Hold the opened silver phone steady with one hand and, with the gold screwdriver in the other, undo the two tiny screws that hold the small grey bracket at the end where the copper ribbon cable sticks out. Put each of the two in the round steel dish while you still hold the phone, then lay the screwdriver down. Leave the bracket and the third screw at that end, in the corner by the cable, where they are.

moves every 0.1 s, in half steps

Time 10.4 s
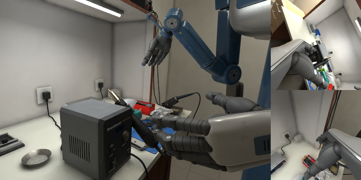C512 R516508483455589510521500598136t521485675i530648677m506649678r482650673l460647646e628518471 L531528339464506593587467536136t521515675i530352677m506351678r482350673l460353646e687509322

R503498501 L503498501
hold
R501500502
R496500502499498503500
R492500502500496504500
R491500500501496506500e512498496 L501498502
R489500501502494508500e516498492
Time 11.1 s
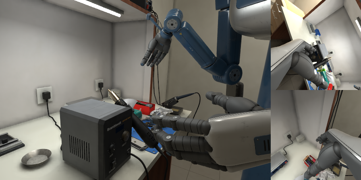C512 R514508483451587509518500598136t521485675i530648677m506649678r482650673l460647646e629518471 L531528339464507593587467536136t521515675i530352677m506351678r482350673l460353646e687509322

R487502500502494508500e518498495
R484502499501492511500e520496499
R480500497500492513500e523496497
R478500498501490515500e528494497
R478502496501490515500e532494497
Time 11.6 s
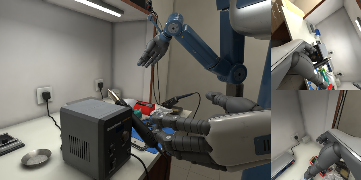C512 R508508482442581505509501600136t521484675i530648677m506649678r482650673l460647646e635517470 L531528339464507593587467536136t521515675i530352677m506351678r482350673l460353646e687509322

R478502493500488518500e534492496
R477500492499488519500e536492495
R477498490498488522500e538490496
R476496485498486522500e540488495
R480496483498484522500e543488495
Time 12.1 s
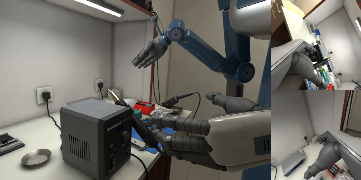C512 R500508478429570496497503600136t521484675i530648677m506649678r482650673l460647646e644515469 L531528339464507593587467536136t521515675i530352677m506351678r482350673l460353646e687509322

R479494482495484525500e545486495
R483496480493484526500e546486494
R486492478493484526500e546484494
R489490474493484526500e545482492
R493488474493484526500e545478492
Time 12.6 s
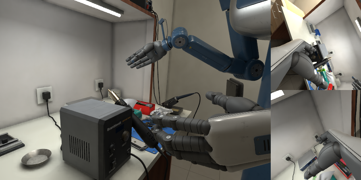C512 R494505471417552480480505598136t521484675i530648677m506649678r482650673l460647646e655511468 L531528339464507593587467536136t521515675i530352677m506351678r482350673l460353646e687509322

R496486480495484525500e547478495
R501484493502484526500e546478501
R504484507512482523500e543480509
R507484512522482520500e540480515
R509486513525482521500e539478518
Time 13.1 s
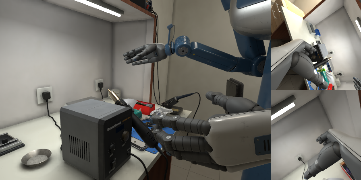C512 R494501470412538470464490593136t521484675i530648677m506649678r482650673l460647646e666506470 L531528339464506593587467536136t521515675i530352677m506351678r482350673l460353646e687509322

R514490506525480521500e540476515
R519492501525478518500e538476512
R521494498525478516500e535476511
R527496495524476515500e533476512
R529500491523476513500e532476510
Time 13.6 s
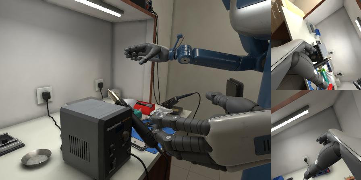C512 R499499469415533460449463578136t521484675i530648677m506649678r482650673l460647646e676499476 L531528339464506593587467536136t521515675i530352677m506351678r482350673l460353646e687509322

R533504489520476512500e531476511
R535506486519476510500e531476511
R539510484518476509500e527478513
R542512485517476507500e525478514
R543510484517474507500e525476516
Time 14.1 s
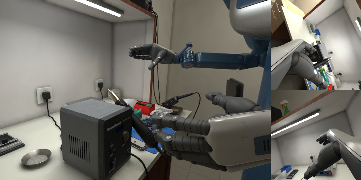C512 R510502464422535447438446556136t521484675i530648677m506649678r482650673l460647646e684493479 L531528339464507593587467536136t521515675i530352677m506351678r482350673l460353646e687509322

R543512486516476505500e522478516
R541516487514478504500
R541516487511478503500
R539514488510480502500
R536512490510482502500e514484513
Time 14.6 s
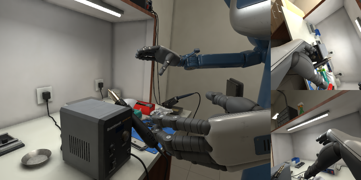C512 R521506460432539438431438536136t521484675i530648677m506649678r482650673l460647646e689488482 L531528339464507593587467536136t521515675i530352677m506351678r482350673l460353646e687509322

R534512491507484501500
R530512493505486502500
R527510495504488500500
R520506496504490500500e505492513
R515504499504492500500e504494507
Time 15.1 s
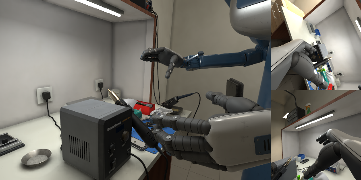C512 R528509457439542433428435525136t521484675i530648677m506649678r482650673l460647646e692485484 L531528339464507593587467536136t521515675i530352677m506351678r482350673l460353646e687509322

R511504499502494499500
hold
hold
hold
R503498501
hold
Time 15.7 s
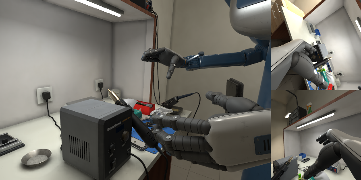C512 R529510457441543432427435523136t521484675i530648677m506649678r482650673l460647646e692484485 L531528339464507593587467536136t521515675i530352677m506351678r482350673l460353646e687509322

Li499500500m500505500r500501500
Li496500500m500533495r500522502l501507503
Li494500500m501572470r501561488l503538509
Li493500499m502573443r503587448l509581487
Lm503545440r503565425l509582448
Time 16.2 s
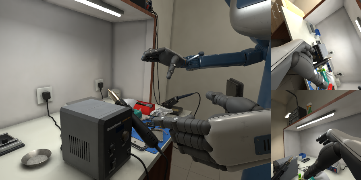C512 R529510457441543432427435523136t521484675i530648677m506649678r482650673l460647646e692484485 L531528339464507593587467536102t521516675i523354677m507430633r484433640l467420646e687509322

Lm502516464r502527439l505547435
Lm501504488r501502472l501510458
Lm500502493l501497483
Lr501500497l501498495
Ri499500500m500495500r500499500 Ll501499496
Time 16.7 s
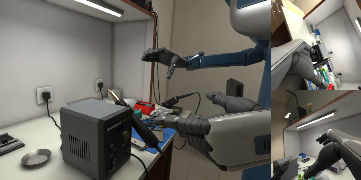C512 R529510457441543432427435523136t521484675i530648677m506649678r482650673l460647646e692484485 L531528339464507593587467536097t521516675i522357678m508438606r486443594l470445587e687509322

Ri497500500m500466495r500478502l501493503 Lr500500499l500500498
Ri494500500m501428470r500439488l503462509
Ri493500499m502428443r503413448l509419487
Rm503455440r504435425l509418448
Rm502484464r502473443l505453435
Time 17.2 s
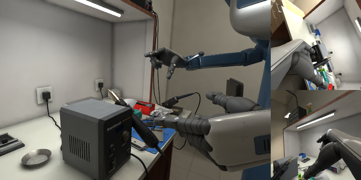C512 R530510457441543432427436523099t521484675i522644678m508565616r485556610l469555616e692484485 L531528339464507593587467536097t521516675i522357678m508438606r486443594l469445585e687509322

Rm501496487r501497476l501490458
Rm500498493l501503483
Rt500501500i500501500r501501494l501502493 Lt500499500i500499500
R500498500t500504501i500497500m500499496 L502498504498502501500t500496501i500503500
R499498498502498499500t500507501i500494500r500501496 L505498509495506503500t500493501i500506500
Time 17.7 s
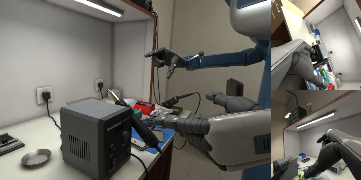C512 R529510457441543432427435523093t522487676i522641678m509562606r486557595l470556585e692484485 L531528340465507593588468536093t522513676i522359678m508438606r486443594l469445585e687509322

R499498498502496499500t500509501i500491500 L508500516490510507500t500491501i500509500
R499498498501496497500t500510501i500491500 L510500524485514510500t500490501i500509500
R496498497503496496500t499511500i499490500 L515500533481518512500t500489500i500510500
R495496496503494494500t499511500i499490500 L518498538480522513500t500489500i500510500
R495494496503492494500t500511500i500489500 L519498540478524514500t500489500i500511500
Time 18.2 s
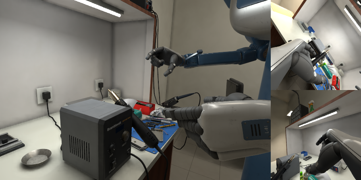C512 R529509456446547430423438518068t521504677i521625678m509562606r486557594l470556585e691482495 L536529348479520596595482525068t522496677i522375678m508438606r486443594l469445585e686509318

R494494494503492494500t500510500i500489500 L518498543476524515500t500490500i500511500
R494494492505490493500t500510500i500489500 L518500543476524515500t500489500i500511499
R493492490506488490500t500510500i500490500 L519498540476526515500t500490500i500510493
R493492490506488490500t500510500i500490500 L519498540476526515500t500491498i500510486
R493494490506488490500t500510500i500489500 L518498543476524515500t500491492i501509482
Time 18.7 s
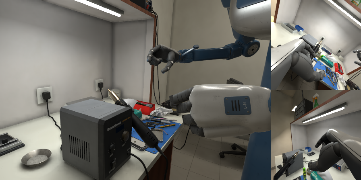C512 R527509453458554427417444506044t521520677i521608678m509562605r486557594l470556585e682476520 L541530359496540592600500504043t522480676i522394667m508438606r486443594l469445585e684508311

R493492490506488490500t500510500i500489500 L521498543476524515500t500490484i502509486
R492492489506488490500t500510500i500489500 L521498543478524514500t500493486i502509493
R492494489506488490500t500510500i500489500 L518500543478524514500i501510498e483502484
R493492488504488491500t500511500i500494500 L514502544476524515500t501496492i500506499
R492492489504488491500t500511500i500494500 L510506549476524515500t502493494i501506500
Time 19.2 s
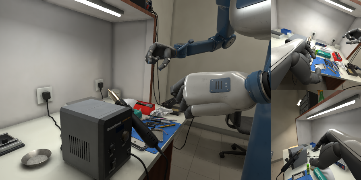C512 R525507450472561426412453494021t521536677i522594678m509561605r486557594l470556585e661462551 L546532371509560579597511480025t523469657i524407657m508438606r486443594l469445585e679508306

R493492488507488492500t500504499i500493499r500500499 L505510552478522514500t502491496i501505500
R493492488507488492500i499497500 L499514555480522513500t501490499
R493492488506488490500t500501500 L495518559478524514500
R493494488506488490500t500504500i500496499 L493522565476524515500t501497500e448518514
R493494486506488490500t501514497i502487496m500500496r500501497l501500497 L492522566477524517500t501499500e449520523
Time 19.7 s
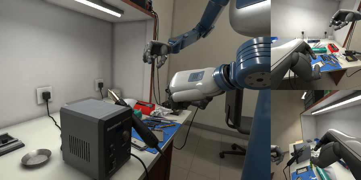C512 R523507448486567427409462482012t521541676i522587678m509561605r486557593l470556584e631442572 L545539387516577562588517456012t524458655i525411657m508438606r486443594l469445585e667511305

R494494485506488490500t500501500i500501500m499500500r500500501l501500500 L494520566479522516500t500498500
R494492485506488490500t500498501i500506501r500500501l500500501 L494520566476522515500t500500499i500502499m500500499r500500499l501500499
R495492487506488490500 L494522566476524515500t500497498i500504498m500500496r500499497l501499497
R493494488507488492500 L492524566477524517500t500499500i499500500m501500500r500500501l501500500
R493494486507486492500 L492528566477524517500m500500501r500500501
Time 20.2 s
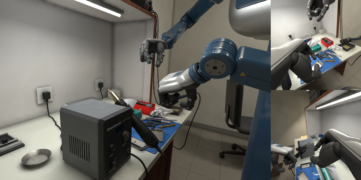C512 R522506444501572430409472469012t521542677i523590678m508562605r486557594l470556585e604424579 L543547404516591539573516434009t525456654i525412656m509439604r486443593l470444584e652516311

R493494486506486490500 L492530566477522517500i500498501e445512538
R493494488506488490500i500501500m499500500 L490536562477522517500e447510541
R496494488505490493500 L487542561479524516500e444508539
R497494490505492493500 L487544557481522515500e437504522
R498496492504494495500i500501500m499500500 L489542549481518512500e431498502
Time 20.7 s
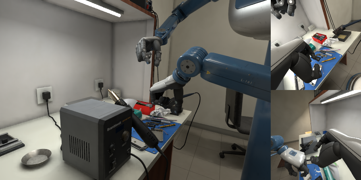C512 R520505442514574434411481459013t521542677i523589678m507562606r486557594l470556585e586413578 L539559420509598516555508417010t525456655i525411657m509438605r486443593l470445585e636518320

R500496491503496496500i501501500 L488540542484516513500e437496504
R498496492503496496500m498500500 L489540540484516513500
R499496494503496496500i501501501 L491538539486516512500
R500496496502496499500i501501501 L494528531489512508500
R503496496502498499500i501501500 L496518518494508506500
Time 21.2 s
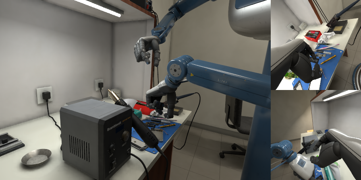C512 R519505440518575436412483456013t521542677i526590678m506562606r486557594l470556585e579410576 L535569429501600500543500410010t525456655i525411657m509438605r486443593l470445585e623518324

R503494496i501501500m499500500 L500506509497504504500
Ri501501500
Rm498500499
R504496500
Ri500501500 L502500499
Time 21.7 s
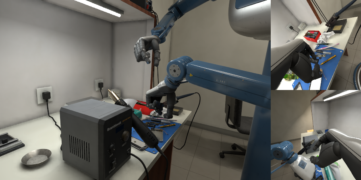C512 R519505440519575436412484456013t521542677i527590678m504562606r486557594l470556585e578410576 L535569430500600500542500409010t525456655i525411657m509438605r486443593l470445585e622518325

Ri501501500
Rm499499500 L502498499
Rm498499500
Ri500501500
Ri501501500 L504496498
Rm498500500
hold
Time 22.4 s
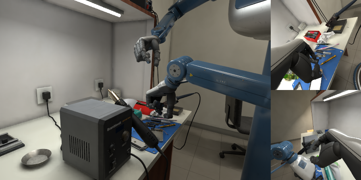C512 R519505440518575436412484456013t521542677i530590678m502562606r486557594l469556585e579410576 L535569430500600500542500409010t525456655i525411657m509438605r486443593l470445585e622518325

Ri500501500
Ri500501500m498500500
hold
hold
hold
Rr499499500
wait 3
R504496498500500500500
R503494501
R503492501498500501500
R502488504499500503500r499500500
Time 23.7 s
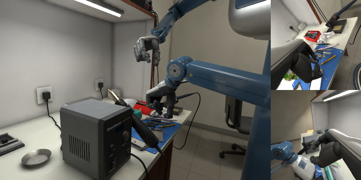C512 R519505440518574435412483456013t521542677i531591678m501561606r485557594l469556585e579410576 L535569430500600500542500409010t525456655i525411657m509438605r486443593l470445585e622518325

R502484504497498504500
R503484505496498505500
R501482506496498505500r499500500
R502478508495498503500
R505480509495496503500e544526506
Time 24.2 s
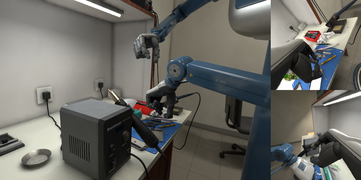C512 R519500442517572433413478455013t521542677i531591678m501561605r483557594l469556585e586413578 L535569430500600500542500409010t525456655i525411657m509438605r486443593l470445585e622518325

R503480510494496506500
R503478510494496506500 L504498498
R507480510494496506500e556542502
R507484510494496506500e558552499
R507486510496496505500e556554495
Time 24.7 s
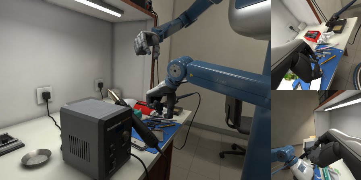C512 R519496445516569430417471453013t521542677i531591678m501561605r483557594l469556585e600423578 L535569430500600500542500409010t525456655i525411657m509438605r486443593l470445585e623518325

R508488507496496505500e554556492
R508492507496496505500e556564486
R508496507498496505500e556570482
R509500504499496503500e551572477
R510502502499496503500e547574473
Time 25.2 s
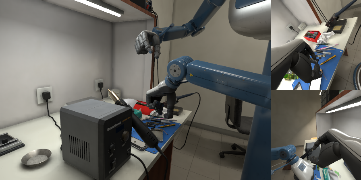C512 R521495447516568429420467450013t521542677i531591678m501561605r483557594l469556585e615440575 L535569430500600500542500409010t525456655i525411657m509438605r486443593l470445585e623518325

R507506501499496503500e542576469
R506510499501498502500e536574465
R504510495503498501500e532574463
R503512494e528574458
R501514493502498499500e522570457
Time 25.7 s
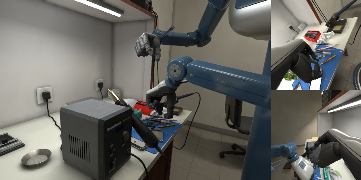C512 R522499446517569430421467448013t521542677i531591678m501561605r483557594l469556585e625459565 L535569430500600500542500409010t525456655i525411657m509438605r486443593l470445585e622518325

R500516491504500498500e517568455
R499516489504500498500e514564454 L502498499
R501514488504500498500e511560456
R498512488504500500500e506554456
R497514486504500498500e503550458
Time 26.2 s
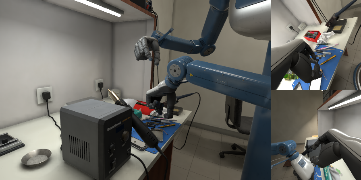C512 R521504444519571432421470447013t521542677i531591678m501561605r483557594l469556585e629477553 L535569430500600500542500409010t525456655i525411657m509438605r486443593l470445585e622518325

R497512486504502498500e501546459
R496510488504502498500e499540464
R497508490504500498500e497534468
R497506490504500498500e496528471
R499506489e497522477
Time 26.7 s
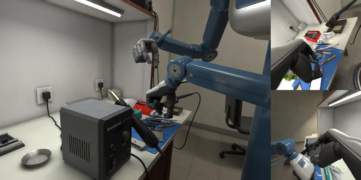C512 R519507441520572433420473447013t521542677i531591678m501561605r483557594l469556585e629487543 L535569430500600500542500409010t525456655i525411657m509438605r486443593l470445585e622518325

R500504491502502499500e497518481
R502500495e498512488
R503498496e497506495
Re496502497
hold
hold
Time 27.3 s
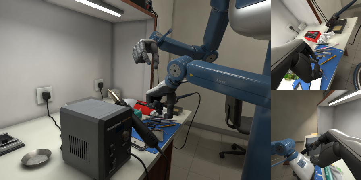C512 R519508440520572434419474447013t521542677i531591678m501561605r483557594l469556585e630490540 L535569430500600500542500409010t525456655i525411657m509438605r486443593l470445585e622518325

hold
hold
hold
R505496497
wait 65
L504500500
L516510509
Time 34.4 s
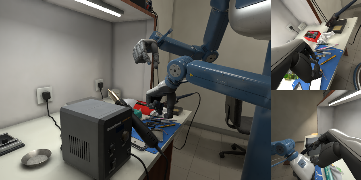C512 R519507440520572434419474447013t521542677i531591678m501561605r483557594l469556585e630489540 L535569430500600500542500409010t525456655i525411657m509438605r486443593l470445585e623518325

L528524519
L533536523
L530542523501498502500
L518536513
L508524502
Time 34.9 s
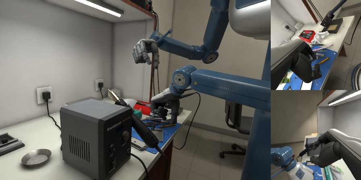C512 R520507440520572434419474447013t521542677i531591678m501561605r483557594l469556585e630489540 L542579435500600500543500410010t525456655i525411657m509438605r486443593l470445585e628519329

L501510497
hold
L502498499
hold
hold
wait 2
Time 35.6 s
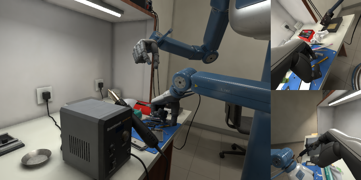C512 R519507440520572434419474447013t521542677i531591678m501561605r483557594l469556585e630490540 L542580435500600500543500410010t525456655i525411657m509438605r486443593l470445585e628519329

L502502499
L502506499
L502506499
L502506499
L502506499
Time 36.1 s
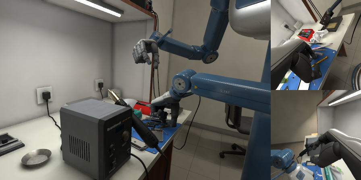C512 R519507440520572434419474447013t521542677i531591678m501561605r483557594l469556585e630490540 L541582435500600500543500410010t525456655i525411657m509438605r486443593l470445585e628519329

L502508499
L502508499
L504508498
L504506498
L502506499
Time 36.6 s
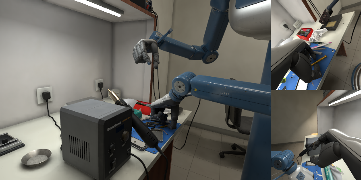C512 R519507440520572434419474447013t521542677i531591678m501561605r483557594l469556585e630490540 L542585435500600500543500410010t525456655i525411657m509438605r486443593l470445585e628519329

L502506499500500500500
L501508497
L502498499
Li499499501
hold
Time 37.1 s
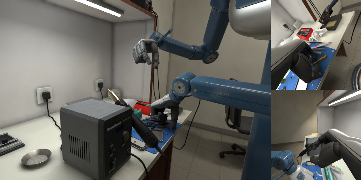C512 R519507440520572434419474447013t521542677i531591678m501561605r483557594l469556585e630490540 L541585435500600500543500410010t525456655i525411656m509438605r486443593l470445585e628519329

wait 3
L501498497t500499500
Lt500495500i500504500
Li501505500
Lt500496500
Lt500497500i501505500
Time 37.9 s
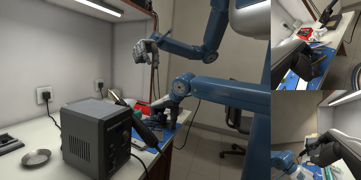C512 R519507440520572434419474447013t521542677i531591678m501561605r483557594l469556585e630490540 L541585435500600500543500410003t525451655i526416657m509439605r486443593l470445585e628519329

Li500505500
Lt500497500i500505500
Lt500497500i500505500
Lt500496500i501505500
Lt500496500i501506500
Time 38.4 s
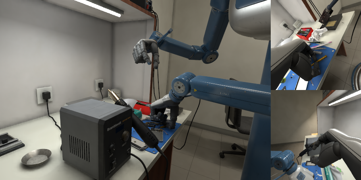C512 R519507440520572434419474447013t521542677i531591678m501561605r483557594l469556585e630490540 L541585435500600500543500410000t525447655i526422658m509439605r486443593l470445585e628519329

Lt500500499i500501499
L504500498t500498498i500503498r500500499l500500499
Lt500497497i500504497m500500496r500499496l500500497
L502500499r500500496l501500496
Lt501496498i501504498m500500495r500500496l501499496
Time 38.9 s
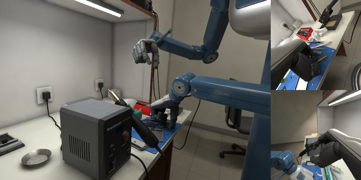C512 R519507440520572434419474447013t521542677i531591678m501561605r483557594l469556585e630490540 L541585435500600500543500410000t524447654i526423657m509438601r486443590l470445582e628519329

Lt501495498m500500495r500500496l501499496
Lt501494498i501505498r500500496l501499496
Lm500500496r500499496l500499497
Lm500500496r499499496l500499497
hold
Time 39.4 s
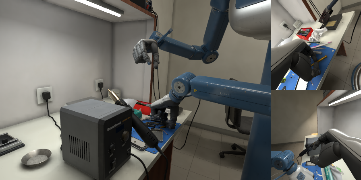C512 R519507440520572434419474447013t521542677i531591678m501561605r483557594l469556585e630490540 L541585435500600500543500410000t525447655i526423657m509438594r486442584l470443576e628519329

Lm500500496r499499496l500499497
hold
Lm500499497r500498498l500499497
hold
Lm500498498r500498499l500499499
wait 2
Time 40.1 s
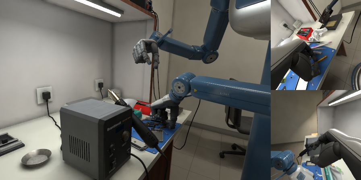C512 R519507440520572434419474447013t521542677i531591678m501561605r483557594l469556585e630490540 L541585435500600500543500410000t525447655i526423657m509436589r486440580l469441572e628519329

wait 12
Rt500501500i498503500m500501500r501500500
Rt500503500i498502500 L502496499t501493497i501505497
R503500496 L502494499i501506497r500499499
Ri499501500 L502486499
R504500495 L502476499t501493497
R504500495 L502464499
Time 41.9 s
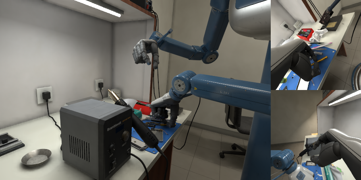C512 R520508439520572434419474447012t521545677i530593678m501562605r484557594l469556585e630490540 L541583435500600500543500410000t525447655i526424657m509436589r486439579l469441572e628519329

R504502495i499497500 L501454497
R503504494t500503499i499502499r500500499l501500499 L501446497502498499500
R503504494t500499500i499504500l501500500 L500444496504496498500
R505504493498500501500t500499500i499501500 L498448492507490496500
R505504493i499496500 L495454487511484494500
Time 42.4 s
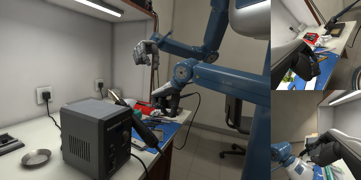C512 R520509438520572433419473448013t521545676i530596678m501562605r484557594l469556585e630490539 L541569435501600503546503412000t525447655i526424657m509436589r486439579l469441572e629519327

R504504491499500498500i499494500 L492464481514478493500
R506506490i499494500m500500501 L491470480516474492500
R506506490t500503499i499502499m500501500l501500500 L491474478518472491500e534502496
R506506490498500501500t501507498i500498498m500501497r500501497l501500497 L491474478520470491500e521498475
R503506489t501511497i501494497m500499495r500500496l501501496 L491476478520470491500e516496467
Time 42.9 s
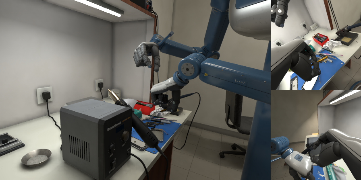C512 R521511436520571433419474448010t522547676i531594677m501562604r484557593l469556584e631492537 L538561430506598521567511427000t525447655i526424657m509436589r486439579l469441572e637519324

R503506489i500493498m500499495r500500496l502501496 L490476476520470491500e513494464
R504506491i500496499m500499495r500501496l501501496 L491474478520470491500e525496478
R506506490m500499495r500501496l501501497 L492476477519470492500e541500501
R506506490497500499500m500500495r500501496l500501497 L493476479519470492500e550502517
R506506490i498500500m500500495r500501496l500501497 L493476479520472491500e551502523
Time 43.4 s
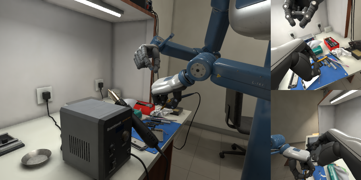C512 R521514433521570432419473448000t522556673i531588676m502560596r485558586l469558578e632493535 L535554425505591540586516451000t525447655i526424657m509436589r486439579l469441572e646518321

R504508491i497500500m500500496r500501496l500501497 L491476480520472491500e551500527
R504508491i496500500m500500496r500501496l501501497 L491476480519470492500e541498512
R504506491i497500500m500501497r500501497l501501497 L493476479519470492500e533496498
R506506490i498500500r500502497 L493476479520470491500e538496507
R506506490498500501500t499489503i497509502m499501514r500498513l501496511 L493474479520470491500e533496507
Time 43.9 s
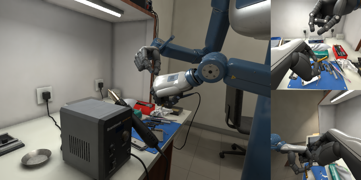C512 R522516431521570431419473448000t522556673i526588676m502561591r485559580l469560573e632494534 L532547421499581558597515480000t525447655i526424657m509436589r486439579l469441572e657518324

R505506493i497506502 L494476480519470492500e534496509
R503504494i497500502 L494478480519470492500e532496508
R503502494i498492500 L494476480520470491500e534496518
R503502494i498489499 L494476480520470491500e535496524
R503502494t500503499i499495498r500501500 L495476482519470492500e533496528
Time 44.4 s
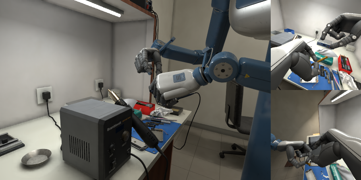C512 R523518430521569431419472448013t521545676i526600679m501559601r485557594l469555585e633495532 L529540416487569571599508510000t525447655i526424657m509436589r486439579l469441572e666516327

R504502495499500498500t501507498i500492497m500503501r500501497l501501497 L495480482515474494500e526496520
Rt501511497i500488497m500502498r500500496l501501496 L497484486512478493500e518496513
R503500496m500500496r500500496l502501496 L500486491511484494500e511498508
Rm500500495r500500496l501501496 L499490494508490498500e506500506
R503500496t500501500m500500496r500501496l501501497 Le502500504
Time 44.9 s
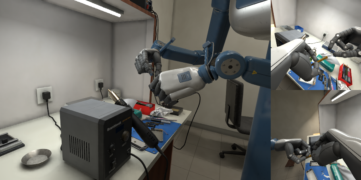C512 R523518429521569430419473448000t522556673i526591677m501559596r485557589l470557580e633495532 L528536413477561576596500528000t525447655i526424657m509436589r486439579l469441572e671516329

Ri500497499m500501497r500501496l500501497
Rm500501498r500501496l500501497
Rm500502498r500501496l500501497
Ri499499500m500502498r500501496l500501497
Rr500501496l500501497
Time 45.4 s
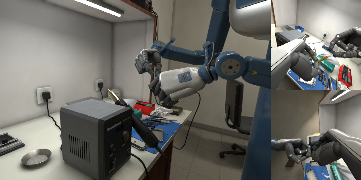C512 R523519429521569430419473448000t522555674i526589676m502561591r485559583l469559575e633495532 L527536413477561576596500529000t525447655i526424657m509436589r486439579l469441572e672515330

Rm500502498r500501497l500501497
Ri499499500r500502498
Rt499489503i498506502m499500515r500498513l501496512
Ri498504502
Ri498502501
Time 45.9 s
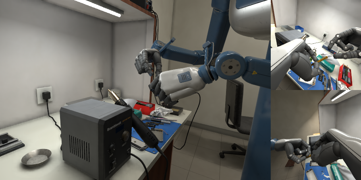C512 R523519429521569430419473448009t521548676i525597678m501559599r485557591l469556582e633495532 L527536413477561576596500529000t525447655i526424657m509436589r486439579l469441572e672515330

Ri498494500
Rl501500500
Rt501504499i499495498m500504504r500500499l501500499
Rt501509498i500490497m500503500r500500496l501501496
Rt501511497i500488497m500501498l502501496
Rm500500496r500500496l502501496
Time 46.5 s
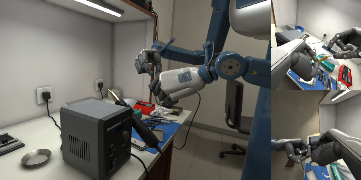C512 R523519429521569430419473448003t522552675i526595677m501559599r485558590l470556582e633495532 L527536413477561576596500529000t525447655i526424657m509436589r486439579l469441572e672515330

Rm500500496r500501496l501501496
Rt500501500m500501497r500501496
Rm500501497r500501496l500501497
Rm500501498r500501496l500501497
Rm500502498r500501496l500501497
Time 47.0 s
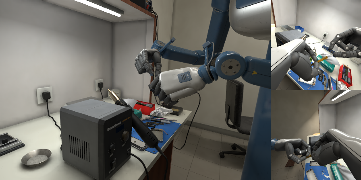C512 R523519429521569430419473448000t522556674i526589676m502559593r485559584l469558576e633495532 L527536413477561576596500529000t525447655i526424657m509436589r486439579l469441572e672515330

Rt499489503i498507502m499503513r500498510l501497508
Rt499485503i499504502m499502512r500499507l501498506
Rt499484502i499504501r500499505
R504500498m499501504r500500503l501500503
R504502495m499502505l501500502
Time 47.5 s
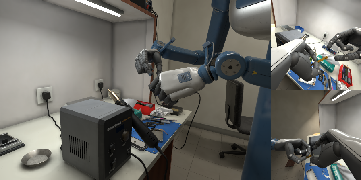C512 R523519429521569430419473448018t521539677i526599679m501559600r485557591l469556582e633495532 L527536413477561576596500529000t525447655i526424657m509436589r486439579l469441572e672515330

R508504494498502501500m499501503l501500502
R508504494m500502504r499500501
R508504494m500502502
R506504494499500503500m500503503
R507502496i499496500m500502502r499500500
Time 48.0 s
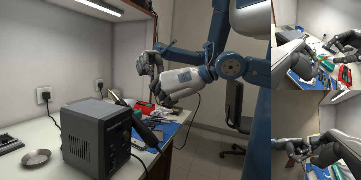C512 R524520428520568429419471450020t521538677i526599679m501559601r484557594l469556584e635496530 L527536413477561576596500529000t525447655i526424657m509436589r486439579l469441572e672515330

R505500497m499502503 Lt502493496i501505497
Rm499502502
Ri499495499m500502503
Rm500502502
Rm500502503
R503500496m500502502
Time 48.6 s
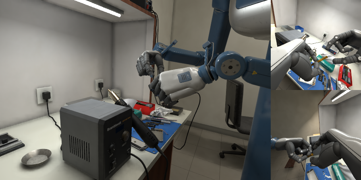C512 R524521427520568429419471450020t521538677i527599679m500559602r483557594l469556584e636496530 L527536413477561576596500529000t525447654i526424656m509436589r486439579l469441572e671515330

R503504494m500502503
R504508486m500502502
R506512481502500499500m500502503
R507516478m500502502
R507518478500500500500i499496500m500502503
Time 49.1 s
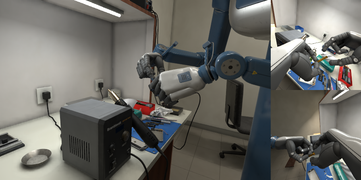C512 R525524424520568430419472449020t521538677i527599679m500559602r483557594l469556584e635497528 L527536413477561576596500529000t525447654i526424656m509436589r486439579l469441572e672515330

R508516480m500502502
R508514480m500502503
R506510486m500502502
R506506490i499495499m500502503
R505504493m500502502
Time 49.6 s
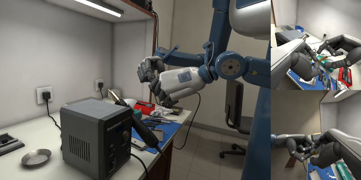C512 R526528420520568430419472449020t521538677i527600679m500559602r483557594l469556584e636499525 L527536413477561576596500529000t525447654i526424656m509436589r486439579l469441572e672515330

Rm500502503
R502498499m500502502
Rm500502503
Ri499496500m500502502
Rm500502503
Rt501501500i499500499m501503504r501500500
R502498499t501505500i499496499
R500500500t500505500i499496499
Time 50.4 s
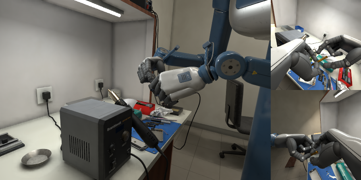C512 R526528420520568430419472449019t522539677i528601678m501560603r484557594l469556584e636499525 L527536413477561576596500529000t525447654i526424656m509436589r486439579l469441572e672515330

Rt500504500i499498500
Rt500504500m500502503
hold
R504498498t500503500i499497499
Rt500503500
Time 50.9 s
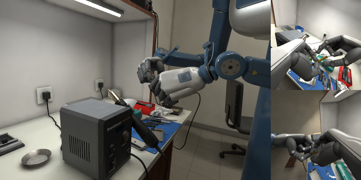C512 R526528420520568430419472449014t522546677i528602678m501560603r484557594l469556584e636499525 L527536413477561576596500529000t525447654i526424656m509436589r486439579l469441572e672515330

Rt499503500i499498499
Rt499503500i499503500
Rt500503500i499504500
Rt500503500i499504500
Rt500503500i499504500
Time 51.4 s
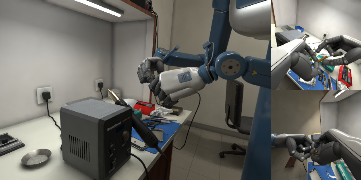C512 R526528420520568430419472449012t521551677i528607678m501561605r484557594l469556584e636499525 L527536413477561576596500529000t525447654i526424656m509436589r486439579l469441572e672515330

Rt500503500i499503500
Rt500503500i499503500
Rt500500499i499501500 Li500504498
Rt500503498i499496499m500501498r500500498l501500498
Rt500504498i499494499m500499495r500500496l501500496
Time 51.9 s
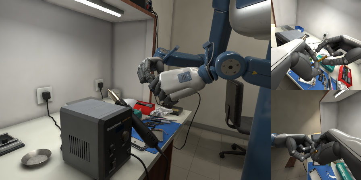C512 R526528420520568430419472449011t522553676i527609678m501561604r484557593l470556583e636499525 L527536413477561576596500529000t525447654i526423656m509436589r486439579l469441572e672515330

Rm500499495r500500496
Rm500499495r500501496l501501496
Rm500499495r500501496l501501497
Ri499500500m500500495r500501496l501501497
Ri498500500m500500496r500501496l501501497
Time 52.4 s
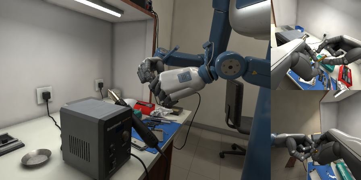C512 R526528420520568430419472449007t521555675i526605677m502560596r485557586l469557577e636499525 L527536413477561576596500529000t526447654i526423656m509436589r486439579l469441572e672516330

Ri498500500m500501497r500501496l500501497
Ri498499500m500501497l500501497
Rm500501498r499502497
Ri499500500m499502498
Rt501503499i499500500
Rr500501499
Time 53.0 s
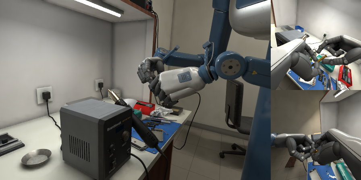C512 R526528420520568430419472449007t522555675i523605677m501563592r484559582l468559574e636499525 L527536413477561576596500529000t526447654i526423656m509436589r486439579l469441572e672516330

Rt500503500
Rt500502500i499499500l500499500
Rt500502500
Rt500503499i499498500r501501500
Rl501500500
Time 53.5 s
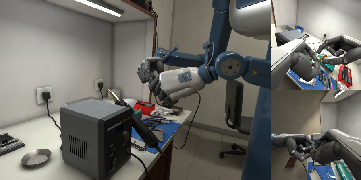C512 R526528420520568430419472449006t521556675i522604677m501563592r485560582l468558574e636499525 L527536413477561576596500529000t526447654i526423656m509436589r486439579l469441572e671516330

hold
hold
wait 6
Lt500492496i501505499
hold
Rl500501500
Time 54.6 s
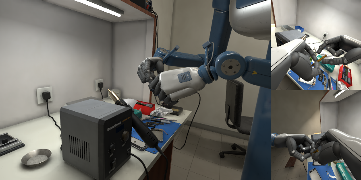C512 R526528420520568430419472449006t521557675i522604677m501563592r485560582l468558574e636499525 L527536413477561576596500529000t526446655i526423657m509436589r486439579l469441572e672516330

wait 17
Lt499493496
hold
hold
hold
hold
hold
Rt501502500m498500500r501500500l500499500
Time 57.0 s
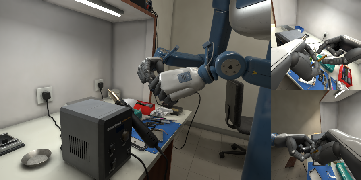C512 R526528420520568430419472449006t521556675i522604677m501563592r485561582l468559574e636499525 L527536413477561576596500529000t526446655i526423657m509436589r486439579l469441572e672516330

Rt500494501i499498500m498499502r501498503l500500502
Rt500483501i499496500m498499507r501499506l500497507
Rt500479501i499496501m499499510r501497510l501497509
Rt500483500m499499508
Rt500492500m500500505r501498505l500499504
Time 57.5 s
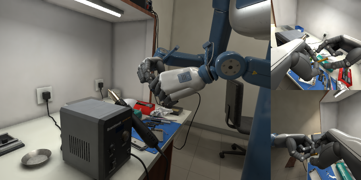C512 R526528420520568430419472449028t521534676i522607679m500559599r485558591l468555583e636499525 L527536413477561576596500529000t524446654i526423657m509436589r486439579l469441572e672515330

Rm500501505r500500503l500500502
Rm500501504r500500503l501500501
R503496501m501502504
R501492506m501502503r500500501
R498484513m501502504r499500501
R495476521i500492499m501502503l501500500
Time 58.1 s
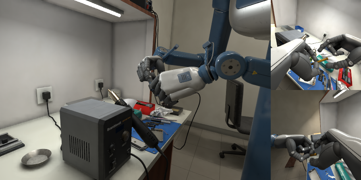C512 R525526422520568430418472449028t521533676i522607679m501558601r484557593l468555585e636499526 L527536413477561576596500529000t524446654i526423657m509436589r486439579l469441572e672515330

R493472526m501503504
R493470526m501502503
R494472523m500503503r499500500l501500500e495492512
R496478518m500502503
R498486510m500503503r500500501
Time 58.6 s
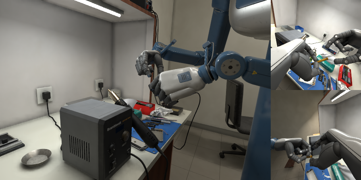C512 R523520428520568430419472449027t521533676i523605678m501558601r483557594l469555585e635496530 L527536413477561576596500529000t524446654i526423657m509436589r486439579l469441572e672515330

Rm501502503r501500500
Rm501503503
R504498498m501502503
Rm500503503l501500500
hold
R502498499t500497501i499499501m500502505
Rt500484503i502509502m500505526
Rt500468502i503525502m501527557
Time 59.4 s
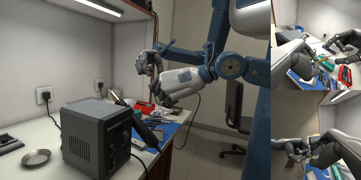C512 R523520429520568430419472449035t521528678i524612680m500557607r485557594l469555585e634496531 L527536413477561576596500529000t524446654i526423657m509436589r486439579l469441572e672515330

Rt501464499i504534498m503571570
Rt501468496i504523497m501581553
Rt500481496i507515497m498557518
Rm502528501
Rt500497499m502514499
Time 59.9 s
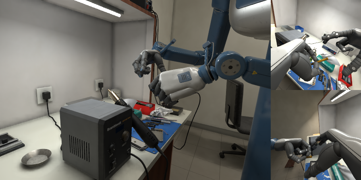C512 R523520429520568430419472449136t521485675i533649677m504641678r485557594l469555585e634496531 L527536413477561576596500529000t524446654i526423657m509436589r486439579l469441572e672515330

hold
Rt500508502i500497501m502495500
Rt500512502i500494501m502489500
Rt500514501i500491501m502489500
Rt500512500i500491500m501491500
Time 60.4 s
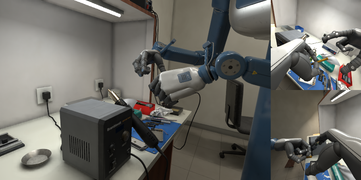C512 R523520429520568430419472449122t522496677i534642678m508638678r485557594l469555585e634496531 L527536413477561576596500529000t524446654i526423657m509436589r486439579l469441572e672515330

Rt500510500i500491500m501491500
Rt500509500i500490500m500490500
Rt500510500i500490500m500489500
Rt500510500i500490500m500489500 Lt502493497i501506497
Rt500510500i500490500m501489500
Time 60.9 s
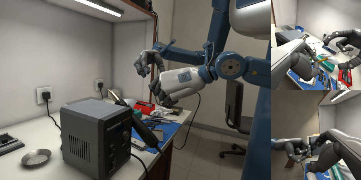C512 R523520429520568430419472449090t522512677i533626678m508622678r485557594l469555585e634496531 L527536413477561576596500529000t524446654i526423657m509436589r486439579l469441572e672515330

Rt500509500i500489500m501489500
Rt500509500i500489500m500489500
Rt500509500i500489500m500489500
Rt500509500i500490500m500489500
Rt500509500i500490500m500490500
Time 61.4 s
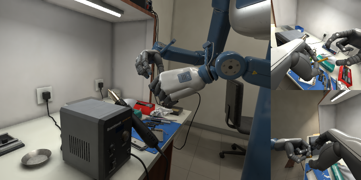C512 R523520429520568430419472449059t522526677i533608678m509605678r485557594l469555585e634496531 L527536413477561576596500529000t524446655i526423657m509436589r486439579l469441572e672515330

Rt500509500i500489500m500490500
Rt500510500i500489500m500489500
Rt500511500i500489500m500494500
Rt500510500i500494500m500494500
Rt500504500i500494500
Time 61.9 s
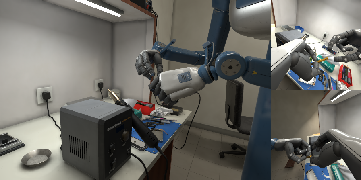C512 R523520429520568430419472449029t522542677i533592678m509591678r485557594l469555585e634496531 L527536413477561576596500529000t524446655i526423657m509436589r486439579l469441572e672515330

Rt500500499i500498499m500498499
Rt500506498i500494498m500496498r500500498l501500498
Rt500501500i500499500m500499500r500500501l501500500
Rt500505499i500497500m500497500r500500499l501500499
Rt501509498i499496499m500496499r500501496l501501497
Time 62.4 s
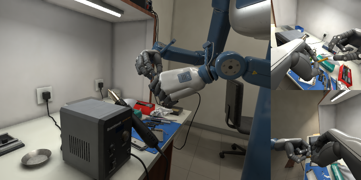C512 R523520429520568430419472449020t522546676i534588678m509587678r485557593l469555584e634496531 L527536413477561576596500529000t524446655i526423657m509436589r486439579l469441572e672515330

Rt500499500i500501500m500501500r500500501l501500500
Rr500500502
Rt499494502i501503501
hold
hold
R506500499497500499500
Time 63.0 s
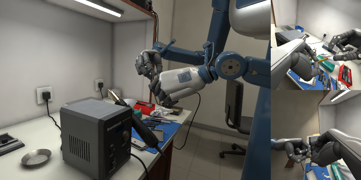C512 R523520429520568430419472449022t521545677i534588678m509588678r485557594l470555584e634496531 L527536413477561576596500529000t524446655i526423657m509436589r486439579l469441572e672515330

R509504500496502500500
R513508500491504500500
R516512501489506501500 Lt503493497
R518514500488506502500
R516514496489506501500
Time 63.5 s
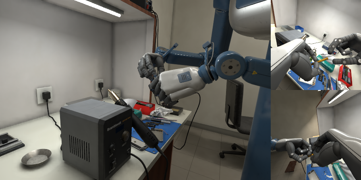C512 R526522429517562423417467455022t521545677i534588678m509588678r485557594l470555584e642497526 L527536413477561576596500529000t525446655i526423657m509436589r486439579l469441572e672515330

R514516488494504501500
R510516481496500500500
R508516477
R507516476500500500500
R507516476
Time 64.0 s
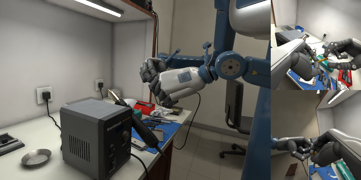C512 R528527424516559421416465458022t521545677i534588678m509588678r485557594l470555584e646499521 L527536413477561576596500529000t525446655i526423657m509436589r486439579l469441572e671515330

R507514478
R505508484
R505504488
R503502494
hold
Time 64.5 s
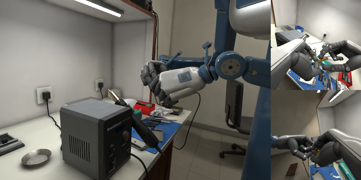C512 R529530420516559421416465458022t521545677i534588678m509588678r485557594l470555584e646500518 L527536413477561576596500529000t525446655i526423657m509436589r486439579l469441572e671515330

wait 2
R500498500
R497498499499498498500
R496500500497496495500
R494500501495494496500
R495500503496494497500
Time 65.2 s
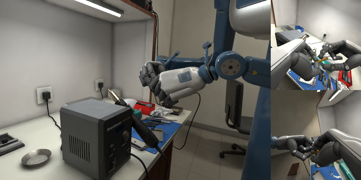C512 R528530421519557420417467456022t521545677i534588678m509588678r485557594l470555584e642501519 L527536413477561576596500529000t525446655i526423657m509436589r486439579l469441572e671515330

R496500502498496496500
hold
hold
hold
R503496496t500505500i500497500m500497500
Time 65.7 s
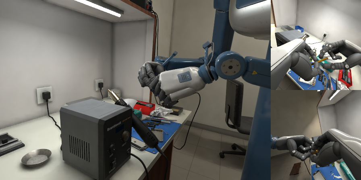C512 R527530421522556420417468455022t521545677i534588678m509588678r485557594l470555584e640501520 L527536413477561576596500529000t525446655i526423657m509436589r486439579l469441572e672515330

Rt500506500i500495500m500496500
R504498498t500506500m500495500
Rt500505500i500495500m500495500
Rt500505500i500495500m500495500
Rt500505500i500495500m500495500
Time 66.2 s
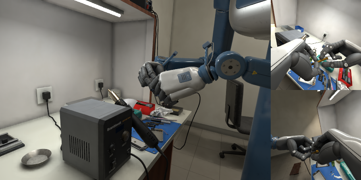C512 R527530421522556420417468455006t522553677i534581678m509581678r485557594l470555584e641501520 L527536413477561576596500529000t525446655i526423657m509436589r486439579l469441572e672515330

Rt500505500i500495500m500495500
Rt500505500i500495500m500495500
Rt500501500i500499500m500499500
Rt500504498i499499499m500499499r500500499l501501499
Rt500505497m500498498r500500496l501500496
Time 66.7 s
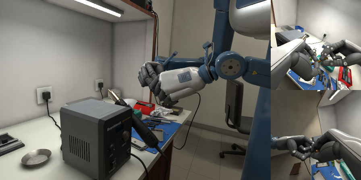C512 R527530421522556420417468455000t522557677i534576678m509578678r485557593l470555584e641501520 L527536413477561576596500529000t525446655i526423657m509436589r486439579l469441572e672515330

Rt500506498i499497499m500496498l501501496
Rt500504499i500498500r501500496l501501496
Rm500497499r501501496l501501497
Rt500505499r500501496l500501497
hold
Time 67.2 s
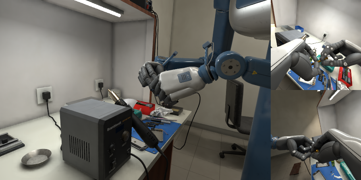C512 R527530421522556420417468455000t522558677i534575678m509578678r486558587l470557578e641501520 L527536413477561576596500529000t526446655i526423657m509436589r486439579l469441572e671515330

Rt500506498i499498499m500496498r500501498
Rt500507498r500501497l501501498
Rr500501497l501501497
Rr500501497
Rm499495498r500501497l500501498
Rr499502498
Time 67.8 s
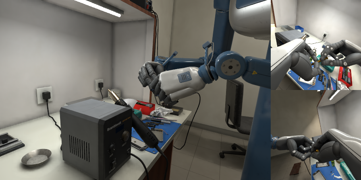C512 R527530421522556420417468455000t522558677i533575678m509577678r486559582l469559574e641501520 L527536413477561576596500529000t526446655i526423657m509436589r486439579l469441572e671515330

hold
hold
Rt500510497i499496499r500500499
Rt500511496i499495498m500495498l500500499
Rr500501499
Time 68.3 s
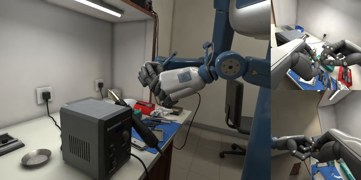C512 R527530421522556420417468455000t522560676i533575678m508576677r486560580l469559573e641501520 L527536413477561576596500529000t526446655i526423657m509436589r486439579l469441572e671515330

Rr500501499
hold
hold
Rt507496500i499500500m501504500l502500500
Rt508496499i500500501 Lt500494496
Rt509496499i500499500
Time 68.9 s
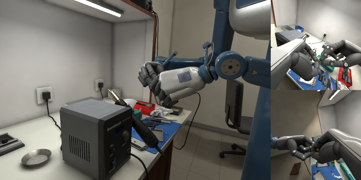C512 R527530421522556420417468455000t528558675i534575678m509576676r486561580l469559573e641501520 L527536413477561576596500529000t526446655i526423657m509436589r486439579l469441572e671515330

Rt506493500i500499499m501504500
Rt504489502
Rt503489502m501504500
Rt503493501m501504500
Rt503497500m501504500
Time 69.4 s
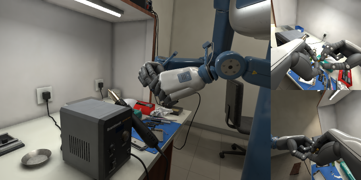C512 R527530421522556420417468455010t535545677i534576677m510578675r486561580l470559573e641501520 L527536413477561576596500529000t526446655i526423657m509436589r486439579l469441572e671515330

Rt503499500m501504500
Rm500504500
Rm500504500
Rm500504500
Rm500507500
R504498500m500507499
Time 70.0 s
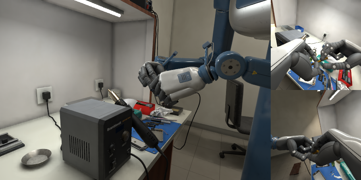C512 R527530421522556420417468455013t537545677i534574677m510585674r486561580l470559573e641501520 L527536413477561576596500529000t526446655i526423657m509436589r486439579l469441572e672515330

R508500502m501508501
R510500502m501510503
R510500502m502511503
Rm501511502
Rt500498500m499510501
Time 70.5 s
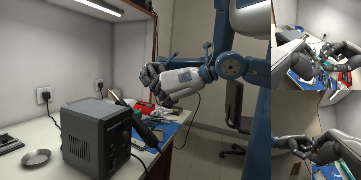C512 R529530422522556420417468455021t537545677i533574677m511601677r486561580l470559573e642500520 L527536413477561576596500529000t526446655i526423657m509436589r486439579l469441572e672515330

Rt500497500m497509501
Rt499496500m496507501
Rt495498501i499506501
Rt495499500
Ri499506500
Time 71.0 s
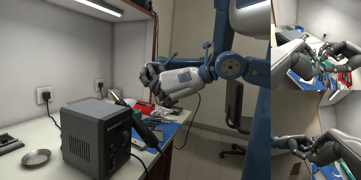C512 R529530422522556420417468455032t532541677i533580678m507609678r486561580l470559573e642501520 L527536413477561576596500529000t526446655i526423657m509436589r486439579l469441572e671515330

Ri498506500
Ri498506500
Ri498506500
Ri498506500
Ri498506500
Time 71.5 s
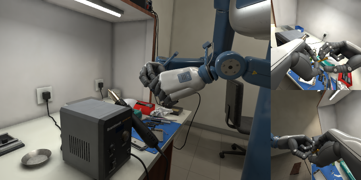C512 R529530422522556420417468455036t532541677i529589677m507609678r486561580l470559573e642500520 L527536413477561576596500529000t525446655i526423657m509436589r486439579l469441572e671515330

Ri499507500m499500500
Rt500499500i501504500
Rm499501500
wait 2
R501500497i500499500
R496502497
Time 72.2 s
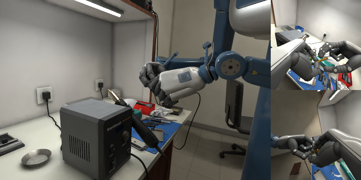C512 R529530421522556420417468455040t532540677i530593677m506610678r486561580l470559573e642501520 L527536413477561576596500529000t525446655i526423657m509436589r486439579l469441572e672515330

R492502498499498498500
R492502498498496496500
R489504497496496497500
R489504497
R494502497499498498500
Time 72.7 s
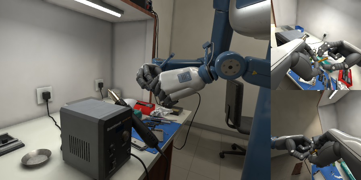C512 R526532421525554419417468454039t532540677i530593677m506610678r486561580l470559573e637502519 L527536413477561576596500529000t525446655i526423657m509436589r486439579l469441572e672515330

R495500496
hold
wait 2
Rt497503500i501498500
Rt498506499i501496499
Rt498506499
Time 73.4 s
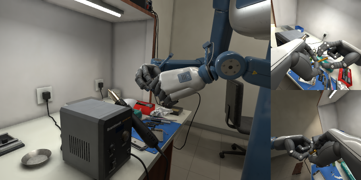C512 R525532421526553419417469453036t530543676i531591677m506610678r486561580l470559573e636503519 L527536413477561576596500529000t525446655i526423657m509436589r486439579l469441572e672515330

Rt499506499i500496499
Rt500505499i500496499
Rt500505499i500496499
Rt500505499i500496499 Lt499494497i501506496
Rt500504500i500496499
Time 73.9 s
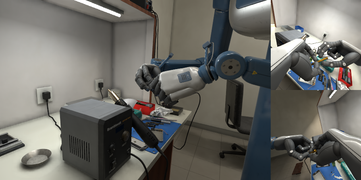C512 R525532421526553419417469453025t530551675i531585675m506610678r486561580l470559573e636503519 L527536413477561576596500529000t525446655i526423657m509436589r486439579l469441572e672515330

Rt501504500i500496499
Rt501505499i500496498
Rt501506498i499496498
Rt501506498
Rt503506499i499492497
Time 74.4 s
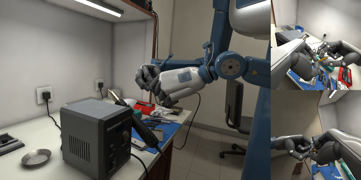C512 R525532421526553419417469453020t530554675i530581674m506610678r486561580l470559573e636503519 L527536413477561576596500529000t525446655i526423657m509436589r486439579l469441572e672515330

Rt505505499
Rt505505499
Rt505506498
Rt503507498i499495498
Rt501507498
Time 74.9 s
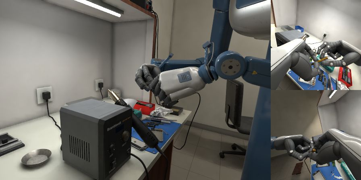C512 R525532421526553419417469453020t534553676i530578673m506610678r486561580l470559573e636503519 L527536413477561576596500529000t524446654i526423657m509436589r486439579l469441572e672515330

hold
hold
Rt500491500i499504500
Rt501491500
Rt502490500i499504500
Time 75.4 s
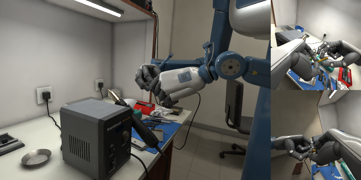C512 R525532421526553419417469453027t534547676i529581673m506610678r486561580l470559573e636503519 L527536413477561576596500529000t524446654i526423657m509436589r486439579l469441572e672515330

Rt499492501i500504500
Rt496494501i501508502
Rt495496501i501509503
Rt497497500
Rt498498500i500503501
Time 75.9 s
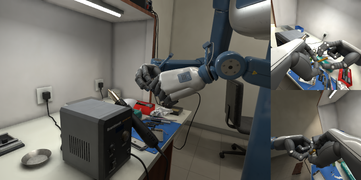C512 R525532421526553419417469453041t531538677i529591676m506610678r486561580l470559573e636503519 L527536413477561576596500529000t524446654i526423657m509436589r486439579l469441572e672515330

Ri500502501
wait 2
R501492506i500502501
R499488514
R496480522
R493476529
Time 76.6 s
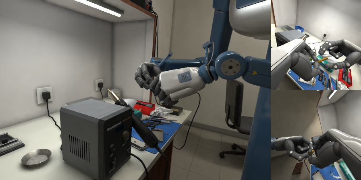C512 R524530424526553419417469453044t530537677i529595678m506610678r486561580l470559573e636502521 L527536413477561576596500529000t524446654i526423657m509436589r486439579l469441572e672515330

R492472532
R496470527
R499472519
R502480512
R503490505
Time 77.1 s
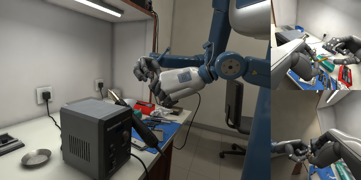C512 R522523431525554419417469453044t530537677i529595678m506610678r486561580l470559573e635499526 L527536413477561576596500529000t524446654i526423657m509436589r486439579l469441572e672515330

hold
hold
hold
Rt499494502i500508503m500494497
Rt497478503i498525504m500471482r500499502l501500501
Rt495467502i495536501m501460460r501498506l500499502
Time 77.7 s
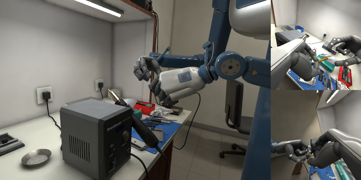C512 R522523431526553419417469453056t528523679i528613682m506589666r486560581l470559573e635499526 L527536413477561576596500529000t524446654i526423657m509436589r486439579l469441572e672515330

Rt493458498i493542496m503462441r501495507l500499505
Rt495468496i494528495m502482450r500498506l500497508
Rt497481496m501494472r500499504l500498505
Ri499503499m501500489r499500503
Rr499500503l500500502
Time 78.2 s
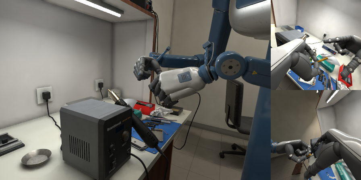C512 R522523431526553419417469453098t522485675i522646677m509562606r486557589l469556580e635499526 L527536413477561576596500529000t524446654i526423657m509436589r486439579l469441572e672515330

Rr499500503
Rt500506501i500494501r500500504l501499504
Rt500510502i500490502
Rt500512501i500490501
Rt500511500i500492500
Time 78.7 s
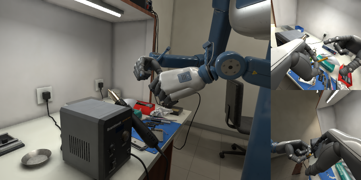C512 R522523431526553419417469453082t521496677i522636678m509562605r486557594l470555585e635499526 L527536413477561576596500529000t524446654i526423657m509436589r486439579l469441572e672515330

Rt500511500i500492500
Rt500510500i500491500
Rt500510500i500490500
Rt500511500i500489500
Rt500511500i500489500
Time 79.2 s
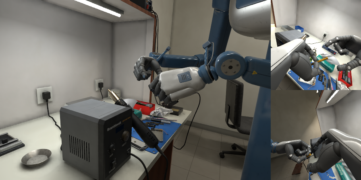C512 R522523431526553419417469453058t522513677i522621678m509562605r486557594l470555585e635499526 L527536413477561576596500529000t524446654i526423657m509436589r486439579l469441572e672515330

Rt500510500i500489500 Lt501494497i501506497
Rt500509500i500489500
Rt500509500i500489500
Rt500509500i500489500
Rt500509500i500490500
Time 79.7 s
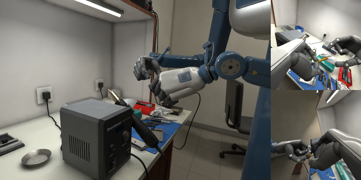C512 R522523431526553419417469453034t522527677i522603678m509562605r486557594l470555585e635499526 L527536413477561576596500529000t524446654i526423657m509436589r486439579l469441572e672515330

Rt500510500i500490500
Rt500510500i500489500
Rt500511500i500489500
Rt500511500i500494500
Rt500509500i500494500
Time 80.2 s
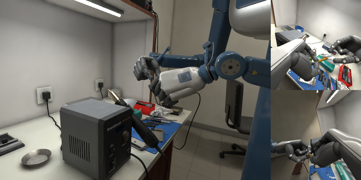C512 R522523431526553419417469453011t522543677i522589678m509562605r486557594l470555585e635499526 L527536413477561576596500529000t524446654i526423657m509436589r486439579l469441572e672515330

Rt500504500
Rt500501499i500496499
Rt500501500i500499500
hold
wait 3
R504498495503500501500
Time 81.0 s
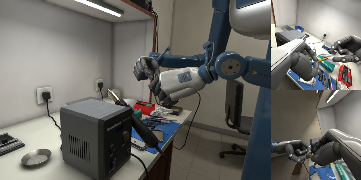C512 R522523431525554419417469453006t522547677i522586679m509562605r486557594l470555585e635499526 L527536413477561576596500529000t524446654i526423657m509436589r486439579l469441572e672515330

R507498492504502503500
R510498485505504504500
R515502481505504504500
R513506477505504504500
R511510474504502503500
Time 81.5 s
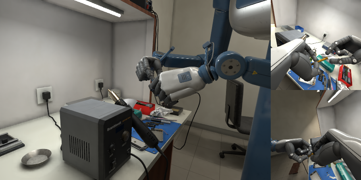C512 R525525426521558421417468454006t522547677i522586679m509562605r486557594l470555585e638499525 L528536413477561576596500529000t524446654i526423657m509436589r486439579l469441572e672515330

R509514475
R507516476
R508514477
R508512477
R507508483
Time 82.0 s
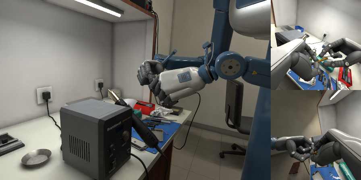C512 R526529420522558421417468454006t522547677i522586679m509562605r486557594l470555585e639501521 L527536413477561576596500529000t524446654i526423657m509436589r486439579l469441572e671515330

R505506488
hold
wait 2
R504498498
Rt499502500i500497500
Rt500506500i501494500
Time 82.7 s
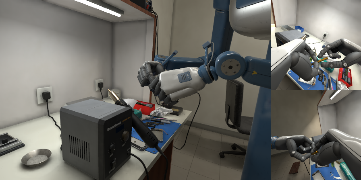C512 R527530420521558421417468454004t521548677i522584679m509562605r486557594l470555585e639501520 L527536413477561576596500529000t524446654i526423657m509436589r486439579l469441572e672515330

R502498499t500506500i501493500
Rt500506500i501493500
Rt500503500i501493500
Rt500504498i500496498r500500499
Rt500507497i501493496m500500496r500500496l501501497
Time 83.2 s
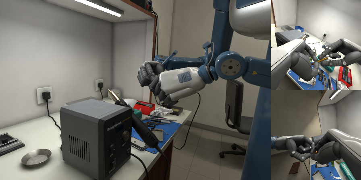C512 R526530420521558421417468454000t522552677i523579679m509562605r486557593l470555585e639501520 L527536413477561576596500529000t525446654i526423657m509436589r486439579l469441572e672515330

Ri501494497l501501496
R502498499t500509498i501492498m500500495r500500496
Rm500500495r500500496l501501496
Rt501507498r500500496
Ri502491497m500500496r500501496l500501497
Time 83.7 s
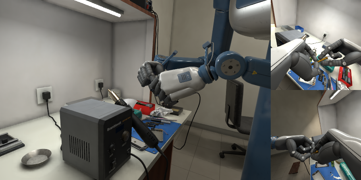C512 R526530420521558421417468454000t521553677i523579679m509562597r486557587l470557578e639501520 L527536413477561576596500529000t525446654i526423657m509436589r486439579l469441572e672515330

Rm500500496r500501496l500501497
hold
Rm500501496r499501497l500501497
hold
hold
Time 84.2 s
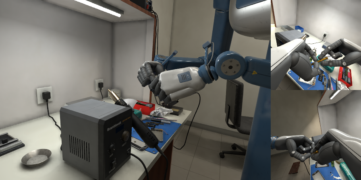C512 R526530420521558421417468454000t522553677i524578679m509563592r486560582l469559574e639501520 L527536413477561576596500529000t525446655i526423657m509436589r486439579l469441572e672515330

Rr500502499
hold
hold
Rt501511497i501489496
Rt501513497i501487496m500500499r500501499l500500499
Rm500500498r500501498l500501499
Ri502487496l500501499
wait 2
Rt502517494i503482493
Rt502518494i503481493
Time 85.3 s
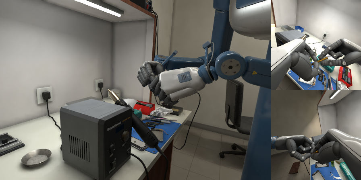C512 R526530420521558421417468454000t522554677i523578679m509564590r486561580l469559573e639501520 L527536413477561576596500529000t525446655i526423657m509436589r486439579l469441572e672515330

Rt502519494
hold
hold
Lt501497499i501503499
Lt500501500i500501500
Li500499500
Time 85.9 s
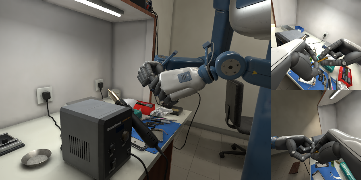C512 R526530420521558421417468454000t521554677i523578679m509564590r486561580l469559573e639501520 L527536413477561576596500529000t525447655i526423657m509436589r486439579l469441572e672515330

hold
Lt500501500i500498500
Lt500502500
Lt500505500i499494500m500501502r500501501l500501501
Lt500508500i499491500m500501508r500502506l501503504
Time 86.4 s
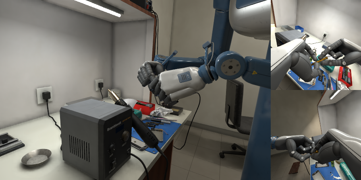C512 R526530420521558421417468454000t521554677i523578679m509564590r486561580l469559573e639501520 L527536413477561576596500529002t525451655i526418657m509437590r486440580l468441573e672515330

Lt499510501i498489500m500501508r500502505l502504506
Lt499511502i498489500m500500509r500502509l501502507
Lt500507501m500500508r500500506
Lt500502499m500501507r499500505l500500503
Lm500500503r500500503l501500502
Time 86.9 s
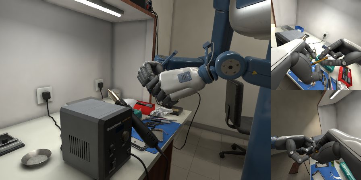C512 R526530420521558421417468454000t521554677i523578679m509564590r486561580l469559573e639501520 L527536413477561576596500529018t524461655i524405657m509438604r486442591l469444581e672515330

Lm500500502l501500502
Lr500501502l501500503
Lr500501502
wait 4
L503494496
L504490491
L508488485
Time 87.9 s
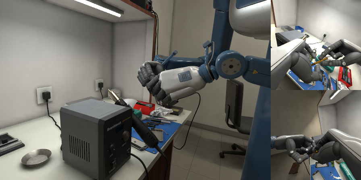C512 R526530420521558421417468454000t521554677i523578679m509564590r486561580l469559573e639501520 L528535412477561576596500529018t524461655i524405657m509438605r486443593l470444584e672515329

L510484477
L513480464
L517480446
L517482443500500500500
Rt503518494m500501499 L516486453
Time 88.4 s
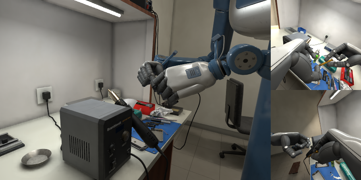C512 R526530420521558421417468454000t521554677i523578679m509564590r486561580l469559573e639501520 L531531402477561575596500529018t524461655i524405657m509438605r486443593l470444584e675513319

L511490469
hold
hold
hold
L502498499
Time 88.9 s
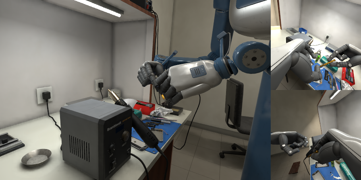C512 R526530420521558421417468454000t521554677i523578679m509565589r486561580l469559573e639501520 L532529398477561575596500529018t524461655i524405657m509438605r486443593l470444584e676512316

Lt505498501i500496502m500500502
Lt535480503i498476510m499497524r500501507l500500502
Lt561454492i503429505m496462563r497487549l500501519
Lt562431472i505407484m496389562r490428576l489471556
Lt531422455i510429476m498360520r489366544l476410553
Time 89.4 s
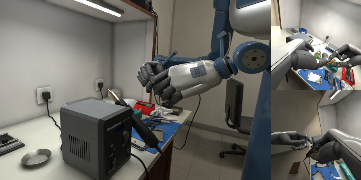C512 R526530420521558421417468454000t521554677i523578679m509565589r486561580l469559573e639501520 L532529398477561576596500529032t586419649i525335664m505396672r483427648l470443611e676512316

Lt497435455i512468481m501387473r492376500l469386514
Lt484461471i509488489m502449468r499431474l480418482
Lt486485491i506492492m501484485l497472482
Lt492494498i502494494r500488488l503491491
Lt500503506i498501502m500505505
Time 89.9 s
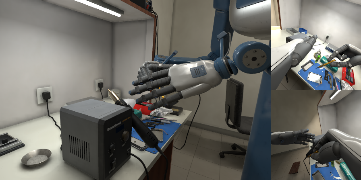C512 R526530420521558421417468454000t521554677i523578679m509565589r486561580l469559573e639501520 L532529398477561576596500529043t582353605i538297638m506282645r475301645l442331627e676512316

Lt500503505i497501502m499505505
Lt501502503i498501502m499505505
Lt501502501i499502502m500505505
Lt501501500i500503503
Lt501501500i500504504m500505505
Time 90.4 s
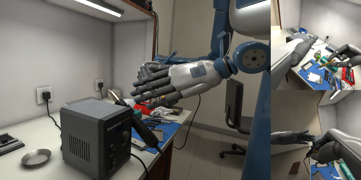C512 R526530420521558421417468454000t521554677i523578679m509565589r486561580l469559573e639501520 L532529398477561576596500529041t584357609i535300643m506291654r475295638l443327622e676512316

Lt502499498i500502502m500505504
Li500502502m500505504
Li500502502m500505504
Lt501501501m500505504
Lt501501501i500502502m500505504
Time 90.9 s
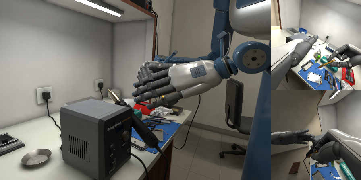C512 R526530420521558421417468454000t521554677i523578679m509565589r486561580l469559573e639501520 L532529398477561575596500529034t586357608i535304646m506299660r475295638l443327622e676512316

Lt501501501i500502502m500505503
Lt501502501m500504503
R503498501502502499500t504518494 L504500498t501502502i500502502m500503502
R504498503504506498500 L506502494498502501500t501501501m500503502
R507498505508512498500 L510506493495506503500t502500498i500502502m500502501
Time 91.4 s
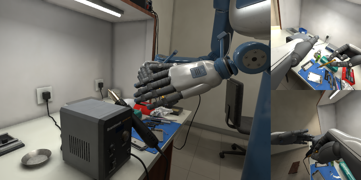C512 R526530420520559422416470455000t522554677i523578679m509565589r486561580l469559573e640501521 L532530398477562575596501528032t588359610i535306649m506305665r475295638l443327622e676512315

R510498506512518496500 L513510491490510503500t502500499e489494458
R512498510514522493500 L518514486487512505500t501501500i499502502m500502501e487490446
R514498513516528492500e558490481 L520518483485514506500t501501500e489486440
R514498513518532491500e568496457 L524520481483518507500t501502501i500502502e487482437
R515500512519532490500e568502437 L526522481481520508500i500502502m500501501e483480434
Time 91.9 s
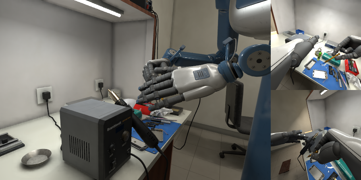C512 R528531424508568427406481472000t522554677i523578679m509565589r486561580l469559573e653498517 L537535394483570569598508516030t589360609i534309651m506308666r475295638l443327622e673508301

R514500513519532490500 L525524480481520508500t501502502m500501500
R514500513519532490500e557504432 L526526481481520508500t500503504i500502502m500501500
R512500514521530489500e542498451 L526524481480520506500t499504505i500502502
R512500514521530489500e532498458 L527524483480520506500t499504505m500502501
R512500514521530489500e529500456 L525524482481520508500t498504505i500503502
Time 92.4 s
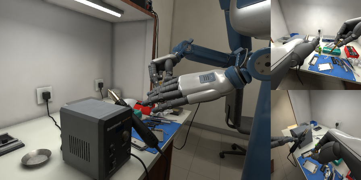C512 R531532428496580440400494499000t522554677i523578679m509565589r486561580l469559573e668498501 L544542388490581557599516495033t589365615i534312654m506309666r475294638l443327622e669502285

R511502512521532489500e520506453 L527526483481520508500t499504505i499504503m500502501
R508502507519532490500e512510451 L527524483480520506500t499504505
R505506502519530490500e501516450 L526524481480520506500t500504504m500501500
R501510497521530489500e486522448 L526526484481520508500t501504503i500502502
R497512490521530489500e473528449 L523528488481520508500t502503502
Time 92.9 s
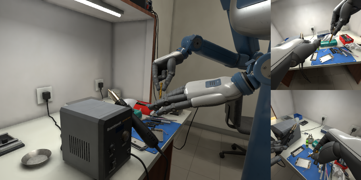C512 R531534431488590458404501529000t522554677i523578679m509565589r486561580l469559573e671500488 L551550383493590543594520473036t588371622i533316657m506312667r475294638l443327622e665496273

R495514487521530489500e461534453 L519530492480520506500t503503501i500503502
R493516486520530487500e448536457 L512532498480520506500t503503501i500505504
R492516484520530487500e436538464 L503534505481520508500t503503501i500505504
R492518484520530487500e425540470 L497538511481520508500t503503501i500503502
R493518486520530487500e416540474 L492542515480520506500t503504501i500503502
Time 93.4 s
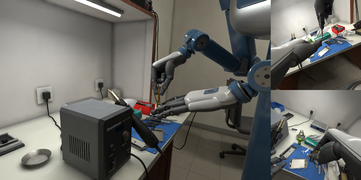C512 R529538428488597478417502556000t522554677i523578679m509565589r486561580l469559573e658509478 L553561382493596526585520452037t592375624i533323663m506312667r475294638l443327622e657495270

R493518486520530487500e408538476 L487544518480520506500t503504501i500498498
R492518484519530485500e402536473 L485544519483518507500t503504501i500498499
R490518485519530485500e414530453 L487546518486514507500t503503501
R491522487518528486500e438520433 L489544517488512507500t503503501
R495528487516522487500e450514445 L491544514491508505500t503503501i500499499
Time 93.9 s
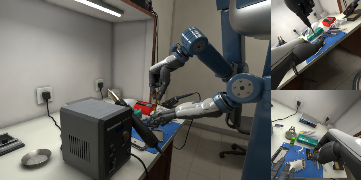C512 R527544426494600498437498578000t522554677i523578679m509565589r486561580l469559573e638517468 L549574386490599512576515436042t597381625i533324663m506312667r475294638l443327622e647500275

R499534489511516492500e459510470 L492538511495506503500t503504501
R497536495508510494500e475506484 L496532509t503504501i500501500
R500534500504506495500e490502489 L495522507t503504501i500501501
R501526502 L498514505t503503501i500502502
R501516502 L500506504t503504501i500501501
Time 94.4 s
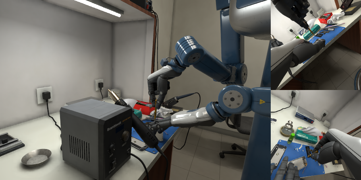C512 R526553425499600505445495583000t522554677i523578679m509565589r486561580l469559573e633518463 L547582387490599510574514434047t602386626i533325664m506312667r475294638l443327622e644503278

L501502502t503504501i500499500
Lt503504501
Lt503504500i500498499
Lt503504500
Lt503504500i500498499
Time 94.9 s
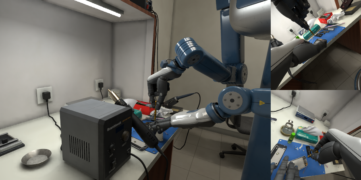C512 R526554425500600505444496583000t522554677i523578679m509565589r486561580l469559573e633518463 L547583387490599510574514434054t606392627i533324663m506312667r475294638l443327622e644503279

Lt503504500i500501500
R502498504 L502500504t503504501i500501500
R500498504 Lt503504501i500498499
Lt503504501i500498499
Lt503504501
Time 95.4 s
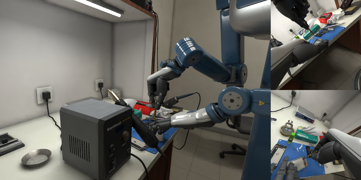C512 R526554425500600505444496583000t522554677i523578679m509565589r486561580l469559573e633518463 L547583388490599510574514434058t611398628i533326665m506312667r475294638l443327622e644503279

Lt503504501i500498499
Lt503504501
L501502502t503504501
L501506502t503504501i500498499
L502508504t503504501
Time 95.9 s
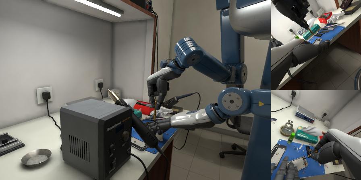C512 R526554425500600505444496583000t522554677i523578679m509565589r486561580l469559573e633518463 L547584388490599510574514434065t615404630i533325664m506312667r475294638l443327622e644503279

Rt502518494 L502508504t503504500i500498499
L501508502t503504500
L501506502t502504500
L501506502t502504500i500498499
L501508502t502504500
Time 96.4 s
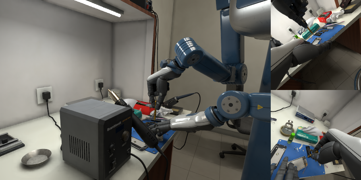C512 R526554425500600505444496583000t522554677i523578679m509565589r486561580l469559573e633518463 L547586388490599510574514434071t619410630i533324664m506312667r475294638l443327622e644504280

L501508502t502504500
L501508502t502504500i500501501
L503508501t502504500i500502501m500501501
L501498502500500500500t502504500i500501501
Lt502504500i500498499
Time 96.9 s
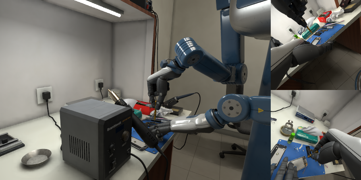C512 R526554425500600505444496583000t522554677i523578679m509565589r486561580l469559573e633518463 L547587388488599511574516434076t622416630i533326665m506311667r475294638l443327622e645504281

Li500498499
Li500498499
L503498501i500499499
hold
Li500501501
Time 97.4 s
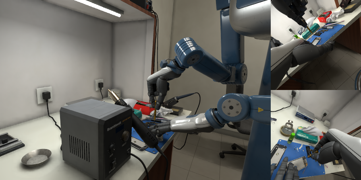C512 R526554425500600505444496583000t522554677i523578679m509565589r486561580l469559573e633518463 L547587388489599511574515434080t624419630i533323663m506311667r475294638l443327622e644504280

L501502502497500499500t500501501m500501501
L501504502
L503506501499500498500
L502508499t500501500
Lt500501500i500499499
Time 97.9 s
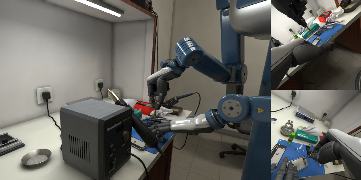C512 R526554425499600505444496583000t522554677i523578679m509565589r486561580l469559573e633518463 L547588388488599511574516434081t624420630i533324664m506310667r475294638l443327622e645504281

Li500498499
Lt499499500
Li500501500
Li500504503
Li500502502
Li499502501m500501501
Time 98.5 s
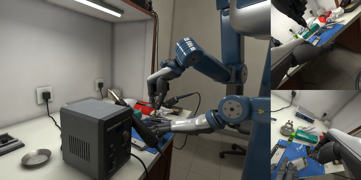C512 R526554425500600505444496583000t522554677i523578679m509565589r486561580l469559573e633518463 L547588388488599511573517434081t623419630i533325664m506310667r475294638l443327622e645504281

Li499504502
Li499505503
Li499502501
Li499500500
L504506498m500501501
hold
Lm500502501
Li500501500
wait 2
Li500499499
hold
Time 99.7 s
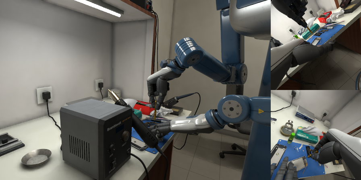C512 R526554425500600505444496583000t522554677i523578679m509565589r486561580l469559573e633518463 L546587388488599512573517434079t623419630i532328666m505311667r475294638l443327622e645504281

R501502502
R500506500
R501514497502500499500 Lm500502502
R501518497504500498500 Li500498499
R501516497
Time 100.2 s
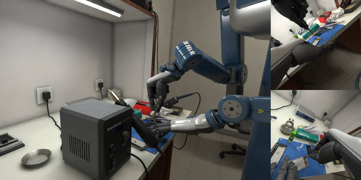C512 R526557424500600507444495583000t522554677i523578679m509565589r486561580l469559573e633518463 L546588388488599512573517434080t623419630i532327665m505310668r475294638l443327622e645504281

R502510499
R503504501499500498500 Li500501501m500503502
R501500502
R501498502500500500500 Li500501501
R501498502
Li500501500
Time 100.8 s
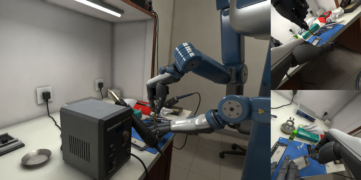C512 R526558424501600507444495583000t522554677i523578679m509565589r486561580l469559573e633518462 L546588388488599511573517434080t623419630i532326665m506310667r475294638l443327622e645504281

R501500502 Li500499500
R501506502
R500508500
hold
Lm499503502
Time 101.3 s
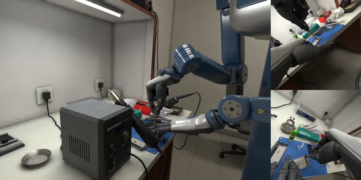C512 R526559424501600507444495583000t522554677i523578679m509565589r486561580l469559573e633518462 L546588388488599511573517434081t623419630i532325664m506310667r475294638l443327622e645504281

R501500502
R501502502
hold
hold
Lm500503501
R501502502
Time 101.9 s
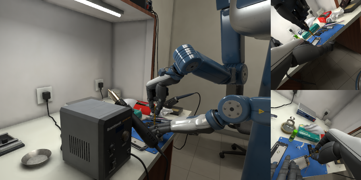C512 R526560424501600507444495583000t521554677i523578679m509565589r486561580l469559573e633518462 L547588388488599511573517434081t623419630i532325664m505309667r475294638l443327622e645504281

hold
Lm500502502
R504502503500498500500
R504502503500492500500
R501502502500484500500
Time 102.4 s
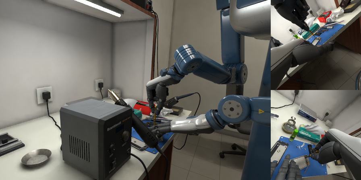C512 R526560424501600507441495580000t521554677i523578679m509565589r486561580l469559573e633518463 L547588388488599511573516434081t623419630i532325664m506309667r475294638l443327622e645504281

R501502502500476500500
R502504504500470500500
R502502504500470500500
R503502501498470501500
R503504501498470501500
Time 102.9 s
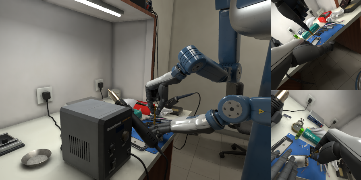C512 R526560424499600507422495562000t521554677i523578679m509565589r486561580l469559573e634517475 L547588388488599511573516434081t623419630i532325664m506309667r475294638l443327622e645504281

R502502504498472501500
R502502504498478501500
R502502504500486500500
hold
hold
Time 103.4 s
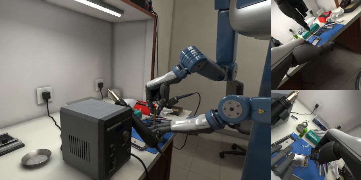C512 R526560424498600507414495550000t521554677i523578679m509565589r486561580l469559573e633516484 L547588388488599511573516434081t623419630i532325664m506309667r475294638l443327622e645504281

hold
Lm499502501
hold
hold
R503502501498498501500
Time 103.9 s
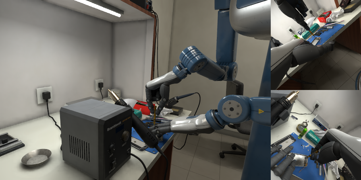C512 R526560424498600507414495550000t521554677i523578679m509565589r486561580l469559573e634516484 L547588388488599511573516434081t623419630i532325664m505309667r475294638l443327622e645504281

R503502501500494500500
R503502501500488500500
R501504502500480500500
R504504503499474498500t504518494
R504502503499472498500
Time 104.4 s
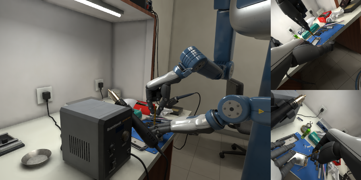C512 R526560424497600507407495535000t522554677i523578679m509565589r486561580l469559573e633515491 L547588388488599511573516434081t623419630i532325664m505309667r475294638l443327622e645504281

R504502503498470501500
R503502501498470501500 Lm500502501
R503502501498470501500
R503504501500474500500
R504502503499480498500
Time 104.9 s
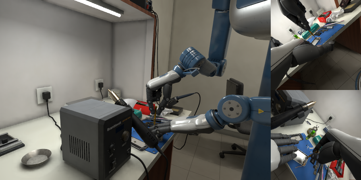C512 R526560424496600506401495510000t522554677i523578679m509565589r486561580l469559573e629511505 L547588388488599511573516434081t623419630i532325664m505309666r475294638l443327622e645504281

R503502501497490499500
R501502502498496501500
hold
hold
hold
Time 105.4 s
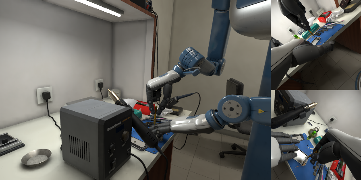C512 R526560424495600505400495507000t522554677i523578679m509565589r486561580l469559573e628510508 L547588388488599511573516434081t623419630i532325664m505309666r475294638l443327622e645504281

R501502502500496500500
R502504504500488500500
R502502504500480500500
R502502504500474500500
R502502504500470500500
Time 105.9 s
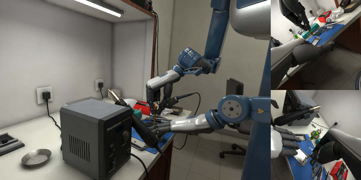C512 R526560424494600505401495491000t522554677i523578679m509565589r486561580l469559573e625507516 L547588388488599511573516434081t623419630i532325664m505309666r475294638l443327622e645504281

R502502504499470498500 Lm500501501
R502504504497470499500
R504502503498470501500
R504502503500474500500
R502504504499482498500
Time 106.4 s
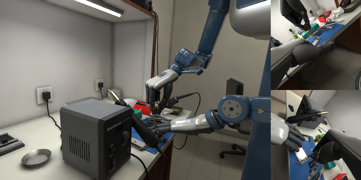C512 R526560424493600504406495465000t522554677i523578679m509565589r486561580l469559573e616500529 L547588388488599511573516434082t623419630i532325664m505309666r475294638l443327622e645504281

R501502502497490499500
hold
hold
hold
R501504502500498500500
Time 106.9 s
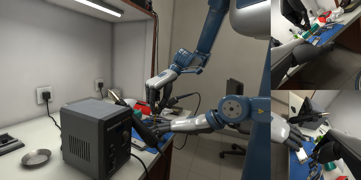C512 R527560424493600502407495463000t522554677i523578679m509565589r486561580l469559573e615498532 L547588388488599511573516434082t623419630i532325663m505308666r475294638l443327622e645504281

R501502502500492500500
R501502502500484500500
R502504504500476500500
R502504504500472500500
R502502504499470498500
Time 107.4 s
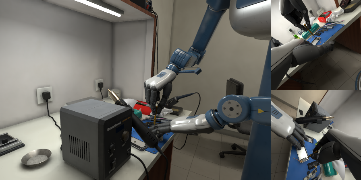C512 R527560424493600502416495446000t522554677i523578679m509565589r486561580l469559573e608493539 L547588388488599511573516434082t623419630i532325663m505309666r475294638l443327622e645504281

R500502504499470498500
R500502504500470500500
R502502504500472500500
R504502503499478498500
R501502502497486499500
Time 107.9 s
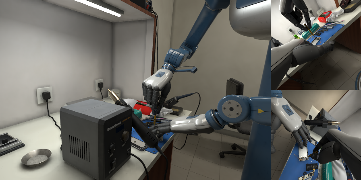C512 R526560425493600500432495427000t522554677i523578679m509565589r486561580l469559573e596483547 L547588388488599511573516434082t623419630i532325663m505309666r475294638l443327622e645504281

R501502502497492499500
hold
hold
R502498499
R502496499
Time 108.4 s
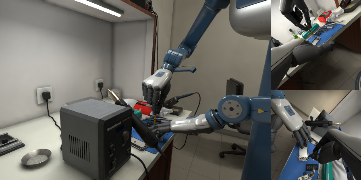C512 R527560425493600499433495426000t522554677i523578679m509565589r486561580l469559573e594482549 L547588388488599511574516434082t623419630i532325663m505308666r475294638l443327622e645504281

R500494500
R500492500
hold
R502496499t502518494i503480493
hold
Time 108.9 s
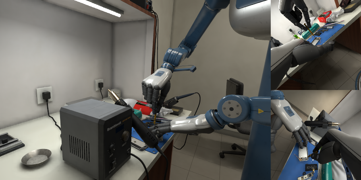C512 R526559425493600499433495426000t522554677i523578679m509565589r486561580l469559573e594481549 L547588388488599511573516434082t623419630i532325663m505309666r475294638l443327622e645504281

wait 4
R504498498
hold
Lm500502501
hold
hold
R502498499500508500500
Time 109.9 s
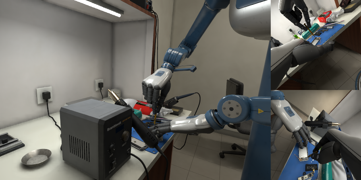C512 R527559425493600499433495426000t522554677i523578679m509565589r486561580l469559573e594481549 L546588388488599511573516434082t623419630i532325664m505309666r475294638l443327622e645504281

R502498499500516500500
R503498496500526500500
R501498497501536502500
R501496497503548501500
R502496499503554501500
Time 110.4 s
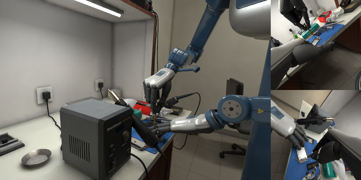C512 R526559425494600500415495448000t522554677i523578679m509565589r486561580l469559573e607492540 L546588388488599511574516434081t623419630i532325664m505309666r475294638l443327622e645504281

R501498497503550501500e571560420
R501498497504542503500
R501498497504532503500
R502498499503522501500
hold
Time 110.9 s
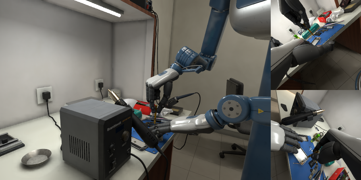C512 R526558424494600503402495480000t522554677i523578679m509565589r486561580l469559573e622503523 L547588388488599511573516434082t623419630i532325664m505309666r475294638l443327622e645504281

hold
hold
R502498499501500502500
R502498499501502502500
R503500501500508500500
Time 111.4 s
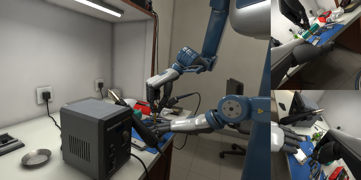C512 R526558424494600504402494482000t522554677i523578679m509565589r486561580l469559573e622504522 L546588388488599511573516434082t623419630i532325664m505309666r475294638l443327622e645504281

R501500502500514500500
R500498500500526500500
R501498497500536500500e528532429
R501500497502546499500 Lm500501501
R501500497503552501500
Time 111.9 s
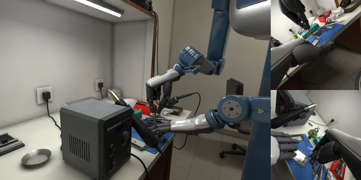C512 R526559424496600504401495509000t521554677i523578679m509565589r486561580l469559573e630510507 L547588388488599511573516434082t623419630i532325663m505309666r475294638l443327622e645504281

R501498497503550501500e529530396
R501498497503542501500
R502498499502532499500e499514442
R502498499502522499500e485510472
hold
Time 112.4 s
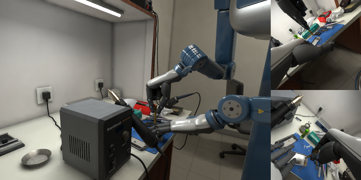C512 R526558424497600506410495543000t521554677i523578679m509565589r486561580l469559573e633515489 L547588388488599511573516434082t623419630i532324663m505308666r475294638l443327622e645504281

hold
hold
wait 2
R499500503
hold
hold
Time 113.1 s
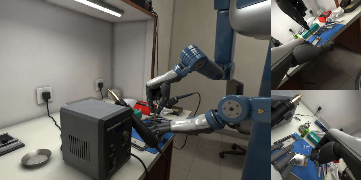C512 R526559424498600507410495543000t521554677i523578679m509565589r486561580l469559573e633515489 L547588388488599511573516434082t623419630i532324663m505308666r475294638l443327622e645504281

hold
hold
R503498501500508500500e492502493
R503498501500516500500e483506489
R500498500500526500500e476510476
R498498501500536500500
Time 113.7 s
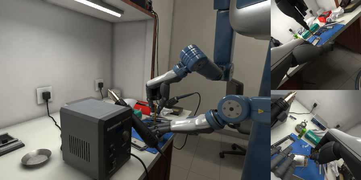C512 R526559424498600507418495557000t521554677i523578679m509565589r486561580l469559573e630516486 L547588388488599511573516434082t623419630i532324663m505308666r475294638l443327622e645504281

R500498500500546500500e495512421
R502498499502550499500
R500498500502548499500
R500500500502542499500
R500500500502530499500
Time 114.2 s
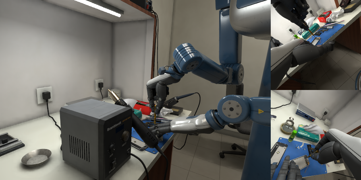C512 R526559424501600506448495585000t521554677i523578679m509565589r486561580l469559573e630518465 L547588388488599511573516434082t623419630i532324663m505308666r475294638l443327622e645504281

R500498500502520499500
hold
hold
hold
hold
R502500504499500503500
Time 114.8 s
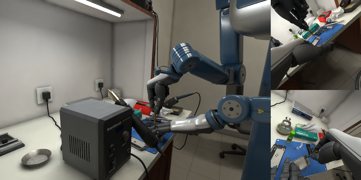C512 R526559424502600507453495588000t521554677i523578679m509565589r486561580l469559573e629519460 L547588388488599511573516434082t623419630i532324663m505308666r475294638l443327622e645504281

R503500505497500504500
R506502506497500504500
R503500505497500504500
R502500504499500503500
hold
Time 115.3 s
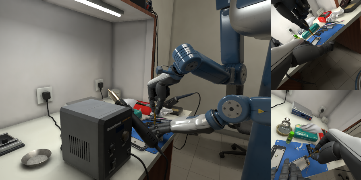C512 R526559425499600506453495588000t521554677i523578679m509565589r486561580l469559573e631518462 L547588388488599511573516434082t623419630i532324663m505308666r475294638l443327622e645504281

hold
hold
Li500501500
R501500502
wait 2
R501500502
hold
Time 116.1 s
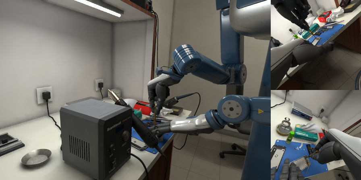C512 R526560425499600506453495588000t521554677i523578679m509565589r486561580l469559573e631518462 L547588388488599511573516434082t623419630i532324663m505308666r475294638l443327622e645504281

R501502502
R503502501
R503502501
hold
hold
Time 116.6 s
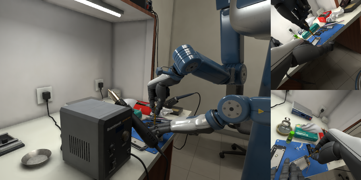C512 R526560425499600506453494588000t521554677i523578679m509565589r486561580l469559573e631518462 L547588388488599511573516434082t623419630i532324663m505308666r475294638l443327622e645504281

hold
hold
hold
Lm499502501
hold
R501502502500496500500
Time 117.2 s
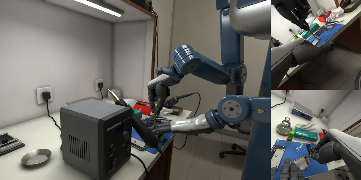C512 R526560425499600506453494588000t521554677i523578679m509565589r486561580l469559573e631518462 L547588388488599511573516434082t623419630i532324663m505308666r475294638l443327622e645504281

R501502502500490500500
R503502501500480500500
R503502501498472501500
R504504503498468501500
R504502503500466500500
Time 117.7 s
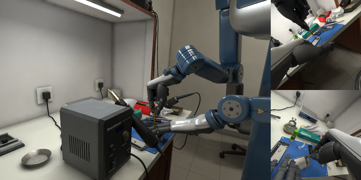C512 R526560424498600505437494577000t521554677i523578679m509565589r486561580l469559573e632518471 L547588388488599511573516434082t623419630i532324663m505308666r475294638l443327622e645504281

R503502501500470500500
R503504501498476501500
R503502501498484501500
hold
Lm500502501
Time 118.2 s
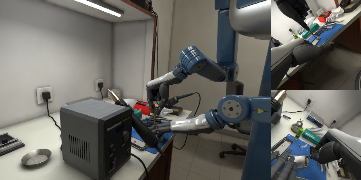C512 R526560424496600505424494564000t521554677i523578679m509565589r486561580l469559573e633517480 L547588388488599511573516434082t623419630i532324663m505308666r475294638l443327622e645504281

hold
Li501500500
Li500501500
Li500501500
R501502502500496500500
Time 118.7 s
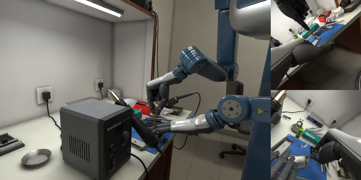C512 R526560424496600505424494564000t521554677i523578679m509565589r486561580l469559573e633517480 L547588388488599511573516434082t623419630i532324662m505308665r475294638l443327622e644504281

R501502502500490500500
R504502503500484500500
R504504503499474498500t504517494i504479492
R504502503497468499500
R502502504498466501500
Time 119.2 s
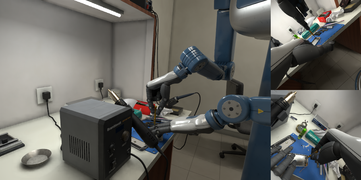C512 R526560424496600504413495549000t522553677i524578679m509565589r486561580l469559573e632515490 L547588388488599511573516434082t623419630i533324662m505308665r475294638l443327622e644504281

R502502504498468501500 Li500501500
R504502503498474501500 Li500500499
R503504501498482501500 Li500499500
Li500500501m500501500
R503502501 Li500501501
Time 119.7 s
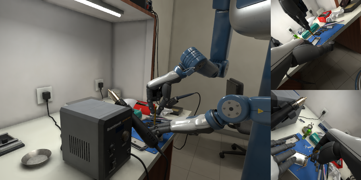C512 R526560425495600503405494531000t522553677i524578679m509565589r486561580l469559573e630512501 L547588388488599511574516434083t623419630i533323662m505308665r475294638l443327622e645504281

Lm500501501
Li500501500
Lm500501501
Li499500500
Li500499500
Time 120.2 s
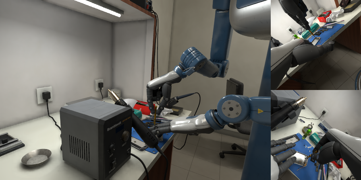C512 R526560425495600503405494531000t522553677i524578679m509565589r486561580l469559573e630512501 L547588388488599511574516434082t623419630i532324662m505308665r475294638l443327622e644504281

Li501500500
R503502501500496500500 Li500501500m500502501
R503502501500488500500 Li500501500m500501501
R501504502500480500500
R502502504500472500500
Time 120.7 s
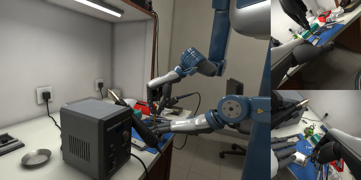C512 R526560425494600503402494521000t522553677i524578679m509565589r486561580l469559573e629511505 L547588388488599511574516434083t623419630i533324661m506307665r475294638l443327622e644504281

R504502503499468498500
R502502504499466498500
R501502502498468501500
R503502501498476501500
R504502500497484499500
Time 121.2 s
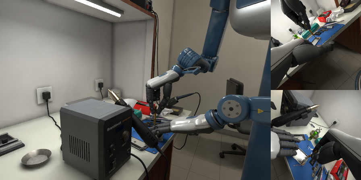C512 R526560425494600502400494495000t522553677i524577679m509565589r486561580l469559573e623505520 L547588388488599511574516434083t623419630i533324661m505307665r475294638l443327622e645504281

Lm500501500
hold
R503504501500500500500
hold
hold
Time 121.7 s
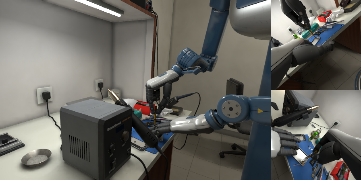C512 R526560425494600501400494493000t522553677i524577679m509565589r486561580l469559573e622504522 L547588388489599511574516434083t623419630i533324661m506307664r475294638l443327622e644504281

R503502501500496500500
R503502501500490500500
R503504501500480500500
R503504501500472500500
R504502503500468500500
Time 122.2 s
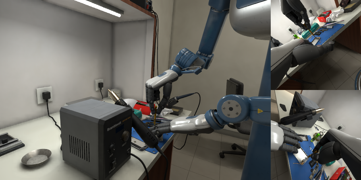C512 R526560425494600501403494477000t522553677i524577679m509565589r486561580l469559573e618500528 L547588388489599511574515434083t623419630i533324661m506307664r475294638l443327622e644504281

R502502504499466498500
R501502502499468498500
R503502501497476499500
R503502501497484499500
Lm500501500
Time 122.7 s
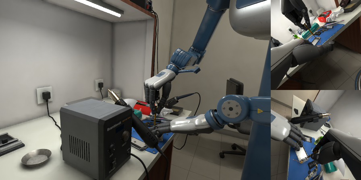C512 R526560426494600499410495456000t522553677i524577679m509565589r486561580l469559573e608492539 L547588388489599511574516434083t623419630i533324661m505308664r475294638l443327622e645504281

hold
hold
hold
hold
R503504501500494500500
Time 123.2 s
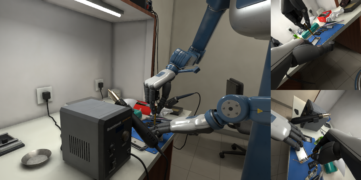C512 R526560425495600498410494456000t522553677i524577679m509565589r486561580l469559573e608492539 L547588388489599510574515434083t623419630i533324661m505307664r475294638l443327622e644504281

R503504501500488500500
R503502501500478500500
R504504500500470500500
R501504502500466500500
R503502501499466498500
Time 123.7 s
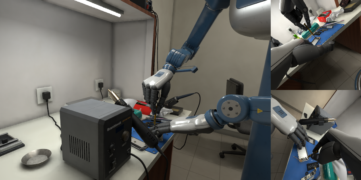C512 R526560425494600498424494435000t522553677i524577679m509565589r486561580l469559573e598485546 L547588388489599510574515434083t623419630i533324661m505307664r475294638l443327622e644504281

R503502501499472498500
R503502501499478498500 Lm500501500
hold
R503502501497496499500
hold
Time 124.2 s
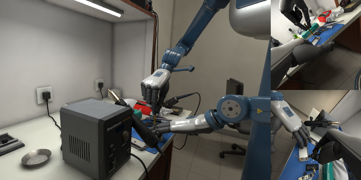C512 R526560425495600497433494426000t522553677i524577679m509565589r486561580l469559573e590478551 L547588388489599510574515434083t623419630i533324661m505307663r475294638l443327622e644504281

R503502501500500500500
hold
hold
hold
hold
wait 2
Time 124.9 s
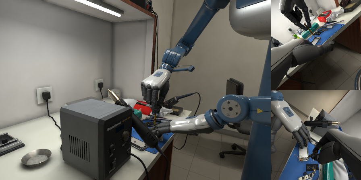C512 R526560425495600497433494426000t522553677i524577679m509565589r486561580l469559573e590478551 L547588388489599510574515434083t623419630i533324661m505307663r475294638l443327622e644504281

R502496499 Lm500501500
R502492499
R500494500500508500500
R502496499500518500500
R504498498500532500500
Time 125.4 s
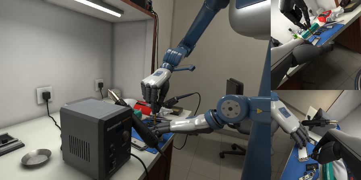C512 R526559426496600497426495433000t522553677i524577679m509565589r486561580l469559573e593480550 L546588388489599510574515434083t623419630i533324661m505308662r475294638l443327622e644504281

R505498497501544502500
R505496497501556502500
R503496496503566501500e596584408
R503498496503570501500
R503498496503570501500
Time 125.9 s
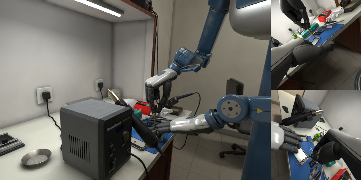C512 R526559426495600498402495483000t522553677i524577679m509565589r486561580l469559573e616498531 L547588388489599510574515434083t623419630i533323661m505308662r475294638l443327622e644504281

R504498498505570502500e577570367 Li500501501
R503498496505570502500
R500498496504570500500
R503498496504570500500e531544362 Li500502501
R503498496504568500500e494534390 Lm500500499
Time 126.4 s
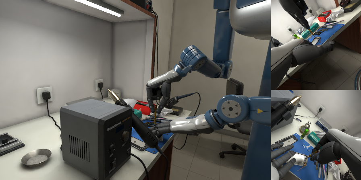C512 R527559425496600502411495546000t522553677i524577679m509565589r486561580l469559573e633513496 L547588388489599510574515434083t623419630i533323661m505308662r475294638l443327622e644504281

R501498497503568501500e481528395 Li500501500m500501500
R499500498502560499500t504517494
R499500498504550498500
R502498499504538498500
R502498499502526499500
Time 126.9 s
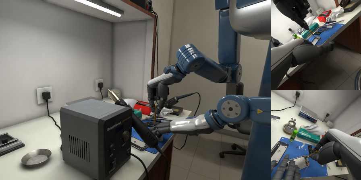C512 R526559425498600504441495581000t523553677i524577679m509565589r486561580l469559573e632518472 L547588388489599510574515434083t623419630i533323660m506308662r475294638l443327622e644504281

R500498500502514499500 Li500501500
hold
hold
hold
R503498501502496499500
R501498502502492499500
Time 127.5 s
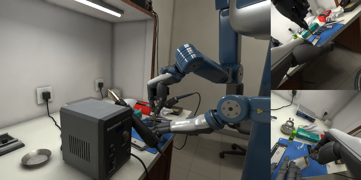C512 R526559425499600506444495582000t523553677i524577679m509565589r486561580l469559573e631518468 L547588388489599510574515434083t623419630i533323660m506308662r475294638l443327622e644504281

R500498504501490497500
R500500504501490497500 Lm500501500
Re491500514
hold
hold
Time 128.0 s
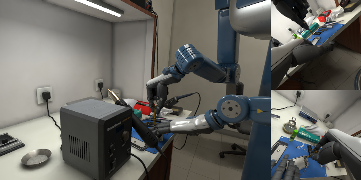C512 R526559425500600507439495579000t523553677i524577679m509565589r486561580l469559573e630518472 L547588388489599510574515434083t623419630i533323660m506308661r475294638l443327622e644504281

R503498501
hold
hold
R500500500
R500502500
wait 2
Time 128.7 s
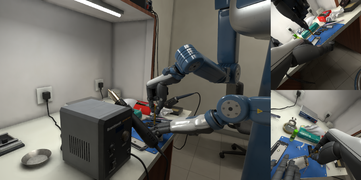C512 R526559425500600506439495579000t523553677i524577679m509565589r486561580l469559573e630518471 L547588388489599510574515434083t623419630i533323660m506308661r475294638l443327622e644504281

hold
R503500501
hold
R502500499
R500502500
R501502502
R501502502
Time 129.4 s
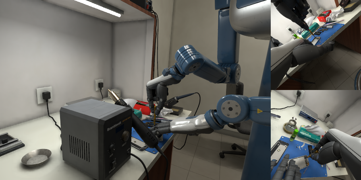C512 R526560425499600506439495579000t523553677i524577679m509565589r486561580l469559573e630518471 L547588388489599510574515434083t623419630i533323660m506308661r475294638l443327622e644504281

hold
R503502501
hold
Lm500500499
hold
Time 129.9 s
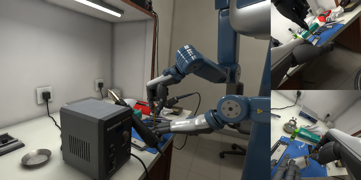C512 R526560425499600506439495579000t523553677i524577679m509565589r486561580l469559573e630518471 L547588388489599510574515434083t623419630i533323660m506308661r475294638l443327622e644504281

R501498502 Lm500501500
R502494504500502500500 Lm500501501
R502494504500512500500
R502494504500520500500
R503496501500516500500
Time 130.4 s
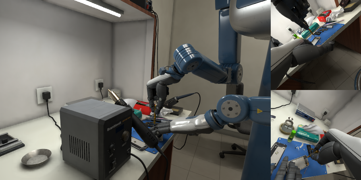C512 R526559425500600506446495584000t523553677i524577679m509565589r486561580l469559573e630518467 L547588388489599510574515434082t623419630i533323660m506308661r475294638l443327622e644504281

hold
R501498502
hold
hold
hold
R501500502500494500500
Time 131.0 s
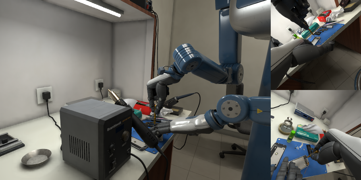C512 R526559425500600506447495585000t523553677i524577679m509565589r486561580l469559573e630518466 L547588388489599510574515434082t623419630i533323660m506308661r475294638l443327622e644504281

R501500502500488500500
R501500502500488500500 Lm500501500
R501502502498490501500
R501502502498492501500
R501502502500494500500
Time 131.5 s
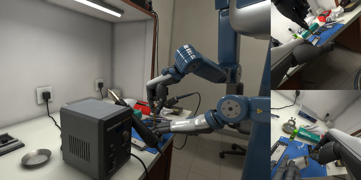C512 R526560425500600506439495579000t523553677i524577679m509565589r486561580l469559573e630518471 L547588388489599510574515434082t623419630i533323660m506309661r475294638l443327622e644504281

hold
R503502501
hold
hold
Lm500501500
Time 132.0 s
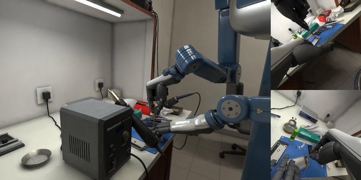C512 R526560425500600506438495579000t523553677i524577679m509565589r486561580l469559573e630518471 L547588388489599510574515434082t623419630i533323660m506310661r475294638l443327622e644504281

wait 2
R503502501500494500500
R503502501500486500500
R503502501500478500500
R503502501498472501500
R504502503498468501500
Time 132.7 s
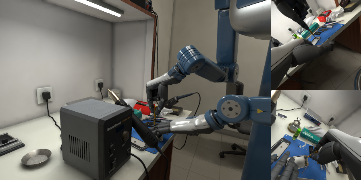C512 R526560425499600506427495569000t523553677i524577679m509565589r486561580l469559573e631517478 L547588388489599510574515434082t623419630i533323660m506310661r475294638l443327622e644504281

R504504503500468500500
R503502501500468500500 Lm500501500
R503502501497468499500
R504502503497468499500
R504502503498470501500
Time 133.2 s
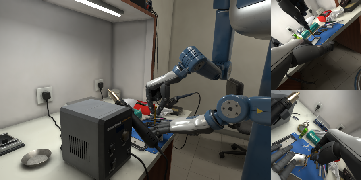C512 R526560425497600506410495544000t523553677i524577679m509565589r486561580l469559573e630514493 L547588388489599510574515434082t623419630i533323660m506310661r475294638l443327622e644504281

R503504501498476501500
R501502502500482500500
R501502502500490500500
hold
hold
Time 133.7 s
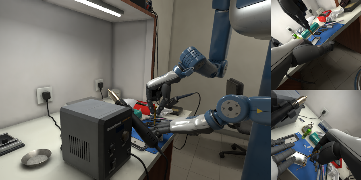C512 R526560425496600505405495531000t523553677i524577679m509565589r486561580l469559573e628512501 L547588388489599510574515434081t623419630i533323660m506310661r475294638l443327622e644504281

hold
hold
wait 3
R503502501500498500500
R503504501500492500500
R503504501500486500500
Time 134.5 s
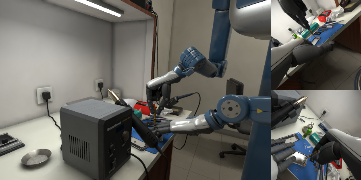C512 R526560425496600505404495529000t523553677i524577679m509565589r486561580l469559573e628512502 L547588388489599510574515434081t623419630i533323660m506310661r475294638l443327622e644504281

R503502501499480498500
R503502501499472498500
R501502502500470500500
R501502502498470501500
R503504501498468501500
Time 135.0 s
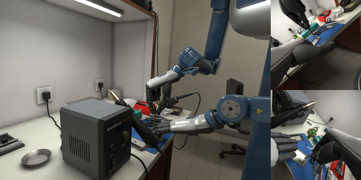C512 R526560425495600504400495505000t523553677i524577679m509565589r486561580l469559573e623507514 L547588388489599510574515434081t623419630i533323660m506310661r475294638l443327622e644504281

R503502501498468501500
R504502503499470498500
R501502502499470498500
R501502502497476499500
R503502501498482501500 Lm500501500
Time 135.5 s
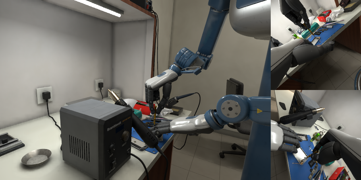C512 R526560425495600503402495479000t523553677i524577679m509565589r486561580l469559573e616501528 L547588388489599510574515434081t623419630i533323660m506310661r475294638l443327622e644504281

hold
hold
hold
hold
R503498501
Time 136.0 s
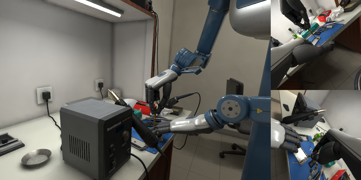C512 R526560425494600502403495475000t523553677i524577679m509565589r486561580l469559573e615499530 L547588388489599510574515434081t623419630i533323660m506311661r475294638l443327622e644504281

R503494501
R501494502500514500500
R501494502500528500500
R502496499500534500500 L502502499
R500496500500532500500e525532441
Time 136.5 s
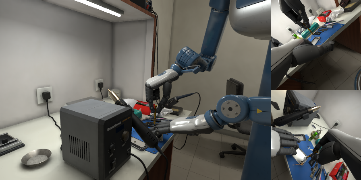C512 R526559426495600502400495494000t523553677i524577679m509565589r486561580l469559573e620504522 L547588388489599510574515434081t623419630i533323660m506311660r475294638l443327622e644504281

R500498500502520499500
R502498499503508501500
Li500501500
hold
hold
R502500499500494500500
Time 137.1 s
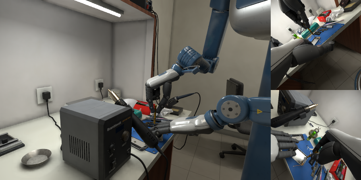C512 R526559426495600503400495500000t523553677i524577679m509565589r486561580l469559573e623506517 L547589388489599510574515434081t623419630i533323659m506311660r475294638l443327622e644504281

R502502499500488500500
R502502499500488500500
R500500500500490500500t503517495
R501500502 L503500501
hold
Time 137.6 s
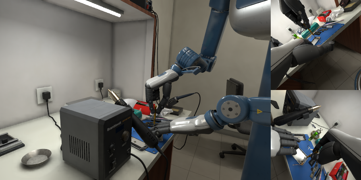C512 R526560425495600503400495491000t523553677i524577679m509565589r486561580l469559573e620504521 L547589388489599510574515434081t623419630i533323659m506311660r475294638l443327622e644504281

hold
R502498499
hold
Lm500501500
R502498499
Li500501500
Li500501500
R502498499 Li500501500
Li500500501
Li500500501
Li500501500
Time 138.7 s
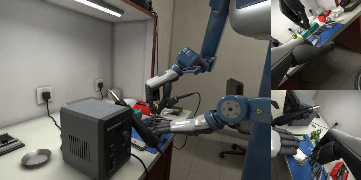C512 R526560425495600503400495492000t523553677i524577679m509565589r486561580l469559573e620505521 L547589388489599510574515434081t623419630i533322659m505311660r475294638l443327622e644504281

R503498501500496500500 Li500501500
R503498501500492500500
R503498501498492501500
R503498501498494501500
R502500499500494500500
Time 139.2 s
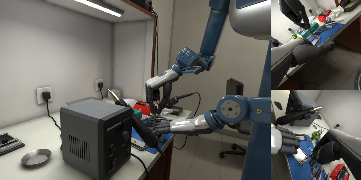C512 R526560425494600503401495486000t523553677i524577679m509565589r486561580l469559573e619503524 L547589388489599510574515434081t623419630i533323659m505311660r475294638l443327622e644504281

R502502499
hold
hold
hold
R501502502500496500500
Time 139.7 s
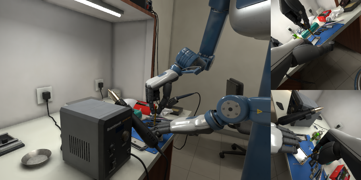C512 R526560425495600503401495485000t523553677i524577679m509565589r486561580l469559573e618503525 L547589388489599510574515434081t623419630i533323659m505311660r475294638l443327622e644504281

R501502502500488500500
R503502501500480500500
R503502501500472500500
R503502501500466500500
R503504501499462498500
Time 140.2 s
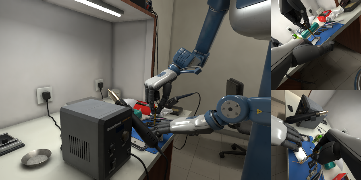C512 R526560425494600502407495464000t523553677i524577679m509565589r486561580l469559573e611497534 L547589388489599510574515434081t623419630i533323659m505311660r475294638l443327622e644504281

R501502502497462499500
R502502504497464499500 Lm500500501
R503504501497464499500 Lm500500501
R503502501499464498500
R503502501499468498500 Lm500501500
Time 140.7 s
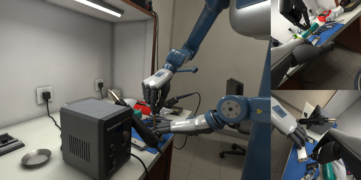C512 R525560425494600500424495435000t523553677i524577679m509565589r486561580l469559573e596485546 L547589388489599510574515434082t623419630i533323659m505311660r475294638l443327622e644504281

R503502501497474499500
R503502501497484499500
L502500499
hold
R503502501500500500500
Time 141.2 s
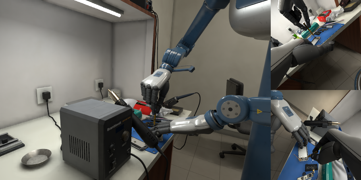C512 R525560425494600498433495426000t523553677i524577679m509565589r486561580l469559573e591480550 L547589388489599510574515434081t623419630i533323659m505311660r475294638l443327622e644504281

hold
hold
R504498498
R504494498500502500500
R502494499500514500500
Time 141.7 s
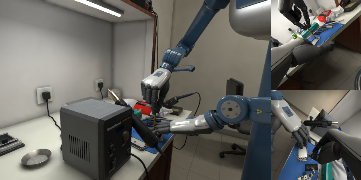C512 R525559425494600499432495427000t523553677i524577679m509565589r486561580l469559573e591480550 L547589388489599510574515434081t623419630i533323659m505311660r475294638l443327622e644504281

R502496499500528500500 Lm500500501
R504498498500546500500 Lm500499500
R503496496501560502500e582572432 Lm499500500
R504496498503570501500e556568425 Lm500501500
R502498499503574501500e547570414 Lm500501500
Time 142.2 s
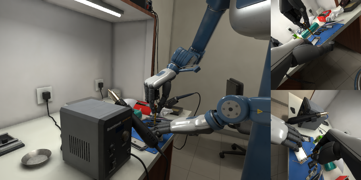C512 R526559425495600500405495470000t523553677i524577679m509565589r486561580l469559573e606493538 L547589388489599510574515434082t623419630i533323659m505311660r475294638l443327622e644504281

R501498497503576501500e559578389
R501498497504578500500
R504498498504578500500e561572355
R504498498505578502500
R501498497505580502500e535552344
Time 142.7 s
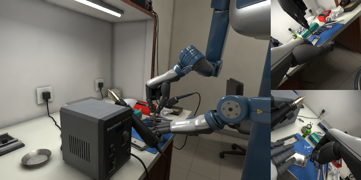C512 R526559426497600503409496540000t523553677i524577679m509565589r486561580l469559573e623512505 L547589388489599510574515434082t623419630i533323659m505311660r475294638l443327622e644504281

R503500496504578500500
R501498497504574500500e508530360
R502498499504560498500
R502498499504542498500
R503498501504524498500
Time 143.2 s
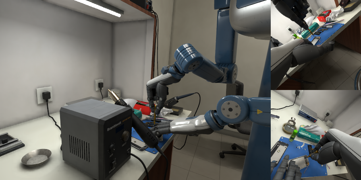C512 R526559425500600505442496582000t523553677i524577679m509565589r486561580l469559573e627518474 L547589388489599510574515434082t623419630i533322659m505311660r475294638l443327622e644504281

R501498502
hold
L501502502
Li500501500
hold
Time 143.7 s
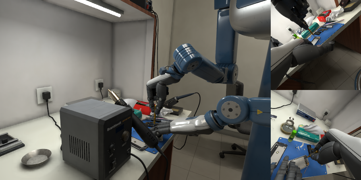C512 R526559425500600506444495583000t523553677i524577679m509565589r486561580l469559573e627519471 L547589388489599510574515434082t623419630i533322658m505311659r475294638l443327622e644504281

hold
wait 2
R503500501500496500500
R503500501500490500500
R504500503500488500500
R502500504498490501500 Lm500501500
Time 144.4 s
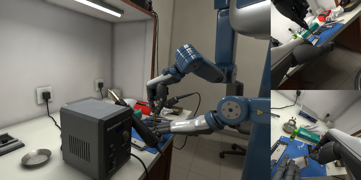C512 R526559425500600506438495579000t523552677i524577679m509565589r486561580l469559573e627518474 L547589388489599510574515434082t623419630i533322658m505311659r475294638l443327622e644504281

R501502502498492501500
hold
R501502502500498500500 Lm499500500
hold
R503502501
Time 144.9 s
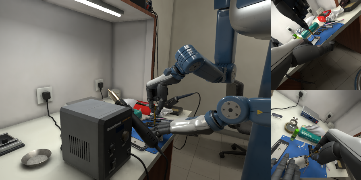C512 R526560425500600506436495577000t523553677i524577679m509565589r486561580l469559573e627518476 L547589388489599510574515434082t623419630i533322658m505310659r475294638l443327622e644504281

Lm500501500
hold
R501502502 Lm501500500
Lm500499500
Lm499500500
R501502502500494500500 Li500501500m500501500
R501502502500486500500
R499502503501478502500
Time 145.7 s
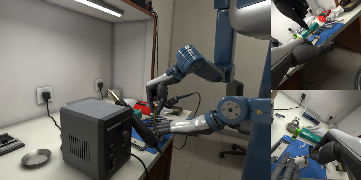C512 R526560425499600506431495572000t523553677i524577679m509565589r486561580l469559573e627518478 L547589388489599510574515434082t623419630i533322657m505311658r475294638l443327622e644504281

R501502502500470500500
R501504502500466500500
R501502502498466501500 Lm500501500
R503502501498472501500
R504504503498480501500
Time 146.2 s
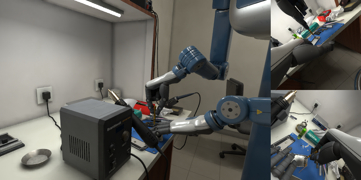C512 R525560425497600506414495550000t523553677i524577679m509565589r486561580l469559573e626515492 L547589388489599510574515434082t623419630i533322657m505311658r475294638l443327622e644504281

R504502503498488501500
R503502501
hold
R501504502500500500500
hold
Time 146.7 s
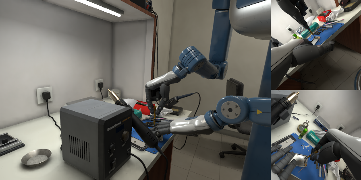C512 R525560425497600505412495547000t523553677i524577679m509565589r486561580l469559573e626514495 L547589388489599510574515434082t623419630i533322657m505311658r475294638l443327622e644504281

R503502501
hold
hold
hold
R501504502500494500500
R503502501500488500500
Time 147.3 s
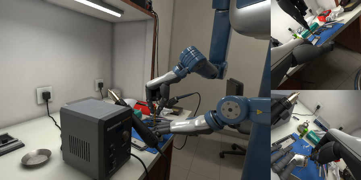C512 R525560425497600505411495545000t523553677i524577679m509565589r486561580l469559573e626514496 L547589388489599510574515434082t623419630i533322657m505311658r475294638l443327622e644504281

R504502503500480500500
R506504503500474500500
R505502504500470500500
R504502503500470500500
R503504501497474499500
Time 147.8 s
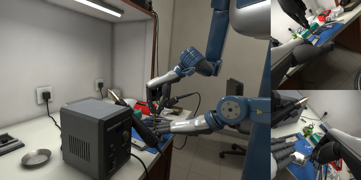C512 R526560426496600505403495523000t523553677i524577679m509565589r486561580l469559573e623510508 L547589388489599510574515434081t623419630i533322657m505311658r475294638l443327622e644504281

R503504501497480499500
R504502503498488501500
hold
hold
hold
hold
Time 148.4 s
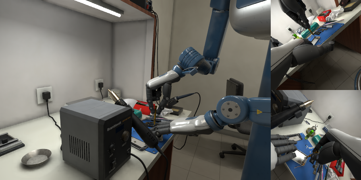C512 R526560426495600504401495514000t523553677i524577679m509565589r486561580l469559573e622508514 L547589388489599510574515434081t623419630i533322657m505311658r475294638l443327622e644504281

R503498501
R503494501502502499500
R502494499500512500500
R499496498500524500500
R501498497500530500500e511524444
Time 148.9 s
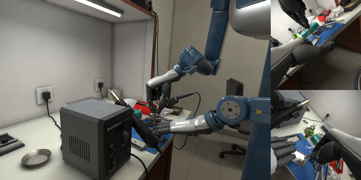C512 R526559426496600504403495523000t523552677i524577679m509565589r486561580l469559573e624510509 L547589388489599510574515434081t623419630i533322657m505311658r475294638l443327622e644504281

R499496498500528500500
R500496500502518499500
hold
hold
hold
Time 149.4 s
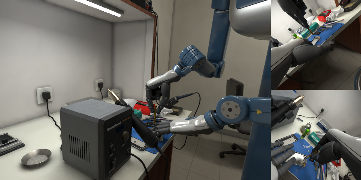C512 R526559425497600505407496536000t523552677i524577679m509565589r486561580l469559573e625513501 L547589388489599510574515434081t623419630i533322657m505311658r475294638l443327622e644504281

R503500501501494502500
R504500498501488502500t502518494
R504500498500488500500
R503500501497490499500
hold
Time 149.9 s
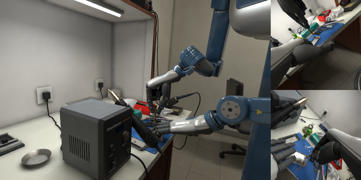C512 R526559425496600504404495528000t523553677i524577679m509565589r486561580l469559573e624512506 L547589388489599510574515434081t623419630i533322657m505311658r475294638l443327622e644504281

hold
hold
R500500500501496502500
R500500500501492502500
R500500500500492500500
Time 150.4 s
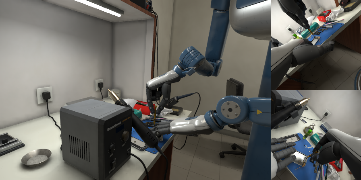C512 R526560425496600505403495524000t523553677i524577679m509565589r486561580l469559573e624511507 L547589388489599510574515434081t623419630i533322657m505311658r475294638l443327622e644504281

R503500501500494500500
R503502501500496500500
R503504501500496500500
hold
hold
hold
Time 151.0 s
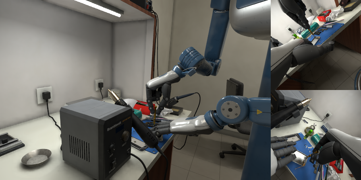C512 R526560425496600505402495521000t522553677i524577679m509565589r486561580l469559573e623510510 L547589388489599510574515434081t623419630i533322657m505311658r475294638l443327622e644504281

R502496499
R502492499500502500500
R502492499500510500500
R503494501500518500500
R503498501500532500500e511518444 L502502499
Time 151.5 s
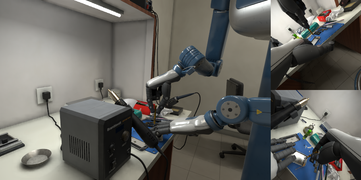C512 R526559425496600505404495528000t523553677i524577679m509565589r486561580l469559573e624511506 L547589388489599510574515434081t623419630i533322657m505311658r475294638l443327622e644504281

R500498500500544500500
R500496500500556500500
R502498499502564499500e512528378 Li500501500
R502498499502562499500
R500498500504552500500
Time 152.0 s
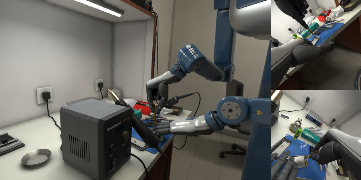C512 R526559425499600504430496571000t522553677i524577679m509565589r486561580l469559573e629517480 L547589388489599510574515434082t623419630i533322657m505311658r475294638l443327622e644504281

R500500500504538500500
R500500500502526499500
Li500501500
R501498502502504499500
hold
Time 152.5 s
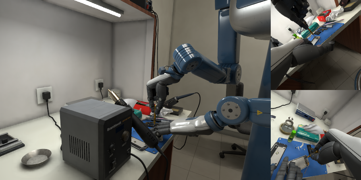C512 R526559425500600506446495584000t523553677i524577679m509565589r486561580l469559573e629519468 L547589388489599510574515434082t623419630i533322656m505311658r475294638l443327622e644504281

hold
R501498502500494500500
R501500502500488500500 Lm500501500
R501502502500488500500
R501502502498490501500e496498522
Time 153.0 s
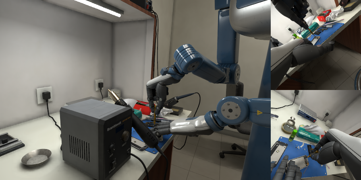C512 R526559425500600506441495580000t523553677i524577679m509565589r486561580l469559573e629518471 L547589388489599510574515434082t623419630i533322656m505311657r475294638l443327622e644504281

R503500501498492501500
R503500501
R503502501500498500500
R502504499
hold
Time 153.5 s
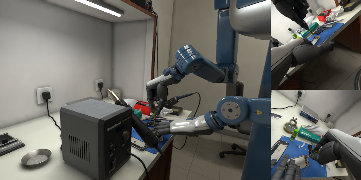C512 R526560425500600506437495578000t522553677i524577679m509565589r486561580l469559573e629518474 L547589388489599510574515434082t623419630i533322656m505311657r475294638l443327622e644504281

hold
hold
R501502502500496500500t504518495
R502502504500490500500
R504504503500484500500
R503504501500478500500 Li500500499
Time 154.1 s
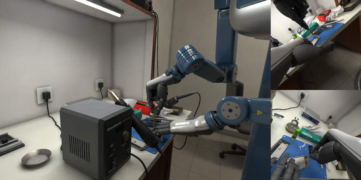C512 R526560425499600506432495573000t523553677i524577679m509565589r486561580l469559573e629518477 L547589388489599510574515434082t623419630i533322656m505311657r475294638l443327622e644504281

R504502503500474500500
R504502503498472501500 L501500502
R504504503498472501500 Li500500501m500501500
R502504504500472500500
R503502501500474500500
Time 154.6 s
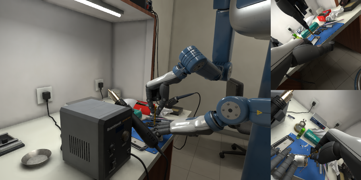C512 R526560425498600506416495554000t523553677i524577679m509565589r486561580l469559573e628516489 L547589388489599510574515434082t623419630i533322656m505311657r475294638l443327622e644504281

R503502501498480501500 Li500501500
R503504501498488501500
hold
hold
hold
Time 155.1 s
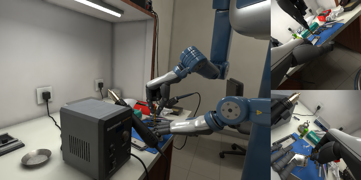C512 R526560425497600505411495545000t523553677i524577679m509565589r486561580l469559573e628514495 L547589388489599510574515434082t623419630i533322655m505311657r475294638l443327622e644504281

hold
hold
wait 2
Lm500501500
hold
hold
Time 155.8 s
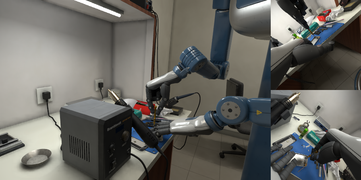C512 R526560425497600505411495545000t523553677i524577679m509565589r486561580l469559573e628514495 L547589388489599510574515434081t623419630i533322655m505311656r475294638l443327622e644504281

hold
R504498503
R504494503500498500500
R501494502500486500500
R501496502500472500500 L503500501
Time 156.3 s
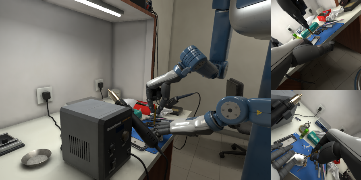C512 R526559425497600505408495539000t523553677i524577679m509565589r486561580l469559573e627514497 L547589388489599510574515434081t623419630i533322655m505311656r475294638l443327622e644504281

R503498501500466500500e478480566
R504498503500468500500
R501496502497480499500
R502498499497492499500
hold
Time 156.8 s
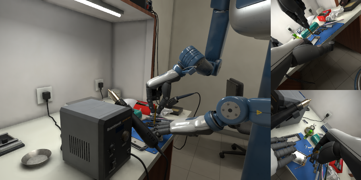C512 R526559425496600505402495521000t523553677i524577679m509565589r486561580l469559573e623510509 L547590388489599510574515434081t623419630i533322655m505311656r475294638l443327622e644504281

hold
R499498503497498499500
R498498505495494496500
R500498504496492497500
R501500502499494498500
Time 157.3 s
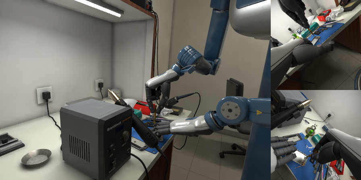C512 R526559426498600502401498517000t523553677i524577679m509565589r486561580l469559573e623509512 L547590388489599510574515434081t623419630i533322655m505312656r475294638l443327622e644504281

hold
hold
hold
R501498502500496500500
R501500502500494500500
R500500500498494501500
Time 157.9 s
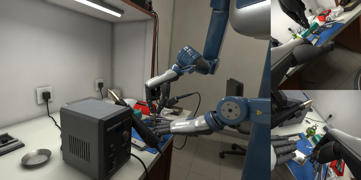C512 R526560426498600503401498514000t523553677i524577679m509565589r486561580l469559573e622508513 L547589388489599510574515434081t623419630i533322655m505311656r475294638l443327622e644504281

R502500499498496501500
R503500501500496500500
R503502501 Lm500499500
Lm500499500
Lm500501500
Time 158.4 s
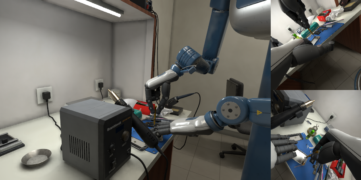C512 R526560426498600502401498511000t523553677i524577679m509565589r486561580l469559573e621508515 L547590388489599510574515434082t623419630i533322655m505311656r475294638l443327622e644504281

Lm500501500
hold
hold
Rt502518494
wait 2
R502498499
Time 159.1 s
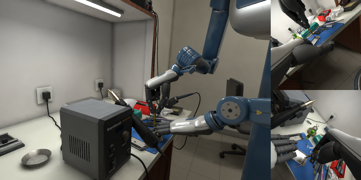C512 R526560426498600502401498511000t523553677i524577679m509565589r486561580l469559573e621508515 L547590388489599510574515434082t623419630i533322655m505311656r475294638l443327622e644504281

R502496499
R502496499
hold
R503498501
R503500501
R503502501
R502502499
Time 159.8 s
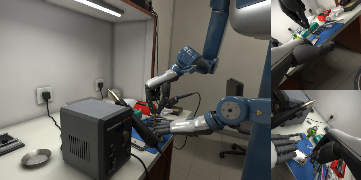C512 R526560426498600502401498511000t523553677i524577679m509565589r486561580l469559573e621508515 L547590388489599510574515434082t623419630i533322655m505311656r475294638l443327622e644504281

R502502499
hold
hold
R503502501500498500500
R503502501500492500500
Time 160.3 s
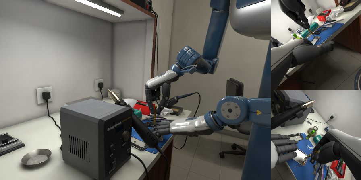C512 R526560425498600502400498510000t523553677i524577679m509565589r486561580l469559573e621508515 L547590388489599510574515434082t623419630i533322655m505311656r475294638l443327622e644504281

R503502501500486500500
R503502501500480500500
R503502501500472500500
R503502501500468500500
R503504501498468501500
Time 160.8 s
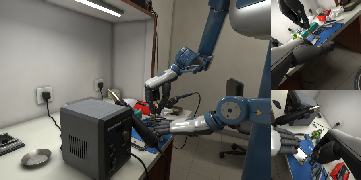C512 R526560425497600503401498486000t523553677i524577679m509565589r486561580l469559573e616503524 L547590388489599510574515434082t623419630i533322655m505311656r475294638l443327622e644504281

R503502501497468499500
R501502502499470498500
R501502502500476500500
R503502501498482501500
R504502500497490499500 L502500499
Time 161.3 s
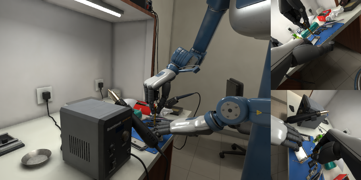C512 R526560426497600502406497465000t523553677i524577679m509565589r486561580l469559573e608496535 L547590388489599510574515434082t623419630i533322655m505311656r475294638l443327622e644504281

hold
hold
hold
R502504499500494500500
R503504501500486500500
R501502502500478500500
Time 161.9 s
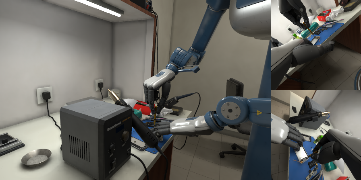C512 R526560425497600501408497460000t523553677i524577679m509565589r486561580l469559573e606493538 L547590388489599510574515434082t623419630i533322655m505311656r475294638l443327622e644504281

R501504502500472500500
R501504502500468500500
R503502501499468498500 Lm500501500
R503502501499468498500
R503502501499470498500
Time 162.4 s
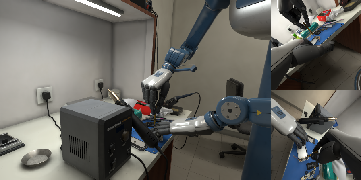C512 R525560426496600501423498436000t523553677i524577679m509565589r486561580l469559573e594484546 L547590388489599510574515434081t623419630i533322655m505312656r475294638l443327622e644504281

R503502501497476499500t503518494i502481493
R503502501497482499500
R503502501499490498500
hold
hold
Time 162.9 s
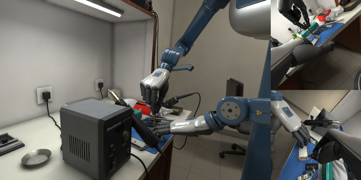C512 R525560426497600500433498426000t523553677i523577679m509565589r486561580l469559573e588479550 L547590388489599510574515434081t623419630i533322655m505312656r475294638l443327622e644504281

hold
hold
hold
R502496499
R502494499500502500500
R502494499500514500500
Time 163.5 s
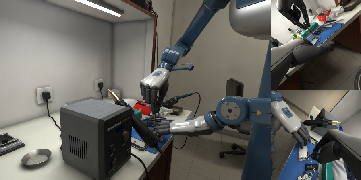C512 R525559426497600500432498427000t523553677i523577679m509565589r486561580l469559573e588479550 L547590388489599510574515434081t623419630i533322655m505312656r475294638l443327622e644504281

R502496499500530500500
R502496499501546502500
R502496499501558502500
R504496498501554502500
R502498499503540501500
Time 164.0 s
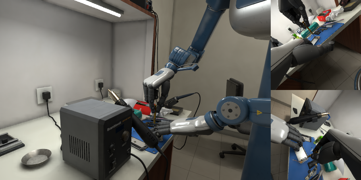C512 R526559426498600499407498462000t523553677i523577679m509565589r486561580l469559573e606492539 L547590388489599510574515434081t623419630i533322655m505312656r475294638l443327622e644504281

R501500497503522501500
hold
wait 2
R503498501
hold
hold
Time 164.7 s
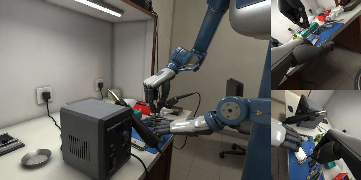C512 R525559426497600501405498468000t523553677i523577679m509565589r486561580l469559573e609496534 L547590388489599510574515434081t623419630i533322655m505312656r475294638l443327622e644504281

R502498499
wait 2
R504498500500512500500e510510488
R505496502498526501500
R504496500499542503500
R504498498501558502500e559556406
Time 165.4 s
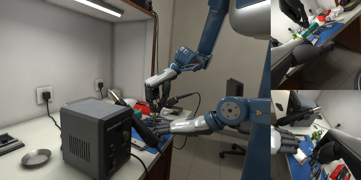C512 R526559426497600500400497491000t523553677i523577679m509565589r486561580l469559573e616501528 L547590388489599510574515434081t623419630i533322655m505312656r475294638l443327622e644504281

R503498496501570502500e547560387
R500498496503574501500
R501498497504576500500e540554352
R503498496504580498500
R503498496503580501500e520536345
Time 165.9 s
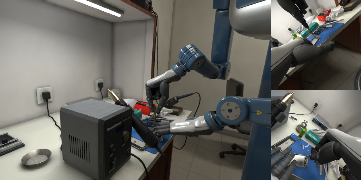C512 R526559425498600501419498558000t523553677i523577679m509565589r486561580l469559573e629514493 L547590388489599510574515434081t623419630i533322655m505312656r475294638l443327622e644504281

R503500496504574500500t502518494
R501500497504564498500
R501498497504548498500e488510409
R500498500504532500500 L501500502
R501498502503516501500
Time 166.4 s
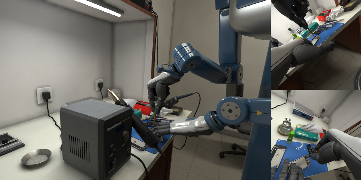C512 R526559425499600503453497588000t522553677i523577679m509565589r486561580l469559573e630518466 L547590388489599510574515434081t623419630i533322655m505312656r475294638l443327622e644504281

hold
hold
hold
hold
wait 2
R499498503
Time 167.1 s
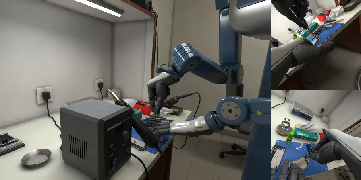C512 R526559425499600504453496588000t522553677i523577679m509565589r486561580l469559573e629518465 L547590388489599510574515434081t623419630i533322655m505312656r475294638l443327622e644504281

hold
hold
R504502503499498498500
R504502503499496498500
R502502504499494498500
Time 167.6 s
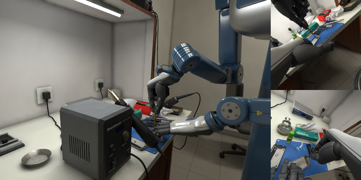C512 R526559425500600503451497587000t522553677i523577679m509565589r486561580l469559573e629518466 L547590388489599510574515434081t623419630i533322655m505312656r475294638l443327622e644504281

R502500504500494500500
hold
hold
hold
R500500500500498500500
R499500498500496500500
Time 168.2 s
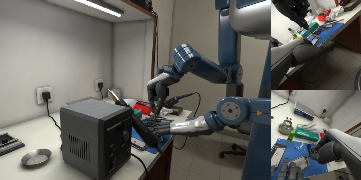C512 R526560425500600503449497586000t522553677i523577679m509565589r486561580l469559573e630518467 L547590388489599510574515434081t623419630i533322655m505312656r475294638l443327622e644504281

hold
R503500501500498500500
R503502501
R501502502498498501500
hold
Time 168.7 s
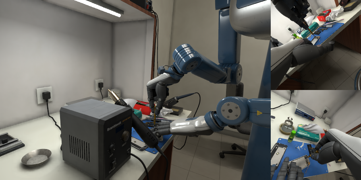C512 R526560425500600503447497585000t522553677i523577679m509565589r486561580l469559573e630518468 L547590388489599510574515434081t623419630i533322655m505312656r475294638l443327622e644504281

hold
R503502501
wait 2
R501502502500494500500
R501502502500486500500
R501502502500478500500
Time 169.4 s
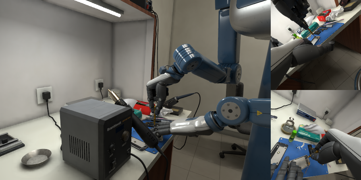C512 R526560425499600503443497582000t522553677i523577679m509565589r486561580l469559573e630518470 L547590388489599510574515434081t623419630i533322655m505312656r475294638l443327622e644504281

R502504504500474500500
R502502504500470500500
R502502504500470500500
R501504502500470500500
R503502501498470501500
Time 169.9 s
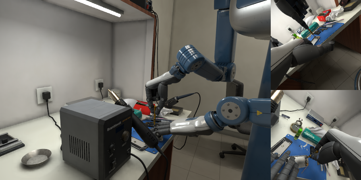C512 R525560425499600504423497564000t522553677i523577679m509565589r486561580l469559573e629517483 L547590388489599510574515434081t623419630i533322655m505312656r475294638l443327622e644504281

R503502501497476499500
R504502503498482501500
hold
Rt501518494i503480492
hold
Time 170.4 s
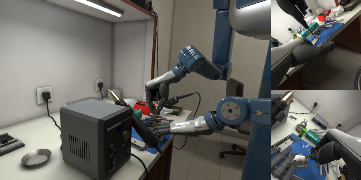C512 R526560425498600503415497553000t522553677i523577679m509565589r486561580l469559573e629515490 L547590388489599510574515434081t623419630i533322655m505312656r475294638l443327622e644504281

hold
hold
hold
hold
hold
R501502502500496500500
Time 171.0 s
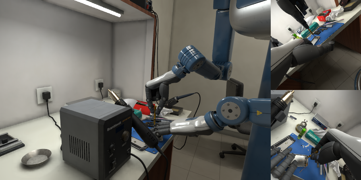C512 R526560425498600503415497553000t521553677i523577679m509565589r486561580l469559573e629515490 L547590388489599510574515434081t623419630i533322655m505312656r475294638l443327622e644504281

R503504501500490500500
R503504501500482500500
R503502501500476500500
R503502501499472498500
R502504504499470498500
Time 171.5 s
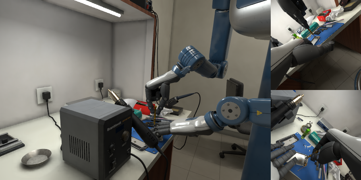C512 R526560425498600503406498535000t521553677i523577679m509565589r486561580l469559573e627513499 L547590388489599510574515434081t623419630i533322655m505312656r475294638l443327622e644504281

R502504504500468500500
R504502503498468501500
R504502503498474501500
R503502501498480501500
R503502501500486500500
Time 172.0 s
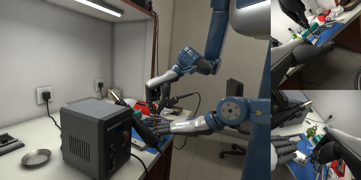C512 R526560425497600502401497512000t521553677i523577679m509565589r486561580l469559573e624509512 L547590388489599510574515434081t623419630i533322655m505312656r475294638l443327622e644504281

hold
hold
hold
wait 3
R503502501499496498500 Li500501500
R503504501499490498500 Li500501500
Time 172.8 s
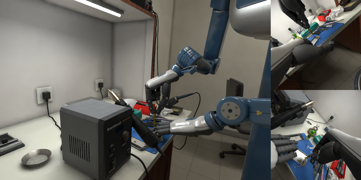C512 R526560425498600502400498509000t521553677i523577679m509565589r486561580l469559573e623508514 L547590388489599510574515434081t623419630i533322655m505312656r475294638l443327622e644504281

R503504501500482500500t503518494i503481493
R504502500500474500500
R504502500498470501500
R503502501498468501500
R504502503500468500500
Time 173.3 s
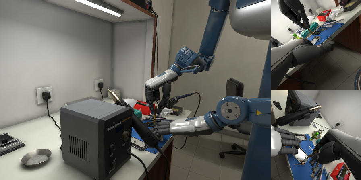C512 R526560425497600502401497486000t521553677i523577679m509565589r486561580l469559573e617502525 L547590388489599510574515434081t623419630i533322655m505312656r475294638l443327622e644504281

R504504503499468498500
R503502501497472499500
R501502502497478499500
R501504502500488500500
R504502503500496500500
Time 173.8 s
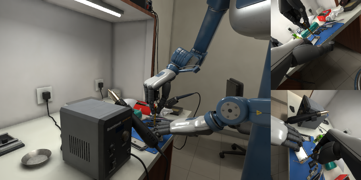C512 R526560425497600501406497465000t521553677i523577679m509565589r486561580l469559573e609496534 L547590388489599510574515434081t623419630i533322655m505312656r475294638l443327622e644504281

hold
R503504501
hold
hold
R503502501500498500500
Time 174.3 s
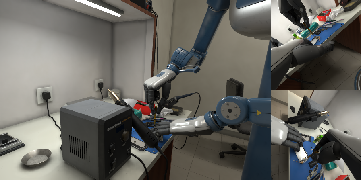C512 R526560425497600501407497464000t521553677i523577679m509565589r486561580l469559573e609496535 L547590388489599510574515434081t623419630i533322655m505312656r475294638l443327622e644504281

R503504501500492500500
R501504502500486500500
R501502502500478500500
R501504502499472498500
R501504502499468498500
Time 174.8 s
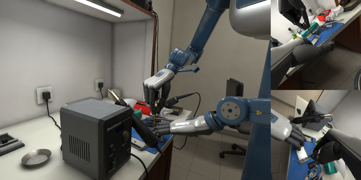C512 R526560425497600500413497450000t521553677i523577679m509565589r486561580l469559573e603491541 L547590388489599510574515434081t623419630i533322655m505312656r475294638l443327622e644504281

R501502502500468500500
R503502501500468500500
R503502501499470498500
R504502503499476498500
R502502504497484499500
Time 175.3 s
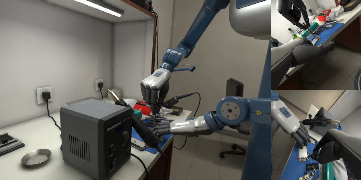C512 R526560425497600500430498428000t521553677i523577679m509565589r486561580l469559573e591481548 L547590388489599510574515434081t623419630i533322655m505312656r475294638l443327622e644504281

R503502501497492499500
hold
hold
R502498499
R502496499
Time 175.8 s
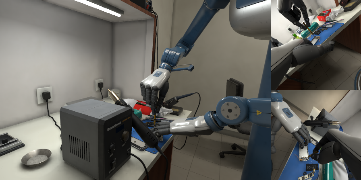C512 R526560425497600499433497426000t521553677i523577679m509565589r486561580l469559573e589480549 L547590388489599510574515434081t623419630i533322655m505312656r475294638l443327622e644504281

R503494501 Li500500499
R501494502500510500500
R500496500500522500500
R504496498500538500500 Li500500501
R504496498501554502500e571564446
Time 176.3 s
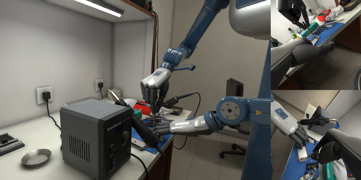C512 R525559425498600499422497438000t521553677i523577679m509565589r486561580l469559573e596484546 L547590388489599510574515434081t623419630i533322654m505312656r475294638l443327622e644504281

R504498498503566501500e577574428
R501498497503572501500 Li500501500
R499498498503576501500e588586383
R502498499503578501500
R502498499505576502500e568572360
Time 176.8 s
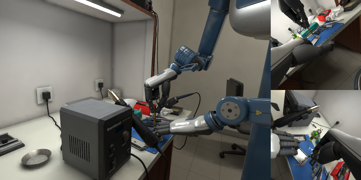C512 R525559425498600499400498499000t521553677i523577679m509565589r486561580l469559573e619504522 L547590388489599510574515434081t623419630i533322654m505312656r475294638l443327622e644504281

R502498499505576502500
R502498499504578500500e540552350
R502498499504582500500
R501498497504578500500e514534348
R503500496504570500500
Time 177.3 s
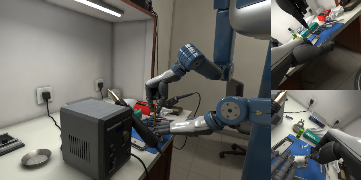C512 R526559425499600501425498566000t521553677i523577679m509565589r486561580l469559573e630517483 L547590388489599510574515434081t623419630i533322654m505312656r475294638l443327622e644504281

R502500499504556498500
R503498501504540498500e488506427
R503498501504524498500
R501498502
hold
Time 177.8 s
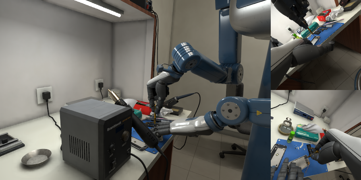C512 R526559425500600503450498587000t521553677i523577679m509565589r486561580l469559573e630518466 L547590388489599510574515434081t623419630i533322654m505312655r475294638l443327622e644504281

hold
hold
R500500500501498502500
R500502500501496502500
R503502501501494502500
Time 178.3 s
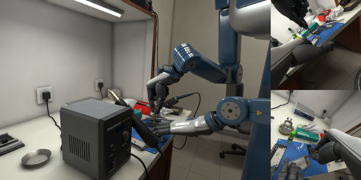C512 R526559425500600504448497585000t521553677i523577679m509565589r486561580l469559573e630518467 L547590388489599510574515434081t623419630i533322654m505312655r475294638l443327622e644504281

R503502501t504518494
R500500500500498500500
hold
hold
R503498501
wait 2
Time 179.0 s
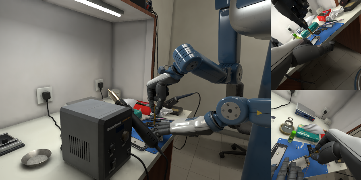C512 R526559425500600504447496585000t522553677i523577679m509565589r486561580l469559573e630518468 L547590388489599510574515434081t623419630i533322654m505312655r475294638l443327622e644504281

R503498501500498500500
R503500501500496500500
R503500501498496501500
R502500504
R502502504500498500500
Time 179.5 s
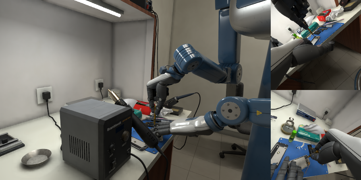C512 R526560425499600503445497583000t522553677i523577679m509565589r486561580l469559573e630518469 L547590388489599510574515434081t623419630i533322654m505312655r475294638l443327622e644504281

hold
R503502501
hold
hold
R501498502
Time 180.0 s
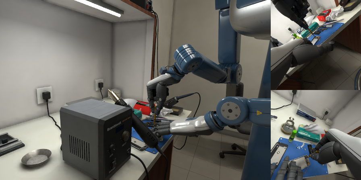C512 R526560425499600504444496583000t522553677i523577679m509565589r486561580l469559573e630518469 L547590388489599510574515434081t623419630i533322654m505312655r475294638l443327622e644504281

R501496502
hold
hold
R504498503
R504500503
R503502501
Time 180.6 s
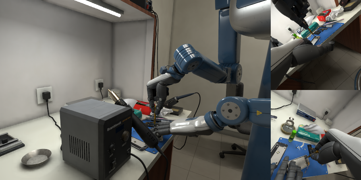C512 R526560425499600504444497583000t522553677i523577679m509565589r486561580l469559573e630518469 L547590388489599510574515434081t623419630i533322654m505312655r475294638l443327622e644504281

R501504502
hold
hold
R503502501
hold
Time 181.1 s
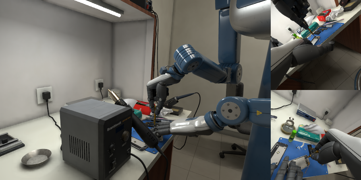C512 R526560425499600504444497583000t522553677i523577679m509565589r486561580l469559573e630518469 L547590388489599510574515434081t623419630i533322654m505312655r475294638l443327622e644504281

hold
R501502502500496500500
R501502502500490500500
R503502501500484500500
R503502501500476500500
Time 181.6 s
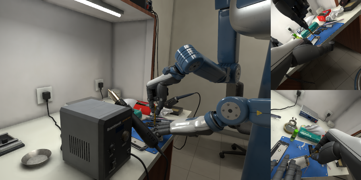C512 R526560425499600504437496578000t522553677i523577679m509565589r486561580l469559573e631518472 L547590388489599510574515434081t623419630i533322654m505312655r475294638l443327622e644504281

R502502504500470500500
R502502504498470501500
R501502502498470501500
R503502501498470501500
R503502501500472500500
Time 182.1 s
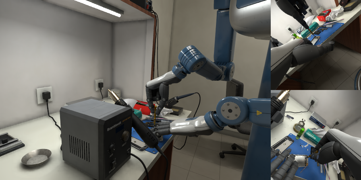C512 R526560425498600504418496557000t522553677i523577679m509565589r486561580l469559573e630516486 L547590388489599510574515434081t623419630i533322654m505312655r475294638l443327622e644504281

R504502503500478500500
R501502502498486501500
hold
R503502501
Rt502518494
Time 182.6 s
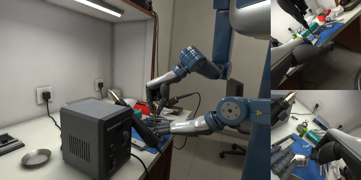C512 R526560425497600503413496550000t522553677i523577679m509565589r486561580l469559573e630515492 L547590388489599510574515434081t623419630i533322654m505312655r475294638l443327622e644504281

hold
hold
hold
hold
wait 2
R501502502500496500500
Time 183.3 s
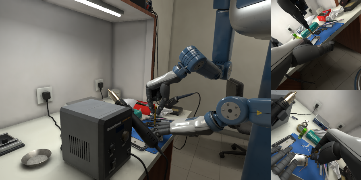C512 R526560425497600503413496550000t522553677i523577679m509565589r486561580l469559573e630515492 L547590388489599510574515434081t623419630i533322654m505312655r475294638l443327622e644504281

R501502502500490500500
R503502501500482500500
R503502501500476500500
R501502502500470500500
R501502502499470498500
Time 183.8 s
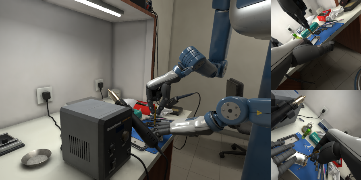C512 R526560425497600503405496531000t522553677i523577679m509565589r486561580l469559573e628512501 L547590388489599510574515434081t623419630i533322654m505312656r475294638l443327622e644504281

R502502504497470499500
R504502503498470501500
R503502501498474501500
R503502501498480501500
R503502501500486500500
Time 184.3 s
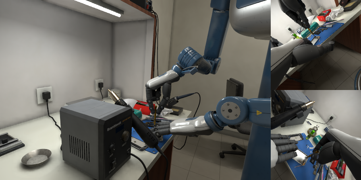C512 R526560425496600502400496509000t522553677i523577679m509565589r486561580l469559573e624508514 L547590388489599510574515434081t623419630i533322654m505312656r475294638l443327622e644504281

hold
hold
R503502501497498499500
R501502502497494499500
R501502502500486500500
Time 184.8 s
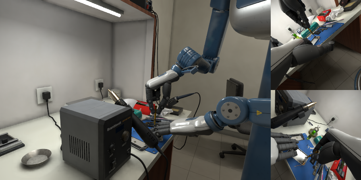C512 R526560425497600501400497504000t522553677i523577679m509565589r486561580l469559573e623506517 L547590388489599510574515434081t623419630i533322654m505312656r475294638l443327622e644504281

R500502500500478500500
R500502500500472500500
R501502502500470500500
R501500502498470501500
R503502501497470499500
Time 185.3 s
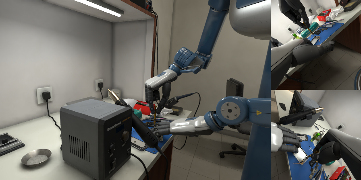C512 R526560425496600501403496478000t522553677i523577679m509565589r486561580l469559573e616500528 L547590388489599510574515434081t623419630i533322654m505312656r475294638l443327622e644504281

R503502501499470498500
R503502501500476500500
R500502500498484501500
R502502499497492499500
R503502501
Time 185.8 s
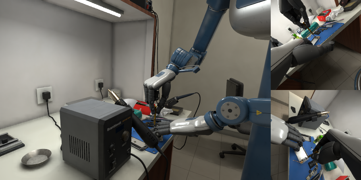C512 R526560425496600500407497463000t522553677i523577679m509565589r486561580l469559573e609495536 L547590388489599510574515434081t623419630i533322654m505312656r475294638l443327622e644504281

hold
hold
R501502502500498500500
R501502502500494500500
R500502500500486500500
R500502500500478500500
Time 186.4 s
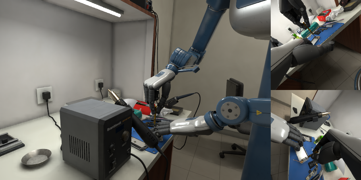C512 R526560425497600500409497458000t522553677i523577679m509565589r486561580l469559573e607493538 L547590388489599510574515434081t623419630i533322654m505312656r475294638l443327622e644504281

R500502500500472500500
R503502501500470500500
R503502501500470500500
R503502501497470499500
R501502502497472499500
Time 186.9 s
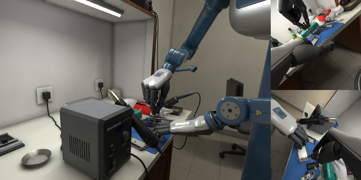C512 R526560425496600499424497435000t522553677i523577679m509565589r486561580l469559573e595484547 L547590388489599510574515434081t623419630i533322654m505312656r475294638l443327622e644504281

R501502502499476498500
R500502500499484498500
R502502499497492499500
hold
R503502501500500500500
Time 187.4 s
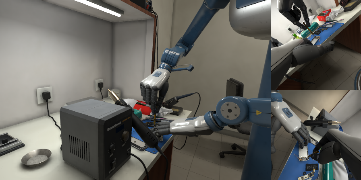C512 R525560425497600498433497426000t522553677i523577679m509565589r486561580l469559573e589479550 L547590388489599510574515434081t623419630i533322654m505312656r475294638l443327622e644504281

hold
hold
R502496499
R502492499
R502492499500510500500
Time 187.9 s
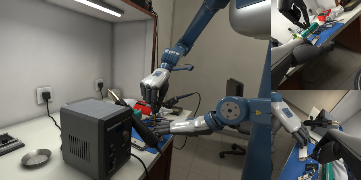C512 R526559426497600498433497426000t522553677i523578679m509565589r486561580l469559573e589479550 L547590388489599510574515434081t623419630i533322654m505312656r475294638l443327622e644504281

R502494499500522500500
R504496498500538500500
R504496498501554502500e574566447
R503498496501566502500e579576427
R501498497503572501500
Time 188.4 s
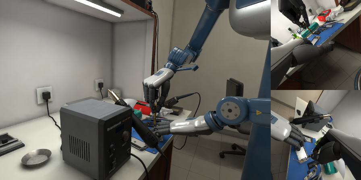C512 R526559426497600498409497458000t522553677i523578679m509565589r486561580l469559573e604491540 L547590388489599510574515434081t623419630i533322654m505312656r475294638l443327622e644504281

R501498497504576503500
R503498496504578503500e583582366
R503498496504576500500 L502500499
R500498500504576500500
R502498499504578500500e543554346
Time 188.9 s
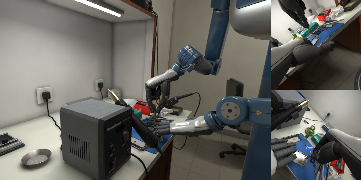C512 R526559426498600500404498527000t522553677i523578679m509565589r486561580l469559573e626510507 L547590388489599510574515434081t623419630i533322654m505312655r475294638l443327622e644504281

R501498497504582500500
R501496497504578500500e513534346
R501498497504570500500
R502498499504556500500
R502498499504540498500e488506427
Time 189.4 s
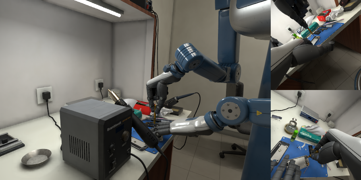C512 R526559425499600502441498581000t522553677i523578679m509565589r486561580l469559573e631518471 L547590388489599510574515434081t623419630i533322654m505311655r475294638l443327622e644504281

R502498499504524498500
R501498502
hold
hold
hold
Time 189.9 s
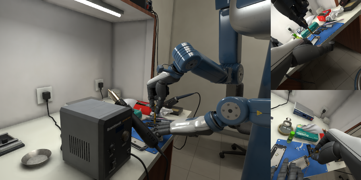C512 R526559425500600504450497586000t522553677i523578679m509565589r486561580l469559573e630518466 L547590388489599510574515434081t623419630i533322654m505311655r475294638l443327622e644504281

R502502499501496502500
R503504496502490504500
R502504499501488502500
R503502501500490500500
R503500501500492500500
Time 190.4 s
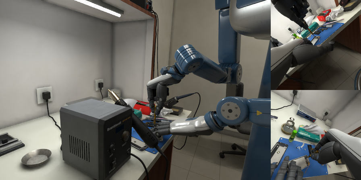C512 R526560425499600505443495582000t522553677i523578679m509565589r486561580l469559573e630518469 L547590388489599510574515434081t623419630i533322654m505311655r475294638l443327622e644504281

R501500502
R501502502500498500500
R501502502
hold
hold
hold
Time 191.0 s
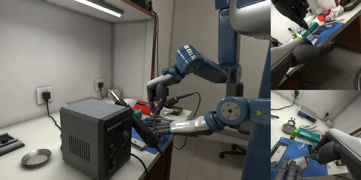C512 R526560425498600505442495581000t522553677i523578679m509565589r486561580l469559573e630518470 L547590388489599510574515434081t623419630i533322654m505311655r475294638l443327622e644504281

R503498501
hold
R501498502
hold
R501500502
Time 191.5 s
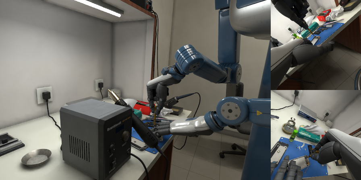C512 R526560425498600505442495581000t522553677i523578679m509565589r486561580l469559573e630518470 L547590388489599510574515434081t623419630i533322654m505311655r475294638l443327622e644504281

R501502502
R502504504
hold
hold
hold
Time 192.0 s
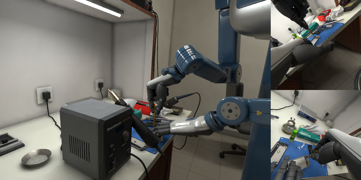C512 R526560425498600505442495581000t522553677i523578679m509565589r486561580l469559573e631518470 L547590388489599510574515434081t623419630i533322654m505311655r475294638l443327622e644504281

R503504501500496500500
R503502501500490500500
R504502503500482500500
R504502503498474501500
R502502504497468499500
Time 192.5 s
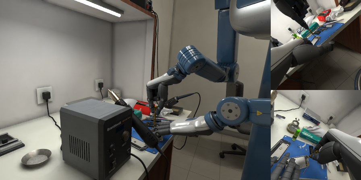C512 R526560425497600504430495571000t522553677i523578679m509565589r486561580l469559573e631517477 L547590388489599510574515434081t623419630i533322654m505311655r475294638l443327622e644504281

R503502501497466499500
R503502501498466501500
R504502503498468501500
R504502503500470500500
R503502501500476500500
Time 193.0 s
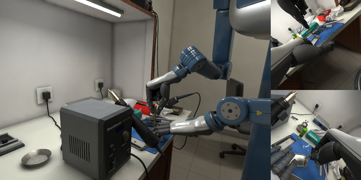C512 R526560425497600504412495548000t522553677i523578679m509565589r486561580l469559573e630515492 L547590388489599510574515434081t623419630i533322654m505312655r475294638l443327622e644504281

R503502501498486501500
hold
hold
hold
R501502502500496500500
R501502502500488500500
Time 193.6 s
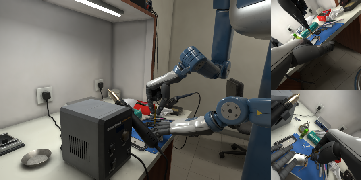C512 R526560425496600503410495543000t522553677i523578679m509565589r486561580l469559573e630514496 L547590388489599510574515434081t623419630i533322654m505311655r475294638l443327622e644504281

R503502501500480500500
R504502503499474498500
R504502503499470498500
R504502503498468501500
R503502501498466501500
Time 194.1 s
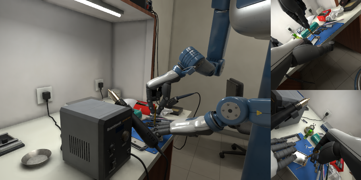C512 R526560425496600502402496521000t522553677i523578679m509565589r486561580l469559573e626510508 L547590388489599510574515434081t623419630i533322654m505312655r475294638l443327622e644504281

R503502501497466499500
R503504501497470499500
R503502501498478501500
R503502501500486500500
hold
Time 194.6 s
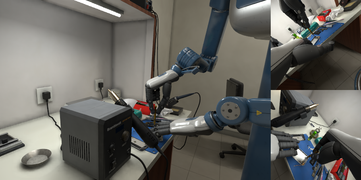C512 R526560425495600501400496497000t522553677i523578679m509565589r486561580l469559573e621504521 L547590388489599510574515434081t623419630i533322654m505312655r475294638l443327622e644504281

hold
hold
hold
R503502501500496500500
R505502502500490500500
R505502502498484501500
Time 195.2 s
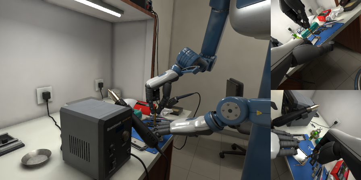C512 R526560425496600501400496494000t522553677i523578679m509565589r486561580l469559573e620503523 L547590388489599510574515434081t623419630i533322654m505312655r475294638l443327622e644504281

R504502503498480501500
R504502503498476501500
R504502503498472501500
R502502504498472501500t504518494
R501504502498474501500
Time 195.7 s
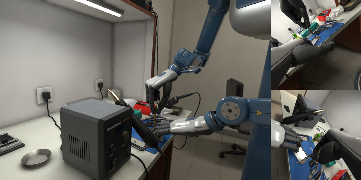C512 R526560426494600499404494472000t522553677i523577679m509565589r486561580l469559573e613496534 L547590388489599510574515434081t623419630i533322654m505312655r475294638l443327622e644504281

R503502501498476501500
R503502501500480500500
R503502501499488498500
hold
hold
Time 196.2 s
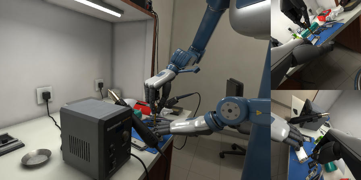C512 R526560426495600498409494458000t522553677i523578679m509565589r486561580l469559573e608491540 L547590388489599510574515434081t623419630i533322654m505312655r475294638l443327622e644504281

hold
hold
R503504501500496500500
R501504502501490502500
R501502502500482500500
R502502499500476500500
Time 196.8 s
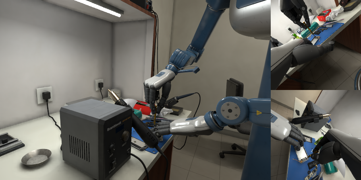C512 R526560426494600497413494452000t522553677i523577679m509565589r486561580l469559573e605489543 L547590388489599510574515434081t623419630i533322654m505312655r475294638l443327622e644504281

R502504499500474500500
R503502501500474500500
R503502501499474498500
R501502502497474499500
R501502502497476499500
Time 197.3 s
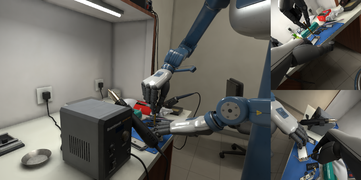C512 R526560426495600496427493432000t522553677i523578679m509565589r486561580l469559573e593480550 L547590388489599510574515434081t623419630i533322654m505312655r475294638l443327622e644504281

R501502502500482500500
R503502501500490500500
L502500499
hold
hold
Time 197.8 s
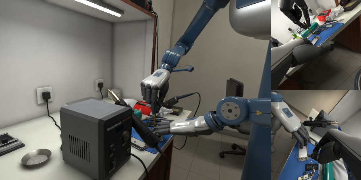C512 R526560426495600495433493426000t522553677i523578679m509565589r486561580l469559573e589476552 L547590388489599510574515434081t623419630i533322654m505312655r475294638l443327622e644504281

hold
hold
R502494499
R504492498
R504494498500510500500
R504496498499522498500
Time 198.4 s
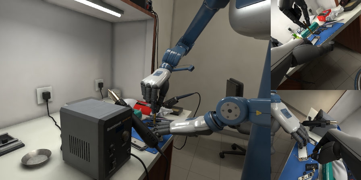C512 R526559426495600495429494430000t522553677i523578679m509565589r486561580l469559573e591477552 L546590388489599510574515434081t623419630i533322654m505312655r475294638l443327622e644504281

R503496496501538497500
R503496496504554498500e572570444
R502498495504566500500e555572433
R502498495504572500500e546576419
R499498494504570500500t502518494
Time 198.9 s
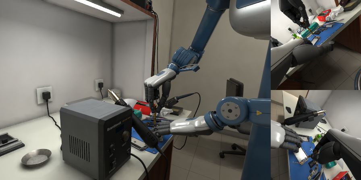C512 R526559426496600498403496477000t522553677i523578679m509565589r486561580l469559573e605493538 L547590388489599510574515434081t623419630i533322654m505312655r475294638l443327622e644504281

R502498495504564500500e558576397
R503498496504548500500
R503498496504534500500
R502498499504518500500
hold
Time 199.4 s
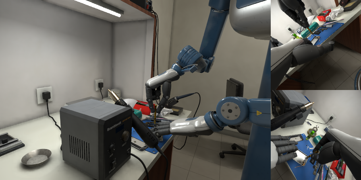C512 R526559425497600501401497510000t522553677i523578679m509565589r486561580l469559573e616505520 L547590388489599510574515434081t623419630i533322654m505312655r475294638l443327622e644504281

R500498500503502501500
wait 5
R502498499
hold
hold
hold
R504498500499510503500
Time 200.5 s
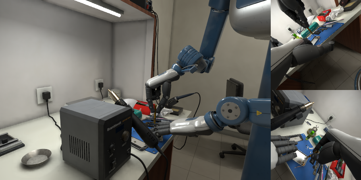C512 R526559425497600502401496511000t522553677i523578679m509565589r486561580l469559573e616506518 L547590388489599510574515434081t623419630i533322654m505312655r475294638l443327622e644504281

R508500502498522505500
R510500502498528505500
R507500501498528505500
R504500500500528504500e520518453
R504500500499526503500
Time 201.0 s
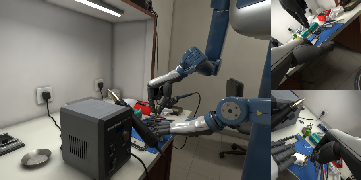C512 R527559425493600501406493534000t522553677i523578679m509565589r486561580l469559573e624510508 L547590388489599510574515434081t623419630i533322654m505312655r475294638l443327622e644504281

R503500501501512502500
R503502501503496501500
R501502502501490502500
R502500499500490500500
R503498501500492500500
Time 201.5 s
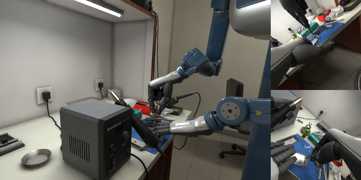C512 R527560425492600502406492534000t522553677i523578679m509565589r486561580l469559573e624510508 L547590388489599510574515434081t623419630i533322654m505312655r475294638l443327622e644504281

hold
hold
hold
R501498497
R501500497500498500500
R502500499500496500500
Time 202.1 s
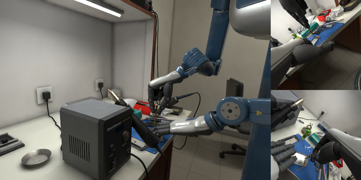C512 R527560425492600502406492532000t522553677i523578679m509565589r486561580l469559573e624510509 L547590388489599510574515434081t623419630i533322654m505312655r475294638l443327622e644504281

R503500501500496500500
R503502501
hold
R500500500
hold
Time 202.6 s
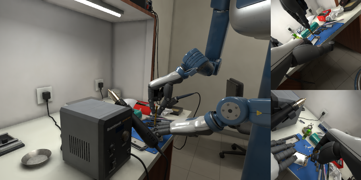C512 R527560425492600501405492530000t522553677i523578679m509565589r486561580l469559573e624509510 L547590388489599510574515434081t623419630i533322654m505312655r475294638l443327622e644504281

hold
hold
R503498501
R503494501
R501494502
hold
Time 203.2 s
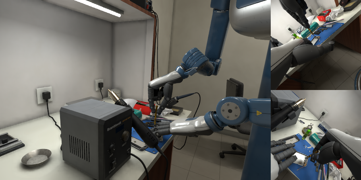C512 R527560425492600501405492530000t522553677i523578679m509565589r486561580l469559573e624509510 L547590388489599510574515434081t623419630i533322654m505312655r475294638l443327622e644504281

hold
R500500500
R500502500
R503504501
hold
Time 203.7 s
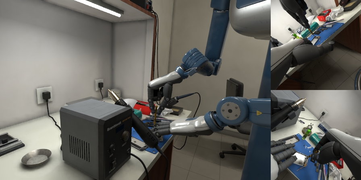C512 R527560425492600501405492530000t522553677i523578679m509565589r486561580l469559573e624509510 L547590388489599510574515434081t623419630i533322654m505311655r475294638l443327622e644504281

hold
Lm500501501
hold
hold
R503498501
R503496501
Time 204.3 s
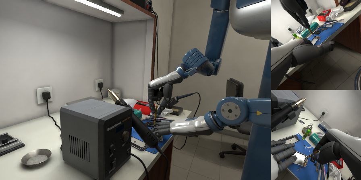C512 R527560425492600501405492530000t522553677i523578679m509565589r486561580l469559573e624509510 L547590388489599510574515434081t623419630i533322654m505312656r475294638l443327622e644504281

R503496501
hold
hold
R501500502
R500502500
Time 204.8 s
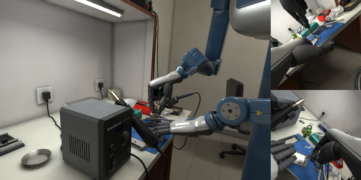C512 R527560426492600501405492530000t522553677i523578679m509565589r486561580l469559573e624509510 L547590388489599510574515434081t623419630i533322654m505312656r475294638l443327622e644504281

R502502499
R503502501
R503502501
hold
hold
R501502502500498500500
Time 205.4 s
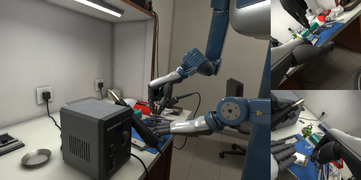C512 R527560425492600501405492530000t522553677i523578679m509565589r486561580l469559573e624509510 L547590388489599510574515434081t623419630i533322654m505311656r475294638l443327622e644504281

R502502499500494500500
R502502499503488501500
R502502499503480501500
R503502501503472501500
R504502500503470501500
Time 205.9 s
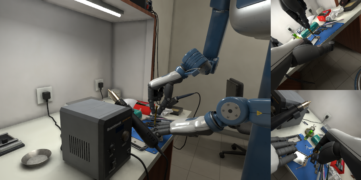C512 R527560425491600502402491516000t522553677i523578679m509565589r486561580l469559573e621507516 L547590388489599510574515434081t623419630i533322654m505311656r475294638l443327622e644504281

R503502501502470499500
R503502501500470500500
R503502501500470500500
R503502501500476500500
R501502502500484500500
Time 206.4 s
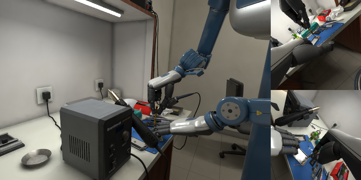C512 R527560425490600502401490490000t522553677i523578679m509565589r486561580l469559573e614500528 L547590388489599510574515434081t623419630i533322654m505312656r475294638l443327622e644504281

R501502502499490498500
hold
hold
R503502501
hold
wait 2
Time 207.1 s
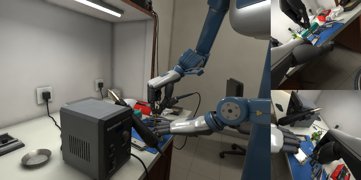C512 R527560425491600501401491486000t522553677i523578679m509565589r486561580l469559573e613499531 L547590388489599510574515434081t623419630i533322654m505312656r475294638l443327622e644504281

R501502502501496502500
R503502501501490502500
R504502503499480503500
R504502503499474503500
R504502503499470503500
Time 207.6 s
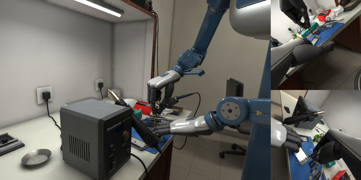C512 R527560425489599500405489471000t522553677i523578679m509565589r486561580l469559573e609494536 L547590388489599510574515434081t623419630i533322654m505312656r475294638l443327622e644504281

R504504503501468502500
R502502504500474500500
R501502502500480500500
R503502501500488500500
hold
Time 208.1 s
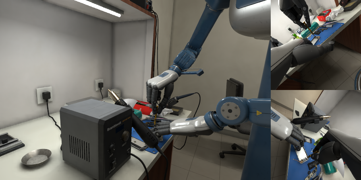C512 R527560425488599499412489454000t522553677i523578679m509565589r486561580l469559573e602487544 L547590388489599510574515434081t623419630i533322654m505312656r475294638l443327622e644504281

hold
hold
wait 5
R503502501500498500500
R501502502500492500500
R500502500500486500500
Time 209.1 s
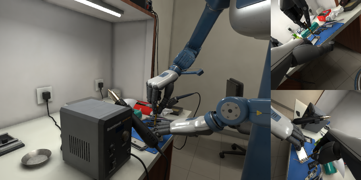C512 R527560425488599498413489451000t522553677i523578679m509565589r486561580l469559573e601486545 L547590388489599510574515434081t623419630i533322654m505312656r475294638l443327622e644504281

R500504500500478500500
R501502502500472500500
R502502504502470499500
R501502502502470499500
R501502502500476500500
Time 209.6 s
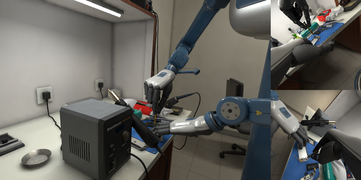C512 R527560425489599497428490432000t522553677i523578679m509565589r486561580l469559573e590478551 L547590388489599510574515434081t623419630i533322654m505312656r475294638l443327622e644504281

R501502502500482500500
R503502501499490498500
hold
hold
hold
hold
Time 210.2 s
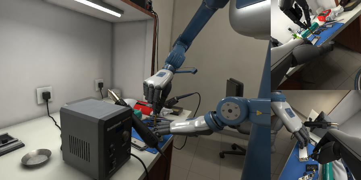C512 R527560426490599495433490426000t522553677i523578679m509565589r486561580l469559573e587474553 L547590388489599510574515434081t623419630i533322654m505312656r475294638l443327622e644504281

hold
R502494499
R503492501
R503494501500510500500
R502496499498522501500
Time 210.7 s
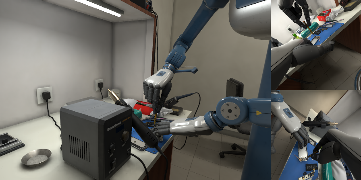C512 R527559426490599496430490430000t522553677i523578679m509565589r486561580l469559573e588474553 L546590388489599510574515434081t623419630i533322654m505312656r475294638l443327622e644504281

R503496496498538501500
R503496496498552501500
R503498496497566499500e578580434
R503498496497574499500
R503498496500576500500e585590392
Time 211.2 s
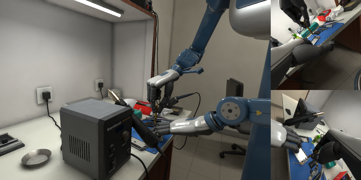C512 R527559426490599497403489478000t522553677i523578679m509565589r486561580l469559573e607492540 L547590388489599510574515434081t623419630i533322654m505312656r475294638l443327622e644504281

R503498496500574500500
R500498496501574502500
R501498497502574499500e563572358
R503498496502574499500
R501498497500576500500e537554347
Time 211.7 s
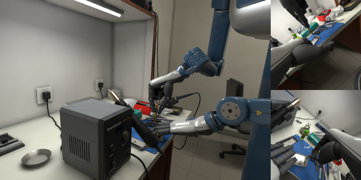C512 R527559425491600501411491545000t522553677i523578679m509565589r486561580l469559573e627510506 L547590388489599510574515434081t623419630i533322654m505312656r475294638l443327622e644504281

R503500496500578500500
R501498497502572499500e511530358
R501496497502560499500
R501498497502544499500
R500500500502530499500
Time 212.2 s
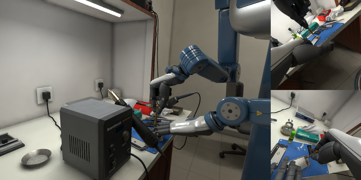C512 R528559424493600504447492585000t522553677i523578679m509565589r486561580l469559573e632517474 L547590388489599510574515434081t623419630i533322654m505311656r475294638l443327622e644504281

hold
R501498502
hold
hold
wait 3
R502498504
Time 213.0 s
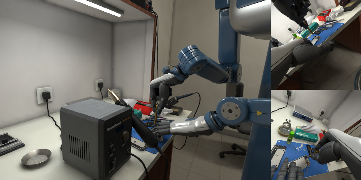C512 R528559425493600505450492586000t522553677i523578679m509565589r486561580l469559573e631518470 L547590388489599510574515434081t623419630i533322654m505311656r475294638l443327622e644504281

hold
hold
hold
R501502502501496502500
R500504500501490502500
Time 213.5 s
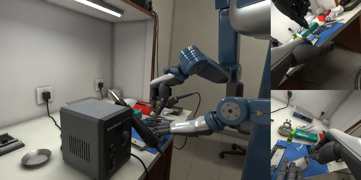C512 R527559425492600506448491585000t522553677i523578679m509565589r486561580l469559573e631518471 L547590388489599510574515434081t623419630i533322654m505311656r475294638l443327622e644504281

R501504502501488502500
R501500502500490500500
R501500502500492500500
R501500502500494500500
R503502501
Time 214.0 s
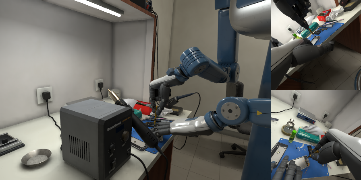C512 R527560425492600506442491581000t522553677i523578679m509565589r486561580l469559573e631517475 L547590388489599510574515434081t623419630i533322654m505311656r475294638l443327622e644504281

hold
R503502501
R501502502
hold
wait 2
R503502501500494500500
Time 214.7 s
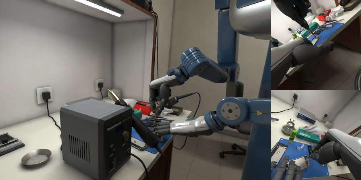C512 R527560425492600506442491581000t522553677i523578679m509565589r486561580l469559573e631517475 L547590388489599510574515434081t623419630i533322654m505311656r475294638l443327622e644504281

R503502501500484500500
R502502504500474500500
R503502505500470500500
R503502505501466502500
R504502503501464502500
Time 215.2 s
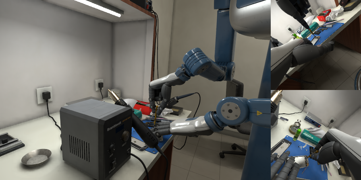C512 R527560425491599505425490565000t522553677i523578679m509565589r486561580l469559573e631515487 L547590388489599510574515434081t623419630i533322654m505311656r475294638l443327622e644504281

R503502501500464500500
R503502501500466500500
R503502501500472500500
R503502501500480500500
hold
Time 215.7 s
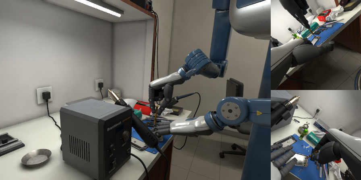C512 R527560425490599504410489542000t522553677i523578679m509565589r486561580l469559573e629512502 L547590388489599510574515434081t623419630i533322654m505311656r475294638l443327622e644504281

hold
hold
hold
R502502504500498500500
R502502504500494500500
R504504503500488500500
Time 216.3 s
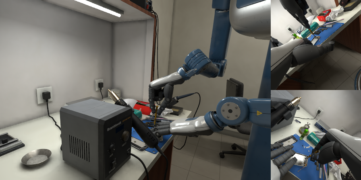C512 R527560425489599503409489539000t522553677i523578679m509565589r486561580l469559573e629511504 L547590388489599510574515434081t623419630i533322654m505311656r475294638l443327622e644504281

R504504503500480500500
R502502504500472500500
R502502504500468500500
R504502503501466502500
R504502503501466502500
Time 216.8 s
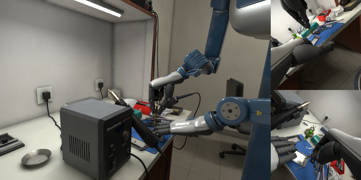C512 R527560426488599502402488515000t522553677i523578679m509565589r486561580l469559573e624506517 L547590388489599510574515434081t623419630i533322654m505312656r475294638l443327622e644504281

R504502503500466500500
R502502504500466500500
R501502502500466500500
R503502501500472500500
R503502501500478500500
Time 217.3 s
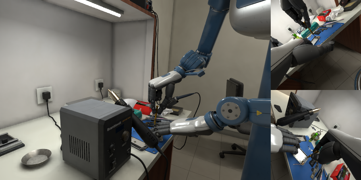C512 R527560426488599500402488485000t522553677i523578679m509565589r486561580l469559573e616498532 L547590388489599510574515434081t623419630i533322654m505312656r475294638l443327622e644504281

R503502501500486500500
hold
hold
hold
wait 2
R501502502500496500500
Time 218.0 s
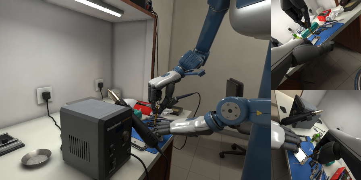C512 R528560426488599499403488479000t522553677i523578679m509565589r486561580l469559573e614496535 L547590388489599510574515434081t623419630i533322654m505312656r475294638l443327622e644504281

R501502502500490500500
R501504502500482500500
R501504502502474499500
R501502502502468499500t502517495i503480492
R501502502500466500500
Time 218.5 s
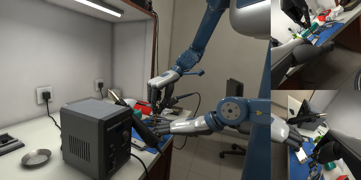C512 R527560426488599498409488461000t522553677i523577679m509565589r486561580l469559573e606489542 L547590388489599510574515434081t623419630i533322654m505312656r475294638l443327622e644504281

R502502504500466500500
R502502504500466500500
R501502502502466499500
R501502502502466499500
R501502502500470500500
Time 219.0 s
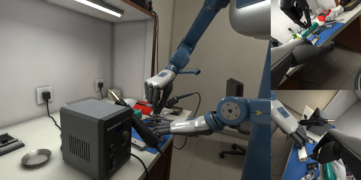C512 R527560426488599496426489434000t521552677i523577678m509565589r486561580l469559573e593478551 L547590388489599510574515434081t623419630i533322654m505312656r475294638l443327622e644504281

R501502502500478500500
R502502499500486500500 Lm501500500
hold
hold
R502494499 Lm500500501
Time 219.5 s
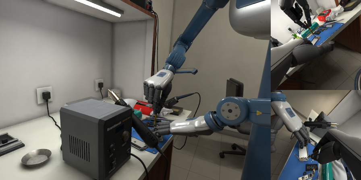C512 R527560426489599495434489426000t521552677i523577678m509565589r486561580l469559573e588474554 L547590388489599510574515434081t623419630i533322654m505311656r475294638l443327622e644504281

R501492502
R500494500499510498500
R502496499497522499500 Lm500501500
R503496496498538501500
R505498497498554501500e574568452
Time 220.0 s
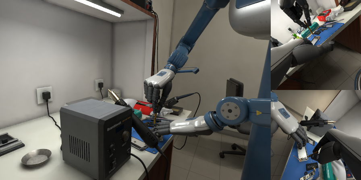C512 R527559426489599495423488438000t521552677i523577678m509565589r486561580l469559573e595479551 L546590388489599510574515434081t623419630i533322654m505311656r475294638l443327622e644504281

R504498495497564499500t503519494i503482493e578578434
R502498495500570500500
R500498496500574500500e590592391
R503498496500574500500
R501498497500574500500
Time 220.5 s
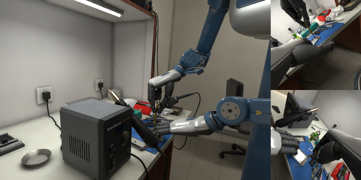C512 R527559426489599498401489497000t522552677i523577678m509565589r486561580l469559573e617500528 L547590388489599510574515434081t623419630i533322654m505311655r475294638l443327622e644504281

R503498496500574500500e566572359
R503498496503574501500
R503498496503574501500
R501500497500576500500e526542348
R501500497500570500500
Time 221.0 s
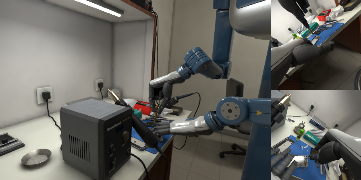C512 R527559425490599503422491561000t522552677i523577678m509565589r486561580l469559573e632515491 L547590388489599510574515434082t623419630i533322654m505311655r475294638l443327622e644504281

R501498497502562499500
R501498497502548499500
R502498499502532499500
R503498501502516499500
hold
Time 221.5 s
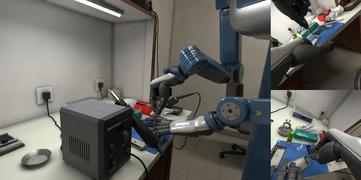C512 R528559425492600506450491586000t522552677i523577678m509565589r486561580l469559573e633517469 L547590388489599510574515434082t623419630i533322654m505311655r475294638l443327622e644504281

hold
R501498502500508500500e491502491
R501498502497516499500
R498498501495524498500
R501498502495530498500e481504465
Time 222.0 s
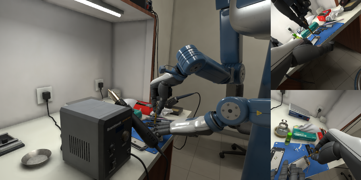C512 R527559425494600505460493591000t522552677i523577678m509565589r486561580l469559573e632518464 L547590388489599510574515434082t623419630i533322654m505311655r475294638l443327622e644504281

R501498502495532498500e467506477
R500500504496532497500 L501502502
R500498504496528497500e493498449
R501498502496520497500e503496451
hold
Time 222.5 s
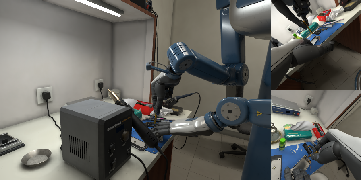C512 R527559425496600501485498599000t522552677i523577678m509565589r486561580l469559573e629518454 L547590388489599510574515434082t623419630i533322654m505311655r475294638l443327622e644504281

hold
hold
hold
hold
R501500502500496500500 L503500501
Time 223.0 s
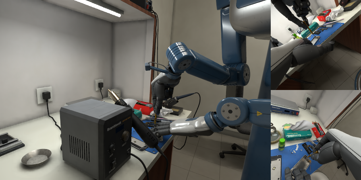C512 R527559425496600502486498599000t522552677i523577678m509565589r486561580l469559573e629518453 L547590388489599510574515434082t623419630i533322654m505311655r475294638l443327622e644504281

R498502501500492500500e490502523 Li500500499
R499502503500490500500e486504533
R501502502500492500500e488504529
R501502502500494500500 Li500501501m500501500
R501500502500496500500t504520493i503483493
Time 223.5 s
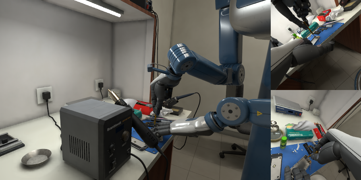C512 R527560425496600502479497598000t522552677i523577678m509565589r486561580l469559573e627519460 L547590388489599510574515434082t623419630i533322653m505311655r475294638l443327622e644504282

R503502501 Li500501500
hold
hold
R501500502
R501496502
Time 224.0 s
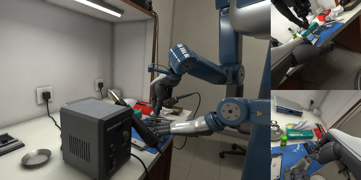C512 R527560425496600502478497598000t522554677i523578678m509565589r486561580l469559573e627518460 L547590388489599510574515434082t623419630i533322653m505311654r475294638l443327622e644504282

hold
R502498499
R502500499
hold
R501502502 Lm500501500
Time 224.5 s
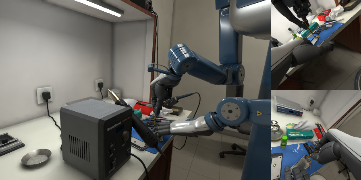C512 R527560425496600502478497598000t522554677i523578678m509565589r486561580l469559573e627519460 L547590388489599510574515434082t623419630i533322653m505311655r475294638l443327622e644504282

R501504502
hold
hold
R503498501
R501496502
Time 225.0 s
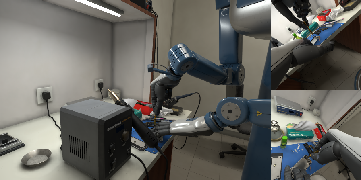C512 R527560425496600502478497598000t522554677i523578678m509565589r486561580l469559573e627518459 L547590388489599510574515434082t623419630i533322653m505311654r475294638l443327622e644504282

R502496504 Lm500501500
hold
hold
R501500502
R501502502
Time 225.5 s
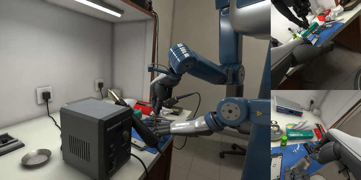C512 R527560425496600502478497598000t522554677i523578678m509565589r486561580l469559573e627518460 L547590388489599510574515434081t623419630i533322653m505311654r475294638l443327622e644504282

R501504502
hold
hold
hold
R501502502500496500500
R503502501500488500500
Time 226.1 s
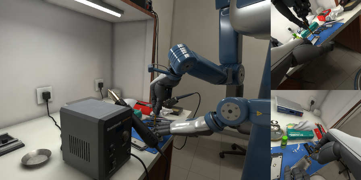C512 R527560425496600502476497597000t522554677i523578678m509565589r486561580l469559573e627518460 L547590388489599510574515434081t623419630i533322653m505311654r475294638l443327622e644504282

R503502501500480500500 Li500501500
R502502504500472500500
R502502504500468500500
R501502502500466500500 Lm500500499
R503502501501466502500
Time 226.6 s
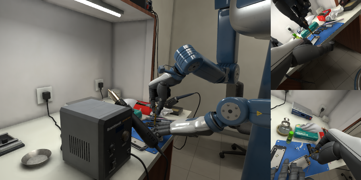C512 R527560425496600502451496587000t522554677i523578678m509565589r486561580l469559573e628518471 L547590388489599510574515434081t623419630i533323652m505311653r475294638l443327622e644504282

R501502502501466502500t502518494i503481493 Lm500501500
R502502504500470500500
R504502503500476500500
R503502501500484500500
hold
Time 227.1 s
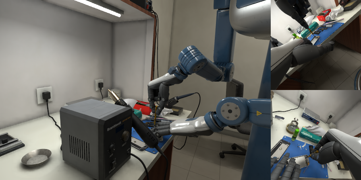C512 R527560425496600502433495574000t522554677i523578679m509565589r486561580l469559573e628517483 L547590388489599510574515434081t623419630i533323652m505312653r475294638l443327622e644504282

hold
hold
hold
R502502504500496500500
R502502504500490500500
R504502503500480500500
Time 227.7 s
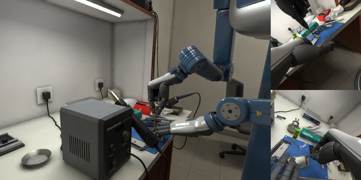C512 R527560425495600502431496572000t522554677i523578679m509565589r486561580l469559573e628516485 L547590388489599510574515434081t623419630i533323652m505312653r475294638l443327622e644504282

R504502503501472502500
R502502504501466502500
R502502504500464500500
R503502501500466500500
R503502501500466500500
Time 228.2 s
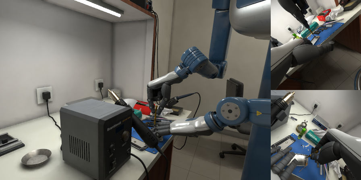C512 R527560425495600502413494549000t522554677i523578679m509565589r486561580l469559573e626513499 L547590388489599510574515434081t623419630i533323652m505312653r475294638l443327622e644504282

R503502501500468500500
R504502503500474500500
R504502503500484500500
hold
hold
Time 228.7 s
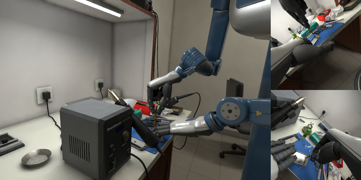C512 R527560425494600502405494531000t522554677i523578679m509565589r486561580l469559573e624510509 L547590388489599510574515434081t623419630i533323652m505312653r475294638l443327622e644504282

hold
R503502501500496500500
R503502501500490500500
R503502501501484502500
R503502501501476502500
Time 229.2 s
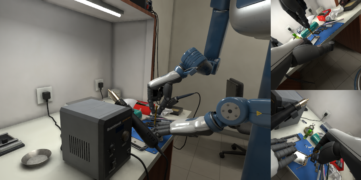C512 R527560425494600502403493522000t522554677i523578679m509565589r486561580l469559573e623508512 L547590388489599510574515434081t623419630i533323652m505312653r475294638l443327622e644504282

R504502503500470500500
R502502504500470500500
R501502502500470500500
R502502499500470500500
R503502501500470500500
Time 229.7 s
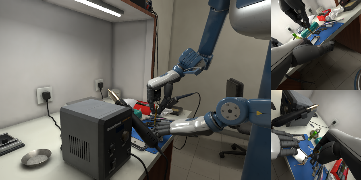C512 R527560425493600501400493495000t522554677i523578679m509565589r486561580l469559573e616502525 L547590388489599510574515434081t623419630i533323652m505312653r475294638l443327622e644504282

R503502501500470500500
R503502501500474500500
R503502501500480500500
R503502501500486500500
hold
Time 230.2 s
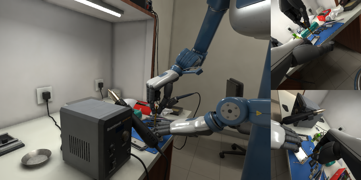C512 R527560425493600501403493476000t522554677i523578679m509565589r486561580l469559573e610496534 L547590388489599510574515434081t623419630i533323652m505312653r475294638l443327622e644504282

hold
hold
R503502501500496500500
R503502501500490500500
R503502501501482502500
R503502501501474502500
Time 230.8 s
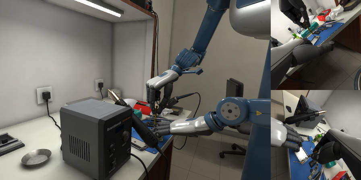C512 R527560425492600500405493469000t522554677i523578679m509565589r486561580l469559573e607494537 L547590388489599510574515434081t623419630i533323652m505312653r475294638l443327622e644504282

R501502502500468500500
R501502502502468499500
R503502501502468499500
R504502500500468500500
R503502501500468500500
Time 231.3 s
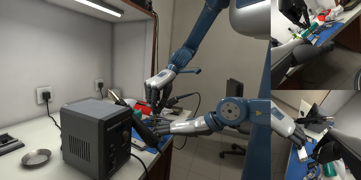C512 R527560425492600500418493443000t522554677i523578679m509565589r486561580l469559573e596484546 L547590388489599510574515434081t623419630i533323652m505312653r475294638l443327622e644504282

R503502501500468500500
R501502502500472500500
R503502501500480500500
R503502501500488500500
hold
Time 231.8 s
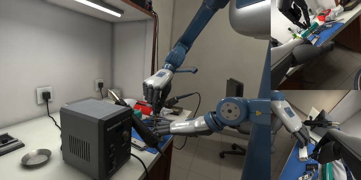C512 R527560425491600500433494426000t522554677i523578679m509565589r486561580l469559573e587477551 L547590388489599510574515434081t623419630i533323652m505312653r475294638l443327622e644504282

hold
R503500501
R503496501
R502492499
R502490499500508500500
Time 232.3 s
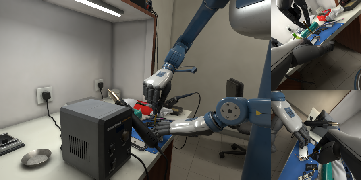C512 R527559425491600499433494426000t522554677i523578679m509565589r486561580l469559573e587476551 L547590388489599510574515434081t623419630i533323652m505312653r475294638l443327622e644504282

R502492499499518498500 L502500499
R504496498497530499500
R502498499498544501500
R502498499498556501500
R502498499498562501500e580576428
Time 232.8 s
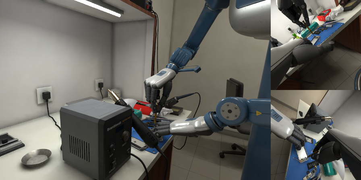C512 R527559426493600499412493452000t522554677i523578679m509565589r486561580l469559573e601487544 L547590388489599510574515434081t623419630i533323652m505312653r475294638l443327622e644504281

R502498499500558500500
R500498500500550500500
R500498500500538500500
R502500499503526501500
hold
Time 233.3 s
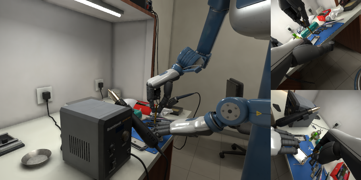C512 R527559426494600500401494491000t522554677i523578679m509565589r486561580l469559573e615500528 L547590388489599510574515434081t623419630i533323652m505312653r475294638l443327622e644504281

R502498499503504501500
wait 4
R502498499
hold
R502498499
hold
R502498499
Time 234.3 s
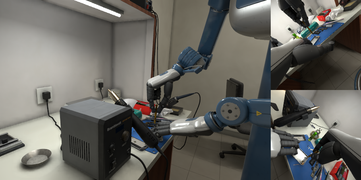C512 R527559426493600501400493493000t522554677i523578679m509565589r486561580l469559573e616501527 L547590388489599510574515434081t623419630i533323652m505312653r475294638l443327622e644504281

hold
R502498499498502501500
R507498501498510505500
R510498502498520508500e531510477
R509498500498534505500 L502500499
R504498498498546501500
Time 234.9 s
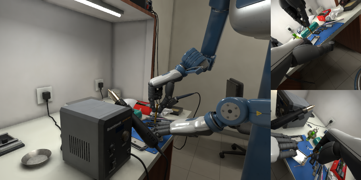C512 R527558426490599500401490508000t522554677i523578679m509565589r486561580l469559573e622504521 L547590388489599510574515434081t623419630i533323652m505312653r475294638l443327622e644504282

R503500496499560498500
R501500497499570498500e544550361
R503498496500574500500
R501498497500574500500e519536352
R501498497500566500500
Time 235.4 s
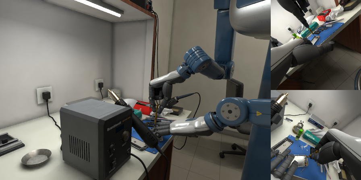C512 R528559425491600502425492565000t522554677i523578679m509565589r486561580l469559573e633515487 L547590388489599510574515434081t623419630i533323652m505312653r475294638l443327622e644504282

R501500497502554499500
R501500497502540499500
R499498498502528499500
R502498499502514499500
R503498501
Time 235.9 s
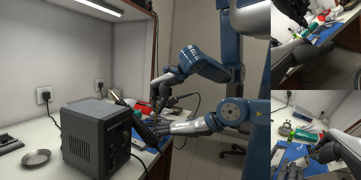C512 R528559424493600505450492586000t522554677i523578679m509565589r486561580l469559573e634517468 L547590388489599510574515434081t623419630i533323652m505312653r475294638l443327622e644504281

hold
hold
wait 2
R501500502
R500500504 Li500501500
hold
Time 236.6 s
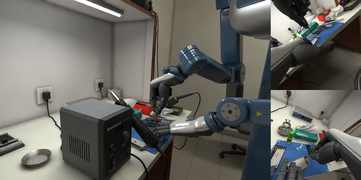C512 R528559425493600505450492586000t522554677i523578679m509565589r486561580l469559573e634517468 L547590388489599510574515434081t623419630i533323652m505312653r475294638l443327622e644504281

hold
hold
R502500499500496500500
R502502499499490498500e492500520
R500502500500488500500
R500502500500490500500
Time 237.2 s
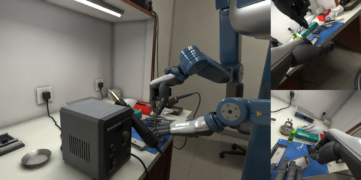C512 R527559425493600505445492583000t522554677i523578679m509565589r486561580l469559573e633517471 L547590388489599510574515434081t623419630i533323652m505312653r475294638l443327622e644504282

R501502502500492500500
R501500502500494500500
R503500501
R503502501
hold
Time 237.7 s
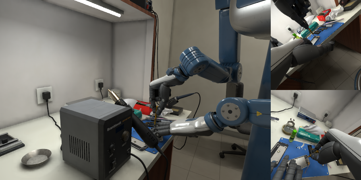C512 R527560425493600505442492581000t522554677i523578679m509565589r486561580l469559573e633517473 L547590388489599510574515434081t623419630i533323652m505312653r475294638l443327622e644504282

hold
hold
R501502502500494500500
R502502504500488500500
R502502504500482500500
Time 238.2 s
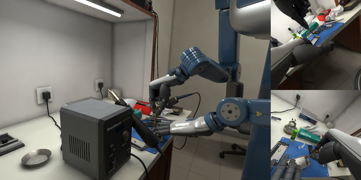C512 R527560425493600505437492577000t522554677i523578679m509565589r486561580l469559573e633517475 L547590388489599510574515434081t623419630i533323652m505312653r475294638l443327622e644504282

R502502504500476500500
R502502504500472500500
R502502504500472500500
R502502504500472500500
R504502503500472500500
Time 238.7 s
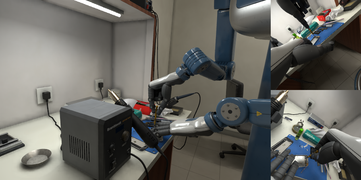C512 R527560425492600504420491559000t522554677i523578679m509565589r486561580l469559573e633515488 L547590388489599510574515434081t623419630i533323652m505312653r475294638l443327622e644504282

R503502501500476500500 Li499500500m500501501
R503502501500484500500
R503502501500490500500
R503502501
hold
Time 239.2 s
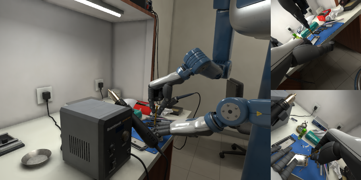C512 R527560425492600503414491550000t522554677i523578679m509565589r486561580l469559573e632513495 L547590388489599510574515434081t623419630i533323652m505312653r475294638l443327622e644504282

hold
hold
R503502501500496500500
R503502501500488500500
R504502503500480500500
R502502504500474500500
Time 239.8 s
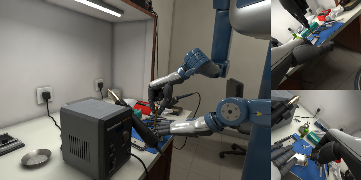C512 R528560425491600503409491540000t522554677i523578679m509565589r486561580l469559573e631512499 L547590388489599510574515434081t623419630i533323652m505312653r475294638l443327622e644504282

R502504504500470500500
R504502503500468500500
R504502503500468500500
R501502502501470502500
R501502502500476500500
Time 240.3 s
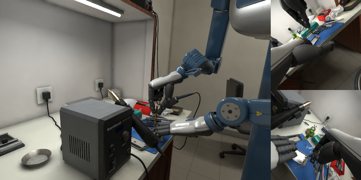C512 R527560426490600502401490513000t522554677i523578679m509565589r486561580l469559573e626507514 L547590388489599510574515434081t623419630i533323652m505312653r475294638l443327622e644504282

R503502501498482501500
R503502501498490501500
hold
hold
hold
R501502502500496500500
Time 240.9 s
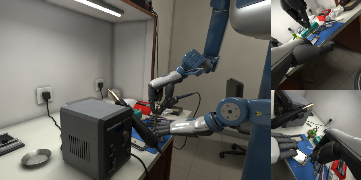C512 R528560425490600500401490507000t522554677i523578679m509565589r486561580l469559573e625505519 L547590388489599510574515434081t623419630i533323652m505312653r475294638l443327622e644504282

R501502502502490499500
R501502502502484499500
R501502502500476500500
R501502502500470500500
R501502502502470499500
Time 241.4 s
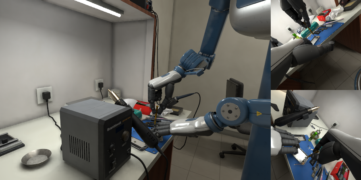C512 R527560426490600500401490490000t522554677i523578679m509565589r486561580l469559573e619500528 L547590388489599510574515434081t623419630i533323652m505312653r475294638l443327622e644504282

R501502502502470499500
R501502502500470500500
R501502502500472500500
R503502501500478500500
R503502501500486500500
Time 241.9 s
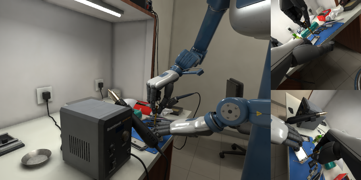C512 R527560426490600500407490465000t522554677i523578679m509565589r486561580l469559573e610493538 L547590388489599510574515434081t623419630i533323652m505312653r475294638l443327622e644504282

hold
hold
hold
R503502501500496500500
R503502501500492500500
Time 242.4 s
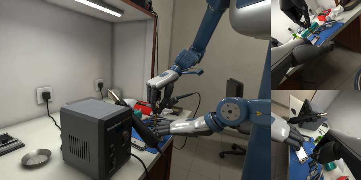C512 R527560426490599499409490461000t522554677i523578679m509565589r486561580l469559573e609491540 L547590388489599510574515434081t623419630i532323652m505312654r475294638l443327622e644504282

R500502500500484500500
R500502500500476500500
R500504500503470501500
R502502499503470501500
R503502501500470500500
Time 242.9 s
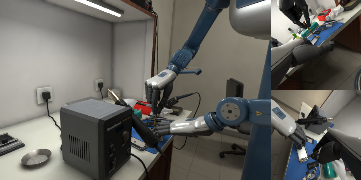C512 R527560425489599498420491440000t522554677i523578679m509565589r486561580l469559573e599484547 L547590388489599510574515434081t623419630i532323652m505312654r475294638l443327622e644504282

R503502501500470500500
R502502504500472500500
R503502501500478500500
R501502502500486500500
hold
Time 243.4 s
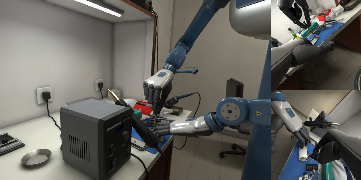C512 R527560426489599497434491426000t522554677i523578679m509565589r486561580l469559573e590476552 L547590388489599510574515434081t623419630i532323652m505312654r475294638l443327622e644504282

hold
hold
hold
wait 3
R502494499
R502492499500502500500
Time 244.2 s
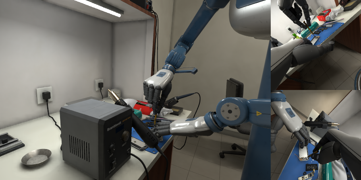C512 R527560426490599497434491426000t522554677i523578679m509565589r486561580l469559573e589476552 L547590388489599510574515434081t623419630i532323652m505312654r475294638l443327622e644504282

R502494499500510500500
R502496499499522498500
R504496498497538499500
R504496498498554501500e575566449
R504498498500566500500e558568438
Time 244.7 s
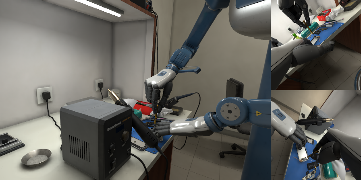C512 R527559426490599497416490447000t522554677i523578679m509565589r486561580l469559573e601485547 L547590388489599510574515434081t623419630i532323652m505312654r475294638l443327622e644504281

R503498496500572500500e552574423
R500498496498576501500
R502498495498578501500e579588379
R503498496500576500500
R501498497501576502500
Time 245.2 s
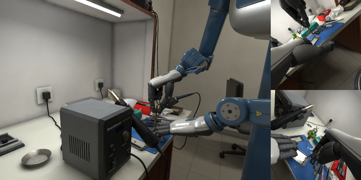C512 R527559425491600500401491513000t522554677i523578679m509565589r486561580l469559573e619504521 L547590388489599510574515434081t623419630i532323652m505312654r475294638l443327622e644504282

R501498497500578500500e551562349
R503498496502580499500
R501498497502576499500e522542348
R501498497502568499500
R501498497502556499500
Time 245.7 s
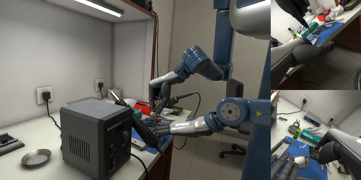C512 R527559425493600503433493574000t522554677i523578679m509565589r486561580l469559573e630516484 L547590388489599510574515434081t623419630i532323652m506312653r475294638l443327622e644504282

R502498499502542499500
R500498500502526499500
R500500500502512499500
R501500502
Re493500504
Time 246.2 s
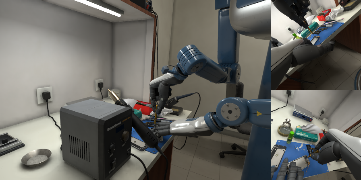C512 R527559425494600505450493586000t522554677i523578679m509565589r486561580l469559573e630518471 L547590388489599510574515434081t623419630i532323652m506312653r475294638l443327622e644504282

hold
hold
R500500500500494500500
R500502500501490502500
R501502502501488502500
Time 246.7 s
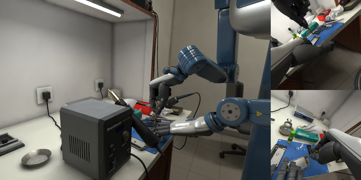C512 R527559425494600505447492584000t522554677i523578679m509565589r486561580l469559573e629518473 L547590388489599510574515434081t623419630i532323652m506312653r475294638l443327622e644504282

R501502502500490500500
R501500502500492500500
R501500502500494500500
R501502502
R501502502
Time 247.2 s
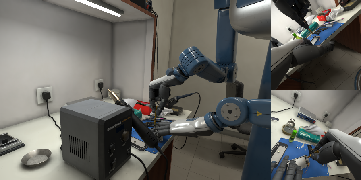C512 R527560425493600505441492581000t522554677i523578679m509565589r486561580l469559573e629517477 L547590388489599510574515434081t623419630i532323652m506312653r475294638l443327622e644504282

hold
hold
hold
R503502501500496500500
R503502501500494500500
R501502502500490500500
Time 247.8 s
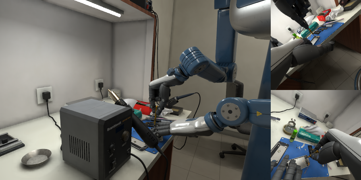C512 R527560425493600505439492579000t522554677i523578679m509565589r486561580l469559573e629517478 L547590388489599510574515434081t623419630i532323652m505312653r475294638l443327622e644504282

R501502502500484500500
R504502503500480500500
R504502503500476500500
R503502501500472500500
R503502501500470500500
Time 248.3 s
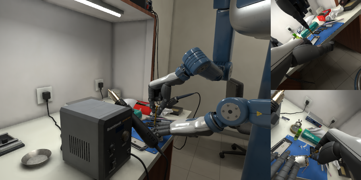C512 R527560425492600504423491564000t522554677i523578679m509565589r486561580l469559573e629516488 L547590388489599510574515434081t623419630i532323652m506312653r475294638l443327622e644504282

R504502503500468500500
R504502503500466500500
R504502503499466503500
R502502504499468503500
R503500501500468500500
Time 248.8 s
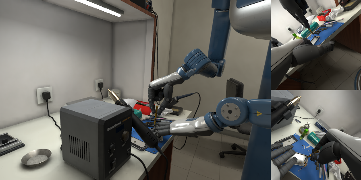C512 R527560425490599503408490538000t522554677i523578679m509565589r486561580l469559573e627511504 L547590388489599510574515434081t623419630i532323652m505312653r475294638l443327622e644504282

R503502501500468500500
R501502502500466500500
R504502503500466500500
R502502504500468500500
R501502502500468500500
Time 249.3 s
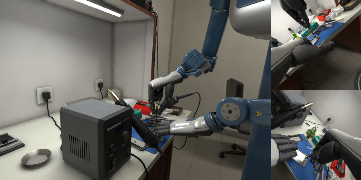C512 R527560426490599502401490508000t522554677i523578679m509565589r486561580l469559573e621505519 L547590388489599510574515434081t623419630i532323652m505312653r475294638l443327622e644504282

R503502501500466500500
R503500501500466500500
R501502502500468500500
R501502502500468500500
R503502501500468500500
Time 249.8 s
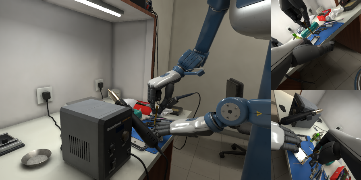C512 R527560426489599500403490478000t522554677i523578679m509565589r486561580l469559573e612496533 L547590388489599510574515434081t623419630i532323652m505312653r475294638l443327622e644504282

R503502501500468500500
R501500502500466500500
R502502504500466500500
R501502502500468500500
R503502501500468500500
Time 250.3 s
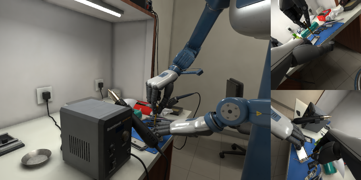C512 R527560426489599499414490450000t522554677i523578679m509565589r486561580l469559573e601486545 L547590388489599510574515434081t623419630i532323652m505312653r475294638l443327622e644504282

R501502502500468500500
R503502501500468500500
R501502502500470500500
R503502501500476500500
R503502501500482500500
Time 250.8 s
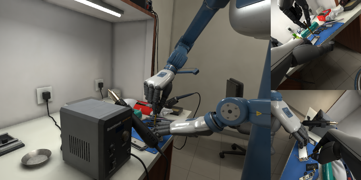C512 R527560426489599497430490429000t522554677i523578679m509565589r486561580l469559573e590477552 L547590388489599510574515434081t623419630i532323652m505312654r475294638l443327622e644504282

R503502501499486498500
hold
hold
Rt504518494
hold
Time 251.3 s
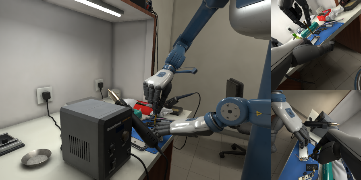C512 R527560426490599496434490426000t522554677i523578679m509565589r486561580l469559573e587474553 L547590388489599510574515434081t623419630i532323652m505312653r475294638l443327622e644504282

R502500499
R502496499
R502492499
R502490499500510500500
R502494499500522500500
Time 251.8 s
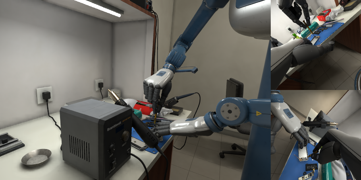C512 R527559426490599496430490430000t522554677i523578679m509565589r486561580l469559573e588474553 L546590388489599510574515434081t623419630i532323652m505312654r475294638l443327622e644504282

R503496496498538501500
R503496496497554499500
R504498498497566499500e575578433
R501498497500574500500
R500498496500576500500e584594390
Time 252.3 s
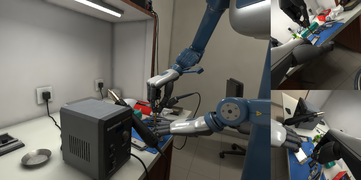C512 R527559426491600498403490478000t522554677i523578679m509565589r486561580l469559573e607492539 L547590388489599510574515434081t623419630i532323652m505312654r475294638l443327622e644504282

R502498495500576500500 L502502499
R503498496501576502500e575580363
R501498497501578502500
R501498497500578500500e548562348
R501498497500580500500
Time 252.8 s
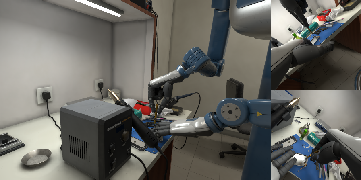C512 R527559425491600501412492547000t522554677i523578679m509565589r486561580l469559573e626511505 L547590388489599510574515434081t623419630i532323652m505311653r475294638l443327622e644504282

R501498497502576499500e522540348
R501498497502568499500
R499498498502558499500
R502500499502542499500
R502498499502526499500 Lm500501500
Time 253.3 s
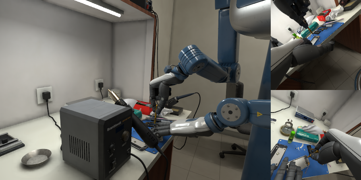C512 R527559425493600504448493585000t522554677i523578679m509565589r486561580l469559573e631517473 L547590388489599510574515434081t623419630i532323652m506311653r475294638l443327622e644504282

R500498500502512499500
R501498502
Re493502504
Rt502518494
hold
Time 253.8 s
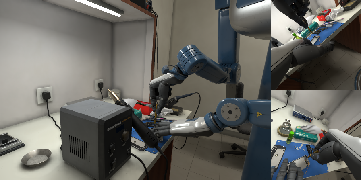C512 R527559425494600505450492586000t522554677i523578679m509565589r486561580l469559573e630518471 L547590388489599510574515434081t623419630i532322651m506311653r475294638l443327622e644504282

R500500500500504500500
R500500500498516501500
R500500500498518501500
R502500499500506500500 Lm500501500
R503502501502494499500
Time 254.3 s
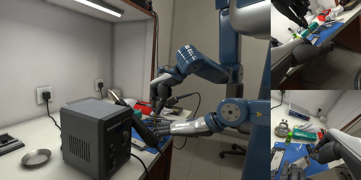C512 R527559425494600505457493590000t522554677i523578679m509565589r486561580l469559573e630518466 L547591388489599510574515434081t623419630i532322651m506311652r475294638l443327622e644504282

R502502504500492500500
R501502502500492500500
R500502500500494500500
R500500500500496500500
R501500502
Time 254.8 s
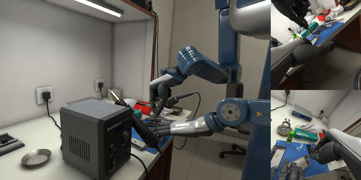C512 R527560425494600505452492587000t522554677i523578679m509565589r486561580l469559573e630518469 L547591388489599510574515434081t623419630i532322651m506312652r475294638l443327622e644504282

R504502503
Li500501500
hold
R501502502
hold
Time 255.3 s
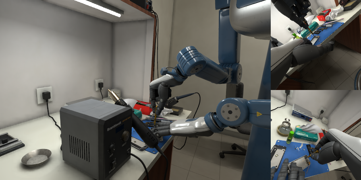C512 R527560425494600505452492587000t522554677i523578679m509565589r486561580l469559573e630518469 L547591388489599510574515434081t623419630i532323651m506312652r475294638l443327622e644504282

hold
R501498502
R501496502
hold
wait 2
R503500501
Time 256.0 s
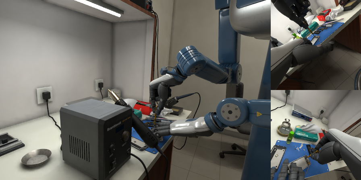C512 R527560425494600505452492587000t522554677i523578679m509565589r486561580l469559573e630518469 L547591388489599510574515434081t623419630i532323651m506312652r475294638l443327622e644504282

R503502501
R501502502 Li500501500
R501502502
hold
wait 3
R502502504500498500500
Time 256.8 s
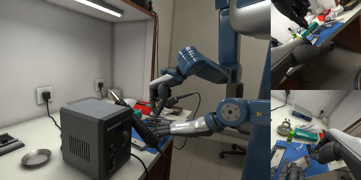C512 R527560425494600505452492587000t522554677i523578679m509565589r486561580l469559573e630518469 L547591388489599510574515434081t623419630i532323651m506312652r475294638l443327622e644504282

R502502504500496500500
R503502501500492500500
R503502501500486500500 Lm500501500
R501502502500482500500
R502502504500478500500
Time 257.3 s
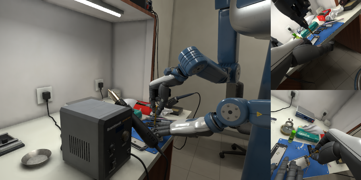C512 R527560425494600505444492582000t522554677i523578679m509565589r486561580l469559573e631518474 L547591388489599510574515434081t623419630i532323651m506312652r475294638l443327622e644504282

R502502504501474502500
R503502501501472502500
R503504501500468500500
R504502503500466500500
R504502503500468500500
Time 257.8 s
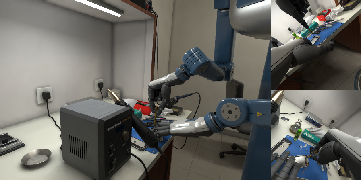C512 R527560425492600505424491564000t522554677i523578679m509565589r486561580l469559573e631515488 L547591388489599510574515434081t623419630i532323651m506312652r475294638l443327622e644504282

R501502502500468500500
R501502502500466500500
R502502504500466500500
R504502503498468501500
R503502501498468501500
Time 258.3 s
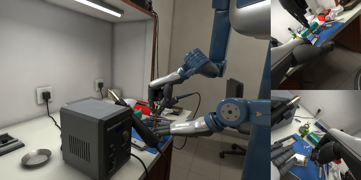C512 R527560425491600503408490538000t522554677i523578679m509565589r486561580l469559573e628511503 L547591388489599510574515434081t623419630i532323651m505312652r475294638l443327622e644504282

R503502501501466502500
R504502503501466502500
R504502503500468500500
R503504501500468500500
R501502502500466500500
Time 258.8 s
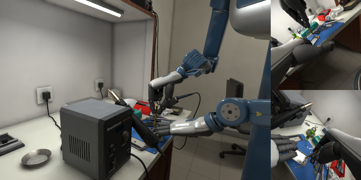C512 R527560425489599502401489509000t522554677i523578679m509565589r486561580l469559573e622505519 L547591388489599510574515434081t623419630i532323651m505312652r475294638l443327622e644504282

R502502504500466500500
R501502502500468500500
R503502501500468500500
R503502501500466500500
R503502501500466500500
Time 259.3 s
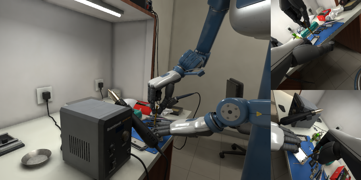C512 R527560425489599500403489478000t522554677i523578679m509565589r486561580l469559573e613496534 L547591388489599510574515434081t623419630i532323651m505312652r475294638l443327622e644504282

R501502502500468500500
R501502502500468500500
R501502502500466500500
R502502504500466500500
R501502502500468500500
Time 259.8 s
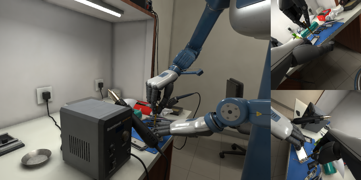C512 R527560426488599499414489450000t522554677i523578679m509565589r486561580l469559573e601486545 L547591388489599510574515434081t623419630i532323651m505312652r475294638l443327622e644504282

R503502501500468500500
R503502501500470500500
R503502501499472498500
R501502502499478498500
R501502502500484500500
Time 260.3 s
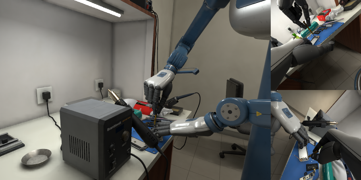C512 R527560426489599497430490429000t522554677i523578679m509565589r486561580l469559573e590477552 L547591388489599510574515434081t623419630i532323651m505312652r475294638l443327622e644504282

R503502501500490500500
hold
R500502500499498498500
hold
hold
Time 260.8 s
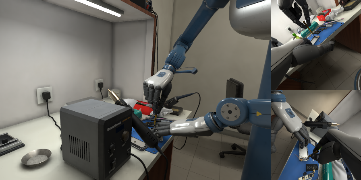C512 R527560426490599496434490426000t522554677i523578679m509565589r486561580l469559573e588475553 L547591388489599510574515434081t623419630i532323651m505312652r475294638l443327622e644504282

R503502501
hold
R502496499
R500492500
R500490500500504500500
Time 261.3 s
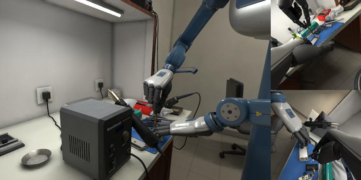C512 R527560426490599496434490426000t522554677i523578679m509565589r486561580l469559573e588474553 L547591388489599510574515434081t623419630i532323651m505312652r475294638l443327622e644504282

R502492499500514500500 Lm499500500
R503496496498528501500
R503498496497546499500
R503498496497560499500e576574442
R503498496500568500500e578582425 Lm501500500
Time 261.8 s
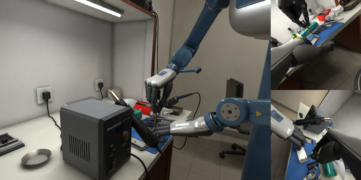C512 R527559426490599496413490451000t522554677i523578679m509565589r486561580l469559573e600485546 L547591388489599510574515434081t623419630i532323651m505312652r475294638l443327622e644504282

R501498497500572500500
R503498496500574500500e589588385
R503498496500574500500
R501498497501574502500
R504500498500574500500e559566355
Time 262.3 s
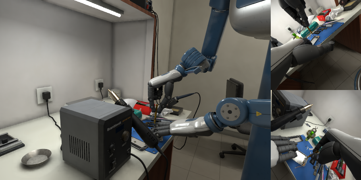C512 R527559426490600500402491517000t522554677i523578679m509565589r486561580l469559573e623506517 L547591388489599510574515434081t623419630i532323651m505312652r475294638l443327622e644504282

R503500496500576500500
R501498497502578499500e530548344
R501498497502578499500
R501498497502574499500
R503500496502566499500e496516373
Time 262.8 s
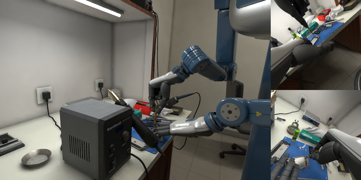C512 R527559425492600503436493577000t522554677i523578679m509565589r486561580l469559573e632517478 L547591388489599510574515434081t623419630i533323651m506312652r475294638l443327622e644504282

R502498499502550499500
R500498500502534499500
R501498502500518500500
hold
hold
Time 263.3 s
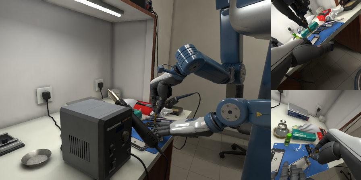C512 R527558425494600505460493591000t522554677i523578679m509565589r486561580l469559573e632518464 L547591388489599510574515434081t623419630i533323651m506312652r475294638l443327622e644504282

hold
R502502499502496499500
R502506499502490499500
R500504500500490500500
R501502502500492500500
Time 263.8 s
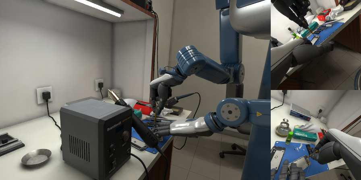C512 R527559425494600506455492589000t522554677i523578679m509565589r486561580l469559573e631518466 L547591388489599510574515434081t623419630i533323651m506312652r475294638l443327622e644504282

R502502504500494500500
R501502502500496500500
hold
R503502501
R503502501
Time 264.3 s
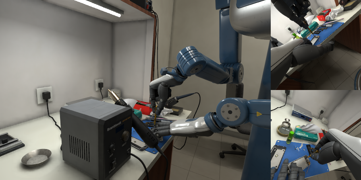C512 R527560425494600506452492587000t522554677i523578679m509565589r486561580l469559573e632518468 L547591388489599510574515434081t623419630i533323651m506312652r475294638l443327622e644504282

hold
hold
hold
R501498502
R501496502
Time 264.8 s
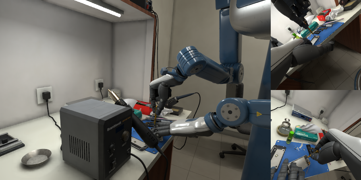C512 R527560425494600506452492587000t522554677i523578679m509565589r486561580l469559573e632518468 L547591388489599510574515434081t623419630i533323651m506312652r475294638l443327622e644504282

hold
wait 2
R500500500
R500502500
R501504502
hold
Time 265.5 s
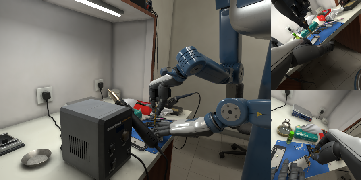C512 R527560425494600506452492587000t522554677i523578679m509565589r486561580l469559573e632518467 L547591388489599510574515434081t623419630i533323651m506312652r475294638l443327622e644504282

hold
R503502501500498500500
R503502501500496500500
R504502503500492500500
R502502504500488500500
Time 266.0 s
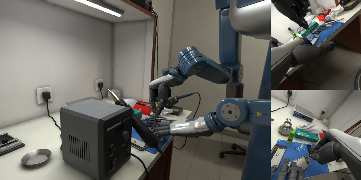C512 R527560425493600506448492585000t522554677i523578679m509565589r486561580l469559573e632517469 L547591388489599510574515434081t623419630i533323651m506312652r475294638l443327622e644504282

R502502504500486500500
R502502504500480500500
R503502501500476500500
R502502504501472502500
R504502503501470502500
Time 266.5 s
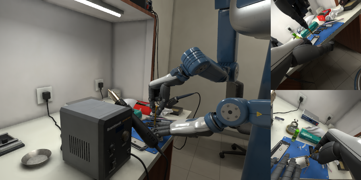C512 R527560425492600505432491573000t522554677i523578679m509565589r486561580l469559573e632517479 L547591388489599510574515434081t623419630i533323651m506312652r475294638l443327622e644504282

R504502503500468500500
R502502504500466500500
R502502504500466500500
R504502503500468500500
R504502503501468502500
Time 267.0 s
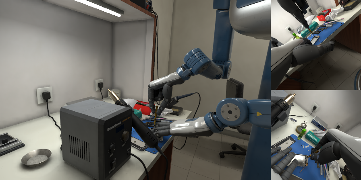C512 R527560425491600504413490549000t522554677i523578679m509565589r486561580l469559573e631514494 L547591388489599510574515434081t623419630i532323651m506312652r475294638l443327622e644504282

R502502504501466502500
R504502503500466500500
R504502503500468500500
R504504503500468500500
R504502503500466500500
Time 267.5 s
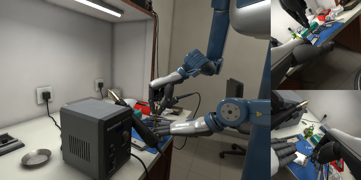C512 R527560425490599502403489520000t522554677i523578679m509565589r486561580l469559573e627508510 L547591388489599510574515434081t623419630i532323651m506312652r475294638l443327622e644504282

R502502504500466500500
R502502504500468500500
R504502503500468500500
R504502503501466502500
R503502501501466502500
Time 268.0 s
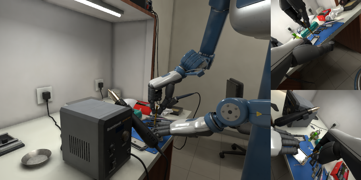C512 R527560425489599501401489490000t522554677i523578679m509565589r486561580l469559573e619501526 L547591388489599510574515434081t623419630i532323651m506312652r475294638l443327622e644504282

R501502502500468500500
R502502504500468500500
R502502504500466500500
R503502501500466500500
R503502501500468500500
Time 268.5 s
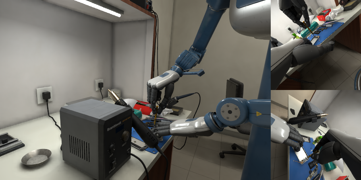C512 R527560425488599499409489460000t522554677i523578679m509565589r486561580l469559573e609492539 L547591388489599510574515434081t623419630i532323651m506312652r475294638l443327622e644504282

R502502504502468499500t501518494
R502502504502466499500
R501502502500466500500
R503502501500468500500
R502502504500472500500
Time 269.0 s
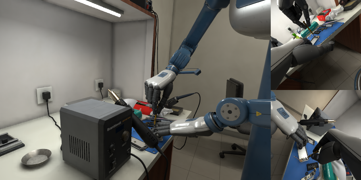C512 R527560425488599497425489435000t521554677i523578679m509565589r486561580l469559573e596481549 L547591388489599510574515434081t623419630i532323651m506312652r475294638l443327622e644504282

R501502502499476498500
R503502501499482498500
R503502501500486500500
hold
hold
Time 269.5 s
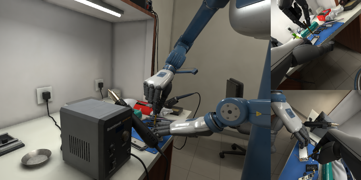C512 R527560425489599496434489426000t521554677i523578679m509565589r486561580l469559573e589475553 L547591388489599510574515434081t623419630i532323651m506312652r475294638l443327622e644504282

hold
hold
R501496502
R501492502
R501492502500510500500
R502494499500524500500
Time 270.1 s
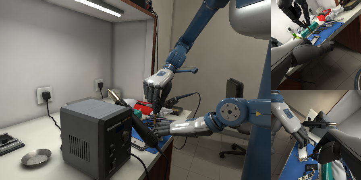C512 R527559426489599496430490430000t521554677i523578679m509565589r486561580l469559573e590476553 L547591388489599510574515434081t623419630i532323651m506312652r475294638l443327622e644504282

R504496495499540498500
R504496495497556499500e576570446
R503498496498566501500e581578430
R501498497498572501500
R501498497500574500500e590590389
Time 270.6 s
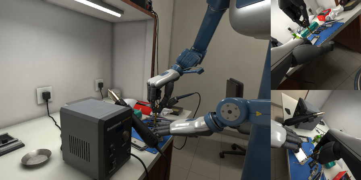C512 R527559425490599498403490478000t521554677i523578679m509565589r486561580l469559573e610493538 L547591388489599510574515434081t623419630i532323651m506312652r475294638l443327622e644504282

R503498496500574500500
R501498497500574500500e575578363
R501498497500576500500
R501498497502576499500t503518494e549558349
R501498497502576499500
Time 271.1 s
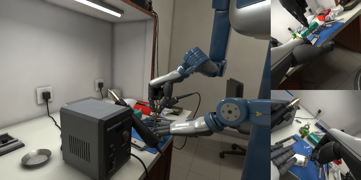C512 R527559425491600502412491546000t521554677i523578679m509565589r486561580l469559573e629511503 L547591388489599510574515434081t623419630i532323651m506312652r475294638l443327622e644504282

R501498497500578500500e522538341
R504498498500576500500
R503498496502570499500 L501500502
R501498497502556499500e489510393
R500498500502538499500
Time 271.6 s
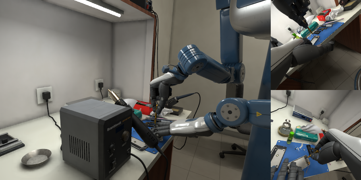C512 R527559425493600504454493588000t521554677i523578679m509565589r486561580l469559573e633517468 L547591388489599510574515434081t623419630i533323651m506312652r475294638l443327622e644504282

R501498502502522499500
R501498502
L503500501
hold
Lm500501501
R501502502500498500500 Li500501500
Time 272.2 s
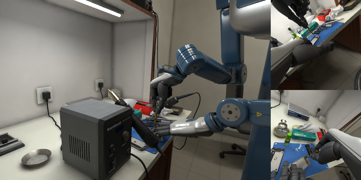C512 R527559425494600506459492591000t521554677i523578679m509565589r486561580l469559573e632518463 L547591388489599510574515434081t623419630i532323650m506312652r475294638l443327622e644504282

R498504501501492502500 Lm500501500
R500504500503490501500
R501502502502492499500
R501502502500494500500
R501502502498494501500
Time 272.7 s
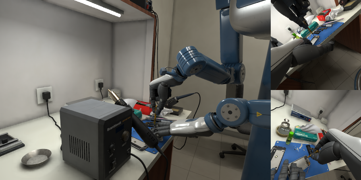C512 R527560425494600507453491588000t521554677i523578679m509565589r486561580l469559573e632518466 L547591388489599510574515434081t623419630i532323650m506312651r475294638l443327622e644504282

hold
R502502504
hold
R501502502
hold
hold
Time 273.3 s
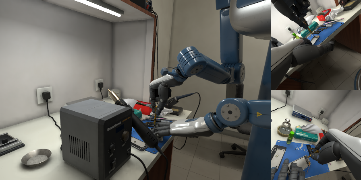C512 R527560425493600506452492587000t521554677i523578679m509565589r486561580l469559573e633517467 L547591388489599510574515434081t623419630i532323650m506312651r475294638l443327622e644504282

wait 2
R503502501500496500500
R503502501500492500500
R502502504500488500500
R501502502500484500500
R503502501500480500500
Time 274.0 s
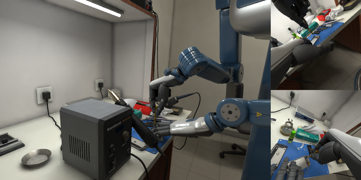C512 R527560425493600506445491583000t521554677i523578679m509565589r486561580l469559573e633517471 L547591388489599510574515434081t623419630i532323650m506312651r475294638l443327622e644504282

R503502501502476499500
R504502503500472500500
R504502503501470502500
R504502503501468502500
R502500504500466500500
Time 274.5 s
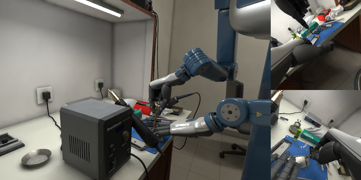C512 R527560425491599506425490566000t521554677i523578679m509565589r486561580l469559573e633516484 L547591388489599510574515434081t623419630i532323650m506312651r475294638l443327622e644504282

R502502504500466500500
R503502501500468500500
R504502500500468500500
R504502503500468500500
R504502503498468501500
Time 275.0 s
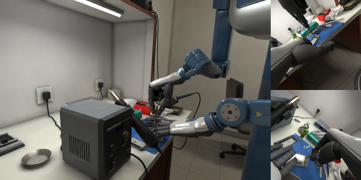C512 R527560425490599504409489540000t521554677i523578679m509565589r486561580l469559573e631512500 L547591388489599510574515434081t623419630i532323650m506312651r475294638l443327622e644504282

R504502503498466501500
R504502503501466502500
R502502504501468502500
R501502502500468500500
R501500502500466500500
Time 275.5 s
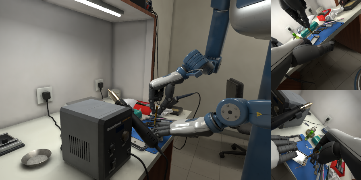C512 R527560425489599502401488511000t521554677i523578679m509565589r486561580l469559573e625506517 L547591388489599510574515434081t623419630i532323650m506312651r475294638l443327622e644504282

R503502501500466500500
R503502501500468500500
R503502501500468500500
R501502502500466500500
R502500504500466500500
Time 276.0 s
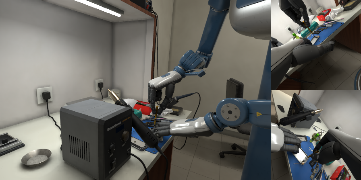C512 R527560425488599500403488480000t521554677i523578679m509565589r486561580l469559573e616498532 L547591388489599510574515434081t623419630i532323650m506312651r475294638l443327622e644504282

R502502504500468500500
R503502501500468500500
R503502501500468500500
R503502501500468500500
R503502501500466500500
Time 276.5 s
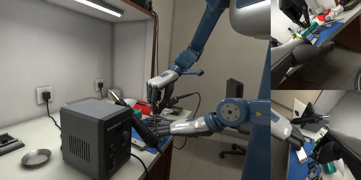C512 R527560425488599498413488452000t521554677i523578679m509565589r486561580l469559573e604488544 L547591388489599510574515434080t623419630i532323650m506312651r475294638l443327622e644504282

R501500502500466500500
R501502502500468500500
R501502502499472498500
R503502501499476498500
R503502501500482500500
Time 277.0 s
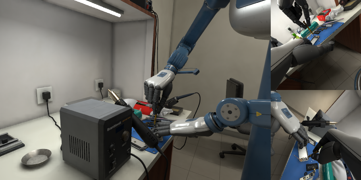C512 R527560426488599496430489430000t521554677i523578679m509565589r486561580l469559573e592477552 L547591388489599510574515434080t623419630i532323650m506312651r475294638l443327622e644504282

R503500501500488500500
hold
hold
hold
hold
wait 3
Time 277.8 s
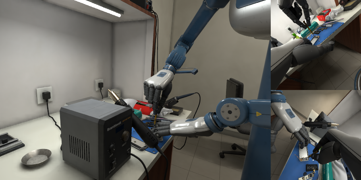C512 R527560426489599495434489426000t521554677i523578679m509565589r486561580l469559573e589475553 L547591388489599510574515434080t623419630i532323650m506312651r475294638l443327622e644504282

hold
R502494499
R502490499
R502492499500510500500
R501496497499524498500
R503496496497540499500t504518494
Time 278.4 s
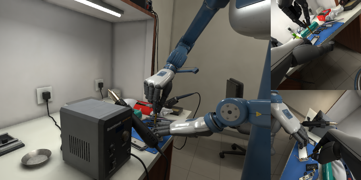C512 R527559426489599496427489432000t521554677i523578679m509565589r486561580l469559573e593478552 L547591388489599510574515434080t623419630i532323650m506312651r475294638l443327622e644504282

R503496496498554501500e579570444
R503498496500564500500e580580428
R502498495498570501500
R500496496498572501500e589586390
R501496497500572500500
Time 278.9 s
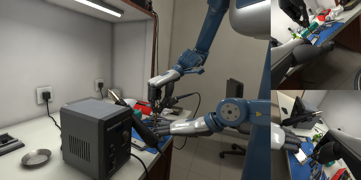C512 R527559425489599498402489484000t522554677i523578679m509565589r486561580l469559573e615497532 L547591388489599510574515434080t623419630i532323650m506312651r475294638l443327622e644504282

R501498497500572500500
R503500496500572500500e564568355
R503498496502574499500
R500496496502576499500e535550344
R500498496500578500500
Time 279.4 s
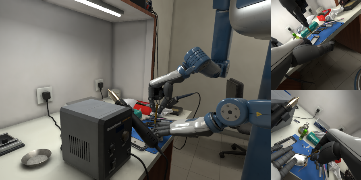C512 R527559425491600502414491549000t522554677i523578679m509565589r486561580l469559573e632513496 L547591388489599510574515434080t623419630i532323650m506312651r475294638l443327622e644504282

R499498498500578500500e511528345
R501498497502570499500
R501498497502558499500
R500498500502542499500
R501498502502526499500
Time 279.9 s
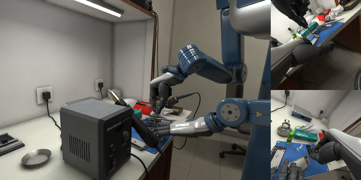C512 R527558425493600505455492589000t522554677i523578679m509565589r486561580l469559573e634517464 L547591388489599510574515434081t623419630i533323650m506312651r475294638l443327622e644504282

R500498500502512499500
R501498502
hold
hold
Lt498498501
hold
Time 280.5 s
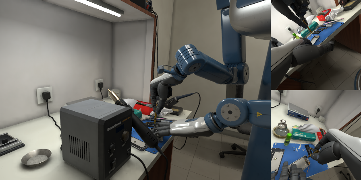C512 R527558425494600506460492591000t522554677i523578679m509565589r486561580l469559573e634517461 L547591388489599510574515434080t622419630i532323650m506312651r475294638l443327622e644504282

hold
Li501503504m500503505
Li502503504
Li502503504
Li502503504m500503504
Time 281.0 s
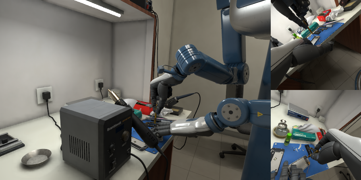C512 R527558425494600506460492591000t522554677i523578679m509565589r486561580l469559573e634517461 L547590388488599511574516434078t621417631i534324653m506313654r475294638l443327622e645504282

Lm500503504
Li501503504m499503504
Li500503504m499503504
Li499503504m499503504
Li498503504m499503504
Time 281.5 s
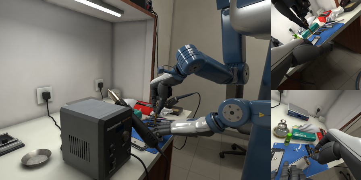C512 R527558425494600506460492591000t522554677i523578679m509565589r486561580l469559573e634517461 L547590388487598512573517434077t621417631i533325657m506313658r475294638l443327622e645504281

Lm499503504
Li498503503m500503504
Rt502518494 Li499503503m500503504
Li500504503m501503504
Li500504503m502503504
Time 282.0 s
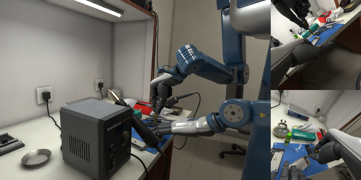C512 R527558425494600506460492591000t522554677i523578679m509565589r486561580l469559573e634517461 L547590388486598512573518434077t621417631i533326659m505314662r475294638l443327622e646504281

R498502501500496500500 Li501504503m503503504
R498504501500492500500e494502519 Li501504503m503503504
R499504503500490500500 Li500504503m503504504
R499502503500492500500 Li499504503
R501502502500494500500 Li498504503
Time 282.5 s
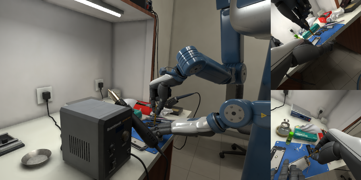C512 R527560425494600507454491588000t522554677i523578679m509565589r486561580l469559573e633518464 L546589388486598513573519435076t621417631i534327661m507314664r475294638l443327622e646504281

R501502502500494500500 Li497504503
Li497504503
R501502502 Li496504503
Lm502503503
Li497504503
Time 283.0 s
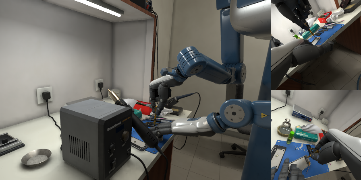C512 R527560424494600507452491587000t522554677i523578679m509565589r486561580l469559573e633517465 L547589388486598513573519435076t621417631i532327662m507314664r475294638l443327622e646504281

R502502504 Lm502504503
Lm502504503
hold
Lm502504503
R501500502 Lm502504503
R501498502 Lm502504504
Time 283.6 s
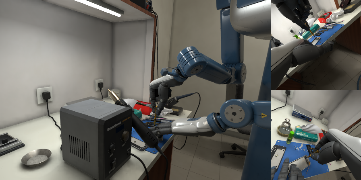C512 R527560425494600506452491587000t522554677i523578679m509565589r486561580l469559573e633517466 L547589388486598513573520434076t621417631i532327663m507314665r475294638l443327622e646504281

R499496503
Lm502504503
Lm501503502
R502500504 Lm501504502
R502502504
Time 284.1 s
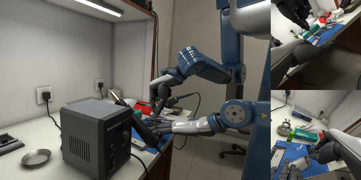C512 R527560425494600506452491587000t522554677i523578679m509565589r486561580l469559573e633517465 L547589388485598513573520434076t621417631i531327663m507314666r475294638l443327622e646504281

R501504502
hold
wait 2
Lm501504503
Li498503503
R501498502
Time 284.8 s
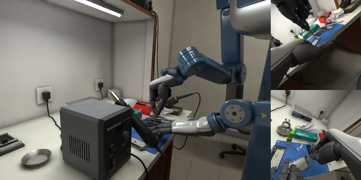C512 R527560425494600507452491587000t522554677i523578679m509565589r486561580l469559573e633517465 L547589388485598513573520434076t621417631i531326664m507313666r475294638l443327622e646504281

hold
R501498502 Li499504502
R499498503 Lm500504503
R499500503
R501502502
R501502502
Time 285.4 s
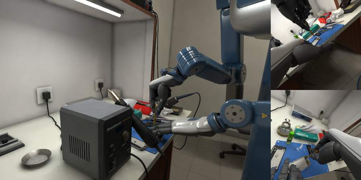C512 R527560425494600506452491587000t522554677i523578679m509565589r486561580l469559573e633517465 L547589388485598514573520434076t621417631i531326664m506313666r475294638l443327622e646503281

R501504502
hold
hold
hold
hold
R501502502500496500500 Lm500504502
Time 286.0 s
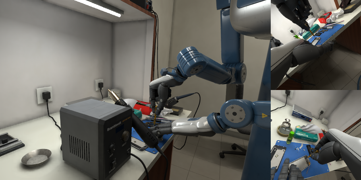C512 R527560425493600506452491587000t522554677i523578679m509565589r486561580l469559573e633517465 L547589388485598514573520434076t621417631i531326664m506313666r475294638l443327622e646503281

R501502502500492500500 Li500503502
R502504504500488500500
R502502504500484500500
R502502504500478500500 Lm499504503
R502502504500474500500
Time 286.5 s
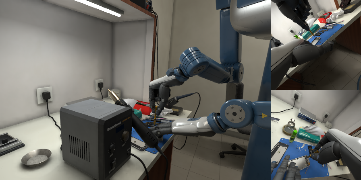C512 R527560425493600506439491579000t522554677i523578679m509565589r486561580l469559573e634517472 L547589388485598514573520434077t621417631i531326664m506313666r475294638l443327622e646503281

R504504503500472500500
R502502504500470500500 Li500504503
R502502504500468500500
R502502504500466500500
R504502503500466500500
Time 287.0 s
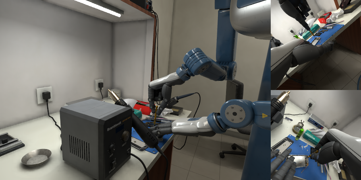C512 R527560425491599505419490558000t522554677i523578679m509565589r486561580l469559573e634515486 L547589388485598514573520434077t621417631i531326664m506313666r475294638l443327622e646503281

R502504504501468502500 Li501503502
R502502504499468503500
R504502503498466501500
R502504504500466500500 Lm499504503
R502502504500466500500
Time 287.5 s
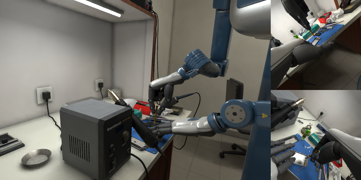C512 R527560425489599503405489530000t522554677i523578679m509565589r486561580l469559573e631511503 L547589388485598514573520434077t621417631i531326664m506313666r475294638l443327622e646503281

R502502504500468500500
R502502504500468500500 Lm498504502
R504502503500466500500
R504502503500466500500
R501502502500466500500
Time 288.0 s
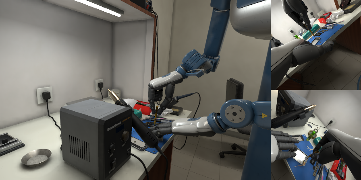C512 R527560425489599502401489500000t522554677i523578679m509565589r486561580l469559573e625505519 L547589388485598514573520434077t621417631i531326664m506314666r475294638l443327622e646503281

R501502502500468500500
R502502504500468500500
R504502503500466500500
R504502503500466500500 Li501504502
R501502502500468500500
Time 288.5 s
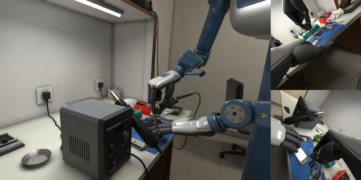C512 R527560425488599500405489470000t522554677i523578679m509565589r486561580l469559573e615496534 L547589388485598514573520434077t621417631i531326664m506314666r475294638l443327622e646503281

R501502502500468500500
R502504504500466500500
R502502504500466500500 Lm499503502
R501502502500468500500
R501502502499468498500
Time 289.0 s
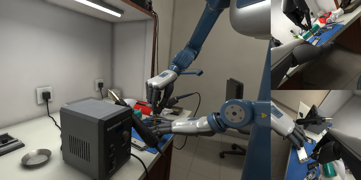C512 R527560425488599498418489443000t522554677i523578679m509565589r486561580l469559573e602486545 L546589388485598513573520434076t621417631i531326664m506314666r475294638l443327622e646503281

R502502504499468498500
R502502504500472500500
R501502502500476500500
R503502501500482500500
R501502502499488498500
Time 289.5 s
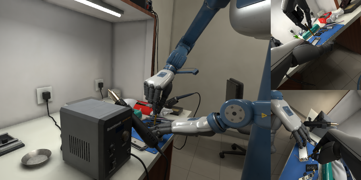C512 R527560425488599496433489427000t522554677i523578679m509565589r486561580l469559573e591477552 L546589388485598514573520434076t621417631i531326664m506314666r475294638l443327622e646503281

R503502501499494498500
hold
hold
Lm498502502
Li501504503
R500496500
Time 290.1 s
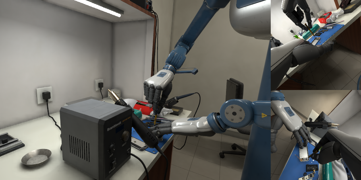C512 R527560425489599496434489426000t522554677i523578679m509565589r486561580l469559573e590476552 L547589388485598513573520434077t621417631i531326664m505313666r475294638l443327622e646503281

R501494502 Lm499504502
R501492502500506500500 Li502504502
R500494500500516500500 Lm498503502
R501496497498528501500
R503498496497546499500
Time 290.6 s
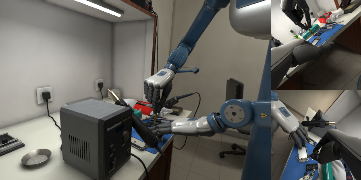C512 R527559426489599496426489434000t522554677i523578679m509565589r486561580l469559573e595479550 L546589388485598514573520434077t621417631i531326664m505313666r475294638l443327622e646503281

R504498498497560499500e578572438
R504498498500568500500e555570433
R501498497500572500500e554576415
R498498496498574501500
R501500497500576500500e578582373 Li501504503
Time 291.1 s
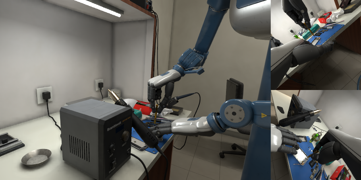C512 R527559425489599499401489490000t522554677i523578679m509565589r486561580l469559573e614498531 L546589388485598513573520434077t621417631i531326664m505312666r475294638l443327622e646504281

R501498497500576500500
R501498497500574500500
R501500497502574499500e546558351
R501500497502578499500 Li502504502
R499498498500578500500e520538345
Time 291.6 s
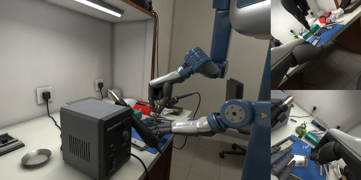C512 R527559425491600503419491557000t522554677i523578679m509565589r486561580l469559573e629514494 L547589388485598514573520434078t621417631i531325664m505312666r475294638l443327622e646503281

R501498497500572500500 Li501504502
R499498498502564499500e496516378
R502498499502548499500
R500498500502532499500
R501500502502518499500
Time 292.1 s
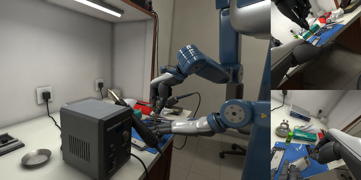C512 R527559425493600506457492590000t522554677i523578679m509565589r486561580l469559573e631518466 L546589388485598513573520434078t621417631i532325664m505312666r475294638l443327622e646503281

Lm499504502
hold
hold
Lm499504503
R498500501500496500500
R498504501500492500500
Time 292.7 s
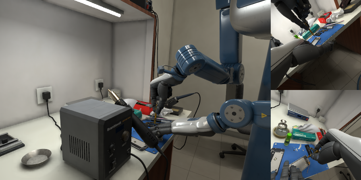C512 R527559425494600507459491591000t522554677i523578679m509565589r486561580l469559573e630518465 L547589388486598513573520434078t621417631i532325663m505312666r475294638l443327622e646503281

R499506503500490500500
R502504504500492500500
R501502502500494500500
R501502502500494500500
R501502502
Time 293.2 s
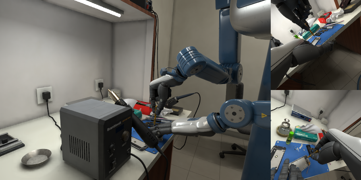C512 R527560425493600507452491587000t522554677i523578679m509565589r486561580l469559573e630518468 L547589388485598513573520434078t621417631i532325663m505312666r475294638l443327622e646503281

R501502502 Li500504502m500504502
R501504502
hold
hold
hold
R501502502500498500500 Li500504502
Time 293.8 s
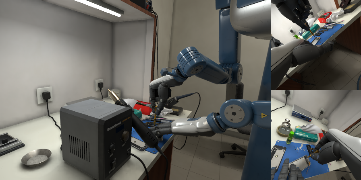C512 R527560425493600507452491587000t522554677i523578679m509565589r486561580l469559573e630518469 L546589388486598513573520434078t621417631i531325663m505312665r475294638l443327622e646503281

R501502502500494500500
R502504504500492500500
R502504504500488500500
R502502504500484500500 Li500504502
R502502504500480500500
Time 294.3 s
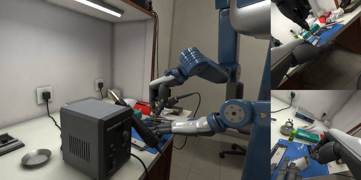C512 R527560425493600506444491582000t522554677i523578679m509565589r486561580l469559573e631517473 L546589388486598513573520434078t621417631i532325663m505312665r475294638l443327622e646504281

R501502502500476500500
R503502501500470500500 Li500504502
R504502503500468500500
R502502504500468500500
R502502504500468500500 Li500504502
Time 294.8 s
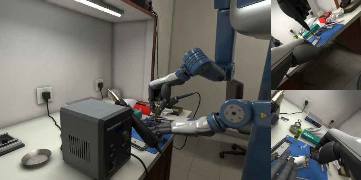C512 R527560425492599506424490565000t522554677i523578679m509565589r486561580l469559573e631516486 L546589388486598513573519434078t621417631i532325662m505312665r475294638l443327622e646504281

R502502504499466503500
R502502504499466503500
R504502503500468500500 Li500504501
R501502502500468500500
R501502502500466500500
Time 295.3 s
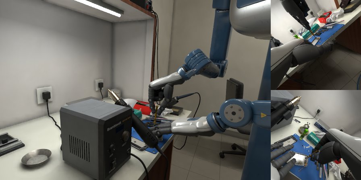C512 R527560425490599504408489539000t522554677i523578679m509565589r486561580l469559573e628511503 L546589388486598513573519434078t621417631i532326662m505312665r475294638l443327622e646504281

R502502504500466500500
R504504503500468500500
R504502503498468501500 Li500503501
R502502504500468500500
R502502504500466500500
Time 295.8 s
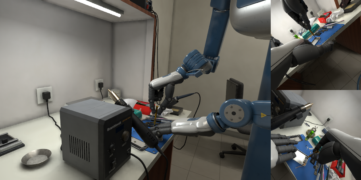C512 R527560425489599502401488509000t522554677i523578679m509565589r486561580l469559573e623505519 L546589388486598513573519434077t621417631i532326661m505312665r475294638l443327622e646504281

R501502502500466500500
R501502502500468500500 Li500502501m500505503
R501502502500468500500
R502502504500466500500 Li499502500
R502502504500466500500
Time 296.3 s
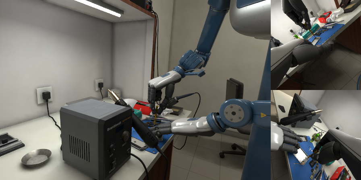C512 R527560425488599500403488478000t522554677i523578679m509565589r486561580l469559573e613496533 L546589388486598513573519434077t621417631i531326661m505312665r475294638l443327622e646504281

R501502502500468500500
R501502502500468500500 Li500501500
R501502502500468500500
R502502504500468500500 Li500501500
R501502502500466500500 Li500501500
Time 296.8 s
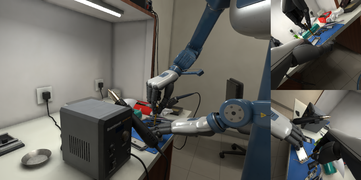C512 R527560425488599498414488451000t522554677i523578679m509565589r486561580l469559573e602486545 L546589388486598513573519434077t621417631i531327660m505311664r475294638l443327622e646504281

R501502502500466500500 Lm500506504
R501502502500470500500 Li500500499
R501502502500474500500
R501502502500476500500 Li498503501m500501501
R501500502499482498500
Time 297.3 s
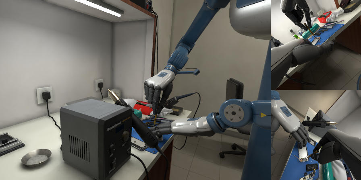C512 R527560425488599496430489429000t522554677i523578679m509565589r486561580l469559573e590477552 L546589388486598513573519434077t621417631i531327659m505311664r475294638l443327622e646504281

R501500502499490498500
hold
R501502502500498500500
Lm500503503
hold
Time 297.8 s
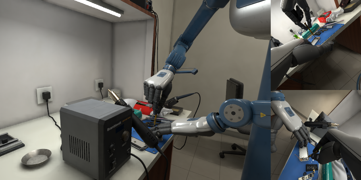C512 R527560426488599496434489426000t522554677i523578679m509565589r486561580l469559573e588474553 L547589388486598512573519434078t621417631i530328659m505309663r475294638l443327622e646504281

Li500502500m500504503
Li500501500
Lm500505503
R502496499 Lm500504503
R502492499
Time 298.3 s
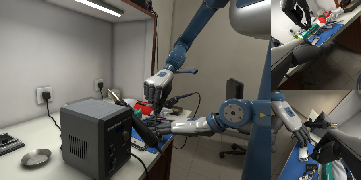C512 R527560426489599496434489426000t522554677i523578679m509565589r486561580l469559573e588474553 L547589388486598512573519434078t621417631i530328659m505309663r475294638l443327622e646504281

R502490499500506500500 Lm500505503
R499492498498516501500
R501496497497530499500
R504498498497546499500 Li500500501
R503498496497560499500e576574442
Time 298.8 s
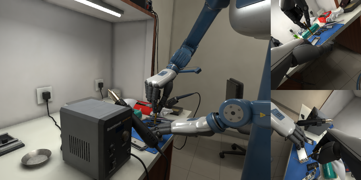C512 R527559426489599496416488447000t522554677i523578679m509565589r486561580l469559573e597481549 L546589388486598512573519434078t621417631i530327659m505310663r475294638l443327622e646504281

R501498497500568500500
R498498496500572500500e587590400 Li500501500
R501498497500574500500
R501498497500574500500e581582371
R501498497500574500500
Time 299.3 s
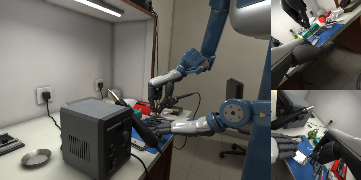C512 R527558425490599499401490511000t522554677i523578679m509565589r486561580l469559573e620503524 L547590388486598512573519434078t621417631i530327659m505309663r475294638l443327622e646504281

R499498498501576502500e558564354
R501500497502576499500 Li500501500m499506504
R501500497502578499500 Li500500499
R501498497500578500500e519536343
R502498499500574500500
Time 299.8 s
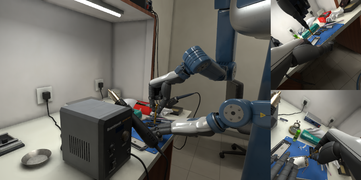C512 R527558425491600503432492573000t522554677i523578679m509565589r486561580l469559573e632516485 L547590388486598512573519434078t621417631i530327657m505309663r475294638l443327622e646504281

R500498500502564499500 Li499503502m500502501
R502498499502548499500
R500498500502532499500e487504441 Li499503502
R500500500502516499500 Lm500503503
hold
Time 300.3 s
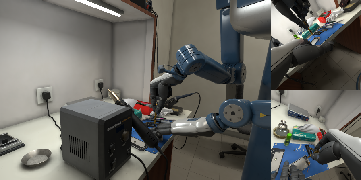C512 R527558425493600506459492591000t522554677i523578679m509565589r486561580l469559573e632518464 L547590388486598512573518434079t621417631i529327658m505308662r475294638l443327622e646504281

hold
Lm500503502
hold
R499500503500498500500
R499502503500494500500 Li499502501
R499504503500490500500
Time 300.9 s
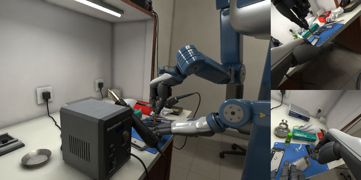C512 R527559425493600506456491590000t522554677i523578679m509565589r486561580l469559573e632518464 L547590388486598512573518434079t621417631i529327658m505308662r475294638l443327622e646504281

R501504502500490500500 Li500502501m500504503
R501502502500494500500
R501502502500496500500
R501502502500496500500
R501502502
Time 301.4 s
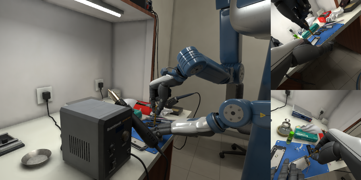C512 R527560425493600507452491587000t522554677i523578679m509565589r486561580l469559573e632518467 L547590388486598512573518434079t621417631i529327658m505308662r475294638l443327622e646504281

R501502502 Lm499504503
hold
hold
R501498502
R501496502 Li500501501
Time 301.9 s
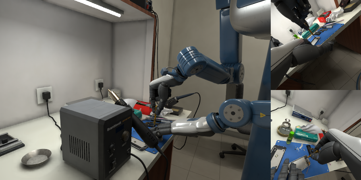C512 R527560425493600506452491587000t522554677i523578679m509565589r486561580l469559573e632518467 L547590388486598512573518434079t621417631i529327658m505308662r475294638l443327622e646504281

R499496503
hold
R501500502
R501502502
R501502502 Li499502500m500505503
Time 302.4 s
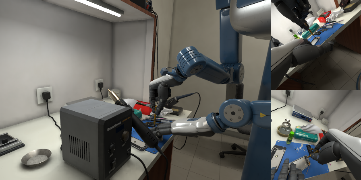C512 R527560425493600506452491587000t522554677i523578679m509565589r486561580l469559573e632518467 L547590388486598512573518434079t621417631i529327658m505308662r475294638l443327622e646504281

R501502502
hold
R502502504
Li500501500
Lm499505503
R501502502
R501502502500498500500
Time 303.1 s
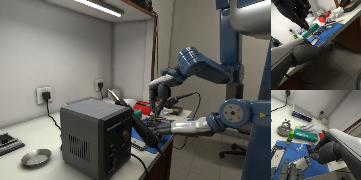C512 R527560425493600506452491587000t522554677i523578679m509565589r486561580l469559573e632518467 L547590388486598512573518434078t621417631i529327657m505308662r475294638l443327622e646504281

R501502502500496500500
R501502502500492500500
R503502501500486500500 Li500500501
R503502501500482500500 Lm499505504
R504502503500478500500
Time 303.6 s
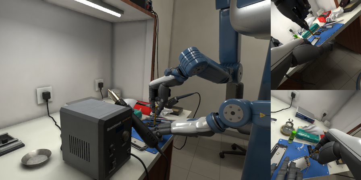C512 R527560425493600506443491582000t522554677i523578679m509565589r486561580l469559573e632517472 L547590388487598512573518434079t621417631i529327657m505308662r475294638l443327622e646504281

R504504503500474500500 Li500501500
R502502504501470502500
R503502501500468500500
R503502501500468500500 Lm499506504
R502502504500468500500
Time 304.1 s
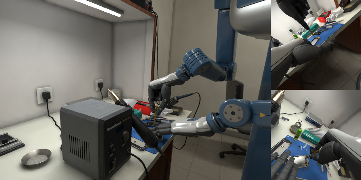C512 R527560425491599505424490564000t522554677i523578679m509565589r486561580l469559573e632515486 L547590388486598512573518434079t621417631i529327657m505308662r475294638l443327622e646504281

R502504504500466500500
R503504501500466500500
R504502503498466501500
R504502503498468501500
R504502503500468500500
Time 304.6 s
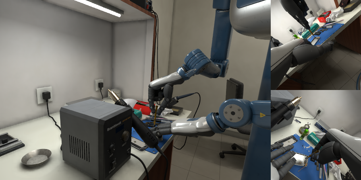C512 R527560425490599503408489538000t522554677i523578679m509565589r486561580l469559573e630511502 L547590388486598512573518434079t621417631i529327657m505308662r475294638l443327622e646504281

R503502501501466502500
R503504501500466500500 Li501500500m499506504
R504502503500466500500
R502502504500468500500
R501502502500468500500
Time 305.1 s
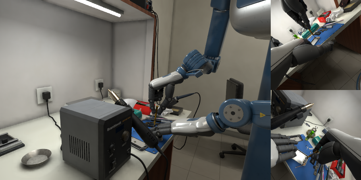C512 R527560425488599502401488508000t522554677i523578679m509565589r486561580l469559573e624505518 L547590388486598512573518434079t621417631i530327657m505308662r475294638l443327622e646504281

R503502501500466500500
R503502501500466500500 Li498503501m501502502
R503502501500468500500
R501502502500468500500
R502502504500466500500 Lm500503502
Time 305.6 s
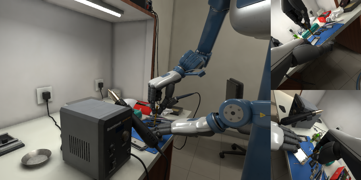C512 R527560425488599500403488478000t522554677i523578679m509565589r486561580l469559573e615497533 L547590388486598512573518434078t621417631i528328657m505307662r475294638l443327622e646504281

R504502503500466500500 Li500501501
R503502501500466500500
R501502502500468500500
R502502504500468500500 Lm499504503
R504502503500466500500
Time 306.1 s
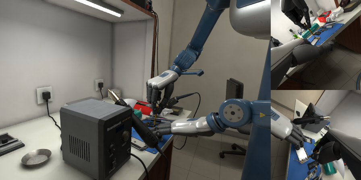C512 R527560425487599498415488449000t522554677i523578679m509565589r486561580l469559573e603486545 L547590388486598512573518434078t621417631i528328657m505308662r475294638l443327622e646504281

R501504502500466500500
R501502502499470498500 Li501501500
R501502502499474498500 Li501500500
R501502502500478500500
R503502501500484500500
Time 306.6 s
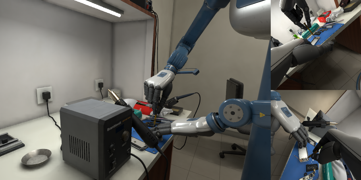C512 R527560425488599496431488429000t522554677i523578679m509565589r486561580l469559573e591477552 L547590388486598512573518434079t621417631i529328657m505308662r475294638l443327622e646504281

R503502501499490498500
R503502501 Lm499505503
hold
hold
hold
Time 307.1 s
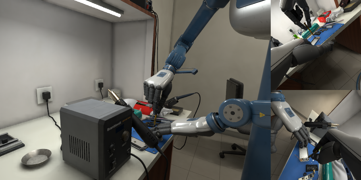C512 R527560425489599495434489426000t522554677i523578679m509565589r486561580l469559573e589475553 L547590388486598512573518434078t621417631i529328657m505308662r475294638l443327622e646504281

hold
hold
Li501500500
hold
R502498499 Lm498505503
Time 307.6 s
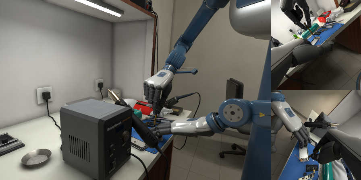C512 R527560425489599495434489426000t522554677i523578679m509565589r486561580l469559573e589475553 L547590388486598512573518434079t621417631i529327657m505308662r475294638l443327622e646504281

R502494499
R503492501500502500500
R501492502500512500500 Lm499505504
R502496499500526500500
R502496495497542499500
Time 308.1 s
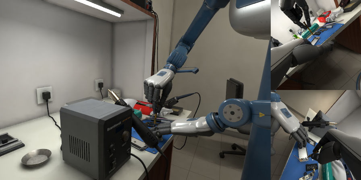C512 R527559426489599496427489432000t522554677i523578679m509565589r486561580l469559573e593478552 L547590388486598512573518434079t621417631i529327657m504308662r475294638l443327622e646504281

R503496496497556499500e577570445
R501498497500566500500e581580426
R500498496500572500500
R500498496498574501500e593588385
R501498497500572500500
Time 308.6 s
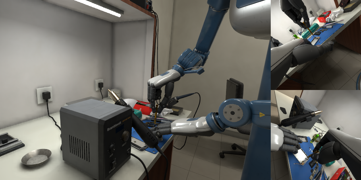C512 R527559425489599498402489486000t522554677i523578679m509565589r486561580l469559573e616498531 L547590388486598512573518434079t621417631i529327657m504308662r475294638l443327622e646504281

R502498499500572500500
R501498497501574502500e562566356
R501500497503574501500
R499498498502576499500
R501498497499580498500e524538340 Lm499506504
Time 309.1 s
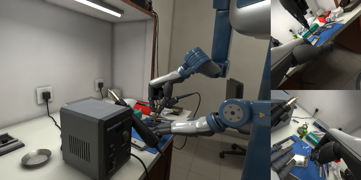C512 R527559425490599503415490552000t522554677i523578679m509565589r486561580l469559573e632513495 L547590388487598512573518434079t621417631i529327657m504308662r475294638l443327622e646504281

R501498497500576500500
R499498498502568499500
R499498498502554499500
R500498500502540499500
R503500501502524499500e487504459
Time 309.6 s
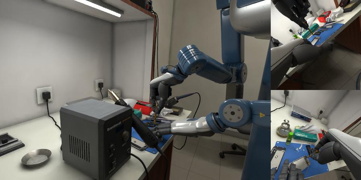C512 R527559425493600506456492589000t522554677i523578679m509565589r486561580l469559573e634517464 L547590388487598512573518434079t621417631i530327657m504308662r475294638l443327622e645504281

hold
hold
R499498503500500500500
Li499500500
hold
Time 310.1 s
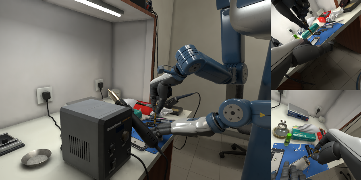C512 R527558425493600506460491591000t522554677i523578679m509565589r486561580l469559573e633517462 L547590388487598512573518434079t621417631i529327657m504308662r475294638l443327622e646504281

hold
hold
Li501500500
Lm499507504
Li498503502m501502502
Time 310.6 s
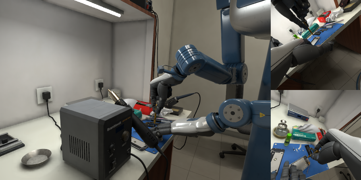C512 R527558425493600507460491591000t522554677i523578679m509565589r486561580l469559573e633517462 L547590388487598512573518434079t621417631i529327657m504308662r475294638l443327622e646504281

hold
Lm501503502
Li500502501
Lm500504503
Lm500503503
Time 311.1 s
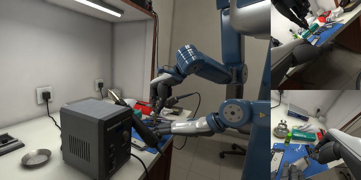C512 R527558425493600507460491591000t522554677i523578679m509565589r486561580l469559573e633517462 L547590388487598512573518434079t621417631i528328657m505307661r475294638l443327622e646504281

hold
Lm499503502
Lm499504502
hold
hold
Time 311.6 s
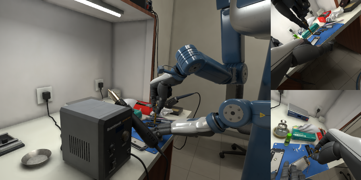C512 R527558425493600507460491591000t522554677i523578679m509565589r486561580l469559573e633517462 L547590388487598512573518434079t621417631i528328657m505307661r475294638l443327622e646504281

Li501501500
hold
hold
Lm499504503
hold
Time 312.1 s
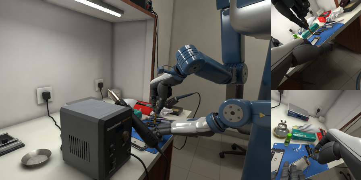C512 R527558425493600507460491591000t522554677i523578679m509565589r486561580l469559573e633517462 L547590388487598512573518434079t621417631i529327657m505307661r475294638l443327622e646504281

Lm498504503
hold
hold
R501502502500496500500
R499506503500490500500
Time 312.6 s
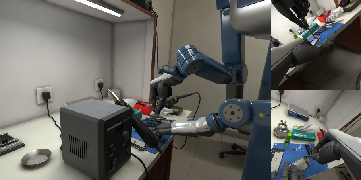C512 R527559425493600507458491591000t522554677i523578679m509565589r486561580l469559573e633517462 L547590388487598512573518434079t621417631i529327657m505307661r475294638l443327622e646504281

R499506503500490500500 Li501501501m498505503
R499502503500492500500
R500500500500494500500
R501500502500496500500
R501502502
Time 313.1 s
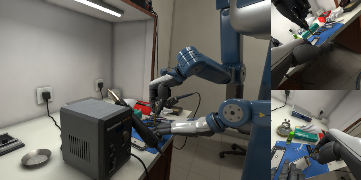C512 R527560425493600507452491587000t522554677i523578679m509565589r486561580l469559573e633517466 L547590388487598512573518434079t621417631i529327657m504307661r475294638l443327622e645504281

R501504502 Li501500500
hold
hold
hold
hold
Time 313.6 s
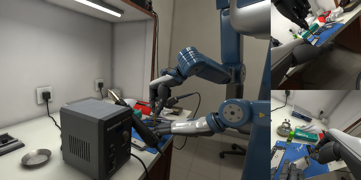C512 R527560425493600507452491587000t522554677i523578679m509565589r486561580l469559573e633517466 L547590388487598512573518434079t621417631i529327657m504307661r475294638l443327622e645504281

hold
hold
R501502502500498500500
R501502502500494500500
R502502504500492500500
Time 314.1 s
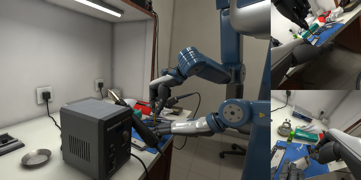C512 R527560425493600507450491586000t522554677i523578679m509565589r486561580l469559573e633517467 L547590388487598512573518434079t621417631i529327657m504307661r475294638l443327622e645504281

R502502504500488500500
R501502502500484500500 Lm498505504
R503502501500480500500
R504502503500474500500
R504502503500470500500
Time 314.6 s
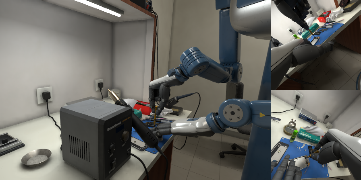C512 R527560425492600506437490577000t522554677i523578679m509565589r486561580l469559573e634517475 L547590388487598512573518434079t621417631i530327657m504307661r475294638l443327622e645504281

R502502504501468502500
R501504502501468502500 Lm499506503
R501502502500468500500
R504502503498468501500
R504502503498466501500
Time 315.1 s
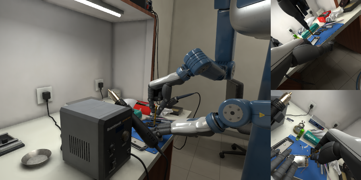C512 R527560425490599505417489555000t522554677i523578679m509565589r486561580l469559573e633514491 L547590388487598512573518434079t621417631i530327657m504308661r475294638l443327622e645504281

R504502503500466500500
R503502501500468500500
R503502501500468500500 Lm499505504
R502502504500466500500
R502502504500466500500
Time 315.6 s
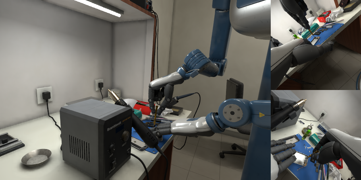C512 R527560425489599503404489527000t522554677i523578679m509565589r486561580l469559573e629509507 L547590388487598512573518434079t621417631i530327657m504307661r475294638l443327622e645504281

R504502503498468501500
R503502501499468503500 Li499500500
R503502501501466502500
R501502502500466500500
R501502502500468500500
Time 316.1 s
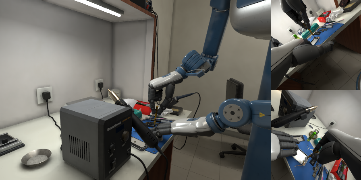C512 R527560425488599501401488496000t522554677i523578679m509565589r486561580l469559573e622502524 L547590388487598512573518434079t621417631i529327656m504307661r475294638l443327622e645504281

R501502502500468500500
R503502501500468500500 Li501500500
R504502503500466500500
R504502503500466500500
R501502502500468500500
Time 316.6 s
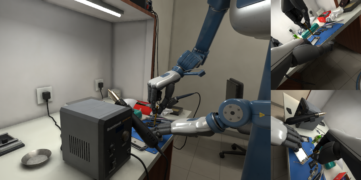C512 R527560425487599499407488466000t522554677i523578679m509565589r486561580l469559573e612493538 L547590388487598512573518434079t621417631i530327656m504307661r475294638l443327622e646504281

R501502502500468500500
R501502502500468500500 Li500500499
R501502502499466498500
R504502503501466497500 Li498504501m501502502
R502502504502468499500
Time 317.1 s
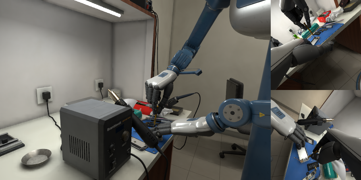C512 R527560425488599497421489440000t522554677i523578679m509565589r486561580l469559573e598482548 L547590388487598512573518434079t621417631i529327656m504307661r475294638l443327622e646504281

R501502502500474500500
R503502501500478500500 Li500501500
R503500501500482500500
R501502502499488498500 Lm500503502
hold
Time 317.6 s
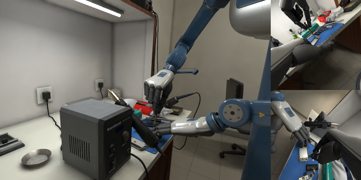C512 R527560426488599496434489426000t522554677i523578679m509565589r486561580l469559573e590475553 L547590388487598512573518434079t621417631i528329656m505307661r475294638l443327622e646504281

Lm500504502
hold
Lm500504503
Li500500501
hold
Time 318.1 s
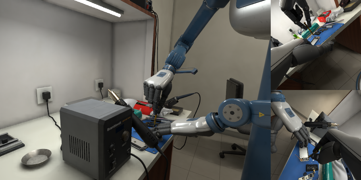C512 R527560426489599495434489426000t522554677i523578679m509565589r486561580l469559573e589475553 L547590388487598512573518434079t621417631i528329656m505307661r475294638l443327622e646504281

R502496499
R502492499 Lm499504503
R502490499500504500500
R502494499500514500500 Li500501500
R502496499498526501500
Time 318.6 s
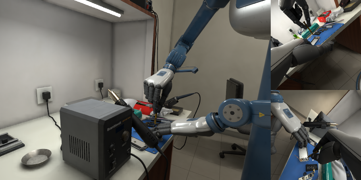C512 R527559426489599495431489429000t522554677i523578679m509565589r486561580l469559573e591476552 L547590388487598512573518434079t621417631i528328656m504307661r475294638l443327622e646504281

R501496497498542501500 Li501500500
R503498496497558499500e578572443
R503498496497568499500e558570433
R500498496498572501500e555574419
R498496496500574500500
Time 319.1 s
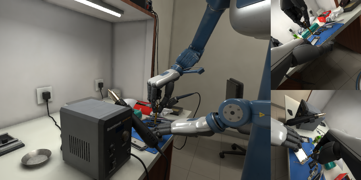C512 R527559425489599497404488474000t522554677i523578679m509565589r486561580l469559573e608492539 L547590388487598512573518434079t621417631i529328656m504307661r475294638l443327622e646504281

R501498497500574500500e577586376
R501498497500574500500
R501498497500574500500e560570357
R501498497502576499500
R499498498502578499500e533550344
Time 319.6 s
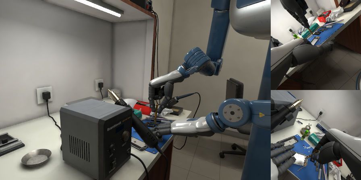C512 R527558425490599501410490542000t522554677i523578679m509565589r486561580l469559573e626511505 L547590388487598512573518434079t621417631i529328656m504306661r475294638l443327622e645504281

R498498496500578500500 Lm499505503
R498498496500574500500
R501500497502566499500e499522369
R502500499502552499500
R500498500502536499500
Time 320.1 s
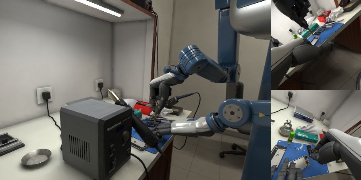C512 R527558425492600505452492587000t522554677i523578679m509565589r486561580l469559573e630518471 L547590388487598512573518434079t621417631i529328656m504307660r475294638l443327622e645504281

R500498500502520499500
hold
hold
hold
hold
R499502503500496500500
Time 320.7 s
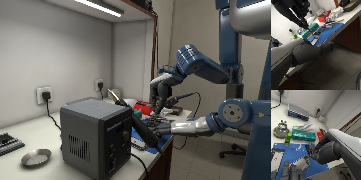C512 R527558425493600506459491591000t522554677i523578679m509565589r486561580l469559573e630518465 L547590388487598512573518434079t621417631i529328656m504307660r475294638l443327622e645504281

R497504504500490500500
R497504504500490500500 Li500500499
R499502503500492500500
R501502502500494500500
R503502501500496500500 Li499503502m501502502
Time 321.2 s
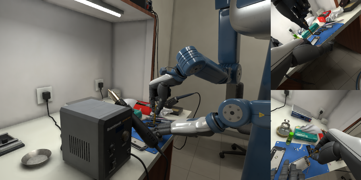C512 R526560425493600506453491588000t522554677i523578679m509565589r486561580l469559573e630518469 L547590388487598512573517434079t621417631i529328655m504307660r475294638l443327622e645504281

R503502501
R501502502
Li499501501m500503502
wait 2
R501502502500498500500
R501502502500494500500
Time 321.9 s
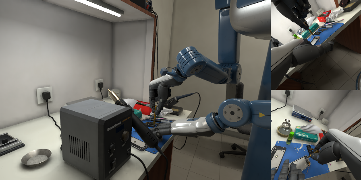C512 R526560425493600506451491587000t522554677i523578679m509565589r486561580l469559573e630518470 L547590388487598512573517434079t621417631i528328656m505306660r475294638l443327622e645504281

R502502504500490500500
R502502504501486502500
R503502501501482502500
R503502501500480500500 Li500502500
R503502501500476500500
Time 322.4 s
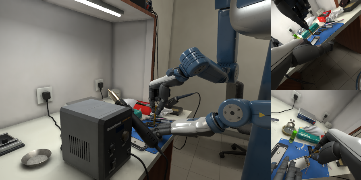C512 R527560425492599506440490579000t522554677i523578679m509565589r486561580l469559573e630517476 L547590388487598512573517434079t621417631i528328656m505306660r475294638l443327622e645504281

R504502503500470500500
R502502504500468500500 Li500501501
R501502502500466500500 Lm499503502
R503502501500466500500
R504502503500468500500
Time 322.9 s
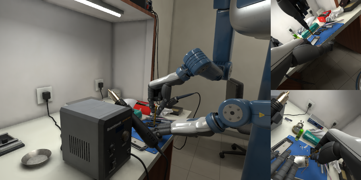C512 R527560425491599505419489558000t522554677i523578679m509565589r486561580l469559573e630515491 L547590388487598512573517434079t621417631i528328656m505306660r475294638l443327622e645504281

R504502503500468500500
R503502501498466501500
R503502501498466501500
R503502501501468502500
R503502501501468502500 Li501500500
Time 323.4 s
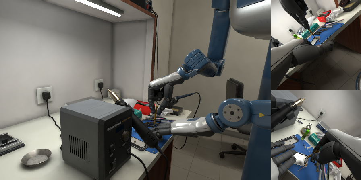C512 R527560425489599503406488531000t522554677i523578679m509565589r486561580l469559573e626510507 L547590388487598512573517434079t621417631i528328656m505306660r475294638l443327622e645504281

R503502501500468500500
R504502503500466500500
R502502504500466500500 Lm499504503
R501502502498468501500 Li500501501
R503502501498468501500
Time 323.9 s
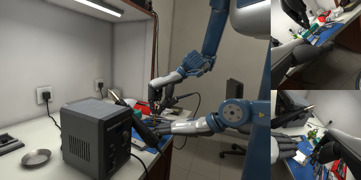C512 R527560425488599501401488502000t522554677i523578679m509565589r486561580l469559573e620503523 L547590388487598512573517434079t621417631i529328655m505306660r475294638l443327622e645504281

R503502501500468500500
R503502501500466500500
R503502501500466500500
R503500501500468500500
R503502501500468500500
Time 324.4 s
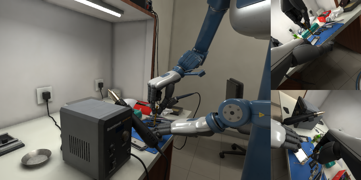C512 R527560425487599499405488472000t522554677i523578679m509565589r486561580l469559573e610494537 L547590388487598512573517434079t621417631i529328656m504306660r475294638l443327622e645504281

R503502501500466500500 Li501500500
R502502504500466500500
R502502504500468500500
R503502501500468500500
R503502501500466500500
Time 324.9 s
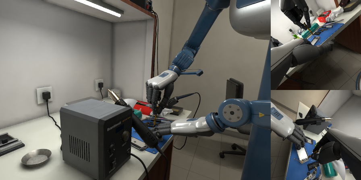C512 R527560425487599497418488444000t522554677i523578679m509565589r486561580l469559573e598483547 L547590388487598512573517434079t621417631i529328656m504306660r475294638l443327622e645504281

R503502501501468497500
R501500502501474497500
R501500502500480500500
R503502501500484500500
R502502499499490498500
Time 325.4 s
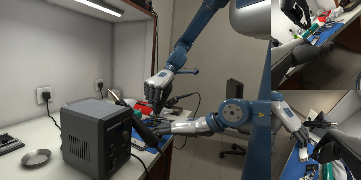C512 R527560425488599496433489427000t522554677i523578679m509565589r486561580l469559573e588475553 L547590388487598512573518434079t621417631i529328655m504306660r475294638l443327622e646504281

Li500501500
hold
R503502501
Li500500501
hold
hold
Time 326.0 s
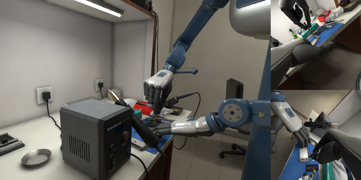C512 R527560425489599495434489426000t522554677i523578679m509565589r486561580l469559573e587474553 L547590388487598512573517434079t621417631i529328656m504306660r475294638l443327622e646504281

hold
R502494499
R502490499500502500500
R502492499498510501500
R502496499498522501500
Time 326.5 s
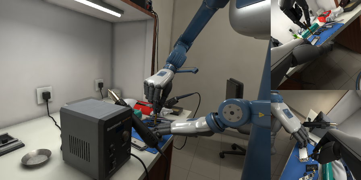C512 R527559426489599495430488429000t522554677i523578679m509565589r486561580l469559573e588475553 L547590388487598512573518434079t621417631i529328656m504306660r475294638l443327622e646504281

R501496497497540499500
R501496497497556499500e574570447
R501498497500566500500e578582429 Li500501500
R500498496500572500500
R500496496498574501500e589592390
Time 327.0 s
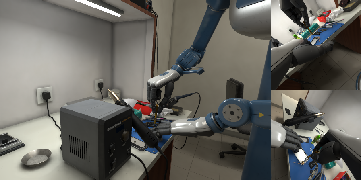C512 R527559425489599497403489478000t522554677i523578679m509565589r486561580l469559573e608492539 L547590388487598512573517434079t621417631i529328655m504306660r475294638l443327622e645504281

R501498497500574500500
R499498498500574500500
R499498498500576500500e564568355
R500498500503576501500
R501498497503576501500e537550347
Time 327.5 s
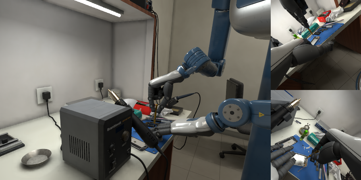C512 R527559425490599502412490546000t522554677i523578679m509565589r486561580l469559573e627511505 L547590388487598512573517434079t621417631i529328655m504306660r475294638l443327622e645504281

R501500497500578500500
R499498498500576500500
R500498500502570499500e500520367
R502498499502554499500
R500498500502538499500
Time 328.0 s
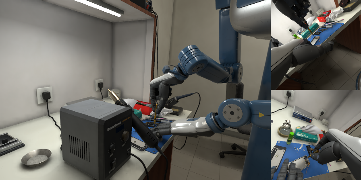C512 R527558425492600506453491588000t522554677i523578679m509565589r486561580l469559573e632517470 L547590388487598512573517434079t621417631i529328655m505306660r475294638l443327622e645504281

R501498502502524499500
hold
R501500502
hold
hold
R497500499502500499500
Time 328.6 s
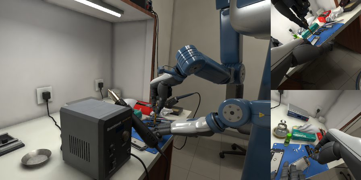C512 R527558425493600507459491591000t522554677i523578679m509565589r486561580l469559573e631518464 L547590388487598512573517434079t621417631i529328655m504306660r475294638l443327622e645504281

R494502494504500495500
R494502494504498495500
R497502499504492498500
R502502504500490500500
R502502504498492501500
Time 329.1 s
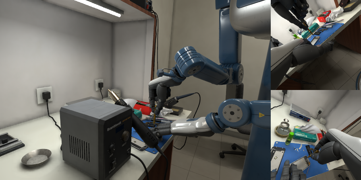C512 R526559424495599510455489589000t522554677i523578679m509565589r486561580l469559573e629518464 L547590388487598512573517434079t621417631i529328655m505306660r475294638l443327622e645504281

R501502502500492500500
R501502502500494500500
hold
R501502502
hold
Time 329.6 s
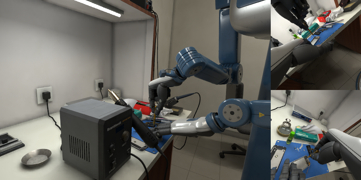C512 R526560424495599509452489587000t522554677i523578679m509565589r486561580l469559573e629518466 L547590388487598512573517434079t621417631i529328655m504306660r475294638l443327622e645504281

R501502502
hold
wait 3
R503500501
R503496501
R501496502
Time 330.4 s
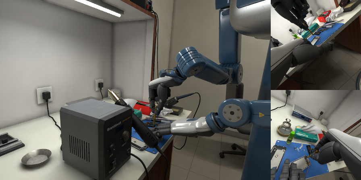C512 R526560424495599509452489587000t522554677i523578679m509565589r486561580l469559573e629518466 L547590388487598512573517434079t621417631i529328655m504306660r475294638l443327622e645504281

hold
hold
R501500502
R501502502
R503504501
hold
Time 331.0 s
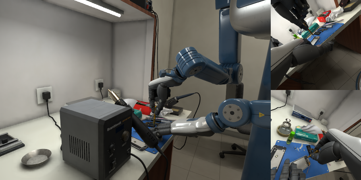C512 R526560424495599509452489587000t522554677i523578679m509565589r486561580l469559573e629518466 L547590388487598512573517434079t621417631i529328655m504306660r475294638l443327622e645504281

hold
R501502502
hold
R501502502500498500500
R501502502500496500500
R502502504500492500500
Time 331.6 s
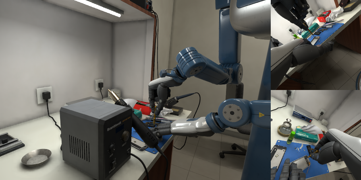C512 R526560424494599509451489586000t522554677i523578679m509565589r486561580l469559573e629518467 L547590388487598512573517434079t621417631i529328655m504306660r475294638l443327622e645504281

R502502504500488500500
R501502502500486500500
R502502504500482500500
R504502503500476500500
R504502503500472500500
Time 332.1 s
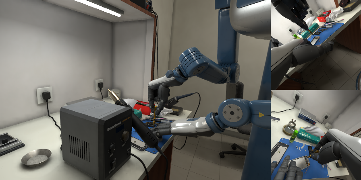C512 R526560424493599509438489577000t522554677i523578679m509565589r486561580l469559573e630517474 L547590388487598512573517434079t621417631i529328655m504306660r475294638l443327622e645504281

R505504504500470500500
R505502504499468498500
R504502503497466499500 Lm500505503
R503504501498466501500
R504502503500466500500
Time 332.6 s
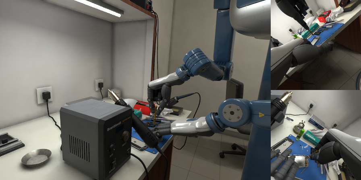C512 R526560424491599507418489556000t522554677i523578679m509565589r486561580l469559573e630515490 L547590388487598512573517434079t621417631i529328655m505306660r475294638l443327622e645504281

R504502503500468500500
R504502503498468501500 Li499500500
R504502503498468501500
R502502504500466500500
R502502504500466500500 Li500500501
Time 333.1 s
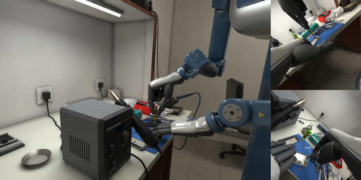C512 R527560424490599505405489528000t522554677i523578679m509565589r486561580l469559573e627510506 L547590388487598512573517434079t621417631i528328655m504306660r475294638l443327622e645504281

R504504503498468501500
R504502503497468499500
R504502503499466498500
R502502504500466500500 Li501501500
R502500504498468501500 Lm499504503
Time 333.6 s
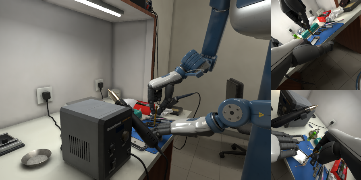C512 R527560425489599502401489498000t522554677i523578679m509565589r486561580l469559573e620503522 L547590388487598512573517434079t621417631i528327656m505306660r475294638l443327622e645504281

R502502504497468499500
R502502504497466499500 Li500501500
R502500504497466499500
R502500504499468498500
R504502503500468500500 Li500501501
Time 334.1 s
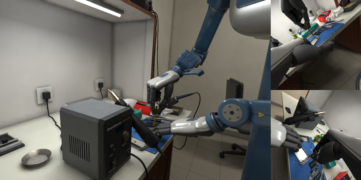C512 R527560425489599499406489468000t522554677i523578679m509565589r486561580l469559573e610493537 L547590388487598512573517434079t621417631i529328655m504306660r475294638l443327622e645504281

R503502501498466501500
R502502504497466499500
R502502504497468499500
R502502504497468499500
R502502504497468499500
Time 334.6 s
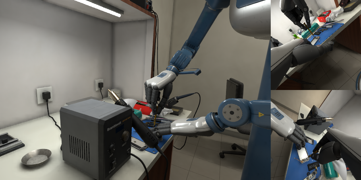C512 R527560425490599495420489441000t522554677i523578679m509565589r486561580l469559573e598482548 L547590388487598512573517434079t621417631i529328655m504306660r475294638l443327622e645504281

R502502504499472498500
R502502504499476498500
R501502502498480501500
R503502501498486501500
hold
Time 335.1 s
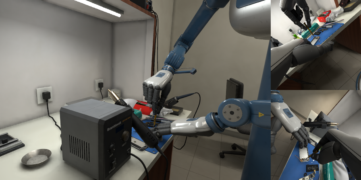C512 R527560426490599493433488426000t522554677i523578679m509565589r486561580l469559573e588474554 L547590388487598512573517434079t621417631i529328655m504306660r475294638l443327622e645504281

R503502501499498498500
hold
hold
R502498499
R502492499
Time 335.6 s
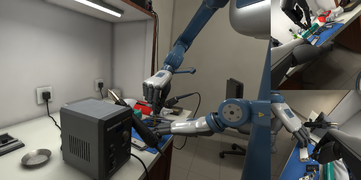C512 R527560426491599492434488426000t522554677i523578679m509565589r486561580l469559573e588473554 L547590388487598512573517434079t621417631i528328655m504306660r475294638l443327622e645504281

R502488499500502500500
R499488498500512500500
R501494497500524500500
R503498496501540497500 Lm499503502
R503498496501554497500e576572446
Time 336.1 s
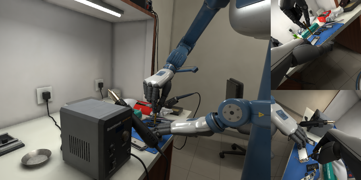C512 R527559426491599493422489438000t522554677i523578679m509565589r486561580l469559573e595479551 L547590388487598512573517434079t621417631i528328656m504306660r475294638l443327622e646504281

R501498497502564499500e577582428
R500498496503570501500e582590407
R500498496503572501500
R500498496504572500500e582588373
R503498496504572500500
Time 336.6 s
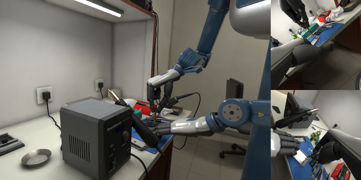C512 R526558425491600498400491497000t522554677i523578679m509565589r486561580l469559573e617501527 L547590388487599512573517434079t621417631i528328655m504306660r475294638l443327622e645504281

R501498497504572500500e559572355
R500500496504574500500
R500500496504576500500e534552342
R502498495505578502500 Li500502501
R501498497505578502500e507530347
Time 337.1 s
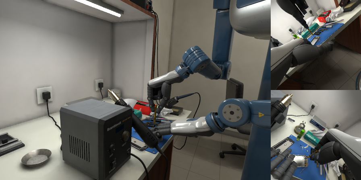C512 R526558425492600505421491561000t522554677i523578679m509565589r486561580l469559573e630515488 L547590388487599512573517434080t621417631i528327655m504306660r475294638l443327622e645504281

R503500496504572500500
R501500497504558500500
R501498497503542501500
R501498502503526501500
hold
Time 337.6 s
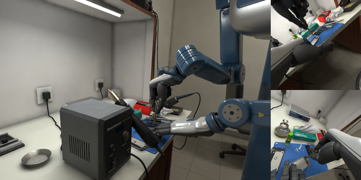C512 R527558424495599509458489590000t522554677i523578679m509565589r486561580l469559573e630518462 L547590388487599512573517434080t621417631i528328655m504306660r475294638l443327622e645504281

R501498502
hold
hold
hold
hold
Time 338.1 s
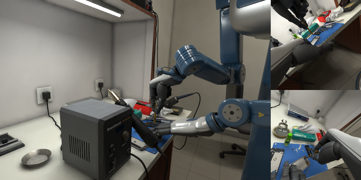C512 R527558424495599510459489591000t522554677i523578679m509565589r486561580l469559573e630518462 L547590388487599512573517434080t621417631i528328655m504306660r475294638l443327622e645504281

hold
hold
hold
hold
hold
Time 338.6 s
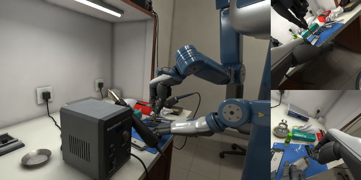C512 R527558424495599510459489590000t522554677i523578679m509565589r486561580l469559573e630518462 L547590388487599512573517434080t621417631i528328655m504306660r475294638l443327622e645504281

hold
hold
hold
hold
hold
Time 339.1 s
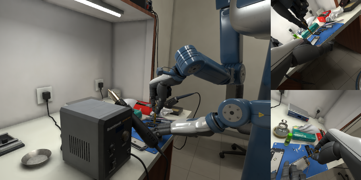C512 R527558424495599510459489590000t522554677i523578679m509565589r486561580l469559573e630518462 L547590388487599512573517434080t621417631i528328655m504306660r475294638l443327622e645504281

hold
hold
hold
hold
hold
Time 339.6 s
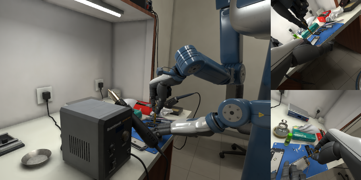C512 R527558424495599510459489590000t522554677i523578679m509565589r486561580l469559573e630518462 L547590388487599512573517434080t621417631i528328655m504306660r475294638l443327622e645504281

hold
hold
hold
hold
hold
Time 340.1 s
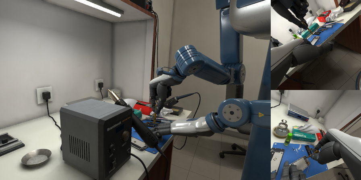C512 R527558424495599510459489590000t522554677i523578679m509565589r486561580l469559573e630518462 L547590388487599512573517434080t621417631i528328655m504306660r475294638l443327622e645504281

hold
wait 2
R498500501
R497502499
R495502498
R492502498 Lm499503502
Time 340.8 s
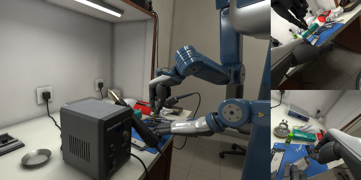C512 R526559424495599510459489590000t522554677i523578679m509565589r486561580l469559573e629518461 L547590388487599512573517434080t621417631i528328655m504306660r475294638l443327622e645504281

R492502498
R494504497
R495502498
R495500498e488502499
Re489502501
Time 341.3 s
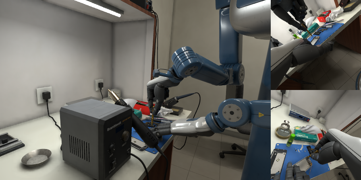C512 R524560423495599510459489591000t522554677i523578679m509565589r486561580l469559573e627518460 L547590388487599512573517434080t621417631i528328655m504306659r475294638l443327622e645504281

hold
hold
R502500504
hold
R501502502
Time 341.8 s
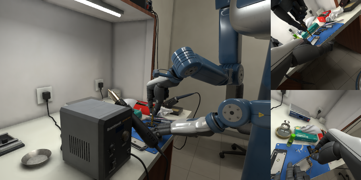C512 R523560423495599510459489590000t522554677i523578679m509565589r486561580l469559573e627519460 L547590388487599512573517434080t621417631i528328655m504306659r475294638l443327622e645504281

hold
hold
hold
hold
hold
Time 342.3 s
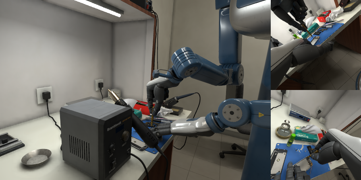C512 R523560423495599510459489590000t522554677i523578679m509565589r486561580l469559573e627519460 L547590388487599512573517434080t621417631i528328655m504306659r475294638l443327622e645504281

hold
hold
hold
hold
hold
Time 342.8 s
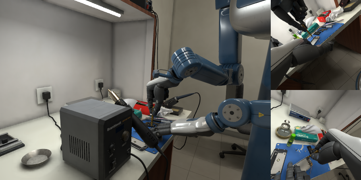C512 R523560423495599510459489590000t522554677i523578679m509565589r486561580l469559573e627519460 L547590388487599512573517434080t621417631i528328655m504306659r475294638l443327622e645504281

hold
hold
hold
hold
hold
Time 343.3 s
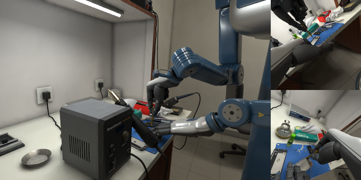C512 R523560423495599510459489590000t522554677i523578679m509565589r486561580l469559573e627519460 L547590388487599512573517434080t621417631i528328655m504306659r475294638l443327622e645504281

hold
hold
hold
hold
hold
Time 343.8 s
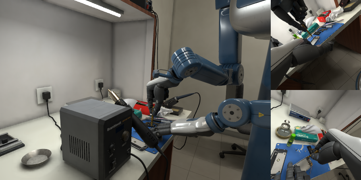C512 R523560423495599510459489590000t522554677i523578679m509565589r486561580l469559573e627519460 L547590388487599512573517434080t621417631i528328655m504306659r475294638l443327622e645504281

hold
hold
hold
hold
hold
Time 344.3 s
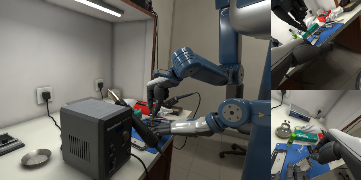C512 R523560423495599510459489590000t522554677i523578679m509565589r486561580l469559573e627519460 L547590388487599512573517434080t621417631i528328655m504306659r475294638l443327622e645504281

hold
hold
R503496501
R503494501
R501494502
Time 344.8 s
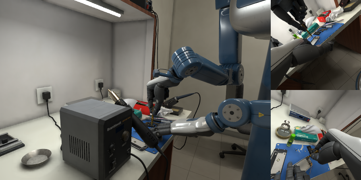C512 R524560423495599510459489590000t522554677i523578679m509565589r486561580l469559573e627519460 L547590388487599512573517434080t621417631i528328655m504306659r475294638l443327622e645504281

R501492502
R501490502
R501490502
R501490502
R501490502
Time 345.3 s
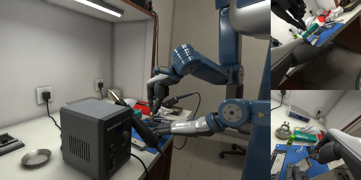C512 R524558423495599510459489590000t522554677i523578679m509565589r486561580l469559573e627519460 L547590388487599512573517434080t621417631i528328655m504306659r475294638l443327622e645504281

R501492502
hold
hold
hold
R501490502
R501480502500496500500
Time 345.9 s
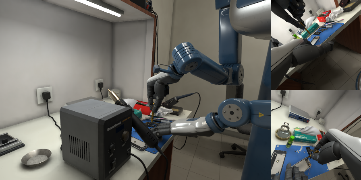C512 R523556423495599510459489590000t522554677i523578679m509565589r486561580l469559573e626519460 L547590388487599512573517434080t621417631i528328655m504306659r475294638l443327622e645504281

R499468503500492500500
R498456505498490501500e487500518
R491442509497486504500
R482432509496480509500
R473428510493476513500
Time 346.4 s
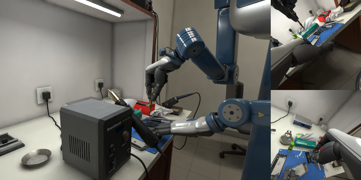C512 R520541424489599506447489584000t522554677i523578679m509565589r486561580l469559573e624519466 L547590388487599512573517434080t621417631i528328655m504306659r475294638l443327622e645504281

R465428512492474515500e478500552
R451434510492472520500e468500560
R437444509493472522500e462498561
R422456507498470522500e454494558
R412464501500470521500e445492559
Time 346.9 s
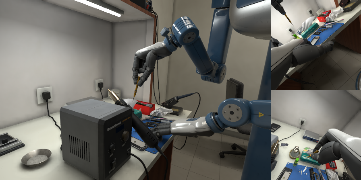C512 R502526425472596497428481567000t522554677i523578679m509565589r486561580l469559573e615518481 L547590388487599512573517434080t621417631i528328655m504306659r475294638l443327622e645504281

R406476493503470519500e437490552
R402484486504470516500e429490542
R399490476505472513500e426490530
R400494469506472511500e420488520
R402498461506472508500e417484510
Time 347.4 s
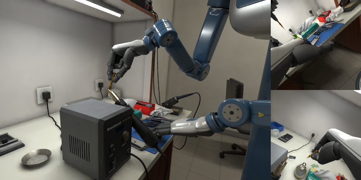C512 R475523419464593494416470544000t522554677i523578679m509565589r486561580l469559573e595516490 L547590388487599512573517434079t621417631i528328655m504306659r475294638l443327622e645504281

R406500455507470505500e416484504
R411500452508470502500e417480501
R417500449507468501500e418478498
R424500443505466497500e418474496
R430502440506466494500e417472492
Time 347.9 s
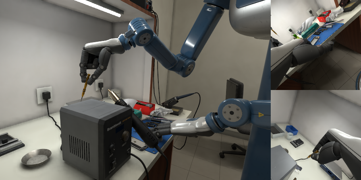C512 R452524404468594492406469515000t522554677i523578679m509565589r486561580l469559573e571510489 L547590388487599512573517434079t621417631i528328655m504306659r475294638l443327622e645504281

R433500438506466494500e417468489
R437502436508464494500e417464485
R440502437507464492500e419462484
R443502440505464493500e423460482
R450506445505464493500e433460484
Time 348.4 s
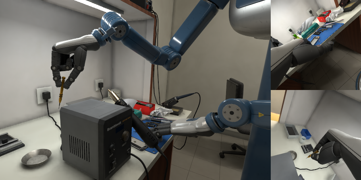C512 R436525388478597492405477481000t522554677i523578679m509565589r486561580l469559573e549500484 L547590388487599512573517434079t621417631i528328655m504306659r475294638l443327622e646504282

R459512447504464495500e441460486
R469520453504464495500
R478524458503464494500
R482526462502464495500
R482528462502464495500
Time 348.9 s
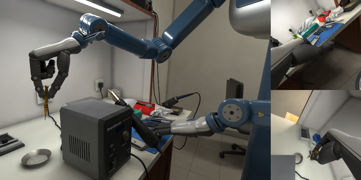C512 R428532375487599492415485449000t522554677i523578679m509565589r486561580l469559573e534490481 L547590388487599512573517434079t621417631i528328655m504306659r475294638l443327622e646504282

R483530464502464495500
R486530465503466496500
R489534470503470496500
R493540474501474497500
R498546483499480498500
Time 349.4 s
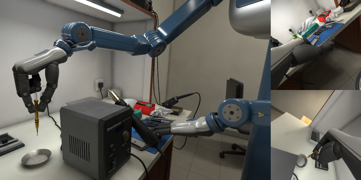C512 R425541367493599493433490426000t522554677i523578679m509565589r486561580l469559573e525482475 L547590388487599512573517434079t621417631i528328655m504306659r475294638l443327622e646504282

R500550491499484498500
R501546493500486500500
R503538494500490500500
R504526495500494500500
R504516498500496500500
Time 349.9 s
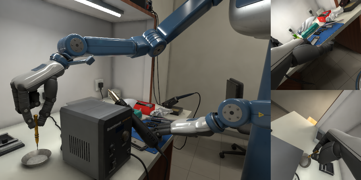C512 R425552365494600493441491420000t522554677i523578679m509565589r486561580l469559573e524481470 L547590388487599512573517434079t621417631i528328655m504306659r475294638l443327622e646504282

R502506499
hold
R503498501
hold
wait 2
R501504502
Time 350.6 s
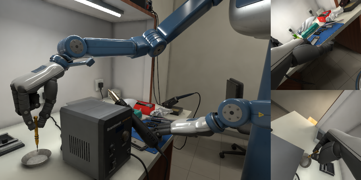C512 R425553365494600493441491419000t522554677i523578679m509565589r486561580l469559573e524481469 L547590388487599512573517434079t621417631i528328655m504306659r475294638l443327622e646504282

R501512502
R499520503
R497522504
R497520504
R499516503
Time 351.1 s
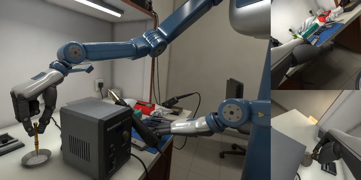C512 R424559365494600493441491419000t522554677i523578679m509565589r486561580l469559573e524482467 L547590388487599512573517434079t621417631i528328655m504306659r475294638l443327622e646504282

R499512503
R500508504
R501502502
hold
hold
hold
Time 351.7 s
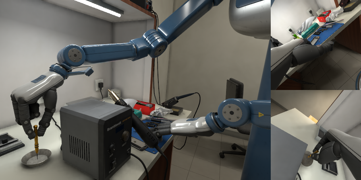C512 R424560366494600493441491419000t522554677i523578679m509565589r486561580l469559573e525482466 L547590388487599512573517434079t621417631i528328655m504306659r475294638l443327622e646504282

hold
hold
R503496501
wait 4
R503498501
hold
R503500501
hold
R503500501
R501500502
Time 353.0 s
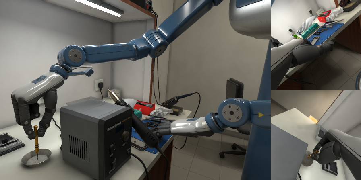C512 R424561366494600493441491419000t522554677i523578679m509565589r486561580l469559573e525482466 L547590388487599512573517434079t621417631i528328655m504306659r475294638l443327622e646504282

hold
R503496501 L501498502500500500500
hold
Li499502501m501501501
Lm501501501
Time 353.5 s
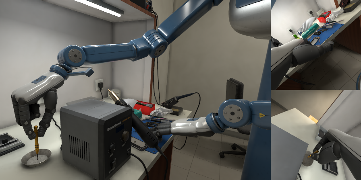C512 R424561366494600493441491420000t522554677i523578679m509565589r486561580l469559573e525482466 L547590389487598512573518434078t621417631i528329656m504307661r475294638l443327622e646504281

hold
Lm500502501
hold
Lm500502501
hold
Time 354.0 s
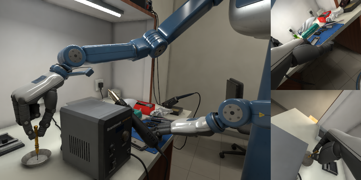C512 R424561366494600493441491419000t522554677i523578679m509565589r486561580l469559573e525482466 L546590389487598512573518434078t621417631i528330656m504308661r475294638l443327622e646504282

R500496500 Li501500500
R498496501
R496496502
R496496502
R496494502
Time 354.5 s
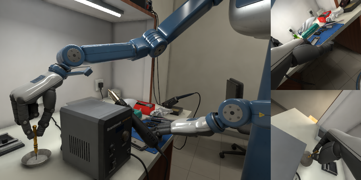C512 R423561366494600493441491420000t522554677i523578679m509565589r486561580l469559573e524482466 L546590388487598512573518434078t621417631i528329656m504308661r475294638l443327622e646504282

R498492501 Lm500502502
R498490501
R501490502
Li499501500m501502501
hold
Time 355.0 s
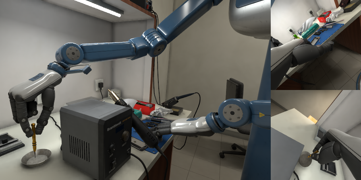C512 R422559366494600493441491419000t522554677i523578679m509565589r486561580l469559573e524481466 L546590388487598512573518434078t621417631i528330656m504308661r475294638l443327622e646504282

R501498502
hold
hold
hold
hold
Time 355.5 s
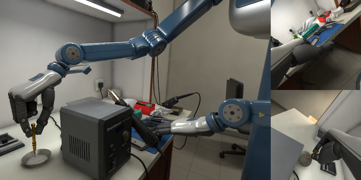C512 R422559366494600493441491419000t522554677i523578679m509565589r486561580l469559573e524481466 L546590388487598512573518434077t621417631i528330656m504308661r475294638l443327622e646504282

hold
hold
hold
hold
hold
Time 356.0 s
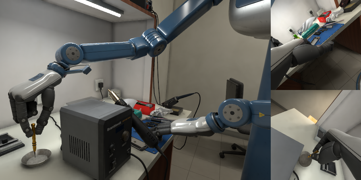C512 R422559366494600493441491419000t522554677i523578679m509565589r486561580l469559573e524481466 L546590388487598512573518434077t621417631i528330656m504308661r475294638l443327622e646504282

hold
hold
hold
hold
hold
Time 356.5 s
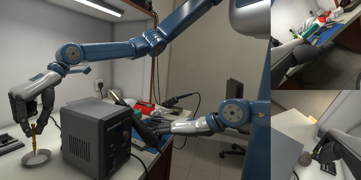C512 R422559366494600493441491419000t522554677i523578679m509565589r486561580l469559573e524481466 L546590388487598512573518434077t621417631i528330656m504308661r475294638l443327622e646504282

hold
hold
hold
hold
hold
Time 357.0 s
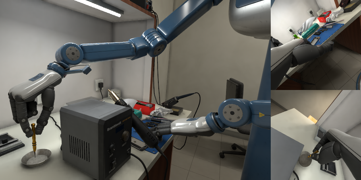C512 R422559366494600493441491419000t522554677i523578679m509565589r486561580l469559573e524481466 L546590388487598512573518434077t621417631i528330656m504308661r475294638l443327622e646504282

hold
hold
hold
hold
hold
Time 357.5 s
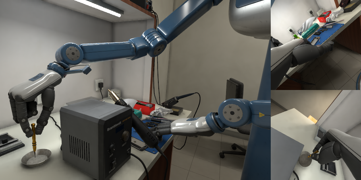C512 R422559366494600493441491419000t522554677i523578679m509565589r486561580l469559573e524481466 L546590388487598512573518434077t621417631i528330656m504308661r475294638l443327622e646504282

hold
hold
hold
hold
R503490501
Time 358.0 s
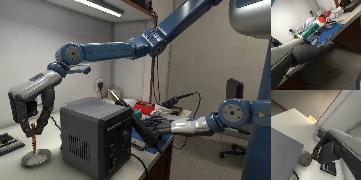C512 R422559366494600493441491419000t522554677i523578679m509565589r486561580l469559573e524481466 L546590388487598512573518434077t621417631i528330656m504308661r475294638l443327622e646504282

R504480503
R506466503500502500500
R509452504500508500500
R510436506498516501500
R511426508497524499500
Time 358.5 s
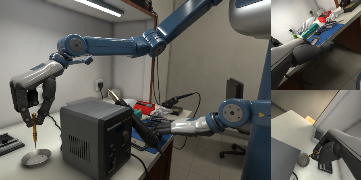C512 R423549367493600493436490423000t522554677i523578679m509565589r486561580l469559573e525482471 L546590388487598512573518434077t621417631i528330656m504308661r475294638l443327622e646504282

R514428513496530500500
R517436518496534502500
R519452524496536502500
R518460529495536503500
R518470534496538505500
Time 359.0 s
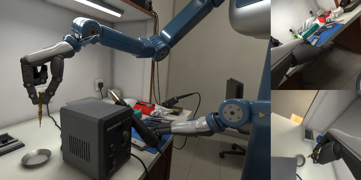C512 R427534372489599491416485448000t522554677i523578679m509565589r486561580l469559573e532488478 L546590388487598512573518434077t621417631i528330656m504308661r475294638l443327622e646504282

R516472535497538504500
R517474532497538504500e528524497
R518474534497538504500
R521476536496538505500
R527478538496536505500
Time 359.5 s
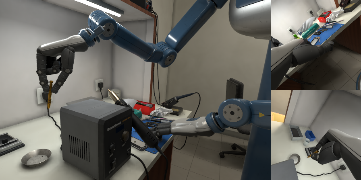C512 R431527381481598490404480482000t522554677i523578679m509565589r486561580l469559573e542496479 L546590389487598512573518434077t621417631i528330656m504308661r475294638l443327622e646504282

R534484543496536505500
R540488546494538506500
R549494551493538504500
R557496556493536504500e557530506
R560498559494536506500e558528508
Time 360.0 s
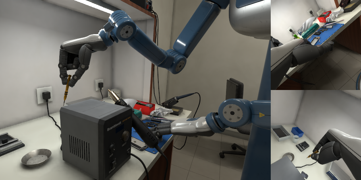C512 R442523394473596490405475517000t522554677i523578679m509565589r486561580l469559573e557505480 L546590388487598512573518434077t621417631i528330656m504308661r475294638l443327622e646504282

R560500559494538506500e561528504
R561500556494536506500e561526499
R563500555493534504500e561524499
R569500554493532504500e564522500
R577500552494530501500e565520504
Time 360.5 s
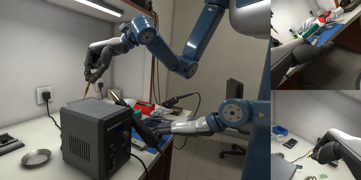C512 R458523410464593492417472548000t522554677i523578679m509565589r486561580l469559573e576512483 L546590389487598512573518434077t621417631i528330656m504308661r475294638l443327622e646504282

R590498550496524500500e568518509
R598500548496520497500e572514516
R602502543497516495500e573510518
R604504538499514494500e573508518
R604508531501510493500e573506518
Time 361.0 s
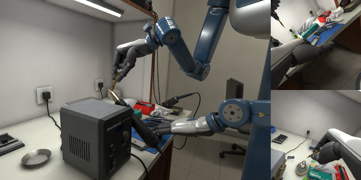C512 R484522422463593493427476564000t522554677i523578679m509565589r486561580l469559573e597516488 L547590389487598512573518434077t621417631i527330656m504308661r475294638l443327622e646504282

R607514523502506490500e570502517
R607520514502502487500e567498516
R605526506503500485500e563496512
R595534500507498483500e576500489
R584544496509498482500e584502471
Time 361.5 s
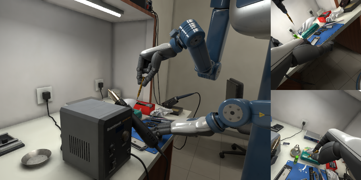C512 R512528426472596496426482565000t522554677i523578679m509565589r486561580l469559573e617515493 L546590389487598512573518434077t621417631i527330656m504308661r475294638l443327622e646504282

R573556493510498481500
R563564491512496480500
R551566493510496481500
R542564494508498485500
R531558495506498490500e510500497
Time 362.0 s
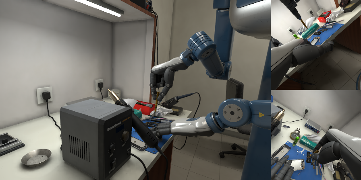C512 R528545425488599504422488562000t522554677i523578679m509565589r486561580l469559573e630515489 L546590389487598512573518434077t621417631i527330656m504308661r475294638l443327622e646504282

R520554496505498493500e505500502
R511546499e504498503
R506536499499500498500e505498502
R504524500e504498503
R503514501
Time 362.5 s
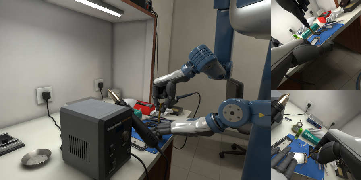C512 R531557424491599506421489561000t522554677i523578679m509565589r486561580l469559573e632514490 L546590389487598512573518434077t621417631i527330656m504308661r475294638l443327622e646504282

hold
R503500501
hold
hold
R501504502500496500500
R501510502501490502500
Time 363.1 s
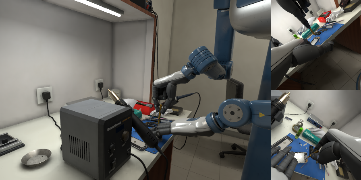C512 R532558424491599506421489560000t522554677i523578679m509565589r486561580l469559573e632514491 L547590388487598512573518434077t621417631i527330656m504308661r475294638l443327622e646504282

R501510502501490502500
R501504502500492500500
R500500500498494501500
R502500499498496501500
R503502501500498500500
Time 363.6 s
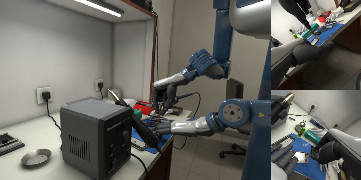C512 R531560424490599506417489554000t522554677i523578679m509565589r486561580l469559573e631513495 L546590389487598512573518434077t621417631i527330656m504308661r475294638l443327622e646504282

hold
R501500502
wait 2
R501498502
R501496502
R501494502
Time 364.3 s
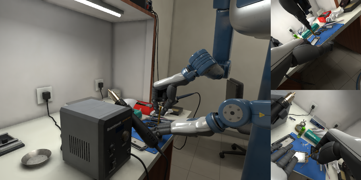C512 R531560424490599506417489554000t522554677i523578679m509565589r486561580l469559573e631513495 L546590389487598512573518434077t621417631i527330656m504308661r475294638l443327622e646504282

R502496504
hold
R503502501
hold
R503502501
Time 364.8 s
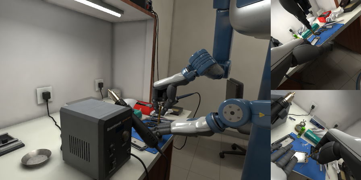C512 R531560424490599506417489554000t522554677i523578679m509565589r486561580l469559573e631513495 L546590389487598512573518434077t621417631i527330656m504308661r475294638l443327622e646504282

hold
R501502502
hold
Rt502517494i503480492
hold
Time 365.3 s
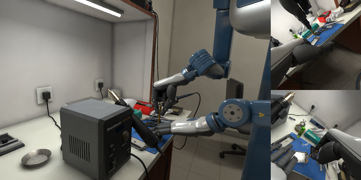C512 R531560424490599506417489554000t522554677i523578679m509565589r486561580l469559573e631513495 L547590388487598512573518434077t621417631i527330656m504308661r475294638l443327622e646504282

hold
hold
hold
R503498501
R503496501
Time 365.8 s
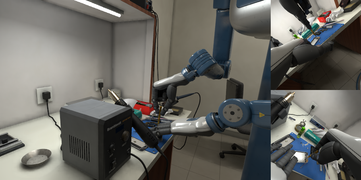C512 R531560424490599506417489554000t522553677i523577678m509565589r486561580l469559573e632513495 L546590389487598512573518434077t621417631i527330656m504308661r475294638l443327622e646504282

R502496499
hold
hold
R501500502
R501502502
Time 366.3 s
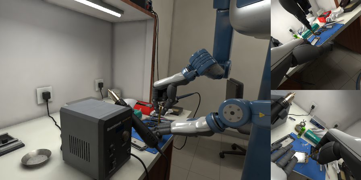C512 R531560424490599506417489554000t522553677i523577678m509565589r486561580l469559573e632513495 L546590388487598512573518434077t621417631i527330656m504308661r475294638l443327622e646504282

R501504502
R503502501
hold
hold
hold
hold
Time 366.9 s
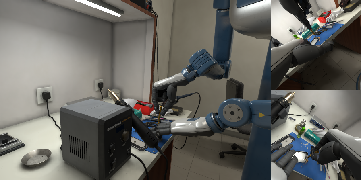C512 R532560424490599506417488554000t522553677i523577678m509565589r486561580l469559573e632513495 L547590389487598512573518434077t621417631i527330656m504308661r475294638l443327622e646504282

R501498502
R501496502
R503496501
hold
R503500501
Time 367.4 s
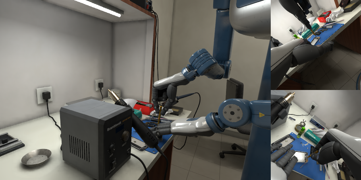C512 R532560424490599506417489554000t522553677i523577678m509565589r486561580l469559573e632513495 L546590389487598512573518434077t621417631i527330656m505308661r475294638l443327622e646504282

hold
R500502500
R502502499
R503502501
hold
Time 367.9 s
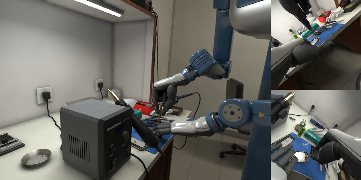C512 R532560424490599506417489554000t522553677i523577678m509565589r486561580l469559573e632513495 L547590388487598512573518434077t621417631i527330656m504308661r475294638l443327622e646504282

hold
hold
hold
hold
hold
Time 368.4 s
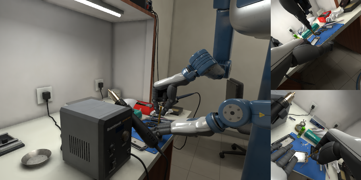C512 R532560424490599506417489554000t522553677i523577678m509565589r486561580l469559573e632513495 L546590389487598512573518434077t621417631i527330656m504308661r475294638l443327622e646504282

hold
R501502502500496500500
R501502502500494500500
R503502501500490500500
R503502501500486500500
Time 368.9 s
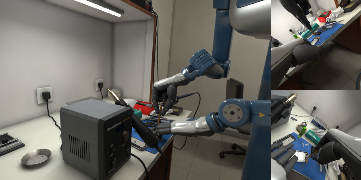C512 R532560424490599505414488549000t522553677i523577678m509565589r486561580l469559573e631512497 L546590388487598512573518434077t621417631i527330656m505308661r475294638l443327622e646504282

R503502501500484500500
R501502502500480500500
R503502501500476500500
R503502501500474500500
R503502501500472500500
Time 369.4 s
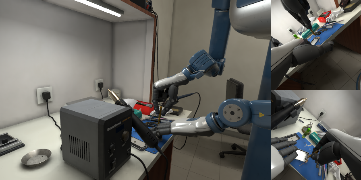C512 R532560424489599504405488530000t522553677i523577678m509565589r486561580l469559573e629509507 L546590389487598512573518434077t621417631i527330656m504308661r475294638l443327622e646504282

R504502503500472500500
R504502503500476500500
R501502502498480501500
R501500502498484501500
R503502501500488500500
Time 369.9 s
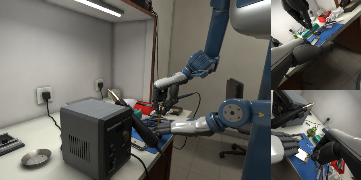C512 R532560424488599502401488512000t522553677i523577678m509565589r486561580l469559573e625505518 L546590389487598512573518434077t621417631i527330656m504308661r475294638l443327622e646504282

L502500499
Rt503518494i503481493
hold
hold
hold
R501502502500498500500
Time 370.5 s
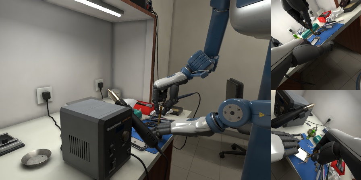C512 R532560424488599502401488510000t522553677i523577678m509565589r486561580l469559573e624504519 L547590388487598512573518434077t621417631i527330656m505308661r475294638l443327622e645503281

R503502501500494500500
R503500501500492500500
R502502499500488500500
R500502500500482500500
R501500502499478498500
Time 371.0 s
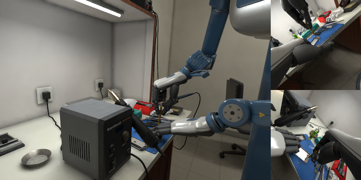C512 R532560424488599501401488498000t522553677i523577678m509565589r486561580l469559573e621502524 L547590388487598512573518434077t621417631i527330656m505308661r475294638l443327622e645503281

R502502504499476498500
R503502501500472500500
R503502501500470500500
R501502502500472500500
R501500502498476501500
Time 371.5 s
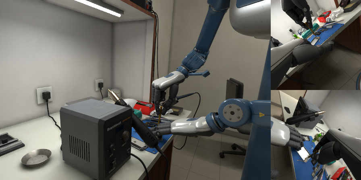C512 R532560424488599499404488474000t522553677i523577678m509565589r486561580l469559573e613494535 L547590388487598512573518434077t621417631i527330656m505308661r475294638l443327622e646503281

R503500501497482499500
R503502501499488498500
hold
hold
hold
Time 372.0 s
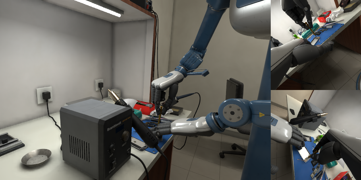C512 R532560424489599498406489467000t522553677i523577678m509565589r486561580l469559573e609491540 L547590388487598512573518434077t621417631i527330656m505308661r475294638l443327622e646503281

hold
hold
hold
hold
hold
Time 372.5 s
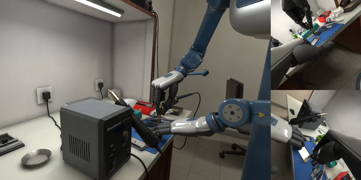C512 R532560424489599498406489467000t522553677i523577678m509565589r486561580l469559573e610491540 L546590388487598512573518434077t621417631i527330656m505308661r475294638l443327622e646503281

hold
hold
hold
hold
hold
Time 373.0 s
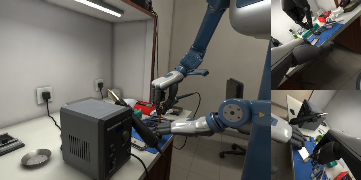C512 R532560424489599498406489467000t522553677i523577678m509565589r486561580l469559573e610491540 L546590388487598512573518434077t621417631i527330656m505308661r475294638l443327622e646503281

hold
hold
hold
hold
hold
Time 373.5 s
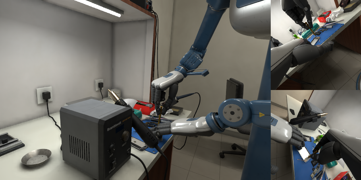C512 R532560424489599498406489467000t522553677i523577678m509565589r486561580l469559573e610491540 L546590388487598512573518434077t621417631i527330656m505308661r475294638l443327622e646503281

hold
hold
hold
hold
R503502501500498500500
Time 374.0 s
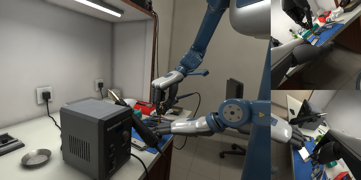C512 R532560424489599498406489467000t522553677i523577678m509565589r486561580l469559573e610491540 L546590388487598512573518434077t621417631i527330656m505308661r475294638l443327622e646503281

R503500501500496500500
R500500500501492502500
R500502500501488502500
R503502501500484500500
R503502501500480500500
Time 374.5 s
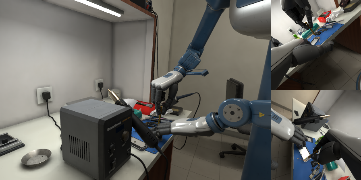C512 R532560425488599497410488457000t522553677i523577678m509565589r486561580l469559573e606488543 L547590388487598512573518434077t621417631i527330656m505308661r475294638l443327622e646503281

R501500502500478500500
R501502502500474500500
R501502502499470498500
R501500502499470498500
R501502502498472501500
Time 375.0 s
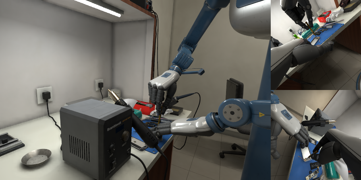C512 R532560425489599495424488436000t522553677i523577678m509565589r486561580l469559573e595479551 L546590388487598512573518434077t621417631i527330656m505308661r475294638l443327622e646503281

R501502502498476501500
R503500501500480500500
R503500501500486500500
R503502501499490498500
hold
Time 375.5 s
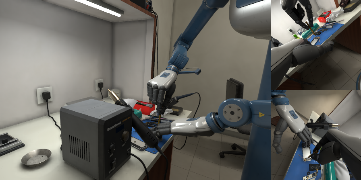C512 R532560425490599493434488426000t522553677i523577678m509565589r486561580l469559573e588473554 L546590388487598512573518434077t621417631i527330656m505308661r475294638l443327622e646503281

hold
hold
R502496499
R502492499500502500500
R502492499500512500500
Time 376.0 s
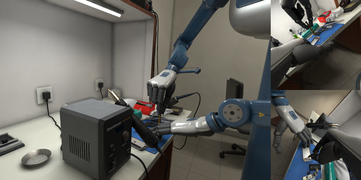C512 R532560425490599493433489427000t522553677i523578678m509565589r486561580l469559573e588472555 L546590389487598512573518434077t621417631i527330656m505308661r475294638l443327622e646503281

R501494497500524500500
R503496496500540500500
R503496496500554500500e575570449
R502498495500566500500e577580432
R500498496500572500500
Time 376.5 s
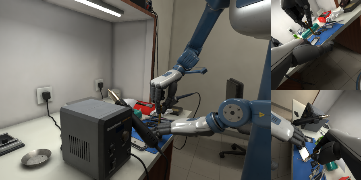C512 R531559425490599496407489465000t522553677i523578678m509565589r486561580l469559573e604486545 L547590389487598512573518434077t621417631i527330656m505308661r475294638l443327622e646503281

R500498496502574499500
R503498496503572501500e587588377 L502502499
R503498496503572501500
R501498497503574501500e563570358
R501498497504574500500
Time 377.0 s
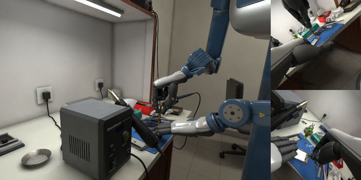C512 R531559425490600501406490531000t522553677i523577678m509565589r486561580l469559573e626507514 L547590388487598512573518434078t621417631i527330656m505307661r475294638l443327622e646504281

R500498496503576501500
R502498495503580501500e529544337
R503498496503576501500
R501498497504570500500
R501498497504556500500
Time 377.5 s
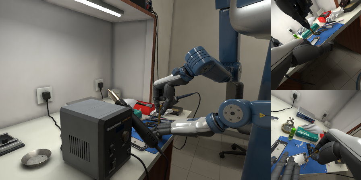C512 R532559424493599507446490584000t522553677i523577678m509565589r486561580l469559573e634516475 L547590388487598512573518434078t621417631i527330656m505307661r475294638l443327622e646504281

R501498497503540501500e489506424
R503498501502524499500
R501498502502510499500
hold
hold
hold
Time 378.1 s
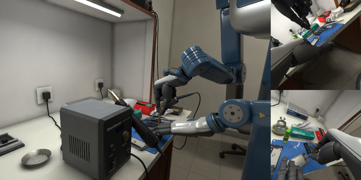C512 R532559424494599509459489591000t522553677i523577678m509565589r486561580l469559573e633517465 L547590388487598512573518434078t621417631i527330656m505307660r475294638l443327622e646503281

hold
hold
R501500502
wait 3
R500500504498512501500
R500500504496524502500e485504481
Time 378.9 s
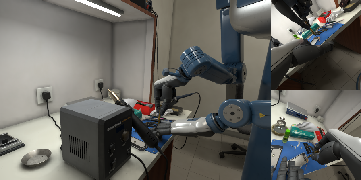C512 R532559424494599509462489592000t522553677i523577678m509565589r486561580l469559573e633517463 L547590388487598512573518434078t621417631i527330656m505307660r475294638l443327622e646503281

R501500502496528502500e476504481
R499498503498528501500e490500460
R499498503498526501500e508496437
R503498501500518500500
R503500501500504500500
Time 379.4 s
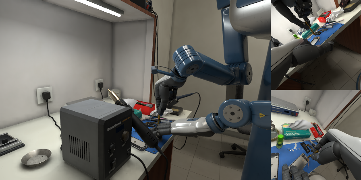C512 R531559424495600508485491598000t522553677i523577678m509565589r486561580l469559573e632517453 L547590388487598512573518434078t621417631i527330656m505307660r475294638l443327622e646504281

R501500502500494500500e494502514
R502502504502492499500e489504526
R501502502500492500500e488504524
R501502502500494500500e492502520
R501502502500494500500e494502514
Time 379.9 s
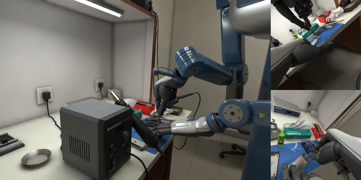C512 R531560424495600508479491597000t522553677i523577678m509565589r486561580l469559573e630518458 L547590388487598512573518434078t621417631i527330656m505307660r475294638l443327622e646503281

R501502502e496500509
R501504502e497500504
Re498500501 Li501500500
hold
hold
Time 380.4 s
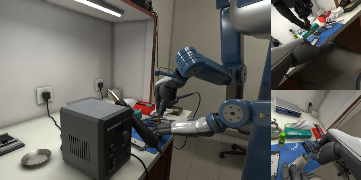C512 R531560424494599508477491597000t522553677i523577678m509565589r486561580l469559573e630518459 L547590388487598512573518434078t621417631i528330656m505307660r475294638l443327622e646503281

R502498504
R502496504
R503496501
Li500500501
hold
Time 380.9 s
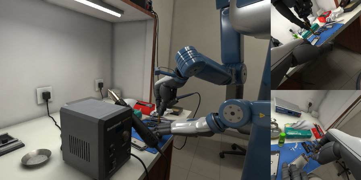C512 R531560424495599508477491597000t522553677i523577678m509565589r486561580l469559573e630518459 L547590388487598512573518434078t621417631i528330656m505307660r475294638l443327622e646503281

R501500502
R501502502 Li500501500
R501504502
hold
hold
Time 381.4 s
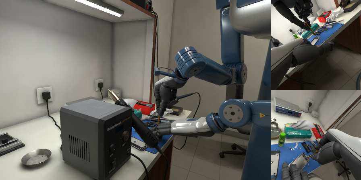C512 R531560424494599508477491597000t522553677i523577678m509565589r486561580l469559573e630518459 L547590388487598512573518434078t621417631i528330656m505307660r475294638l443327622e646503281

hold
hold
hold
R501502502500498500500
R501502502500494500500
R502502504500490500500
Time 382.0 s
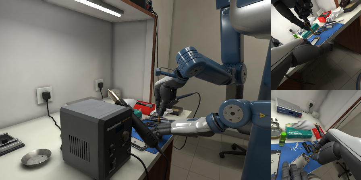C512 R531560424494599508475490596000t522553677i523577678m509565589r486561580l469559573e630518460 L547590388487598512573518434078t621417631i528330656m505307660r475294638l443327622e646503281

R504502503500486500500
R503502501500480500500
R501502502502476499500
R502502504502472499500
R502502504500468500500
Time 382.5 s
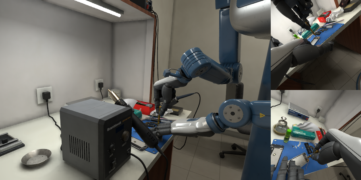C512 R531560424493599508455489589000t522553677i523577678m509565589r486561580l469559573e631517468 L547590388487598512573518434078t621417631i528330656m505307660r475294638l443327622e646503281

R504502503500466500500
R504502503500466500500
R504502503500466500500
R502502504500466500500
R503502501500466500500
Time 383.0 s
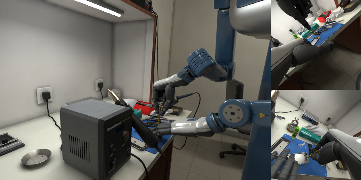C512 R531560424491599507430489570000t522553677i523577678m509565589r486561580l469559573e631516484 L547590388487598512573518434078t621417631i528330656m505307660r475294638l443327622e646503281

R503502501500466500500
R504502503500466500500
R504502503500466500500
R504502503498466501500
R503502501498466501500
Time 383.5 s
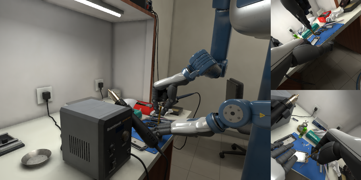C512 R531560424489599505411488545000t522553677i523577678m509565589r486561580l469559573e629512500 L547590388487598512573518434078t621417631i528330656m505307661r475294638l443327622e646503281

R503502501500464500500
R504502503500464500500
R502502504500466500500
R504502503500466500500
R504502503500466500500 Lm501502502
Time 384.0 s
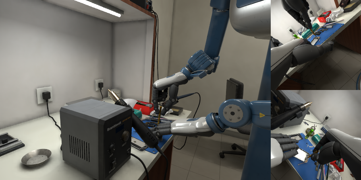C512 R531560424488599502402488515000t522553677i523577678m509565589r486561580l469559573e624506517 L547590388487598512573518434078t621417631i528330656m505307661r475294638l443327622e646503281

R504502503497466499500
R503502501497466499500
R503502501500466500500
R503502501500466500500
R501502502500466500500
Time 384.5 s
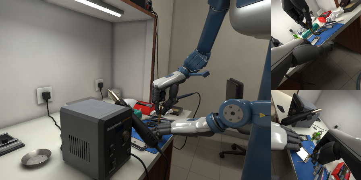C512 R531560424488599499402488483000t522553677i523577678m509565589r486561580l469559573e615497532 L546590388486598512573518434078t621417631i528330656m505307661r475294638l443327622e646503281

R502502504500466500500
R504502503499466498500
R504502503499466498500
R501502502500466500500
R503502501500466500500
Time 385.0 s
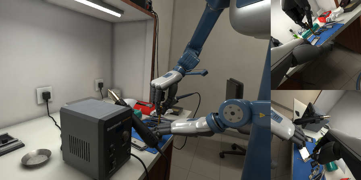C512 R531560424488599497412488454000t522553677i523577678m509565589r486561580l469559573e603487544 L546590388486598512573518434078t621417631i528330656m505307661r475294638l443327622e646503281

R503502501499466498500
R504502503499466498500
R502502504499466498500
R502502504499468498500
R501502502500474500500
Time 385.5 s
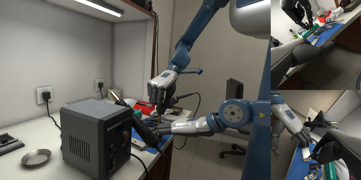C512 R532560425490599495430489430000t522553677i523577678m509565589r486561580l469559573e590476552 L546590388486598512573518434078t621417631i528330656m505307661r475294638l443327622e646503281

R503502501498480501500
R503502501497484499500t501518495
hold
R501502502
hold
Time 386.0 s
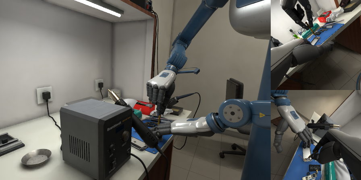C512 R532560425491599493436489424000t521554677i523578679m509565589r486561580l469559573e585471555 L546590388486598512573518434078t621417631i528330656m505307661r475294638l443327622e646503281

hold
hold
R502496499
R502494499
R502494499500510500500
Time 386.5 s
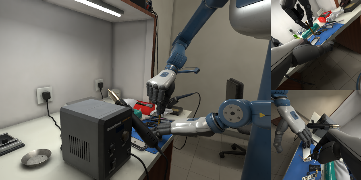C512 R531560425491599493435489424000t521553677i523578679m509565589r486561580l469559573e585471555 L546590388486598512573518434078t621417631i528330656m505307661r475294638l443327622e646503281

R502496499500522500500t503518494
R504496498500540500500
R503496496500556500500e573570454
R503498496500566500500e577580436
R501498497500572500500
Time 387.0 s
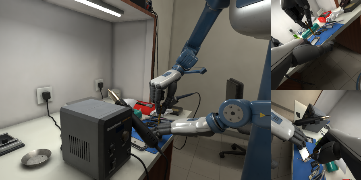C512 R531559425490599495408489461000t522553677i523578679m509565589r486561580l469559573e601484546 L547590388486598512573518434078t621417631i528330656m505307661r475294638l443327622e646503281

R501498497502574499500e594594396
R503498496503574501500e589590381
R503498496503574501500
R501498497503576501500e570576359
R501498497503578501500
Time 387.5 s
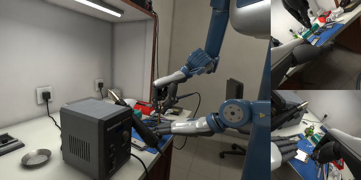C512 R531559424490599501405490529000t522553677i523578679m509565589r486561580l469559573e624506517 L547590388486598512573518434078t621417631i528330656m505307661r475294638l443327622e646503281

R502500499503578501500e547556344
R504500498503578501500
R504498498503574501500e518534355
R503498496503566501500
R500498500503550501500
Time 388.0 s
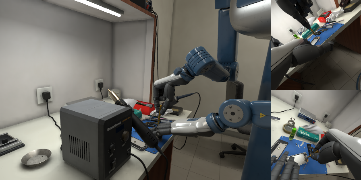C512 R532559424491599506443490582000t522553677i523578679m509565589r486561580l469559573e633516479 L546590388486598512573518434078t621417631i528330656m505307661r475294638l443327622e646503281

R502498499502534499500
R503500501502520499500
hold
hold
hold
R499500503499494498500
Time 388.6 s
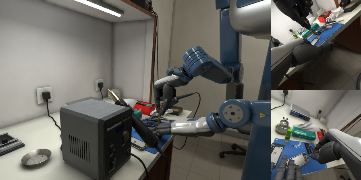C512 R532559424493599508453490588000t522553677i523578679m509565589r486561580l469559573e633517470 L546590388486598512573518434078t621417631i528330656m505307661r475294638l443327622e646503281

R496500502497490499500
R497502504497490499500
R501502502500492500500
R503502501500494500500
R503502501498496501500
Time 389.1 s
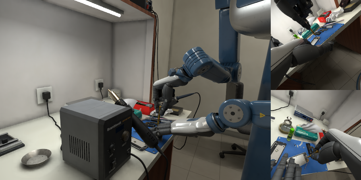C512 R531560424493600506446491584000t522554677i523578679m509565589r486561580l469559573e633517473 L546590388486598512573518434078t621417631i528330656m505307661r475294638l443327622e646503281

R501502502
hold
R501502502
hold
hold
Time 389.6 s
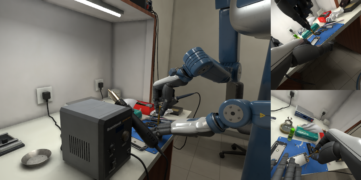C512 R531560424493600506446491584000t522554677i523578679m509565589r486561580l469559573e633517474 L546590388486598512573518434078t621417631i528330656m505307661r475294638l443327622e646503281

R502500504
R502496504
R503496501
hold
R503500501
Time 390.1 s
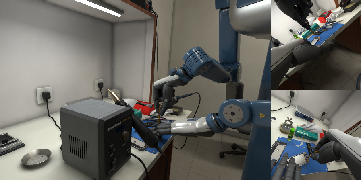C512 R531560424493600506446491584000t522554677i523578679m509565589r486561580l469559573e633517474 L546590388486598512573518434078t621417631i528330656m505307661r475294638l443327622e646504281

R503502501e494500506
R503502501
R501502502
hold
hold
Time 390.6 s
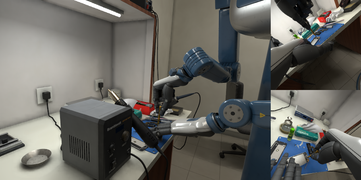C512 R531560424493600506446491584000t522554677i523578679m509565589r486561580l469559573e633517475 L547590388486598512573518434078t621417631i528330656m505307661r475294638l443327622e646503281

hold
R501500502
R501496502
R503496501
hold
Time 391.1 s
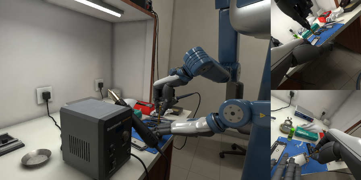C512 R531560424493600506446491584000t522554677i523578679m509565589r486561580l469559573e633517475 L546590388486598512573518434078t621417631i528330656m505307661r475294638l443327622e646503281

R503500501
hold
R501502502
R501502502
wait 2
R503502501500496500500
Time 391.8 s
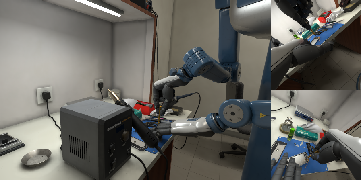C512 R531560424493600506446491584000t522554677i523578679m509565589r486561580l469559573e633517475 L547590388486598512573518434078t621417631i528330656m505307661r475294638l443327622e646503281

R503502501502492499500
R501502502502488499500
R501502502500484500500
R502502504500478500500 Lm500503502
R502504504500474500500
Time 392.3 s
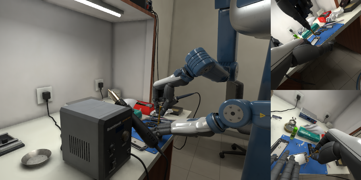C512 R531560424492600506436491576000t522554677i523578679m509565589r486561580l469559573e633516481 L547590388486598512573518434078t621417631i528330656m505307661r475294638l443327622e646503281

R502504504498472501500
R502502504497468499500e489488565 Lm501502502
R501502502499466498500
R501504502500466500500
R502504504500464500500
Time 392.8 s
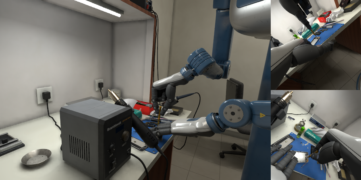C512 R531560424491600504416491554000t522554677i523578679m509565589r486561580l469559573e630513496 L546590388486598512573518434078t621417631i528330656m506307661r475294638l443327622e646503281

R504502503500464500500
R504502503498466501500e478476573
R502504504498466501500
R502502504498466501500
R503502501498466501500
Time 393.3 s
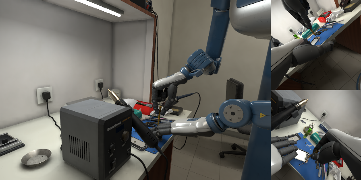C512 R531560424490600501404490525000t522554677i523578679m509565589r486561580l469559573e624507514 L546590388486598512573518434078t621417631i528330656m506307661r475294638l443327622e646503281

R503504501500464500500
R502502504499464498500
R502502504497466499500
R501502502497466499500e457460564
R501502502500466500500
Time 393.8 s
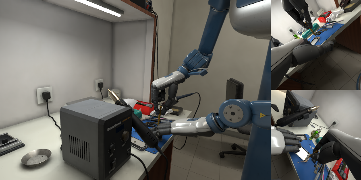C512 R531560424491600499401491493000t522554677i523578679m509565589r486561580l469559573e615498530 L546590388486598512573519434078t621417631i528330656m506307662r475294638l443327622e646503281

R501504502500466500500
R503502501497464499500
R502502504497464499500
R500504504497466499500t503519493i503481493
R501504502497466499500
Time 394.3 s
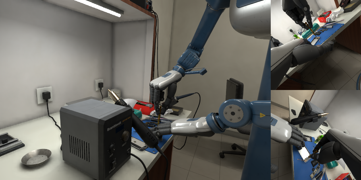C512 R531560425491600496408491462000t522554677i523578679m509565589r486561580l469559573e604487543 L546590388486598512573519434078t621417631i528330656m506307662r475294638l443327622e646503282

R503504501499466498500
R501502502500466500500
R501502502498464501500
R502502504497466499500
R502502504497470499500
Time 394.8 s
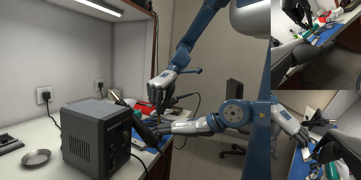C512 R531560425493600494425490435000t522554677i523578679m509565589r486561580l469559573e591476552 L546590388486598512573519434078t621417631i528330656m506307662r475294638l443327622e646503282

R502502504497474499500
R502502504499482498500
R501504502499488498500
R503502501500492500500
hold
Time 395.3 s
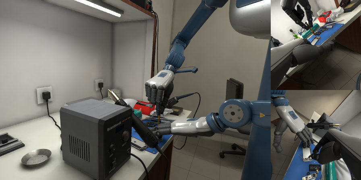C512 R531560425494599492436490424000t522554677i523578679m509565589r486561580l469559573e584470555 L546590388486598512573519434078t621417631i528330656m506307662r475294638l443327622e646503282

hold
hold
hold
R500498500
R500494500499502498500
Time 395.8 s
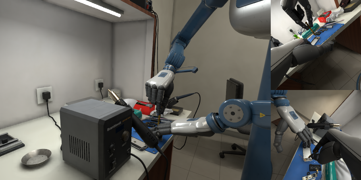C512 R531560425494599492436490423000t522554677i523578679m509565589r486561580l469559573e584470555 L546590388486598512573518434078t621417631i528330656m506307662r475294638l443327622e646503282

R502494499499512498500e505508497
R502494499500524500500
R503496496502538499500
R503496494502554499500
R503498496502568499500e582584436
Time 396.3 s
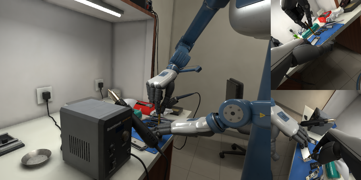C512 R531559425494600493417491444000t522554677i523578679m509565589r486561580l469559573e594479551 L546590388486598512573519434078t621417631i528330656m506307662r475294638l443327622e646504281

R503498496503576501500e583592418
R500496496503578501500
R503498496503578501500
R503498496505576502500e580588369
R503498496505576502500
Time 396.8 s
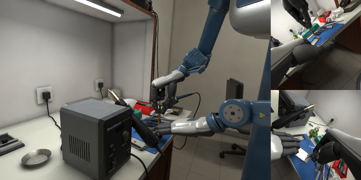C512 R531559425492600498401492512000t522554677i523578679m509565589r486561580l469559573e617502525 L546590388486598512573518434078t621417631i528330656m506307662r475294638l443327622e646503281

R501498497504576500500e556570353
R504500498503578501500
R504500498503578501500e532548347
R504498495504572500500
R503498496504564500500
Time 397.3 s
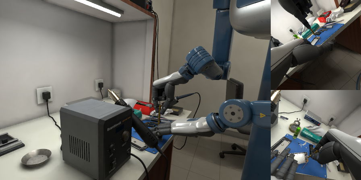C512 R531559425492600503432493573000t522554677i523578679m509565589r486561580l469559573e629515487 L547590388486598512573518434078t621417631i528330656m506307661r475294638l443327622e646504281

R502498499503548501500e500514410 L501502502
R502498499503532501500
R501498502503516501500
hold
hold
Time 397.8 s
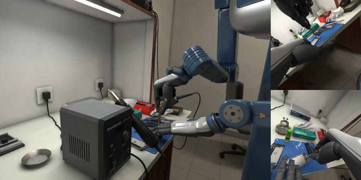C512 R532559424493600506453491588000t522554677i523578679m509565589r486561580l469559573e630517474 L546590388486598513573519434078t621417631i528330656m506307662r475294638l443327622e646504281

hold
R501502502503496501500
R501502502504490503500
R501502502501490502500
R501502502500492500500
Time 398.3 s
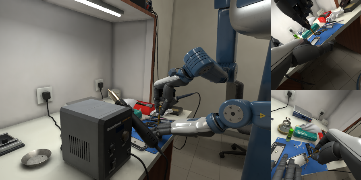C512 R531560424492599507448489585000t522554677i523578679m509565589r486561580l469559573e629517476 L546590388486598513573519434078t621417631i528330656m506307662r475294638l443327622e646504282

R501502502500494500500
R501500502498496501500
R501502502
hold
R503502501
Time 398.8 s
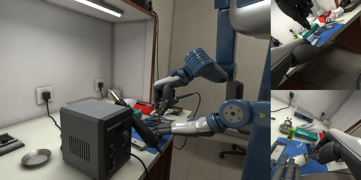C512 R531560424491599507446490584000t522554677i523578679m509565589r486561580l469559573e630517478 L546590388486598513573519434078t621417631i528330656m506307661r475294638l443327622e646504282

hold
hold
hold
R501498502
R501496502
R501496502
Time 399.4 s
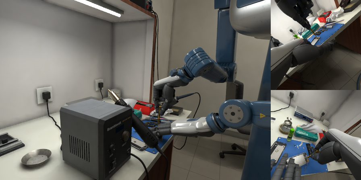C512 R531560424491599507446490584000t522554677i523578679m509565589r486561580l469559573e630517478 L546590388486598513573519434078t621417631i528330656m506307662r475294638l443327622e646504282

hold
hold
R502500499
R502502499
R501504502
hold
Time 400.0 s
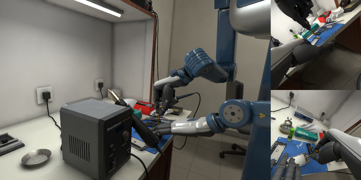C512 R531560424491599507446490584000t522554677i523578679m509565589r486561580l469559573e630517478 L546590388486598513573519434078t621417631i528330656m506307661r475294638l443327622e646504282

hold
hold
R501498502
R501494502
hold
R502496504
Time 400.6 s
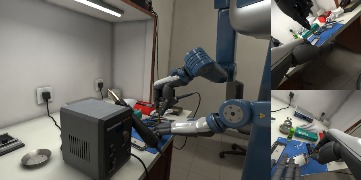C512 R531560424491599507446490584000t522554677i523578679m509565589r486561580l469559573e630517478 L546590388486598513573519434078t621417631i528330656m506307662r475294638l443327622e646504282

R504500503
hold
R501502502
R500502500t503518494
R501502502
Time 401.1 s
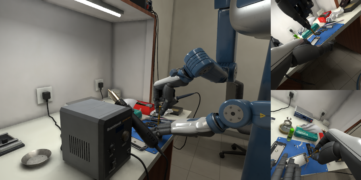C512 R531560425491599507446490584000t522554677i523578679m509565589r486561580l469559573e630517478 L546590388486598513573519434078t621417631i528330656m506307661r475294638l443327622e646504282

hold
hold
hold
R501498502
R501496502
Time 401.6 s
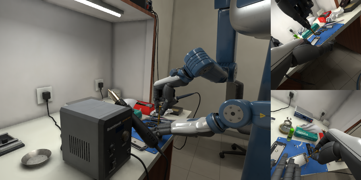C512 R531560425491599507446490584000t522554677i523578679m509565589r486561580l469559573e630517478 L546590388486598513573519434078t621417631i528330656m506307662r475294638l443327622e646504282

hold
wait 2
R500500500
R500502500
R501504502e492500506
Re494500506
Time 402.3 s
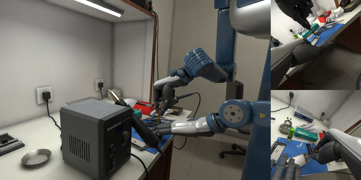C512 R531560425491599507446489584000t522554677i523578679m509565589r486561580l469559573e629517478 L546590388486598513573519434078t621417631i528330656m506307661r475294638l443327622e646504282

hold
R503502501
hold
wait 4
R503500501
R503496501
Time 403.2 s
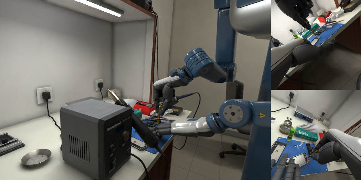C512 R531560424491599507446490584000t522554677i523578679m509565589r486561580l469559573e629517478 L546590388486598513573519434078t621417631i528330656m506307661r475294638l443327622e646504282

hold
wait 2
R503500501
R503502501
R501504502
hold
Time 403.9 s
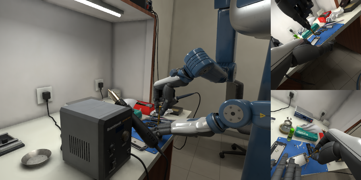C512 R531560424491599507446490584000t522554677i523578679m509565589r486561580l469559573e629517478 L546590388486598512573519434078t621417631i528330656m506307661r475294638l443327622e646504282

hold
hold
R502502504500496500500
R502502504500492500500
R503502501502488499500
R501502502502484499500
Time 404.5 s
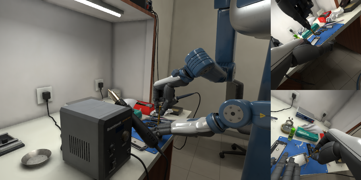C512 R531560424491599507442489581000t522554677i523578679m509565589r486561580l469559573e629517481 L546590388486598513573519434078t621417631i528330656m506307662r475294638l443327622e646504282

R499502503500478500500
R501502502500474500500
R501502502500470500500e491488559
R501502502498468501500
R500502504498466501500
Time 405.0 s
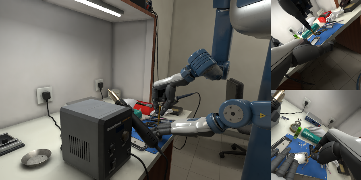C512 R531560424490599505424489564000t522554677i523578679m509565589r486561580l469559573e627514493 L546590388486598513573519434078t621417631i528330656m506307661r475294638l443327622e646503282

R502502504500466500500
R501502502500466500500
R501502502498466501500e478478570
R504502503497464499500
R504502503499464498500
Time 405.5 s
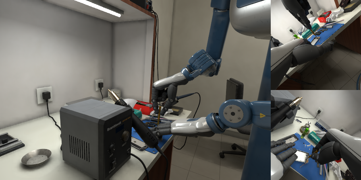C512 R531560424489599502408489537000t522554677i523578679m509565589r486561580l469559573e623509511 L546590388486598513573519434078t621417631i528330656m506307662r475294638l443327622e646504282

R502502504500466500500
R501502502498466501500
R503502501498466501500e466464568
R504502503498466501500
R502502504498464501500
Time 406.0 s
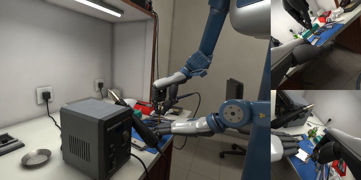C512 R531560424488599499401488506000t522554677i523578679m509565589r486561580l469559573e615501527 L546590388486598512573519434078t621417631i528330656m506307662r475294638l443327622e646503282

R501502502499464498500
R501502502499466498500t502517494i504480492
R499502503497466499500
R500502504498466501500
R502502504498466501500
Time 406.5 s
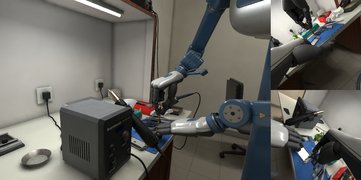C512 R531560425489599496404489474000t522553677i524577678m509565589r486561580l469559573e605490541 L546590388486598512573519434078t621417631i528330656m506307662r475294638l443327622e646503282

R503502501497464499500
R501502502499464498500
R499502503500466500500e445452538
R501502502498466501500
R501502502497466499500
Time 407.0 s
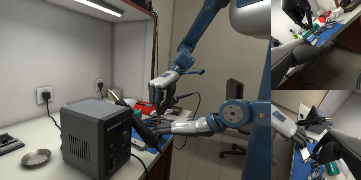C512 R531560424491599493417488445000t522553677i524577678m509565589r486561580l469559573e592478551 L546590389486598512573519434078t621417631i528330656m506307662r475294638l443327622e646503282

R502502504497466499500
R502502504497470499500
R499502503499474498500
R499502503500480500500
R501502502500486500500
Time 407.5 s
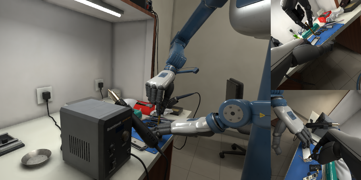C512 R531560425493599491434488426000t522554677i524577678m509565589r486561580l469559573e582469555 L546590389486598512573519434078t621417631i528330656m506307662r475294638l443327622e646503282

hold
Rt503518495i502481493
hold
hold
R502498499
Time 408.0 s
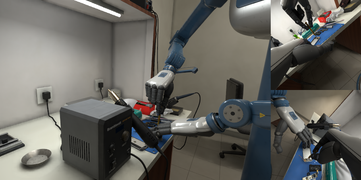C512 R531560425493599491436489424000t522554677i523578679m509565589r486561580l469559573e581468556 L546590389486598512573519434078t621417631i528330656m506307662r475294638l443327622e646503282

R502494499
R502494499500510500500
R501494497499524498500
R503496496499540498500
R501496497500554500500
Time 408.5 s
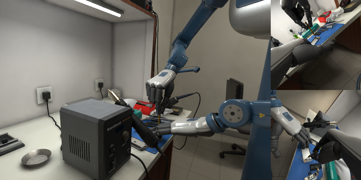C512 R531559425494599491424489436000t522554677i523578679m509565589r486561580l469559573e587473554 L546590389486598513573519434078t621417631i528330656m506307662r475294638l443327622e646503282

R503498496503568501500e585588442
R502498499503576501500e577594423
R501496497503578501500
R501498497503578501500e578596386
R503498496504576500500
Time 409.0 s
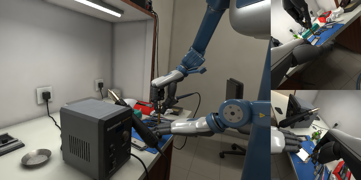C512 R531559425491599495400491498000t522554677i523578679m509565589r486561580l469559573e609496534 L546590389486598512573519434078t621417631i528330656m506307662r475294638l443327622e646504282

R503498496505576502500
R501498497505578502500e557576355
R504498498504578500500
R504498498503578501500
R504500498503572501500t504518494e524540361
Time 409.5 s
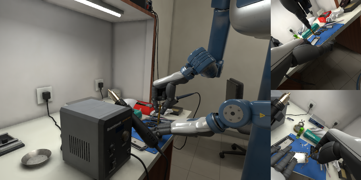C512 R531559425490600502423491564000t522554677i523578679m509565589r486561580l469559573e625513497 L546590388486598512573519434078t621417631i528330656m506307662r475294638l443327622e646503282

R504498498504562500500
R502498499504548500500
R502498499503532501500
R502498499503516501500
hold
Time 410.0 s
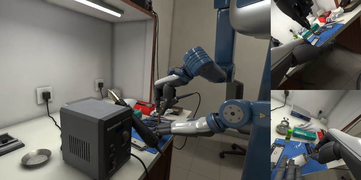C512 R532559424492599507453490588000t523554677i523578679m509565589r486561580l469559573e627517477 L546590388486598513573519434078t621417631i528330656m506307661r475294638l443327622e646504282

hold
R499498503500484500500e492496532
R499500503499464498500
R502500504499442498500e515482585
R502500504499424498500e555472586
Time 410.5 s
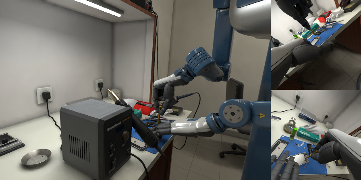C512 R531559424492599506433490573000t523554677i523578679m509565589r486561580l469559573e627516487 L546590388486598513573519434078t621417631i528330656m506307661r475294638l443327622e646503282

R503498505500414500500e576464584
R505496504499416503500e574458581
R504496503497434504500e550462573
R501496502497452504500
R501500502497470504500
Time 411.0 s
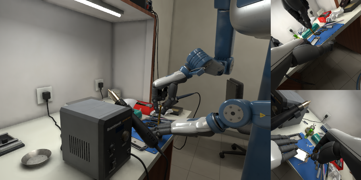C512 R531559425491600501402491517000t523554677i523578679m509565589r486561580l469559573e639507507 L547590388486598512573518434078t621417631i528330656m506307661r475294638l443327622e646503282

R501500502497482504500
R503500501496490502500
R503500501498492501500
R503500501498494501500
R500502500498496501500
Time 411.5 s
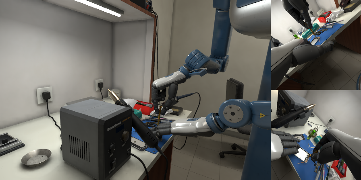C512 R531560425489599499401490506000t523554677i523578679m509565589r486561580l469559573e637504514 L546590388486598512573519434078t621417631i528330656m506307661r475294638l443327622e646503282

R500502500
hold
R503500501
hold
hold
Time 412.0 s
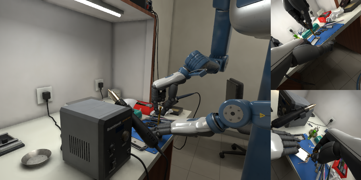C512 R531561425489599498401489505000t523554677i523578679m509565589r486561580l469559573e637504515 L546590388486598512573519434078t621417631i528330656m506307661r475294638l443327622e646503282

hold
R500494500
R501490502
hold
R504496503
hold
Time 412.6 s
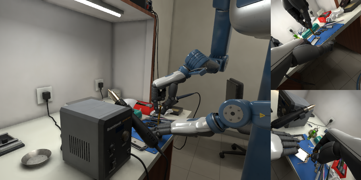C512 R531560425489599498401489505000t523554677i523578679m509565589r486561580l469559573e637504515 L546590388486598512573519434078t621417631i528330656m506307661r475294638l443327622e646503282

R501502502
hold
R503502501
R503500501
hold
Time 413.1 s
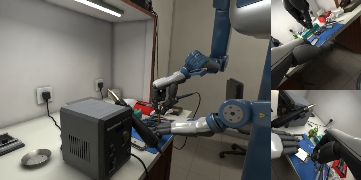C512 R531560425489599498401489505000t523554677i523578679m509565589r486561580l469559573e637504515 L546590388486598512573519434078t621417631i528330656m506307661r475294638l443327622e646503282

Rt502518494
hold
hold
R500496500
hold
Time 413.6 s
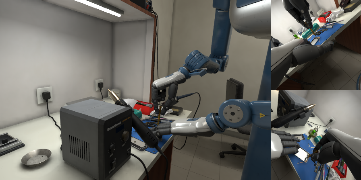C512 R531560425489599498401489505000t522554677i523578679m509565589r486561580l469559573e637504515 L546590388486598512573519434078t621417631i528330656m506307661r475294638l443327622e646503282

R503496501
R504496503
R501498502
R501502502
hold
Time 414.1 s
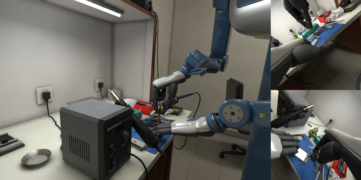C512 R531560425489599498401489505000t522554677i523578679m509565589r486561580l469559573e637504515 L546590388486598512573519434078t621417631i528330656m506307661r475294638l443327622e646503282

R503502501
hold
hold
hold
R502498499
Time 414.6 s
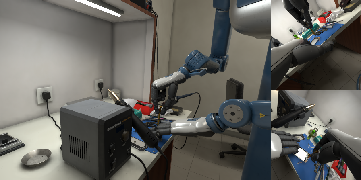C512 R531560425489599498401489505000t522554677i523578679m509565589r486561580l469559573e637504515 L546590388486598512573519434078t621417631i528330656m506307661r475294638l443327622e646503282

R502496499
R503496501
hold
hold
R501502502
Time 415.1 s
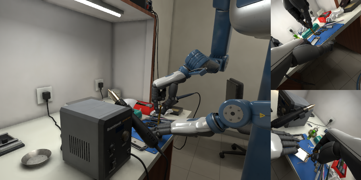C512 R531560425489599498401489505000t522554677i523578679m509565589r486561580l469559573e637504515 L546590388486598512573519434078t621417631i528330656m506307661r475294638l443327622e646503282

hold
R503502501
hold
R502502499
hold
hold
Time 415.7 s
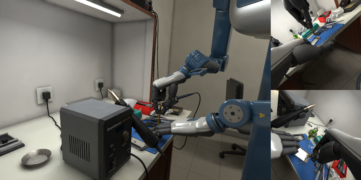C512 R531560425489599498401489505000t522554677i523578679m509565589r486561580l469559573e637504515 L546590388486598512573519434078t621417631i528330656m506307661r475294638l443327622e646503282

R501502502500496500500
R501502502500492500500
R503502501500488500500
R502502499500484500500
R502502499500480500500
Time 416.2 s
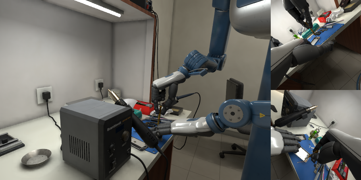C512 R531560425489599498401489497000t522554677i523578679m509565589r486561580l469559573e634502520 L546590388486598512573519434078t621417631i528330656m506307661r475294638l443327622e646503282

R501502497500478500500
R501502497500472500500
R501502497500468500500
R501502502499468498500
R501502502499468498500
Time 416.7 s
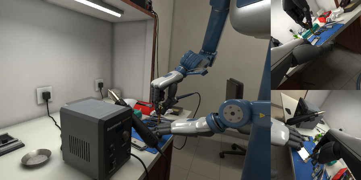C512 R531560425490599496405489472000t522554677i523578679m509565589r486561580l469559573e624496533 L546590389486598512573519434078t621417631i528330656m506307661r475294638l443327622e646503282

R502502499499466498500
R502502499497466499500
R501502502497466499500e431454554
R501502502498466501500
R501502502498468501500
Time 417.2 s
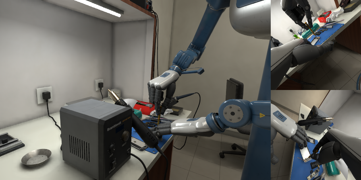C512 R531560425491599493418489444000t522554677i523578679m509565589r486561580l469559573e607485546 L546590389486598512573519434078t621417631i528330656m506307661r475294638l443327622e646503282

R502502504499468498500
R502502504499472498500
R501502502497476499500
R503502501497480499500
R503502501499486498500
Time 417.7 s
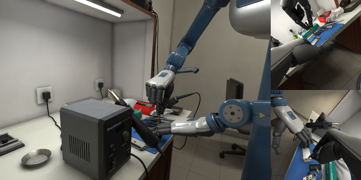C512 R531560425493599491434489426000t522554677i523578679m509565589r486561580l469559573e594475553 L546590389486598512573519434078t621417631i528330656m506307662r475294638l443327622e646503282

hold
hold
R502498499
R502494499
R502494499500510500500
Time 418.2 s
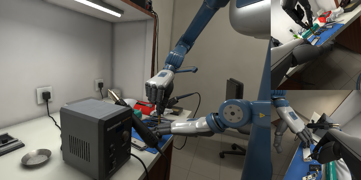C512 R531560425494599491436489424000t522554677i523578679m509565589r486561580l469559573e592474554 L546590389486598512573519434078t621417631i528330656m506307661r475294638l443327622e646503282

R501496497500522500500
R504498495500540500500
R503496496500556500500e594572443
R505496497502570499500e578574429
R503498496502580499500e552574418
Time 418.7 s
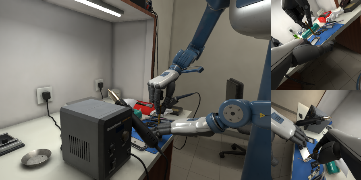C512 R531559425493600493410491457000t522554677i523578679m509565589r486561580l469559573e609487544 L546590389486598512573519434078t621417631i528330656m506307661r475294638l443327622e646504282

R500496496503582501500e555580399
R500496496504578503500
R503496496504574500500e575580363
R507498496504572500500
R503498496504572500500e553560352
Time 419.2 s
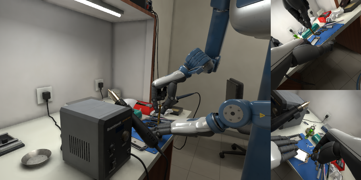C512 R531559425491600499404491526000t522554677i523578679m509565589r486561580l469559573e628507514 L546590389486598512573519434078t621417631i528330656m506307661r475294638l443327622e646503282

R503498496503574501500
R503498496503576501500e530542346
R504498498504572500500
R503498496504564500500
R503498496503548501500
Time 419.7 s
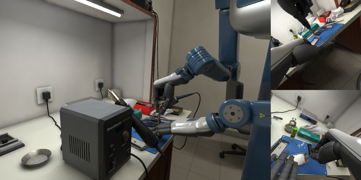C512 R532559425492600505440491579000t522554677i523578679m509565589r486561580l469559573e636516477 L546590388486598513573519434078t621417631i528330656m506307661r475294638l443327622e646504282

R504498498503534501500e494506438
R503498501503518501500
hold
hold
hold
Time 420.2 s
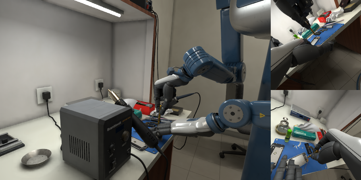C512 R532559424492599507453490588000t522554677i523578679m509565589r486561580l469559573e635516469 L546590388486598512573519434078t621417631i528330656m506307661r475294638l443327622e646503282

R501500502500512500500
R498500501500522500500
R500500500500526500500e480504467
R500500500498524501500
R501500502500510500500
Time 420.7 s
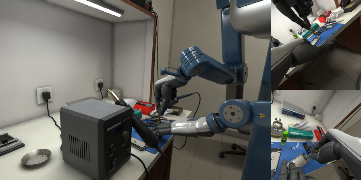C512 R532559424493599508469490595000t522554677i523578679m509565589r486561580l469559573e633517462 L546590388486598513573519434078t621417631i528330656m506307661r475294638l443327622e646503282

R502500504500496500500
R502502504500490500500
R501502502500492500500
R501500502500494500500
R501500502500496500500
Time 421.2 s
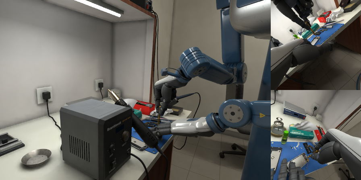C512 R532560424493599508464490593000t522554677i523578679m509565589r486561580l469559573e634517464 L546590388486598512573518434078t621417631i528330656m506307661r475294638l443327622e646503282

R501502502
hold
R503502501
hold
R501502502
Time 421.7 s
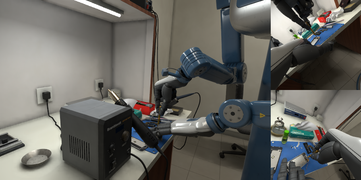C512 R532560424492599508464490593000t522554677i523578679m509565589r486561580l469559573e634517464 L546590388486598512573519434078t621417631i528330656m506307661r475294638l443327622e646503282

Re494502506
hold
hold
R501498502
R501496502
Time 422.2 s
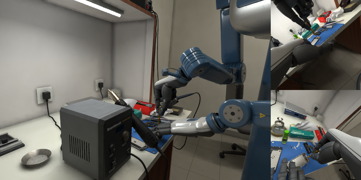C512 R532560424492599508463490593000t522554677i523578679m509565589r486561580l469559573e633517465 L546590388486598512573519434078t621417631i528330656m506307661r475294638l443327622e646503282

R501496502
hold
R500498500
R500502500
hold
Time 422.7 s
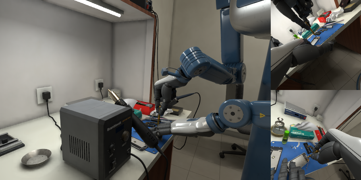C512 R531560424492599508464490593000t522554677i523578679m509565589r486561580l469559573e633517464 L546590388486598512573519434078t621417631i528330656m506307661r475294638l443327622e646503282

R502502504
hold
hold
hold
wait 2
R503502501500496500500
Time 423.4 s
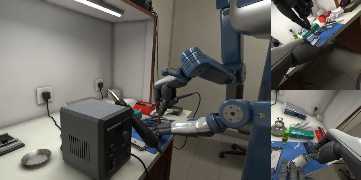C512 R531560424492599508464490593000t522554677i523578679m509565589r486561580l469559573e633517465 L546590388486598512573519434078t621417631i528330656m506307661r475294638l443327622e646503282

R503502501500492500500
R501502502500488500500
R501502502500484500500
R502502504500480500500
R502502504500476500500
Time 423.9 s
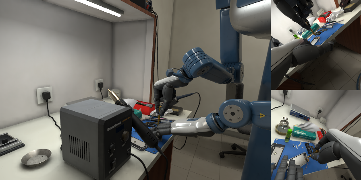C512 R531560424492599507452490587000t522554677i523578679m509565589r486561580l469559573e634517470 L546590388486598513573519434078t621417631i528330656m506307661r475294638l443327622e646503282

R502502504500472500500
R502502504499468498500e495494564
R504502503499466498500
R502502504500466500500
R502502504500466500500
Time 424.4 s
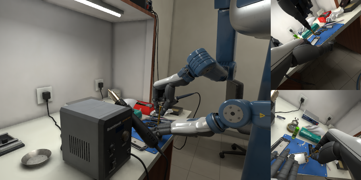C512 R531560424491599506429490570000t522554677i523578679m509565589r486561580l469559573e633515486 L546590388486598512573519434078t621417631i528330656m506307661r475294638l443327622e646503282

R502502504500466500500
R502502504498466501500e486484571
R503502501498466501500
R504502503498466501500
R502502504500466500500
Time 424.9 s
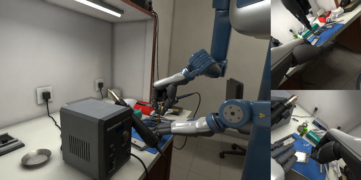C512 R531560424489599503411489545000t522554677i523578679m509565589r486561580l469559573e629511503 L546590388486598512573519434078t621417631i528330656m506307661r475294638l443327622e646504282

R502502504500466500500
R503502501497466499500e473472569
R504502503497466499500
R502502504498466501500 Lm500503502
R504502503500468500500
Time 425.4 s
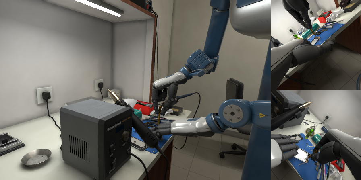C512 R531560425489599500402489515000t522554677i523578679m509565589r486561580l469559573e623504520 L546590389486598512573519434078t621417631i528330656m506307661r475294638l443327622e646503282

R503502501500468500500e463466563
R503502501498466501500
R501502502497466499500 Lm501502502
R501502502499466498500
R502502504499466498500
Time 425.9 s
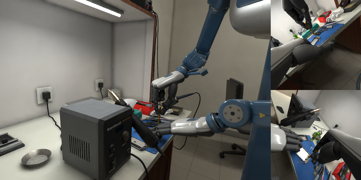C512 R531560425490599497402489485000t522554677i523578679m509565589r486561580l469559573e612495535 L546590389486598512573519434078t621417631i528330656m506307662r475294638l443327622e646503282

R504502503497466499500
R501502502498466501500
R501502502498466501500
R504502503499466498500
R504502503499466498500
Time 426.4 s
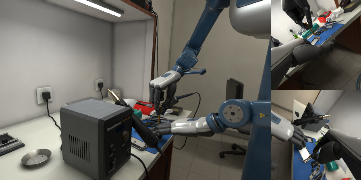C512 R531560425491599494412489455000t522554677i523578679m509565589r486561580l469559573e601484547 L546590389486598512573519434078t621417631i528330656m506307662r475294638l443327622e646503282

R501502502497466499500e444454536
R501502502497466499500
R502502504497468499500
R502502504500472500500
R502502504500476500500
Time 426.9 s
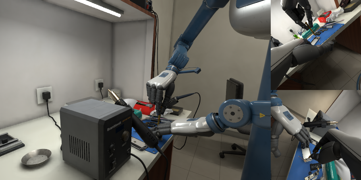C512 R531560425492599492429489431000t522554677i523578679m509565589r486561580l469559573e588473554 L546590389486598512573519434078t621417631i528330656m506307662r475294638l443327622e646504282

R501502502497482499500t503519493i503481493
R501502502497486499500
hold
hold
R503502501
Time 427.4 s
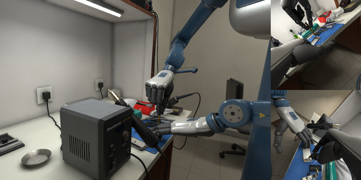C512 R531560425493599490436488424000t522554677i523578679m509565589r486561580l469559573e583469556 L546590389486598512573519434078t621417631i528330656m506307662r475294638l443327622e646504282

hold
hold
R503498501
R503494501
R502494499502510499500
R502496499501524497500
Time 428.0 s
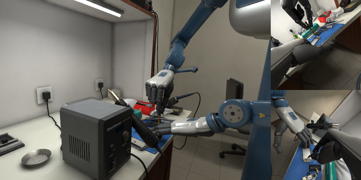C512 R531560425494599491434489426000t522554677i523578679m509565589r486561580l469559573e584470556 L546590389486598513573519434078t621417631i528330656m506307662r475294638l443327622e646504281

R503498496499540498500e552548475
R503496496500554500500
R503496496503566501500e579582440
R504498498503574501500
R503498496503576501500e586596402
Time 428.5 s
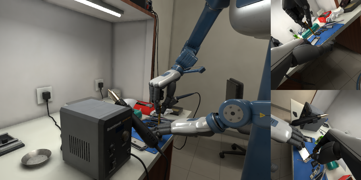C512 R531559425492599493406490468000t522554677i523578679m509565589r486561580l469559573e603487544 L546590389486598512573519434078t621417631i528330656m506307662r475294638l443327622e646503282

R503500496504574500500
R503498496504572500500
R503498496504574500500e572580362
R503498496505576502500
R504498498504578503500e550562347
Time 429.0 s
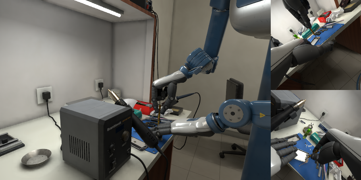C512 R531559425490600500407491536000t522554677i523578679m509565589r486561580l469559573e623508512 L546590389486598512573519434078t621417631i528330656m506307662r475294638l443327622e646503282

R505500497503580501500
R504498495503574501500e522540353
R504498495504564500500
R502498499504550500500
R502500499503536501500
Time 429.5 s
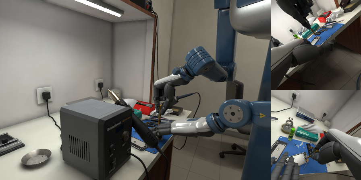C512 R532559425491599506446491583000t522554677i523578679m509565589r486561580l469559573e631517478 L546590388486598513573519434078t621417631i528330656m506306662r475294638l443327622e646504282

R502500499503520501500
R501498502
hold
hold
R500498500501510502500
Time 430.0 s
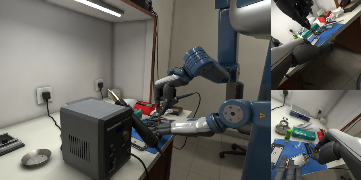C512 R532559425492599508453489588000t522554677i523578679m509565589r486561580l469559573e631517473 L546590388486598513573519434078t621417631i528330656m506306662r475294638l443327622e646504282

R498498501501522502500
R500498500501532502500e491504448
R503500501500538500500e498500428
R501500502498536501500e512496419
R503498501500526500500e514494429
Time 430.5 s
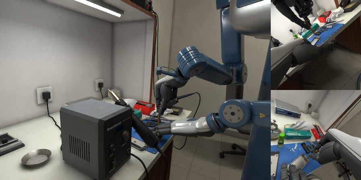C512 R532559424493599509480490597000t522554677i523578679m509565589r486561580l469559573e632517458 L546590388486598513573519434078t621417631i528330656m506306662r475294638l443327622e646503282

R503498501500510500500
R501502502500496500500e493502513
R500502504503490501500e487504532
R500502504501492502500
R500502500500494500500e491502518 Lm501502502
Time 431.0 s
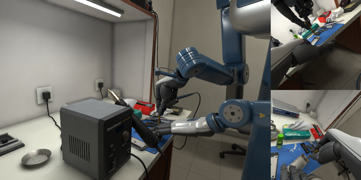C512 R532560425492599510480489597000t522554677i523578679m509565589r486561580l469559573e632517458 L546590388486598512573519434078t621417631i528330656m506306662r475294638l443327622e646503282

R503502501499496498500e489504517
hold
R501502502
hold
hold
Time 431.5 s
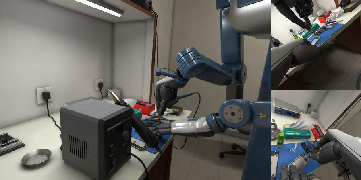C512 R532560425493599510478489597000t522554677i523578679m509565589r486561580l469559573e630518460 L546590388486598513573519434078t621417631i528330656m507306662r475294638l443327622e646503282

hold
R501498502
R501496502
R500496500
hold
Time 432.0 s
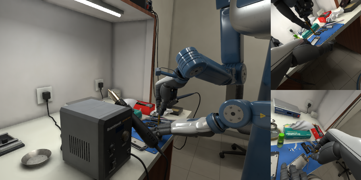C512 R532560425493599510478489597000t522554677i523578679m509565589r486561580l469559573e630518460 L546590388486598513573519434078t621417631i528330656m507306662r475294638l443327622e646504282

R502500499
R503502501
R501502502
R502502504
hold
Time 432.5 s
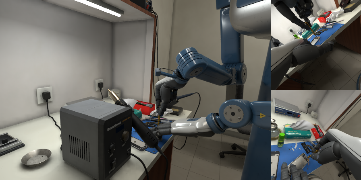C512 R532560424493599510478489597000t522554677i523578679m509565589r486561580l469559573e630518460 L546590388486598513573519434078t621417631i528330656m507306662r475294638l443327622e646504282

R501500502
hold
hold
R501498502t503518494
R501494502
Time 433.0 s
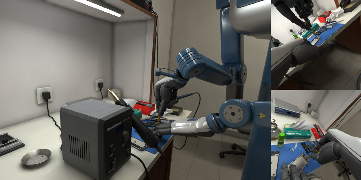C512 R532560424493599510478489597000t522554677i523578679m509565589r486561580l469559573e630518460 L546590388486598513573519434078t621417631i528330656m507306662r475294638l443327622e646504282

hold
R499496503
R500500504
R502502504
hold
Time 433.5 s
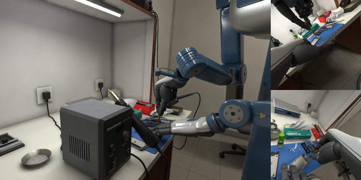C512 R532560425493599510478489597000t522554677i523578679m509565589r486561580l469559573e630518460 L546590388486598513573519434078t621417631i528330656m507306662r475294638l443327622e646504282

R501502502
hold
R501502502
hold
hold
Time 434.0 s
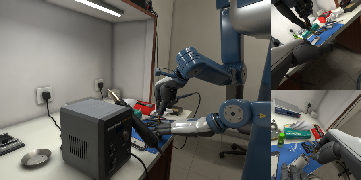C512 R531560424493599510478489597000t522554677i523578679m509565589r486561580l469559573e630518460 L546590388486598513573519434078t621417631i528330656m507306662r475294638l443327622e646504282

R501498502
R501496502
R501496502
hold
hold
R501502502
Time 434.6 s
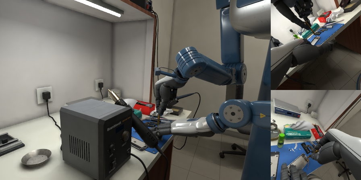C512 R531560424493599510478489597000t522554677i523578679m509565589r486561580l469559573e630518460 L546590388486598513573519434078t621417631i528330656m507306662r475294638l443327622e646504282

hold
R501502502
hold
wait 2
R503502501500496500500
R503502501500492500500
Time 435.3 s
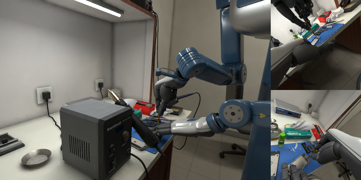C512 R531560424493599510476489596000t522554677i523578679m509565589r486561580l469559573e630518460 L546590388486598513573519434078t621417631i528330656m507306662r475294638l443327622e646504282

R502502504500488500500
R501502502500484500500
R503502501500480500500e498500539
R504502503500476500500
R502502504500470500500
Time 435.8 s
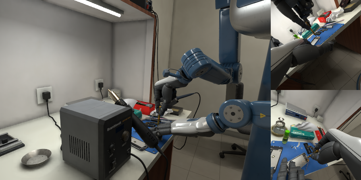C512 R531560424491599509459488591000t522554677i523578679m509565589r486561580l469559573e630517468 L546590388486598513573519434078t621417631i528330656m507306662r475294638l443327622e646503282

R502502504500468500500
R504502503500466500500
R502502504500466500500
R502502504500466500500e494490569
R502502504500466500500
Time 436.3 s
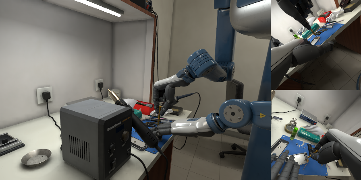C512 R531560424489599507433488573000t522554677i523578679m509565589r486561580l469559573e630516484 L546590388486598513573519434078t621417631i528330656m507306662r475294638l443327622e646503282

R502502504500466500500
R502502504498466501500
R502502504497466499500
R502502504499466498500
R502502504500466500500e478480570
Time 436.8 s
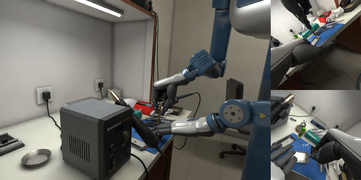C512 R531560425488599504414488549000t522554677i523578679m509565589r486561580l469559573e628512501 L546590388486598513573519434078t621417631i528330656m507306662r475294638l443327622e646503282

R501502502498466501500
R501502502498466501500
R504502503498466501500
R504500503498466501500
R502502504500466500500t502517494i503480492
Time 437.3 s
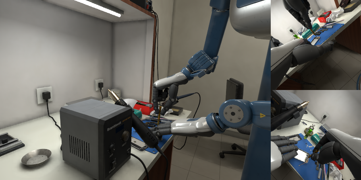C512 R531560425487599500403487520000t522554677i523578679m509565589r486561580l469559573e622505518 L546590388486598513573519434078t621417631i528330656m507306662r475294638l443327622e646504282

R501502502500466500500e461464568
R501500502498464501500
R501502502497466499500
R501502502499466498500
R501500502500466500500
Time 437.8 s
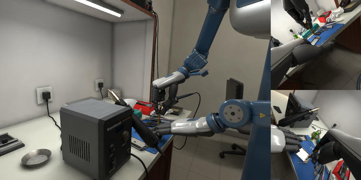C512 R531560425488599497401488488000t522553677i523577678m509565589r486561580l469559573e612496534 L546590388486598513573519434078t621417631i528330656m507306662r475294638l443327622e646503282

R502500504498466501500
R502502504497466499500
R501502502497466499500
R501500502497466499500
R503502501499466498500
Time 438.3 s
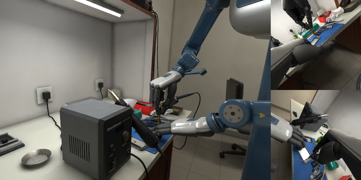C512 R531560425490599493410488459000t522553677i523577678m509565589r486561580l469559573e601485546 L546590389486598512573519434078t621417631i528330656m507306662r475294638l443327622e646503282

R501502502500466500500e445452538
R501502502498466501500
R501502502497466499500
R502502504497466499500
R502500504497470499500
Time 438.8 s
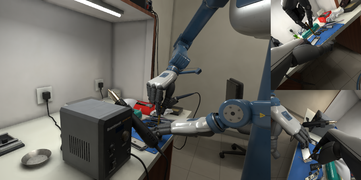C512 R531560425491599490427487433000t522553677i523577678m509565589r486561580l469559573e588473554 L546590389486598512573519434078t621417631i528330656m507306662r475294638l443327622e646503282

R501500502499474498500
R501502502499480498500
R501502502498488501500
R503502501498494501500
hold
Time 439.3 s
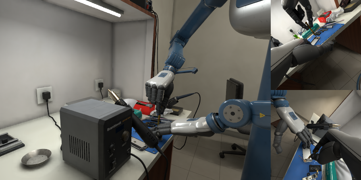C512 R531560425493599489436487424000t522553677i523577678m509565589r486561580l469559573e581467556 L546590389486598512573519434078t621417631i528330656m507306662r475294638l443327622e646503282

hold
hold
R502498499
R502494499
R502494499500510500500
R502494499499524498500
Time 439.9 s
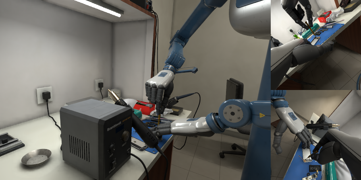C512 R531560425493599489434487426000t522553677i523577678m509565589r486561580l469559573e582468556 L546590389486598513573519434078t621417631i528330656m507306662r475294638l443327622e646503282

R504498498501540497500
R503498496502554499500e570572461
R503496496503568501500e578586443
R501496497503576501500e580596421
R503498496503578501500
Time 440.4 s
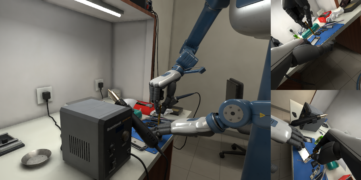C512 R531559425491599492405489469000t522553677i523577678m509565589r486561580l469559573e600485545 L546590389486598512573519434078t621417631i528330656m507306662r475294638l443327622e646503282

R503498496503578501500e586600384
R504498498504576500500
R503498496504576500500
R505500497504578500500e559576351
R504498498505578502500
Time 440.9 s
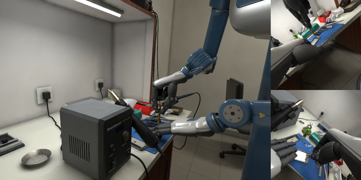C512 R531559425489599500408490539000t522553677i523577678m509565589r486561580l469559573e621508513 L546590389486598513573519434078t621417631i528330656m507306662r475294638l443327622e646504282

R503498496505578502500
R504498495503572501500e522540357
R505498497503564501500
R502498499503548501500
R502498499503532501500
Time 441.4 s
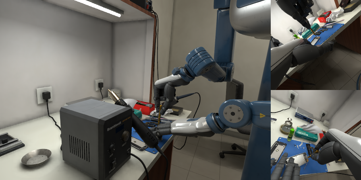C512 R532559425490599506447489584000t522553677i523577678m509565589r486561580l469559573e628517480 L546590388486598513573519434078t621417631i528330656m507306662r475294638l443327622e646504282

R503500501503516501500
hold
R501498502502500499500
hold
R501498502500502500500
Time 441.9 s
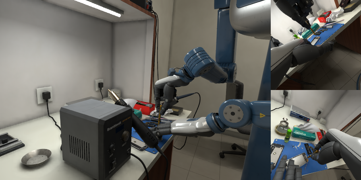C512 R532559425491599508453488588000t522553677i523577678m509565589r486561580l469559573e628517476 L546590388486598512573519434078t621417631i528330656m507306662r475294638l443327622e646504282

R498498501500510500500
R498498501500520500500
R497498499498532501500
R500500500498540501500e515498413
R503500501498536501500e526494407
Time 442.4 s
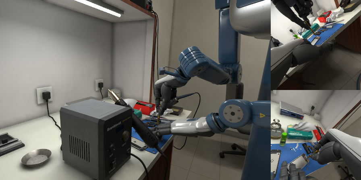C512 R531559425492599509474489596000t522553677i523577678m509565589r486561580l469559573e630518463 L546590388486598513573519434078t621417631i528330656m507306662r475294638l443327622e646504282

R505500502500526500500e522492425
R503500501501510502500
R501500502503496501500e493502513 Lm501502502
R500502504502490499500e486506530
R500502504500490500500e488504529
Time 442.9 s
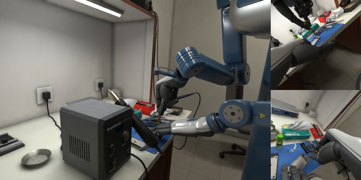C512 R532560425493599510481489598000t522553677i523577678m509565589r486561580l469559573e631517457 L546590388486598513573519434079t621417631i528330656m507305662r475294638l443327622e646503282

R500502500e492502520
R501500502500496500500e493502513
R501502502e497502506
Re499500503
hold
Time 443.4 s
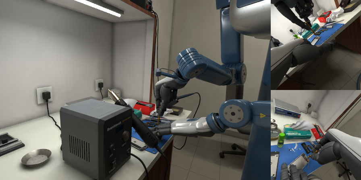C512 R532560425492599510478489597000t522553677i523577678m509565589r486561580l469559573e630518460 L546590388486598513573519434079t621417631i528330656m507305662r475294638l443327622e646503282

hold
hold
R503498501
R503496501
R500494500
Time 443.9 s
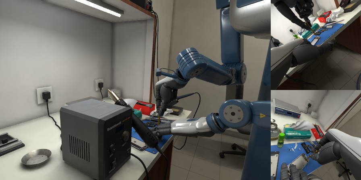C512 R532560424493599510478489597000t522553677i523577678m509565589r486561580l469559573e630517460 L546590388486598513573519434079t621417631i528330656m507305662r475294638l443327622e646503282

R500496500
R500500500
R501502502
R501502502
hold
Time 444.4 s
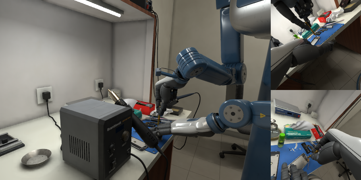C512 R531560424492599510478489597000t522553677i523577678m509565589r486561580l469559573e630517460 L546590388486598513573519434079t621417631i528330656m507305662r475294638l443327622e646503282

R503502501
hold
R502502504
hold
hold
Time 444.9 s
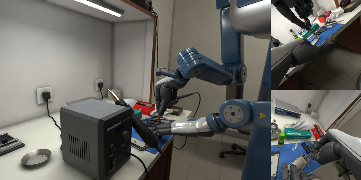C512 R532560424492599510478489597000t522553677i523577678m509565589r486561580l469559573e630517460 L546590388486598513573519434079t621417631i528330656m507305662r475294638l443327622e646503282

R501500502
R501496502
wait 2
R501500502
hold
R501502502
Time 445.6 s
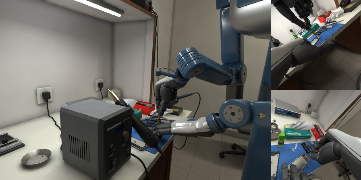C512 R531560424493599510478489597000t522553677i523577678m509565589r486561580l469559573e630517460 L546590388486598513573519434079t621417631i528330656m507305662r475294638l443327622e646503282

hold
R501502502
hold
hold
R502502504500496500500
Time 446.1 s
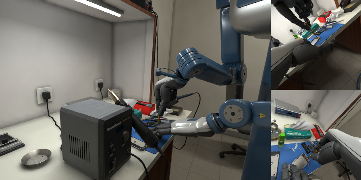C512 R531560424492599510477489597000t522553677i523577678m509565589r486561580l469559573e630517460 L546590388486598513573519434079t621417631i528330656m507305662r475294638l443327622e646503282

R502502504500492500500
R504502503500488500500
R503502501500484500500e498502530
R502502504500480500500
R502502504500476500500
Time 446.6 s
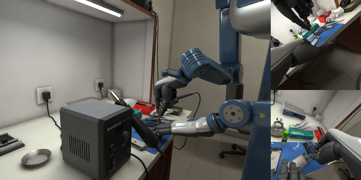C512 R532560424491599509464488592000t522553677i523577678m509565589r486561580l469559573e630518466 L546590388486598513573519434079t621417631i528330656m507305662r475294638l443327622e646504282

R502502504500472500500
R502502504500468500500
R503502505500466500500
R503502505500466500500e495492568
R502502504500466500500
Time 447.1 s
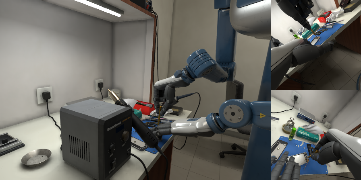C512 R532560424489599507438488578000t522553677i523577678m509565589r486561580l469559573e631516481 L546590388486598513573519434079t621417631i528330656m507305662r475294638l443327622e646504282

R502502504500466500500
R502502504499466498500
R503502505500466500500
R503502505498466501500e486480573
R502502504498466501500
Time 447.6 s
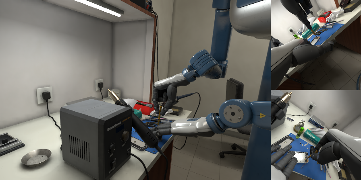C512 R532560425488599504417488555000t522553677i523577678m509565589r486561580l469559573e628513498 L546590388486598513573519434079t621417631i528330656m507305662r475294638l443327622e646504282

R502502504500466500500
R502502504500466500500
R502502504497466499500
R502502504497466499500e471470574
R502502504498466501500
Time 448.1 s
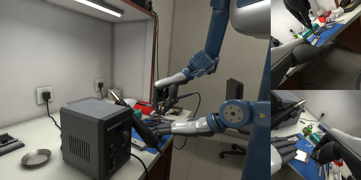C512 R531560425488599501404488526000t522553677i523577678m509565589r486561580l469559573e623506516 L546590388486598513573519434079t621417631i528330656m507305662r475294638l443327622e646504282

R500502504500466500500
R502502504500464500500
R502502504498464501500
R502502504498466501500
R501502502497466499500
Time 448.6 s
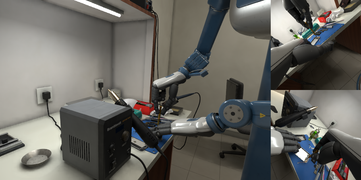C512 R531560425487599497401487495000t522553677i523577678m509565589r486561580l469559573e614497532 L546590388486598513573519434079t621417631i528330656m507305662r475294638l443327622e646504282

R501502502499466498500e453456557
R502502504500466500500
R500502504498466501500
R502502504497466499500
R501502502499466498500
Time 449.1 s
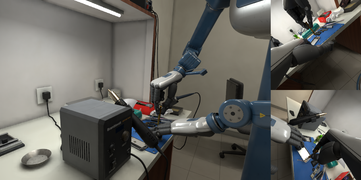C512 R531560425489599494407488464000t522553677i523577678m509565589r486561580l469559573e603486545 L546590388486598512573519434079t621417631i528330656m507305662r475294638l443327622e646503282

R501502502500466500500
R499502503498466501500
R502502504497466499500
R500502504497466499500
R501502502499466498500
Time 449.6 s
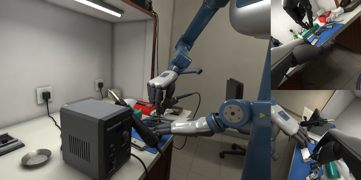C512 R531560426491599491423487437000t522553677i523577678m509565589r486561580l469559573e591475553 L546590389486598512573519434079t621417631i528330656m507305662r475294638l443327622e646503282

R499502503499470498500
R499502503497476499500
R502502504497482499500
R504502503500486500500t501518494i503482493
R503502501
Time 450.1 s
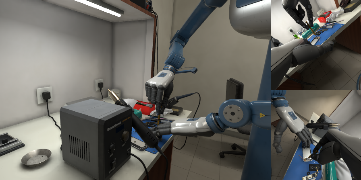C512 R531560426493599489436487424000t522553677i523577678m509565589r486561580l469559573e582467557 L546590389486598512573519434079t621417631i528330656m507305662r475294638l443327622e646503282

hold
hold
hold
R502498499
R502496499
R502496499500510500500
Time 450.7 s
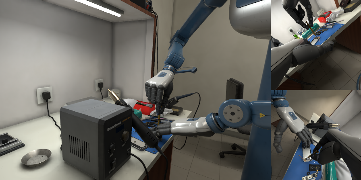C512 R531560426493599489436487424000t522553677i523577678m509565589r486561580l469559573e581466557 L546590389486598513573519434079t621417631i528330656m507305662r475294638l443327622e646503282

R502494499500524500500e525524491
R505496497500540500500
R504496495500554500500
R503498496502568499500e583586443
R503498496502576499500e580596424
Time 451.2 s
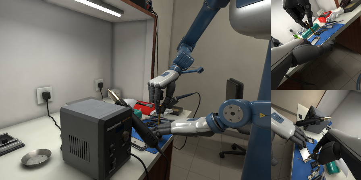C512 R531560426492599491411489456000t522553677i523577678m509565589r486561580l469559573e596480550 L546590389486598512573519434079t621417631i528330656m507305662r475294638l443327622e646503282

R503498496503576501500
R503498496504574500500e584600390
R503496496505574502500
R503498496504574503500e569584366
R504500495503574501500
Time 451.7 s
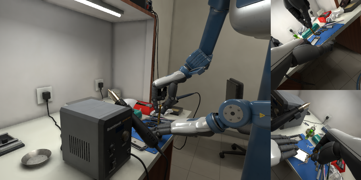C512 R531559426489599498403489523000t522553677i523577678m509565589r486561580l469559573e617503522 L546590389486598513573519434079t621417631i528330656m507305662r475294638l443327622e646504282

R503498496504574500500e547564353
R504498495504576500500
R503498496503572501500e524542356
R503498496503566501500
R501498497503552501500
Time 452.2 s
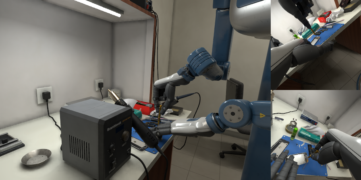C512 R532559425490599505438490578000t522553677i523577678m509565589r486561580l469559573e628516487 L546590388486598513573519434079t621417631i528330656m507305662r475294638l443327622e646504282

R504498498503536501500
R503498501504520500500
hold
R501500502502502499500
Re492500502
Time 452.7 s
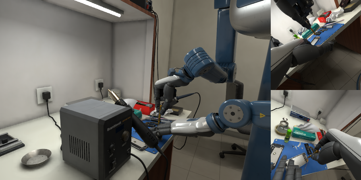C512 R532559425491599508453488588000t522553677i523577678m509565589r486561580l469559573e628517476 L546590388486598513573519434079t621417631i528330656m507305662r475294638l443327622e646504282

Lm501502502
hold
R498498501498496501500
R498500501498492501500
R498502501498490501500
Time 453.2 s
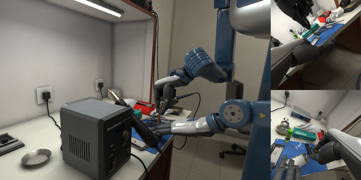C512 R532559425490599508451488586000t522553677i523577678m509565589r486561580l469559573e627517478 L546590388486598513573519434079t621417631i528330656m508305662r475294638l443327622e646503282

R501502502500492500500
R501502502500494500500
R501502502498494501500
hold
R503502501t503519494
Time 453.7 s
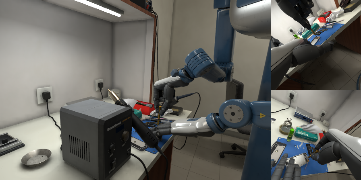C512 R531560425490599507446489583000t522553677i523577678m509565589r486561580l469559573e628516481 L546590388486598513573519434079t621417631i528330656m508305662r475294638l443327622e646503282

hold
hold
hold
R501498502
R501496502
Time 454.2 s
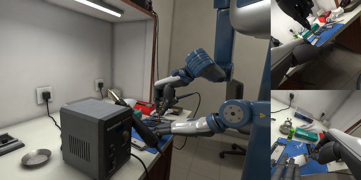C512 R531560425490599507446489583000t522553677i523578678m509565589r486561580l469559573e628517481 L546590388486598513573519434079t621417631i528330656m508305662r475294638l443327622e646503282

hold
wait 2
R503500501
R503502501
R501504502
R501502502
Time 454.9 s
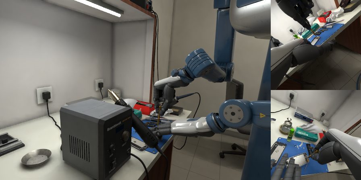C512 R531560425489599507446489583000t522553677i523578678m509565589r486561580l469559573e628516481 L546590388486598513573519434079t621417631i528330656m508305662r475294638l443327622e646503282

hold
hold
R501502502502496499500
R501502502502492499500
R502502504500488500500
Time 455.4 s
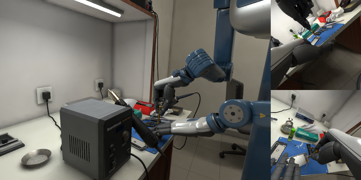C512 R531560424490599507443488581000t522553677i523578678m509565589r486561580l469559573e627516482 L546590388486598513573519434079t621417631i528330656m508305662r475294638l443327622e646503282

R504502503500484500500
R504502503500480500500
R502502504500476500500e510492536
R503502505500470500500e523490535
R504502503500468500500
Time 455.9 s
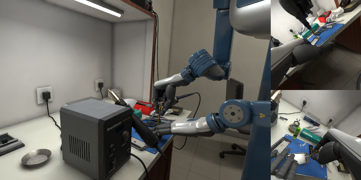C512 R532560425489599505426488566000t522553677i523578678m509565589r486561580l469559573e630515490 L546590388486598513573519434079t621417631i528330656m508305662r475294638l443327622e646504282

R502502504500466500500
R500502504498466501500
R500502504498466501500
R502502504500464500500
R504502503500464500500
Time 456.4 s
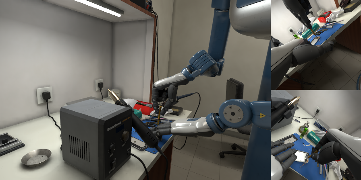C512 R531560425488599502409488539000t522553677i523578678m509565589r486561580l469559573e627510507 L546590388486598513573519434079t621417631i528330656m508305662r475294638l443327622e646504282

R502502504498466501500e473470573
R502502504498466501500
R502502504499466498500
R502502504499466498500
R502502504498464501500
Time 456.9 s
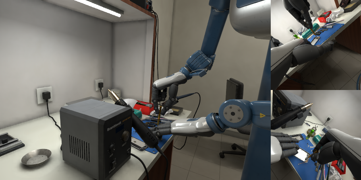C512 R531560425488599498401488509000t522553677i523578678m509565589r486561580l469559573e620502524 L546590388486598513573519434079t621417631i528330656m508305662r475294638l443327622e646504282

R502502504498464501500
R502502504500466500500e456458562
R501502502499466498500
R499502503497466499500
R499502503497464499500
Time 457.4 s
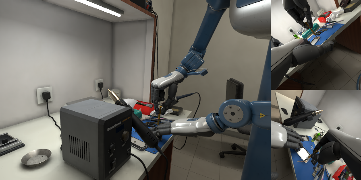C512 R531560425489599495403488477000t522553677i523578678m509565589r486561580l469559573e609491539 L546590388486598513573519434079t621417631i528330656m508305662r475294638l443327622e646503282

R502502504500464500500
R501502502500466500500
R501502502497466499500
R501504502497466499500
R500502504497466499500
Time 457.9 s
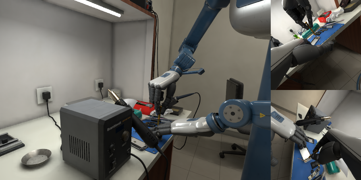C512 R531560425491599492415488448000t522554677i523578678m509565589r486561580l469559573e597480550 L546590389486598512573519434079t621417631i528330656m508305662r475294638l443327622e646503282

R502502504499466498500
R500504504500466500500
R499502503498470501500
R499502503497474499500
R501502502499480498500
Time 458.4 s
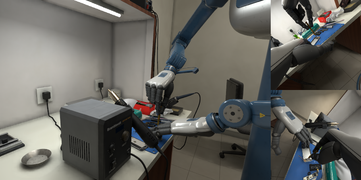C512 R531560426493599489433488427000t522554677i523578678m509565589r486561580l469559573e585469556 L546590389486598512573519434079t621417631i528330656m508305662r475294638l443327622e646503282

R502502504499486498500
hold
hold
hold
hold
R502498499
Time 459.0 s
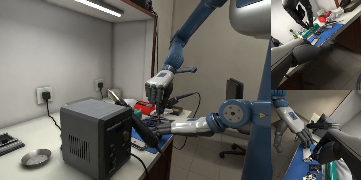C512 R531560426494599488436488424000t522553677i523578678m509565589r486561580l469559573e582467557 L546590389486598512573519434079t621417631i528330656m508305662r475294638l443327622e646503282

R502496499
R502496499500510500500
R502496499500522500500e527524490
R505496497500540500500
R503496496502556499500
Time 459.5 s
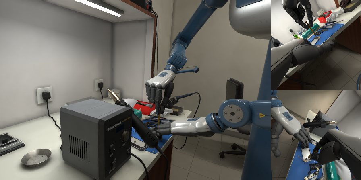C512 R531560426493599489424488436000t522553677i523578678m509565589r486561580l469559573e588472555 L546590389486598513573519434079t621417631i528330656m508305662r475294638l443327622e646503282

R504498495502568499500e582588441
R503498496503576501500e580594424
R503498496503576501500
R503496496503574501500
R503498496504574500500e579594375
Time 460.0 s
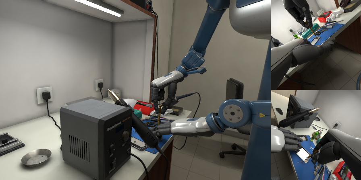C512 R531559426490599494401490496000t522553677i523578678m509565589r486561580l469559573e611495535 L546590389486598513573519434079t621417631i528330656m508305662r475294638l443327622e646503282

R503498496504574500500
R503498496505574502500e558574358
R504500495505574502500
R504498495503576501500
R504498495503572501500e525542355
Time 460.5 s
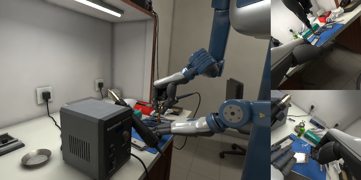C512 R531559425489599502421490561000t522553677i523578678m509565589r486561580l469559573e627512499 L546590388486598513573519434079t621417631i528330656m508305662r475294638l443327622e646503282

R503498496503566501500
R501498497503552501500
R502498499503538501500
R503500501503522501500e492506459
R503500501502508499500
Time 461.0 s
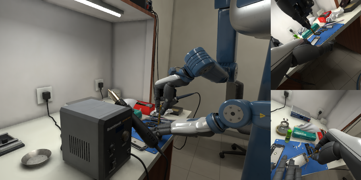C512 R532559425490599507453489588000t522553677i523578678m509565589r486561580l469559573e630517476 L546590388486598513573519434079t621417631i528330656m508304662r475294638l443327622e646503282

R501498502 Lm501502502
hold
hold
R501498502500508500500
R498498501498520501500
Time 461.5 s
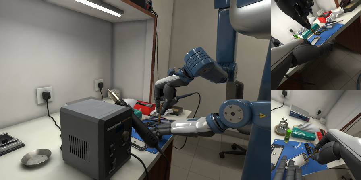C512 R532559425490599508455489589000t522553677i523578678m509565589r486561580l469559573e629517475 L546590388486598513573519434079t621417631i528330656m508304662r475294638l443327622e646503282

R498498501498526501500
R500500500498526501500
R502500499500516500500
R501500502502500499500
R501502502502492499500
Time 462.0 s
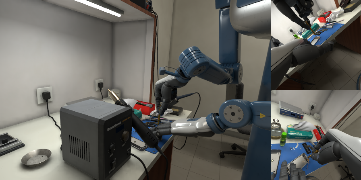C512 R532559424491599508470489595000t522553677i523578678m509565589r486561580l469559573e629518466 L546590388486598513573519434079t621417631i528330656m508304662r475294638l443327622e646503282

R502502504500492500500
R501500502498492501500
R501500502
R501502502500498500500
R501502502
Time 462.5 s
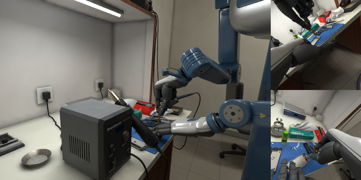C512 R532560424491599508465490593000t522553677i523578678m509565589r486561580l469559573e630518469 L546590388486598513573519434079t621417631i528330656m508304662r475294638l443327622e646503282

R501502502
hold
hold
R502498504
R501496502
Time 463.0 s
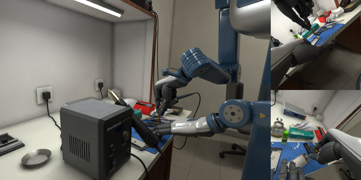C512 R532560424491599508465489593000t522553677i523578678m509565589r486561580l469559573e630518469 L546590388486598513573519434079t621417631i528330656m508304662r475294638l443327622e646503282

R499496503
hold
hold
R501502502
hold
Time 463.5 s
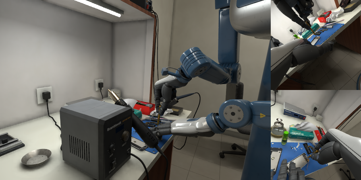C512 R531560425491599508465489593000t522553677i523578678m509565589r486561580l469559573e629518469 L546590388486598513573519434079t621417631i528330656m508304662r475294638l443327622e646503282

R501502502
hold
hold
R503502501500496500500
R503502501500492500500
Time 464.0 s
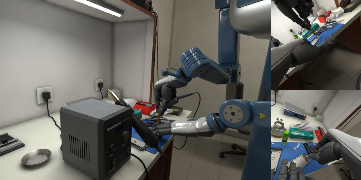C512 R531560424491599508464489593000t522553677i523578678m509565589r486561580l469559573e630518469 L546590388486598513573519434079t621417631i528330656m508304662r475294638l443327622e646503282

R502502504500488500500
R501502502500484500500e494498532
R503502501500480500500
R504502503500476500500
R504502503500470500500
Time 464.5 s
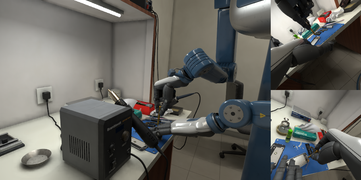C512 R531560425490599507449489586000t522553677i523578678m509565589r486561580l469559573e629517478 L546590388486598513573519434079t621417631i528330656m508304662r475294638l443327622e646503282

R504502503499468498500
R504502503499466498500
R504502503500466500500e491488568
R504502503500466500500
R502502504498466501500
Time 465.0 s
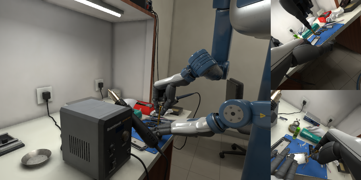C512 R531560425489599505426488566000t522553677i523578678m509565589r486561580l469559573e627514494 L546590388486598513573519434079t621417631i528330656m508304662r475294638l443327622e646504282

R503502501497466499500
R504502503499466498500
R502502504500466500500e479476568
R504502503498466501500
R504502503498466501500
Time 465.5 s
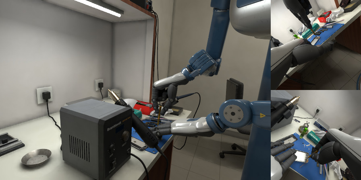C512 R531560425488599501409489540000t522553677i523578678m509565589r486561580l469559573e623508511 L546590388486598513573519434079t621417631i528330656m508304662r475294638l443327622e646503282

R504502503500466500500
R503502501500466500500
R503502501497466499500e465466566
R504502503497466499500
R502502504498466501500
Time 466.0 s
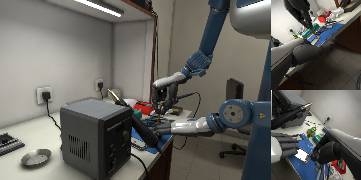C512 R531560425488599498401488510000t522553677i523578678m509565589r486561580l469559573e615500527 L546590388486598513573519434079t621417631i528330656m508304662r475294638l443327622e646504282

R501502502500466500500
R503502501499466498500
R503502501497466499500
R502502504497466499500
R502502504499466498500e449452549
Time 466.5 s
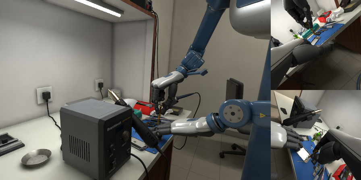C512 R531560425489599495403488479000t522553677i523578678m509565589r486561580l469559573e606490541 L546590388486598513573519434079t621417631i528330656m508304662r475294638l443327622e646504282

R501502502499466498500
R501502502497466499500
R503502501497466499500
R503502501498466501500
R501502502498466501500
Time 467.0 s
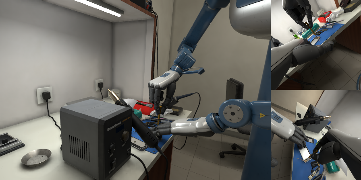C512 R531560426491599492414488450000t522553677i523578678m509565589r486561580l469559573e594478551 L546590389486598512573519434079t621417631i528330656m508304662r475294638l443327622e646503282

R503502501499466498500
R501502502499466498500
R502502504497470499500
R502502504497476499500
R503502501499482498500
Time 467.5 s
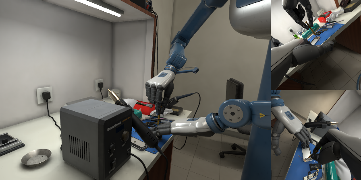C512 R531560426494599490432488428000t522553677i523578678m509565589r486561580l469559573e583468556 L546590389486598513573519434079t621417631i528330656m508304662r475294638l443327622e646503282

R503502501499486498500
hold
hold
hold
hold
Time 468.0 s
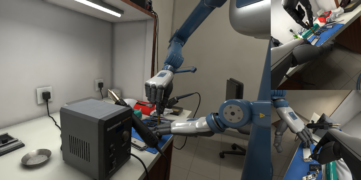C512 R531560426495599489436488424000t522553677i523578678m509565589r486561580l469559573e580466557 L546590389486598513573519434079t621417631i528330656m508304662r475294638l443327622e646503282

R502500499
R502496499
R504496498500510500500
R504496498500524500500
R505498497500540500500e550548478
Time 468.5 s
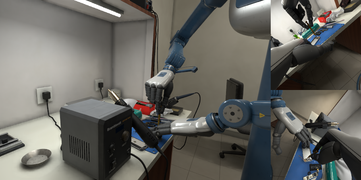C512 R531560426494599489430488430000t522553677i523578678m509565589r486561580l469559573e583468556 L546590389486598513573519434079t621417631i528330656m508304662r475294638l443327622e646503282

R503498496502554499500
R503498496502568499500
R504498495503576501500e582598425
R504498495503578501500
R502496495503578501500e580600390
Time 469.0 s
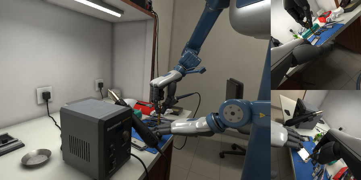C512 R531559426491599493402490483000t522553677i523578678m509565589r486561580l469559573e603489542 L546590389486598512573519434079t621417631i528330656m508304662r475294638l443327622e646504282

R504498495504578500500
R504498495504576500500e571588365
R505500497505576502500
R505500497505578502500e549566349
R504498495503578501500
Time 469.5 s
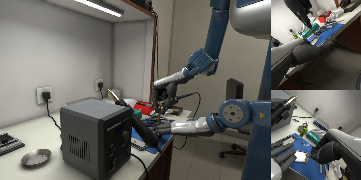C512 R531559426489599501415490552000t522553677i523578678m509565589r486561580l469559573e622510508 L546590388486598513573519434079t621417631i528330656m508304662r475294638l443327622e646503282

R503498494503572501500e523542359
R503500496503564501500
R502498499503548501500
R504498498502532499500
R502500499502516499500
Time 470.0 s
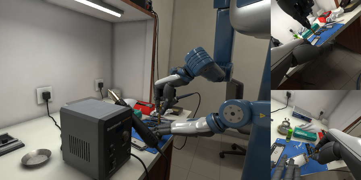C512 R532559425490599506451490587000t522553677i523578678m509565589r486561580l469559573e627517480 L546590388486598513573519434079t621417631i528330656m508304662r475294638l443327622e646503282

hold
R502498504503500501500
hold
hold
R498500501500496500500
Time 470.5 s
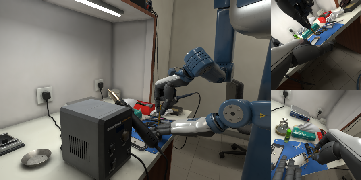C512 R532559425490599507453489588000t522553677i523578678m509565589r486561580l469559573e627517479 L546590388486598513573519434079t621417631i528330656m508304662r475294638l443327622e646503282

R497502499500492500500
R498502501500490500500
R501500502500492500500
R501500502498494501500
R503502501498496501500
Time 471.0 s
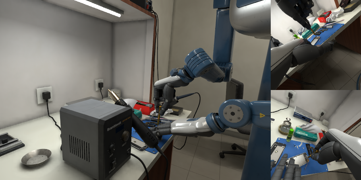C512 R531560425490599506447489584000t522553677i523578678m509565589r486561580l469559573e626517482 L546590388486598513573519434079t621417631i528330656m508304662r475294638l443327622e646503282

hold
R501502502500498500500 Lm501502502
hold
R501502502
hold
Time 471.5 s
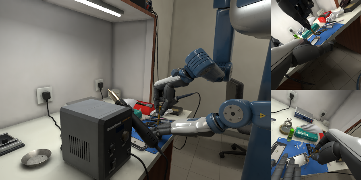C512 R531560425489599506446489583000t522553677i523578678m509565589r486561580l469559573e626516483 L546590388486598513573519434080t621417631i528330656m508303662r475294638l443327622e646503282

hold
R503502501499496498500
R503502501499492498500e492500515
R502502504500488500500e491498525
R502500504500484500500
R502500504500480500500e514492522
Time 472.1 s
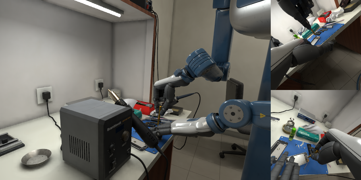C512 R532560425490599505439489578000t522553677i523578678m509565589r486561580l469559573e625516488 L546590388486598513573519434080t621417631i528330656m508303662r475294638l443327622e646504282

R501502502500476500500e528490519
R504502503500472500500
R504500503500468500500
R502502504500466500500
R502502504498466501500
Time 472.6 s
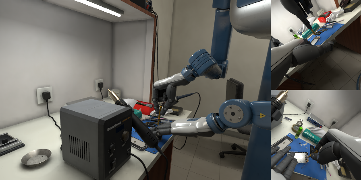C512 R531560425489599504420489559000t522553677i523578678m509565589r486561580l469559573e628513498 L546590388486598513573519434080t621417631i528330656m508303662r475294638l443327622e646503282

R502502504498466501500
R502500504498466501500
R502500504498466501500
R503502501498464501500e471472570
R503502501500464500500
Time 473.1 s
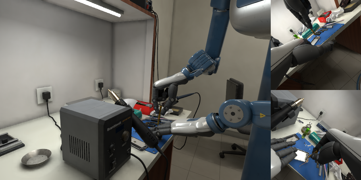C512 R532560425488599500405489531000t522553677i523578678m509565589r486561580l469559573e623506516 L546590388486598513573519434080t621417631i528330656m508303662r475294638l443327622e646504282

R502500504500466500500
R502500504498466501500
R501502502498466501500
R501502502497466499500e457458564
R502500504499466498500
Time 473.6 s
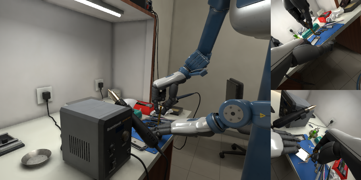C512 R531560425488599497401488499000t522553677i523578678m509565589r486561580l469559573e614497532 L546590388486598513573519434080t621417631i528330656m508303662r475294638l443327622e646504282

R500500504499466498500
R501502502497464499500
R501502502498464501500
R501500502498466501500
R501502502497466499500i503483494
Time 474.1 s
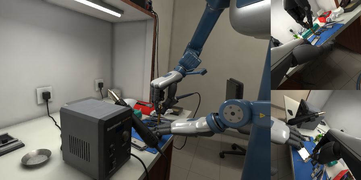C512 R531560426490599494406488468000t522553677i523578678m509565589r486561580l469559573e603486545 L546590388486598512573519434080t621417631i528330656m508303662r475294638l443327622e646504282

R501502502499466498500
R501500502499466498500
R501502502497466499500
R499502503498466501500
R502502504498466501500
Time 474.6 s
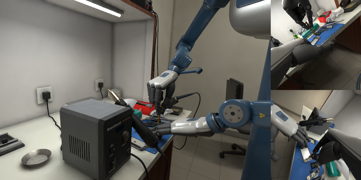C512 R531560426492599491421488440000t522554677i523578679m509565589r486561580l469559573e590475553 L546590389486598513573519434080t621417631i528330656m508303662r475294638l443327622e646504282

R502502504499470498500
R501502502499474498500
R501502502497480499500
R501502502497488499500
R503502501499494498500
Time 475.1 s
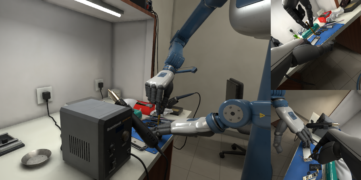C512 R531560426494599489435488425000t522554677i523578679m509565589r486561580l469559573e582467557 L546590389486598513573519434080t621417631i528330656m508303662r475294638l443327622e646504282

hold
hold
R500502500500500500500
hold
R502498499
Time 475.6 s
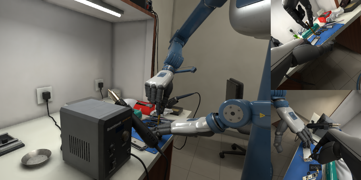C512 R531560426495599489436488424000t522554677i523578679m509565589r486561580l469559573e581466557 L546590389486598512573519434080t621417631i528330656m508303662r475294638l443327622e646504282

R504496498500502500500
R502496499500510500500e507508496
R502496499500522500500e524524490
R503496496502540499500
R504498495502556499500
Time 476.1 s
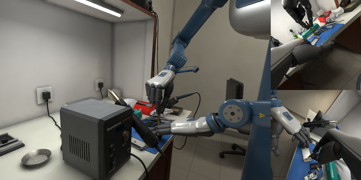C512 R531560426494599490424489436000t522554677i523578679m509565589r486561580l469559573e587471555 L546590389486598513573519434080t621417631i528330656m508303662r475294638l443327622e646504281

R504498495502568499500e581584444
R503498496503576501500e579592427
R502496495503578501500
R503498496503576501500
R503498496504576500500e580596374
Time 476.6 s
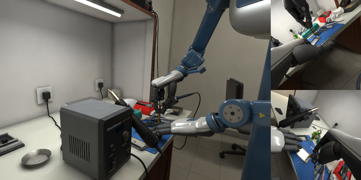C512 R531559426491599494400491497000t522554677i523578679m509565589r486561580l469559573e609494536 L546590389486598513573519434080t621417631i528330656m508303662r475294638l443327622e646503282

R503498496505576502500
R504498495505578502500e560578353
R504500495503578501500
R503500494503578501500e536556345
R503498496504572500500
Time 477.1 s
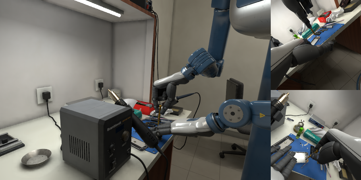C512 R532560425489599501423491564000t522554677i523578679m509565589r486561580l469559573e625513499 L546590388486598513573519434080t621417631i528330656m509303662r475294638l443327622e646504282

R503498496504564500500
R503498496503548501500
R502498499503532501500e495510439
R503500501502516499500
R501500502
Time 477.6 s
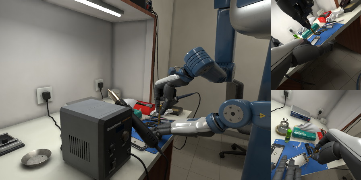C512 R532559425490599506453490588000t522554677i523578679m509565589r486561580l469559573e628517478 L546590388486598513573519434080t621417631i528330656m509303662r475294638l443327622e646504282

hold
hold
R499496503503466501500
R497494504503432501500e521480595
R499496507501418502500e561468594
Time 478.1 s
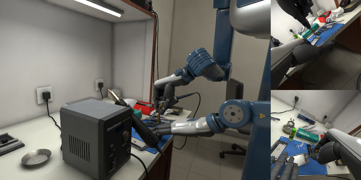C512 R531559425489599506433488574000t522554677i523578679m509565589r486561580l469559573e629515488 L546590388486598513573519434080t621417631i528330656m509303662r475294638l443327622e646504282

R503496505499422503500e579464576
R504496503499446503500e558470551
R503498501497472504500e535482527 Lm501502502
R501502502497486504500
R501502502499492503500
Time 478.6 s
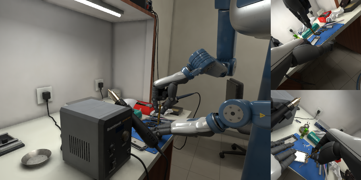C512 R531559425488599501409488539000t522554677i523578679m509565589r486561580l469559573e640510499 L546590388486598513573519434080t621417631i528330656m509303662r475294638l443327622e646504282

R503500501499494503500
R503502501
hold
R501500502
R501500502
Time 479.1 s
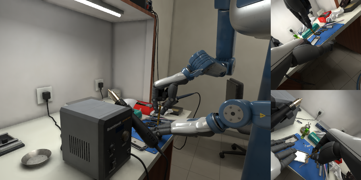C512 R531560425487599500408488537000t522554677i523578679m509565589r486561580l469559573e641509501 L546590388486598513573519434080t621417631i528330656m509303662r475294638l443327622e646503282

hold
hold
R503498501
R503496501
hold
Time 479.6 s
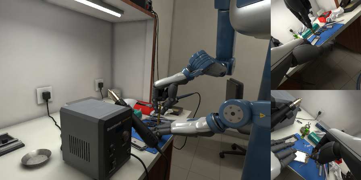C512 R531560425487599500408488537000t522554677i523578679m509565589r486561580l469559573e641509501 L546590388486598513573519434080t621417631i528330656m509303662r475294638l443327622e646504282

hold
hold
R501500502
R501502502
R501502502
hold
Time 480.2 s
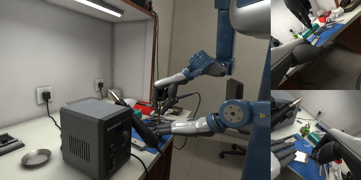C512 R531560426487599500408487537000t522554677i523578679m509565589r486561580l469559573e641509501 L546590388486598513573519434080t621417631i528330656m509303662r475294638l443327622e646503282

R503502501
hold
hold
hold
hold
R501500502500496500500
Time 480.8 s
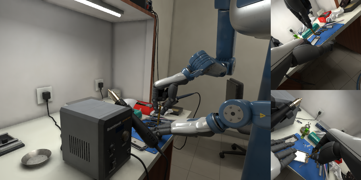C512 R531560425487599500408487536000t522554677i523578679m509565589r486561580l469559573e641509501 L546590388486598513573519434080t621417631i528330656m509303662r475294638l443327622e646503282

R501500502500492500500
R501500502500488500500i503481493
R502500499500484500500
R503500501500482500500
R503500501500478500500
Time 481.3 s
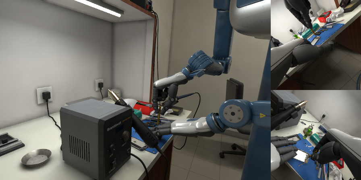C512 R531560425487599499404487523000t522554677i523578679m509565589r486561580l469559573e638507508 L546590388486598513573519434080t621417631i528330656m509303662r475294638l443327622e646504282

R503500501500474500500
R503500501500470500500
R501500502497468499500e460472569
R501500502497468499500
R501500502498468501500
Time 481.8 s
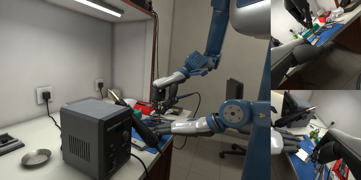C512 R531560425488599496401487495000t522554677i523578679m509565589r486561580l469559573e630501524 L546590388486598513573519434080t621417631i528330656m509303662r475294638l443327622e646504282

R501500502500468500500
R501500502499470498500
R499500503497470499500e443462559
R501500502497468499500
R501500502499468498500
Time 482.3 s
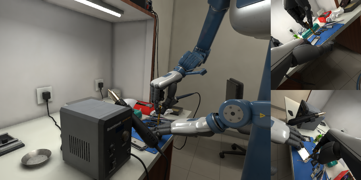C512 R531560426489599493407488467000t522554677i523578679m509565589r486561580l469559573e617491539 L546590388486598513573519434080t621417631i528330656m509303663r475294638l443327622e646504282

R501500502499468498500
R501500502498468501500
R501502502498468501500
R501502502497468499500
R499500503497470499500
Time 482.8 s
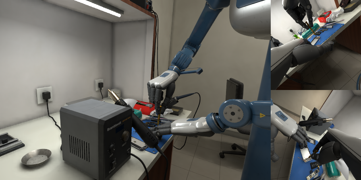C512 R531560426491599490421487441000t522554677i523578679m509565589r486561580l469559573e602480550 L546590389486598512573519434080t621417631i528330656m509303662r475294638l443327622e646504282

R499500503499470498500
R501500502499472498500
R501500502498476501500
R501500502498482501500
R502502499499488498500
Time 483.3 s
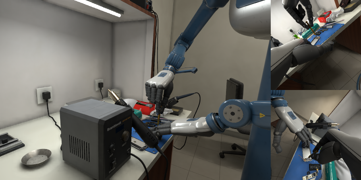C512 R531560427493599489435487425000t522554677i523578679m509565589r486561580l469559573e590471556 L546590389486598512573519434080t621417631i528330656m509303662r475294638l443327622e646504282

R502502499499494498500
R502500499
hold
hold
R502496499
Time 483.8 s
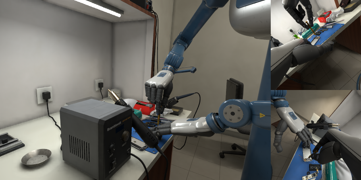C512 R531560426494599488436487424000t522554677i523578679m509565589r486561580l469559573e588470557 L546590389486598513573519434080t621417631i528330656m509303662r475294638l443327622e646504282

R502490499500502500500
R501490497500510500500
R503494496500522500500
R504498495500540500500e567554469
R504498495502556499500
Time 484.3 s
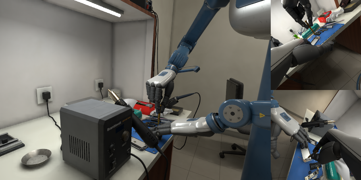C512 R531559426493599489421488440000t522554677i523578679m509565589r486561580l469559573e596475554 L546590389486598513573519434080t621417631i528330656m509303662r475294638l443327622e646504281

R504498495502566499500e576576439
R503498496503570501500e565578427
R500496496503572501500
R502496495503572501500e589592385
R503498494503572501500
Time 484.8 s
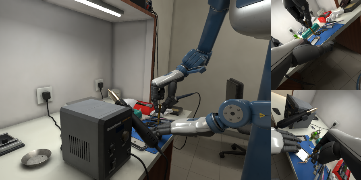C512 R531559426489599494401489500000t522554677i523578679m509565589r486561580l469559573e618496534 L546590389486598513573519434080t621417631i528330656m509303662r475294638l443327622e646504282

R503498494504570500500e574576361
R504498495504570500500
R503498496504572503500e551558349
R503500496504574503500
R502498495503574501500e524540345
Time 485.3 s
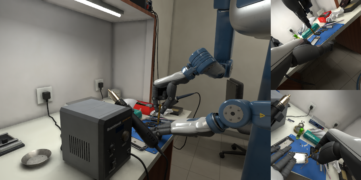C512 R531559426488599502422489561000t522554677i523578679m509565589r486561580l469559573e635512497 L546590388486598513573519434080t621417631i528330656m509303662r475294638l443327622e646504282

R503498496503570501500
R503498496503558501500
R503498496503542501500
R502498499502528499500e489508445
R501498502502514499500
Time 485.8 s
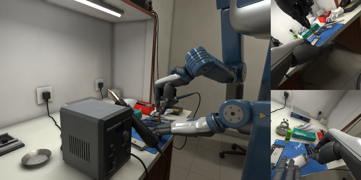C512 R532559425489599507453489588000t522554677i523578679m509565589r486561580l469559573e637516470 L546590388486598513573519434080t621417631i528330656m509302662r475294638l443327622e646504282

hold
R500498500502500499500
hold
R502500499500502500500
R500502500501512502500
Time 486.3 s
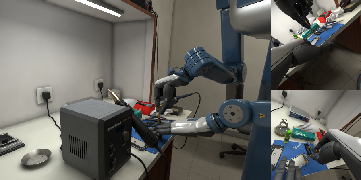C512 R532559425490599508455488589000t522554677i523578679m509565589r486561580l469559573e636516468 L546590388486598513573519434080t621417631i528330656m509302662r475294638l443327622e646504282

R500502500501522502500
R500500500498532501500e478504458
R502500499498536501500e464506467
R501498502500532500500
R501498502499520498500
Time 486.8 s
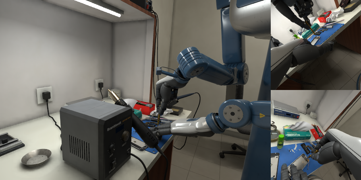C512 R532559424491599510481488598000t522554677i523578679m509565589r486561580l469559573e632517459 L546590388486598513573519434080t621417631i528330656m509302662r475294638l443327622e646504282

R501500502499504498500
R501502502500494500500
R501502502500490500500
R502500504500492500500e494502519
R502500504500494500500
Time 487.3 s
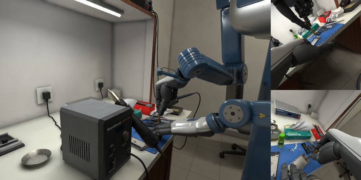C512 R532560425491599510477488597000t522554677i523578679m509565589r486561580l469559573e631517460 L546590388486598513573519434080t621417631i528330656m509302662r475294638l443327622e646504282

R501502502
hold
R501502502
hold
hold
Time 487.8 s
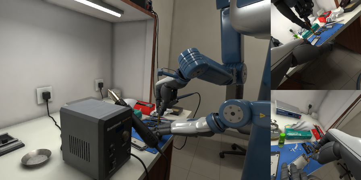C512 R532560425491599510476488596000t522554677i523578679m509565589r486561580l469559573e631517461 L546590388486598513573519434080t621417631i528330656m509302662r475294638l443327622e646504282

hold
R501498502
R501494502
hold
hold
R501500502
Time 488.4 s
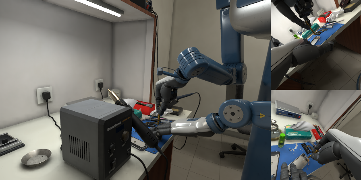C512 R531560425491599510476488596000t522554677i523578679m509565589r486561580l469559573e631518461 L546590388486598513573519434080t621417631i528330656m509302662r475294638l443327622e646504282

hold
R501502502
R501502502
hold
hold
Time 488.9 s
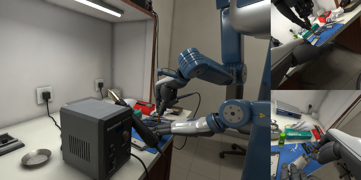C512 R531560425491599510476488596000t522554677i523578679m509565589r486561580l469559573e631517461 L546590388486598513573519434080t621417631i528330656m509302662r475294638l443327622e646504282

R501502502500496500500
R501502502500492500500
R501500502500488500500
R504502503500484500500
R504502503502480499500
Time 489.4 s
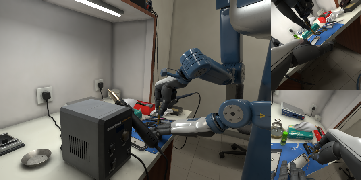C512 R531560424490599509466488593000t522554677i523578679m509565589r486561580l469559573e632517465 L546590388486598513573519434080t621417631i528330656m509302662r475294638l443327622e646504282

R503500501502476499500
R504502503500472500500
R502502504500468500500e500494564
R502500504500466500500
R503500505500466500500
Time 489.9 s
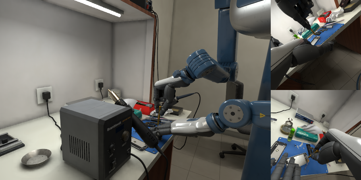C512 R531560425488599508441487580000t522554677i523578679m509565589r486561580l469559573e632516478 L546590388486598513573519434080t621417631i528330656m509302662r475294638l443327622e646503282

R503502505498468501500
R502502504497468499500 Lm500503502
R504500503499466498500e489486569
R504500503500466500500
R502502504498466501500
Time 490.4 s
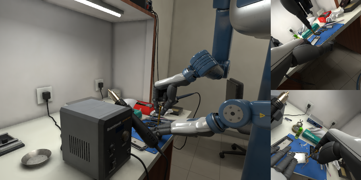C512 R532560425487599505420487558000t522554677i523578679m509565589r486561580l469559573e630513495 L546590388486598513573519434080t621417631i528330656m509303662r475294638l443327622e646503282

R502500504498466501500
R502502504498468501500e480478569
R502502504498468501500
R502500504500466500500
R502500504500466500500
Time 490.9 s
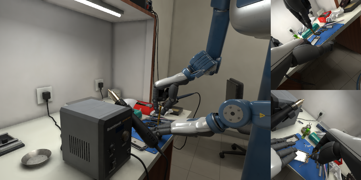C512 R532560425486599501406487530000t522554677i523578679m509565589r486561580l469559573e625507513 L546590389486598513573519434080t621417631i528330656m509303662r475294638l443327622e646503282

R502500504498466501500
R502502504497466499500
R502502504499468498500e463464567
R502500504500468500500
R502500504498466501500
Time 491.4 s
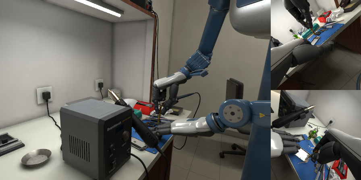C512 R532560426487599497401487500000t522554677i523578679m509565589r486561580l469559573e617498530 L546590389486598512573519434080t621417631i528330656m509303662r475294638l443327622e646503282

R502500504498466501500
R499500503497466499500
R499502503499468498500
R501502502499468498500
R501500502498466501500e448452548
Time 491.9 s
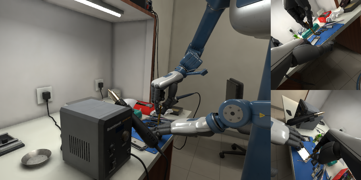C512 R531560426488599493406487470000t522554677i523578679m509565589r486561580l469559573e606488543 L546590389486598512573519434080t621417631i528330656m509303662r475294638l443327622e646503282

R500500504498466501500
R499502503499466498500
R501502502499466498500
R501502502497466499500 Lm501502502
R499500503497468499500
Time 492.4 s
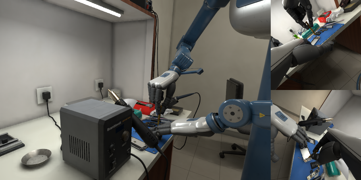C512 R531560426491599490420487442000t522554677i523578679m509565589r486561580l469559573e593476553 L546590389486598512573519434080t621417631i528330656m509303662r475294638l443327622e646503282

R500502504499468498500
R499502503498472501500
R499500503498476501500
R501502502499480498500
R499502503499486498500
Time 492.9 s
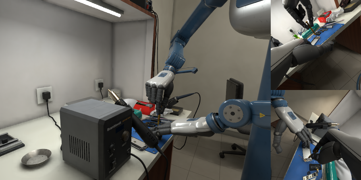C512 R531560426493599488435486425000t522554677i523578679m509565589r486561580l469559573e583466557 L546590389486598512573519434080t621417631i528330656m509302663r475294638l443327622e646503282

hold
hold
hold
R502496499
R501492497
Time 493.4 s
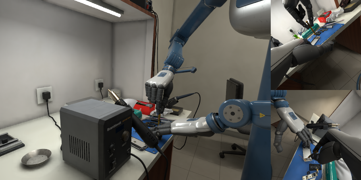C512 R531560427494599487436486424000t522554677i523578679m509565589r486561580l469559573e581465558 L546590389486598513573519434080t621417631i528330656m509302663r475294638l443327622e646503282

R501492497500510500500
R503494496500524500500
R504496495500540500500e554552478
R504496495502554499500
R504498495502566499500e575584445
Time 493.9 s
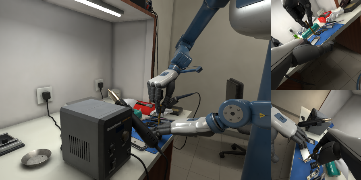C512 R531559426492599489415488450000t522554677i523578679m509565589r486561580l469559573e592474554 L546590389486598513573519434080t621417631i528330656m509302663r475294638l443327622e646504282

R503498496503574501500
R502496495503576501500e586602407
R503498494503574501500
R502498495504574500500
R503500496504574500500e571588365
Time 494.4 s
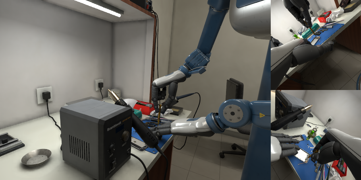C512 R531559426488599496402489516000t522554677i523578679m509565589r486561580l469559573e614498530 L546590389486598512573519434080t621417631i528330656m509302662r475294638l443327622e646504282

R502498495505574502500
R502498495505574502500e549566349
R504498495503576501500
R503500496503574501500e525544355
R503500496503568501500
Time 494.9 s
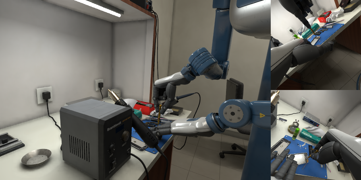C512 R532559425488599504433489574000t522554677i523578679m509565589r486561580l469559573e628514493 L546590388486598513573519434080t621417631i528330656m509302662r475294638l443327622e646503282

R501498497503554501500
R501498497503538501500
R502498499504522500500
hold
hold
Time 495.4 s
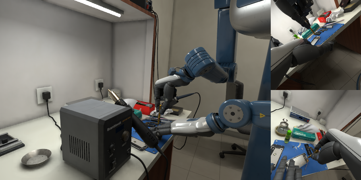C512 R532559425489599509453487588000t522554677i523578679m509565589r486561580l469559573e629517476 L546590388486598513573519434080t621417631i528330656m509302662r475294638l443327622e646503282

R501500502500500500500
hold
R501500502500498500500
R501502502500492500500
R501504502500490500500
R501504502500490500500
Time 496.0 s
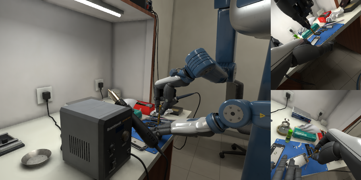C512 R532559425489599509449487585000t522554677i523578679m509565589r486561580l469559573e629517478 L546590388486598513573519434080t621417631i528330656m509302662r475294638l443327622e646503282

R501502502
R501500502498496501500
R501500502
R501502502501498502500e494500510
hold
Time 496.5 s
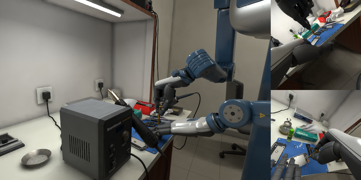C512 R531560425488599508446487583000t522554677i523578679m509565589r486561580l469559573e629517480 L546590388486598513573519434080t621417631i528330656m509302662r475294638l443327622e646503282

hold
hold
R503498501
R503496501
R501496502
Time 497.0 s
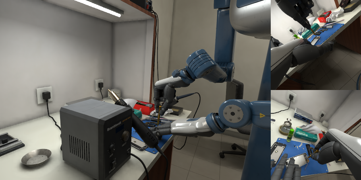C512 R531560425488599508446487583000t522554677i523578679m509565589r486561580l469559573e628517481 L546590388486598513573519434080t621417631i528330656m509302662r475294638l443327622e646503282

hold
R502500504
R502502504
R501502502
R503502501
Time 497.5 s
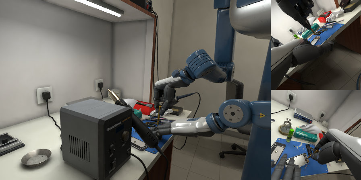C512 R531560425488599508446487583000t522554677i523578679m509565589r486561580l469559573e628517481 L546590388486598513573519434080t621417631i528330656m509302662r475294638l443327622e646503282

R503502501
hold
hold
R501498502
R501496502
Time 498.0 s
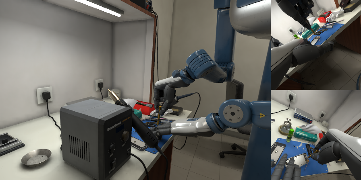C512 R531560425488599508446486583000t522554677i523578679m509565589r486561580l469559573e629517481 L546590388486598513573519434080t621417631i528330656m509302662r475294638l443327622e646503282

R500496500
hold
R502500499
R503502501
R503502501
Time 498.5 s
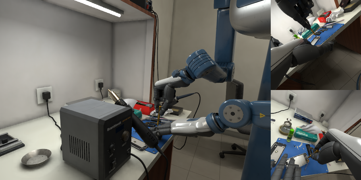C512 R531560425488599508446486583000t522554677i523578679m509565589r486561580l469559573e629517481 L546590388486598513573519434080t621417631i528330656m509302662r475294638l443327622e646503282

R501502502
hold
hold
hold
R503502501499496498500
R504502503499490498500
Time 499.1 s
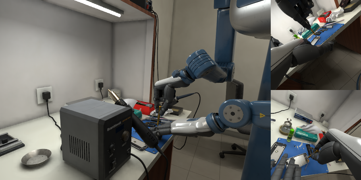C512 R531560425488599508445487583000t522554677i523578679m509565589r486561580l469559573e629517481 L546590388486598513573519434080t621417631i528330656m509302662r475294638l443327622e646503282

R502502504500484500500
R502502504500478500500
R502502504500472500500e511490542
R504502503500468500500e524488537
R504502503500468500500t503517494i503480492
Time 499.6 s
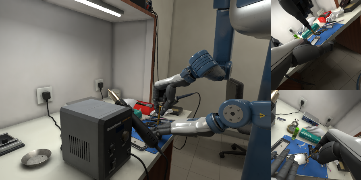C512 R532560425487599506429487569000t522554677i523578679m509565589r486561580l469559573e631514490 L546590388486598513573519434080t621417631i528330656m509302662r475294638l443327622e646504282

R502502504498468501500
R500502504498468501500
R500500504500470500500
R502502504500472500500
R504502503498476501500
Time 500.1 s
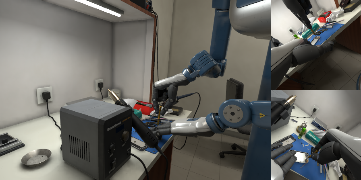C512 R531560425486599503412487546000t522553677i523577678m509565589r486561580l469559573e629510505 L546590388486598513573519434080t621417631i528330656m509302662r475294638l443327622e646504282

R504500503498482501500
R501502502498488501500
R501502502500492500500
hold
hold
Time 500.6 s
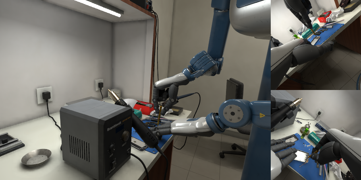C512 R532560425486599501408487537000t522553677i523577678m509565589r486561580l469559573e628508511 L546590388486598512573519434080t621417631i528330656m509302662r475294638l443327622e646504282

R498500501500496500500
R498500501499490498500
R499502503501482497500
R497500504501476497500e469480548
R496500502500470496500
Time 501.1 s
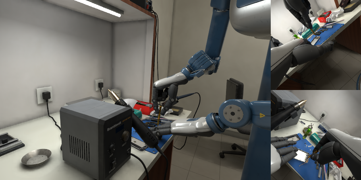C512 R531560425487599500404488526000t522553677i523577678m509565589r486561580l469559573e624505517 L546590388486598513573519434080t621417631i528330656m509302662r475294638l443327622e646504282

R497502504498466496500
R499502503499466498500
R501500502499466498500
R501502502499466498500
R501502502497466499500
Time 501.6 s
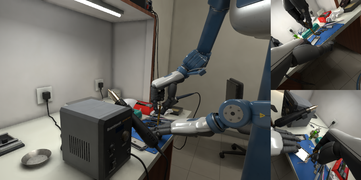C512 R531560426490599497401490495000t522553677i523577678m509565589r486561580l469559573e614497532 L546590388486598512573519434080t621417631i528330656m509302662r475294638l443327622e646503282

R501500502497470499500e457460552
R501502502498474501500
R501502502498480501500
R503502501497486499500
R503502501499492498500
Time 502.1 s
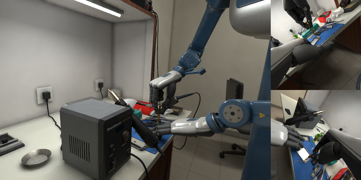C512 R530560426491599494404490474000t522553677i523577678m509565589r486561580l469559573e606489542 L546590389486598512573519434080t621417631i528330656m509302662r475294638l443327622e646503282

Li500499500
hold
Li500501500m501502502
hold
hold
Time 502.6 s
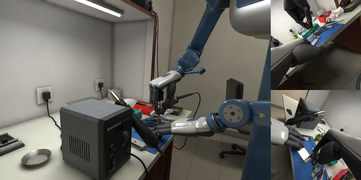C512 R531560426492599494404490472000t522553677i523577678m509565589r486561580l469559573e605488542 L546590389486598512573519434080t621417631i528330656m509302663r475294638l443327622e646504282

R500502500500498500500
R498502501500494500500
R499502503497486499500
R499502503496480497500
R497502504498476496500
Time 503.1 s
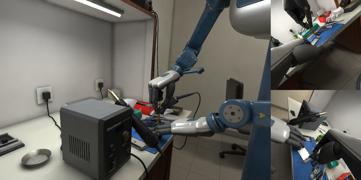C512 R530560426493599492407491464000t522553677i523577678m509565589r486561580l469559573e601485546 L546590389486598512573519434080t621417631i528330656m509302663r475294638l443327622e646503282

R497502504498472496500t501518494i503482493
R499502503496470497500
R499502503496468500500 Li500500501
R501502502496468500500
R501502502497470499500
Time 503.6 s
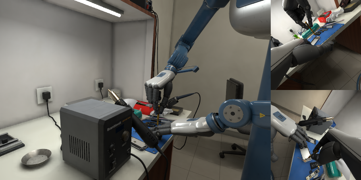C512 R530560426497599489421491440000t522553677i523577678m509565589r486561580l469559573e589474554 L546590389486598512573519434080t621417631i528330657m509302663r475294638l443327622e646503282

R499502503498472501500
R500502504498476501500
R503502501497480499500
R503502501497486499500
R502502499499492498500
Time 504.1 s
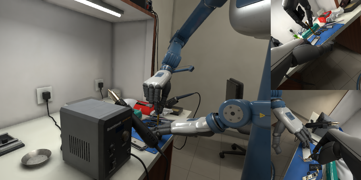C512 R529560427498599487435489425000t522553677i523577678m509565589r486561580l469559573e581466557 L546590389486598513573519434080t621417631i528330657m509302663r475294638l443327622e646503282

hold
hold
hold
R503496501
R503492501
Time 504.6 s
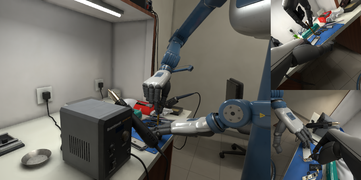C512 R530560427499599488436490424000t522553677i523577678m509565589r486561580l469559573e580465557 L546590389486598513573519434080t621417631i528330657m509302663r475294638l443327622e646503282

R502492499501510502500
R503494496501524502500 Li500501500
R506496494502540499500e554552478
R506496494503554501500e571570463
R504498495505566502500e579586444
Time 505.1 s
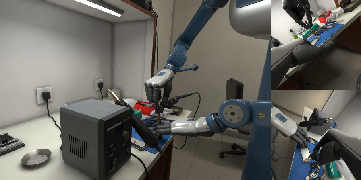C512 R530559426497599489417491444000t522553677i523577678m509565589r486561580l469559573e591474554 L546590389486598513573519434080t621417631i528330656m510302663r475294638l443327622e646504281

R504498495505574502500
R503498494506576503500e592604404
R506498494506574503500
R506498494506572503500
R504498495505574502500e573588364 Lm501502501
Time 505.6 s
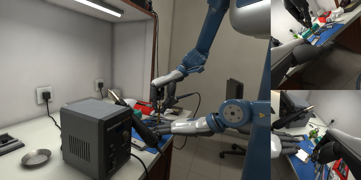C512 R530559426491599495401491509000t522553677i523577678m509565589r486561580l469559573e615499529 L546590389486598513573519434080t621417631i528330656m510302663r475294638l443327622e646503282

R503498494505574502500
R504498495505574502500e548566350
R506498494506576503500
R504498495505572504500e526542353
R504498495504566503500t503518494
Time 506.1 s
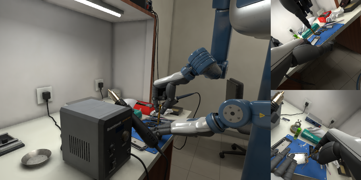C512 R531559425488599504429489569000t522553677i523577678m509565589r486561580l469559573e628514492 L546590388486598512573518434081t621417631i528330656m510302662r475294638l443327622e646504282

R503500496503554501500
R503500496503540501500e496512423
R502498499503524501500
Lm500502502
hold
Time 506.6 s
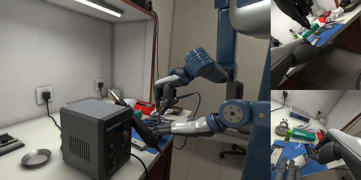C512 R532559425489599508454488588000t522553677i523577678m509565589r486561580l469559573e629517475 L546590388486598512573518434081t621417631i528330656m510301662r475294638l443327622e646503282

hold
R500500504500476500500
R501500506499450498500
R502500508499442498500e491478616
R501498506498444501500e485474612
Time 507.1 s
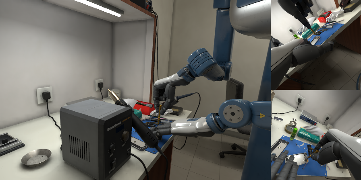C512 R532559425489599506431488571000t522553677i523577678m509565589r486561580l469559573e628515490 L546590388486598513573519434081t621417631i528330656m510301662r475294638l443327622e646503282

R500500504498460501500
R503500501497478499500
R503500501498488501500
R503502501498492501500
R503502501498494501500
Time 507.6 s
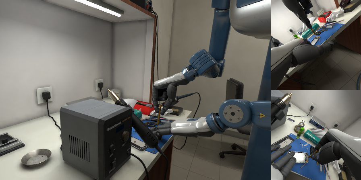C512 R531560426488599503417488554000t522553677i523577678m509565589r486561580l469559573e626511503 L546590388486598513573519434081t621417631i528330656m510301662r475294638l443327622e646503282

R501500502
R501500502
R500502500
R502502499500498500500
hold
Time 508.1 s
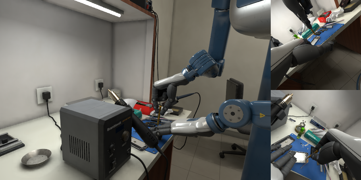C512 R531560425487599502416488553000t522553677i523577678m509565589r486561580l469559573e626511504 L546590388486598513573519434081t621417631i528330656m510301662r475294638l443327622e646503282

hold
R501502502500498500500
R501502502500494500500
R502500504500488500500
R504502503500484500500
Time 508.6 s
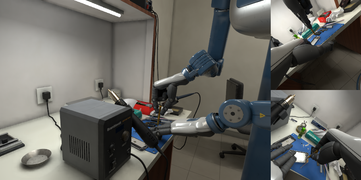C512 R531560426487599502413488548000t522553677i523577678m509565589r486561580l469559573e626510507 L546590388486598513573519434081t621417631i528330656m510301662r475294638l443327622e646503282

R503502501500480500500e481486542
R501500502500476500500
R499500503500472500500
R502502504498468501500
R504502503498466501500
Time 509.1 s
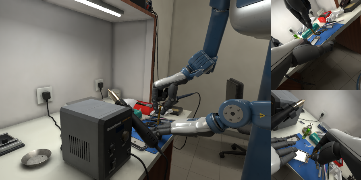C512 R531560426487599499404488527000t522553677i523577678m509565589r486561580l469559573e620505520 L546590388486598513573519434081t621417631i528330656m510301662r475294638l443327622e646504282

R504500503500468500500 Lm501503502
R502500504500468500500e464464560
R499502503498466501500
R499502503497466499500
R502500504499466498500
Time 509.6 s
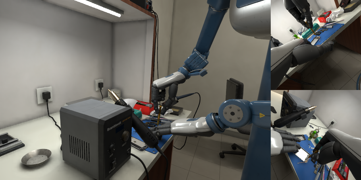C512 R531560426488599496401488496000t522553677i523577678m509565589r486561580l469559573e611495535 L546590389486598512573519434080t621417631i528330656m510302663r475294638l443327622e646504282

R502500504500468500500
R501502502498468501500
R501502502497466499500
R499500503499466498500
R499500503500468500500e449452541
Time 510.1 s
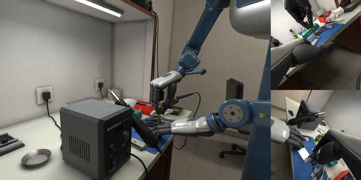C512 R531560426490599493407488466000t522553677i523577678m509565589r486561580l469559573e601484547 L546590389486598512573519434080t621417631i528330656m510302662r475294638l443327622e646504282

R499502503498468501500 Lm500503502
R501502502497466499500
R499502503499466498500
R499502503500466500500
R500502504498468501500
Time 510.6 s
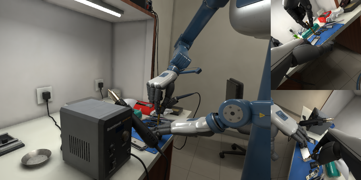C512 R531560427492599490422488439000t522553677i523577678m509565589r486561580l469559573e588472555 L546590389486598512573519434080t621417631i528330656m509302662r475294638l443327622e646503282

R500502504497472499500
R501502502499476498500
R500502500499482498500
R500502500500488500500
R501502502500492500500
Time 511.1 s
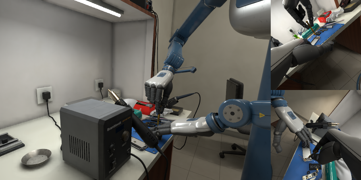C512 R530560427494599488435487425000t522553677i523577678m509565589r486561580l469559573e580465558 L546590389486598512573519434080t621417631i528330656m509302663r475294638l443327622e646503282

hold
hold
hold
R502500499
R502496499
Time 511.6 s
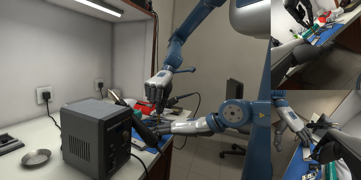C512 R530560427495599488437487424000t522553677i523577678m509565589r486561580l469559573e579464558 L546590389486598512573519434080t621417631i528330656m509302662r475294638l443327622e646503282

R501496497
R501494497
hold
hold
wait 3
R503498496
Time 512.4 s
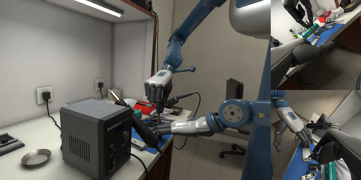C512 R530560427495599488436487424000t522553677i523577678m509565589r486561580l469559573e579464558 L546590389486598512573519434080t621417631i528330656m509302663r475294638l443327622e646503282

hold
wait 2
R504496498
R504496498500502500500
R502496499500512500500
R502496499500524500500
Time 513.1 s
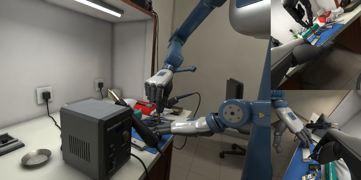C512 R530559427494599488434487426000t522553677i523577678m509565589r486561580l469559573e580465558 L546590389486598513573519434080t621417631i528330656m509302663r475294638l443327622e646503282

R505498497500538500500
R504498495502554499500e568570466
R503498494502568499500
R504498495502576499500e579598427
R506498494503578501500
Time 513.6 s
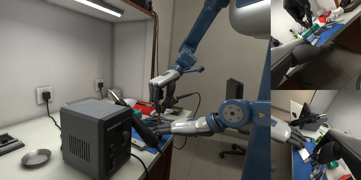C512 R531559426492599491405489469000t522553677i523577678m509565589r486561580l469559573e599483547 L546590389486598513573519434080t621417631i528330656m509302663r475294638l443327622e646504282

R503498494504576503500e577600394
R504500495504574500500
R503500496504572500500
R504500495504574500500e560580362
R504500495504576500500
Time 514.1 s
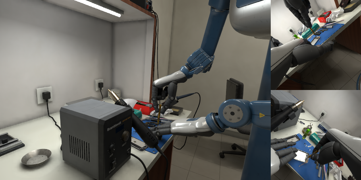C512 R531559426488599498407490536000t522553677i523577678m509565589r486561580l469559573e618506518 L546590389486598513573519434080t621417631i528330656m509302662r475294638l443327622e646503282

R503498494503576501500
R503500494503572501500e526546357
R503500494503566501500
R503498496504552500500
R504500498504536500500
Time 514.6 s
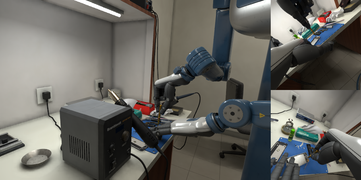C512 R532559425489599505445490583000t522553677i523577678m509565589r486561580l469559573e626516484 L546590388486598513573519434080t621417631i528330656m509302662r475294638l443327622e646504282

R502500499503520501500t501519494
hold
R501498502502502499500
hold
hold
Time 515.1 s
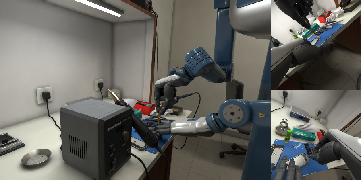C512 R532559425490599508453488588000t521553677i523577678m509565589r486561580l469559573e626517478 L546590388486598512573518434080t621417631i528330656m509302662r475294638l443327622e646504282

R501500502500496500500
R499502503497492499500
R498504505497490499500
R500502504500492500500
R501500502500492500500
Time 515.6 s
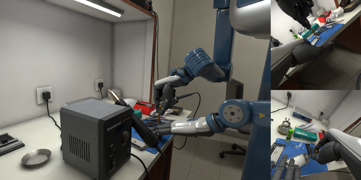C512 R531560425490599506448489585000t521553677i523577678m509565589r486561580l469559573e626517481 L546590389486598512573519434080t621417631i528330656m509302662r475294638l443327622e646504282

Re494498514
R501502502498498501500
R501502502
hold
hold
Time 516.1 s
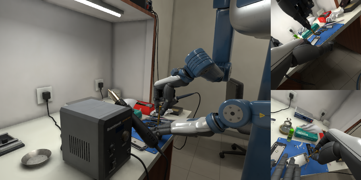C512 R531560425489599506446490584000t521553677i523577678m509565589r486561580l469559573e626516484 L546590388486598512573519434080t621417631i528330656m509302662r475294638l443327622e646503282

R501502502500496500500
R501502502500492500500 Lm501503502
R501502502500488500500
R501502502500484500500
R502502504500480500500e513494525
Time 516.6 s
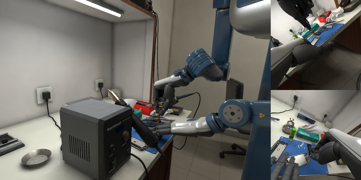C512 R531560425489599505439489579000t521553677i523577678m509565589r486561580l469559573e626516488 L546590388486598512573519434080t621417631i528330656m510302662r475294638l443327622e646503282

R504502503500476500500e527492522
R504502503500470500500
R502502504500466500500t503519494
R502502504500466500500
R502502504498466501500
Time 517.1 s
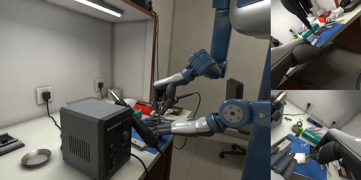C512 R531560425489599503420489559000t522553677i523577678m509565589r486561580l469559573e627512499 L546590388486598512573518434080t621417631i528330656m510302662r475294638l443327622e646504282

R502502504498466501500
R504502503500466500500
R502502504500466500500
R502502504498464501500e472470571
R502502504498464501500
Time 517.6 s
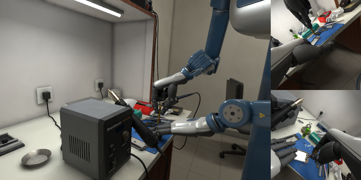C512 R531560425488599499405489531000t522553677i523578678m509565589r486561580l469559573e622506516 L546590389486598512573519434080t621417631i528330656m510302662r475294638l443327622e646504282

R502502504498466501500
R502502504498466501500
R501502502498466501500e461460564
R501502502500466500500
R502502504500466500500
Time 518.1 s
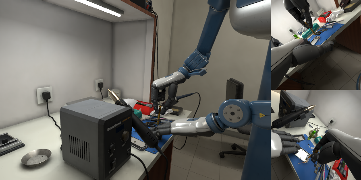C512 R531560426488599496401488500000t522553677i523578678m509565589r486561580l469559573e613497532 L546590389486598512573518434080t621417631i528330656m510302662r475294638l443327622e646504282

R502502504499464498500
R501502502497464499500
R501502502497466499500
R502502504498466501500
R501502502500466500500
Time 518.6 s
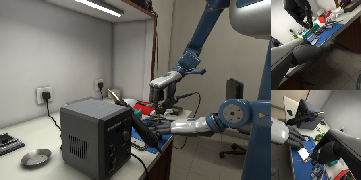C512 R531560426490599493406488468000t522553677i523578678m509565589r486561580l469559573e602485546 L546590389486598512573519434080t621417631i528330656m510302662r475294638l443327622e646504282

R501502502499466498500
R501502502497464499500e444448536
R499502503497464499500
R500502504498466501500
R502502504497468499500
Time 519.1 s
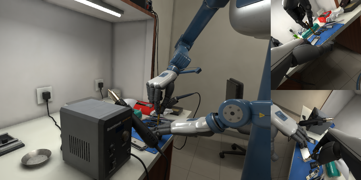C512 R530560427493599491421488440000t522553677i523578678m509565589r486561580l469559573e589473554 L546590389486598512573519434080t621417631i528330656m510302662r475294638l443327622e646504282

R501502502499470498500
R499502503500474500500
R501502502498480501500
R503502501497486499500
hold
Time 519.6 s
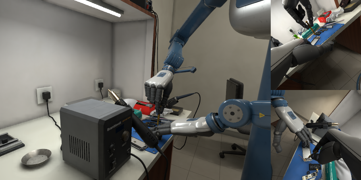C512 R530560427495599489436488424000t522553677i523578678m509565589r486561580l469559573e580465558 L546590389486598512573519434080t621417631i528330656m510302662r475294638l443327622e646504282

hold
R502502499
hold
hold
R504496498
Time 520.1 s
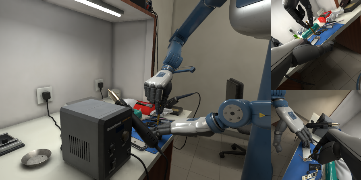C512 R530560427495599488436488424000t522553677i523578678m509565589r486561580l469559573e580465558 L546590389486598512573519434080t621417631i528330656m510302662r475294638l443327622e646504282

R504492498
R503492496500510500500
R503494496502524499500
R504496495502540499500
R505498497502554499500e570568465
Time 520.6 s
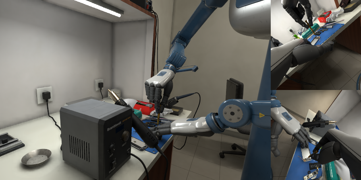C512 R530559427495599489424489436000t522553677i523578678m509565589r486561580l469559573e586470556 L546590389486598512573519434080t621417631i528330656m510302662r475294638l443327622e646503282

R504498495502568499500e577584448
R503498496503576501500e579596427
R504498495503576501500
R503498494503574501500
R503498494504574503500e579596379 Lm500503502
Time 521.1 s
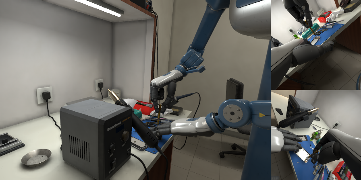C512 R531559426491599493401491496000t522553677i523578678m509565589r486561580l469559573e608493537 L546590389486598512573518434080t621417631i528330656m510302662r475294638l443327622e646503282

R504498495505574502500
R504498495504574500500e559578360
R503498494504576500500
R503498494503576501500e538558349
R504500495503572501500
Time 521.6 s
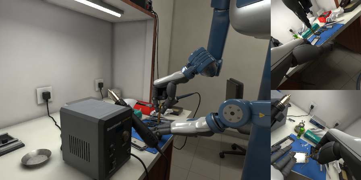C512 R531559426489599500421491561000t522553677i523578678m509565589r486561580l469559573e624512502 L546590389486598512573518434080t621417631i528330656m510302662r475294638l443327622e646503282

R503500496503564501500 Li501501501
R501498497504552500500
R501498497504538500500e495514426
R502498499503522501500
Li500501500
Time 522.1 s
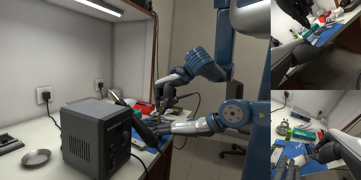C512 R532559425489599506453490588000t522553677i523578678m509565589r486561580l469559573e627517479 L546590388486598513573518434080t621417631i529330657m510302662r475294638l443327622e646503282

R501498502
hold
Ri503483494
hold
hold
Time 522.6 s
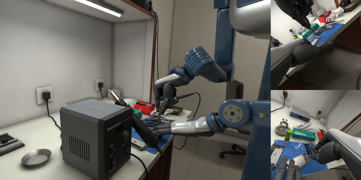C512 R532559425489599507453489588000t522554677i523578679m509565589r486561580l469559573e627517478 L546590388486598512573518434080t621417631i528330656m510302662r475294638l443327622e646503282

R499500503
Li500501501m501503502
R502498504
hold
hold
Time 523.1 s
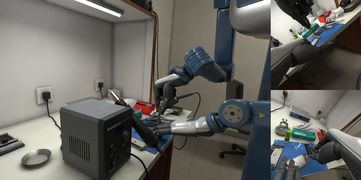C512 R532559425490599507453489588000t522554677i523578679m509565589r486561580l469559573e627517479 L546590388486598512573518434080t621417631i528330657m510302662r475294638l443327622e646503282

R500502500500496500500
R500504500500490500500
R501504502500490500500
R501502502501492502500
R501500502500494500500
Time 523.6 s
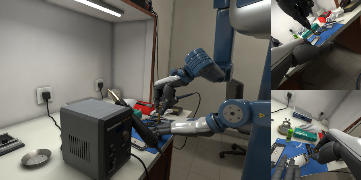C512 R531560425489599507448489585000t522554677i523578679m509565589r486561580l469559573e627517482 L546590388486598512573518434080t621417631i528330657m510302662r475294638l443327622e646503282

R503500501500496500500
R501500502
R501502502498498501500
hold
R503502501500500500500
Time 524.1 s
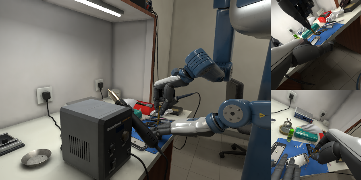C512 R531560425489599506446489583000t522554677i523578679m509565589r486561580l469559573e627516483 L546590388486598512573518434080t621417631i528330657m510302662r475294638l443327622e646503282

hold
hold
hold
hold
R501498502
R501494502
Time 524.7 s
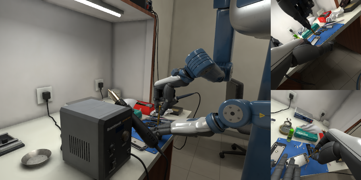C512 R531560425489599506446489583000t522554677i523578679m509565589r486561580l469559573e627516483 L546590388486598512573518434080t621417631i528330657m510302662r475294638l443327622e646503282

hold
R502496499
R502500499 Li500502501
hold
R503502501
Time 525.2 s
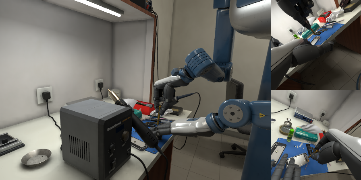C512 R531560425489599506446489583000t522554677i523578679m509565589r486561580l469559573e627516482 L546590388486598512573518434080t621417631i528330657m510302662r475294638l443327622e646503282

R503502501
hold
hold
R501500502500496500500
R501500502500492500500
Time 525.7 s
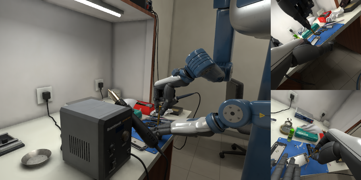C512 R531560425489599506444489582000t522554677i523578679m509565589r486561580l469559573e627516483 L546590388486598512573518434080t621417631i528330657m510302662r475294638l443327622e646503282

R502502504500488500500
R502502504500484500500
R502500504500480500500e510494527
R502500504500476500500e524492524
R502500504500472500500
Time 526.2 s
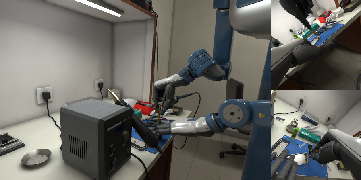C512 R531560425489599504430489571000t522554677i523578679m509565589r486561580l469559573e629515489 L546590388486598513573518434080t621417631i528330657m510302662r475294638l443327622e646504282

R502502504500468500500
R502502504498466501500
R502500504498466501500
R502502504500466500500
R501502502500464500500
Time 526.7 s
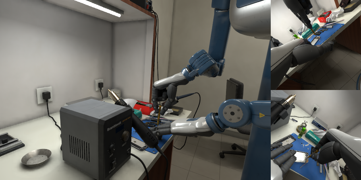C512 R531560426488599501412489545000t522554677i523578679m509565589r486561580l469559573e627510505 L546590389486598512573518434080t621417631i528330657m510302662r475294638l443327622e646504282

R501500502498464501500
R502500504498466501500e471468574
R502502504498466501500
R502502504498466501500
R502500504498466501500
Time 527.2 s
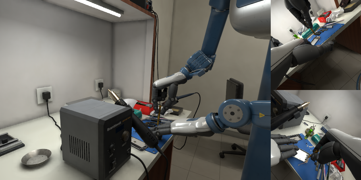C512 R531560426487599498402488515000t522554677i523578679m509565589r486561580l469559573e620502523 L546590389486598512573518434080t621417631i528330657m510302662r475294638l443327622e646503282

R502500504500466500500
R501502502499466498500
R499502503497466499500
R499500503497466499500e450454560
R501500502497466499500
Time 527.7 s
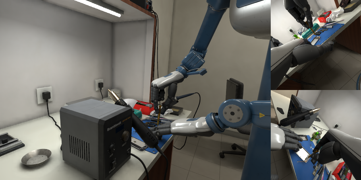C512 R531560426489599494402488484000t522554677i523578679m509565589r486561580l469559573e610492538 L546590389486598512573518434080t621417631i528330657m510302662r475294638l443327622e646503282

R499502503500466500500
R501502502500464500500
R501502502497464499500
R501502502497466499500
R499502503497466499500
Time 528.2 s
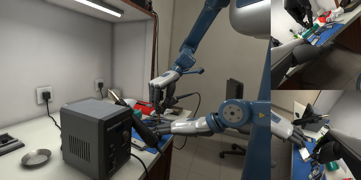C512 R531560427491599491412488453000t522554677i523578679m509565589r486561580l469559573e598480550 L546590389486598512573518434080t621417631i528330657m510302662r475294638l443327622e646504282

R499502503499466498500
R499502503500466500500
R499502503498466501500 Li501501501
R501502502497470499500
R501502502499476498500
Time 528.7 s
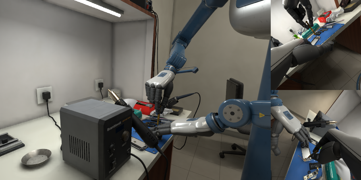C512 R530560427494599489430488430000t522554677i523578679m509565589r486561580l469559573e585469556 L546590389486598512573519434080t621417631i529330657m510302662r475294638l443327622e646504282

R501502502499482498500
R501502502497486499500
hold
R500502500500498500500
Li500502500
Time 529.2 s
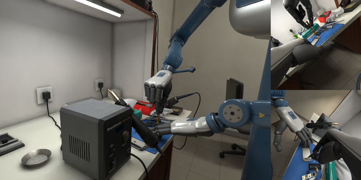C512 R530560427495599488436488424000t522554677i523578679m509565589r486561580l469559573e581465558 L546590389486598512573519434080t621417631i529330657m510302662r475294638l443327622e646504282

hold
R502500499
R502496499
R503492496500502500500
R503492496500510500500
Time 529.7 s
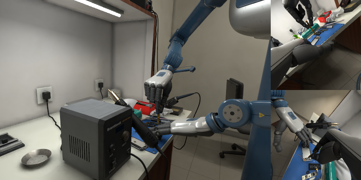C512 R530559427495599488435488425000t522554677i523578679m509565589r486561580l469559573e581464558 L546590389486598512573518434080t621417631i529331656m510302662r475294638l443327622e646504282

R503494496500522500500e525524491
R504496495502540499500
R504498495502554499500
R506498494502568499500e583586447
R504498495503576501500e583596427
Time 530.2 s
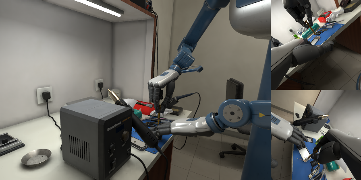C512 R531559427492599491408489463000t522554677i523578679m509565589r486561580l469559573e595478551 L546590389486598512573518434080t621417631i529331656m510302662r475294638l443327622e646503282

R502498495503578501500
R504498495503576501500e585602392 Li501501501
R504498495503574501500 Lm500503502
R503498494505572502500
R503500494505572502500e560580357 Li500501501
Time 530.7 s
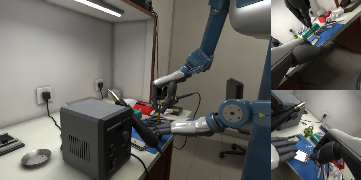C512 R531559426489599497405490530000t522554677i523578679m509565589r486561580l469559573e618502524 L546590389486598512573518434080t621417631i529331657m510303662r475294638l443327622e646504282

R503500494504574500500
R503500494503576501500t504518494i503481493e538558349
R503500494503572501500
R503498494503566501500
R503498496503552501500e503522394
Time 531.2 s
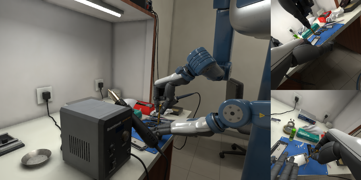C512 R532559425488599504442490581000t523554677i523578679m509565589r486561580l469559573e629515488 L546590388486598513573518434080t621417631i529330657m510302662r475294638l443327622e646504282

R501498497504536500500
R502500499502520499500
R502500499502508499500
Li500502501
R501498502
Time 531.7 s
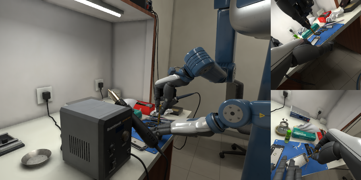C512 R532559425489599507453489588000t523554677i523578679m509565589r486561580l469559573e628517477 L546590388486598512573518434080t621417631i529330657m510302662r475294638l443327622e646504281

R501498502
hold
R501498502500494500500
R501498502500472500500
R499500503502452499500
R501500506500446500500e516478582
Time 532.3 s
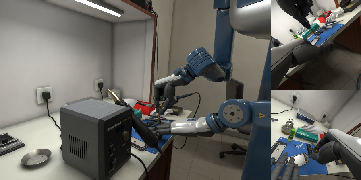C512 R531559425489599506438488577000t523554677i523578679m509565589r486561580l469559573e627516487 L546590388486598513573519434080t621417631i529330657m510302662r475294638l443327622e646504282

R503500505498450501500
R504498503499466503500
R501500502499480503500t502518494
R500502500498488501500
R501502502498492501500
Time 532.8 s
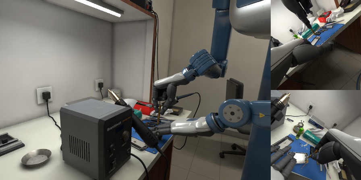C512 R531560426487599503418488556000t522554677i523578679m509565589r486561580l469559573e629512500 L546590389486598513573519434080t621417631i529331657m510303662r475294638l443327622e646503282

hold
R503500501500496500500
hold
R501502502
hold
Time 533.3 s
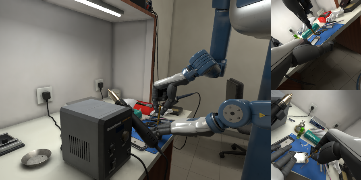C512 R531560426487599502417488554000t522554677i523578679m509565589r486561580l469559573e629511502 L546590389486598513573519434080t621417631i529331657m510303662r475294638l443327622e646503282

hold
hold
hold
R503502501500498500500
R503500501500494500500 Li501502501
R503500501500488500500 Lm501502502
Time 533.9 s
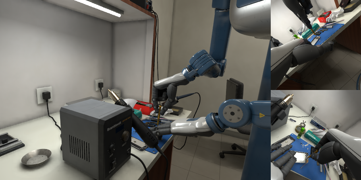C512 R531560426487599502415488551000t522554677i523578679m509565589r486561580l469559573e628511503 L546590389486598513573519434080t621417631i529331657m510303662r475294638l443327622e646503282

R501502502500484500500
R501502502500480500500 Li500502501m501503502
R504502503500476500500
R504500503500472500500
R504500503498468501500
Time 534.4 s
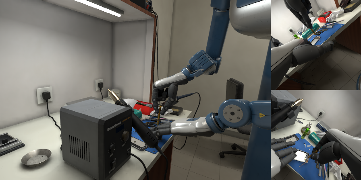C512 R531560426487599500406488531000t522554677i523578679m509565589r486561580l469559573e625507514 L546590389486598513573519434080t621417631i529331657m510303662r475294638l443327622e646503282

R502502504498466501500
R502502504500466500500
R502500504500466500500e462464565
R502500504497466499500
R501502502497466499500
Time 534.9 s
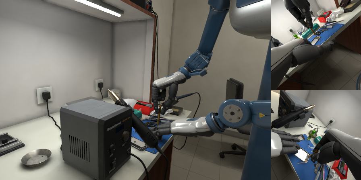C512 R531560426487599496401487500000t522554677i523578679m509565589r486561580l469559573e617498531 L546590389486598513573519434079t621417631i529331657m510303662r475294638l443327622e646504282

R501502502500466500500
R500500504500468500500
R500500504497468499500
R499502503497466499500
R499502503499466498500e446452547
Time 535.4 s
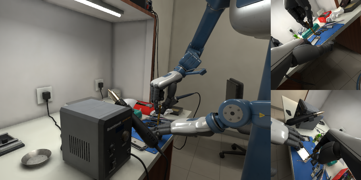C512 R531560427489599493406487470000t522554677i523578679m509565589r486561580l469559573e606487544 L546590389486598512573519434079t621417631i529331657m510303662r475294638l443327622e646503282

R501502502499466498500
R501502502498466501500
R501502502498466501500
R499502503499466498500 Li501502501
R499502503499466498500
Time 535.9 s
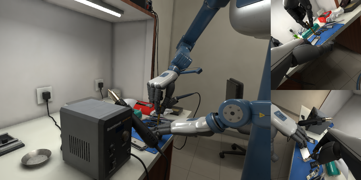C512 R531560427492599490420488442000t522554677i523578679m509565589r486561580l469559573e593475553 L546590389486598512573519434079t621417631i529331657m510303662r475294638l443327622e646503282

R499502503497468499500
R501502502497472499500
R499502503498476501500t501518494
R499502503500482500500
R501502502499486498500
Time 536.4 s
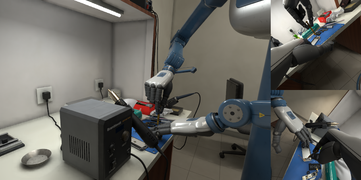C512 R530560427494599488435487425000t522554677i523578679m509565589r486561580l469559573e583466558 L546590389486598512573519434079t621417631i529331657m511303662r475294638l443327622e646503282

hold
hold
R502502499500500500500
hold
hold
R502496499
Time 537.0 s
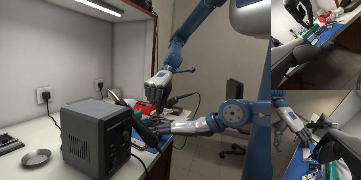C512 R530560427495599487436487424000t521554677i523578679m509565589r486561580l469559573e581464558 L546590389486598513573519435079t621417631i529331657m511303662r475294638l443327622e646503282

R502492499500502500500
R503492496500510500500
R503494496500522500500 Li500502501
R504496495502540499500e550550478
R504498495502556499500
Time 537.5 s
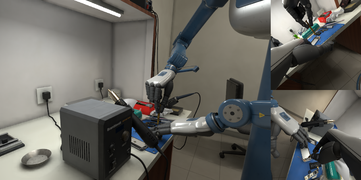C512 R530559427494599489421488440000t521554677i523578679m509565589r486561580l469559573e587470556 L546590389486598513573519434079t621417631i529331657m511303662r475294638l443327622e646503282

R504498495502566499500e582586445
R504498495503572501500e582594427
R503496494503574501500
R503498494503576501500e585602392
R504500495504574500500
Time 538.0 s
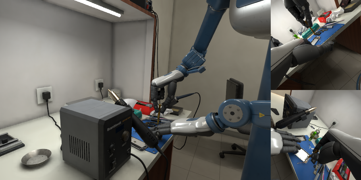C512 R531559426489599493401489502000t521554677i523578679m509565589r486561580l469559573e610493537 L546590389486598513573519434079t621417631i529331657m511303662r475294638l443327622e646503282

R504498495505574502500
R503498494505574502500e563580358
R505500493504574500500
R503500494503576501500
R503500494503572501500e527544354
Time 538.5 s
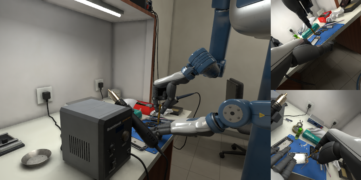C512 R532559426488599502425490565000t521554677i523578679m509565589r486561580l469559573e627512501 L546590389486598513573519434079t621417631i529331657m511303662r475294638l443327622e646504282

R503498494503566501500 Lm500502502
R503498496503554501500
R502500499504538500500
R500498500504522500500
R500498500
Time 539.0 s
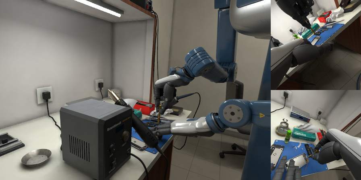C512 R532559425489599507453488588000t521554677i523578679m509565589r486561580l469559573e630517477 L546590388486598513573519434080t621417631i529331657m511302662r475294638l443327622e646503282

R503500501500502500500
R503500501
hold
hold
hold
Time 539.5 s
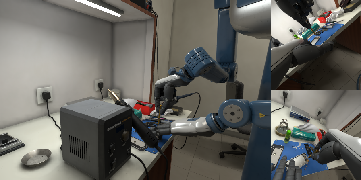C512 R532559425489599507453488588000t521554677i523578679m509565589r486561580l469559573e630517476 L546590388486598513573519434080t621417631i529331657m510302663r475294638l443327622e646503282

hold
R501498502
hold
hold
hold
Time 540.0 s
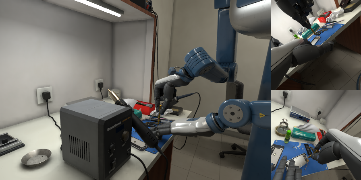C512 R532559425489599507453488588000t521554677i523578679m509565589r486561580l469559573e630517476 L546590389486598513573519434080t621417631i529331657m510302663r475294638l443327622e646503282

hold
hold
hold
hold
hold
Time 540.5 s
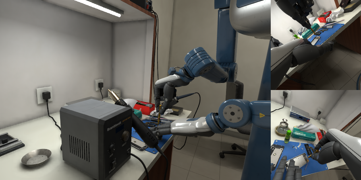C512 R532559425489599507453488588000t521554677i523578679m509565589r486561580l469559573e630517476 L546590389486598513573519434080t621417631i529331657m510302663r475294638l443327622e646503282

hold
hold
hold
hold
hold
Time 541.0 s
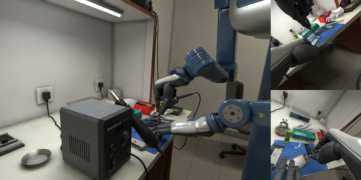C512 R532559425489599507453488588000t521554677i523578679m509565589r486561580l469559573e630517476 L546590389486598513573519434080t621417631i529331657m510302663r475294638l443327622e646503282

hold
hold
hold
hold
hold
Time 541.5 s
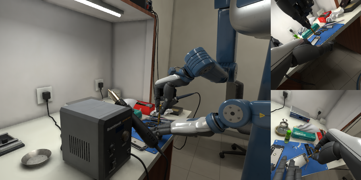C512 R532559425489599507453488588000t521554677i523578679m509565589r486561580l469559573e630517476 L546590389486598513573519434080t621417631i529331657m510302663r475294638l443327622e646503282

Li501502501
hold
hold
hold
hold
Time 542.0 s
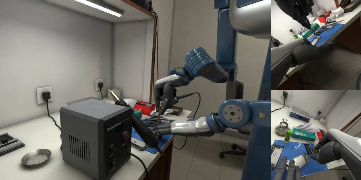C512 R532559425489599507453488588000t521554677i523578679m509565589r486561580l469559573e630517476 L546590388486598513573519434080t621417631i529331657m511302663r475294638l443327622e646503282

hold
hold
hold
hold
hold
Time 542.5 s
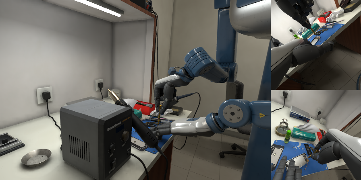C512 R532559425489599507453488588000t521554677i523578679m509565589r486561580l469559573e630517476 L546590388486598513573519434080t621417631i529331657m511302663r475294638l443327622e646503282

hold
hold
hold
hold
hold
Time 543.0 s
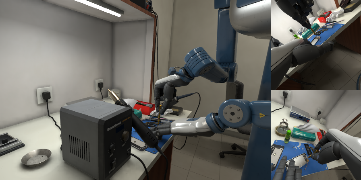C512 R532559425489599507453488588000t521554677i523578679m509565589r486561580l469559573e630517476 L546590388486598513573519434080t621417631i529331657m511302663r475294638l443327622e646503282

hold
hold
hold
hold
hold
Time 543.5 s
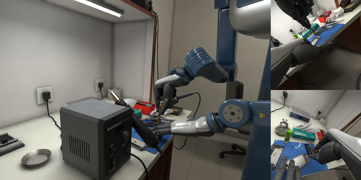C512 R532559425489599507453488588000t521554677i523578679m509565589r486561580l469559573e630517476 L546590388486598513573519434080t621417631i529331657m511302663r475294638l443327622e646503282

hold
hold
hold
hold
R496498497500496500500t503518494e487502505
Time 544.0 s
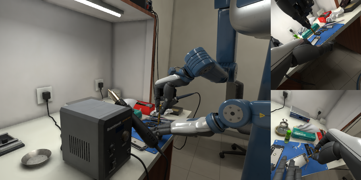C512 R532559425489599507453488588000t521554677i523578679m509565589r486561580l469559573e630517476 L546590388486598513573519434080t621417631i529331657m511302663r475294638l443327622e646503282

R490496494500490500500
R484496491501486497500 Li500503501
R479494486501482497500
R478496484499480498500
R478498484497478499500
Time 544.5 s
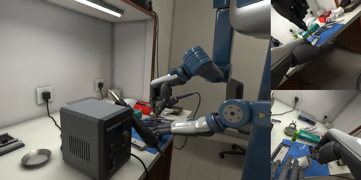C512 R526558421490599506440489579000t522554677i523578679m509565589r486561580l469559573e624517479 L546590388486598513573519434079t621417631i529331657m511303663r475294638l443327622e646504282

R479500486497478499500
R479502486499480498500
R483502489499484498500
R487502493497488499500e481500515
R494500497e488500511
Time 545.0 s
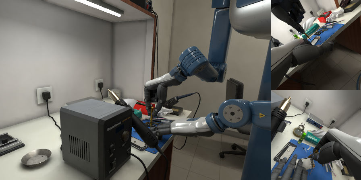C512 R521559418491599504428491569000t522554677i523578679m509565589r486561580l469559573e619517483 L546590389486598513573519434079t621417631i529331657m511303663r475294638l443327622e646504282

hold
Li501502501
hold
hold
hold
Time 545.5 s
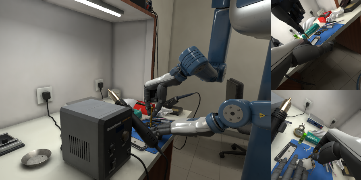C512 R521559418491599504428491569000t522554677i523578679m509565589r486561580l469559573e618517484 L546590388486598513573519434079t621417631i529331657m511303663r475294638l443327622e646504282

Li500502501
hold
R504500503
hold
R501502502
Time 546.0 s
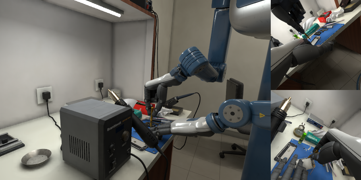C512 R522560418491599504428491569000t522554677i523578679m509565589r486561580l469559573e619517484 L546590389486598513573519434079t621417631i529331657m511303663r475294638l443327622e646504282

R501502502
hold
hold
hold
R501500502
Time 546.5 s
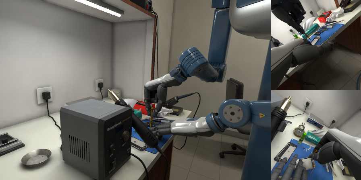C512 R522560418491599504428491569000t522554677i523578679m509565589r486561580l469559573e619517484 L546590389486598513573519434079t621417631i529331657m511303663r475294638l443327622e646504282

hold
R503498501
R503492501
R501486502
R501474502500498500500 Lm500503502
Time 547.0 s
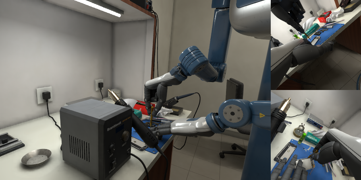C512 R522558418491599504428491569000t522554677i523578679m509565589r486561580l469559573e619517484 L546590388486598513573519434079t621417631i529331657m511303663r475294638l443327622e646504282

R500462504501496502500
R496446509500496504500
R490432515497496506500e487496518
R483420520493496513500e508498507
R475416525493498517500e519498501
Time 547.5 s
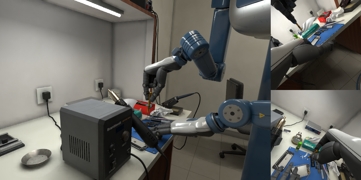C512 R518541421483599500426488567000t522554677i523578679m509565589r486561580l469559573e618517486 L546590389486598513573519434079t621417631i529331657m511303663r475294638l443327622e646504282

R463420524492496520500
R446428522493492522500
R431446516496488522500
R419460509500486521500e448494539
R409472499501482520500e436492536
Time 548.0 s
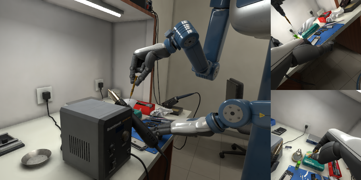C512 R499525425466594494423476560000t522554677i523578679m509565589r486561580l469559573e612515493 L546590389486598513573519434079t621417631i529331657m510303663r475294638l443327622e646503282

R402482491502478517500e429490533
R401490480505474513500e425488524
R403494470507472510500e421486517
R403496463506472508500e416484508
R405498457507472505500e414482505
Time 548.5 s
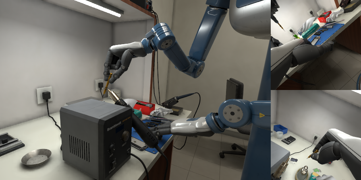C512 R471524417460591491414466538000t522554677i523578679m509565589r486561580l469559573e590512498 L546590389486598513573519434079t621417631i529331657m510303663r475294638l443327622e646504282

R409500453508470502500e414480500
R417500449507468501500e415478497
R424500445506468499500e417474497
R431500442507466496500
R435500437508464494500
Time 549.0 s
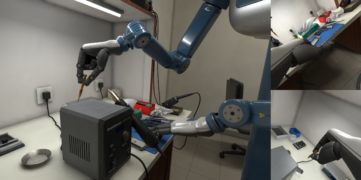C512 R449524402466593489406467508000t522554677i523578679m509565589r486561580l469559573e567506496 L546590389486598513573519434079t621417631i529331657m510303663r475294638l443327622e646503282

R437500436507464492500
R440500437507464492500
R442502438505464493500e416456483
R449508441505464493500
R455512449505464493500
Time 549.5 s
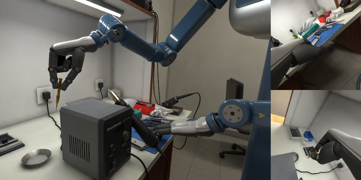C512 R434526386478597488407476474000t522554677i523578679m509565589r486561580l469559573e544495491 L546590389486598513573519434079t621417631i529331657m511303663r475294638l443327622e646504282

R464516453503462494500
R471520459504462495500
R478526462503464496500
R479528461502464495500
R480530463503464494500
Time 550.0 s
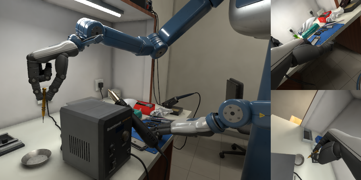C512 R427533374489599488420483442000t522554677i523578679m509565589r486561580l469559573e530484486 L546590389486598513573519434079t621417631i529331657m510303663r475294638l443327622e646504282

R480528466503466496500
R484532470503468496500
R490538473503472496500
R494544480501478497500
R500548487499482498500
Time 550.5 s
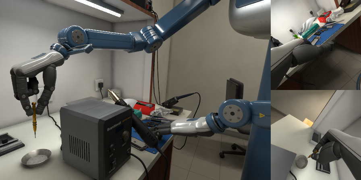C512 R423544367495599489438488423000t522554677i523578679m509565589r486561580l469559573e520476477 L546590389486598513573519434079t621417631i529331657m511303663r475294638l443327622e646504282

R502550490500486500500
R503548494501490502500
R504546495500492500500
R504542498500494500500
R502532499
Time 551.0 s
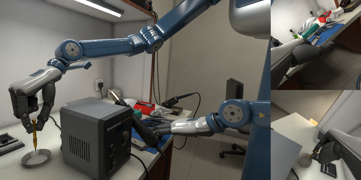C512 R423557365497599489445489417000t522554677i523578679m509565589r486561580l469559573e520477470 L546590389486598513573519434079t621417631i529331657m511303663r475294638l443327622e646504282

R503522501
R503514501
R503508501
R503502501
Rt501518494i503480493
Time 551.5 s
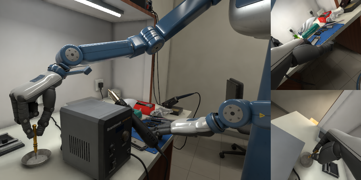C512 R423560365496599489444489418000t522554677i523578679m509565589r486561580l469559573e521478468 L546590389486598513573519434079t621417631i529331657m511303663r475294638l443327622e646504282

hold
hold
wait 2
R503496501
R505494502
hold
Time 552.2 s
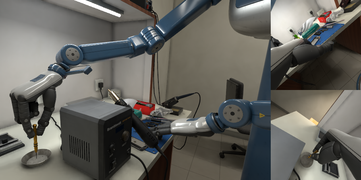C512 R423560366496599489444489418000t521554677i523578679m509565589r486561580l469559573e521478469 L546590389486598513573519434079t621417631i529331657m511303663r475294638l443327622e646504282

R503498501
hold
hold
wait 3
R503498501
R503500501
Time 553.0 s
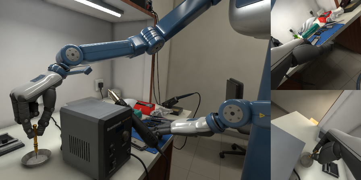C512 R423560365496599489444489418000t521554677i523578679m509565589r486561580l469559573e521478468 L546590389486598513573519434079t621417631i529331657m511303663r475294638l443327622e646504282

R503500501
hold
R503498501
R503500501
hold
R503500501
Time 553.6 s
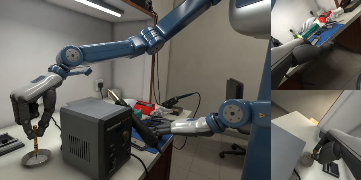C512 R423561365496599489444489418000t521554677i523578679m509565589r486561580l469559573e521478468 L546590389486598513573519434079t621417631i529331657m511303663r475294638l443327622e646504282

hold
R503500501 Lm500503503
R503498501 L501498502500500500500
R503496501
hold
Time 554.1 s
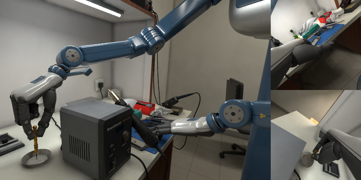C512 R424561365496599489444489418000t521554677i523578679m509565589r486561580l469559573e522479468 L546589389486598513573520435078t621417631i529332657m511304664r475294638l443327622e647504282

Li498498499m501501501
hold
Lm501502501
hold
hold
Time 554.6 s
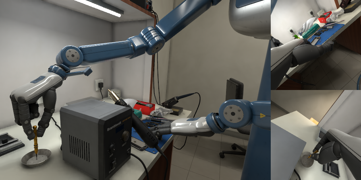C512 R423561365496599489444489418000t521554677i523578679m509565589r486561580l469559573e522479468 L546589389486598513573519434079t621417631i528331657m511304664r475294638l443327622e647504282

R501498502
R500498500
R499498498 L502500499
R498498496
R498496496t503518494
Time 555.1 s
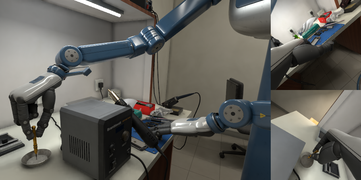C512 R423561365497599489444489418000t521554677i523578679m509565589r486561580l469559573e521478467 L546589389486598513573519434079t621417631i528330657m511304664r475294638l443327622e647503282

R498496496
R497492499
R498488501
R501488502
R503488501
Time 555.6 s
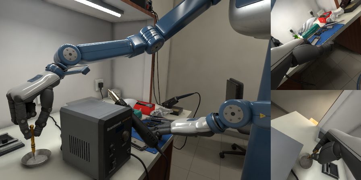C512 R422560364496599489444489418000t522554677i523578679m509565589r486561580l469559573e521478466 L546590388486598513573519434079t621417631i528330657m511304664r475294638l443327622e647503281

hold
hold
hold
R503490501 L503496501
R504480503 L503492501
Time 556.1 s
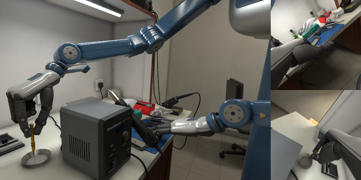C512 R422558364496599489444489418000t522554677i523578679m509565589r486561580l469559573e520477467 L546589388486598513573519434079t621417631i528330657m511304664r475294638l443327622e647503281

R505466504500506500500 L504486500
R507458505500512500500 L506478499
R511448508498520501500 L512464496
R511442512497528499500 L520452491
R514442513497532499500 L530442484
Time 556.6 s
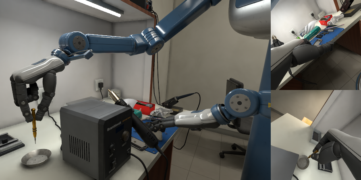C512 R423545367494599488430488429000t522554677i523578679m509565589r486561580l469559573e522479475 L550580387486598513573519434078t621417631i528331657m511305665r475294638l443327622e649501278

R515446515497536499500 L537436476
R517452518497538499500 L543432466
R515460524496538502500 L547432457
R516468526497536504500 L550432449
R518474529497536504500 L551434443
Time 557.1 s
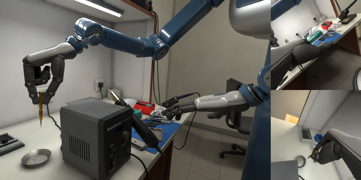C512 R427534372488598487411484458000t522554677i523578679m509565589r486561580l469559573e530486481 L562562375486598513573519435078t621417631i528331657m511305665r475294638l443327622e659490265

R518476529496538502500e529526498 L546442446
R519478531496538502500 L540454456
R517478532497538504500 L529468469
R519480531497538504500 L517478482
R520480533497538504500 L510490493
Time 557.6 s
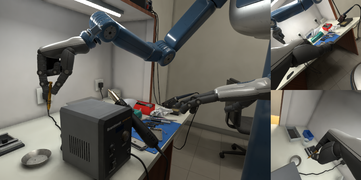C512 R431528381480597487402479493000t522554677i523578679m509565589r486561580l469559573e539494480 L570552366486598513573519434078t621417631i528331657m511305665r475294638l443327622e666476253

R525482534497538504500
R532486540496538505500e531524490 L501498502
R542490546493536504500
R550494553494536506500
R558496558494536506500
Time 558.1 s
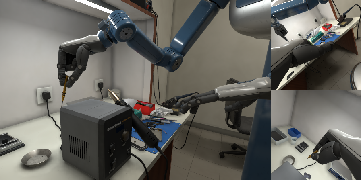C512 R441524393471595488407475529000t522554677i523578679m509565589r486561580l469559573e551502480 L570552366486598513573519434078t621417631i528331657m511305665r475294638l443327622e666476252

R563500559494536506500
R563502559492536506500e557528506
R565502558491536505500e556524507
R568502559493534504500e556524504
R575502556495532503500e558522503
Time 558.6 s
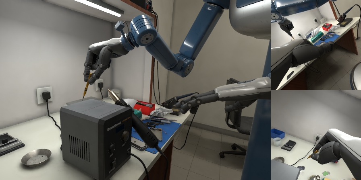C512 R457523409461592490424474559000t522554677i523578679m509565589r486561580l469559573e568510484 L570552366486598513573519434078t621417631i528331657m511305665r475294638l443327622e666476252

R583502554496528500500e560520507
R590500550496524497500e564518509
R598502548496520497500e567516512
R602504543495520496500e571514514
R606508537495518496500e590518495
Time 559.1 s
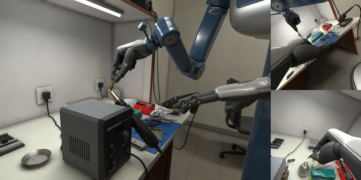C512 R482523422459591493438478575000t522554677i523578679m509565589r486561580l469559573e587514489 L570552366486598513573519434078t621417631i528331657m511305665r475294638l443327622e666476252

R606512530497518495500e622524465
R608516524497518495500e622518465
R609522517497518495500e603506484
R607530514495518496500e591498497
R601542512495518498500e592494503
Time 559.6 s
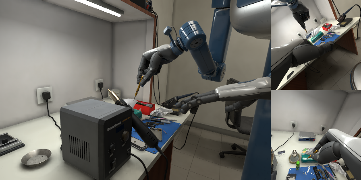C512 R511528427460591494450484585000t522554677i523578679m509565589r486561580l469559573e617517486 L570552366486598513573519434078t621417631i528331657m511305665r475294638l443327622e666476252

R596552515495518498500e593488509
R587564519494518501500e590482516
R579574521492518502500e585478520
R566582522493516504500e574478520
R553578519493514504500e558480515
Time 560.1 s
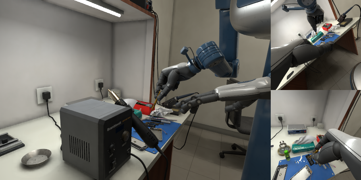C512 R531547432455589495465488593000t522554677i523578679m509565589r486561580l469559573e641512491 L570552366486598513573519434078t621417631i528331657m511305665r475294638l443327622e665476252

R537568514494510501500e540486508
R525556509496508500500e525492500
R514538506497506499500
R509522504
R504510503
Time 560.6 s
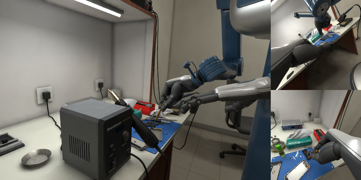C512 R536558434454589494471491595000t522554677i523578679m509565589r486561580l469559573e648509492 L570552366486598513573519434078t621417631i528331657m511305665r475294638l443327622e665476252

hold
hold
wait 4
R499500503
hold
R501498502
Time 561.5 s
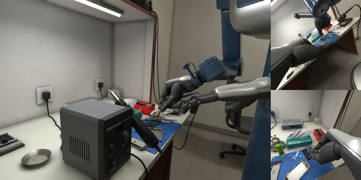C512 R535559434455589494471491595000t522554677i523578679m509565589r486561580l469559573e648510492 L570552366486598513573519434078t621417631i528331657m511305665r475294638l443327622e665476252

hold
hold
R501504502
R501508502
R499510503
R499512503
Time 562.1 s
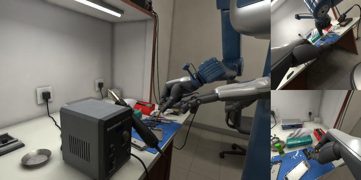C512 R535560434455589494471491595000t522554677i523578679m509565589r486561580l469559573e648510492 L570552366486598513573519434078t621417631i528331657m511305665r475294638l443327622e665476252

R501514502
R501510502
R501506502
R501504502
hold
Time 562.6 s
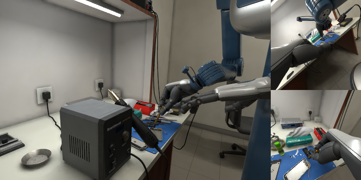C512 R535563434455589494471491595000t522554677i523578679m509565589r486561580l469559573e648510491 L570552366486598513573519434078t621417631i528331657m511305665r475294638l443327622e665476252

R502500504
hold
hold
hold
R501500502
hold
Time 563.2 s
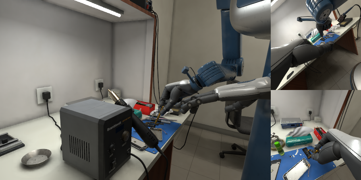C512 R535563434455589494471491595000t522554677i523578679m509565589r486561580l469559573e648510492 L570552366486598513573519434078t621417631i528331657m511305665r475294638l443327622e665476252

R501502502
Rt503517494i504480492
R501500502
R501500502
hold
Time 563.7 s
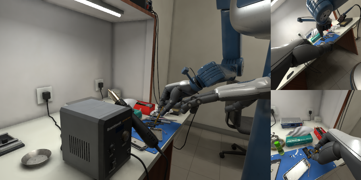C512 R535564434455589494471491595000t522553677i524577678m509565589r486561580l469559573e648510491 L570552366486598513573519434078t621417631i528331657m511305665r475294638l443327622e665476252

R501502502
hold
hold
R501500502
hold
R502502504
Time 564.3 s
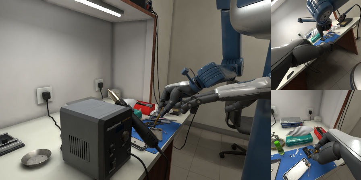C512 R535565434455589494471491595000t522553677i524577678m509565589r486561580l469559573e648510491 L570552366486598513573519434078t621417631i528331657m511305665r475294638l443327622e665476252

Re495502503
hold
hold
hold
R505502502
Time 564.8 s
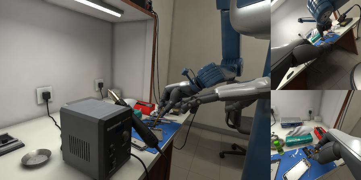C512 R535565434455589495471491595000t522553677i524577678m509565589r486561580l469559573e647510492 L570552366486598513573519434078t621417631i528331657m511305665r475294638l443327622e665476252

R511506503
R517510507
R521512509
R521514509
R523518508
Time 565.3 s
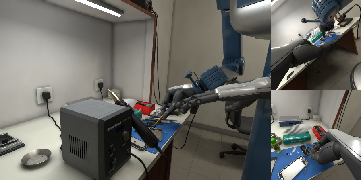C512 R540568435454589494471491595000t522553677i525577678m509565589r486561580l469559573e650508494 L570552366486598513573519434078t621417631i528331657m511305665r475294638l443327622e665476252

R523520508
R520520508e506494511
R520522508e503494510
R517524507499500498500
R515524508
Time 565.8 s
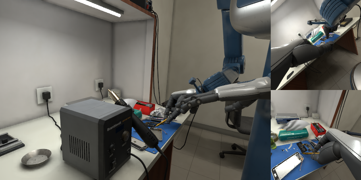C512 R544575437455589494471491595000t522552677i525577678m509565589r486561580l469559573e653506496 L570552366486598513573519434078t621417631i528331657m511305665r475294638l443327622e665476252

R514522506
R512518505
R509516504
R506514503t504519494i502482493
R504512503
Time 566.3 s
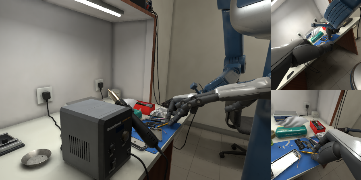C512 R547579438455589494471491595000t523552677i524577678m509565589r486561580l469559573e654506496 L570552366486598513573519434078t621417631i528331657m511305665r475294638l443327622e665476252

R504508503
R504506503
hold
hold
R501500502t501510497i501491497
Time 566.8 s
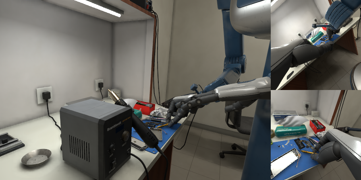C512 R547580438455589494471491595000t523552677i524577678m509565589r486561580l469559573e654506496 L570552366486598513573519434078t621417631i528331657m511305665r475294638l443327622e665476252

R501498502t499500500i500499500
Rt500499500i500501500
hold
Rt500499500i500500499
Rt500499500i500500499
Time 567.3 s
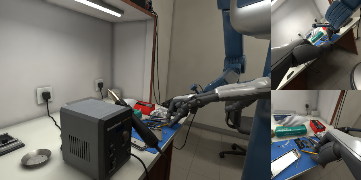C512 R547580438455589494471491595000t523551677i524579678m509565589r486561580l469559573e654506496 L570552366486598513573519434078t621417631i528331657m511305665r475294638l443327622e665476252

Rt500495500i500505500m500500501r500500501l500500501
Rt499492499i499509499m500501505r500498506l500500504
Ri498508500m500498509r500498505l501497507
Rt498494499i498503500m500497511r500498509l502495506
Rt498497500m499498508l501497505
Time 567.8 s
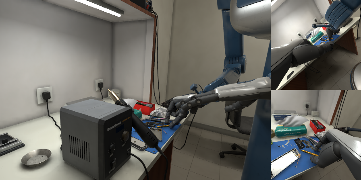C512 R547580438455589494471491595010t522543676i522587678m509562600r486558588l470555580e654506496 L570552366486598513573519434078t621417631i528331657m511305665r475294638l443327622e665476252

R501496502t498499500m499500503r500499507l501498504
R501492502m500500503r500500503l501500503
R503488501t500502501m500500503r500500503l501500502
R503480501t500504501r500500501l500501502e498500505
R501468502t501504500m500500502e499498507
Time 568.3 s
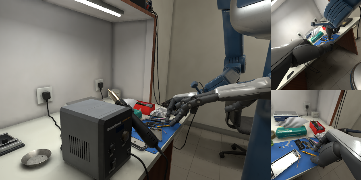C512 R547577438455589494471491595008t521545677i522586678m509562604r486558593l470555584e654506497 L570552366486598513573519434078t621417631i528331657m511305665r475294638l443327622e665476252

R501456506e505494509
R504442516e511490517
R507428526e513486525
R509414538e516480535
R510408545e516474539
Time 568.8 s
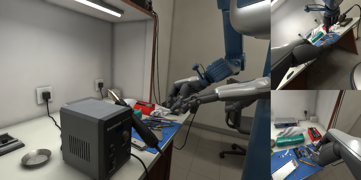C512 R549558444455589494470492595006t521547676i522586678m509562605r486558593l470555585e657502503 L570552366486598513573519434078t621417631i528331657m511305665r475294638l443327622e665476252

R510416545e514474540
R508426541e511478533
R507446530e508486523
R504466520e505492513
R503484510e503496505
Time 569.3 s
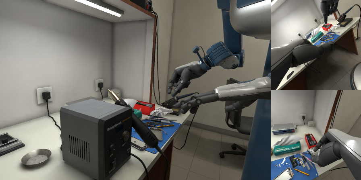C512 R550543452455589494470492595006t521547676i522586678m509562605r486558593l470555585e660497511 L570552366486598513573519434078t621417631i528331657m511305665r475294638l443327622e665476252

hold
hold
hold
hold
hold
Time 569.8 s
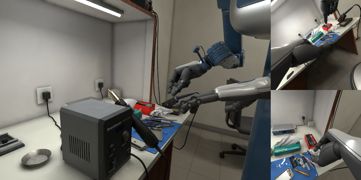C512 R550543451455589494471491595006t521547676i522586678m509562605r486558593l470555585e660497511 L570552366486598513573519434078t621417631i528331657m511305665r475294638l443327622e665476252

hold
hold
hold
hold
hold
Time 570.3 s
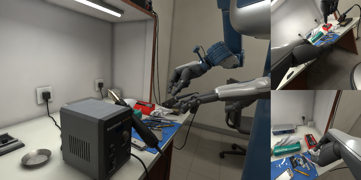C512 R550543451455589494471491595006t521547676i522586678m509562605r486558593l470555585e660497511 L570552366486598513573519434078t621417631i528331657m511305665r475294638l443327622e665476252

done
